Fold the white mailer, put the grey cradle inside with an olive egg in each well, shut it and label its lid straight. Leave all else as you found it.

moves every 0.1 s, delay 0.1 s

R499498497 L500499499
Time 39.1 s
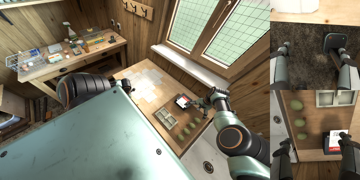C556 R616668314500600500440500580126t500425646i512574647m488574647e580579249 L485684341500600500560500420126t500575645i512426647m488426647e415597317 E554555

B500502500
B499507500
L499499499 B498515500
B496523500
B495531500
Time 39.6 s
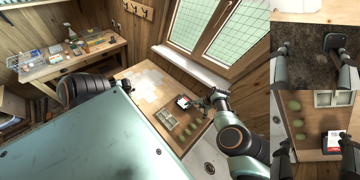C556 R616668314499600500440500580126t500425646i512574647m488574647e580579250 L485683342500600500560500420126t500575645i512426647m488426647e415597318 E554555

B494538500
B494544500
B493548500
R499499498 B492553500
B491558500
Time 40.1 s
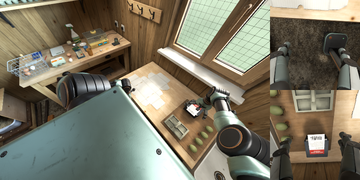C556 R616668314500600499440500580126t500425646i512574647m488574647e582578247 L485684342500600500560500420126t500575645i512426647m488426647e417597315 E554555

B491562500
B490565500
B490567500
B490568500
B490570500
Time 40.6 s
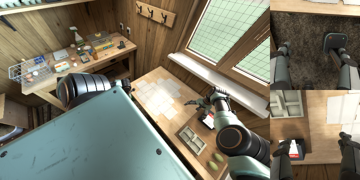C556 R616668314500600499440500580126t500425646i512574647m488574647e583579246 L486684341500600500560500420126t500575645i512426647m488426647e418597314 E554555

B490569500
B490568501
B490565501
B490564500
B491559499
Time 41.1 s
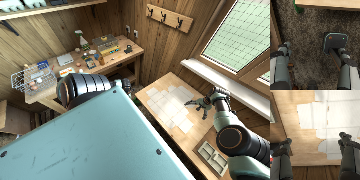C556 R616668313500600499440500580126t500425646i512574647m488574647e583579246 L486684341500600500560500420126t500575645i512426647m488426647e418597314 E554555

B492554500
B493549500
B493544500
B494539500
B495532500
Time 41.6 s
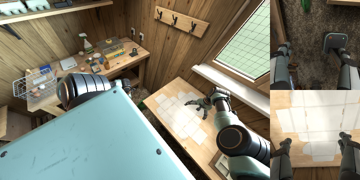C556 R617668313500600499440500580126t500425646i512574647m488574647e582579247 L486684341500600500560500420126t500575645i512426647m488426647e417597315 E554555

B497525500
B498518500
B499509500
hold
hold
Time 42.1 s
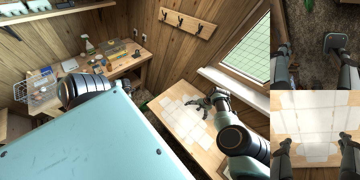C557 R617668313500600499440501580126t500425646i512574647m488574647e581579248 L486684341500600499560500420126t500575645i512426647m488426647e416597316 E554555

hold
hold
hold
hold
hold
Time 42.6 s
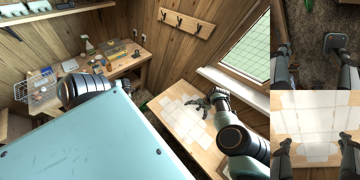C556 R616668314500600499440500580126t500425646i512574647m488574647e580579249 L485684341500600500560500420126t500575645i512426647m488426647e415597317 E554555

hold
hold
R499498497 E495500
E477500
E447500
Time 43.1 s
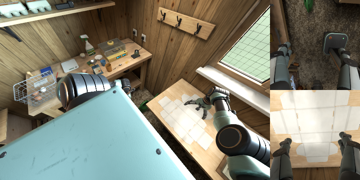C556 R615668315500600499439500579126t500425646i512574647m488574647e580579250 L484684341500600500561500421126t500575645i512426647m488426647e414597316 E553555

E414500
E385500
E366500
E360500
E366499
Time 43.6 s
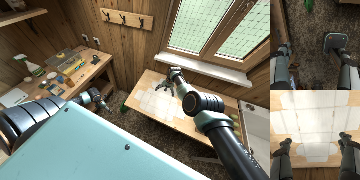C556 R555667360500600499407500537126t500425646i512574647m488574647e558579287 L429684316500600500593500463126t500575645i512426647m488426647e382597259 E522555

E385499
E415500
E451500
hold
hold
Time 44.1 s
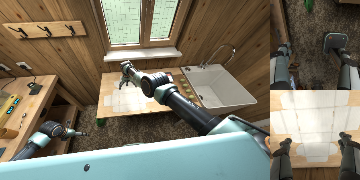C556 R484668369500600499401500487126t500425646i512574647m488574647e522579306 L396684269500600500599500513126t500575645i512426647m488426647e383597196 E493555

hold
hold
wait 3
R502499498e500507497
Re500513495
hold
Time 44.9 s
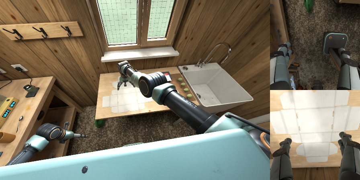C556 R482668369500600499401500485126t500425646i512574647m488574647e521580306 L395684268500600500599500515126t500575645i512426647m488426647e383597194 E492555

Rt500501500i500499500m500499500e500509496 Lt500498500i500502500m500502500
R503497500501502501500t500510500i500490500m500490500 L502497504501499500500t500490500i500510500m500510500
R505496504502506502500t500512500i500488500m500488500 L504494511502497499500t500488500i500512500m500512500
R509493510503512503500t500511499i500489499m500489499 L507490523504495499500t500489500i500511500m500511500
R512491516504517505500t500508499i500490499m500490499 L511486534506492498500t500492500i500511500m500511500
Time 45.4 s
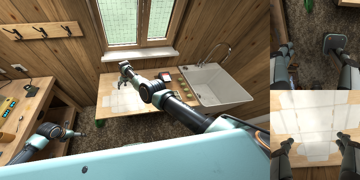C556 R483667371499600501401499489114t500434646i512565647m488565647e522587303 L396683270501600501599499517114t500566646i512435647m488435647e383598195 E492555

R513490520505520506500t500506500i500489500m500489500 L513483542507490497500t500494500i500511500m500511500
R514489522505521507500t500506500i500488500m500488500 L513482545507490497500t500495500i500511500m500511500
R513488523505522508500t500506500i500488500m500488500 L513482546507490496500t500494500i500511500m500511500
R513489522505522509500t500507500i500488500m500488500 L513482546508489496500t500493500i500511500m500511500
R513489521504521509500t500508500i500488500m500488500 L513482545508490496500t500492500i500511500m500511500
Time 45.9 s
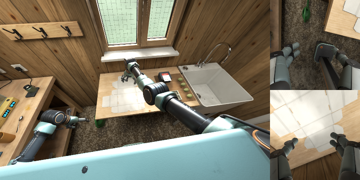C556 R488662382490599511404487526086t500445646i512548647m488548647e527592304 L402674293505599514594490533087t500556646i512451647m488451647e392613206 E492555

R514488522503522509500t500509500i500488500m500488500 L513482546508490495500t500492500i500512500m500512500
R512488521503521510500t500509500i500488500m500488500 L513482545507490495500t500491500i500505500m500505500
R512489520503521511500t500509500i500488500m500488500 L513482545507490495500t500491500i500505500m500505500
R508489517502521511500t500509500i500489500m500489500 L513482545507490495500t500491500i500503500m500503500
R505488513501521512500t500511500i500495500m500495500 L514481546507490494500t500498500i500501500m500501500
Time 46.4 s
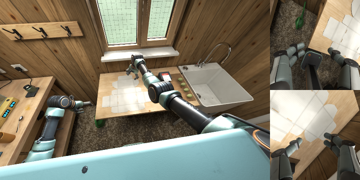C556 R494656395479595524427469561056t500457646i512530647m488530647e533592306 L408665319510595529584476548062t500543646i512464647m488464647e404624224 E492555

R501488509501520513500t500512500i500496500m500496500 L514481546507490494500t500491498i500510498m500510498
R499489507501520513500t500512500 L513482546507490494500t500495500i500501500m500501500
R498489506500520513500t500504499i500494499m500494499 L513482546507490493500t500490498i500507499m500507499
R498489506500519513500t500501500i500499500m500499500 L513482545507490493500t500499500i500497500m500497500
R497489506500520514500t500505499i500497499m500497499 L513481546507490493500i500497500m500497500
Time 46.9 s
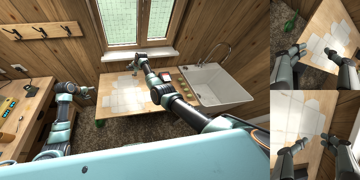C556 R494650401469588535464455582033t500473646i512523646m488523646e536596305 L415655345515589542570460559046t500533645i512470646m488470646e416626245 E492555

R498489506499519515500t500515496i500491497m500491497 L513481547507491493500t500503501
R498489505498518516500t500503500i500502500m500502500 L513482546506491492500
R498489506498518516500i500504501m500504501 L514482545506491492500
R497489506498518516500 L513482545506492492500
R497489505497517516500 L513482545506492491500
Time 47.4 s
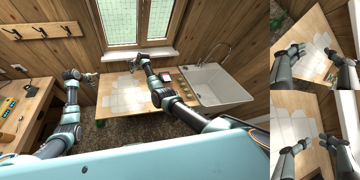C556 R491645406459579545509454588025t500478645i512520646m488520646e537600302 L422646372519581555552444565050t500534646i512467646m488467646e424621264 E492555

R497489505497516517500 L512482544506491491500
R497489506497516518500 L513481545507491491500
R498490506497515517500 L512482543506493491500
R498490506496514517500 L512483542506493491500
R498492504497511513500 L509486533504494493500
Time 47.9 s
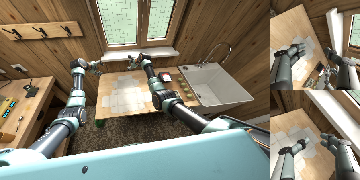C556 R489639410451568555549469582029t500476645i512523646m488523646e538603300 L428636398523571567531430564050t500534646i512467646m488467646e429608281 E492555

R499493502498507509500 L506490521503496496500
R499495499499503505500 L503494510502498498500
R500497498500501502500
hold
hold
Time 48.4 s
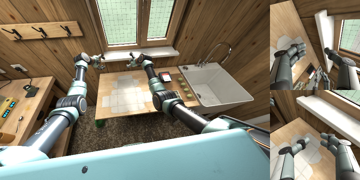C556 R488637412448563558562481576029t500476645i512523646m488523646e539603300 L431632409524566571521425562050t500534646i512467646m488467646e431599289 E492555

hold
hold
L501498498
R501497497 L501498497
L501498497
hold
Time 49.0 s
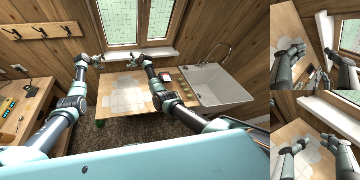C556 R488636412448563558562481576029t500476645i512523646m488523646e539604300 L431632409524566571521425562050t500534646i512467646m488467646e431599288 E492555

L501498498
hold
R501500499 L501499498
R501502498 L501502498
R501507498e500505502 L501507498e500505502
R501512498e500512503 L501512498e500512502
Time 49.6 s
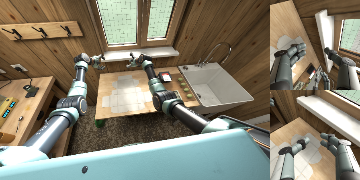C556 R488637412448563558562481576029t500476645i512523646m488523646e539604300 L431633409524566571521425562050t500534646i512467646m488467646e431599288 E492555

R501517499e500516503 L500517498e499516502
R500520499e500517503 L500520499e499516502
R500524498e500518502 L500524499e500517502
R501523498e500518502 L501523498e500517502
R501520498e500517503 L501520498e500517502
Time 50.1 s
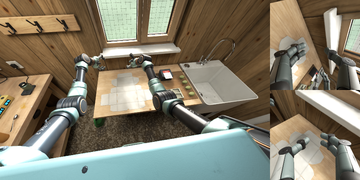C556 R488638411448563558562481576029t500476645i512523646m488523646e539603300 L431634409524566571521425562050t500534646i512467646m488467646e431599288 E492555

R501518498e500517503 L501518498e500517502
R500519498e500517503 L501519498e500517502
R500518499e500517503 L501518498e500517502
R500518499e500517503 L500518499e500517502
R501519499e500518503 L500519499e499517502
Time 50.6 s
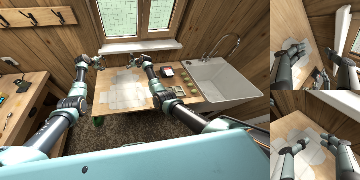C556 R488638412448563558562481576029t500476645i512523646m488523646e539603300 L431634409524566571521425562050t500534646i512467646m488467646e431599288 E492555

R501520498e500518502 L500520498e499518502
R501518498e500518502 L501518498e500517502
R501519498e500517502 L501518498e500517502
R500517499e500516503 L501516499e500516502
R501519499e500517503 L500519499e500517502
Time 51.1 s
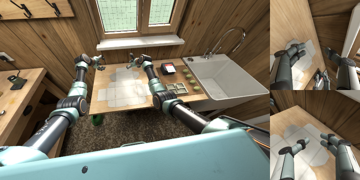C556 R488639412448563558562481576029t500476645i512523646m488523646e539603300 L431634409524566571521425562050t500534646i512467646m488467646e431599288 E492555

R501519498e500518502 L500519498e500518502
R501520498e500518502 L501520498e500518502
R500519498e500517502 L501519498e500517502
R500517499e500516503 L501518499e500516502
R500517499e500517503 L500517499e499517502
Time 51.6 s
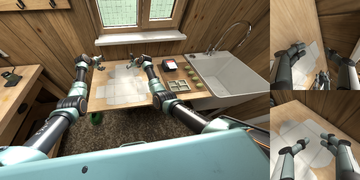C556 R488639412448563558562481576029t500476645i512523646m488523646e539603300 L431634409524566571521425562050t500534646i512467646m488467646e431599288 E492555

R501517499e500518502 L500516499e499518502
R501515498e500519502 L500514498e500519502
R501510498e500514502 L501510498e500514502
R500504498e500505502 L501505498e500505502
hold
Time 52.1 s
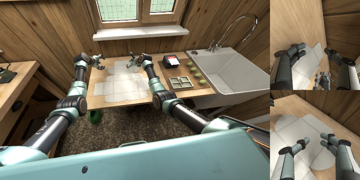C556 R489636412448563558562481576029t500476645i512523646m488523646e539603300 L431632409524566571521425562050t500534646i512467646m488467646e431599288 E492555

hold
hold
hold
hold
R500508500 L500508499
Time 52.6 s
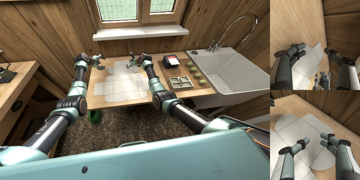C556 R488637412448563558562481576029t500476645i512523646m488523646e539604300 L431632409524566571521425562050t500534646i512467646m488467646e431600288 E492555

R499518500 L499517499
R499521500 L499521499
R499520500 L499519499501500499500
R499517499 L499512499
R500514498 L500505498
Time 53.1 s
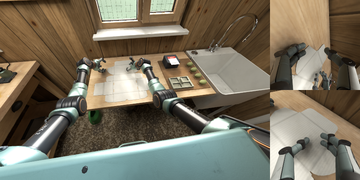C556 R488647412448563558562481576029t500476645i512523646m488523646e539603301 L431642409524565572521424562050t500534646i512467646m488467646e431599288 E492555

R500512498 L501500498
R501514498 L501501498
R502515498t500498501
hold
Rt500497502
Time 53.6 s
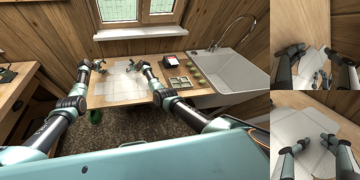C556 R487649414447561559563481576028t500478644i512523646m488523646e539601304 L430642410524565572521424561050t500534646i512467646m488467646e430599291 E492555

Rt500496502
hold
Rm500500501
Rt500495503 L500501502
L500502503
Rt500495503
Rt500494502
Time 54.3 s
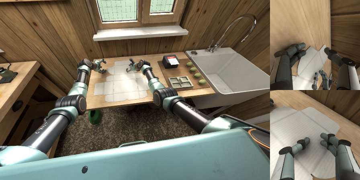C556 R487649414447561559562481576028t500478645i512523646m488522647e539601304 L430643411524565572521424561050t500534646i512467646m488467646e430598291 E492555

Rt500494502
hold
Rt500494502m500501500 L501502501
Rt500493502m500502500 L502505502
R501515498 L504508502
R498515498 L509505502
R496515497t500493503 L513502502
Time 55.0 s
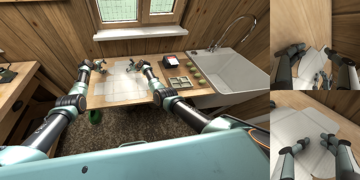C556 R487649414447561559562481576028t500477645i512523646m488523647e539601304 L431644411524565572521424561050t500534646i512467646m488467646e431597292 E492555

R496515497t500492503 L511496503
L511489502499500499500
Rt500489503 L513484502
L515485501m500504500
Rt500488504m500499501 L514486502
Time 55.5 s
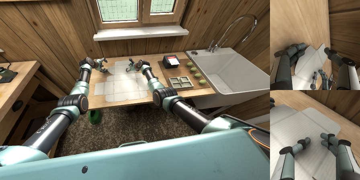C556 R486649414447561559563481576027t500479644i512523646m488525647e539600304 L435640412524566572522424562051t500534646i512467646m488464646e433598292 E492555

Rt500488504m500499501 L510486502m500501500
Rt500488503m500499500 L510487502
Rt500488503 L509490501
L497491500
Rt500487503 L482494498
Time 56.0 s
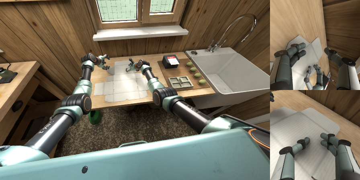C556 R486649414447561559563481575028t500478645i512523646m488523647e539600304 L441633412524565572521424562050t500534646i512467646m488467647e436598292 E492555

L473501497
R499515495 L475510497
L485509498
Rt500486503
hold
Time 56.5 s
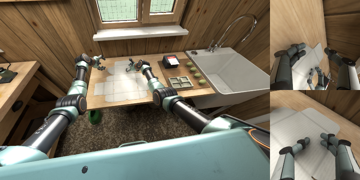C556 R486649414447561559563481575028t500478645i512523646m488523647e539600304 L431634411524565572521424562050t500534646i512467646m488467647e430598291 E492555

Rt500486502 L500501501
Rt500487502
hold
hold
hold
L500500499
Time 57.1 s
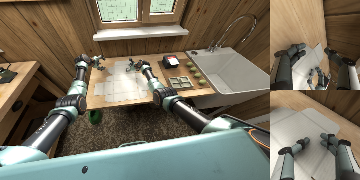C556 R486649414447561560563481575029t500477645i512523646m488523647e539600304 L431634411524565572521424562050t500534646i512467646m488467647e430598291 E492555

hold
hold
Rt500488503
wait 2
L498509500
L496518500
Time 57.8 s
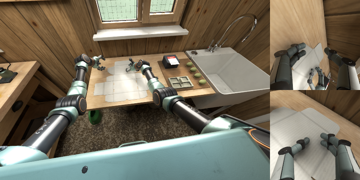C556 R486649414447561560563481575029t500477645i512523646m488523647e539600304 L430634411524565572521424562050t500534646i512467646m488467647e430599290 E492555

L495522500
L497520500
Rm500501499 L502515500
L507509501
L512505502
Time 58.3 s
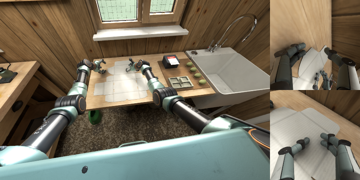C556 R486649414447561560563481575029t500477645i512523646m488523646e539600304 L430644410524565572521424562050t500534646i512467646m488467647e430598291 E492555

R498515494t500488504m500500501 L514501502
L512494502
Rt500488504 L511486501
Rm500499500 L513482501
Rt500486504 L516483502m500504500
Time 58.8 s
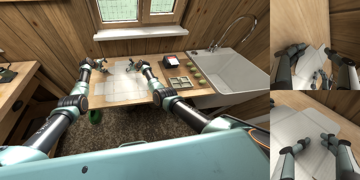C556 R486649414448561559563481575027t500479645i512523646m488524647e539600304 L435640411524565572522424562051t500534646i512467646m488465647e433598291 E492555

R499515496498500498500 L512484503500499499500
Rt500486503 L511486502
L513488502
L513490503
L497491501
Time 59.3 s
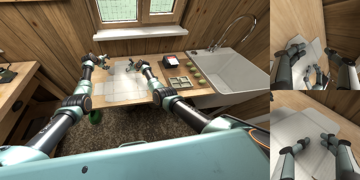C556 R486649414448561559563481575028t500478645i512523646m488523647e538600305 L442632412524565572520424562050t500534646i512467646m488467647e436598292 E492555

L479494498
L468505496
Rt500487502 L469513496
L480512498
hold
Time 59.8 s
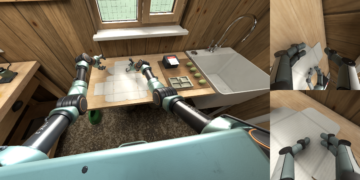C556 R486649414448561559563481575028t500478645i512523646m488523647e539600304 L431633411524565572520424562050t500534646i512467646m488467647e431598291 E492555

hold
L501500500
hold
L500502500
L499509500
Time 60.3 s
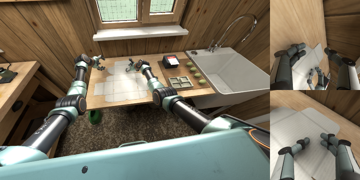C556 R486649414448561559563481575029t500477644i512523646m488523647e538600304 L430634411524565572520424562050t500534646i512467646m488467647e430599291 E492555

L498518500
L497522501
Rt500487504 L498521501
L502515501
L506510501
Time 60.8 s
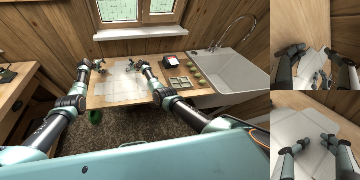C556 R486649414448561559563481575028t500477645i512523646m488523647e538600304 L429643411524565572520424562050t500534646i512467646m488467647e430598291 E492555

L508504502
L508502501
L509502501m500499500
L509502501
L509502501
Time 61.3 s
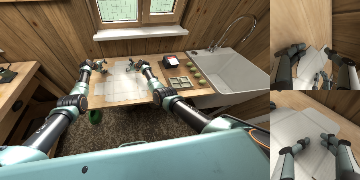C556 R486649414448561559563481575028t500478645i512523646m488523647e539600305 L433644411523565572521424562050t500534646i512467646m488467647e432598292 E492555

Rt500485504
hold
hold
L508498500
L509493500
L509489501m500502500
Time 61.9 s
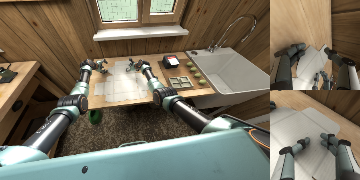C556 R486649414448561559563481575028t500478645i512523646m488523647e539600305 L433643411523566572522425562052t500534646i512467646m488464647e432598291 E492555

Rt500484503 L510489501m500505500
L511489501m500507500
L507491501m500503500
L503494501
Lm500499500
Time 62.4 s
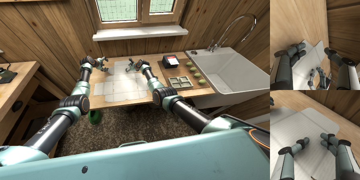C556 R486649414447561559563481575030t500476645i512523646m488523647e538600304 L436638411524565572521424562050t500534646i512467646m488468647e433599291 E492555

Rt500487503
hold
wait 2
Rt500487503 L498501500
hold
L499501501
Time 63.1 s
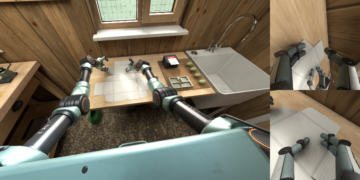C556 R486649414448561559563481575029t500477645i512523646m488523647e538600304 L436637412524565572520424562050t500534646i512467646m488467647e433599291 E492555

Rt500487503
hold
hold
L499502497503513509500
L499503495507526518500
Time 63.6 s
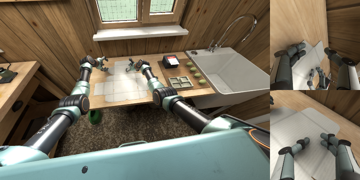C556 R486649414448561559563481575029t500477645i512523646m488523647e538600304 L436638412525565572523424561050t500534646i512467646m488467647e433598291 E492555

L498503494509530520500
Rt500487503 L498503494510530520500
L498504494511531520500
Rt500488503 L499504495511530518500
L499509496510524514500
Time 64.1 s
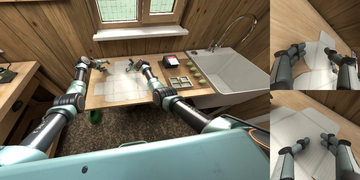C556 R486649414448561559563481575029t500477645i512523646m488523647e538600304 L436639408539565565574436519050t500534646i512467646m488467647e429596292 E492555

L501513497508517511500
L504513498505509506500
L507509500
Rt500488504 L508505501
L508502502
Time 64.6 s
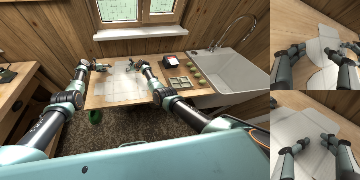C556 R486649414448561559563481575029t500477645i512523646m488523647e538600304 L438644407544564563584446496050t500534646i512467646m488467647e428593294 E492555

L509502502
L509502502
Rt500486503 L508502501
Lm500503500
Rt500485503 L506499501
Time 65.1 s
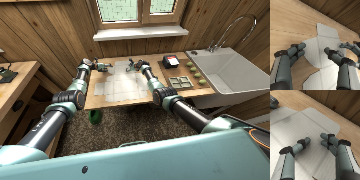C556 R486649414448561559563481575027t500479645i512523646m488523647e539600305 L441644408543564563585447496052t500534646i512467646m488463646e430593295 E492555

L506494501m500506500
L506490501m500508500
L506489501m500511500
R499515495 L507489502m500513499
Rt500485503 L508489502m500515499
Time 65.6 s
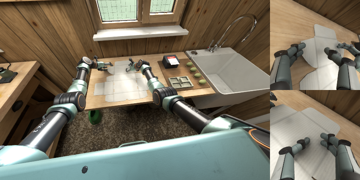C556 R486649414448561559563481575028t500478645i512523646m488523647e539600305 L442640408543565563585447496054t500534646i512467646m488459647e430595293 E492555

L510489502m500516498
L511490502m500518498
L510494502m500519497
Lm500520497
Lm500520497
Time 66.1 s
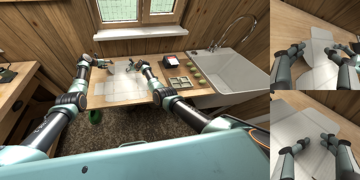C556 R486649414448561560563481575028t500478645i512523646m488523647e539600305 L443635408543565563585447496053t500534646i512467646m488462647e431595293 E492555

Lm500519498
Lm500518498
Rm500501500
hold
hold
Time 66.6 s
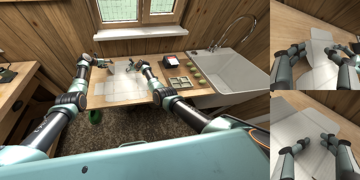C556 R486649414448561560563480575028t500478645i512523646m488523647e539600305 L443634409543564564585448496048t500534646i512467646m488471646e432595293 E492555

Lm500510499
Lm500508500
Rt500484503 Lm500505500
Rt500484504m500499500 Lm500504501
L509506499m500502501
L514502500m500501501
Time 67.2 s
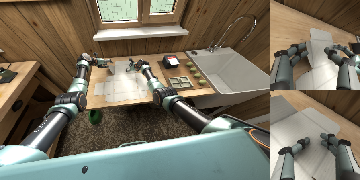C556 R486649414448561560563481575028t500478645i512523646m488523647e539600305 L443634409543564564585448496047t500534646i512467646m488474645e431595293 E492555

L518498501m500501501
L520498501m500500501
L514499500m500499502
L497500498m500497502
Rt500485503 L480502496m500496502
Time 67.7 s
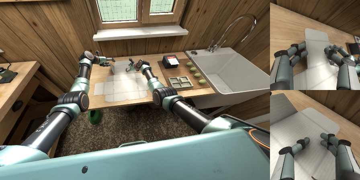C556 R486649414448561560563481575029t500477645i512523646m488523647e538600305 L448630409543564564585447496047t500534646i512467646m488473646e434595294 E492555

L471508495m500496501
L472512496m500497499
L484509498
Lm500498499
Rt500486502
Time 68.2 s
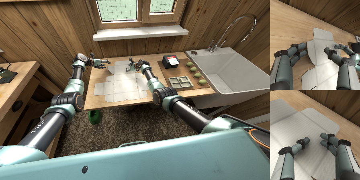C556 R486649414448561559563481575029t500477645i512523646m488523647e539600304 L437634407544564563584446496049t500534646i512467646m488468647e427595292 E492555

hold
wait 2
Rt500487503
Rm500501500 L501500500
hold
hold
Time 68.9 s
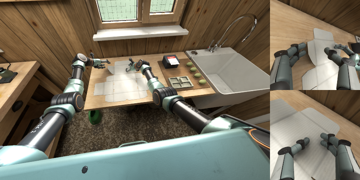C556 R486649414448561560563481575029t500477644i512523646m488523647e538600304 L437634407544564563584446496050t500534646i512467646m488467647e427595292 E492555

R499504492498499498500t500487504 L499503500499498499500t500498500i500501500m500502500
R499494488498498498500t500497502i500498500m500498500 L499504499499496498500t500495500i500505500m500505500
R502489477499495498500t500499501i500501500m500499500 L499505497499494498500t500495500
R506485466500492499500t500503499i500501500 L499504495499493498500t500495500i500505500m500505500
R510486457500490499500t500503499m500501500 L499504494499492497500t500495500i500505500m500505500
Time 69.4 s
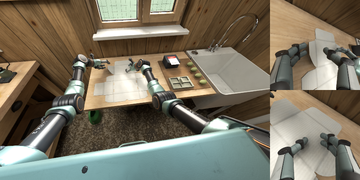C556 R487647408447563556560481578033t500472647i512522646m488522646e539606297 L437636405542564564583444502043t500531646i512470646m488470647e428598289 E492555

R513492448500487499500 L499506494498491496500t500492498i500505499m500506499
R513497442499485500500 L499508495498491496500t500498500i500502500m500502500
R513498439499484501500t500501500 L499508496499491496500
R513497440500484502500 L498508496499491496500
R513497440501484502500 L497507496499490496500
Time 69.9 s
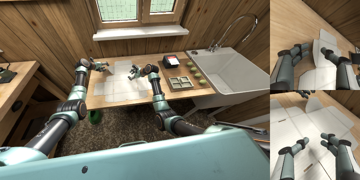C556 R492643380435564542540481590031t500475646i512523646m488523647e544623279 L436640404536563569577438516033t500525645i512475646m488475646e430604285 E492555

R513498440501484503500 L499508495500491496500
R512501443501485503500 L501508496500492496500
R510505452502488503500 L502508498500494497500
R507512469501492502500 L504507500500497499500
R503517485500496501500 L505506501500499499500
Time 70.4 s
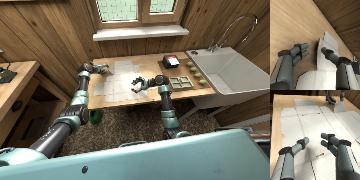C556 R499643350424560525516480597030t500476646i512523646m488523647e554632260 L435644403529561573569433528034t500526646i512475646m488475647e432609281 E492555

R501519495
R500516499
R501509500
Lm500497501
Lm500496501
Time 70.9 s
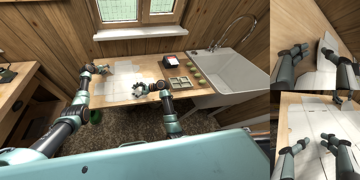C556 R499649347421558522513480597029t500477645i512523646m488523647e556633257 L436645404529561574568433529032t500526646i512475646m488477646e432609283 E492555

Rt500498501
L503503501m500495501
L508503504
Rt500497501 L512503507m500495501
L513503508
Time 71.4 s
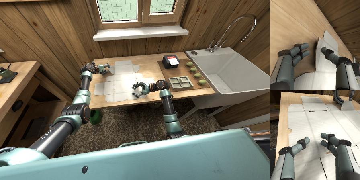C556 R499649347421558522513480597029t500477645i512523646m488523647e557633258 L438645406529561574568433529033t500526646i512475646m488476647e433608284 E492555

L511503506
hold
Rt500497502
Lm500495501
hold
Lt500495500i500504500m500504500
hold
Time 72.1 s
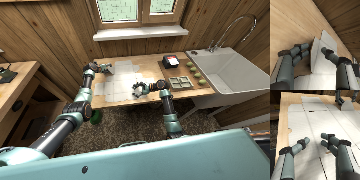C556 R499649347421558522513480597029t500477645i512523646m488523647e556633258 L441645408529561574568433529033t500526646i512475646m488475647e435606286 E492555

Rt500496501 Lt500495500i500504500m500505500
L501502500500500500500t500495500i500504500m500505500
Lt500495500i500504500m500504500
Lt500495500i500504500m500504500
Lt500495500i500504500m500504500
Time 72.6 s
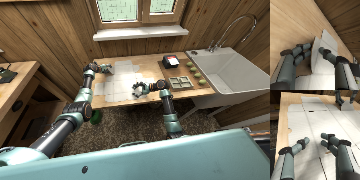C556 R499649347421558522513481597030t500476645i512523646m488523647e557633257 L441646407529561574568433529019t500518646i512481646m488483646e435606286 E492555

Rt500496502 Lt500495500i500504500m500504500
Lt500495500i500504500m500504500
Lt500495500i500504500m500504500
Lt500495500i500504500m500504500
Lt500495500i500504500m500505500
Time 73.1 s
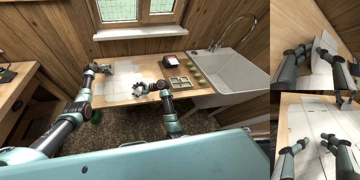C556 R499648347421558522513481597030t500476646i512523646m488523647e556633257 L441646407529561574568433529006t500511646i512486646m488488646e435606286 E492555

Lt500496500i500504500m500505500
Lt500499500i500500501m500501500
Lt500494497i500504499m500505498
Lt500488493i500509496m500509495
Lt500484491i500512494m500513494
Rt500496501
Li500511495
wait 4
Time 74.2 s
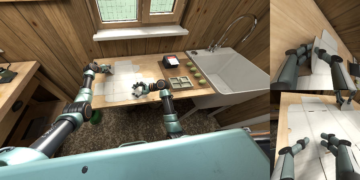C556 R499648347421558522513481597030t500476645i512523646m488523647e556633257 L441646407529561574568433529000t500506645i512490646m488491646e435606286 E492555

hold
L500495498502504501500
L500484495506511504500
L500474490510519506500
L501469484512526507500
L501469480513529507500
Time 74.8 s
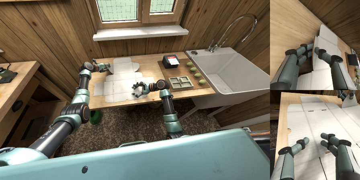C556 R499648346421558522513481597031t500475645i512523646m488523646e556633257 L442638404540555573576436507000t500506645i512490645m488491647e432607284 E492555

L502471477513529507500m500513494
L503473473513529508500
L503475471513528508500
L502479468514528509500
L502483465515528510500
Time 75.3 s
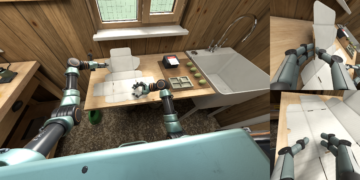C556 R500648347421558522512480597031t500475645i512523646m488523646e557633257 L444622391567547557574453451000t500506645i512490645m488491647e423608281 E492555

Rt500498501 L502488464516528512500
Rm500500501 L501493465519528515500
L501497467522529517500
Rt500498502 L501500470524530518500
L503501474525530519500
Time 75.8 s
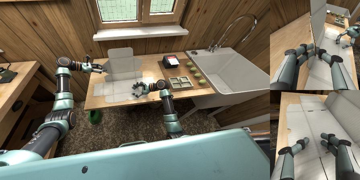C556 R500649347421558522513481597030t500476645i512523646m488523647e557633257 L444618372578550536544497410000t500507645i512490645m488493646e417610277 E492555

Rm500499499 L505503477524530520500
L506505478524531522500
L508506479524531521500t500484492i500510498m500510495
L510507480522531519500
Rt500496501m500501500 L510507482521529517500
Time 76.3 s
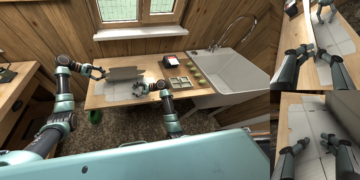C556 R500649347421558522513480597028t500477646i512523646m488523646e557633258 L446621358572567520482545413000t500507646i512491645m488493646e419612275 E492555

R501509500500500499500t500495501 L509506486516522513500i500508498
Rm500501501 L507503493508511507500
L503497505497497499500
L497491519484480488500
R499508499503494498500 L494487523478473483500t500482491i500506498
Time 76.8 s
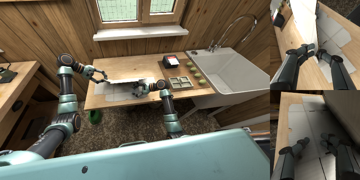C556 R500649347421557522513480597029t500477645i512523646m488522646e557633258 L448622355568572515461553425000t500507646i512492645m488492646e422613275 E492555

R497508498510482497500t500495501m500502501 L496485515482478485500
R496506498520473496500t500494502 L498483507486484488500
R496504496530472494500m500500499 L499482502490488490500t500484491m500513494
R496503495537473493500t500492503m500499500 L499481501492490491500
R496503494539473493500t500491503 L500481499494493493500
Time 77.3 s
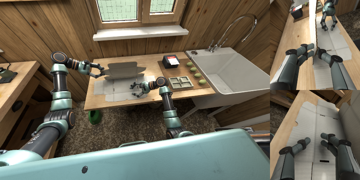C556 R497647345418556511475448582027t500479644i512523646m488523647e557631262 L446613360578558521501533406000t500506646i512491645m488492646e416609276 E492555

R497503495532478494500t500489503 L501478495497495494500
R498504498518488496500t500488503 L502474488501497495500
Rt500487503 L502474480504499496500
L503477475506499497500
Rt500486504 L504480473508500498500
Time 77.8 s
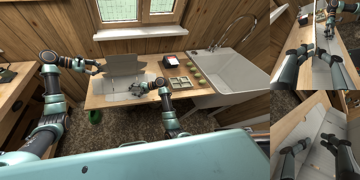C556 R496646343419557510454426549026t500480644i512523646m488523647e555632261 L446600354582551526510532406000t500506645i512491646m488492646e411610272 E492555

R501506501t500485504 L504482470508501499500
L503488482505499499500
Rt500484503 L500499509498494498500
L497508530492492497500
Rt500484503 L496512537489491496500
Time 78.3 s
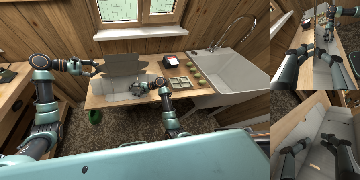C556 R496646344419557511454426548027t500479645i512523646m488523647e555632262 L447595349582547534517537409000t500506645i512491646m488492646e406614264 E492555

Rt500483503 L496514535489491495500
L496516533490492495500
L495518532489492496500
Rt500482503 L495519532488492495500i500509496
L496519530487492495500
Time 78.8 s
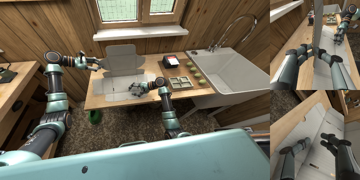C556 R496646343419557511454426549027t500479645i512523646m488523647e555632261 L445604367581546536533516407000t500506645i512490646m488492646e413610274 E492555

L495520528486491495500
Rt500481503 L495521527486491494500
L495522527486491494500
L496519521488492495500
L498510510
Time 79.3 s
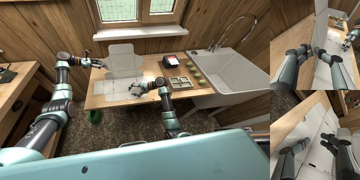C556 R496646343419557511454425548027t500478645i512523646m488523647e555632261 L442615382581546536547487412000t500506645i512489647m488492646e417600285 E492555

Rt500481503 Lt500485492i500511495
hold
Rt500480503
Lt500492496i500506497m500507497
Lt500499500i500501500m500501500
Lt500501500i500499500m500499500
Lt500502500i500497500m500498500
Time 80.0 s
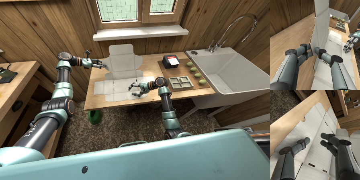C556 R496646343419557511454425548028t500478645i512523646m488523647e555632261 L442617384580547537549485414000t500507645i512489647m488491646e418598286 E492555

Rt500480502 Lt500503499i500496499m500497499
Lt500509500i500493500m500493500
Rt500479502 Lt500515500i500489500m500487500
Li500492500
Rt500480503 Lt500508500
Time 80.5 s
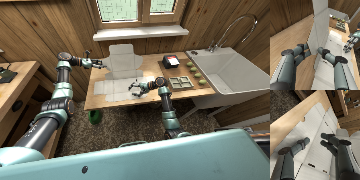C556 R496646344419557511454425548028t500477644i512523646m488523647e555632261 L442617384580547537549485414021t500519645i512479647m488481646e418599286 E492555

Rt500480504 Li500499500m500498500
hold
hold
L495499500
L484498500
R502504499 L479500499
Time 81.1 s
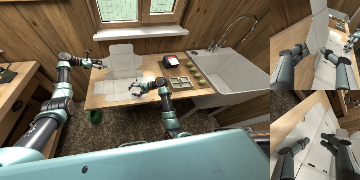C556 R496646344419557511454425548029t500477644i512523646m488523647e555632261 L441617384580547537549485414030t500524645i512477647m488477646e417598286 E492555

R501496499499500499500 L482507498
R498489504494501500500 L487515496500500501500
R491486513485503501500 L489522493501500502500
R483488522477504501500t500493501 L491528491501501505500
R478494529472504501500t500501500 L496531491502501507500
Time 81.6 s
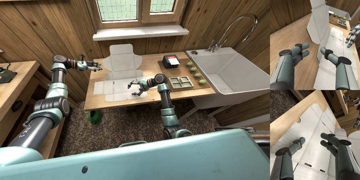C556 R494642346419558506455431557044t500461648i512523646m488523647e552630266 L432623382580547537549486414029t500524645i512477647m488477646e412596285 E492555

R477498530470505500500t500512499 L502530492502501508500
R481500526473505499500t500515498 L505528492502501509500
R484502522477504499500t500512498 L505525492502501508500
R487506516483503499500 L505523492502501507500
R492510509490502499500t500503499 L504519494502501506500
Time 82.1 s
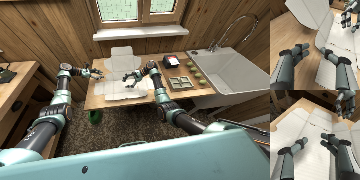C556 R483641360419555483461470587033t500473646i512523646m488523647e546614292 L431640377573557537548495413029t500524645i512477647m488477646e415604280 E492555

R497511504495501499500 L503513495501500504500
L501505497
L501500498500500501500
hold
hold
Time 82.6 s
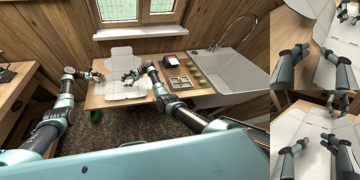C556 R480645363419554478462479590030t500476645i512523646m488523647e545608298 L432646376569561538548500412029t500524645i512477647m488477646e416607277 E492555

hold
hold
L501498498
hold
L501498498
hold
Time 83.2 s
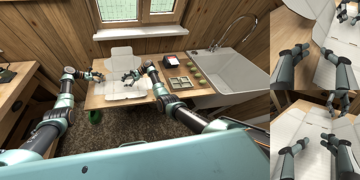C556 R480645363419555478462479590030t500476645i512523646m488523647e545609298 L432646376569562538548500412029t500524645i512477647m488477646e416607277 E492555

hold
R500504500500501500500 L507502502
R500508502500502500500 L514506504500501500500
R501510502 L517506505
R501511500 L517505503500501500500
R501510498 L517502500
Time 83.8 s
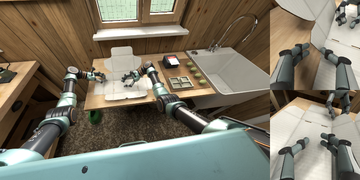C556 R480648364419555480464479591030t500476645i512523646m488523647e545608298 L437648378570561537547500412029t500524645i512477647m488477646e419607279 E492555

R501514498 L517500496500501500500
R501514500 L511496486500503500500
Rt500498502 L506490476500506500500
Rt500497502 L508489472500510500500
L515490473500512500500
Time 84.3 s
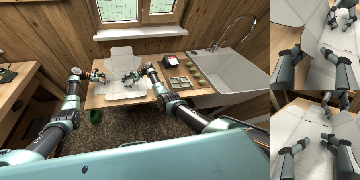C556 R479649365418553479463479591028t500477644i512523646m488523647e544607301 L444646373571562534543501410031t500524645i512475647m488477646e421612277 E492555

Rt500497502 L524492480499512499500i500503499
Rm500501499 L530494489499510499500i500504499
L534498500500503500500i500505498
Rt500496502 L533503509500496500500i500504499
L528510516500494500500
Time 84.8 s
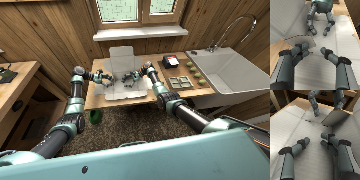C556 R480649365418553479463480591029t500477645i512523646m488523646e544606302 L457642364576561522528501404029t500524645i512477646m488477646e428616274 E492555

Rt500495503m500500501 L521514520500496500500
L512510514500498500500
Li500498501
Lm500499501
Rt500495502 L497499499
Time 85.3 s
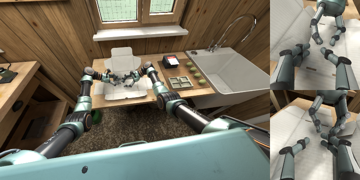C556 R479649365418553478463480591029t500477646i512523646m488523647e544606302 L466646370574561527534501406028t500524645i512479646m488478646e434615277 E492555

L489493491500502500500m500498501
Rt500494502 L479488483499504500500
L470490485499506500500
L465494492500506500500
Rt500494502 L464495502500502499500
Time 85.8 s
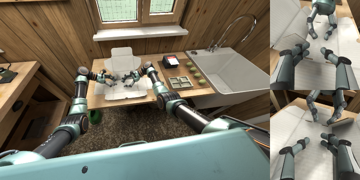C556 R480649366418553479463480591029t500477646i512523646m488523647e544606302 L458643365575562523529500404029t500524645i512478647m488477647e429616274 E492555

L467496508500498499500m500500499
Rt500494502 L476495500
Rt500494502 L488493486
Rt500494502 L496491472502501501500
L501490463506504502500
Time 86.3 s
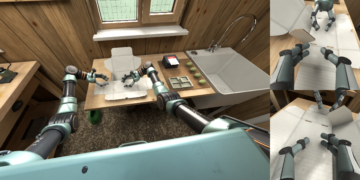C556 R480649365418553478463480591030t500476646i512523646m488523647e545606302 L444639362576561523528501404029t500524645i512477647m488477646e419614273 E492555

L514494463512509504500
L525498465518513506500
L532501466521515507500
Rt500493502 L534501466522515507500
L532501467521515507500
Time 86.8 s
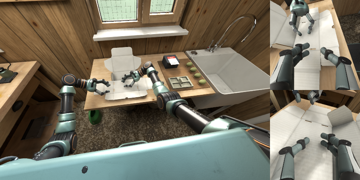C556 R480649366418553479463480591030t500476645i512523646m488523647e544606302 L453637342574562526510528405029t500524645i512477647m488477646e421626253 E492555

L531502467520515507500
L528510475516512505500
L525519483512509504500
L517523493
L511522499501502501500
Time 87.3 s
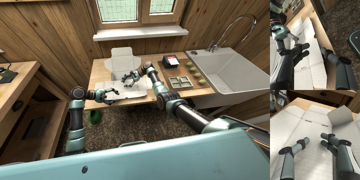C556 R480649366418553479463480591030t500476645i512523646m488523647e544606302 L469641327573561530484558420029t500524645i512477647m488477646e436633237 E492555

L504513502
L501505502500500500500
hold
Rt500492502
Lt500501500
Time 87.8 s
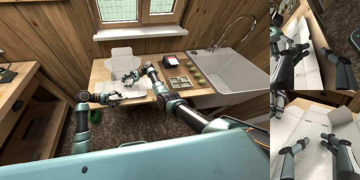C556 R479649366418553479464480591030t500476645i512523646m488523647e544606302 L472647327573562529482559421029t500523645i512477647m488477646e440634235 E492555

hold
L499501502
L498502503t500501501
Rt500493502
Lt500502501
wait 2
L499501510t500503501
L499501518
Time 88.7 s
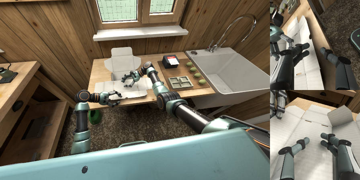C556 R479649366418553479464480591030t500476645i512523646m488523647e544606302 L472647327573561529482559421029t500523645i512477647m488477646e440634235 E492555

L499502520500499500500
L499500519499499499500t500503500
Rt500493502 L498492519495497498500
L497483519490495496500
L496479522487493495500
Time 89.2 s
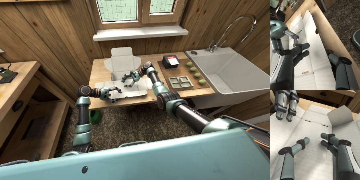C556 R479649366418553479464480591030t500476645i512523646m488523647e544606302 L471645337574561529485557419032t500526646i512477647m488477646e439632245 E492555

L495482524487493496500t500498500
Rt500494503 L495487527492496498500t500496500
L495492530497499499500t500493499
L495499531t500491498
L496505529t500490498
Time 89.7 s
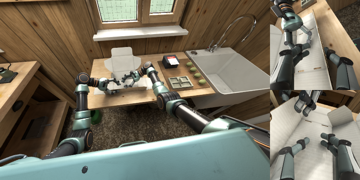C556 R479649366418553479464480591029t500477645i512523646m488523647e544606302 L469637349575561524495542409037t500531647i512477647m488477646e436626261 E492555

L497505519t500490498
Rt500493502 L499501507t500490498
L501498491t500489498
L503497478t500488497
L504502469503500501500
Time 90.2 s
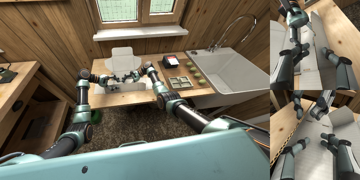C556 R480649366418553479463480591028t500478645i512523646m488523647e544606302 L468638354575561524495542409031t500525646i512477647m488477646e436623265 E492555

Rt500491502 L503508466505502501500
L493512473506507502500t500498499
L480513483506512503500t500502501
L469512492506515502500t500505502
L463510497505516501500t500506502
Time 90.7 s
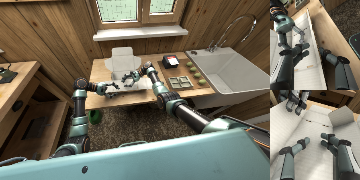C556 R479649366418553479464480591028t500478645i512523646m488523647e544606302 L465642340575562523485549414023t500518644i512477647m488477646e432629252 E492555

Rt500491503 L465507499504515500500
L471505499503513500500
Rt500490503 L483503499502507500500
Rm500500499 Lt500501500
hold
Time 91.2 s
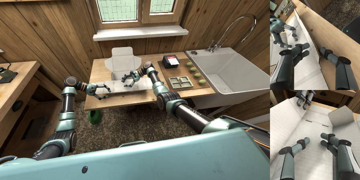C556 R480649366418553479464480591029t500477645i512523646m488523647e545606302 L450645338579561509466555424029t500523646i512477647m488477646e418624256 E492555

hold
Rm500500501
Rm500500501
L501501501
hold
L500501500
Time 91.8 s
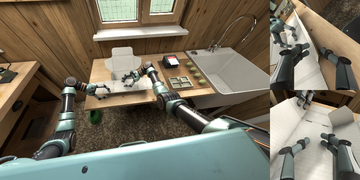C556 R480649366418553479464480591029t500477645i512523646m488523647e544606302 L450645338579561509466555424030t500524646i512477647m488477646e418624256 E492555

hold
hold
Rt500489503
L499499508500501500500
L496496520
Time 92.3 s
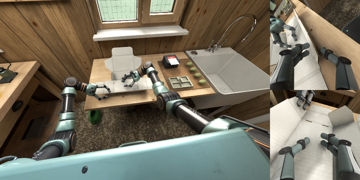C556 R480649366418553479464480591029t500477645i512523646m488523647e544606302 L450645338579561509466555424030t500524646i512477647m488477646e418624256 E492555

L497493529500501500500
L501492531
L508493529
L515494526
L522495521500500501500t500498499
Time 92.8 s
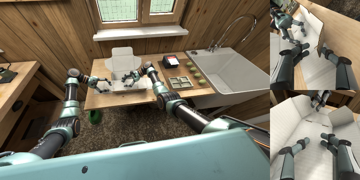C556 R480649366418553479464480591029t500477645i512523646m488523647e545606302 L451642352579561508464555425031t500526646i512477647m488477646e421617270 E492555

L527497515500502501500
L530500506500503500500
L531503498500504500500t500498500
Rt500489503 L528508490500504500500t500498500
L523511484
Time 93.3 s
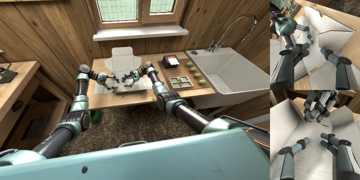C556 R480649366418553479464480591029t500477645i512523646m488523647e544606301 L466642356579562503460555427029t500524645i512477647m488477646e432614277 E492555

L516510484
hold
Lt500501500
Lt500502501
L493497506t500503501
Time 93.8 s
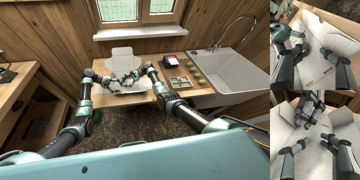C556 R479649366418553479464480591029t500477645i512523646m488523647e544606301 L471645351579561503459555427027t500522645i512477647m488477646e436619272 E492555

L481491517500499500500
L469489518500497500500
L462492510500495500500
L460496497500495500500
L462495486
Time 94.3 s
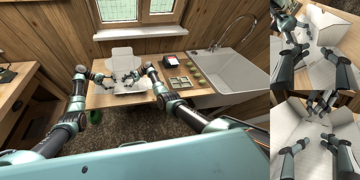C556 R479649366418553479464480591029t500477645i512523646m488523647e544606301 L457641356579562507463555425030t500524646i512477647m488477646e428614276 E492555

L471496485
L487498493
hold
hold
hold
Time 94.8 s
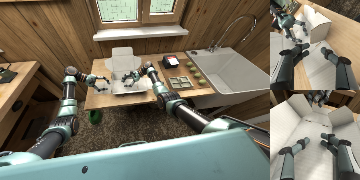C556 R480649366418553479464480591029t500477645i512523646m488523647e545606301 L448639352578561508464555425030t500524646i512477647m488477646e420615271 E492555

L490499503t500504500i500495500m500496501
L478497506t500510500i500490500m500490501
L467495509504503501500m500491500
L461494510511508503500i500494500
L462495509522517507500i500497500
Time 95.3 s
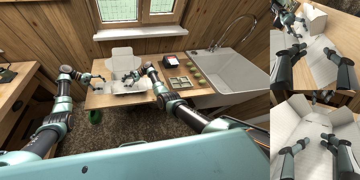C556 R480649366418553479464480591029t500477645i512523646m488523647e544606301 L437638354578562508461558429047t500533646i512469647m488469647e415611274 E492555

L466498506531525510500m500499500
L470504505531527510500
L475510504527525509500
L485516503517516506500
Rt500490503 L495519502507506503500
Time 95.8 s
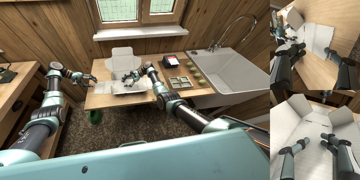C556 R480649366418553479464480591029t500477645i512523646m488523647e545606301 L420640357571570509431572487050t500534646i512467647m488467646e408603278 E492555

L499512501
L500504500
hold
L500500501500500500500
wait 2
L502503502
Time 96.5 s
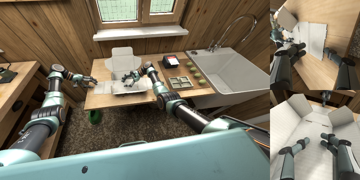C556 R480649366418553479464480591029t500477645i512523646m488523647e545606301 L419644357570570510430571491050t500534646i512467647m488467646e408603279 E492555

L505505504500501500500
L511504504
L515501503
L513494502t500503500
L511486502
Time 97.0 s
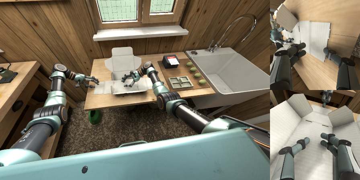C556 R480649366418553479464480591029t500477645i512523646m488523647e545606302 L422645359570571509429570492049t500533645i512467647m488467646e410603280 E492555

L510482502t500498500
L511481501t500495500
L514481502t500492500
L516483502t500490500
L519485502t500488499
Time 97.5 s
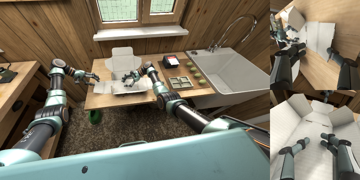C556 R480649366418554479463480591029t500477645i512523646m488523647e545606302 L426635359569572509429570492057t500542646i512467647m488467646e411604280 E492555

L522488503t500487499
L525492503t500488499
Rt500489503 L522496503t500493500
L501497500
L480498498t500502501
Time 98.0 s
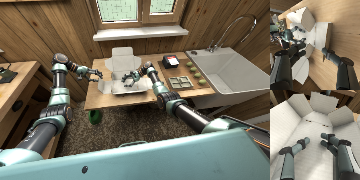C556 R480649366418553479464480591029t500477645i512523646m488523647e544606302 L434628360569572509429570492042t500526644i512467647m488467646e415604281 E492555

L470507497t500505501
L473519496t500506501
L483530496t500505500
L491534496t500503500
L496522498
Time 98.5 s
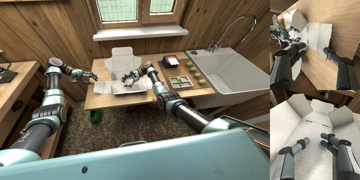C556 R480649366418553479464480591029t500477645i512523646m488523647e545606301 L423635358571570509430571492048t500532646i512467647m488467646e409603279 E492555

L499509499
hold
hold
hold
hold
L509505502
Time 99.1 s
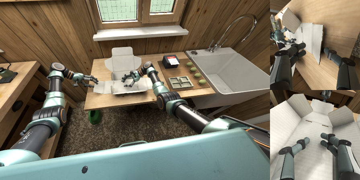C556 R480649366418553479464480591029t500477645i512523646m488523647e545606301 L421641357570570509430571492049t500534645i512467647m488467646e409604278 E492555

L519509503
L524507503
L524503503
L524502503
L524499503
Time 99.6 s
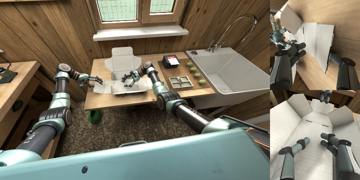C556 R480649366418553479464480591029t500477645i512523646m488523647e545606301 L431644358570571509430571492049t500534646i512467647m488467646e414607278 E492555

L522491503
L519482503
L517476502
L517475502
L519477503t500497500
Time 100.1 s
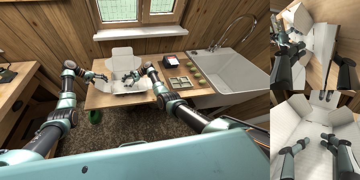C556 R480649366418553479464480591029t500477645i512523646m488523647e545606301 L441637359570571509430571492052t500536646i512467647m488467646e420609278 E492555

L521479503
L523482503t500497500
L525483503t500497499
L526486504
L523490503t500497499
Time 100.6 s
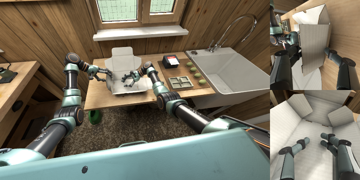C556 R480649366418553479464480591029t500477645i512523646m488523647e545606301 L453626361570571509430571492051t500535646i512467647m488467646e426609281 E492555

L504494501500500498500
L482497499500500496500t500498500
L467499497500500495500
L462498496500500495500
L462495496501500494500
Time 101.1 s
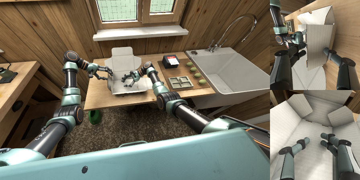C556 R479649366418553479464480591029t500477645i512523646m488523647e544606301 L451622360573567509433574492048t500533645i512467647m488467646e423608281 E492555

L464491497501500494500t500501500
L468489497501500494500t500502500
L475490498500500495500
L486495499
L495498500
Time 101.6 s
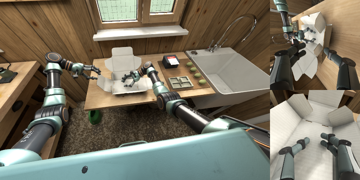C556 R480649366418553479464480591029t500477645i512523646m488523647e545606301 L433618358580559510441581493049t500533645i512467647m488467646e410603279 E492555

hold
L501500501
R501513497 L501499500t500497500i500504500m500504500
R503506498 L501492494497497498500t500496500i500505500m500505500
R507497498 L502486489491493496500t500496500i500505500m500505500
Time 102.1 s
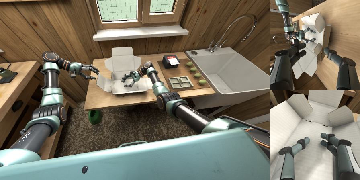C556 R480649366418553479464480591029t500477645i512523646m488523647e545606301 L432616358580559510442581492047t500533645i512469647m488469647e409602279 E492555

R519489499 L506484489481486495500t500496500i500505500m500505500
R531483500t500494501 L512486492472480495500t500496500i500505500m500505500
R540485502t500504499 L517492498465475495500t500496500i500505500m500505500
R544493503t500508498 L520499505461473495500t500496500i500505500m500505500
R546497505 L525506509462474497500t500496500i500505500m500505500
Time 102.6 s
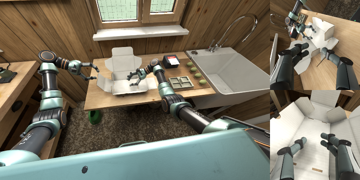C556 R494643366419555480464479591036t500470647i512523646m488523647e551610299 L437610354582556512462569438033t500526645i512476647m488476646e409605275 E492555

R545498506t500505499 L531511510466476501500t500496500i500505500m500505500
R545498505 L540515509471479506500t500496500i500505500m500505500
R542499506499502500500 L546517508476481509500t500496500i500505500m500505500
R534501512497509497500 L548518508478481511500t500496501i500505500m500505500
R524503520494517494500 L547520508480482510500t500496501i500505500m500505500
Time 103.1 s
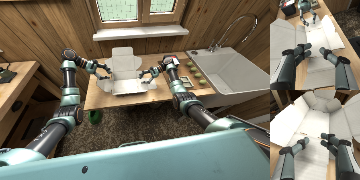C556 R517643370418555482466481592030t500476646i512523646m488523647e566607301 L457619360573568510494521402020t500520645i512483647m488483647e425608280 E492555

R518505525492523494500 L543524507485485508500t500496500i500505500m500505500
R514507528492526495500 L537530506490489506500t500494500i500505500m500505500
R510508529492526497500 L532537504t500494500i500505500m500505500
R508508528493525498500 L528540503499498501500t500495500i500506500m500505500
R502507522496518499500 L519535501t500495500i500506500m500505500
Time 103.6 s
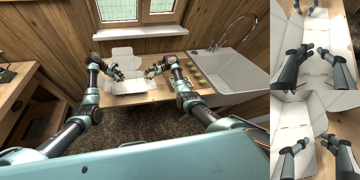C556 R526647386421561509508497600030t500476646i512523646m488523647e570607301 L478635364563577508513500401005t500513646i512490647m488490647e446609282 E492555

R496505515498510500500 L511525500t500495500m500505500
R495502507m500501500 L505513499t500495500
R497502501 L501504499t500496498i500504498m500503498
R498502498500500500500m500504501 Lt500487493i500511495m500511495
Rm500505501 Lt500477486i500519490m500518490
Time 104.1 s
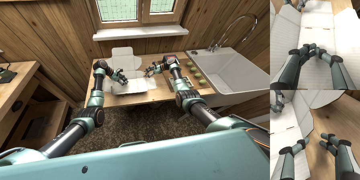C556 R525648393423562518522500598028t500476646i512523646m488519645e569605303 L483645364563578508513500401000t500506645i512496646m488496646e450611280 E492555

Rm500506502 Lt500475485i500520489m500520490
Rm500507502 Lt500483490i500514493m500514493
L499499499t500490494i500508496m500508496
Rm500508502 L499498499t500497498i500503499m500503499
Rm500508503 L499498498t500503501i500498501m500498501
Rm500509503 Lt500502500i500498500
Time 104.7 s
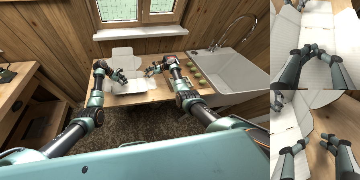C556 R525648393423561518522500597029t500476646i512523646m488520645e569605303 L482645364563578508513500401000t500504644i512499646m488499645e450611280 E492555

hold
R499502498m500508502
R497502497m500508502 L500501500
R491503494 L500505499
R486504490 L500508498
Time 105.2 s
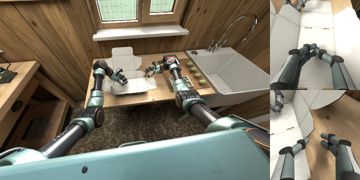C556 R525648392423561518523499597031t500476646i512523646m488524647e569605303 L482645364563578508513500401000t500506644i512497646m488497646e450611280 E492555

R484505489499500500500 L500509497
R483505489m500501501 L500508498
R481505490m500498501 L500509498500501500500
R484502487499498500500m500495500 L500511497
R493496477499495500500m500494500 L500511497i500501500
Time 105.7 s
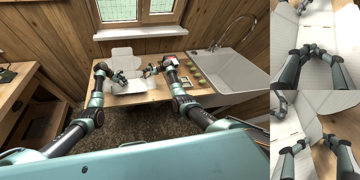C556 R517648389423561519523499597034t500476646i512523646m488531648e565610299 L483648364563577509512502401000t500506644i512497646m488499644e450612280 E492555

R498490469498491500500m500492499
R496486468499488500500i500499500
R488487470500487500500i500497500m500497499 Lm500497502
R478489476500488501500
R470493484499492501500i500496500
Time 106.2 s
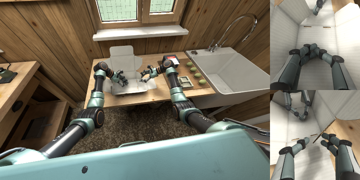C556 R513643373422562505506499600032t500476646i512526647m488523647e566616292 L483648364563577509512502401000t500507644i512498646m488499643e449611280 E492555

R466499493500500500500i500495499
R465505501500505500500 Lm500497503
R470512509500505500500
R477513512500504500500 L499510496
R488508507i500501501
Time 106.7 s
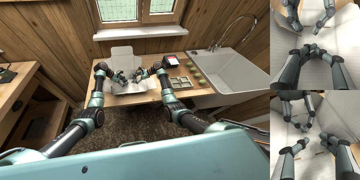C556 R497645373421561506508500600028t500476646i512521646m488522647e555617291 L483648364563577509512502401000t500506644i512498646m488499644e450611280 E492555

Rm500501500 Lt500501500i500501500
Ri500502500m500502500 Lt500501500
R505497497500499500500 Lt500501500
R516489491500497500500 Lt500499500
R527485488500495500500m500502501 Lt500499500
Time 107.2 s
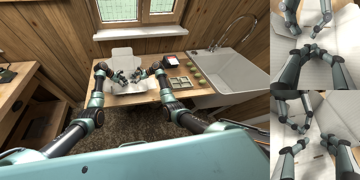C556 R497646373421561506508500600029t500476646i512523646m488522646e553617291 L483648364563577509512502401000t500507644i512498646m488499643e450611280 E492555

R534489493500493500500
R535494503500495500500
R534496514500500500500m500499500
R530497514499502500500
R526498502
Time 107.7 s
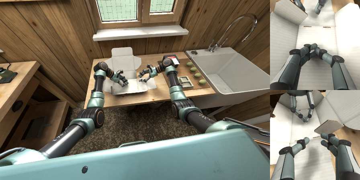C556 R515641374421561502502500600030t500476646i512523646m488524647e565615293 L483648364563577509512502401000t500507644i512498646m488499643e450611280 E492555

R525500488502499499500 Lm500496503
R527501477506495499500
R526502470512488500500
R516504464519478500500
R507506460524472500500
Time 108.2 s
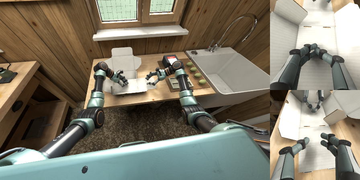C556 R529642364421562500489486599030t500476646i512523646m488523647e577618287 L483648364563577509512502401000t500507644i512498646m488499643e450611280 E492555

R502506459526470501500 Lt500500499
R498506463525472502500 Lt500500499
R489506471520477503500 Lt500501500
R480506483514484503500 Lt500500501
R474505496507492501500
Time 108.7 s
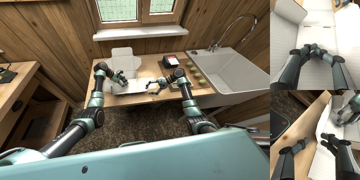C556 R527645345422562489449448568030t500476646i512523646m488523647e582624275 L483648365563577509512502401000t500508643i512499646m488499643e449611280 E492555

R477500508 Lt500499500
R485492521
R489487529
R485485529
R478486523
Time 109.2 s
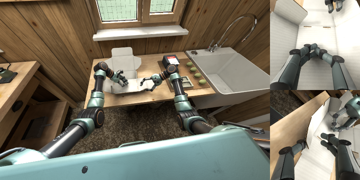C556 R518643354422562487446445564031t500475646i512523646m488523647e572623282 L483648364563577509512502401000t500507644i512498646m488499643e450611280 E492555

R471490514500500500500t500501499
R466494505500498500500
R465500496500496500500
R468507488500496500500t500502499
R474514480500497500500
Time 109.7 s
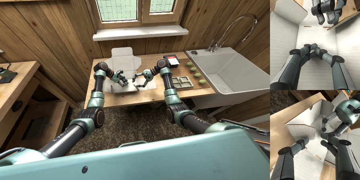C556 R502640357423561484444445562031t500475645i512523646m488523647e558618289 L483648364563577509512502401000t500507644i512498646m488499643e450611280 E492555

R483514480t500501500
R492508488
Rt500499501
hold
R503497504t500497501
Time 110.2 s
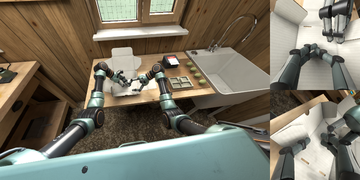C556 R496644351423562483442445561027t500479644i512523646m488523647e552622284 L483648364563577509512502401000t500507644i512498646m488499643e450611280 E492555

R512489515500501500500t500496501
R523484522500503500500t500496501
R533488518500505500500t500497501
R539494508500505500500t500499500
R541496497t500501500
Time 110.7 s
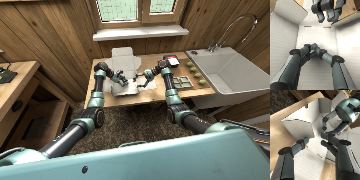C556 R507639358422562486445446564031t500475646i512523646m488523647e560619289 L483648364563577509512502401000t500507644i512498646m488499643e450611280 E492555

R537496492
R529496498
R521496506497503501500
R515500510491509504500
R509504510484516507500
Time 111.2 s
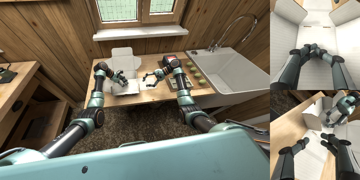C556 R524637359421560488450447568030t500476646i512523646m488523647e574618288 L483648364563577509512502401000t500507644i512498646m488499643e450611280 E492555

R501508507477521509500
R494511505472523512500
R491512505470522514500
R491511504472519513500
R493509503477514510500
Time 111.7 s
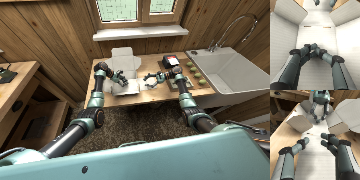C556 R523642363408538498490483598030t500476646i512523646m488523647e578619285 L483648364563577509512502401000t500507644i512498646m488499643e450611280 E492555

R496506502484509507500
R497502501492504504500 Lm500497503
hold
R499499500
hold
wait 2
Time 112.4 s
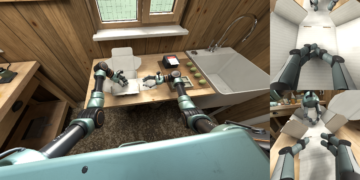C556 R521644364405530501502502600030t500476646i512523646m488523647e577620284 L483648364563577509512502401000t500507644i512498646m488499643e450611280 E492555

R499500501
R498500501
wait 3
Rt500498501i500502501m500502500
Rt500481503i500519503m500519502
Rt500453498i500542500m500545499
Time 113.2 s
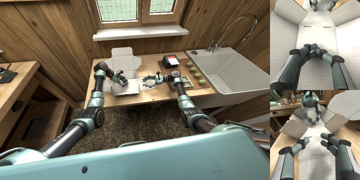C556 R521644364405530501502502600031t500475646i512523647m488523647e577620284 L483648364563577509512502401000t500507644i512498646m488499643e450611280 E492555

Rt500438487i500557492m500560491
Rt500442477i500555483m500555483
Ri500539483m500538482
Ri500523485m500521486
Ri500511492
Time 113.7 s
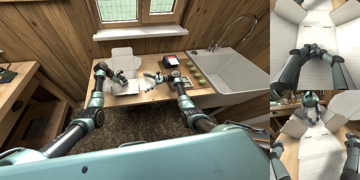C556 R521644364405530501502502600126t500407633i512591636m488593636e577620284 L483648364563577509512502401000t500507644i512498646m488499643e450611280 E492555

hold
Rm500502499
R496502499
R488508496
R480512494500501500500
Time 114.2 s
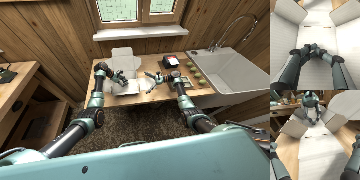C556 R520644364405530501502502600126t500398626i512602628m488603628e576620284 L483648364563577509512502401000t500507644i512498646m488499643e450611280 E492555

R476510495
R475507495
R474503496
R478500499
R486499506
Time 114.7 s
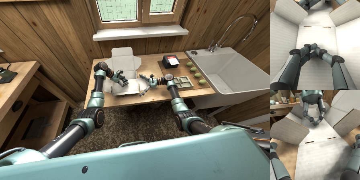C556 R508649361405530502503502600126t500398625i512602628m488603629e569623281 L483648364563577509512502401000t500507644i512498646m488499643e450611280 E492555

R495500512
R498500514
R498499514
R497499514
R496500513
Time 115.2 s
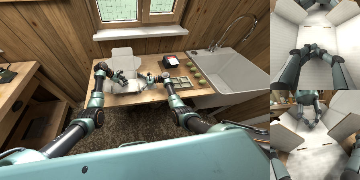C556 R504649367405530502503502600126t500398625i512602628m488603629e565620287 L483648364563577509512502401000t500507644i512498646m488499643e450611280 E492555

R496500512500499500500
R495500510500498499500
R493500505501496499500
R492500502501494500500
R491500501500494500500
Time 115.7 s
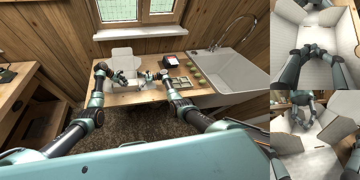C556 R502649372405530498498502600126t500398625i512602628m488603629e562613296 L483648365563577509512502401000t500507644i512498646m488499643e450611280 E492555

R491500499501495500500
R494499495502497500500
R496499491
R497499488501500499500
R497499488501500499500
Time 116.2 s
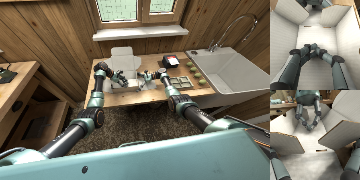C556 R500649369405530490490501599126t500398625i512603628m488603629e560611299 L483648364563577509512502401000t500507644i512498646m488500643e449611280 E492555

hold
Ri500499501
hold
Ri500498501
Ri500499501m500492505
R498499498m500486508
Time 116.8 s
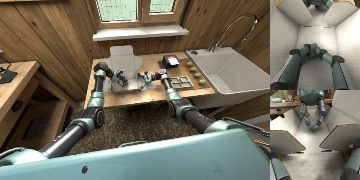C556 R500649367405531490489500599126t500398625i512603628m488603629e560614295 L483648364563577509512502401000t500507644i512498646m488499643e449611280 E492555

Rm500488507
R499498498m500489507
R500498498500500500500m500489508
R500498499t500504503i500495504m500497501
R501498499
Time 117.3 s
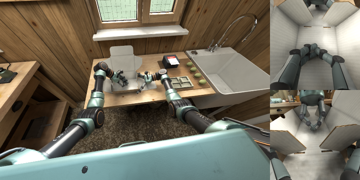C556 R500648366405531490489500599126t500398625i512604627m488586640e561614294 L483648364563577509512502401000t500507644i512498646m488499643e450611280 E492555

R501498499500499499500t500506505i500494504m500500499
R501498499i500497502m500499500
R501498499m500499501
R501498499i500498501m500498501
R501498500500499500500i500498502
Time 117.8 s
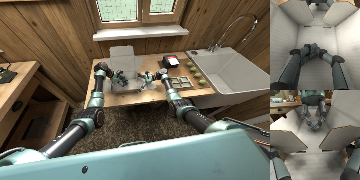C556 R501648366406531489488500599126t500403630i512599631m488584639e561614295 L483648364563577509512502401000t500507644i512498646m488499643e450611280 E492555

R501498500i500497502m500499501
R501498499t500501501m500499501
R501498499
R501499499500499500500t500502501m500499501
R501499499t500502501i500498501m500498501
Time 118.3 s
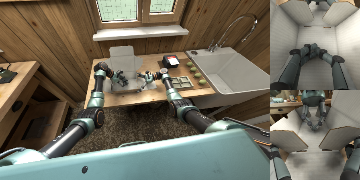C556 R502647366406531488488500599126t500404631i512596632m488583641e562614295 L483648364563577509512502401000t500507644i512498646m488499643e450611280 E492555

R502498499i500499501m500497502
Rt500501501m500496502
Rt500501501m500495502
Ri500496503m500495502
Rt500502501i500495503m500495502
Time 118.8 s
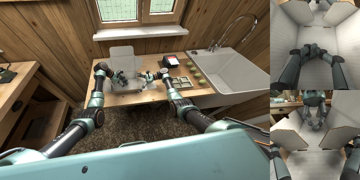C556 R503647366406531487487500599126t500406632i512596633m488582641e562614295 L483648364563577509512502401000t500507644i512498646m488499643e450611280 E492555

Rt500502502i500495503m500495503
Rt500503502m500494503
Rt500504503i500497502m500493504
Rt500506504i500494503m500489505
Rt500506504i500493503m500489505
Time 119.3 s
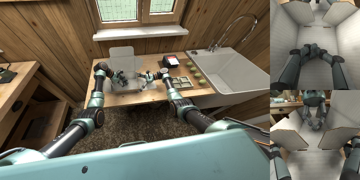C556 R503647366406531488487500599126t500407633i512591636m488580643e562614295 L483648364563577509512502401000t500507644i512498646m488499643e450611280 E492555

Rt500506504i500492503m500488504
Rt500506504i500494503m500488504
Rt500509506i500493504m500486506
Rt500510506i500493504m500486505
Rt500510506i500493504m500485506
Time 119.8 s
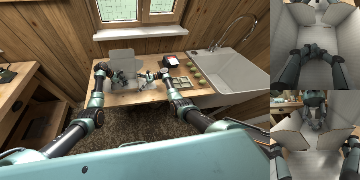C556 R503647366406531488487500599126t500411636i512581641m488574645e562614295 L483648364563577509512502401000t500507644i512498646m488499643e450611280 E492555

Rt500510505i500493503m500483505
Rt500514507i500489505m500478505
Rt500514507i500490504m500477505
Rt500510506i500496503m500481504 Lm500496503
Rt500506504i500500501m500488503
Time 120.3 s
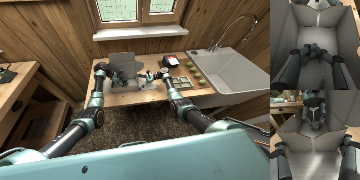C556 R503646366406531488487499599126t500420642i512570646m488569648e562614295 L483648364563577509512502401000t500508644i512498646m488500643e449611280 E492555

Rt500505503i500502500m500491502
Rt500504502m500494501
Rt500503502i500503499m500496501
Rt500502501i500504498 L499504496t500502500i500498500m500494503
Rm500497501 L498494496t500508501i500491501m500486504
Ri500504498 L498484498t500515501i500484501m500480503
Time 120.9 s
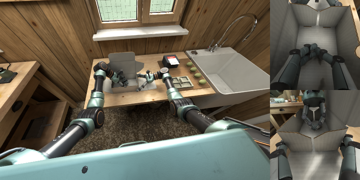C556 R503646366406531487486500599126t500417641i512575645m488570647e562613295 L483648364563578508512501401000t500508644i512498646m488498644e450611280 E492555

Rt500503501 L499476500500499500500t500514501i500483501m500482502
Rt500503501m500497501 L495475500m500490500
R500500499 L489477502t500503500i500494500m500496500
R500500500t500502501i500501500 L481471506500502499500
R500500502 L474464508501503499500t500499500
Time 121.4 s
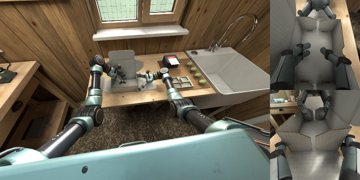C556 R503647366406531487487500599126t500418641i512578644m488572646e562614295 L479636364562578508513500401027t500523645i512480647m488479647e449610281 E492555

R500500502 L465462506505506497500
R500500502m500497501 L459469499510512494500
R500500502 L454474494516516491500t500499500m500501500
R500499502 L452478491520518489500
R501499502500501500500 L451480490523520489500
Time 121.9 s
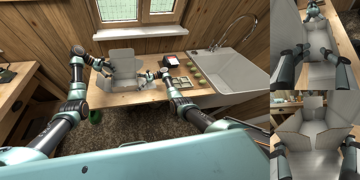C556 R503647367406531487487500599126t500416640i512580643m488571646e562612296 L458618365572569509494519402026t500522645i512480647m488479647e432604286 E492555

R501500502 L452482490525520490500
R501500501 L457488490530521494500
R501499501 L463497489536524499500
R501499502 L469505489540526503500
R501499502 L471508490542527504500
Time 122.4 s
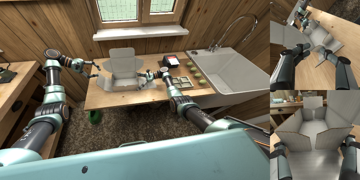C556 R504647369406531488488500599126t500416640i512580643m488571646e563611298 L435613359582556511461569438025t500522645i512480647m488479646e411601280 E492555

R501499502 L473513491538524506500
R501500501501501500500 L475521492530519508500
R501499501 L480525494520513508500
R501499501 L487525496508506506500
L494518498501501504500
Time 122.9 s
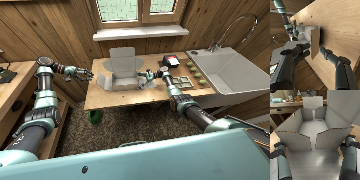C556 R504647371406531489488500599126t500416640i512580643m488571646e563609299 L421623356579559513440580499025t500522645i512480647m488479646e404602275 E492555

L498508499500500502500
hold
hold
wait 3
R501499498 L503499499
hold
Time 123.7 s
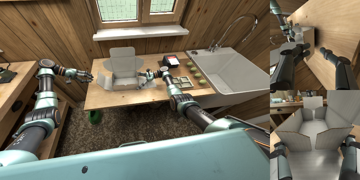C556 R504647371406531489488500599126t500416640i512580643m488571646e562609300 L420627356578561513438579499025t500522645i512480647m488479646e404602274 E492555

R501499498
R501499498
hold
R501499498500500500500t500502501 L501500498500500501500
Rt500501500m500499500 L504509497500500502500
Rt500499500i500501500m500500501 L509517497500500503500
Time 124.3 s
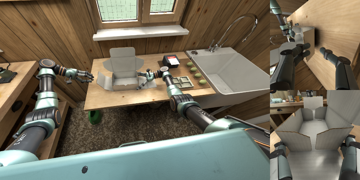C556 R504647370406531489489500599126t500417640i512580643m488572646e563609299 L421627355578562513438578499025t500522645i512480647m488479646e404603274 E492555

Rt500500501i500501500m500499500 L516517498
Rt500501500i500499500m500499500 L522512500500500501500
Rt500503501 L526508501
L527504502
Rt500505503i500498501m500496502 L526498502
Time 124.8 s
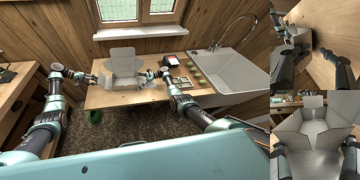C556 R504647370406531489488500599126t500415639i512581643m488573645e563609299 L430635356576564513436577498025t500522645i512480647m488480646e410608273 E492555

Rt500511506i500493503m500490503 L525493501
Rt500519508i500486505m500483504 L524491501
Rt500525509i500481506m500478505 L526491501
Rt500519507i500489504m500481505 L527493502
Rt500514506i500497502m500484503 L526495502
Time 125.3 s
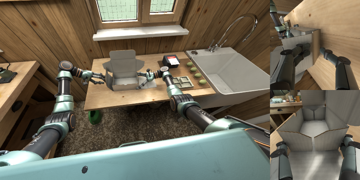C556 R504647370406531489488500599126t500422643i512571646m488570646e563609299 L443632357576564513436577499025t500522645i512480646m488480646e418612274 E492555

Rt500509504i500500501m500487502 L525498502500500502500
Rt500507503i500501500m500489502 L524501501500500504500
Rt500505502i500501500m500491502 L519502501499499509500
Rt500504502i500502500m500492502 L514503500498499514500i500497501
Rt500504502i500502500 L510504500498499518500i500495502
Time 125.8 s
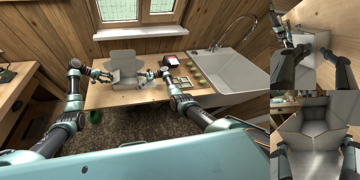C556 R505647370406531488488500599126t500420643i512575646m488570646e563609300 L456632359571569513430572498023t500522645i512483645m488480646e428613276 E492555

Rt500503502m500493502 L507505500498498521500
Rm500494502 L505506500498498522500i500497502
Ri500498501 L504508500498498522500
Ri500499500m500495501 L502511499499499515500i500501501
Rt500504502 L500515499i500502500
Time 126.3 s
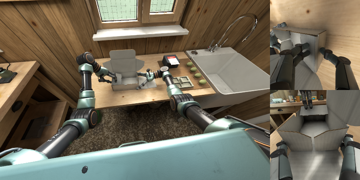C556 R504647370406531488488500599126t500418642i512577645m488570646e562609300 L459635359541591511409542493027t500522645i512477647m488479646e443612279 E492555

L499519499499500503500t500496499i500506498m500504499
L499520499t500495499
Rm500496502 L499518499500500502500t500495499i500505498m500505499
L499517499t500495499i500504499m500505499
L500511499500500501500t500495499m500505499
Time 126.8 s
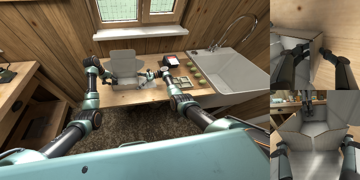C556 R504647370406531488488500599126t500418642i512576645m488571645e562609300 L459643359534593511407535492021t500519644i512481646m488481646e446614278 E492555

Rm500495501 Lt500497499i500501500m500503499
Lt500499500m500501500
Lt500501500i500500501
Lt500499500i500501500m500503499
L499503498t500491497i500507498m500509497
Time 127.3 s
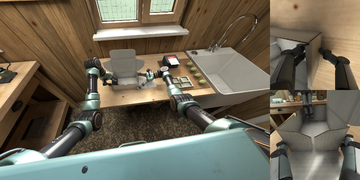C556 R504647370406531489488500599126t500418642i512577645m488571645e562609300 L459646359533594511406534492020t500519644i512481646m488482646e447614277 E492555

L498503498t500489496i500508497
L497503499500500501500i500508497m500510497
L497503499t500490497i500508498m500510497
Lt500490497i500508498m500510497
L497503499t500490497i500509498m500511497
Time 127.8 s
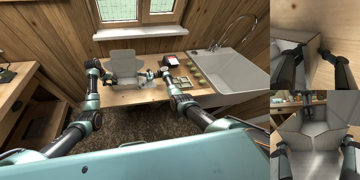C556 R504647370406531489488500599126t500418642i512577645m488571645e562609300 L458646359532594511406533492013t500515643i512484645m488484645e447614277 E492555

L496502499500500496500t500489496i500510497m500512496
L497501498500501491500t500489496i500511497m500513496
L497501499501501489500t500488495i500511496m500514495
L497500499501501490500t500487495i500512496m500515494
L498500498500500498500t500487495i500513495m500516494
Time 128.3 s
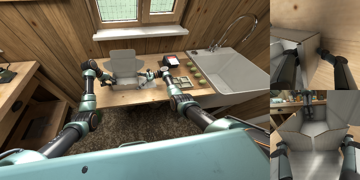C556 R504647370406531489488500599126t500418642i512577645m488571645e562609299 L457647359543589511411544494010t500512642i512485646m488485646e442615276 E492555

L500500499499499507500t500486495i500514495m500517493
L501500499499499511500t500487494i500515494m500518492
L501501499499499511500t500485493i500515494m500519492
L501501499499499507500
L500501499500500503500t500483492i500513494
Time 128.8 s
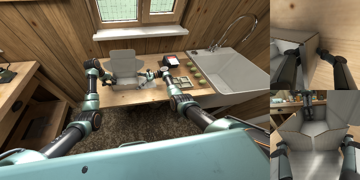C556 R504647370406531489488500599126t500418642i512577645m488571645e562609300 L457647359531594510406532492004t500510642i512489645m488489645e446614277 E492555

hold
Lt500482491i500514494m500517492
Rt500503501m500497501 Lt500481491m500519492
Rt500501500m500499500
Rt500499500i500501500m500501500 Lt500480489i500516493m500520490
Rt500498499i500503499m500502500
Rt500497498i500504498m500504500 Lt500479488i500517492m500521489
Rt500496497i500504497m500504500
Rt500492493i500511491m500515492 Lt500478487i500518491m500522488
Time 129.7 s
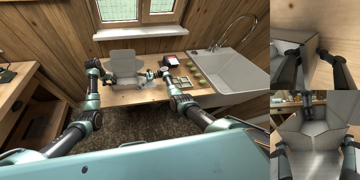C556 R504647370406531489488500599126t500416641i512579644m488573645e562609299 L457647359530595511405531492003t500510643i512489645m488489645e447614277 E492555

Rt500494496i500510493m500514492
Rt500497498i500506496
hold
Rt500501500m500501499
Rt500501500
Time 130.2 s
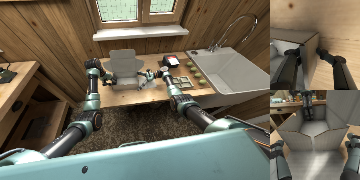C556 R504647370406531489488500599126t500410636i512588637m488588637e562609299 L457647359530595511405531492003t500509643i512489645m488489645e447614277 E492555

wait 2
R502498499
R511495500 Lt500477487m500523488
R522492501
R527490500
R526487497
R525486495
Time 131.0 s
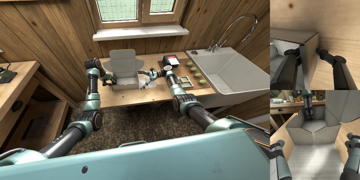C556 R512644371406531489489500599126t500410636i512588637m488588637e567609299 L457647359530595511405531492003t500509643i512489645m488489645e447614277 E492555

R523486495
R513491497
hold
hold
hold
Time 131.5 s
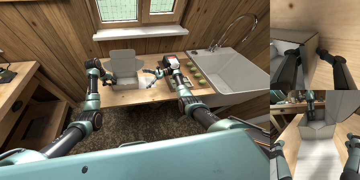C556 R521639370406531489489500599126t500410636i512588637m488588637e573610297 L457647359530595511405531492003t500509643i512489645m488489645e447614277 E492555

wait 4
Rt500503503i500490507m500490507
Rt500515509i500478509m500477509 Lt500478487i500518492m500524487
Rt500510506i500477509m500477509
Rt500517509i500476507m500476507
Rt500530511i500476505m500476505
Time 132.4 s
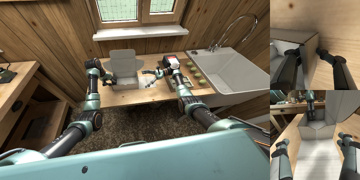C556 R521639370406531489488500599126t500421643i512568647m488567646e573610297 L457647359530595511405531492003t500509643i512489645m488489645e447614277 E492555

Rt500530510i500476503m500476503
Rt500531507i500476501m500476501
Rt500531502i500476499m500476499
Rt500526500i500477497m500477497
Rt500520497i500477495m500477495
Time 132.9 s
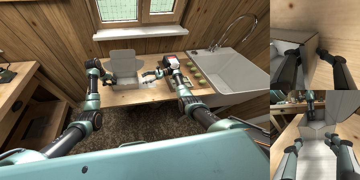C556 R521639370406531489488500599048t500466655i512532650m488531650e573610297 L457647359530595511405531492003t500509643i512489645m488489645e447614277 E492555

Rt500516496i500478494m500478494
Rt500514494i500481494m500481494
R499497499t500513493i500486496m500487496
R499488497t500512492 L500501499
R500477495501500500500t500509494
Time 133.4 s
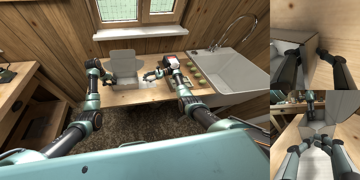C556 R521638370406531489488500599000t500491647i512503643m488503642e573610297 L457647359530595511405531492003t500509643i512489645m488489645e447614277 E492555

R499468494505499500500 L500501500
R496463494511497499500i500499499 L500501501499499500500
R489471497524492497500 L500501501
R483483500537488495500 L500501502500500501500
R480489502543485495500 L500501502
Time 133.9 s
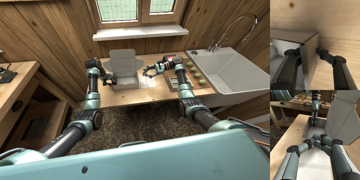C556 R518623368408537491480473594000t500494644i512502642m488502642e574612295 L457647360529595510405530491003t500509643i512489645m488489645e447614278 E492555

R480491502545482494500 L500501502500499500500
R480491502545480493500 L500501502500499500500
R479491502545479492500 L500501502500499501500
R478492502541479492500 L500501501
R474493503535480492500 L500501501
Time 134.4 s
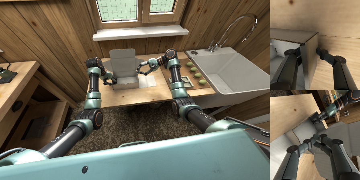C556 R507619370415553497449420532000t500494644i512502642m488502642e565613296 L457647361527596510405528490003t500509643i512489645m488489645e448613278 E492555

R465497507522487495500 L500501502
R457500509510494498500 L500501502500499501500t500478488m500525486
R451502510504497499500 L500501502
R450503511501498500500
R450504509500499500500 L500501501
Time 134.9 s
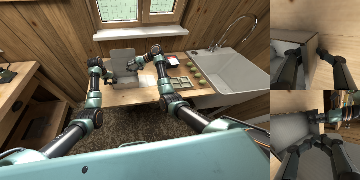C556 R486619374419559498441419498000t500494644i512502642m488502642e548608299 L458647362526596510404527490003t500510643i512489645m488489645e449612279 E492555

R450506507500499500500 L500501502500499501500
R451511502 L500501502
R455515497 L500501502
R463514495
R474510495
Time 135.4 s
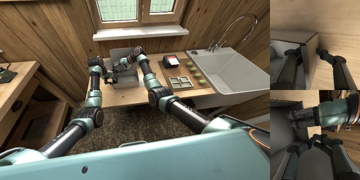C556 R459625376419559497441419498000t500494644i512502642m488502642e533598302 L458647363525596510404526489003t500510643i512489645m488490645e449611280 E492555

R488504497 L500501500500499501500
hold
L500501500500500500500
hold
R500500499
hold
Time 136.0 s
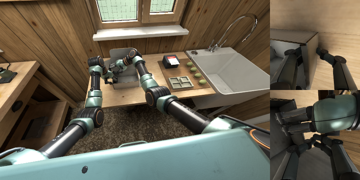C556 R454627375419559497441419498000t500494644i512502642m488502642e529597302 L458647363525596510404526489003t500510643i512489645m488490645e449611280 E492555

R500503500 Li500517493m500524486
R499509502
R500513503 L500501500
R504512502 L500501501
R508513501t500505497
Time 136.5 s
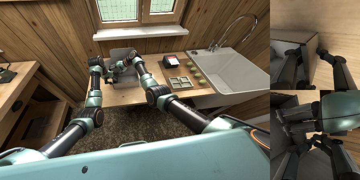C556 R454630376419558497442419498000t500495644i512503642m488503642e530595303 L458647363525596510404526489003t500510643i512489645m488490644e449611280 E492555

R510516501t500504496 L500502502500499501500
R512520501t500502496
R512522501t500497499 L500501503t500479489i500516493m500524487
R510523500t500488504
R508525499t500479510 L500502504
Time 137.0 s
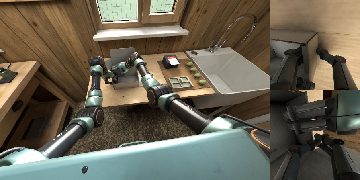C556 R457634378418558498442418497000t500507635i512506643m488506644e531595305 L458647364524597510404525488003t500510643i512489646m488490645e449611282 E492555

R508526499t500475512m500490496
Rt500473513i500490497m500483493
R507525499t500472513i500484494m500482491
Rt500470514i500483493m500481490
Rt500469515i500482492m500480489
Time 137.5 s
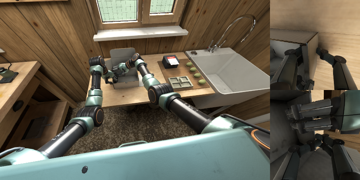C556 R457635379418557498444418496000t500507633i512507644m488508644e532595307 L458647365524597511404525488003t500510643i512489646m488489645e449610283 E492555

Rt500467515i500481489 Lt500490495i500508497m500512494
Lt500501500i500501500m500501500
Lt500501500i500499500m500499500
Lt500502500i500497500m500498500
Lt500503500i500496500m500497500
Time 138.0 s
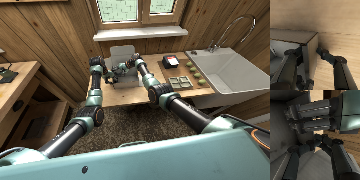C556 R457634379417556498444417496000t500506633i512505644m488506644e532595307 L458647365524597511404525488007t500512643i512488646m488488645e449610283 E492555

Lt500509501i500490500m500491500
Lt500515502i500489501m500486501
L500501503500500501500t500512502m500486501
Li500495500m500491501
L500501503499500500500i500497500m500499501
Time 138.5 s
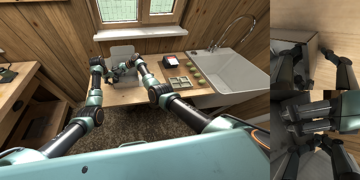C556 R457634379417556498444417496000t500506633i512505644m488506644e532595307 L458647366523597511404524488034t500526645i512475647m488473646e449610283 E492555

Lm500502500
L500502503
R507522499 L500502503500500499500
R504512498 L500501503500500498500
R502502498 L499501502500500497500
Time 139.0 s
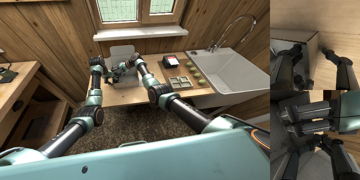C556 R457634379418557498443418496000t500505634i512504643m488505643e532595306 L458647365524596511404525488037t500527645i512473647m488473647e449610283 E492555

R502493498 L499500501500500496500i500501499
R503486498t500495508i500501500m500500499 L500499499501500496500
R505479498t500499506m500503501 L500498498501501496500m500501500
R505479498t500501504i500504501 L500498498i500501500
Rt500497503 L500498498500500499500
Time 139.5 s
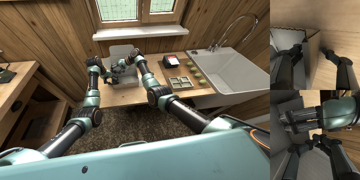C556 R458626377419559497441419498000t500502639i512502643m488503643e531596302 L458647364531594511406532489036t500527645i512473646m488473647e447611280 E492555

R501497498 Li500502500
hold
hold
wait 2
R501500498 L500501498
Li500501501
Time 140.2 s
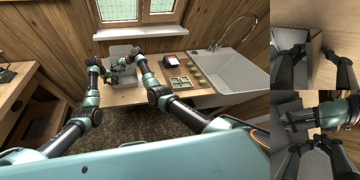C556 R458625377419559497441419498000t500503639i512503643m488503644e531596303 L458647364531594511406532488036t500527645i512474646m488474647e446611280 E492555

R501499498 L499501499
hold
hold
R507492499t500483506i500510503m500509503 L499493498501500499500
R517485500500501500500t500474506i500519503m500518503 L498486498502501498500
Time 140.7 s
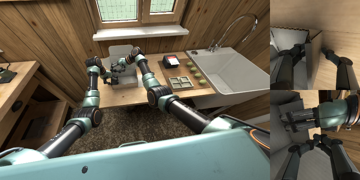C556 R459625376419559497441419498000t500503639i512503643m488504644e532597302 L458647364531594511406533489036t500527645i512474647m488474647e446611280 E492555

R530483501t500467506i500526503m500526503 L496479498504501497500i500502499
R541483503t500473502i500524501m500524501 L495473498505501497500
R547485504500500500500i500515500m500515500 L496471497504502495500
R549489503t500494501i500507500 L498471498503501493500
R550493499500498499500m500502500 L500474500500498491500t500499500
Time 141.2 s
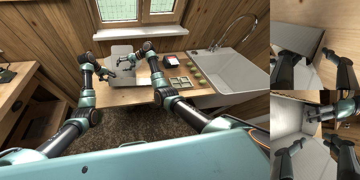C556 R479617379419559498441419498049t500466645i512532647m488532647e540600303 L455634363538591517409540493036t500528646i512474647m488474647e443611280 E492555

R548496495500495497500 L504478502497494490500i500501499
R548497493500494496500 L508484505491487490500t500498500
R549499492500494496500 L511490507486481489500
R549503494500495497500 L513493508483478489500i500501500
R549507498500497497500t500500499 L513494508482478489500i500501500
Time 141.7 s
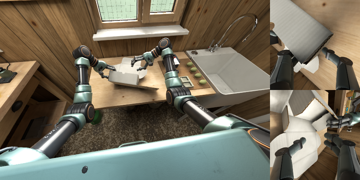C556 R505616376423564492437423493050t500466646i512533647m488533647e557602305 L459626366551585514422553466037t500528646i512474646m488474647e438607284 E492555

R549510501500498497500 L514494508481478489500
R546512503500499498500 L513494507481479490500t500498499
R536509503500500498500 L510494506485483492500t500497499
R526507502 L507496504489488495500t500498500
R513502500 L503498501494494497500t500501500
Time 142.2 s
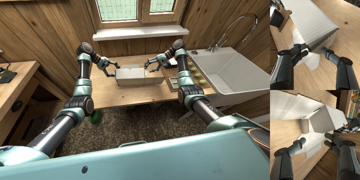C556 R529621378426567490434425492050t500466645i512534647m488533647e571600305 L466623370562578509451546426035t500526645i512474646m488474647e438600289 E492555

Li500499500
R499499499 Lt500501500
hold
hold
hold
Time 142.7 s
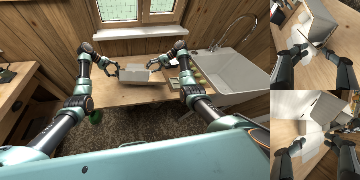C556 R531622378426567490434426492050t500466645i512534647m488533647e573600306 L466623371563577508455545423036t500527645i512474646m488474647e438599290 E492555

L500498498
R499498499
hold
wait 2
Lt500483500i500511502m500513501
Lt500480498i500516498m500516498
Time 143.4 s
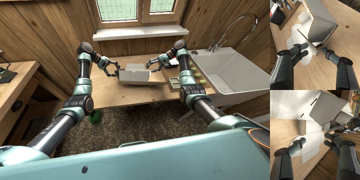C556 R531622378426567490434426492050t500466645i512534647m488533647e573599306 L466622371563578508455545423036t500527645i512474646m488474647e438599290 E492555

Lt500480497i500518496m500517496
Lt500478493i500521492m500516495
Lt500483494i500518493
Lt500491497i500510497m500507498
Lt500498499i500505499
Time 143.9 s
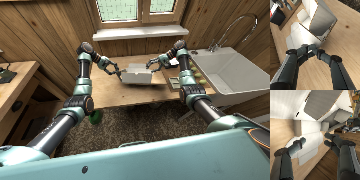C556 R531622378426567490434426492050t500466645i512534647m488533647e573599306 L466622371563578508455545423000t500501642i512495643m488494644e438599290 E492555

Lt500500499
Li500504498
Lt500499499
hold
hold
R502489496493505502500t500508500i500491500m500491500 L495497498
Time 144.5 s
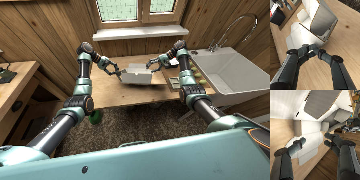C556 R531622378426567490434426492050t500466645i512534647m488533647e573599306 L466622371563578508455545423000t500504643i512496643m488496643e438599290 E492555

R504478493483511504500t500503500i500497500m500497500 L491495498
R505470490472517505500t500513497i500489498m500489498 L487493497
R504468486464522505500t500504500i500495500m500495500 L484492495500499500500
R500476482462524501500t500503501i500495500 L486491494498496498500
R496486479461525497500t500502501i500498500m500498500 L491491493496494496500
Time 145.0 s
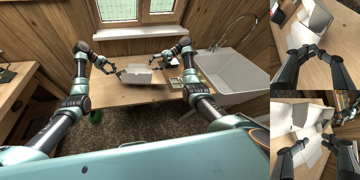C556 R533610375419557485442427536031t500476644i512524646m488524646e577598306 L461620370563578508455545423000t500504643i512496643m488496643e435599289 E492555

R494491479461525495500t500499501i500499500m500499500 L494490492494492495500
R493492479460525495500t500506499i500495499m500495499 L497489491492490493500
R493492479460524495500t500501500i500499500m500499500 L498489490491489492500
R493492478459524495500t500508498i500494499m500494499 L498488490490489492500
R491494478460523495500t500498501i500501501m500501501 L498487490490489492500
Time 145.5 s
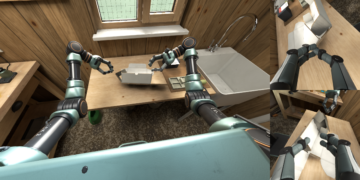C556 R530605364417553483471483594025t500479645i512521646m488521646e580605300 L458615366569572510473538411000t500504643i512496643m488496643e430602287 E492555

R487499480464521495500 L498487490489489491500
R484505483472516496500t500496501 L499488490490490491500
R483511488485508498500m500502500 L499491492492492493500
R485512493494503499500i500501500 L499494494494495496500
R492506497 L499496497497498498500
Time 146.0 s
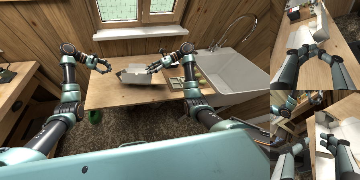C556 R523606355415550482503538592027t500477646i512521647m488521647e579612294 L458609362577563512496523403000t500504643i512496643m488496643e426605283 E492555

R498501499
hold
hold
R491505497t500505500i500494500m500495500
R481510496
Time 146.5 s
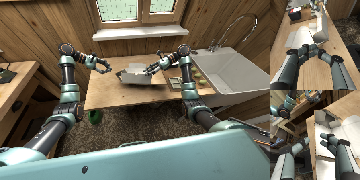C556 R521608354415550482504540592028t500477645i512522647m488522647e577613293 L458608361578561511498521402000t500504643i512496643m488496643e425605283 E492555

R477512495t500505500m500495500
R479511495t500505500i500494500m500495500
R487506496t500505500i500494500m500495500
R496501498t500505500i500494500m500495500
Rt500505500i500494500m500495500
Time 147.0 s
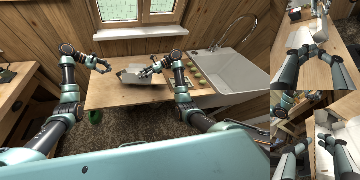C556 R511614352415550482504540592013t500485645i512514647m488515647e569617290 L458608361578561511498521402000t500504643i512496643m488496643e426605283 E492555

R501499498501500500500t500505500i500494500m500495500
R497501495504499500500t500505500i500494500m500495500
R492504492509498500500t500505500m500495500
R487507489514497500500t500500499i500499499m500495500
R484510486517497500500t500506497i500494497m500496498
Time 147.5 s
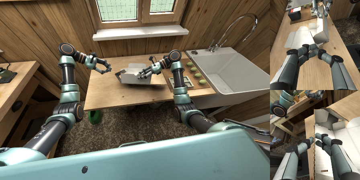C556 R509615351416551484502533594001t500490646i512508648m488508647e568618288 L458608361578561511498521402000t500504643i512496643m488496643e425605283 E492555

R483513485519497500500t500512494i500489495m500493496
R483515487519497500500t500518492i500486494m500491495
R484516488519496500500t500517492
R485517489519496500500
R486519491518497501500t500515492m500490495
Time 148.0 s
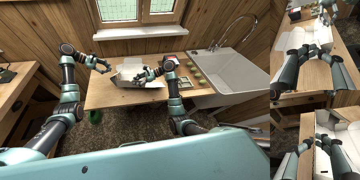C556 R501623344416554497496499600000t500492645i512507647m488506646e561626276 L458608361578561511498521402000t500504643i512496643m488496643e426605283 E492555

R487520492518497501500
R488521494518496501500
R488520496517497502500
R488521497517497502500
R489522498517497501500
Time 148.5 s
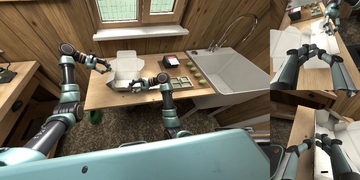C556 R493634341415551510491465593000t500492645i512507647m488506646e553631261 L458608361578561511498521402000t500504643i512496643m488496643e426605283 E492555

R491518499514497501500
R494513500510498501500 L502500499
R497505500 L511503501497498502500
L522508502494495504500
L533515504491493506500
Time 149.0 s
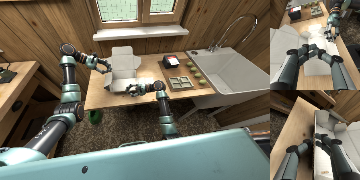C556 R489642342413546517488446583000t500492645i512507647m488507646e550632254 L460609362577563511499519402000t500504643i512496643m488496643e428605284 E492555

L540522506489491509500
L540529506489491512500
L533534504492493513500
L522540502495495511500
L512544501497497510500
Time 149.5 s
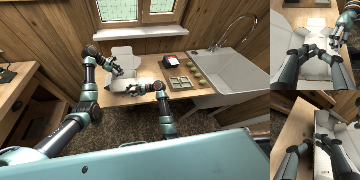C556 R489642341413546517488446583000t500492645i512507647m488507646e550632254 L478623365563577509512502401000t500504643i512496643m488496643e447606285 E492555

L504538500499499507500
L501527499500500504500
Ri500486493m500490496 L500515499500500502500
hold
R500500499
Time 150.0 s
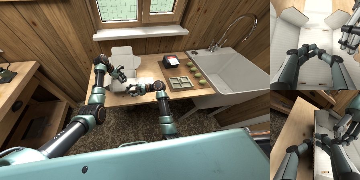C556 R489642342413546517488446583000t500492645i512506647m488507646e550632254 L481641366554584508514500401000t500504643i512496643m488496643e452608283 E492555

hold
hold
hold
hold
R500500500
hold
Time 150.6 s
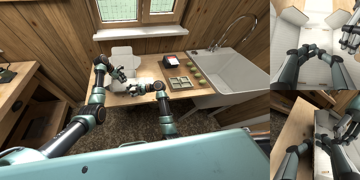C556 R489642342413546517488446583000t500492645i512506647m488507646e550632254 L481641366554584508514500401000t500504643i512496643m488496643e452608283 E492555

hold
L500499499
hold
Rt500508497i500493497m500495498 L501503499
Rt500501500i500499500m500499500 L503509499500502501500
Rt500498500i500501500m500501500 L503513499500503502500
Rt500497500i500503500m500503500 L503514499
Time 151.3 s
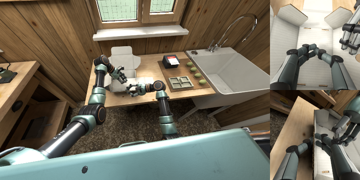C556 R489642342413546517488446583000t500491646i512507647m488508646e550632254 L482643366554584507513500401000t500504643i512496643m488496643e453608283 E492555

Rt500497499i500504499m500504499 L502514499500501501500
Rt500492500i500510500m500508500 L501515499500501500500
R504495498t500488500i500514500m500513500 L500511499
R512489497 L499509497m500504499
R522481496 Li500503499m500505500
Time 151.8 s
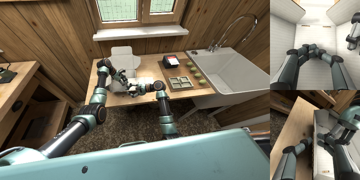C556 R490642342413546517488446583016t500482646i512516647m488516646e551632255 L483649367553584507510501401000t500505643i512496643m488498641e453607284 E492555

R531473497 Lm500506500
R538473500t500499500 Lm500507501
R543480506500500501500
R540490516494501503500
R533498528485503507500
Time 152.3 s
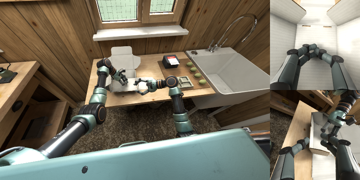C556 R507630342413546517488446583029t500476646i512523647m488523646e573631259 L483648367553585507511502401000t500506644i512497643m488500642e453607284 E492555

R524504538477505510500 Lm500504498
R517508541473505511500 Lm500503498
R511512539472505511500 Lm500502497
R506519534475504509500 Lm500501498
R500525524482503506500 Lm500501499
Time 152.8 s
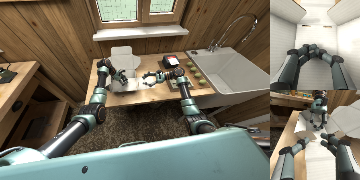C556 R520633361407535507501485599029t500476646i512523647m488523646e580622278 L483649367553585507511502401000t500506644i512497643m488499641e452607283 E492555

R494526511491502503500 Lm500501501
R492522501497501500500 Lm500502503
R494511498 Lm500504503
Lm500506502
Lm500505502
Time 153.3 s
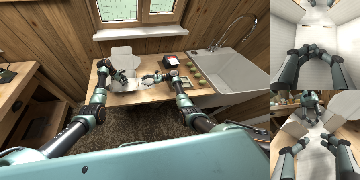C556 R518644367405530503504502600029t500476646i512523647m488523646e574619286 L483649367553585507511502401000t500505643i512497643m488499641e453607283 E492555

R500500500
Lm500503501
Lm500501500
Rt500494500i500506500m500506501 Lm500500499
Rt500485500i500514500m500514501 Lm500499499
Rt500478500i500522500m500522500 Lm500498499
R499499499t500475500i500526500m500526500 Lm500499500
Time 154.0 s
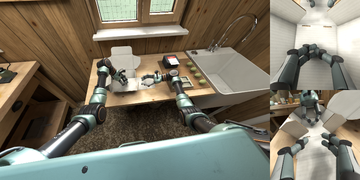C556 R518644367405531504504502600041t500470646i512528647m488528647e574619286 L483649367553585507510502401000t500505644i512497643m488499641e452607283 E492555

Rt500473500i500527500m500528500 Lm500499502
Rt500473499i500527499m500526499 Lm500501504
Rt500474497i500527496m500524497 Lm500505502
Rt500473491i500527491m500527491 Lm500507502
Rt500475486i500527486m500529486
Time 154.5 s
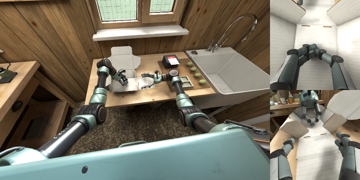C556 R518644367405531504504502600122t500429645i512569647m488568647e574619286 L483649367553585507511502401000t500505643i512497643m488499641e452607283 E492555

Rt500478484i500525484m500527484 Lm500505501
Rt500484486 Lm500503501
Rt500491492 Lm500502500
Lm500501500
R493504500 Lm500499499
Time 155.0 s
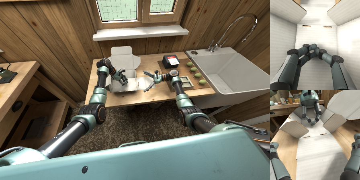C556 R518644367405531504504502600126t500399626i512600630m488602629e574619286 L482648367553585507511502401000t500506644i512497643m488501642e452607283 E492555

R483510500 Lm500498499
R476511499 Lm500498500
R476509498
R475505497500501500500 Lm500499504
R474501497 Lm500502503
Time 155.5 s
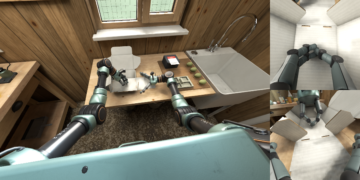C556 R510649367405531504504502600126t500398625i512601630m488602629e568620286 L483649367553585507510501401000t500505643i512497643m488498640e453607283 E492555

R480500502 Lm500505502
R490499509 Lm500506502
R496499512
R498499513
R497499513500499500500 Lm500502501
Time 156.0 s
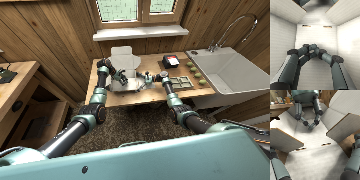C556 R501649370405531504505502600126t500397625i512601630m488602629e563619289 L483648367553585507511502401000t500506644i512497643m488501642e453607283 E492555

R496499511t500501501 Lm500501500
R495500507501497499500 Lm500500499
R493500503501495499500t500502501 Lm500499499
R492500502500494499500 Lm500499499
R491500501500494500500 Lm500499500
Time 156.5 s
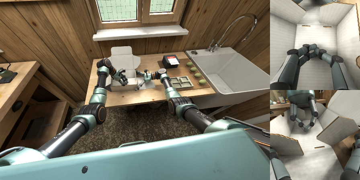C556 R499649374405531499499502600126t500397625i512601630m488602629e560611298 L482649367553585507511502401000t500505644i512497643m488499641e452607284 E492555

R493500497501496500500 Lm500500502
R495499492502498500500 Lm500502504
R497499488 Lm500505502
R497498486502500500500 Lm500507502
R497498490i500502499 Lm500505502
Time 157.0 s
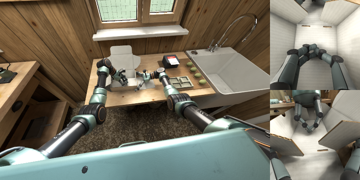C556 R498649371405531492492501600126t500399626i512601629m488602629e558610299 L482649367553585507511502401000t500505644i512497643m488500641e452607283 E492555

Lm500502503
Ri500501499 Lm500499503
Ri500499501 Lm500496502
Ri500498501m500498501 Lm500493502
Rm500488507 Lm500491502
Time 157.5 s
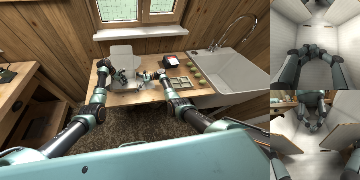C556 R497649369405531492492500600126t500399626i512604627m488602629e559613296 L482649367553585507510501401000t500506644i512498643m488501641e452607283 E492555

R499498498i500499501m500487508 Lm500490503
R500498498m500488508 Lm500489505
R500498498500499500500m500489507 Lm500490507
R501498499t500501502i500498502m500498501 Lm500495506
Rt500504503i500495504m500498500 Lm500498505
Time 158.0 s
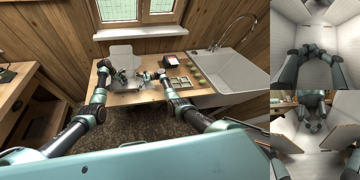C556 R498648369405530492491500600126t500399626i512604627m488586639e559613296 L483649366553585506510501401000t500505643i512497643m488498640e453608283 E492555

R501498499t500505504i500494504m500499500 Lm500500504
R502498499500499499500i500496503 Lm500500504
hold
R501498499t500503502i500498501m500498501 Lm500498504
R502498499t500503502i500497502m500497502 Lm500496505
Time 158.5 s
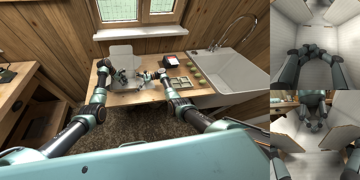C556 R499648368405531491491500600126t500402629i512599631m488584639e560613296 L483649367553585507511501401000t500506644i512497643m488501641e453607283 E492555

R502498499500499500500t500503503 Lm500494505
R502498499t500503503i500497502m500497502 Lm500492505
Rt500503503i500496503m500497502 Lm500490505
R501498500t500504503i500495503m500496502 Lm500488505
R502498499500499500500t500505503i500495503m500494502 Lm500487506
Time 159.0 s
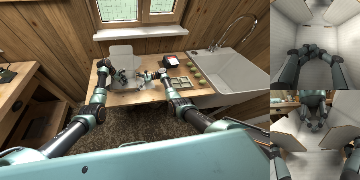C556 R500647368405531490490500599126t500405632i512596633m488581642e560613296 L482649366553585507510501401000t500506644i512497643m488500641e453607284 E492555

R502498499t500505503i500495503m500493503 Lm500487506
R502498499t500505503i500496502m500493503
Ri500494504m500493504 Lm500489506
Rt500509506i500489506m500488506 Lm500491506
Ri500489506m500487506 Lm500493506
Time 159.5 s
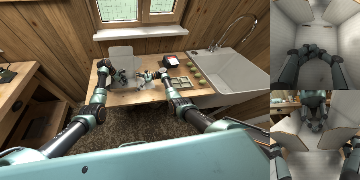C556 R500647368406531490489500599126t500410635i512589637m488577644e561613296 L483649366553585506510501401000t500505644i512497643m488499640e453607283 E492555

Rt500509505i500491504m500486505 Lm500494505
Rt500509505i500493503m500485505 Lm500496505
Rt500509505i500494503m500485505 Lm500496505
Rt500514507i500490505m500481504 Lm500497505
Rt500514507i500489505m500480504 Lm500496505
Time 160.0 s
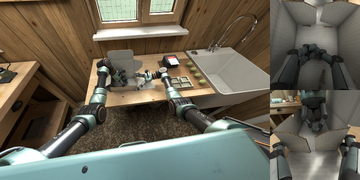C556 R501647368406531489489500599126t500417640i512576644m488570648e561612297 L482649367553585507511501401000t500506644i512497643m488500641e452607283 E492555

Rt500514507i500490504m500479503 Lm500495505
Rt500511505i500495502m500482502 Lm500493506
Rt500509505i500500501m500487502 Lm500491506
Rt500507504i500502500m500491501 Lm500489506
Rt500506503i500503500m500493501 Lm500488507
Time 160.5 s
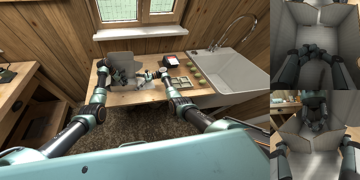C556 R501646368406531488488500599126t500418642i512570647m488568647e561612297 L482649366553585507511501401000t500506644i512497643m488501641e452607283 E492555

R498501499500501500500t500505503i500503499m500494501 L500504496t500512502i500486504m500480506
Rt500505502i500503499m500495501 L499494496499500499500t500516502i500482504m500472507
Rt500504502m500496501 L498485497m500470506
Ri500503499 L498478498500500498500m500478503
R500500499 L498474498501501497500m500498500
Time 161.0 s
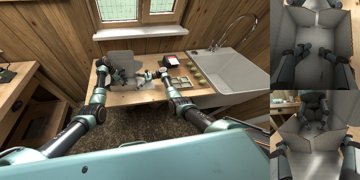C556 R501646368406531488488500599126t500418642i512575646m488569646e561612296 L482645365553584506511500401025t500520646i512481647m488474647e453608283 E492555

R501500500t500504502m500496501 L499472498502502496500m500507499
R503500503i500501499 L499468499503504494500
R505500505501502500500 L497458500506507491500
R507500505m500496501 L491455499511513488500
R507500505500501500500t500504502i500501500 L480458497520522486500
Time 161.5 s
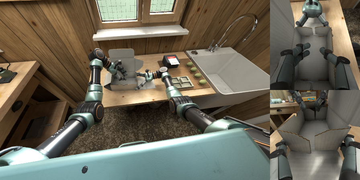C556 R502647370405531490490500599126t500418641i512577644m488570646e561611297 L481626365563577507502507400026t500522646i512479647m488478647e450606285 E492555

R507500505500501500500 L472470495529528486500m500501500
R506499505 L468483497535531489500
R507499505500501500500m500496501 L469495499538531494500
R507499505500502500500 L471502502540530498500
R507499505 L473507503540528500500
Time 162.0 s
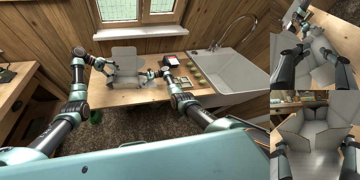C556 R506647373405531492491500600126t500417641i512579644m488570646e563608301 L466615364580560508460563433025t500522646i512479647m488479647e433605285 E492555

R507499505 L472510503540528501500
R507499505500501500500 L471513503535525502500
R506499504 L469521504524517503500
R507499504500501499500 L469526505513509505500
R506499503 L475523504505504505500
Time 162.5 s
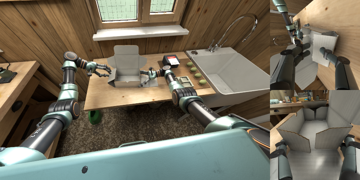C556 R510647377405531493493500600126t500417641i512579644m488570646e564603305 L450624367581558508442582499025t500522646i512479647m488479647e422602285 E492555

R504499502501501500500 L482517502502501504500
L491509500
L498502499
hold
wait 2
L501499499
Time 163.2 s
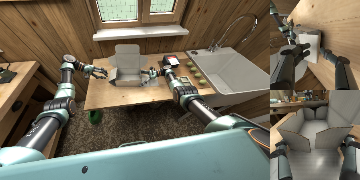C556 R511647378405531494494500600126t500417641i512579644m488570646e565601306 L443630368579561509438579503025t500522646i512479647m488479647e419599286 E492555

hold
L502498499
hold
L501499499
hold
Rt500504502 L500499499
Rt500502501m500498501 L504503502500501501500
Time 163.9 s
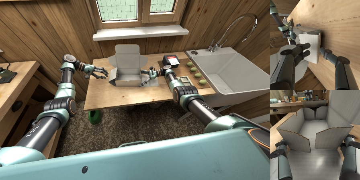C556 R511647378405531494494500600126t500417641i512579644m488570646e565601306 L444630368579561509438579503025t500522646i512479647m488479647e419599286 E492555

Rt500499500i500501500m500501500 L510510507500503502500
R501499498t500498499i500502499m500501500 L517511507500503503500
Rm500501500 L521507504
Rt500501500 L522502501500501502500
R500497497500500500500 L523497499
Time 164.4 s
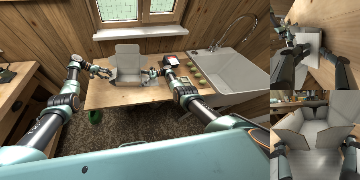C556 R511647378405531494494500600126t500414639i512582643m488573645e565601306 L451635371577564506436577505025t500522646i512479647m488479647e424595290 E492555

Rt500502501 L524493498500500502500
Rt500503502i500498501m500498501 L525491498500499503500
L520493498500499507500
Rt500510505i500493503m500493503 L511498498500499514500t500499499
Rt500514506i500490504m500489503 L506501499500499518500
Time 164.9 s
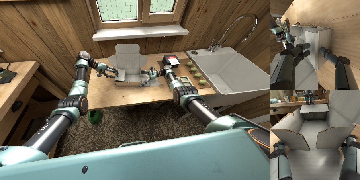C556 R511647378405531494494500600126t500414639i512582643m488573645e565601306 L462632371570571506429570504026t500522646i512479647m488479647e432599289 E492555

R499498498t500519508i500487505m500485504 L505502499500499520500
Rt500517507i500489504m500483504 L505504498500499520500
Rt500515506m500483504 L505505498500499520500
Rt500509504i500499500m500489503 L503509498500499515500
Rt500506502i500503499m500492503 L502514499500499507500
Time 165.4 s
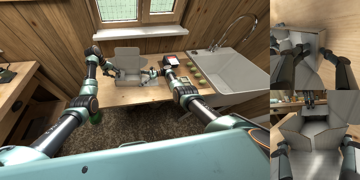C556 R511647378405531494493500600126t500421643i512572646m488570646e565600306 L464635372540591507408540502025t500522645i512479647m488479647e444600290 E492555

Rt500504501i500505498m500493502 L500518499500500502500
Rt500502501i500505498m500494502 L500518499500500502500t500499501i500501500
Rt500501500i500501500m500494502 L500518498
Rt500501500m500495501 L500517498500500501500
Ri500500501m500496501 L500513498500500501500
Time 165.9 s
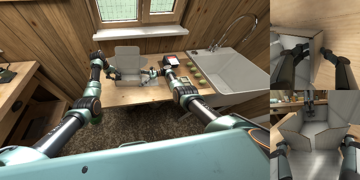C556 R511647378405531494494500600126t500419642i512577645m488571646e565600306 L464644371535593507406535502026t500522646i512479647m488479647e447601288 E492555

Rt500501501i500501500m500497501
hold
Ri500499500 Lt500499499i500502499
Rm500497501
Ri500499500
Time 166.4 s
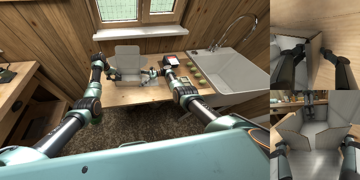C556 R511647378405531494494500600126t500417641i512578644m488571646e565601306 L464647371534594507406534502026t500522646i512479646m488479647e447602288 E492555

Lt500498500
R499497496m500497501 Lt500498500
hold
Rt500502501i500501500
Rm500497501
hold
Li500500501m500504500
Ri500499500 L499500499t500499500m500505500
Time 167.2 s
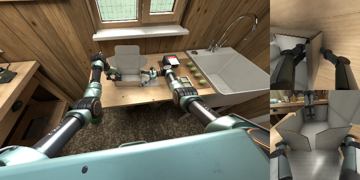C556 R511647377405531494494500600126t500417641i512579644m488572646e565602305 L464647371534594507406534502025t500522646i512479646m488479647e447602288 E492555

L498500499m500502500
L497501499500500501500t500487496i500509497m500508497
L497501499t500476489i500518493m500517493
L498500499t500470484i500524489m500524489
L499499499t500476486i500517492m500518491
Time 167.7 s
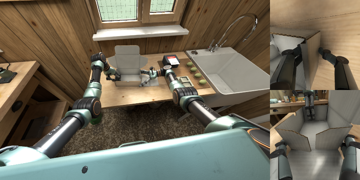C556 R511647377405531494494500600126t500417641i512579644m488572646e565602305 L463647371533594507406533501010t500514643i512487645m488487645e447602288 E492555

L499498499500500496500t500477488i500516493m500518492
L499498499500501491500
L499497499501501488500i500517493
L499497499501500489500t500479488m500519491
L500498498500500498500
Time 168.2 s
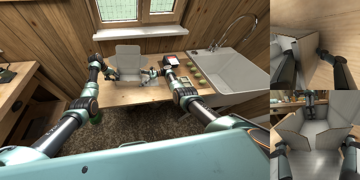C556 R511647377405531494494500600126t500417641i512579644m488572646e565602305 L462647372543590507410543502004t500510642i512488644m488489645e443602288 E492555

L501498498500500507500
L502498499500499511500
L502500498500499511500
L501500499500500507500
Lt500478488i500519491m500521490
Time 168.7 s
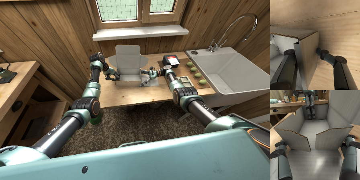C556 R511647377405531494494500600126t500417641i512579644m488572646e565602305 L462647372533594507406533501004t500510642i512489644m488489645e446602288 E492555

hold
hold
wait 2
L500499498
L499499498
L499499498
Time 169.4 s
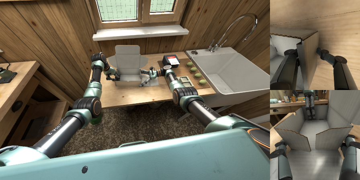C556 R511647377405531494494500600126t500417641i512579644m488572646e565602305 L463647372531595507405531501003t500511643i512490644m488490644e447602288 E492555

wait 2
Rt500501501m500498501
Rt500501500m500500501
Rt500499499i500502499m500502500
Rt500497498i500503498m500503500
Rt500496497i500505497m500503499
Rt500494495i500508494m500510494
Rt500494495i500509493m500514491
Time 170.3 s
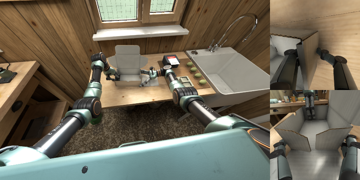C556 R511647377405531494494500600126t500414639i512582642m488576645e565602305 L462648371531595507405531501003t500511642i512490644m488490645e447602288 E492555

Rt500497498i500505497
Ri500502499m500506496
hold
Rt500501501
hold
R506496498
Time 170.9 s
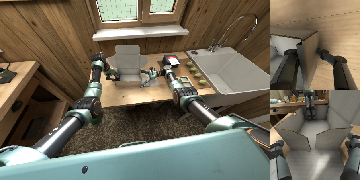C556 R511647377405531494494500600126t500410636i512589637m488588637e565602305 L462648371531595507405531501003t500511642i512490644m488490645e447602288 E492555

R518493498
R525490496
R526488494
R525486492
R524484492
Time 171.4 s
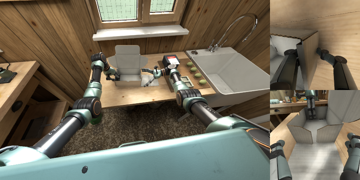C556 R520644377405531494494500600126t500410636i512589637m488588637e570604303 L462648371531595507405531501003t500511642i512490644m488490645e447602288 E492555

R518488493
R508493496
hold
hold
hold
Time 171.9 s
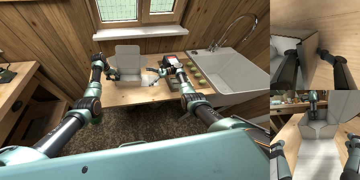C556 R528639375405531494494500600126t500410636i512589637m488588637e576607300 L462648372531595507405531501003t500511642i512490644m488490645e447602288 E492555

hold
Rt500500501i500494505m500494506
Rt500511508i500480510m500479510
R499499498t500508505i500477510m500477510 Lt500478489
Rt500513507i500477508m500476508
Rt500528511i500476505m500476505
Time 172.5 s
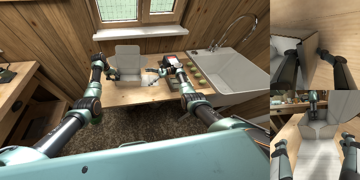C556 R528639375405531494494500600126t500417642i512574645m488572646e576607300 L462648372531595507405531501003t500511643i512490644m488490645e447602288 E492555

Rt500530511i500476504m500476504
Rt500531508i500476502m500476502
Rt500531504i500476500m500476500
Rt500527501i500476498m500476498
Rt500523498i500477496m500477496
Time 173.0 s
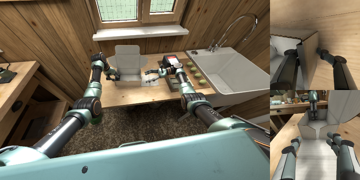C556 R528639375405531494494500600064t500457654i512538651m488537652e576607300 L462648372531595507405531501004t500511643i512490644m488490645e447602288 E492555

Rt500517496i500477494m500477494
Rt500515495i500478493m500479493
R500496498t500515493i500484494m500485493
R500487497t500514492m500492496
R499476495501500500500t500511492
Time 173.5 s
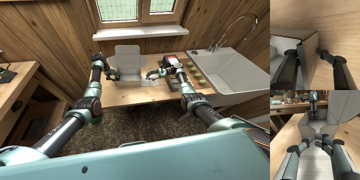C556 R528639375405531494494500600000t500487649i512505643m488504644e576607299 L462648372531595507405531501004t500511643i512490644m488490645e447602288 E492555

R497466493504499499500t500506495
R495460494510497498500 L500498498500500501500
R489468498524493496500
R483481502538489493500
R478488504545485491500 L499499499501500500500
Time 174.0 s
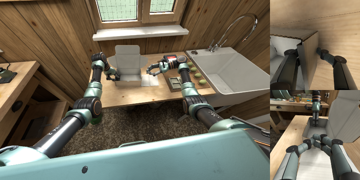C556 R525623373407535496489481598000t500494644i512502642m488502642e578610296 L462647372530595507405530501004t500511643i512490644m488490645e447602288 E492555

R477490505547483490500 L499499499501500501500
R477490505548481488500
R478491505546480487500
R474492506540480488500
R469495506531483489500 L500499499500500501500
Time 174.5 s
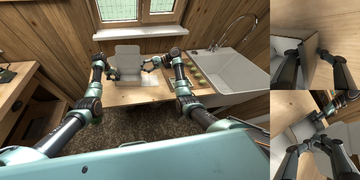C556 R514618377415553506453421540000t500493644i512502642m488502642e568611297 L462647371529596507404529502004t500511643i512490644m488490645e448602288 E492555

R460499507519490492500
R453503508507496495500
R449505508501499497500
R448505508500500497500 L500498498500500500500
R449505507500500497500 L500498498500500501500
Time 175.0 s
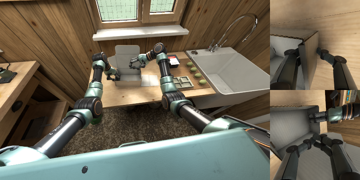C556 R491619381422562509439421507000t500494644i512502642m488502642e549606301 L463648372528596507404528501003t500511643i512490644m488490645e448602288 E492555

R449506506500501497500
R450509504500501497500
R450511501500500497500
R460510499500500498500 L500499499500500501500
R473507499500501499500
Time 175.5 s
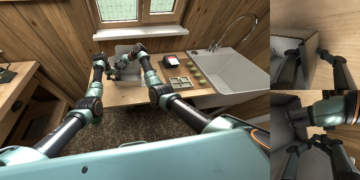C556 R463624384425566508434425507000t500494644i512502642m488502642e532594304 L463647371527596507404527501003t500511643i512490644m488490645e449602288 E492555

R486503499
hold
hold
hold
hold
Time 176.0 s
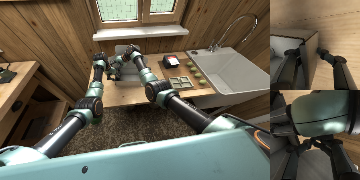C556 R455627385426567508434426508000t500494644i512502642m488502642e528590305 L463647372526596507403526501003t500511643i512490644m488490645e449601288 E492555

R502499498
hold
hold
R501499498
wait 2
R500506498500499500500
R499512499
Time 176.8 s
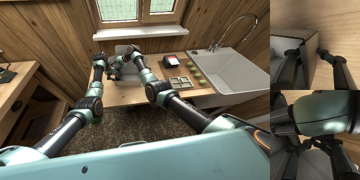C556 R456627385426567508434426508000t500494644i512502642m488502642e529590305 L463647372526596507403526501003t500511643i512490644m488490645e449601288 E492555

R500513499500499500500
R503512498 L500499499
R505515498t500506497 L500499499500500501500
R506520498t500507496 L499499500
R507524498m500497499 Lt500476487i500520490m500522488
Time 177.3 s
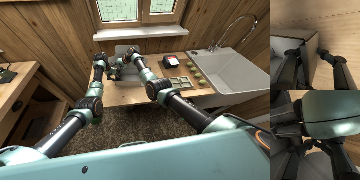C556 R456631386426567508434425506000t500498642i512504642m488504643e529588308 L462648372525597507403525501003t500511643i512490644m488490645e449601289 E492555

R507526498t500501499 L499499501500500500500
R505524498t500491504
Rt500480509 Lt500479489i500520490m500522488
R504522499t500473511
Rt500473510 Lt500480490i500519490m500521489
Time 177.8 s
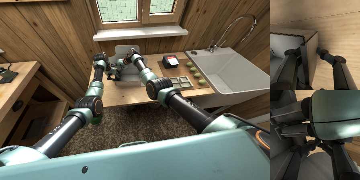C556 R456633387427567508433426506000t500506638i512507644m488507644e529588309 L462648373524597508403524501003t500510643i512490645m488490645e449601291 E492555

Rt500472510 Lt500481490m500520489
Rt500472510 Lt500481491i500518491
Lt500482492
Rt500472509
hold
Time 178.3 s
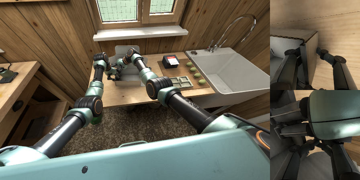C556 R456633387427568509433426507000t500504640i512505644m488505644e529587310 L462648374524597508403524501003t500510643i512489645m488490646e449600291 E492555

Lt500484492i500517491m500519490
R504518498t500472509 Lt500486494i500516492m500518491
R501510498 L500498501500500498500t500487494
R500501499t500472509 L499497501i500515492m500517491
R501493498t500472508 L499496500500500498500t500488495
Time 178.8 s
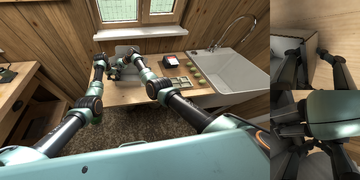C556 R456632386427568508432427507000t500500640i512503643m488504643e529587309 L462648373525597507403525501004t500510644i512489646m488489646e449601290 E492555

R504486497t500476507 L500496500500500497500
R509484496t500488504 L500495499500500497500t500489495
R514483496t500496502 L499496497i500514493
R520486496501499503500t500498502 L499498496500499499500
R529488495501498504500 L499499495500498499500t500488495
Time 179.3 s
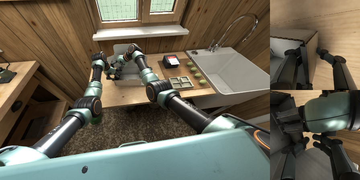C556 R459625385426567507433426507008t500476649i512501642m488501642e530591305 L462647372529596507404529501004t500510644i512489645m488490646e448601288 E492555

R540487494500498505500 L498499493500498500500t500487494i500515492
R547486492500497505500 L498499492500498500500
R549487490500497504500 L498499493501497500500
R550488489500497503500 L497500493501497500500t500486494m500517491
R549490489500496502500 L497499493500498500500i500516492m500518491
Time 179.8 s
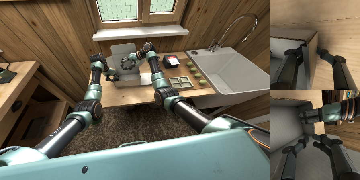C556 R481619382421561505439421504009t500475650i512501642m488501642e543602303 L461647369529595508404529497004t500510644i512490645m488490645e448605285 E492555

R549493490500494500500 L497499492500498499500
R548496491500492498500 L497499493500497499500
R548499492500491496500 L497500493500497500500
R547502494500492495500 L497499493500498500500
R548506498500493496500 L497499493500498500500
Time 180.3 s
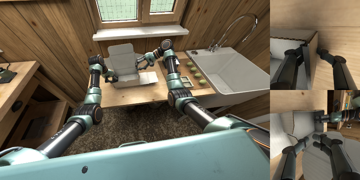C556 R508616377422562496438422496009t500475650i512501642m488501642e560604304 L459647366528595510405529493004t500511644i512490645m488490645e448609282 E492555

R547511502500495497500 L497499493500497500500
R542512504500497498500 L497499493
R532509503500498498500 L498499495500498499500
R519504501 L499499496
R507501500 Lt500487494i500515492m500517491
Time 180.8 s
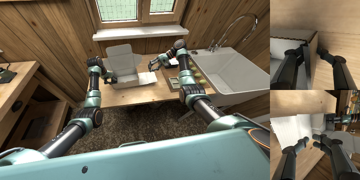C556 R531621378426566489434425491009t500475650i512501642m488501642e573599306 L458647363528595511405529488004t500511644i512490645m488490645e447611279 E492555

hold
L499499499
hold
hold
hold
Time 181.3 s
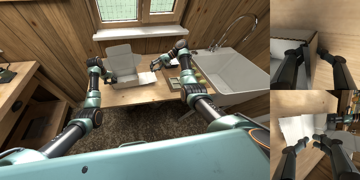C556 R533622379426567489434426491009t500475650i512501642m488501642e574598307 L457647363528595511405529488004t500511644i512490645m488490645e447612279 E492555

R498500499
hold
hold
hold
Rt500506496i500518505m500518505 Lt500493498i500508497m500509496
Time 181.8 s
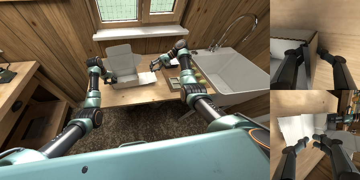C556 R533622379426567489434426491009t500475650i512501642m488501642e573598307 L457647363528595511405529488004t500511644i512490645m488490645e447612279 E492555

Rt500497496i500526505m500526505 Lt500501500i500501500m500501500
Rt500490496i500529504m500529504 Lt500501500i500499500m500499500
Lt500503500i500498500m500498500
Lt500503500i500497499m500497499
Lt500508501i500492500m500492500
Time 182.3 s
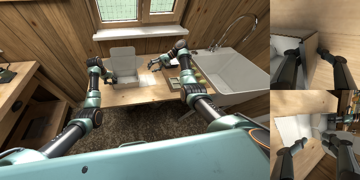C556 R533622379426567489434426491043t500469646i512529647m488529647e573598307 L458647363528595511405529488008t500513644i512487646m488488646e447612279 E492555

Lt500509500m500492500
Lt500507501i500494501
hold
Li500498501m500498501
hold
Lm500499500
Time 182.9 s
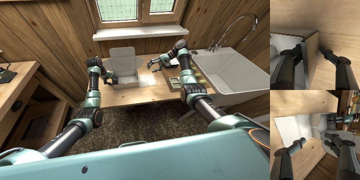C556 R533622379426567489434426491050t500466645i512533647m488533647e573598307 L457647363528595511405530488027t500523645i512479647m488478647e447612279 E492555

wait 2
L500488498502500498500
L499476497504500495500
L499464496505500491500
L500456497504499488500
L505461502497489485500
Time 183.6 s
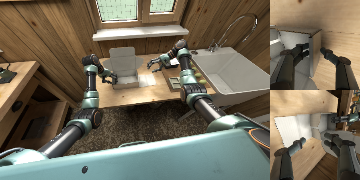C556 R533622379426567489434426491050t500466645i512533647m488533647e573598307 L458638362535592516408537490028t500523645i512478647m488478646e445612279 E492555

L511472508487478482500
L517483512477470481500
L520488514472466482500
L518491512474469485500
L512494507481478490500
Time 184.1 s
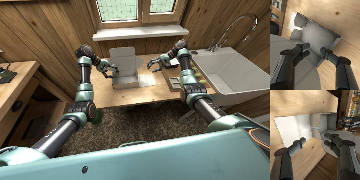C556 R533622379426567489434426491050t500466645i512533647m488533647e574598307 L465624367557582512437552442028t500523645i512478647m488478646e440605286 E492555

L506496503490489495500
L501498499497497498500
hold
hold
L500499499t500492500i500509500m500509500
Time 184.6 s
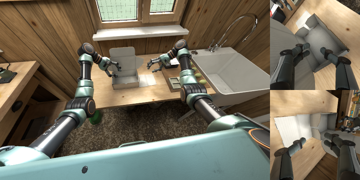C556 R533622379426567489434426491050t500466645i512533647m488533647e574598307 L469622369562578509456545422028t500523645i512478647m488478646e440602288 E492555

Lt500480497i500517496m500516497
Lt500481496i500518495m500517496
Lt500487497i500513496m500514496
hold
Li500504498
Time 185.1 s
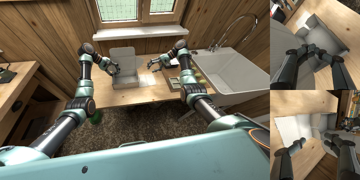C556 R533622379426567489434426491050t500466645i512533647m488533647e574598307 L469622369562578509456545422000t500505643i512495643m488495643e440602288 E492555

hold
hold
Li500503499
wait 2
R498501498494507501500t500495500i500505500m500505500 L503502499496494499500
R496504497486515502500 L507506500491488499500
R496507497478523504500 L511510500486482498500
R495509497471529506500 L514513501482477497500
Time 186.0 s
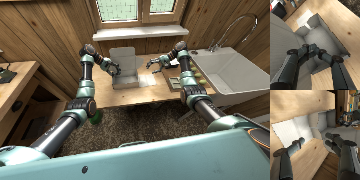C556 R532623378424564491436424511057t500462645i512537647m488537647e574600305 L471624370562578510467538414000t500505643i512496643m488496643e441602288 E492555

R494511496467530507500 L515515501480475497500
R493510496466529508500 L516515501480475497500
R493510497465528508500 L515516501483479497500
R494511497464527509500 L514519501486483498500
R494510497464524510500 L512524500492490499500
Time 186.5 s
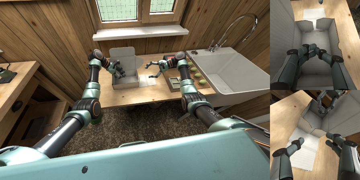C556 R528629378413550500471450581059t500461645i512538647m488537647e577607299 L479633371563577509509505401000t500505643i512496643m488496643e446603287 E492555

R493510496464522510500 L509527500
R494508497470518509500 L505524499
R496505498479512507500 L501518499
R498502498488507504500 L500515499
L499512499
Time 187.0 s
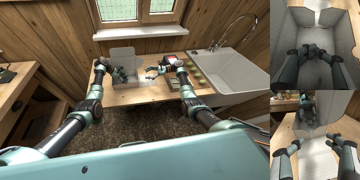C556 R526634377408538506506499600059t500461645i512538647m488538647e577612294 L483646372563577509515500401000t500505643i512496643m488496643e448604286 E492555

R499499498 L499511499
R498500499 L499513497m500504498
R494506499 L498513496m500504499
R490513499 Lm500505500
R483521498500498500500 Lm500505501
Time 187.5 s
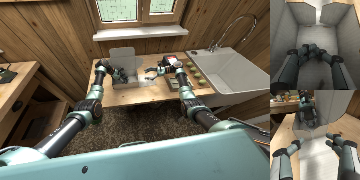C556 R524636377407537506507500600059t500461645i512538647m488538647e576613294 L483649373563577511515502401000t500505643i512496643m488499640e447604288 E492555

R477525497500496500500 L498512495m500506502
R477520498500496499500
R481513498500496499500 Lm500504502
R481506498500495500500 Lm500502502
R479502497500495500500 Lm500500502
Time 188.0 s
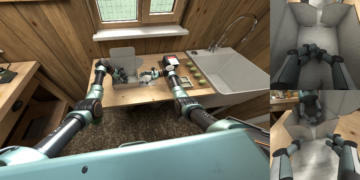C556 R514646376407537500500500600059t500461645i512538647m488538647e569612297 L483648374563577511515502401000t500506644i512497643m488501642e448603288 E492555

R476499498500495499500 Lm500498502
R476499498500494499500 Lm500496502
R475499497500494500500 Lm500495502
R477499497500495500500t500499501 Lm500495502
R486499498i500501500 Lm500494503
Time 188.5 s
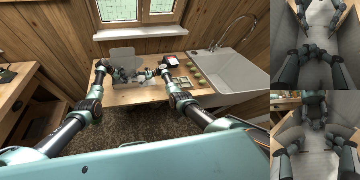C556 R501646374408537490489500599059t500462645i512537647m488538647e560607302 L483649373563577511515502401000t500506644i512497643m488499640e448603288 E492555

R497499499 Lm500495505
R515500501500503500500t500499500 Lm500498505
R531500504500507500500 Lm500501504
R538500504500510500500 Lm500502503
R535499503500509500500 Lm500501503
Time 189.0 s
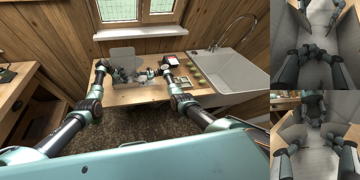C556 R508646375407538495495500600060t500461646i512538647m488538647e563609301 L483648374563577511515502401000t500506644i512497643m488500641e448603288 E492555

R520499502500505500500
R506499501500502500500 Lm500499504
Lm500498504
Lm500497504
Lm500496504
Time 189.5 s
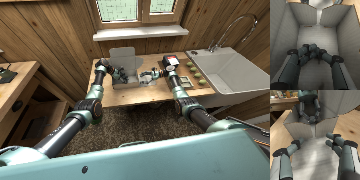C556 R515646376407538502502500600060t500460646i512538647m488538647e569612296 L483648374563577511515502401000t500506644i512497643m488500642e448603288 E492555

Lm500494504
R500500501 Lm500493504
R500501501 Lm500493503
Lm500492504
hold
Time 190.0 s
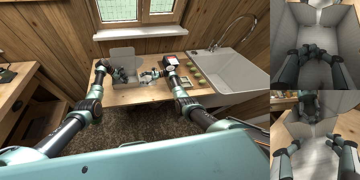C556 R516647376407537501501500600060t500460646i512538647m488538647e569612297 L483649373563577511515502401000t500506644i512497643m488499641e448603288 E492555

Lm500493506
Lm500495505
R504498501t500505500i500495500m500496500 Lm500497505
R513495502501502500500 Lm500498504
R521492503508500497500t500501500i500499500m500499500 Lm500499504
R525491503519494493500t500509498i500494499m500493499 Lm500499504
R524490505529487490500t500501500i500499500m500499500
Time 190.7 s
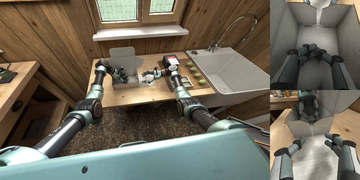C556 R521645377408539504502495600053t500464646i512535647m488535647e572612296 L483648374563577511515502401000t500506644i512497643m488500641e448603288 E492555

R522490505536480488500t500508498i500493499m500494499 Lm500498504
R520490505539476487500t500498500i500501500m500501500 Lm500497504
R519491505538475487500 Lm500496504
R519492505536473487500t500496501 Lm500495504
R519492505535471487500 Lm500494505
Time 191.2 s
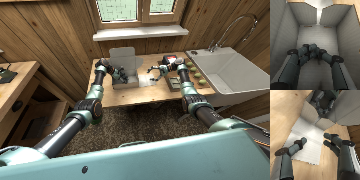C556 R534640380417555503462439570047t500468645i512532646m488532646e577608299 L483648374563577511515502401000t500506644i512497643m488500641e447603288 E492555

R518495505533471488500 Lm500493505
R516500504528473490500
R511508503520480492500 Lm500492505
R505516502510490496500 Lm500492505
R500515501504496499500 Lm500491505
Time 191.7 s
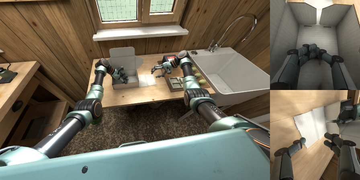C556 R544640382429570500430429504050t500466645i512533646m488532646e578602303 L483648374563577511515502401000t500506644i512497643m488499641e448603288 E492555

R499507500
Lm500491506
Lm500493505
R499500500 Lm500494505
R498501500 Lm500495505
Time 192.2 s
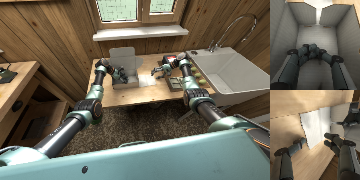C556 R544644382429570500430429499050t500466645i512533646m488532646e578602304 L483648373563577511515502401000t500505644i512497643m488499641e448603288 E492555

R496504500 Lm500496505
R491504499 Lm500497504
R485502497 Lm500498504
R484497497
R488489498
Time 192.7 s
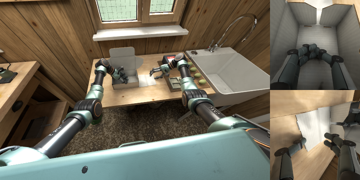C556 R540644382430571500429430499050t500466645i512533646m488532646e576604303 L483648374563577511515502401000t500506644i512497643m488500641e447603288 E492555

R489484498499500501500
R489480498t500505500 Lm500496505
R486479497t500508499 Lm500495505
R484481497t500510499 Lm500494505
R482484497t500511499
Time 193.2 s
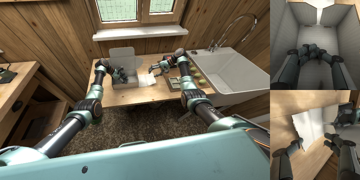C556 R537635381431572500428431499057t500459646i512533646m488532646e575604303 L482648374562577511515502401000t500506644i512497643m488500641e447603288 E492555

R479486497t500512499 Lm500493506
R476490497t500512499 Lm500493506
R474494496t500509500 Lm500492506
R487496499
R510496502t500499501
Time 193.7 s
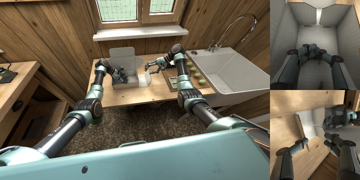C556 R528628380430571500429430499042t500474644i512533646m488532646e571605304 L483648374563577511515502401000t500506644i512497643m488499642e447603288 E492555

R527501504500499501500t500495501
R529513503500497500500t500494501 Lm500491506
R523524501500494500500t500494500 Lm500490506
R513533499500490500500
R505530498500490500500t500498500 Lm500489506
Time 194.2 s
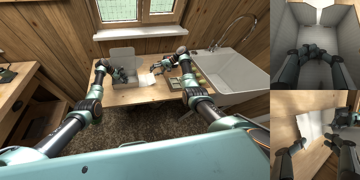C556 R541635381429571495430429495049t500467645i512533646m488532646e576601305 L483648374563577511515502401000t500506644i512497643m488499641e447603288 E492555

R500514498
hold
R500500499
hold
R495502500 Lm500490506
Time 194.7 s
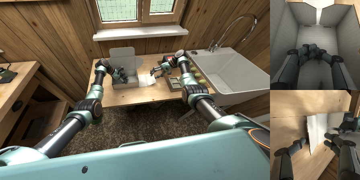C556 R541641380430571490430429490050t500466645i512533646m488532646e575599307 L483648373563577511515502401000t500505644i512497643m488499641e448603288 E492555

R486507498 Lm500491506
R478508496 Lm500492506
R476505496 Lm500493506
R476502496
R476500497 Lm500494505
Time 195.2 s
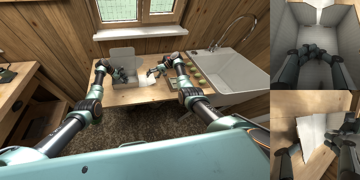C556 R533644379430571490430429490050t500466645i512533646m488532646e571602305 L483648373563577511515502401000t500506644i512497643m488499641e448603288 E492555

R477495497
R480487497
R483481497t500501500
R484478498t500502500 Lm500494505
R483478498t500503500
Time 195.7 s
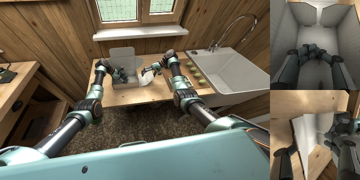C556 R522638377430571490430430490052t500463646i512533646m488532646e566605304 L483649373563577511515502401000t500506644i512497643m488500641e447603288 E492555

R482478498t500504500
R480480498 Lm500495505
R478482497t500504500
R477485497
R476487497
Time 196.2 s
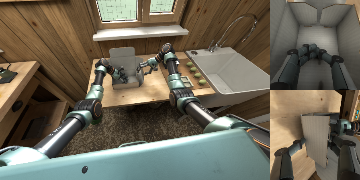C556 R512627376430571490430430490050t500466646i512533646m488532646e561604305 L483648373563577511515502401000t500506644i512497643m488500641e448603288 E492555

R490490499500500502500
R513492502499500504500
R533493505499500506500 Lm500494505
R543491506499500508500
R543489505499500508500t500500499
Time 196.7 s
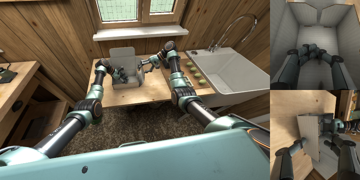C556 R517622377426566489435425491048t500467646i512533646m488532646e563603306 L483648373563577511515502401000t500506644i512497643m488500641e448603288 E492555

R537487505499500507500t500499499
R525489504499500505500t500498500
R511494502 Lm500493505
hold
Lm500493506
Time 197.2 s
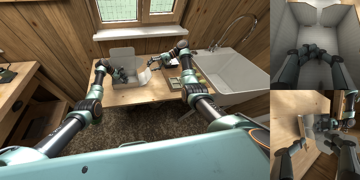C556 R531617379420559489442419492050t500466645i512533646m488532646e575598307 L483648373563577511515502401000t500506644i512497643m488500641e447603288 E492555

hold
hold
R510505496502500500500t500504500i500496500m500496500
R520509493504500500500t500512500i500489500m500488500 Lm500492506
R525511492504500500500t500512500i500489500
R524511493504500500500t500504499i500497500m500497500 Lm500491506
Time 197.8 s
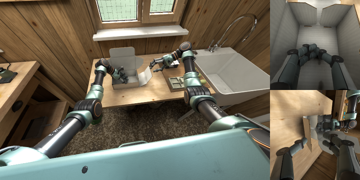C556 R537619377420559491442419489037t500473646i512527646m488526647e578600305 L483648373563577511515502401000t500506644i512497643m488500641e448603288 E492555

R519516495503500499500t500514495i500489497m500490497 Lm500491506
R513520498502500497500t500502500i500499500m500499500 Lm500490506
R509524500501500495500t500512497i500491498m500490498
R504524500500500496500t500496502i500501501m500502501
R494523499500500497500t500506499i500495499m500495499
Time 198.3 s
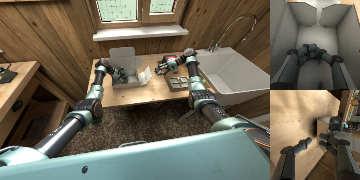C556 R546630375423563493438423485016t500485643i512518645m488517645e584603301 L483648373563577511515502401000t500506644i512497643m488499641e447603288 E492555

R483519498t500494502i500503501m500504501 Lm500491506
R474511497i500503501m500503501
R469502496 Lm500492506
R468496496t500497501
R468494496
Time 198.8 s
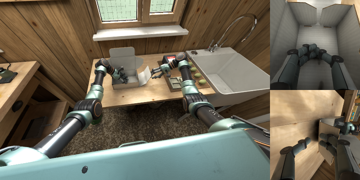C556 R534636373424564493437424485023t500479645i512520646m488520646e578608299 L483648373563577511515502401000t500506644i512497643m488499641e448603288 E492555

R469492496 Lm500493506
R469490496
R469491496i500500501
R469494496
R471498496500500499500
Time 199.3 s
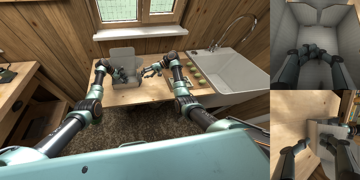C556 R518632371424564493437424485024t500479646i512520646m488520646e568611298 L483648374563577511515502401000t500506644i512497643m488500641e448603288 E492555

R474501496501501497500i500501501
R481503497501501491500 Lm500492506
R486503499502501486500
R489504499502501481500i500504501
R492506499503502478500i500503501 Lm500492506
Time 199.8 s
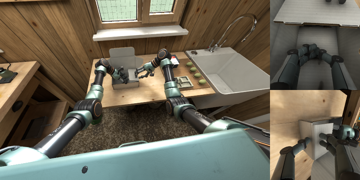C556 R508633370435576496426435484024t500478646i512520647m488520646e557612297 L483648374563577511515502401000t500506644i512497643m488499641e447603288 E492555

R494508500503502477500 Lm500491506
R495509500502501479500
R497512500502501486500i500499500
R499517500
R500520500500500497500i500498500 Lm500492506
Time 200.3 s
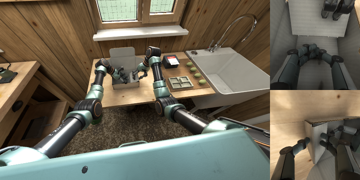C556 R506637370462593502409463484027t500478646i512523647m488521646e543610296 L483648374563577511515502401000t500506644i512497643m488499641e448603288 E492555

R500520500t500501500
R500520500500500498500i500497500
R500518500 Lm500492506
R500512500500500499500
Ri500498499
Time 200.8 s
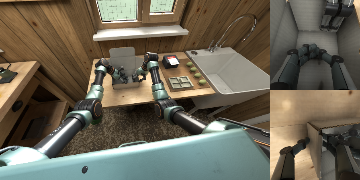C556 R506646370465594502407465484026t500478646i512521647m488521646e541612294 L483648374563577511515502401000t500506644i512497643m488499641e448603288 E492555

Ri500497499
hold
Rt500506498i500494498m500496499
R502502501t500518493i500485495m500487496
R502503501500500499500t500529486i500477490m500478491
R502502501t500530484i500475489m500477490
R501500501t500527486i500477490m500479491
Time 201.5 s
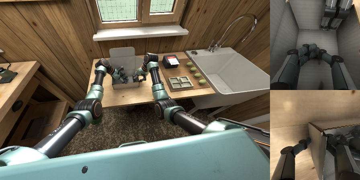C556 R507647370466594502407467484015t500484644i512516645m488516645e542613293 L483648374563577511515502401000t500506644i512497643m488500641e448603288 E492555

R500498501500500500500i500481492
R500498501m500483493 Lm500491506
R500497501500500505500 Lm500490506
R500496501499499510500i500483492
R501496501499499512500 Lm500490506
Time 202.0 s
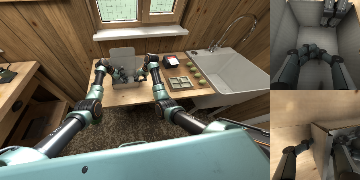C556 R508648370464593501408465485004t500489642i512510644m488510644e543613293 L483648373563577511515502401000t500506644i512497643m488499641e448603288 E492555

R501496501499499510500t500523488i500482491m500482491
R499496500500500502500 Lm500491506
R498496500501501493500
R498497500502501489500
R498498500502501488500
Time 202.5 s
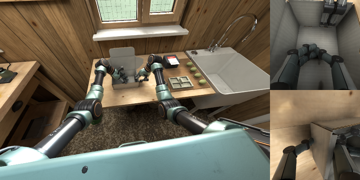C556 R508648370458591500410459484004t500490642i512511645m488511645e546614293 L483648373563577511515502401000t500506644i512497643m488500641e447603287 E492555

R498498500501500492500 Lm500492506
Rt500523487i500480490m500480490
Lm500493505
hold
L499510495m500494505
L499501495
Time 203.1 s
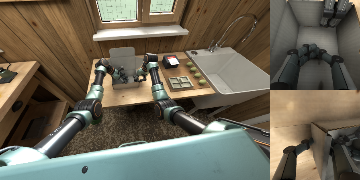C556 R508648370469595502406469484003t500489643i512510645m488510644e541613293 L483649373563577511515502401000t500506644i512497643m488499641e448603288 E492555

L499490495m500495505
R500498500 L500481496
L500473497501501500500m500502499
R500499498 L499472496505507501500m500504497
R498500500 L499472497511513501500
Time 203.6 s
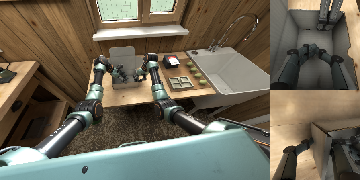C556 R508647369469595502406469484003t500490643i512510645m488510644e541612292 L483641371562578510514501401000t500505643i512497643m488495645e449604286 E492555

R496500502500499499500 L500470499519521501500m500503497
R495500503500498499500 L501469502527528502500
R494499503501497499500 L504476508532531501500m500503498
R494499502 L508484514534532500500
R494499502500498499500 L509489517536531500500
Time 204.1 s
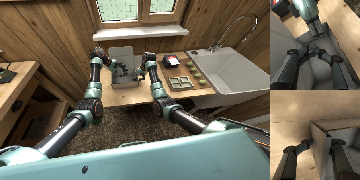C556 R506648371470595502406471481003t500490643i512510645m488510644e540610294 L483627373565575514473539412000t500505643i512497643m488496643e449602287 E492555

R495499503500498499500 L510490517537529501500
R495499503500498499500 L513493516533525502500
R494499503501498499500 L518496515527519503500
R494499503501498499500 L528503514516510503500
R495499502500498499500 L535509513506503503500
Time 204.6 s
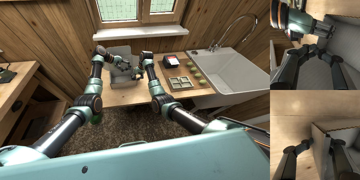C556 R502648373472596501406473478003t500490643i512510645m488510644e538607296 L491622383572566523440575473000t500505643i512497643m488496643e450598291 E492555

R496499502500498499500 L532509510
R497499502 L522507506500498501500
L511503502500498501500
hold
hold
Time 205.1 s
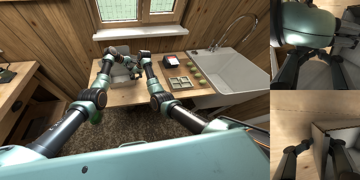C556 R500648375473596500407474475003t500490643i512510645m488510644e536605298 L504627389570567525437574477000t500505643i512497643m488496643e456590294 E492555

hold
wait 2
R501498498
L500499498
hold
hold
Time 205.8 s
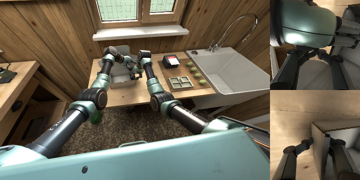C556 R500648374473596500407474475003t500490643i512510645m488510644e536605298 L504627389570567525437574477000t500505643i512497643m488496643e456591294 E492555

L500505500
L500512501
L498514500
R500499499500500499500 L497513498
R500499500 L496515497t500497498
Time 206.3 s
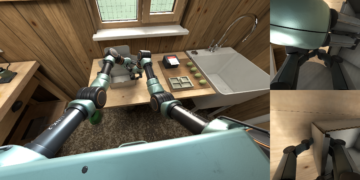C556 R500648375473596500406474476003t500490643i512510645m488510644e536605298 L504631390570567526437575478000t500503643i512496643m488496643e455589295 E492555

L495520497t500498498
R501499501500500499500 L494524497t500500499
R501499502 L494528497t500506502
Rt500522489m500479489 L495526497t500516507
Lt500526510
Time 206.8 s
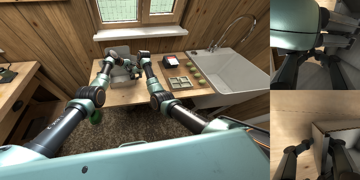C556 R501648377475597501406476476003t500490642i512511645m488511645e536604301 L503633391569567527437574478000t500494638i512493644m488493644e454588298 E492555

Lt500527510
Lt500527510
Rt500518490 Lt500528510
Rt500517491i500480489m500479488 L498522496
R499497501500500501500t500516492i500480490m500480489 L499514497
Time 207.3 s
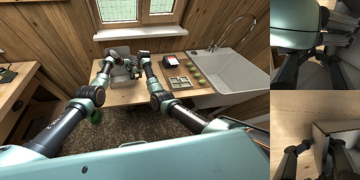C556 R501648377475597501406476475003t500491643i512511646m488511646e536604301 L502633392569568527436574478000t500497639i512494644m488494644e454588298 E492555

R500497501500500502500i500481490 L501505497t500528509
R500496501499500503500 L502497497t500528509
R500496501499500503500t500515493 L501489497t500527508
R500495500500500503500 L495485495t500519506
R501495499 L490483493t500507503
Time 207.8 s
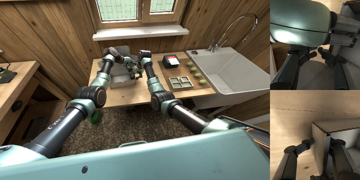C556 R500648375472596500407473476003t500491643i512511646m488512646e537604299 L503629390569568525436574477004t500519647i512499642m488499642e455588295 E492555

R502497497500501502500 L485485492501501498500t500503502
R502498496 L481488490501502497500t500503501
R503500496500502500500 L472488489501503496500
R503500496500503500500 L464487487502503495500
R503500495500503500500 L459487485502503495500
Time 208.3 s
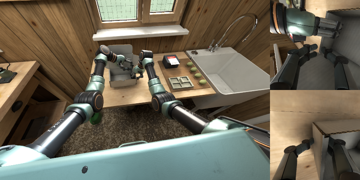C556 R502647374470596500407471478003t500491643i512511646m488511645e538606298 L492622386573564524439577480010t500526650i512499642m488499642e451595292 E492555

R504498495500503500500t500514493 L459489483501503496500
R505498495500503500500 L460490482500504497500
R505499495500503500500 L462492483500504499500
R504500495500503500500 L463496482501504503500
R504499496500503501500 L465500479502504507500
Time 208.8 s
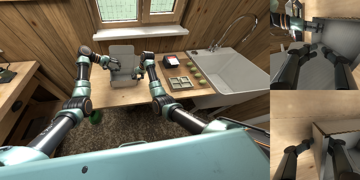C556 R504647372471596502406471483003t500491643i512511646m488511645e539609295 L470617377577560521442580485010t500526650i512499642m488499642e437601288 E492555

R504499495500503501500 L467505477503505512500
R505499495500503500500 L467510475503506516500
R505499495500503500500 L468511476503506517500
R505499496500503500500 L467511477503506517500
R503499496 L474508482502506514500
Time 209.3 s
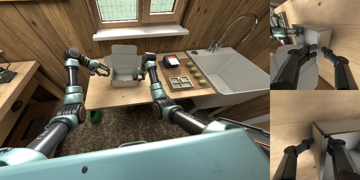C556 R506647371471596503405471489003t500491643i512511646m488511645e540611293 L451622364561577518422563496010t500527650i512499642m488499642e428607282 E492555

R502499497501501500500 L482506487501504510500
L491503493
R501499499500501501500
hold
hold
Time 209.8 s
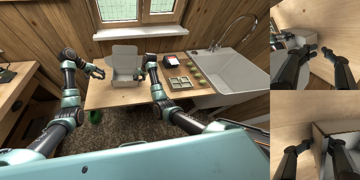C556 R507647370471595504405471491003t500491643i512511646m488511645e540612292 L444624360552584516415553500010t500527650i512499642m488499642e426609279 E492555

hold
Rt500514494m500480488
Rt500507498i500490496m500489495 Lt500494496i500481505m500482505
Rt500500499i500499500m500500501 Lt500501496i500475505m500475505
Rt500499500i500502500m500502500
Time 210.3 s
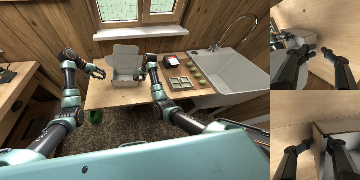C556 R507647370470595504405471491004t500490643i512511646m488511645e540613292 L444624360552584516415553500016t500524648i512491645m488491644e426609279 E492555

Rt500498500i500503500m500503500
Rt500497500i500503499m500503499
Rt500491501i500508500m500508500
Rt500485501i500511500m500511500
Rt500488502
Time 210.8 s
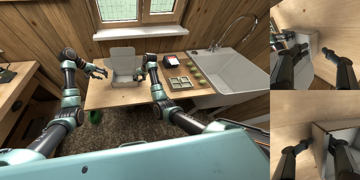C556 R507647370470595504405471491018t500483644i512518646m488518646e540613292 L444624360552584516415553500036t500527646i512474647m488474647e426609279 E492555

hold
Rm500502501
hold
Rt500499500
R501493499501499501500 L498498497
R501483499502499504500 L494497495
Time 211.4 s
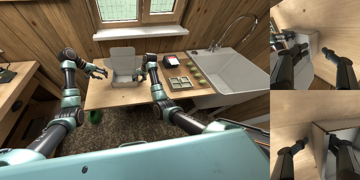C556 R507647370470595504405471491035t500473645i512526646m488526647e540613292 L444624360552584516415553500036t500527646i512474647m488474647e426609279 E492555

R501471498503499507500 L488496491501500499500
R502460498504499511500 L483495487
R509459496503499512500 L479494485501499498500
R519466493501499512500 L479493485501499498500
R531476490500498510500 L480494485501499498500
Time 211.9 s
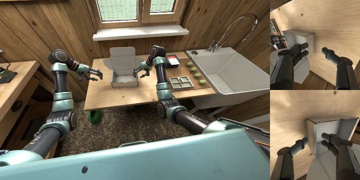C556 R510630369455589509411456487035t500473645i512526646m488526647e546613293 L435622354554582518416555500036t500527646i512474647m488474647e418611275 E492555

R542484489500498508500 L479494485
R546489489500498506500 L479494485501499498500
R547490490500498505500 L480494485
R547490491500497504500 L479494485500499498500
R547490492500497504500 L479494485500499498500
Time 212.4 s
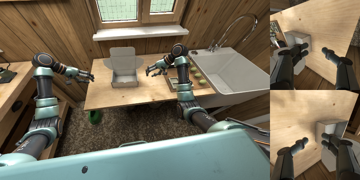C556 R532622364444582507418445484035t500473645i512526646m488526647e572615292 L423619346556580520418557500036t500527646i512474647m488474647e405610266 E492555

R546490492501497504500 L479494486501499498500
R547490491501497504500 L479494485501499498500
R543491492501497503500 L481495486501499498500
R533493494501498502500 L485496489
R519495496500499502500 L491497494
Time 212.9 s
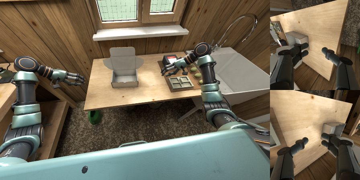C556 R556617361438578505423440479036t500473645i512526646m488525647e599607287 L412617339559578522420560499036t500527646i512474647m488474647e392607257 E492555

R508497498
L499500499
hold
hold
R500498498 L501497498
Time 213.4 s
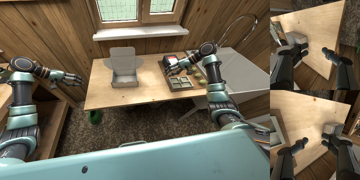C556 R560616360437578505424439479036t500473645i512526646m488525647e604605286 L411616338559578522420561499036t500527646i512474647m488474647e390606255 E492555

R500495499e498496501 L501494498e501495501
R500489499e498490501 L500489499e501489501
R500483499e498484501 L500484499e501484501
R500479498e499481501 L500479499e501480502
R501474499e499478502 L500474499e500478503
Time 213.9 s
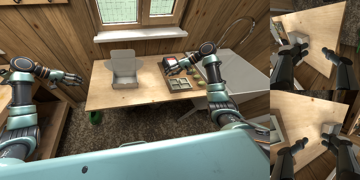C556 R560616360437578505424439479036t500473645i512526646m488525647e604606286 L411616338559578522420560499036t500527646i512474647m488474647e390607255 E492555

R501473499e499478503 L500473499e500477503
R500475499e498479503 L500475499e500478502
R500477499e498479502 L500477499e501479502
R500478499e498479501 L500478499e501479501
R500479498e498479501 L500478499e501479501
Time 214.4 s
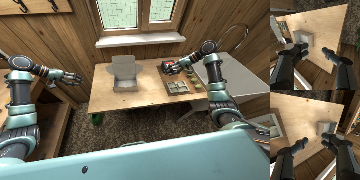C556 R560614360437578505424439479036t500473645i512526646m488525647e604606286 L411614338559578522420560499036t500527646i512474647m488474647e390606255 E492555

R500479498e498480501 L500478499e501480501
R500479499e498480501 L501480499e501480501
R500477499e498479502 L501478499e501479501
R500479499e498480501 L500479498e501480501
R500479499e498480501 L500479498e501480501
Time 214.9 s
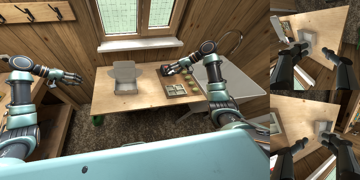C556 R560614360437578505424439479036t500473645i512526646m488525647e604606286 L411614338559578522420561499036t500527646i512474647m488474647e390606255 E492555

R501479498e498480501 L500479499e501480501
R501479498e498480501 L500478499e501480502
R500480499e498481501 L500479499e501481501
R500479499e498480502 L500479499e501480501
R500478499e498480501 L500479499e501480501
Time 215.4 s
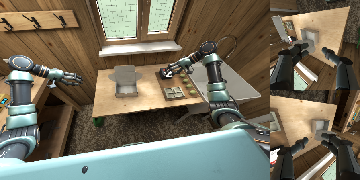C556 R560614360437578505424439479036t500473645i512526646m488525647e604606286 L411614338559578522420560499036t500527646i512474647m488474647e390606255 E492555

R500480498e498481501 L500481498e501481501
R500484498e498482500 L500484498e502482500
R500489499e498486500 L500488499e502486500
R500495499e498493501 Le502493501
hold
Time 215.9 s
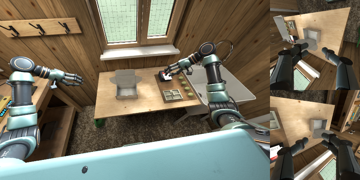C556 R560616360437578505423439479036t500473645i512526646m488525647e604605286 L411616338559578523420560499036t500527646i512474647m488474647e390606255 E492555

hold
hold
hold
hold
B503495503
B509484508
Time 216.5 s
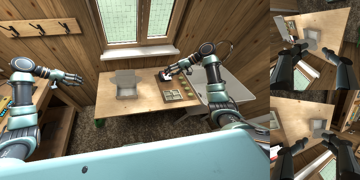C556 R560616360437578505424439479036t500473645i512526646m488525647e604605285 L411616338559578522420560499036t500527646i512474647m488474647e390606255 E492555

L502498500 B516471515
R506502503 L506498503500500500500 B522460521
B527453524
B529449526
B528451525
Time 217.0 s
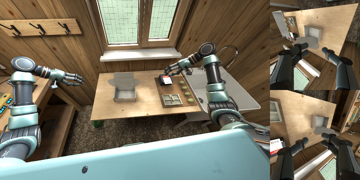C556 R561616361437578505423439479036t500473645i512526646m488525647e605605287 L411616339559577523421561499036t500527646i512474647m488474647e391606256 E492555

B526456523
B521465519
B514475514
B507487507
hold
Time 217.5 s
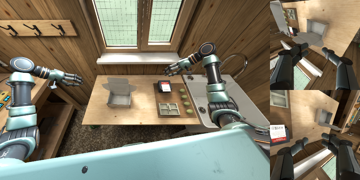C556 R559617359437577504424439479036t500473645i512526646m488525647e603605284 L410616338559578522420561499036t500527646i512474647m488474647e388605253 E492555

hold
hold
hold
R502501502500500500500
hold
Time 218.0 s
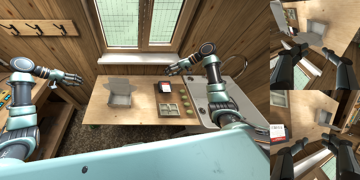C556 R560616360437578505423439478036t500473645i512526646m488525647e605605286 L411616339559577523421561499036t500527646i512474647m488474647e391606255 E492555

hold
hold
L499499497
Rt500499500i500501500m500501499
R504503497498502499500t500491500i500509500m500509499
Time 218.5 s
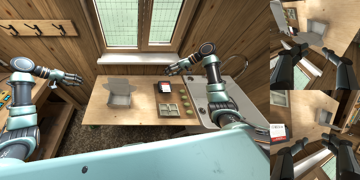C556 R560616360437578505423439478036t500473645i512526646m488525647e604605285 L411616338559577523421561499036t500527646i512474647m488474647e390606254 E492555

R510508494495506497500m500509500
R519517487491512495500
R529525480486519493500
R536531476484524491500
R538533474484526489500m500501500
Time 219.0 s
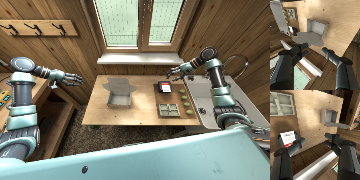C556 R568624355444583504417444501052t500464645i512534646m488534647e610605278 L411616338559577523421561499036t500527646i512474647m488474647e390606254 E492555

R539535474484528489500
R538535475485528489500
R539537474486530489500
R539536474488530489500
R539535474490530489500
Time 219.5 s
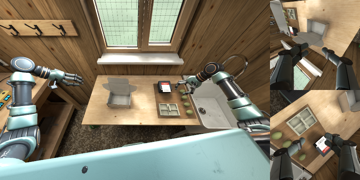C556 R590644342465594503425470559053t500464645i512534646m488535647e625597262 L411616339559577523421561499036t500527646i512474647m488474647e390606255 E492555

R540536473490532488500
R539535474492532488500
R539536474494532487500
R536536476495530488500
R531535479497526490500
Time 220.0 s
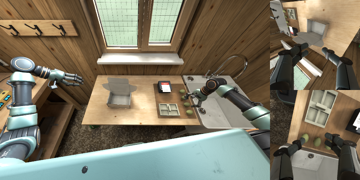C556 R612665328488599501468495595053t500464645i512534646m488535647e632588251 L411616339559577523421561499036t500527646i512474647m488474647e390606255 E492555

R523530483499519493500
R513522490500511495500
R505516495500505497500
R501512498500502499500
R500507499
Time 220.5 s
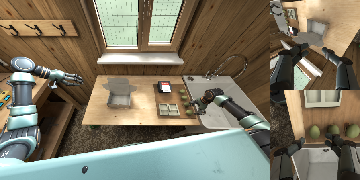C556 R623680322500600500498500600053t500464645i512534646m488535647e629595247 L411616339559577523421561499036t500527646i512474647m488474647e390606255 E492555

hold
hold
hold
hold
R499509498t500505500i500495500m500495500
R499519498
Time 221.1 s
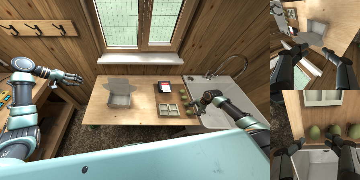C556 R623682322500600500498500600053t500464645i512534646m488535647e628597246 L411616339559577523421561499036t500527646i512474647m488474647e390606255 E492555

R500523497t500505500m500495500
R500521497t500505500i500496500m500495500
R499513498500501500500t500505500i500496500m500495500
R499504499t500505500i500496500m500495500
Rt500505500i500496500m500501500
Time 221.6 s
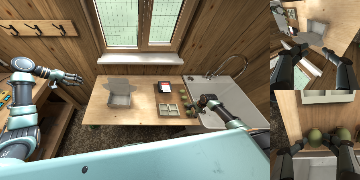C556 R623692321500600500499500600038t500472645i512528646m488527647e621606246 L411616339559577523421561499036t500527646i512474647m488474647e390606255 E492555

Rt500499500i500496500m500501500
Rt500502499i500499500m500497499
Rt500506498i500497499m500494499
R500498499t500506499m500495499
R500491499t500506499i500496499m500495499
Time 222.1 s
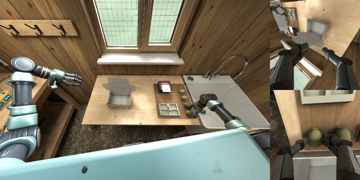C556 R623692321500600500499500600036t500473645i512526646m488527647e621606246 L411616339559577523421561499036t500527646i512474647m488474647e390606255 E492555

R499482499
R494472501t500506498i500495499m500494499
R487468504t500507498
R474473511t500508498i500494499m500493499
R463483516t500509498
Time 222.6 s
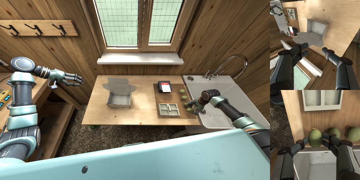C556 R619681323500600500499500600035t500474645i512526646m488526647e627599246 L411616339559577523421561499036t500527646i512474647m488474647e390606255 E492555

R454490520
R451495521i500493498m500492498
R454500519
R463504515
R476508509
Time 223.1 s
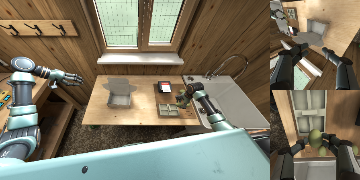C556 R595678333500600500499500600035t500474645i512526646m488526647e610616253 L411616339559577523421561499036t500527646i512474647m488474647e390606255 E492555

R489508504
R496505501
hold
R501499499
hold
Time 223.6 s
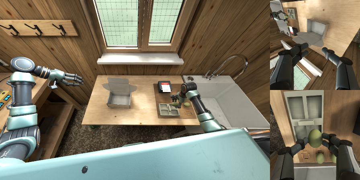C556 R590681335500600500499500600035t500474645i512526646m488526647e600622256 L411616339559577523421561499036t500527646i512474647m488474647e390606255 E492555

R500501499
R500513499
R500524499500501500500
R500522499
R500514499
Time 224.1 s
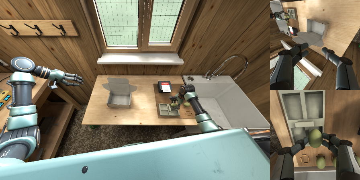C556 R590688335500600500500500600035t500474645i512526646m488526647e598623256 L411616339559577523421561499036t500527646i512474647m488474647e390606255 E492555

R500506499
R501502498
hold
hold
Rt500507498i500495499m500494499
Rt500502500i500498500m500498500
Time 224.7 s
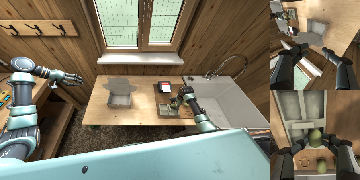C556 R590691335500600500500500600035t500474645i512526646m488526647e596624256 L411616339559577523421561499036t500527646i512474647m488474647e390606255 E492555

Rt500499500i500501500m500501500
Rt500498500i500502500m500502500
Rt500497500i500503500m500503500
Rt500496500i500504500m500504500
R500499499t500492500i500507500m500507500
Ri500507500
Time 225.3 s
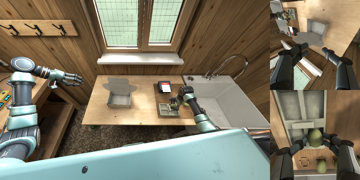C556 R590691335500600500500500600043t500469646i512530647m488530647e596624256 L411616339559577523421561499036t500527646i512474647m488474647e390606255 E492555

Ri500505500
hold
R500497499
R500488499
R503478499
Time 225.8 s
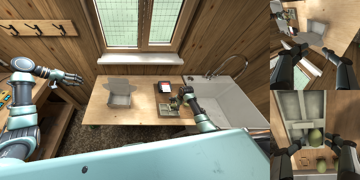C556 R590690335500600500500500600054t500464646i512535647m488535647e596624256 L411616339559577523421561499036t500527646i512474647m488474647e390606255 E492555

R512473501
R525474502
R538483504500499500500
R549491506
R552496507500499500500
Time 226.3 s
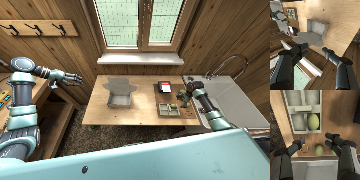C556 R603679337500600500499500600054t500464646i512535647m488535647e608617257 L411616339559577523421561499036t500527646i512474647m488474647e390606255 E492555

R549497506
R537500503
R522504501
R510507500
R503509499
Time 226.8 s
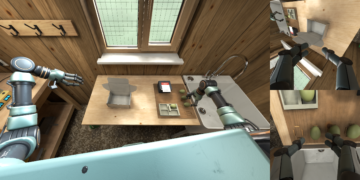C556 R623680340500600500499500600054t500464646i512535647m488535647e616609261 L411616339559577523421561499036t500527646i512474647m488474647e390606255 E492555

hold
R499501499
hold
hold
R499509498t500504500i500496500m500495500
R499520498t500505500i500495500
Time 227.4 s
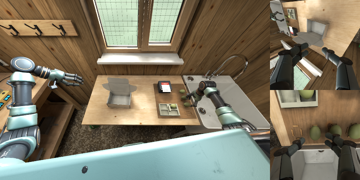C556 R623682340500600500499500600054t500464646i512535647m488535647e615610262 L411616339559577523421561499036t500527646i512474647m488474647e390606255 E492555

R499524499t500505500i500495500m500494500
R499521499t500506500i500495500m500494500
R500512498t500506500i500495500m500494500
R500503498t500506500i500495500m500494500
Rt500503500i500495500m500500499
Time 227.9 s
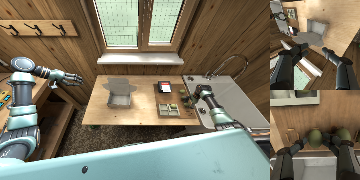C556 R623692339500600500499500600039t500471646i512529647m488527647e609613263 L411616339559577523421561499036t500527646i512474647m488474647e390606255 E492555

Rt500500499i500495500m500500499
Rt500503499i500499500m500496499
Rt500507498i500497499m500493499
R500498499t500508499i500496499m500492499
R500490499
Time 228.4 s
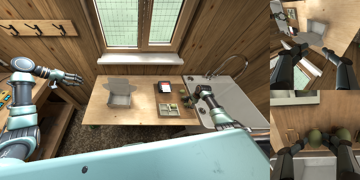C556 R623692339500600500499500600036t500473645i512526647m488527647e610613263 L411616339559577523421561499036t500527646i512474647m488474647e390606255 E492555

R499481499t500507498i500495498
R495472496
R486468491
R473474484t500508498i500495499
R462484478500501501500t500509498m500492498
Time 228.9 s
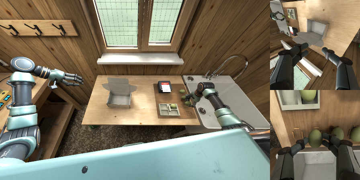C556 R620682338501600500499500600035t500474646i512526646m488526647e615610259 L411616339559577523421561499036t500527646i512474647m488474647e390606255 E492555

R455491474i500494499m500491498
R452495473
R456500475
R464504479
R476508486
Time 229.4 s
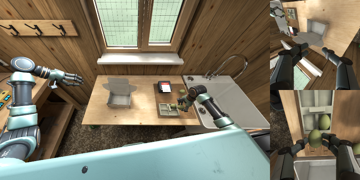C556 R597678325500600500499500600035t500474646i512525646m488526647e615613247 L411616339559577523421561499036t500527646i512474647m488474647e390606255 E492555

R488509492500501500500
R495505496
hold
hold
hold
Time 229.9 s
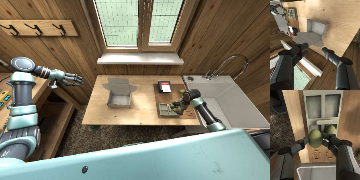C556 R590681321500600500500500600035t500474646i512525646m488526647e609618244 L411616339559577523421561499036t500527646i512474647m488474647e390606255 E492555

R500513499
R500525500
R499523500
R500516499
R500507499
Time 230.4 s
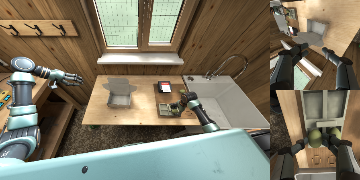C556 R590690321500600500500500600035t500474646i512525646m488526647e604621243 L411616339559577523421561499036t500527646i512474647m488474647e390606255 E492555

R500501499
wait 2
L500499499
hold
Rt500505499i500497499m500496499
R500500498t500501500i500499500m500500501
R501493497t500499500i500502500m500502500
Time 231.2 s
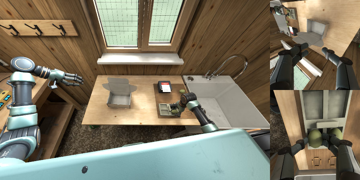C556 R590691321500600500500500600035t500473646i512525646m488526647e603622243 L411616339559577523421561499036t500527646i512474647m488474647e390606255 E492555

R501481498t500497500i500503500m500503500
R506474505t500496500i500504500m500504500
R515473516t500491500i500509500m500508500
R525479528500499500500i500507500m500507499
R533489536
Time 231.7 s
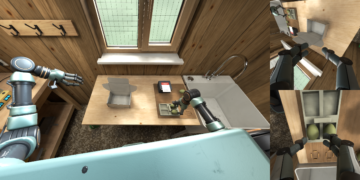C556 R593682324500600500500500600045t500468646i512530647m488531647e609617247 L411616339559577523421561499036t500527646i512474647m488474647e390606255 E492555

R538495541
R540496543
R538497542500499500500i500501500
R538497542
R531499535
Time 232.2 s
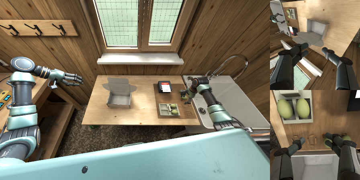C556 R613678347500600500499500600055t500463646i512535646m488536646e608613267 L411616339559577523421561499036t500527646i512474647m488474647e390606255 E492555

R522502524
R512507512
R505509504
R501507499
hold
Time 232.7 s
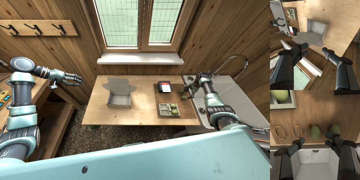C556 R623681358500600499499501600055t500463646i512535646m488536646e602608282 L411616338559577523421561499036t500527646i512474647m488474647e390606254 E492555

hold
hold
R499510499t500505499i500496500m500496500
R499520498i500495500m500495500
R499523497t500505500m500495500
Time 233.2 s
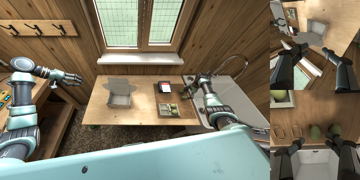C556 R623684358500600500499500600054t500464646i512535646m488535646e601609283 L411616338559577523421561499036t500527646i512474647m488474647e390606255 E492555

R499520498t500505500i500495500m500495500
R499513498t500505500i500495500m500495500
Rt500505500i500495500m500495500
Rt500505500i500495500m500495500
Rt500500501i500495500m500501500
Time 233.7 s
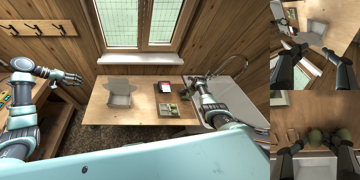C556 R623693358500600500499500600039t500472645i512527647m488528647e598609286 L411616338559577523421561499036t500527646i512474647m488474647e390606254 E492555

Rt500502499i500499499m500498499
R500499498t500506498i500497499m500495499
R500498498t500507498i500496499
R500491499
R499482498i500495499m500494499
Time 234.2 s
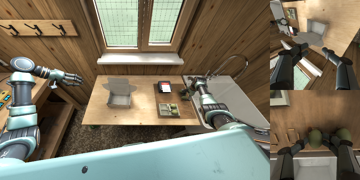C556 R623692358500600500498500600036t500474645i512527646m488528646e598609286 L411616338559577523421561499036t500527646i512474647m488474647e390606254 E492555

R495472497i500495499
R488468493t500507499i500494499
R475475488t500508498m500494499
R463485484t500509497i500494498m500493498
R454492481500501500500
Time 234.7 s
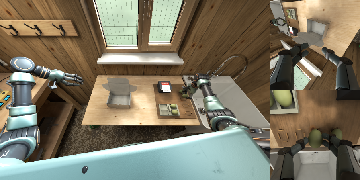C556 R617680355500600500499500600035t500474646i512526647m488527647e603612277 L411616338559577523421561499036t500527646i512474647m488474647e390606255 E492555

R451495480i500493498m500492498
R450497478t500509498
R450497478
R451497479
R451498479
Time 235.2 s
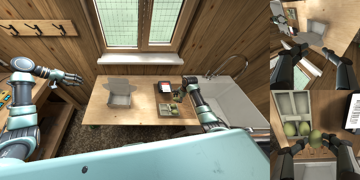C556 R591677344501600500499500600035t500474645i512526646m488527646e597621265 L411616338559577523421561499036t500527646i512474647m488474647e390606255 E492555

R456502481
R464506485500501501500
R477508490
R489508495
R496506497
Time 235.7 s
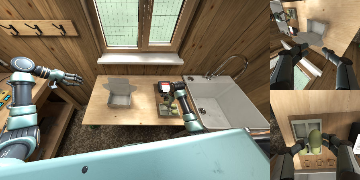C556 R570679336500600500500500600035t500474645i512526646m488527646e583629257 L411616339559577523421561499036t500527646i512474647m488474647e390606255 E492555

hold
hold
hold
R501512499
R500525499
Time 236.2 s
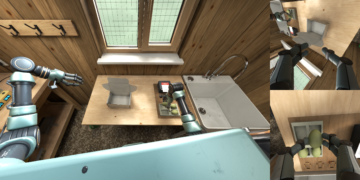C556 R569681335500600500500500600035t500474645i512526646m488527646e581630256 L411616339559577523421561499036t500527646i512474647m488474647e390606255 E492555

R500524499
R501515499
R501507499
hold
hold
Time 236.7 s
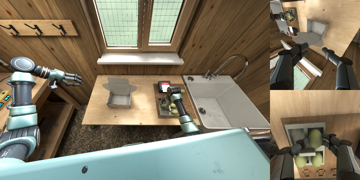C556 R569691335500600500500500600035t500474645i512526646m488527646e579631256 L411616339559577523421561499036t500527646i512474647m488474647e390606255 E492555

Rt500507498i500495499m500494499
Rt500502500i500498500m500498500
Rt500499500i500501500m500501500
Rt500498500i500502500m500502500
Rt500497500i500503500m500503500
Rt500496500i500505500m500504500
Rt500492500i500507500m500507500
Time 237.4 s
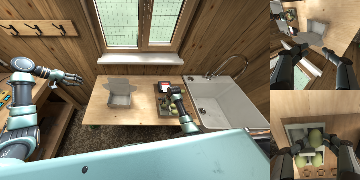C556 R569691335500600500500500600040t500471646i512528647m488529647e579631256 L411616339559577523421561499036t500527646i512474647m488474647e390606255 E492555

Ri500506500
Rt500495500
hold
R500497499
R501487500i500501500
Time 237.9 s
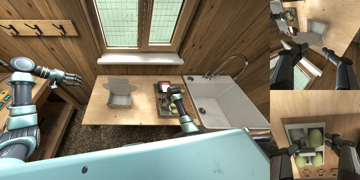C556 R569691335500600500500500600054t500464646i512535646m488535647e579631256 L411616339559577523421561499036t500527646i512474647m488474647e390606255 E492555

R504476502
R515473509503500500500
R528477518505500500500
R540486528507499500500
R547494533508499500500
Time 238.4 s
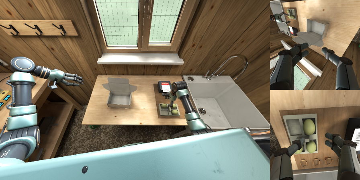C556 R577680342500600506500494600054t500464646i512535646m488536647e587628259 L411616339559577523421561499036t500527646i512474647m488474647e390606255 E492555

R550497535509500500500
R548497535509500500500
R549497535510499500500
R548497534510499500500
R550497534510500500500
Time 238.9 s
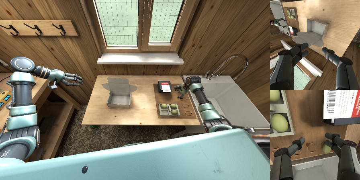C556 R604679362499598522499478598055t500464646i512535646m488536647e601618268 L411616339559577523421561499036t500527646i512474647m488474647e390606255 E492555

R547498533509500499500
R535502525507500499500
R522505516505500499500
R510508506
R502509500
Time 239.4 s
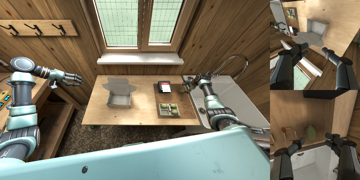C556 R623680376500594534499466594055t500464646i512535646m488536647e603610280 L411616338559577523421561499036t500527646i512474647m488474647e390606254 E492555

hold
R498501499
hold
hold
R500509498t500504500i500496500m500496500
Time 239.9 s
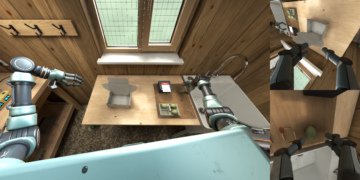C556 R623682376500594534499466594055t500464646i512535646m488536647e602610281 L411616338559577523421561499036t500527646i512474647m488474647e390606255 E492555

R499519497t500505500i500495500m500495500
R499523497t500505500i500495500m500495500
R499520498t500505500i500495500m500495500
R499512498t500506500i500495500m500495500
Rt500506500i500495500m500495500
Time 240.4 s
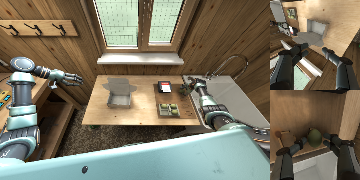C556 R622692376500594534499466594042t500470646i512529647m488530647e598610284 L411616338559577523421561499036t500527646i512474647m488474647e390606255 E492555

Rt500506500i500495500m500495500
Rt500501500i500495500m500499500
Rt500502499i500499500m500498499
Rt500506498i500498499m500496499
R500498498t500510497i500495498m500493498
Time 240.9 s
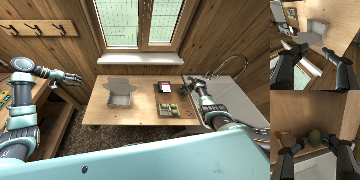C556 R622693376500594534499466594037t500473646i512526647m488527647e598610285 L411616338559577523421561499036t500527646i512474647m488474647e390606255 E492555

R500490499t500511497i500494498m500492498
R499481498
R495471494500500500500
R489467487498500500500
R478475477496500501500
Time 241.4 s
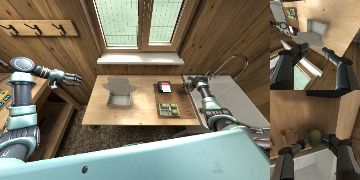C556 R621684374500594533499467594034t500475645i512525646m488527647e601611280 L411616338559577523421561499036t500527646i512474647m488474647e390606254 E492555

R468485468494500501500
R462493462493500500500
R460496461493500500500
R458497459492500501500
R460497459492501501500
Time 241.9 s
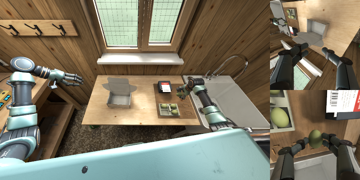C556 R602678355500597522499478597034t500475645i512525646m488527647e605617264 L411616338559577523421561499036t500527646i512474647m488474647e390606255 E492555

R459498459492501501500
R459498459492500500500
R459497460492500500500
R459498460492500501500
R464502464493500501500
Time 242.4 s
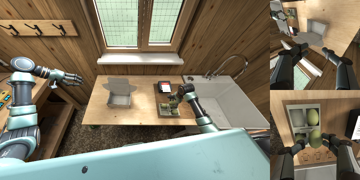C556 R580677333500600508500492600034t500475645i512525646m488527647e598624252 L411616339559577523421561499036t500527646i512474647m488474647e390606255 E492555

R471506470494500500500
R481509480496500500500
R490509489498500500500
R497505495
hold
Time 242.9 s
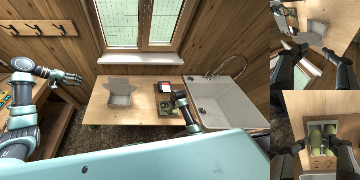C556 R569681321501600500500500600034t500475645i512525646m488527647e586630244 L411616339559577523421561499036t500527646i512474647m488474647e390606255 E492555

hold
hold
R500513499
R500525499
R500524499
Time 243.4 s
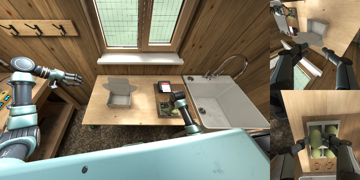C556 R568685321500600500500500600034t500475645i512525646m488527647e585630243 L411616339559577523421561499036t500527646i512474647m488474647e390606255 E492555

R501516499
R501507499
hold
hold
R500499499t500507498i500495499m500494499
R500496498t500502500i500498500m500498500
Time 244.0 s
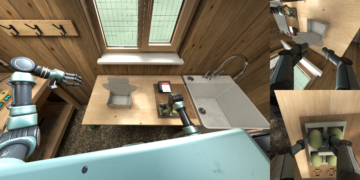C556 R569691321500600500500500600034t500475645i512525646m488527647e583631242 L411616339559577523421561499036t500527646i512474647m488474647e390606255 E492555

R500482498t500499500i500501500m500501500
R501470498t500498500i500502500m500502500
R501478499t500497500i500504500m500503500
R501492499t500496500i500503500
Rm500501500
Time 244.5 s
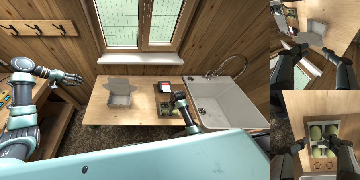C556 R569682320500600500500500600040t500472646i512528647m488530647e585630243 L411616339559577523421561499036t500527646i512474647m488474647e390606255 E492555

Ri500501500
hold
hold
R503499501500488500500t500506500i500492500m500491500
R506498504500475500500t500508500i500493500m500492500
R510496506500462500500t500505499i500497499m500497499
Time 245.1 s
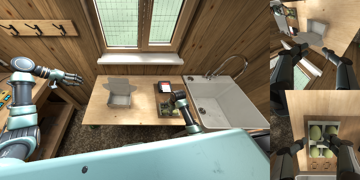C556 R569682321500600500488500599037t500472646i512526647m488526647e586630243 L411616339559577523421561499036t500527646i512474647m488474647e390606255 E492555

R513496507500451500500t500503500i500497500m500497500
R513496508500446500500t500502500i500499500m500498500
R513496508500446500500t500505499i500496500m500495499
R513496508500446500500t500501500i500499500m500499500
R512498507500450500500t500503499i500498499m500497499
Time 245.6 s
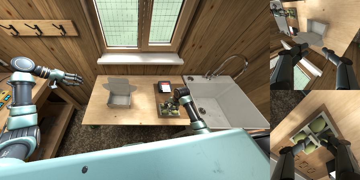C556 R576680326500600500413500549025t500479645i512521646m488521646e592627247 L411616339559577523421561499036t500527646i512474647m488474647e390606255 E492555

R509501505500461499500t500501500i500498500m500498500
R506505502500476500500t500502500m500499500
R503504501500489500500t500505499i500497500m500497500
Rt500500501i500499501m500500501
Rt500501500i500499500m500498500
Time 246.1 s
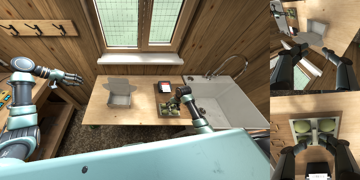C556 R579682328500600500400500500019t500482645i512519646m488519646e594626250 L411616339559577523421561499036t500527646i512474647m488474647e390606255 E492555

Rt500498501i500501500m500501500
R500501499
R500508499m500501500
R501515499t500499500
R501519499
R501517499
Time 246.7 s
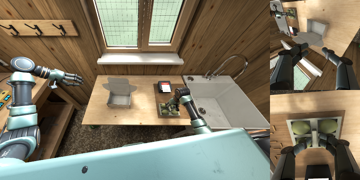C556 R579686328500600500400500500022t500480646i512519646m488519646e593627250 L411616339559577523421561499036t500527646i512474647m488474647e390606255 E492555

R500510499
R500503499
hold
Ri500501501
hold
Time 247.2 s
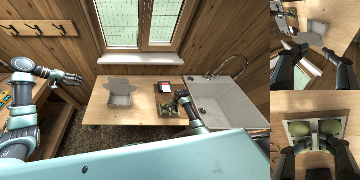C556 R579690328500600500400500500022t500480645i512518646m488519646e591628250 L411616339559577523421561499036t500527646i512474647m488474647e390606255 E492555

hold
Rt500505500i500496500m500496500
hold
Rt500505500i500495500m500496500
Rt500505500i500496500m500496500
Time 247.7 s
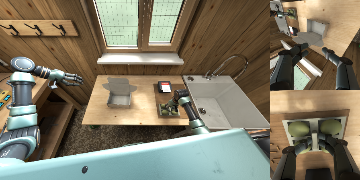C556 R579690328500600500400500500015t500484645i512515646m488516646e591628250 L411616339559577523421561499036t500527646i512474647m488474647e390606255 E492555

Rt500501500i500496500m500496500
Rt500499500i500500501m500496500
Rt500505498i500497499m500498499
Rt500514494i500491496m500493497
Rt500521490i500485493m500487494
Rt500522489i500484493m500485493
hold
Rt500520490
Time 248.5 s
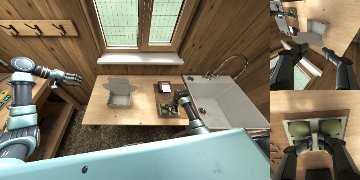C556 R579691328500600500400500500008t500487645i512512646m488513646e591628249 L411616339559577523421561499036t500527646i512474647m488474647e390606255 E492555

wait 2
R500492499
R500484499
R501473499
R500464499
R497461500
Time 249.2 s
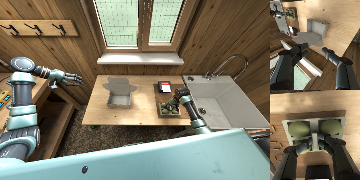C556 R579684328500600500400500500008t500487645i512512646m488513646e593627250 L411616339559577523421561499036t500527646i512474647m488474647e390606255 E492555

R492463501500502500500
R482473503500504500500
R472483506500506500500
R464492508500508500500
R459496509500509500500
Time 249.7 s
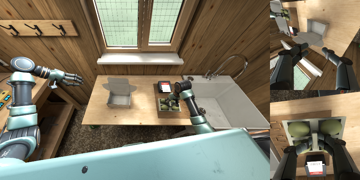C556 R572669330500600500400500506008t500487645i512512646m488513646e589627254 L411616339559577523421561499036t500527646i512474647m488474647e390606255 E492555

R457498509500509500500
R459498508500508500500
R460498508500508500500
R464498508501508500500
R472498506501506500500
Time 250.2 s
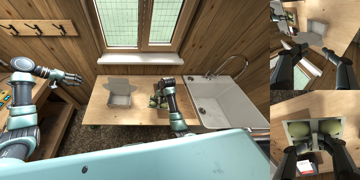C556 R550668335501600499402501522008t500487645i512512646m488513646e561632259 L411616338559577523421561499036t500527646i512474647m488474647e390606255 E492555

R483498503500504500500
R493499501500502501500
hold
hold
hold
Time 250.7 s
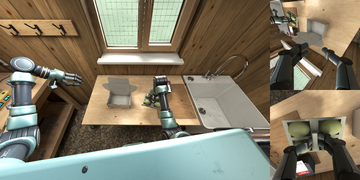C556 R540668337500600500404500529008t500487645i512512646m488513646e551631261 L411616338559577523421561499036t500527646i512474647m488474647e390606255 E492555

hold
hold
B501503502
B503514510
B506528520
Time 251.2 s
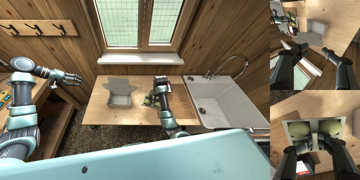C556 R540668337500600500404500529008t500487645i512512646m488513646e551631261 L411616338559577523421561499036t500527646i512474647m488474647e390606255 E492555

B509541528
R492496499 B511551535
B511557540
B511558541
B511555539
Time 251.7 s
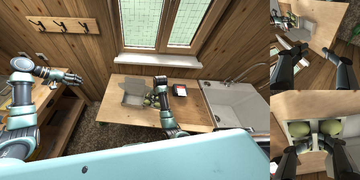C556 R540668337500600500404500528008t500487645i512512646m488513646e551631260 L410617338559577523421561499036t500527646i512474647m488474647e390605254 E492555

B509545532
B507535525
B505522517
hold
hold
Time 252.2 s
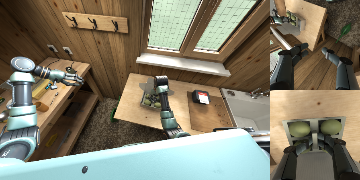C556 R542668337500600500404500528008t500487645i512512646m488513646e554631261 L412616338560577523421561499036t500527646i512474647m488474647e393606255 E492555

hold
hold
hold
hold
hold
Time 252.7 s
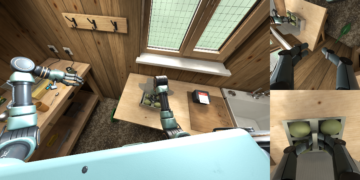C556 R540668337500600500404500529008t500487645i512512646m488513646e550631261 L410616338559578523420561499036t500527646i512474647m488474647e389606255 E492555

hold
hold
Rm500484493
R502499500
R502500505
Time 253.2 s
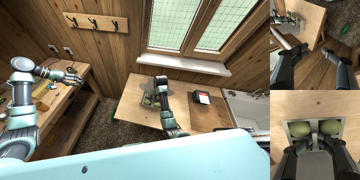C556 R540668337500600500404500528008t500487645i512512646m488513646e551631261 L411616338559577523421561499036t500527646i512474647m488474647e390606255 E492555

R504501512500501500500
R508503519500502500500
R509506522
R508511518501501500500
R505516510
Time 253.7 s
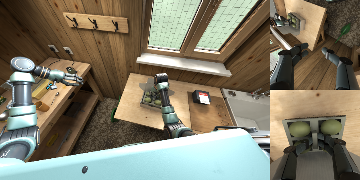C556 R543670345500600499405500530008t500487645i512512646m488513646e555629268 L411616338559577523421561499036t500527646i512474647m488474647e390606255 E492555

R503516503
R501514500
R500518498
R500524499
R501526499
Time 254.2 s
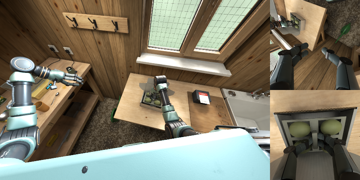C556 R544680348500600500405500531008t500487645i512512646m488513646e556629269 L411616338559577523421561499036t500527646i512474647m488474647e390606255 E492555

R501524499
R501518499
R500510499
R500503499
hold
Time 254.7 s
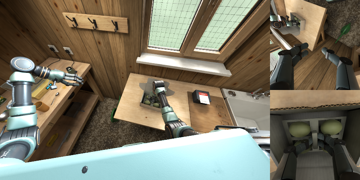C556 R544692348500600500405500531008t500487645i512512646m488513646e556629269 L411616338559577523421561499036t500527646i512474647m488474647e390606254 E492555

hold
R501500499
R501501499t500514494i500489496m500489495
Rt500504499i500497499m500497499
Rt500499500i500501500m500501500
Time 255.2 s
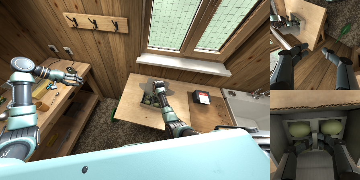C556 R544692348500600500405500531008t500487645i512512646m488513646e556629269 L411616339559577523421561499036t500527646i512474647m488474647e390606255 E492555

Rt500498500i500502500m500502500
Rt500497500i500503500m500503500
Rt500496500i500504500m500504500
Rm500503500
hold
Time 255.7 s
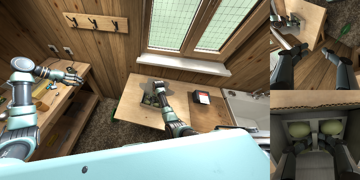C556 R544693348500600500405500531016t500483645i512516646m488516646e556629269 L411616339559577523421561499036t500527646i512474647m488474647e390606255 E492555

Ri500502500
Ri500502500
Ri500502500
Ri500502500
R500496499
R500487498i500502501
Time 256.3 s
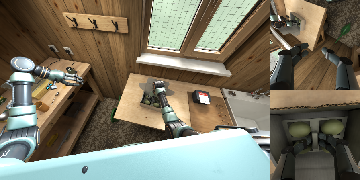C556 R544693348500600500405500531019t500481645i512518646m488518646e556629269 L411616338559577523421561499036t500527646i512474647m488474647e390606255 E492555

R500475498
R500462497t500499500i500500501
R500455495i500499500m500501500
R500461493
R499474492
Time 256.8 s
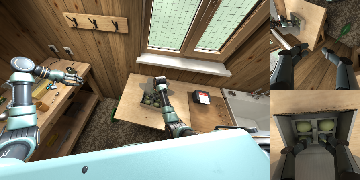C556 R544677347500600501405500531021t500481645i512519647m488518646e556629268 L411616338559577523421561499036t500527646i512474647m488474647e390606255 E492555

R499486495
hold
hold
R501500499
hold
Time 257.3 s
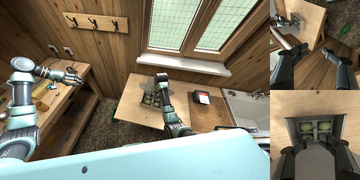C556 R543670345500600500405500531021t500480645i512519647m488519646e555629268 L411616338559577523421561499036t500527646i512474647m488474647e390606255 E492555

hold
B501500496
B503500484
B507500469
B510500455
B513499443
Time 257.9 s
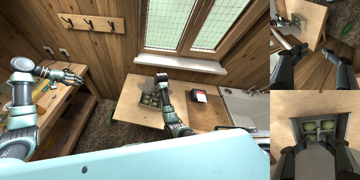C556 R544670346500600500405500531021t500480645i512519647m488519646e555629269 L411616339559577523421561499036t500527646i512474647m488474647e391606256 E492555

B514499436
B515499432
B514499431
B514499433
B512499441
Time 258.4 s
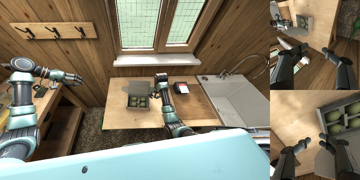C556 R543670345500600500405500531021t500480645i512519647m488519646e555629267 L411616338559577523421561499036t500527646i512474647m488474647e390606254 E492555

B511499451
B508499464
B504500479
hold
hold
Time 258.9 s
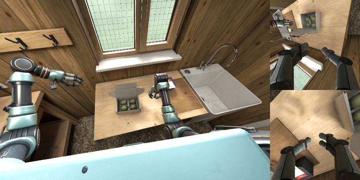C556 R543671344500600500405500531021t500480645i512519647m488519646e554629267 L411616338559578522421561499036t500527646i512474647m488474647e390605253 E492555

hold
hold
hold
hold
hold
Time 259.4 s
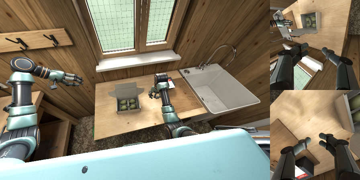C556 R543670345500600500405500531021t500480645i512519647m488519646e555629268 L411616339559577523421561499036t500527646i512474647m488474647e390606255 E492555

hold
hold
R500497499499503504500t500496500i500504500m500504501 L502502499498497499500t500498500i500502500m500501500
R500494501498506509500 L505507501494494497500t500492498i500507498m500506498
R501491502497511515500 L508512502490489495500t500497500i500503500m500503500
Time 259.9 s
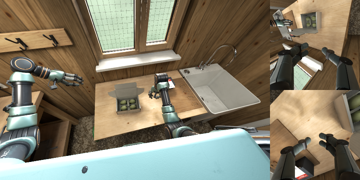C556 R543670345498600500405498532023t500479645i512519647m488519646e556629269 L411617339559577523421561497036t500527646i512474647m488474647e391606255 E492555

R501488502495515520500m500502500 L511516503487485493500t500493498i500506498m500506499
R500486502492517523500t500499500 L512519502485484492500t500502501i500499501m500500501
R499485502490518525500 L512521502483483492500i500498500
R499485502488518526500 L511521502482482492500t500503501
R498485501487517525500 L510521502483482492500
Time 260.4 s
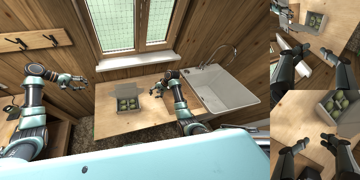C556 R541664346461592494424472559030t500476645i512523647m488523647e574626273 L416626340564575520435566461027t500523645i512478646m488478647e396610256 E492555

R498485501485516525500 L510521503483483493500m500499500
R497486502484515525500 L510522503482483493500
R497486502483513524500 L511520503482483493500
R497486502481511524500 L511521502482483493500
R497486502480510523500 L510521502482484493500
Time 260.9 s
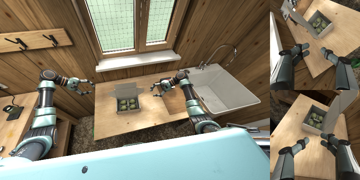C556 R539656348422562488461468586030t500476645i512523647m488523647e587622275 L421639342569571517464553423030t500524646i512477646m488477647e402614257 E492555

R495487501480509523500 L510521503481484493500
R494487502480506522500 L510521503481484494500
R491487503481504521500 L511521503481484494500
R482486508486503515500 L511520502482485494500
R473487512491501509500 L512519502483486494500
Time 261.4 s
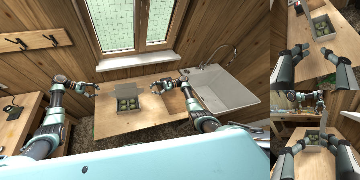C556 R536648350403519485483493598030t500476645i512523647m488523647e585619281 L427651344573567513497523403030t500524646i512477646m488477647e408616260 E492555

R465487516495500505500 L514516502486489496500
R463489517 L517511503490493497500
R471491513 L515505502495496499500
R483494507 L511501500
R492497502 L507499499
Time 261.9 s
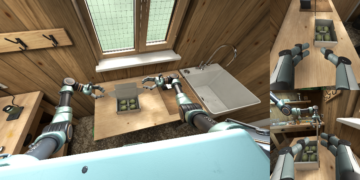C556 R519642358402508484484500599030t500476645i512523647m488523647e574616289 L435659346576564511515500401030t500524646i512477646m488477647e414618263 E492555

R498498499
hold
hold
hold
R500499499
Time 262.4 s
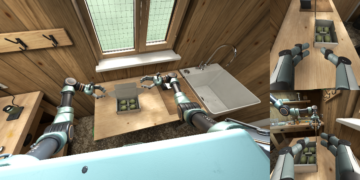C556 R517641359402509484484500599030t500476645i512523647m488523647e572616290 L437659346576564512515500401030t500524646i512477646m488477647e415618263 E492555

R496499498t500505500i500495500m500495500
R489499497500501500500
R484499496t500505500i500495500m500494500
R482499496500501500500t500505500i500494500m500494500
R482499497t500505500i500494500m500494500
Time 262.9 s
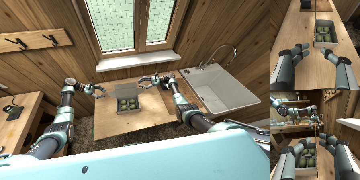C556 R512641358401509485485500599020t500481645i512518647m488518647e570617289 L437659346576565512515500401030t500524646i512477646m488477647e415618263 E492555

R483499497500501500500t500505500i500494500m500494500
R483499497t500505500i500494500m500494500
R484499496t500505500i500494500m500494500
R487499497500501500500t500505500i500494500m500494500
R494499498t500505500i500494500m500494500
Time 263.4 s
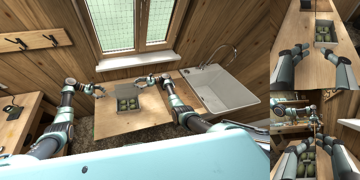C556 R502641357401509486486500599003t500489645i512509647m488509647e565620287 L437659346576564512515500401030t500524646i512477646m488477647e415618263 E492555

R500500494511500501500t500503500
R502501487531500504500t500503498i500497498m500497498
R503504481545500506500t500506497i500495497m500495497
R503508480550500506500t500509495i500492495m500495497
R503512483549500506500i500489495m500497498
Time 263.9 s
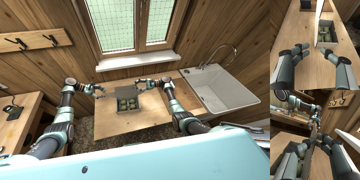C556 R502642352401507491489452587000t500490645i512510648m488505646e566624280 L437659347576564512515500401030t500524646i512477646m488477647e415618263 E492555

R502516486548500506500i500487494m500498499
R502520490548500505500t500507497i500487495m500499499
R501523493547500505500t500505498
R501522497545500505500i500484494m500496499
R501521499544500505500i500483493m500493498
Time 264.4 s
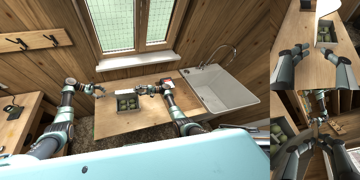C556 R503650347400501495498402517000t500494644i512512648m488508647e567627273 L437659347576564512515500401030t500524646i512477646m488477647e415618264 E492555

R500519501544500504500i500485494m500492497
R500518503543501504500i500488495
R500515504538500504500
R500509502522500502500
hold
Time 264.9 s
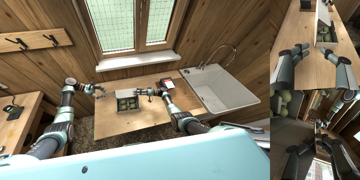C556 R503658348400495494508416446000t500492644i512508647m488509647e564624281 L437659347576564512515500401030t500524646i512477646m488477647e415618263 E492555

hold
R501500498497500499500i500491496
R501495497483500497500t500502499i500496498m500496498
R501489495468500495500t500500499i500501500m500501500
R501486494461500495500t500499500i500502500m500502500
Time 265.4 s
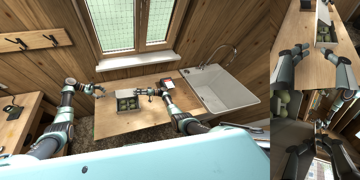C556 R503657347400497495505409458000t500492644i512508647m488509647e565624279 L437659347576564512515500401030t500524646i512477646m488477647e415618263 E492555

R501484495459500495500t500497500i500503500m500503500
R501483498458500495500t500496500i500503499m500504500
R502484500461500496500t500491501i500509499m500508500
R511489502474500498500t500488501i500513499m500512500
R523494503486500498500t500489501i500510500m500509500
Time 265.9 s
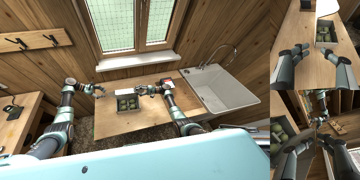C556 R504649346400503495496404529013t500485645i512516647m488515647e567628272 L437659347576564512515500401030t500524646i512477646m488477647e415618263 E492555

R534496505489500497500
R541496508484501493500i500501500
R537496511475502486500
R529496514467504479500
R523497515463508475500
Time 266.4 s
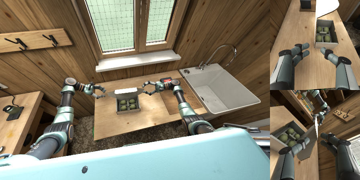C556 R521648351402518494482422560029t500476646i512523647m488523647e578624275 L437659347575565512515500401030t500524646i512477646m488477647e415618263 E492555

R522497515462511473500
R521498514464514474500
R520500514466517474500
R510510510475515479500
R499519505484511486500
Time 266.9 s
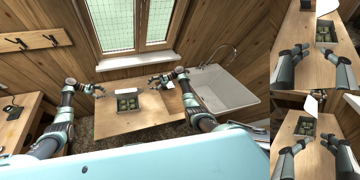C556 R533649360419558491480488597030t500476646i512523647m488523647e581618284 L437659347576565512515500401030t500524646i512477646m488477647e415618263 E492555

R491522500492506493500
R488520498
R493512498
R498503498
hold
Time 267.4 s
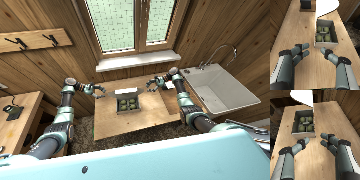C556 R530659361424564490487500599030t500476646i512523647m488523647e576619286 L437659346576564512515500401030t500524646i512477646m488477647e415618263 E492555

hold
R493502498500499500500t500505500i500495500m500494500 L507502500t500495500i500504500m500506500
R485505498 L513505501
R481505499500499500500t500505500i500495500m500494500 L515506501t500495500i500504500m500506500
R481505498500498500500t500505500i500495500m500494500 L516505502t500495500i500504500m500506500
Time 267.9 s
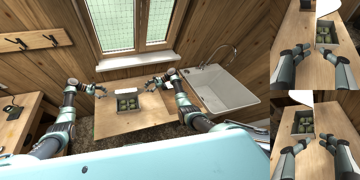C556 R526661360424564489486500599021t500480646i512519647m488518647e573619286 L440660347576564512515500401022t500520646i512480646m488482647e417619263 E492555

R482505498t500505500i500495500m500494500 L516506502500499500500t500495500i500504500m500506500
R484504498500499500500t500505500i500495500m500494500 L514505501t500495500i500504500m500506500
R490502498t500505500i500495500m500494499 L509502500t500495500i500504500m500506500
Rt500505500i500495500m500494499 Lt500495500i500504500m500506500
Rt500505500i500495500m500494500 L501499499t500495500i500504500m500506499
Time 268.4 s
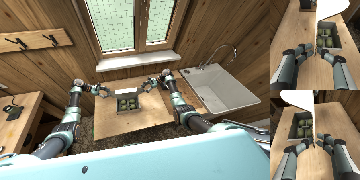C556 R518663360424564488484500599006t500487646i512512647m488510647e567619287 L447663348575564512516500401008t500513646i512485646m488490647e422620264 E492555

R500499498500502500500t500505500i500495500m500495500 L500499498500498500500t500495500i500504500m500505499
R501499493497510500500t500500499i500495500m500500499 L502500493498490499500t500499500i500504500m500501500
R500499487495520500500t500502499i500499500m500497499 L504499487495481499500i500504500
R499499483495524500500t500506497i500498498m500495497 L506499484495477499500t500501499i500505500
R498499483495524500500t500509497i500496498m500492497 L507499485496475498500i500505500
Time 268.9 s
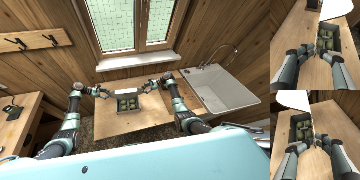C556 R518663357424565500504505600001t500490645i512507647m488508647e569624279 L448663345572565523535495406002t500510646i512491646m488492647e422624255 E492555

R496499485496524501500t500509496i500495497m500491496 L508499487496476497500t500498499i500499500m500503499
R493499487496524502500t500508497i500496498m500489496 L509499489496476497500t500495499i500501499m500505498
R491499487494525502500 L511499490496476497500t500492497i500503498m500508497
R490499487493524503500i500497499 L513499491495476496500t500491496i500506497m500509496
R488499488492525505500 L514500492494475493500t500492497
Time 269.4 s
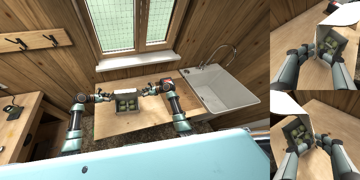C556 R516663351429565528547514587000t500492645i512506646m488509647e570632258 L452663340558565549572486432000t500509645i512492646m488492647e428632235 E492555

R486499489491525506500 L515500493493475491500
R484499491488525508500 L517500496490476489500
R483500493486525510500 L518500498489476487500
R485501495486524511500 L517502498490477485500
R487503493489521512500m500491497 L517504496493480485500
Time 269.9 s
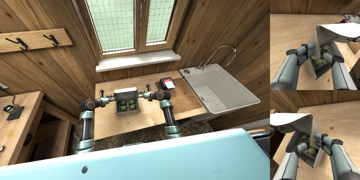C556 R509663347438564546577538551000t500490646i512506646m488508647e558634243 L459663339544564563590463476001t500510646i512492646m488491647e444634225 E492555

R491510488498512510500 L514510490501489491500
R496516483508504507500 L511516484509496496500
R499518481513500505500 L509519482513500498500
R500521482515499505500 L508522483515502499500
R500522485516498504500 L507523486516502500500
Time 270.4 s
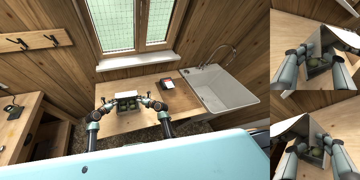C556 R507668340439551561579543543005t500489646i512509646m488512648e552632228 L463667334538551578589457485006t500511646i512489646m488487648e454632212 E492555

R500523489516498504500 L506524490516502501500
R502522492517497500500 L503523492516504506500
R505518496518495493500 L498519494516507513500
R505514498517494490500m500486494 L496515497513507514500i500508498m500515495
R503508500509496494500m500485493 L498509500507505508500
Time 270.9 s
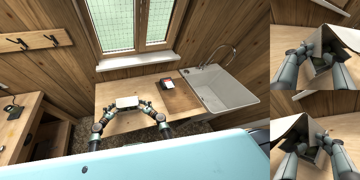C556 R510676335438530572578523558002t500490646i512508646m488511648e556631220 L463676328536530588593478470003t500510646i512490646m488489648e453630203 E492555

hold
hold
R500500500500498500500t500508497i500496499m500489496
R500499501t500503499i500498500m500496499
R501498501t500499500i500501500m500501500
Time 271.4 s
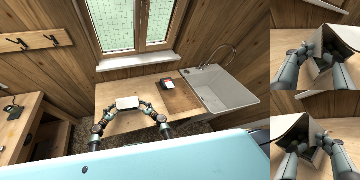C556 R510677335437529572577517561002t500490646i512508646m488510648e558631220 L462677328536528589593483467002t500510646i512491646m488490648e452630203 E492555

R502497498t500498500i500502500m500502500
R506496485t500498499i500503499m500503499
R512495472t500497499i500504499m500504499 L501503500
R524495474t500495499i500507500m500507499
R533495484m500505500
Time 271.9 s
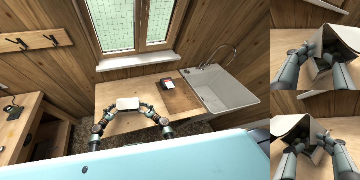C556 R514676327436529571577517562015t500480647i512512646m488513647e561629214 L463677327537528588593483467001t500511646i512494646m488493647e452630203 E492555

R526496494t500505497m500503500 Lt500487494m500504498
Rt500515495 Lm500501499
Rt500520494
Rt500524493
Rt500527492
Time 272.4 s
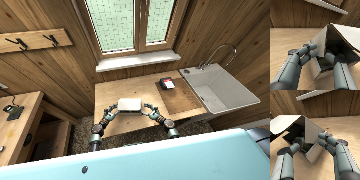C556 R520675325436529572577517561034t500465648i512517646m488517647e568627211 L464677327538528588592482466003t500519648i512497645m488501644e452630203 E492555

Rt500529491
R508497500t500522491i500509500m500508500
R514490503t500516491i500514500m500513499
R520481507m500512500
R525472510499498498500t500520491
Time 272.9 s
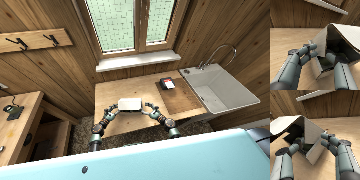C556 R522672326436529572577517561047t500462647i512526646m488526647e570627211 L464677327537528588592482467007t500523649i512497645m488501644e453630203 E492555

R525466512498495496500t500526491m500503500
R513470510497488492500t500522494
R494481508495482487500t500494504 Lt500488495
R485487507495479485500t500487506 Lt500489496i500502499
R482488507495477486500t500488505
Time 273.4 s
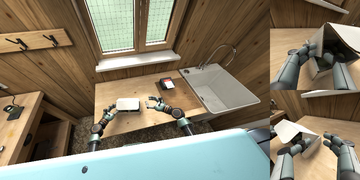C556 R526659331430543556566510575036t500478642i512531646m488530647e585627220 L462678328537529588593483467000t500513646i512496645m488496645e451631203 E492555

R481489506495476488500
R482490505496475491500t500497501 Li500501499m500506498
R483490505496473493500
R482490506496472495500
R482490505496473499500
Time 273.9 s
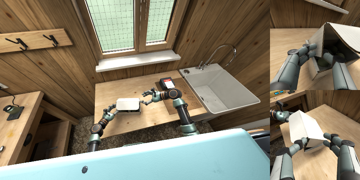C556 R516654334422560517526507596045t500469646i512531646m488530647e579632244 L462678327537529588593483466000t500513647i512497644m488496645e451631203 E492555

R481490504497473501500
R477495503498477503500
R474500501498482503500
R474504497499489502500
R477508495500496501500
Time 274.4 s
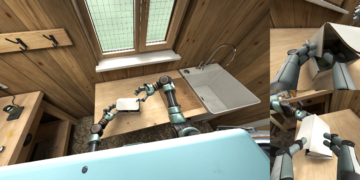C556 R504652335420557480484511598045t500469646i512531646m488530647e563630267 L462678327537529588593483466000t500513647i512497644m488496645e451631203 E492555

R486510496
R496511497501500500500
R501511498
R501510499501500500500
R500505499
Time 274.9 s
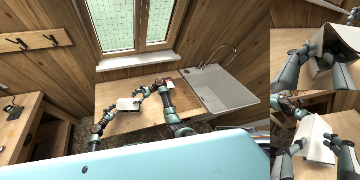C556 R500658333420557479482510598045t500469646i512531646m488530647e558630267 L462678327537529588593483466000t500513647i512497644m488496645e451631203 E492555

hold
hold
hold
L500498500t500495498i500501500m500503499
R500500499 L500497500t500501500i500501500m500501500
L499496499t500502500i500498500m500498500
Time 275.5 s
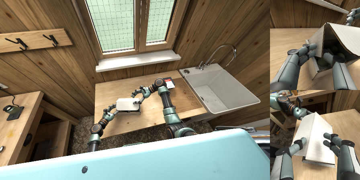C556 R500659333420557479482510598045t500468646i512531646m488530647e558630267 L462678327537529588593483466000t500513647i512496644m488496645e451631203 E492555

L499495496t500502500i500497500m500497500
L500495482t500503499i500495500m500496500
L499496468t500505499i500491501m500491501
L486496468t500504499i500491502m500491502
R500500498502500500500 L473494475t500501499i500493502m500493501
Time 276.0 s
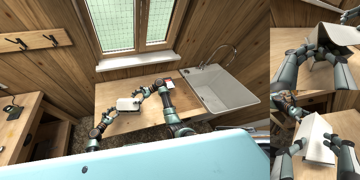C556 R500659333420557479482510598045t500468646i512531646m488530647e558630267 L461676318538529588593483466012t500519646i512490645m488489645e451628196 E492555

R500503498506501501500 L474493487i500495501m500496501
R500506497510501502500 L479492496
R501507496513500502500 L483491499t500499500
R501508496513500502500 L484491499m500499500
R501509497512500502500t500503499 L484491499
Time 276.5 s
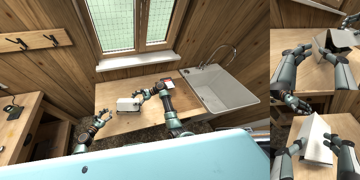C556 R500661332419557488482495598047t500466646i512531646m488530647e559632262 L449672314538529588592483466017t500518646i512484646m488484647e437625189 E492555

R501509498512500502500 L483491499m500499500
R500508499511500502500t500502500 L483491499
R500509499511500502500t500502500 L484491499
R500513500512501502500 L491494499
R500518499514501502500
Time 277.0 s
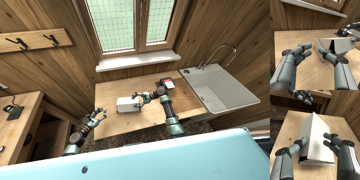C556 R500666331417555499482475595044t500469645i512531646m488530647e561633254 L440667313538529588592483466017t500518646i512484646m488483647e425623188 E492555

R501519496518500503500
R502517492519500503500t500500501
R503515489514500502500
R502512490
R501507493488500498500t500499500
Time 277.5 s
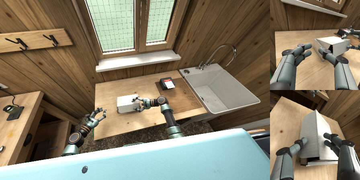C556 R501675328414550514484449585045t500470646i512531646m488534647e562634243 L440667313538529588592483466017t500518646i512484646m488483647e424622187 E492555

R501504495472500496500m500496499
R501507498470500495500m500494499 L500500500
R501512498474500495500
R501513497484500496500m500493500
R502516495m500492501
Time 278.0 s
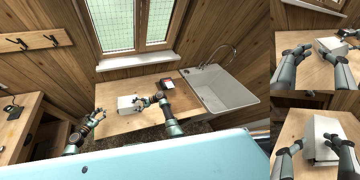C556 R501677328417555493482486598047t500469646i512531646m488534645e560633254 L440667313538528588592483466017t500518646i512484646m488483647e424622188 E492555

R502517495m500491501
Rm500489501
Rm500488501 L500500503
Rm500487501
Rm500487501
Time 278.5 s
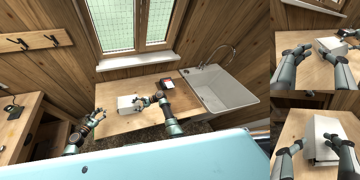C556 R501677328417555493483485597047t500469646i512531646m488535646e560633255 L440667314538528588592483466017t500518646i512484646m488483647e424623189 E492555

Rm500486501
Rm500485501 L500500503
L500501505
Rm500484500
hold
Rm500483499
hold
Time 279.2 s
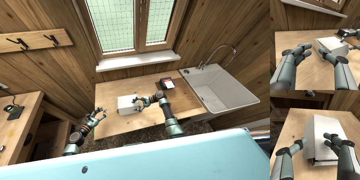C556 R501677329417555494483485597046t500469646i512531646m488533647e560633255 L440667314538528588592483466017t500518646i512484646m488483647e424623189 E492555

Rm500483499
R501514495494500498500m500482499
R501509496496500498500
R501504497497499499500m500481498
R500499498499499500500
R501495498505499501500m500482496 L500499500
R502490499513499501500
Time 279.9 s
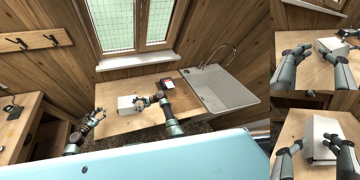C556 R501676327417555494483484597042t500469646i512531646m488525647e561633253 L440667314538529588592483466017t500518646i512484646m488483647e424623188 E492555

R502481503512500501500m500498498
R502475506505500500500m500503500
R500473510494499499500m500509501
R498472513485499497500m500513502
R498473515480500496500m500511502
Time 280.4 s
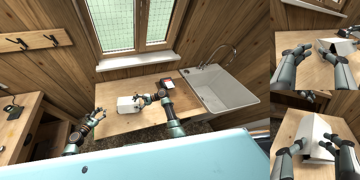C556 R502666331417555499482474595039t500469646i512531646m488519645e562633253 L440667314538528588592483466017t500518646i512484646m488483647e424623189 E492555

R497474516479500496500m500508501
R497478513483500497500
R498483509488500498500
R500491504493500499500
hold
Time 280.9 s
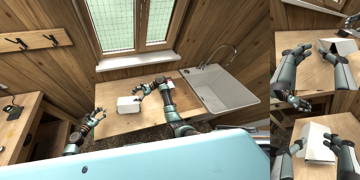C556 R500654337421557480481508598045t500469646i512531646m488530647e558629270 L440667314538529588592483466017t500518646i512484646m488483647e424623188 E492555

R501499499
hold
Lt500502500i500497501m500497500
L502500500502504505500t500511500i500489501m500489500
L505501500503509512500i500489500
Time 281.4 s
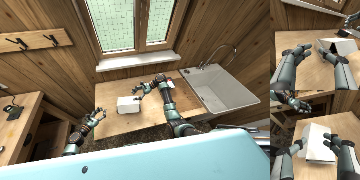C556 R500653338421557479481510598045t500469646i512531646m488531647e558628272 L440668314538529588592484465020t500519646i512482647m488482647e424623188 E492555

L508501501506516519500
L510501502510521524500
L511502502513524526500
L511502502515526525500
L512502502517526523500
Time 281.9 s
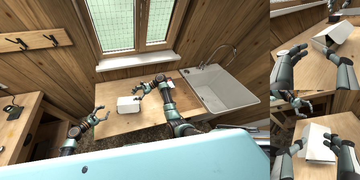C556 R500653338421557479481510598045t500469646i512531646m488531647e558628272 L445669315555533577573527437039t500529646i512472646m488472647e421624193 E492555

L512502502519526521500
L512502502521526520500
L512502503523525518500
L512502503525524516500
L511502502526523513500
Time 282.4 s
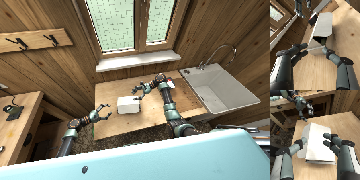C556 R500653338421557479481510598045t500469646i512531646m488531647e558628272 L452670316575532558520572434039t500529646i512472646m488472647e419628206 E492555

L512503502529523511500
L512503502530522510500
L510502502526518508500
L509501502520513505500
L514500501511507502500
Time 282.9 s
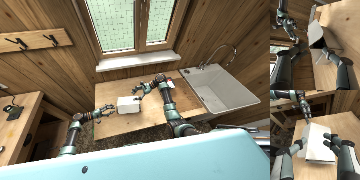C556 R500653338421557479481510598045t500469646i512531646m488531647e558628271 L458672317589522540487596477039t500529646i512472646m488472647e422631220 E492555

L523499501504503501500
L528499501
L528499502
L519492501
L507482499
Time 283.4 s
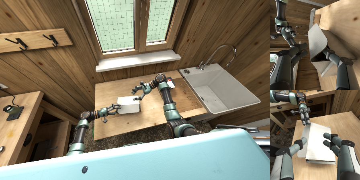C556 R500653338421557479481510598045t500469646i512531646m488531647e558628272 L470671319591520537484598484039t500529646i512472646m488472647e430633223 E492555

L500478500
L498478503
L499478506
L500478508
L500485506
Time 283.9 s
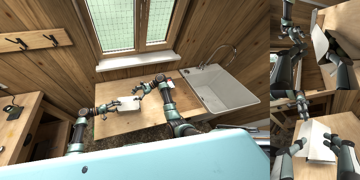C556 R500653338421557479481510598045t500469646i512531646m488531647e558628272 L471660321590521537484597484040t500529646i512472646m488472647e431633222 E492555

L500494502
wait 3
Lt500499499
L501499498
L501498497
hold
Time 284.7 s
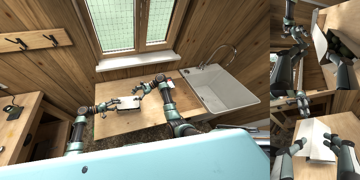C556 R500653338421557479481510598045t500469646i512531646m488531647e558628271 L471658322591521537484597484040t500529645i512472646m488472647e430633222 E492555

hold
hold
R501499499 L501499499
R503499499 L503499499t500499500 B500500502
R506499499500501500500 L505499500500501500500 B500500506
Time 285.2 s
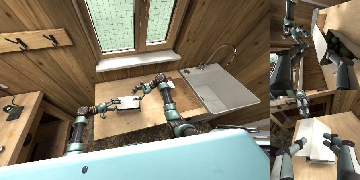C556 R501653338421557479481510598045t500469646i512531646m488531647e558628271 L471657322591521537484597484040t500529645i512472646m488472647e430633222 E492555

R508499498500502500500 L507499501500502500500 B500500510
R511500498500503500500 L510499502500503500500t500500501 B500500513
R514499499500503500500 L512499502500503500500 B500500515
R515499499500504500500 L513499503500503500500 B500500517
R517500498500504500500 L514499503500504500500 B500500519
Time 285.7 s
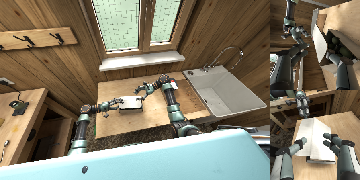C556 R506653338420557482486510598045t500469646i512531646m488531647e563629269 L476657323592521533484597485040t500529646i512472646m488472647e434633226 E492555

R518499498500504500500 L516499503500505500500 B500500521
R518499498500504500500 L516499503500504500500t500500499 B500500522
R518499497500504500500 L516499502500504500500 B500500522
R518499497500505500500 L516499502500504500500 B500500521
R517499496500504501500 L516499502500504501500 B500500520
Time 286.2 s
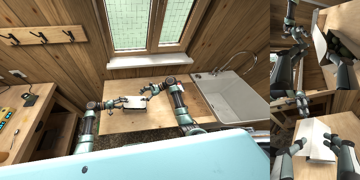C556 R516653337419557489494510599045t500469646i512531646m488531647e573629265 L485657325595520525483598486040t500530645i512472646m488472647e440634232 E492555

R516499496501503501500 L514499501500504501500 B500500519
R514499496500503500500 L512499501500504500500 B500500517
R512499497500503500500 L511499501500503500500 B500500515
R510499497500503500500 L509499500500502500500 B500500513
R507499498 L506499500501502500500 B500500509
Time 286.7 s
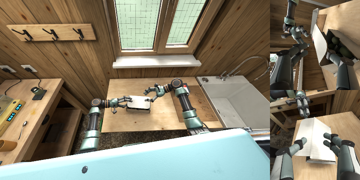C556 R524653336418557494500510600045t500469646i512531646m488531647e583628261 L492657326596521519481597487040t500530645i512472646m488472647e446633237 E492555

R504499498500501500500 L504499499 B500500506
hold
hold
R500499499
hold
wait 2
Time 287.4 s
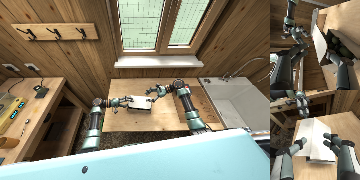C556 R526653336418557496502510599045t500469646i512531646m488531647e585628260 L493657326596521518481597488040t500530645i512472646m488472647e447633237 E492555

R510497495 L499500499t500496500i500504500m500505500
R520495490 L499502499501501499500
R527494487 L499502498502502499500t500496500i500504500m500505500
R531494486 L499502498502502500500t500496500i500504500m500505500
R531495485 L498503499501502500500t500496500i500504500m500505500
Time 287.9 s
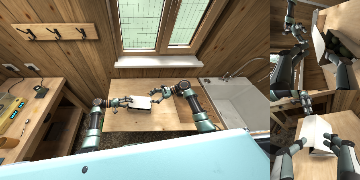C556 R535651332418557496502510599045t500469646i512531646m488531647e595625257 L493658326597520517482598490032t500526645i512476646m488477647e447633238 E492555

R530497484 L498503499501502499500t500496500i500504500m500505500
R528501482 L498503499502502499500t500496500i500504500m500505500
R526504481 L498503498502502499500t500496500i500504500m500505500
R525505482 L498502498t500496500i500504500m500505500
R519504485502499500500 L498501500500501499500t500496500i500504500m500505500
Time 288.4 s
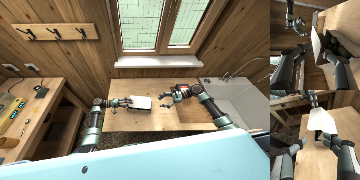C556 R551652323418557496502510599045t500469646i512531646m488531647e614613249 L492660326597518513483598493019t500520645i512482646m488485647e445632241 E492555

R507503489510496498500 L499494505494502497500t500496500i500504500m500505500
R496502494519492497500 L500487511487503495500t500496500i500504500m500505500
R490502497526488495500 L501483516482502495500t500501500i500504500m500505500
R488502496529487494500 L501481518479501496500i500504500m500505500
R489502495530486493500 L501481519478499497500i500504500m500505500
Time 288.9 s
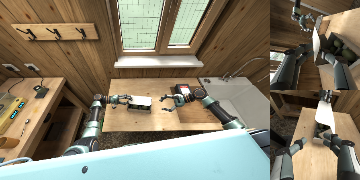C556 R552654320421561503487479597045t500469646i512531646m488531647e621606243 L493655331599513507489596473010t500517645i512488646m488492647e444630249 E492555

R489502495530485492500 L502481520477497498500i500504500
R489501495529485491500 L502483521477497499500i500504500
R488501496529485490500 L502485522477497499500i500505500
R488502496529485490500 L502488524477497499500i500502500
R488502496528485489500 L501491524478497499500t500496499i500501499m500503499
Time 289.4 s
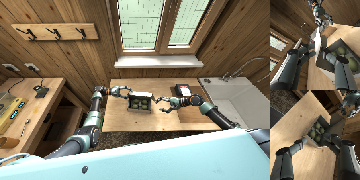C556 R546656318429568519456436563045t500469646i512531646m488531647e622605237 L494647344599512506494575434007t500519645i512494647m488496647e444625261 E492555

R490502496524486489500 L501492522480497499500t500493498i500502498m500505498
R490502497520488490500 L502492519482497499500t500491497i500504498m500506497
R489503501512493494500 L501495510490498499500t500494498i500502499m500504498
R485506507504497497500 L499497502497500500500t500494498i500502499m500505498
R479510514500500498500 L498498499500500500500t500494498i500502499m500505498
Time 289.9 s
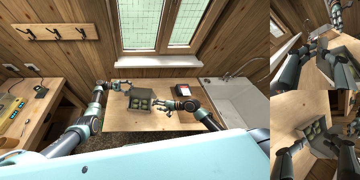C556 R541658318435570529436428528045t500469646i512531646m488531647e614612229 L495644353599512506499553415000t500515645i512497645m488498646e443618272 E492555

R472512519499500498500 Lm500506498
R469513520498500497500 Lt500494498
R469514520498500497500 Li500502500
R471515520499500497500
R473515520499500497500 Lt500493497
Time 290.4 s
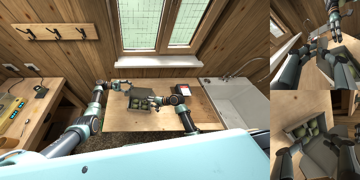C556 R526666329437573527433432529045t500469646i512531646m488531647e583631235 L495644353599512506499553415000t500515645i512497645m488499646e443618272 E492555

R477519520498499496500 Li500502499m500506497
R481522519498498494500 L500499498
R485519516498498494500 Lt500493498i500503499
R491513510498499496500
R496506504
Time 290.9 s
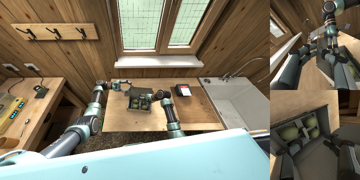C556 R515677339443579523427439529045t500469646i512531646m488531647e561634246 L495644353599512506499553415000t500515645i512498645m488499646e443618272 E492555

R499501501500500499500
hold
hold
R498508500500499499500
R497516500499498498500
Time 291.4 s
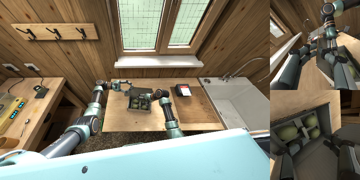C556 R514678340444580522425440529045t500469646i512531646m488531647e559634248 L495644353599512506499553415000t500515645i512498645m488499646e443618272 E492555

R497519500499498498500
R497517500500499498500
R496510500
R495503500
R495499500
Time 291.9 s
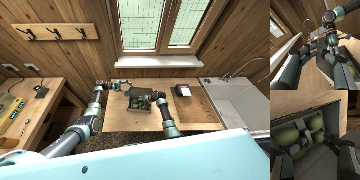C556 R512687341446582520423443528045t500469646i512531646m488531647e556633250 L495644353599512506499553415000t500515645i512498645m488499646e443618272 E492555

R496499499
R497499499
hold
hold
hold
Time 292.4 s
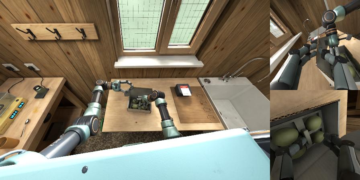C556 R511687341447582520423443528046t500468646i512531646m488531647e554633251 L495644353599512506499553415000t500515645i512498645m488499646e443618272 E492555

hold
R499499499i500496500m500496500
R499498499i500495500m500495500
R502491498m500495500
R506482495501501501500i500495500m500495500 Li500504498m500506498
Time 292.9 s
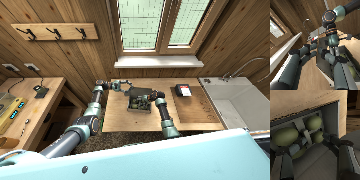C556 R511686341446582520423443528042t500468646i512527646m488527647e554633250 L495644353599512506499553415000t500515645i512498645m488499646e443618272 E492555

R512474490502502504500t500503500i500499500m500499500
R516469484502503506500t500507498i500497499m500497499
R518468481501504507500t500503500i500498500m500498500
R519470481499508508500t500505500
R520477485492517510500t500501500
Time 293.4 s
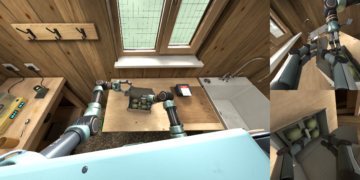C556 R518671334441576525430436532033t500473645i512523646m488523646e564634242 L495644353599512506499553415000t500515645i512498645m488499646e443618272 E492555

R522484489484527513500t500505499i500496499m500496499
R524488492479533515500t500501500i500499500m500499500
R525490494477535516500t500503500i500498500m500497500
R525490494477536517500t500500501i500502501m500502501
R525490493477536518500
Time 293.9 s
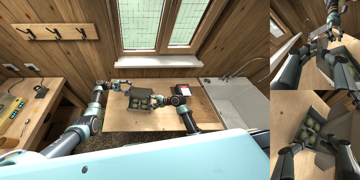C556 R531663330439571534478443580027t500477645i512521646m488521646e585630234 L495644353599512506499553415000t500515645i512498645m488499646e443618272 E492555

R525490493476536519500m500502500
R525490494476535520500
R525490494476534521500
R524491495477533522500
R520495502481527518500
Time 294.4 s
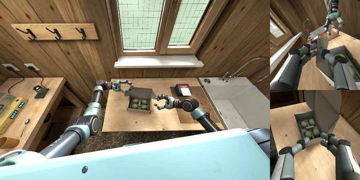C556 R545658327439567543550490586029t500476646i512523647m488523647e611615230 L495644353599512506499553415000t500515645i512498645m488499646e443618272 E492555

R515499509486521514500
R508503515492512508500
R502505516
R499502510500501500500
R499500502
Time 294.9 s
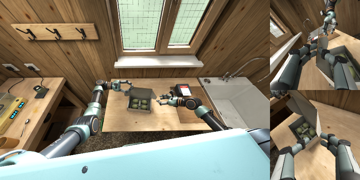C556 R551659334439564547570515570029t500476646i512523647m488523647e616611233 L495644353599512506499553415000t500515645i512498645m488499647e443618272 E492555

hold
hold
hold
hold
R498499499
hold
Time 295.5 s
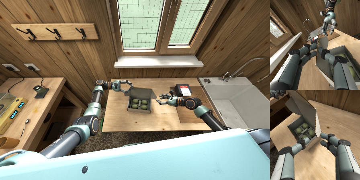C556 R551659334440564547570514570029t500476646i512523647m488523647e615612233 L495644353599512506499553415000t500515645i512498645m488499647e443618272 E492555

hold
hold
R498498499
R497498500500499500500 L496498498 B500500497
R495499501 L493498498500499500500 B500501494
R493499501500498500500 L491499498500498500500 B500501491
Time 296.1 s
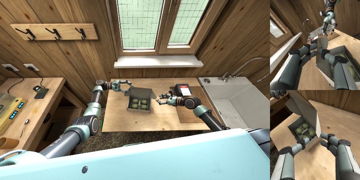C556 R550659335439564547570514570029t500476646i512523647m488523647e614613233 L494644353599512506499553415000t500515645i512498645m488499646e442618272 E492555

R490499502500497500500 L489499497500497500500 B501501488
R488499503500497500500 L486499496500497500500 B501501485
R487499504500497500500 L485499497500497499500 B501502483
R486499504500496500500 L483499497500496499500 B500502481
R485498504500496500500 L482498495500496500500 B500502480
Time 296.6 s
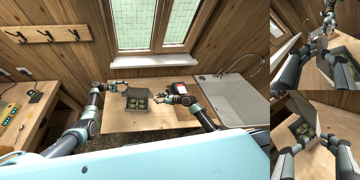C556 R544659337437564543566515574029t500476646i512523647m488523647e607619236 L487644353599512512504553415000t500515645i512498645m488499647e439621268 E492555

R484498504501496500500 L482498494500496500500 B501502479
R483499504500496500500 L481499494500495500500 B501502478
R483499504500496500500 L481499495500495500500 B501502478
R484499504500496499500 L481499495500496500500 B501502478
R484499503500495499500 L482498494500496499500 B501502478
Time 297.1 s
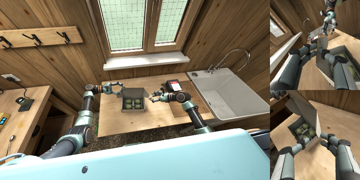C556 R535659339434564538560515579029t500476646i512523647m488523647e596626240 L477644350597513520511553416000t500515645i512498645m488499647e434624261 E492555

R485499503500496500500 L483499494500496499500 B500502480
R486499502500496500500 L485499494500496500500 B500502482
R488499501500497500500 L487498494500497500500 B501501484
R489498501500497500500 L489498494500498500500 B501501485
R492499501500498500500 L491499496500498500500 B500501488
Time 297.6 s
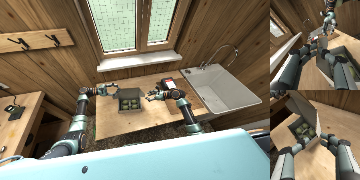C556 R527659341431564533554515583029t500476646i512523647m488523647e585630245 L469643348596512527517553417000t500515645i512498645m488499647e429627255 E492555

R494499501500498500500 L493499497500498499500 B500501491
R496499499 L495498497 B500501494
R498499498
L500499498
hold
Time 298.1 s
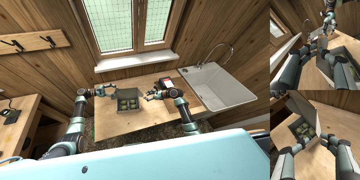C556 R525659341430564531552515584029t500476646i512523647m488523647e582631245 L466644347595512529519552417000t500515645i512498644m488499647e427627253 E492555

R500499499
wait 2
R495502504t500502500i500498500m500499500 Lt500494498m500506497
R489505509t500505500i500495500m500495500 Lt500497499i500501499m500503499
R487505511501499500500t500505500i500495500 Lt500501500i500499500m500499500
R487505511t500505500i500495500m500495500 Lt500502500i500498500m500498500
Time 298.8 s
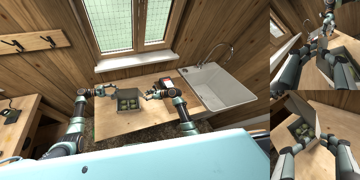C556 R522660344430564531552515584026t500478646i512521647m488521647e578632247 L466644347595512529519552417000t500515645i512498644m488499647e427627253 E492555

R488505511501500499500t500505500i500495500m500495500 Lt500503500i500497500m500497500
R489505509501500499500t500505500i500495500m500495500 L500499498502500500500t500503500i500496500m500496500
R494503505t500505500i500495500m500495500 L501502495514500502500t500509499i500486501m500485500
Rt500505500i500494500m500495500 L501506491527500503500t500513499i500483502m500481500
Rt500505500i500494500m500495500 L502507489533500504500t500510500i500485502
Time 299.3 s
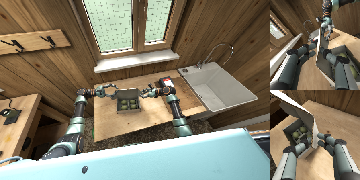C556 R517664349430565531551513585011t500486646i512514647m488514647e570633252 L466644346595510530518560422011t500521646i512493645m488493647e427627251 E492555

Rt500505500i500494500m500495500 L500506490531500504500t500503500
Rt500505500i500494500m500495500 L492504493520500503500t500497500
Rt500502499i500499499m500499499 L482500495t500494500i500498500
Rt500505497i500498498m500497498 L472497495498500501500
Rt500508496i500496497m500494497 L467497493493499501500
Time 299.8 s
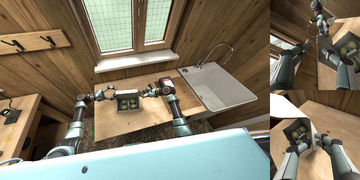C556 R516664349430565532551513585001t500490646i512507647m488510647e569633252 L463647343595503532514587453032t500527645i512478646m488477647e425628248 E492555

Rt500509496i500495498m500493497 L473498490482496502500
L483499487471492503500
Rm500493497 L489499486465488504500
L492500486464486504500
L492500486463482502500
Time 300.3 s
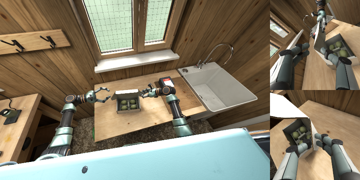C556 R517664349431565532551513585000t500491645i512506646m488510646e570633252 L450647337590521538517563424030t500524645i512477646m488477647e415628238 E492555

L492501486465479501500
L492501486466477501500
L492501486469475500500
L493502487471473499500
L495504489475474499500
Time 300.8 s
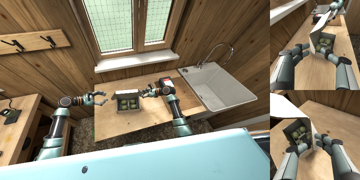C556 R517664349431565532551513585000t500491645i512506646m488509646e570633252 L445648331572552547551508414030t500524645i512477646m488477647e410627224 E492555

L503513496483481499500
L511522502491488499500
L514523505496495499500
L511518505
L506509503
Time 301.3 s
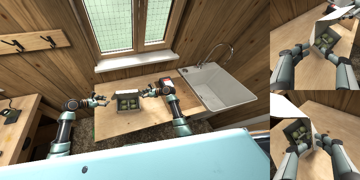C556 R516664349431565532551513585000t500491645i512506646m488509646e569633252 L447657330558564551574485434030t500524645i512477646m488477647e419630221 E492555

hold
L500499498
hold
hold
hold
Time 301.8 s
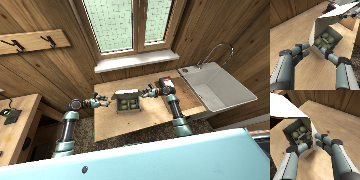C556 R516664349431565532551513585000t500491645i512506646m488509646e569633252 L448660331558564550574485434030t500524645i512477646m488477647e422631222 E492555

R501499499
R502499499
hold
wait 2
L505502505501501501500t500496500i500505500m500505500
L509505511
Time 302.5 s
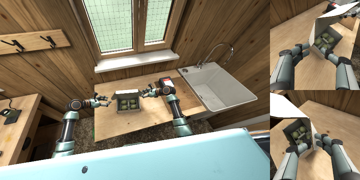C556 R517664349431565532551513585000t500491645i512506646m488509646e570633252 L448660330558564550574485434030t500524645i512477646m488477647e422631222 E492555

L511506513501501501500t500496500m500505500
L510506513501502501500t500496500i500505500m500505500
L510506512501502501500t500496500i500505500m500505500
L509505511t500496500m500505500
L506503507t500496500i500505500m500505500
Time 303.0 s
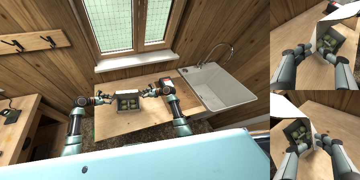C556 R517664349431565532551513585000t500491645i512506646m488509646e570633252 L453663337558564550572488432017t500518645i512484646m488484647e430633230 E492555

Lt500496500i500505500m500505500
Lt500496500i500505500m500505500
R500499498500502501500i500497499m500492497 L500498498500499500500t500496500i500505500m500506500
R497500493496511503500 L505498498496490496500t500496500i500505500m500506499
R493500487492521504500 L511497498491479492500t500496500i500505500m500505499
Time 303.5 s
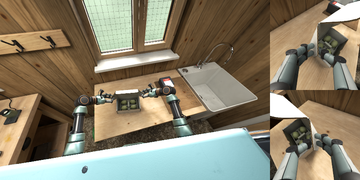C556 R517664349431564533552513585000t500491645i512506646m488509646e570633252 L455664339558564550572488432004t500512645i512491647m488491647e432633231 E492555

R489499487489526506500 L515497497489474489500t500499500i500501500m500503499
R486498491488526509500 L516496498489474488500t500496497i500502498m500506497
R484499495485526512500 L516497499488474485500t500492496i500505497m500508496
R484501496485524514500 L515500500490477484500
R488507491494516511500 L511506493499486489500
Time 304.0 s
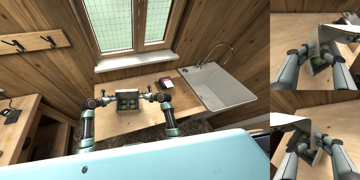C556 R511663346440564548579537549001t500491646i512507646m488510646e556634239 L461664340546564561588461474002t500511645i512492646m488491647e446634226 E492555

R493514484505507508500 L508514485509495496500
R496518481513502505500 L506518481515500499500m500510496
R498521481516500504500 L505520481517501500500
R499521485516499504500 L503520485517501501500
R499522488516498503500 L502520488517501501500
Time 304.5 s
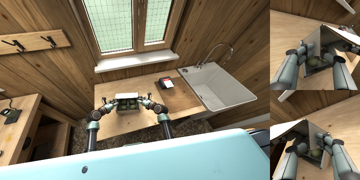C556 R509669339442550565581542540005t500489646i512510647m488513647e552631224 L465669334542549576588457479005t500512646i512490647m488490647e453632212 E492555

R501520492517497500500 L500518491517503504500
R505519494518495494500 L497516493516505511500
R506516496517494490500 L495513495515506515500
R504511498511495493500 L496507498509505510500
hold
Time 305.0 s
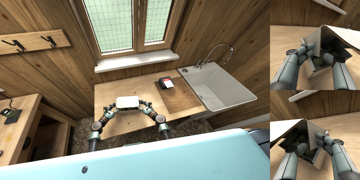C556 R511677335441530575581521555003t500490645i512509647m488511647e556630218 L464677329541530586591479464002t500511645i512492646m488491647e451631206 E492555

Ri500492498 L500500501
L501500500
Rt500507497i500494498m500494498
R501501500t500503499i500498499m500498499
R502500500t500499500i500501500m500501500
R502499500t500498500i500503500m500502500
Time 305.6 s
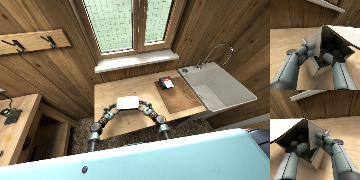C556 R511677334440528575580518557003t500489646i512509647m488510647e557630218 L463678329541529586591483462002t500511645i512492646m488491647e450631205 E492555

R502498498t500497500i500504500m500503500
R505497484t500497499i500505500m500505500
R510496470t500495499i500506500m500505500 L500499499501500500500
R522495472
R531494482t500497500 L500499498500500500500
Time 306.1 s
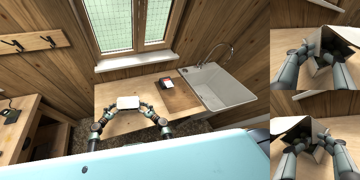C556 R514677328440529575580518558014t500484646i512515647m488515647e559628212 L463678329541529586591483462002t500511645i512493646m488491647e450631205 E492555

R523496492t500499500
Ri500500499 L501500500
Rt500501500
hold
hold
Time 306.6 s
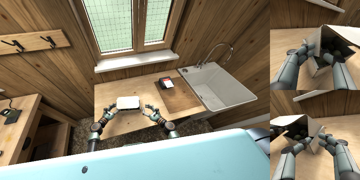C556 R522675323440528574580518558018t500481645i512517646m488517647e568626208 L463678329541529587591483462002t500511645i512493646m488491647e449631205 E492555

hold
R500500500
hold
hold
R506491503t500495500i500504500m500504499
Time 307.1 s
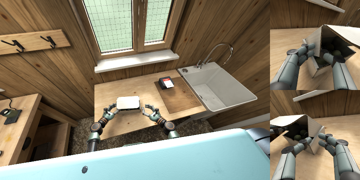C556 R522675324440528574580517558018t500482645i512517646m488517647e568626208 L463678329541529587591483462002t500511645i512493646m488492647e450631205 E492555

R514481506500500499500t500487500i500513500m500513499
R519473509499498498500t500487500m500513500
R518469511499496496500i500509500
R506473510497490492500
R492482508495484487500
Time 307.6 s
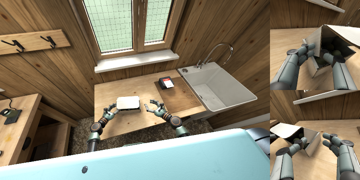C556 R529663328437533571577514562043t500469645i512529646m488529647e580625210 L463678329541529587591483462002t500511645i512493646m488492647e449631205 E492555

R486488507494480486500
R484489506494478486500
R484490505495477488500
R483490505495475491500
R482490505496474494500
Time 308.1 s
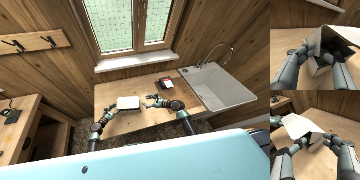C556 R521657331426555539550506586045t500468645i512530646m488530647e584629228 L463678329541529587591483462002t500511645i512493646m488492647e450631205 E492555

R482490505497473496500
R483491504497473498500
R482491504497474500500
R478496503498478502500
R474503502498483503500
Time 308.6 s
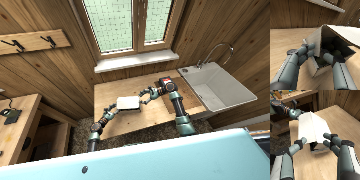C556 R511653333419559497503509600045t500468645i512530646m488530647e573632255 L463678329541529587591483462001t500511645i512493646m488492647e450631205 E492555

R474509499499491502500
R478511497
R488507497500499500500
R496502498
hold
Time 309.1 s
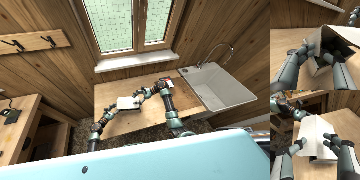C556 R501657332419557486490511599045t500468645i512530646m488530647e560632262 L463678329541529587591483462001t500511645i512493646m488492647e450631205 E492555

hold
R502505499499502500500 Lt500496498i500502499m500504499
R503510498 Lt500501500i500501500m500501500
R502507498499501500500 L500498499t500501500i500498500m500498500
L499497499t500502500i500497500m500497500
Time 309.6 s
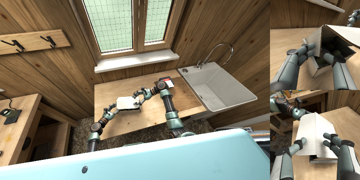C556 R502660332419557486492512599045t500468645i512530646m488530647e560632261 L463678328541529587591483462003t500512645i512492646m488491647e450631205 E492555

L499496500t500503500i500496500m500496500
L499496497t500506500i500492500m500493500
L498496482t500506500
L495496468t500502500
L483495468
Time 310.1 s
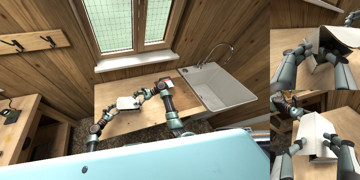C556 R502660332419557486492512599045t500468645i512530646m488530647e561632261 L462677323541529586591483462017t500519645i512485646m488484647e449630201 E492555

L471494478t500499500
L470496495
L475499509500501500500
L478502518498504503500
R501500500 L481504520496509508500
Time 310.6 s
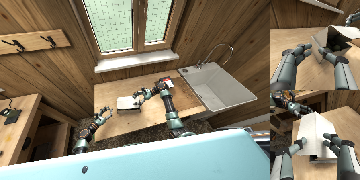C556 R502660332419557486492512599045t500468645i512530646m488530647e561632261 L449675319543529586590483461018t500518645i512483646m488483647e436628195 E492555

L491507517494516512500
L501510513493522515500
L505512511493526515500
L506512512494528513500
L507512513496529510500
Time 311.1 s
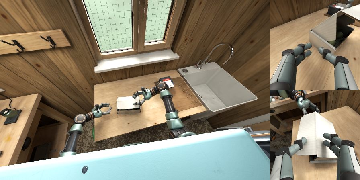C556 R502660332419557487492512599045t500468645i512530646m488530647e561632261 L447681327561550561572497430018t500518645i512483646m488483647e425631213 E492555

L507512513497530507500
L507512511499530503500
L506511510500528500500
L506509509500524499500
L505507507501519498500
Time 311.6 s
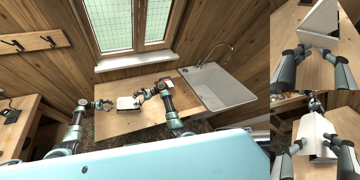C556 R502660332419557487492512599045t500468645i512530646m488530647e561632261 L451688333580556521526500403018t500518645i512483646m488483647e424629245 E492555

L504504503501512498500
hold
hold
hold
hold
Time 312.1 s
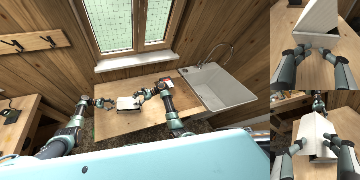C556 R502660331419557486492512599045t500468645i512530646m488530647e561632260 L452690334583554510511500401018t500518645i512483646m488483647e424623260 E492555

Lt500501501i500499501m500499500
Lt500515504i500485504m500485503
Lt500546501i500458502m500455501
Lt500567490i500435492m500440494
Lt500564479i500437484m500438484
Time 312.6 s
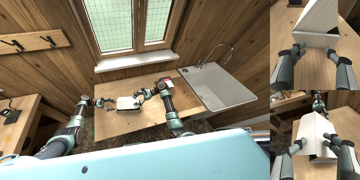C556 R502660331419557486492512599045t500468645i512530646m488530647e561632260 L452690334583554510512500401073t500547650i512457651m488456651e424623260 E492555

Lt500542479i500455481m500456481
Lt500521485i500475484m500473483
hold
Lt500505495m500494495
Lt500505495
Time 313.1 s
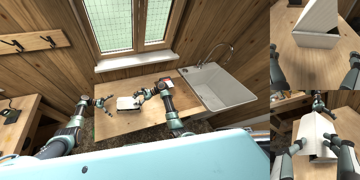C556 R502660331419557486492512599045t500468645i512530646m488530647e561632260 L452690334583554510512500401126t500600629i512399630m488401631e424623260 E492555

L501499499t500499500i500503502m500503502
L510503500t500489509i500512508m500513509
L523508501t500488510i500513509
L530507501t500487510i500512508m500511507
L531503501t500488509i500508505m500508505
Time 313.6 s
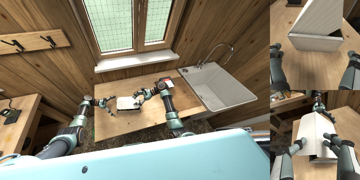C556 R502660331419557486492512599045t500468645i512530646m488530647e561632260 L458693335583554510512500401126t500592634i512410637m488410637e427623261 E492555

L521500500t500488508i500513508m500513508
Lt500488507i500514507m500514507
L500498499t500501499i500501500m500513505
Lt500499500i500504502m500501501
Lt500495502i500505502m500501500
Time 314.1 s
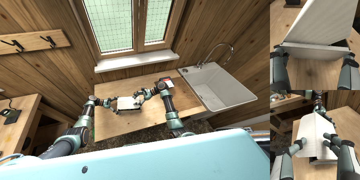C556 R502660331419557486492512599045t500468645i512530646m488530647e561632260 L465693336583554510512500401126t500583641i512419642m488425645e431624260 E492555

Lt500492504i500507503
L500498499m500504502
L500498499t500494503i500506503m500505503
Lm500506503
R500499499501500500500
R500505498512500500500
R501512497526500502500
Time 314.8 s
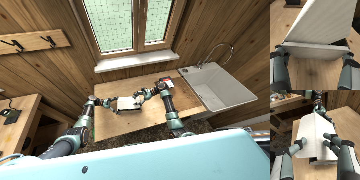C556 R502660332419557488492509599045t500468645i512530646m488530647e561632260 L465693335583554510512500401126t500580642i512422644m488425646e431624260 E492555

R501517496529500502500
R501519497524500501500
R501518498519500501500t500501500 L500499499t500493503
R500519497518500502500 Lt500492503i500507503m500507502
R500519494519501502500t500502500
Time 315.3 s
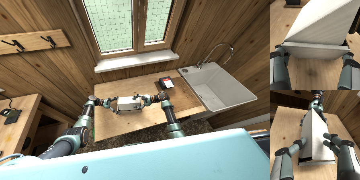C556 R502670331417554513492465593046t500467645i512530646m488530647e562634246 L465693336583554510512500401126t500579643i512422644m488425646e431624261 E492555

R501516491518501501500 Lt500492504i500508504m500508503
R501511493513500500500t500502500 Lt500492504i500509504m500509503
R501506496505500500500t500502500
Rt500503500i500498500m500496499 Lt500490504i500511505m500511504
R500501500t500508498i500494499m500492498 Lt500488504i500512504m500511504
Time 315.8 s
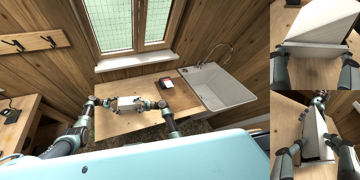C556 R502675329416548525493445583048t500468646i512530646m488536647e563634237 L465693336583554510512500401126t500578644i512422644m488426646e431624261 E492555

Rt500513497i500491498m500488498
Ri500492498 Lt500486505i500512504m500513504
hold
Rt500504499i500498500m500492499 Lt500485505i500512504m500515504
Rt500501500i500500501m500494500
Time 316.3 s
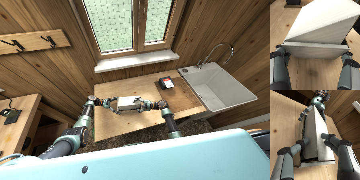C556 R502675329416548525493445583036t500475644i512523645m488533646e563634236 L465693336583554510512500401126t500577644i512424645m488427646e431624261 E492555

Rt500500501i500501501m500495500
R500501498497500500500t500499501i500502501m500496500
R500503496493500500500t500499500i500502500
R500504495485500500500m500497500
R500504496475500499500i500502501
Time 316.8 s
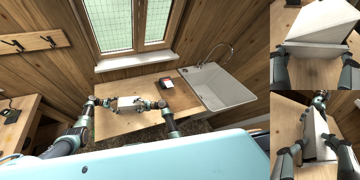C556 R502676328416550522493450587041t500471645i512525646m488534647e563634237 L465693336583554510512500401126t500577644i512424644m488427646e431624261 E492555

R500505496470500498500t500497501i500505501
R500509497474499498500t500496501m500496500
R500511497481499498500t500497500i500504500
R501509497490500499500m500494500
R501506497m500493499
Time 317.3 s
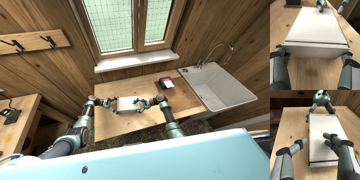C556 R502680326418557500492489599046t500469646i512530647m488535647e562634248 L465693335583554510512500401126t500577643i512425645m488427646e431624260 E492555

R501504497
Rm500492499 Lm500515505
Rm500491499
hold
R501501497t500506500i500493500 Lt500491504i500506503m500510503
R501496496t500511500i500488500m500487500 Lt500499501i500501501m500502501
R501491497m500488500 Lt500501500i500499500m500499500
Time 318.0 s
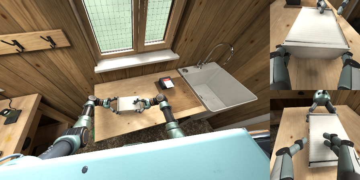C556 R502680326418557499492490599040t500472645i512528647m488530647e562634249 L465693336583554510512500401126t500578643i512424644m488427646e431624260 E492555

R500486499t500505500i500494500m500495500 Lt500501500i500499500m500497499
R500485499t500501500i500499500 Lt500502499i500498499m500497498
R500485499t500506499i500495499m500495499 Lt500504498i500495498m500495497
R503487500t500501500i500498500m500498500 L500498499t500509494i500490494m500489493
R510491500t500507498i500494498m500494498 L497498499t500507495i500491494m500491495
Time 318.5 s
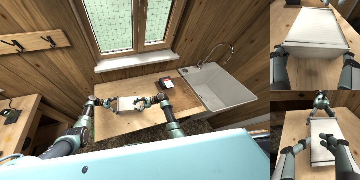C556 R502674326418557499492491599021t500481645i512518647m488520646e562634248 L465693336583554510512500401126t500583641i512418642m488421644e431624260 E492555

R520493501t500498500i500502500m500499500 L493497498t500503497i500496497
R532493502t500498501 L490496498
R542491503i500503501 L487495498t500499501i500502501
R549490504501500500500 L485494497
R550490506503500499500 L485492497
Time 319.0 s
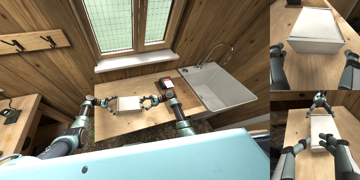C556 R519669328418557499492491599021t500480646i512519646m488519646e575632249 L459691335583554510512500401126t500588638i512413639m488414640e429624260 E492555

R547493508508502498500 L487491497
R546496511514504496500 L489489498
R546500515520505494500 L491486498
R545502517524505493500 L493484498
R544503517525506492500 L493484498
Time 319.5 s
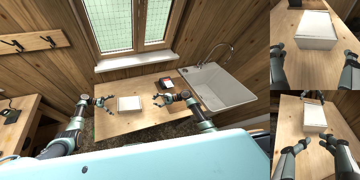C556 R545668335423561518496467594022t500480646i512519647m488519646e600623247 L453685334583555510512500401126t500587638i512414639m488414640e424625257 E492555

R545503518526507492500 L493484498
R545504519526507492500 L495483498501501499500
R545504519526507491500 L497483498502501497500
R544504518526507491500 L499484497504501495500
R543504518526507491500 L501484496506501494500
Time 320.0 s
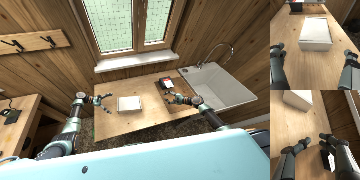C556 R570670347436553555498427568022t500480646i512519647m488519646e614613240 L450677334585552510511502401126t500587638i512414639m488414640e421625254 E492555

R539504516523506491500 L503486496506501494500
R537504515521506492500 L503486496506501494500
R534506518520506492500 L503486496507501494500
R531509522520506492500 L503485496508501493500
R521515526516505494500 L504484496508501492500
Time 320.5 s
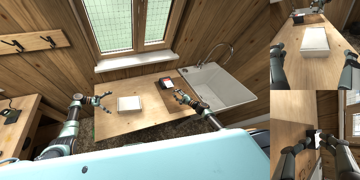C556 R591673358450534580491406534022t500480646i512519647m488519646e614614241 L452669332590541515510513401126t500587638i512414639m488414640e420627249 E492555

R508519528509503496500 L504486496507501493500
R499517524504502498500 L502489497505501495500
R496513516 L501492498504501496500
R497507507 L501495498
hold
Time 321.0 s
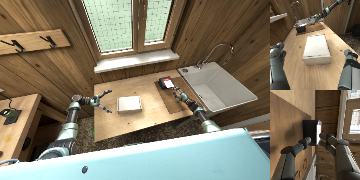C556 R594681370455525586488403522022t500480646i512519647m488519646e601621256 L454663331594530517510523403126t500587638i512414639m488414640e419627246 E492555

R500499498
L500499498
hold
hold
hold
R499498499 L499499499
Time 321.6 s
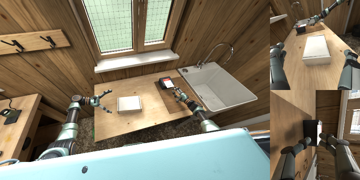C556 R594682371456526586488403523022t500480646i512519647m488519646e600622258 L454663331594530517510523403126t500587638i512414639m488414640e419627246 E492555

L499499499
hold
hold
R496500509 Lt500496503i500502502m500505503
R492501519 Lt500488507i500510507m500513507
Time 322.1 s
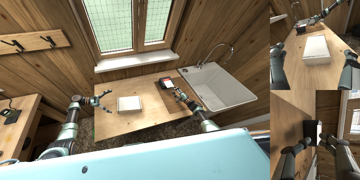C556 R594681371456526586488403523022t500480646i512519647m488519646e600622257 L454663331594530517510523403126t500587638i512414639m488414640e419627246 E492555

R490500525 Lt500486506i500512507m500514506
R492500523 Lt500488504i500514505m500513504
R495499513 Lt500493502i500514503m500510502
R498498503 Lt500498501i500511501m500513501
Lt500498500i500512500m500512500
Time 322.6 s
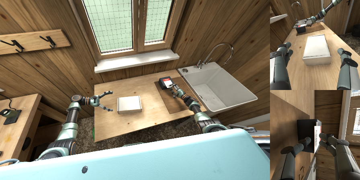C556 R590682381455525586488403523022t500480646i512519647m488519646e594621270 L454663331594530517510523403124t500572645i512430646m488431646e419627246 E492555

Lt500495500i500511500m500511500
Lt500490500i500511500m500511500
Lt500489500i500512500m500512500
Lt500490500i500512500m500511500
Rt500506500i500495500m500496500 Lt500491500i500512500m500511500
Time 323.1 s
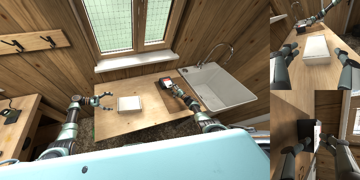C556 R590682381456526586488403523022t500480646i512519647m488519646e594621270 L454663331594530517510523403096t500562646i512448647m488449647e419627246 E492555

Lt500492500i500512500m500512500
Rt500506500i500495500m500496500 Lt500491500i500512500m500512500
Rt500506500i500495500m500496500 Lt500490500i500512500m500512500
Rt500505500i500495500m500496500 Lt500490500i500512500m500512500
Rt500506500i500495500m500496500 Lt500490500i500510500m500505500
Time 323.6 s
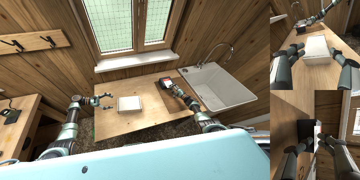C556 R590682381456526586488403523009t500487646i512513647m488514646e594621270 L454662331594530517510523403065t500548646i512466647m488466647e419627246 E492555

Rt500506500i500495500m500496500 Lt500490500i500505500m500506500
Ri500494500m500496500 Lt500488500i500504500
Ri500499500m500496501 Lt500488500
Rm500495500 Lt500498499i500503499m500503499
Rt500503498i500496498m500499499 Lt500494498i500506498m500506498
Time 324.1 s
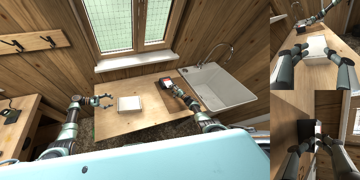C556 R590682381456526586488403523000t500493647i512509648m488509647e594621270 L454663331594530517510523403039t500531646i512475647m488475647e419627246 E492555

Rt500507497i500493498m500497498 Lt500498500i500501500m500501500
Rt500511494i500490496m500494496 Lt500491498i500504499m500504499
R500497498t500513494i500489495m500492496 Lt500487497i500507498m500508498
R500490497 Lt500499501i500497501m500498501
R501485495 Lt500503502
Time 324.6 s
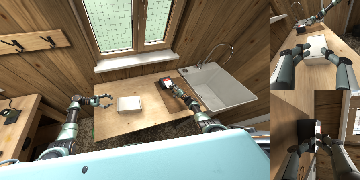C556 R590682381455525586488403523000t500494646i512508647m488508646e594621270 L454663331594530517510523403024t500522644i512481645m488481645e419627246 E492555

R502482493t500511495
R502481492m500492497
R502482490 Li500499500
R503481486i500490496 Lm500499500
R505475477
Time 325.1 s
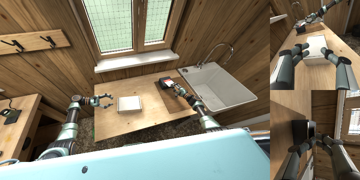C556 R591673378456526586488403523000t500495645i512508647m488508646e601621260 L454662331594530517510523403031t500525646i512476647m488477647e419627246 E492555

R504471470499498499500
R495475468496494495500
R484481473494490492500
R473488482492485491500
R466494490490481490500
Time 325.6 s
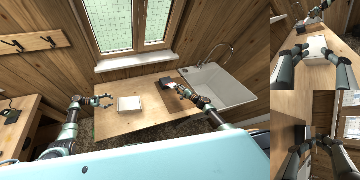C556 R590661364451534580479406527000t500495645i512508647m488508646e617611244 L454662331594530517510523403031t500525646i512476647m488476647e419627247 E492555

R461496492489478489500
R459497491489475490500
R459498490490473492500
R458497490492471495500
R457497490493470498500
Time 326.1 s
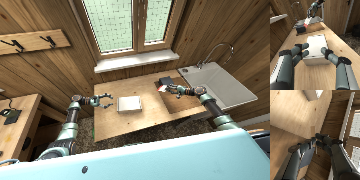C556 R569660358432557546450418529000t500495645i512507647m488508646e613613253 L454663331594530517510523403031t500525646i512476647m488476647e419627246 E492555

R456498491493470501500
R456499491494470504500
R456499490495470508500
R456498489496473510500
R455499489497475511500
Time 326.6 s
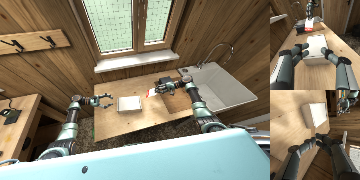C556 R545660352417556497444417507000t500495645i512507647m488508646e591620275 L454663331594530517510523403031t500525646i512476647m488476647e419627246 E492555

R453501487498481510500t500509495m500491496
R450502486499488507500
R450504486499495502500
R449504486
R449505486500500499500
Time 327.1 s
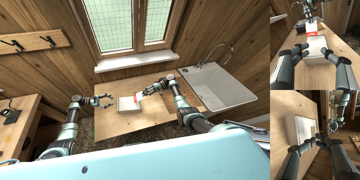C556 R519661345415542469457410495000t500495645i512507647m488508646e570621284 L454663331594530517510523403031t500525646i512476647m488476647e419627245 E492555

R453505487501500498500
R463504490
R476502493
R488501496
R497500498
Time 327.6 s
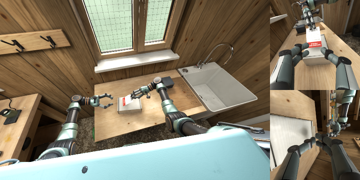C556 R497663339416544469455411495000t500495645i512507647m488508646e557624279 L454663331594530517510523403031t500525646i512476647m488476647e420627246 E492555

R501499499
hold
hold
hold
hold
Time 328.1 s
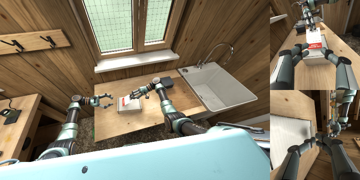C556 R495664339416544469455411495000t500495645i512507647m488508646e556624279 L454663331594530517510523403031t500525646i512476647m488476647e419627246 E492555

hold
R502499499
hold
hold
hold
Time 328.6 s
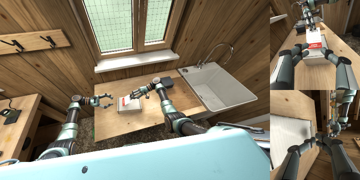C556 R496664339416544469455411494000t500495645i512507647m488508646e556624279 L454663331594530517510523403031t500525646i512476647m488476647e419627246 E492555

R501504498500499500500 L506503500500499500500
R502510498 L512507502
R504512499500499498500 L515508502
R506512500500499496500 L515508503500499500500
R506511500501499493500 L515508502
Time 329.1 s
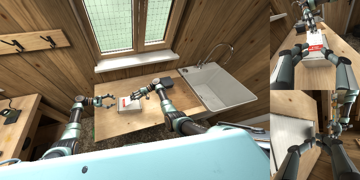C556 R497668339417546468454412494000t500495645i512507647m488508646e556624280 L459666332594530518511523403031t500525646i512476647m488476647e422628247 E492555

R506511499502500491500 L514508502
R505510499502500490500 L514508502500499500500
R505510499501500488500 L514508502
R504510500502500487500 L514508502
R502510500502500488500 L515508502500499501500
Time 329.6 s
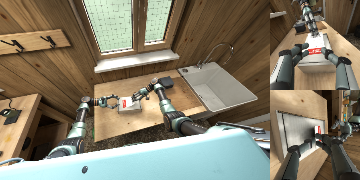C556 R500675340427561469438422491000t500495645i512507647m488508646e555624280 L466671334594530519512522403031t500525646i512476647m488476647e428629248 E492555

R501506499501500493500 L519509502
L524510502
R501499499 L527511503
L525511502
L516511501
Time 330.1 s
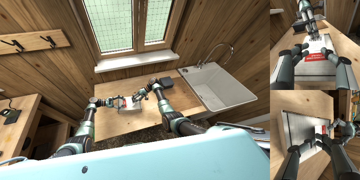C556 R500677340433568470431428490000t500495645i512507647m488508646e552624280 L478677336593530520513522403031t500525646i512476647m488476647e435629251 E492555

L505510500
L499510499
L499509498
L499508498
hold
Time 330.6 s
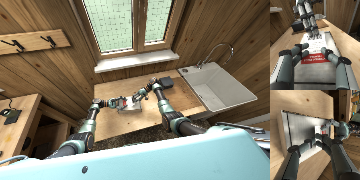C556 R500677340433568470431428490000t500495645i512507647m488508646e552624280 L481681337594529520513523404031t500524645i512476647m488476647e438628255 E492555

hold
R501499500t500507497i500493497m500493497 Lt500502500
R500498499t500502499i500498499m500497499
R500497499t500499500i500501500m500501500 Lt500502500
R500497499t500498500i500502500m500502500
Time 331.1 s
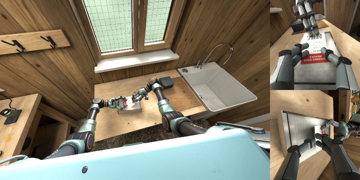C556 R500677340433568470431428490000t500494645i512508647m488508646e552624281 L481681337594529520513523404031t500524645i512476647m488476647e437628256 E492555

Rt500497500i500504500m500504500
Rt500496500i500505500m500505500 Lt500502501
Rt500488500i500508500m500508500
Rt500487500m500505501
Rt500488500
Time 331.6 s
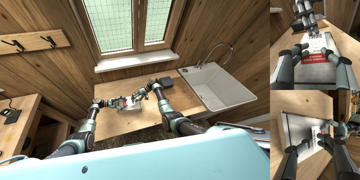C556 R500676340433568470431428490012t500486645i512514647m488515646e552624280 L481681337594529520513523404031t500524645i512476647m488476647e437628256 E492555

hold
R505499500 Lt500503501
R510498501
R513498502t500499500
R515498502t500500499
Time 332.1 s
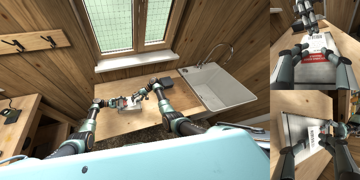C556 R501676340433567470432427490022t500478646i512517647m488517647e553624280 L482681337594529520513523404032t500525646i512476647m488476647e438627256 E492555

R516497502t500501500
R516497502t500502500 Lm500502499
R515497503
R515497503t500501499
R512497503t500501499 Lm500503499
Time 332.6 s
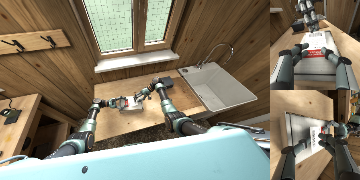C556 R506676340433567469432427491019t500480646i512517647m488517647e556624280 L482681337594529520513523404033t500525646i512476647m488474647e438627256 E492555

Rt500501499
Rt500501500 Lm500504499
hold
Lm500505499
hold
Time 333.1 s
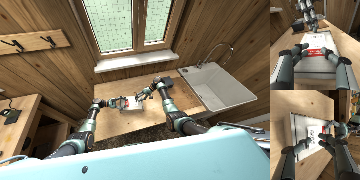C556 R508675341433568470431428490018t500482645i512517647m488517647e557624281 L481681337594529520513523404033t500525646i512476647m488474647e437627256 E492555

Lt500503500m500506499
R499500500
hold
Lm500506499
hold
Lm500507499
R503497499501502500500t500494501i500506500m500506500 L497504496m500507498
R515489500503506500500t500486501i500514500m500514500 L497497496
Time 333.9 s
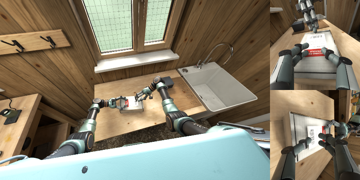C556 R508675341433568470431428490018t500482645i512517647m488517647e557624281 L481681337594529520514523404033t500526645i512476647m488475647e437627256 E492555

R526482498505509500500t500485500i500515500m500515500 L500492497t500502501
R529479494507510501500 L508491499500501500500t500500501m500504499
R529480489507509501500 L515494500501502500500t500498500m500497501
R528481485507508501500 L518497502500503500500m500495502
R527481483507508501500 L518498503500503500500
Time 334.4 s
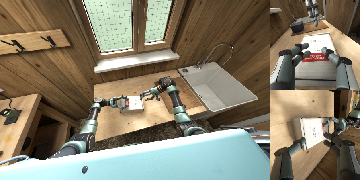C556 R522666339429570489430429494049t500466646i512533647m488532647e571629268 L485679337594530518511523403031t500526646i512476647m488480646e439628254 E492555

R526482482506507501500 L518499503500502500500
R522484483506506501500 L515501502500502500500m500499500
R512490490 L508508500
L502511500
R499499500 L499508500
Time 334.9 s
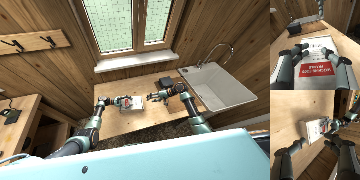C556 R532659332428569503431428494050t500466646i512533647m488533647e590627253 L492681339594530514508523403032t500526646i512476647m488476647e443626260 E492555

R498500500 L500502499
L505495499
L513489500
L522490501
L524496500
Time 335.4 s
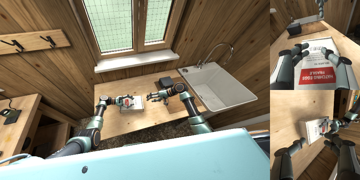C556 R533659332428569503431428494050t500466646i512533647m488533647e590627253 L497679339594530515508523403032t500525646i512476647m488476647e445626259 E492555

L514502499
L503507499
L498509499
L498508499
hold
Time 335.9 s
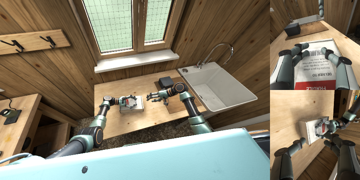C556 R533659332428569503431428494050t500466646i512533647m488533647e590627253 L502681339594529514508523403032t500525646i512476647m488477646e448625261 E492555

hold
hold
hold
hold
hold
L498493499t500506500i500494500m500493501
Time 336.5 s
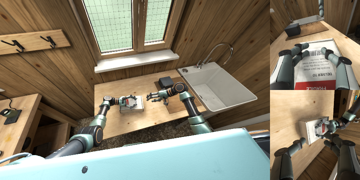C556 R533659333428569503431428494050t500466646i512533647m488533647e590627254 L502681340595529515508523403032t500525646i512476647m488477646e448624262 E492555

L494481498t500511500i500491500m500487500
L482470495t500509500m500490500
L468468490t500504500m500496500
L458470488
L452474487m500501500
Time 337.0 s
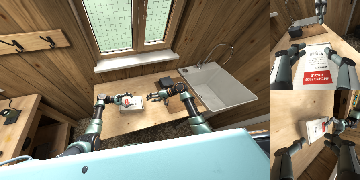C556 R532659332428569503431428494050t500466646i512533647m488533647e590627253 L492669337594531515508523403050t500534646i512467647m488466647e446629253 E492555

L449475487
L451476488
L451476488
L452477488
L461481489
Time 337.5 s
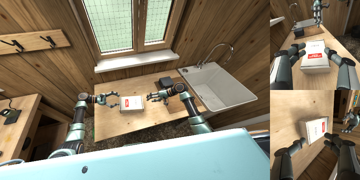C556 R533659332428569503431428494050t500466646i512533647m488533647e590627253 L465656330594531515508523403050t500534646i512467647m488467647e428630245 E492555

L473486492
L486492496
hold
hold
hold
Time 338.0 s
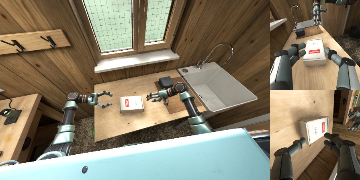C556 R533659332428569503431428494050t500466646i512533647m488533647e590627253 L455651328594530515508522403050t500534646i512467647m488467647e417628242 E492555

hold
hold
hold
hold
hold
hold
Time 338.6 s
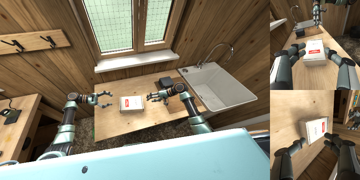C556 R533659332428569503431428494050t500466646i512533647m488533647e590627253 L455651328594530514508522403050t500534646i512467647m488467647e417628242 E492555

hold
hold
hold
hold
hold
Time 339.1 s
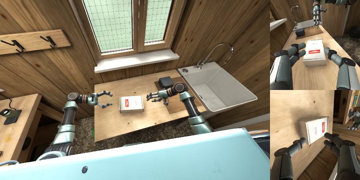C556 R533659332428569503431428494050t500466646i512533647m488533647e590627253 L455651328594530514508522403050t500534646i512467647m488467647e417628242 E492555

done
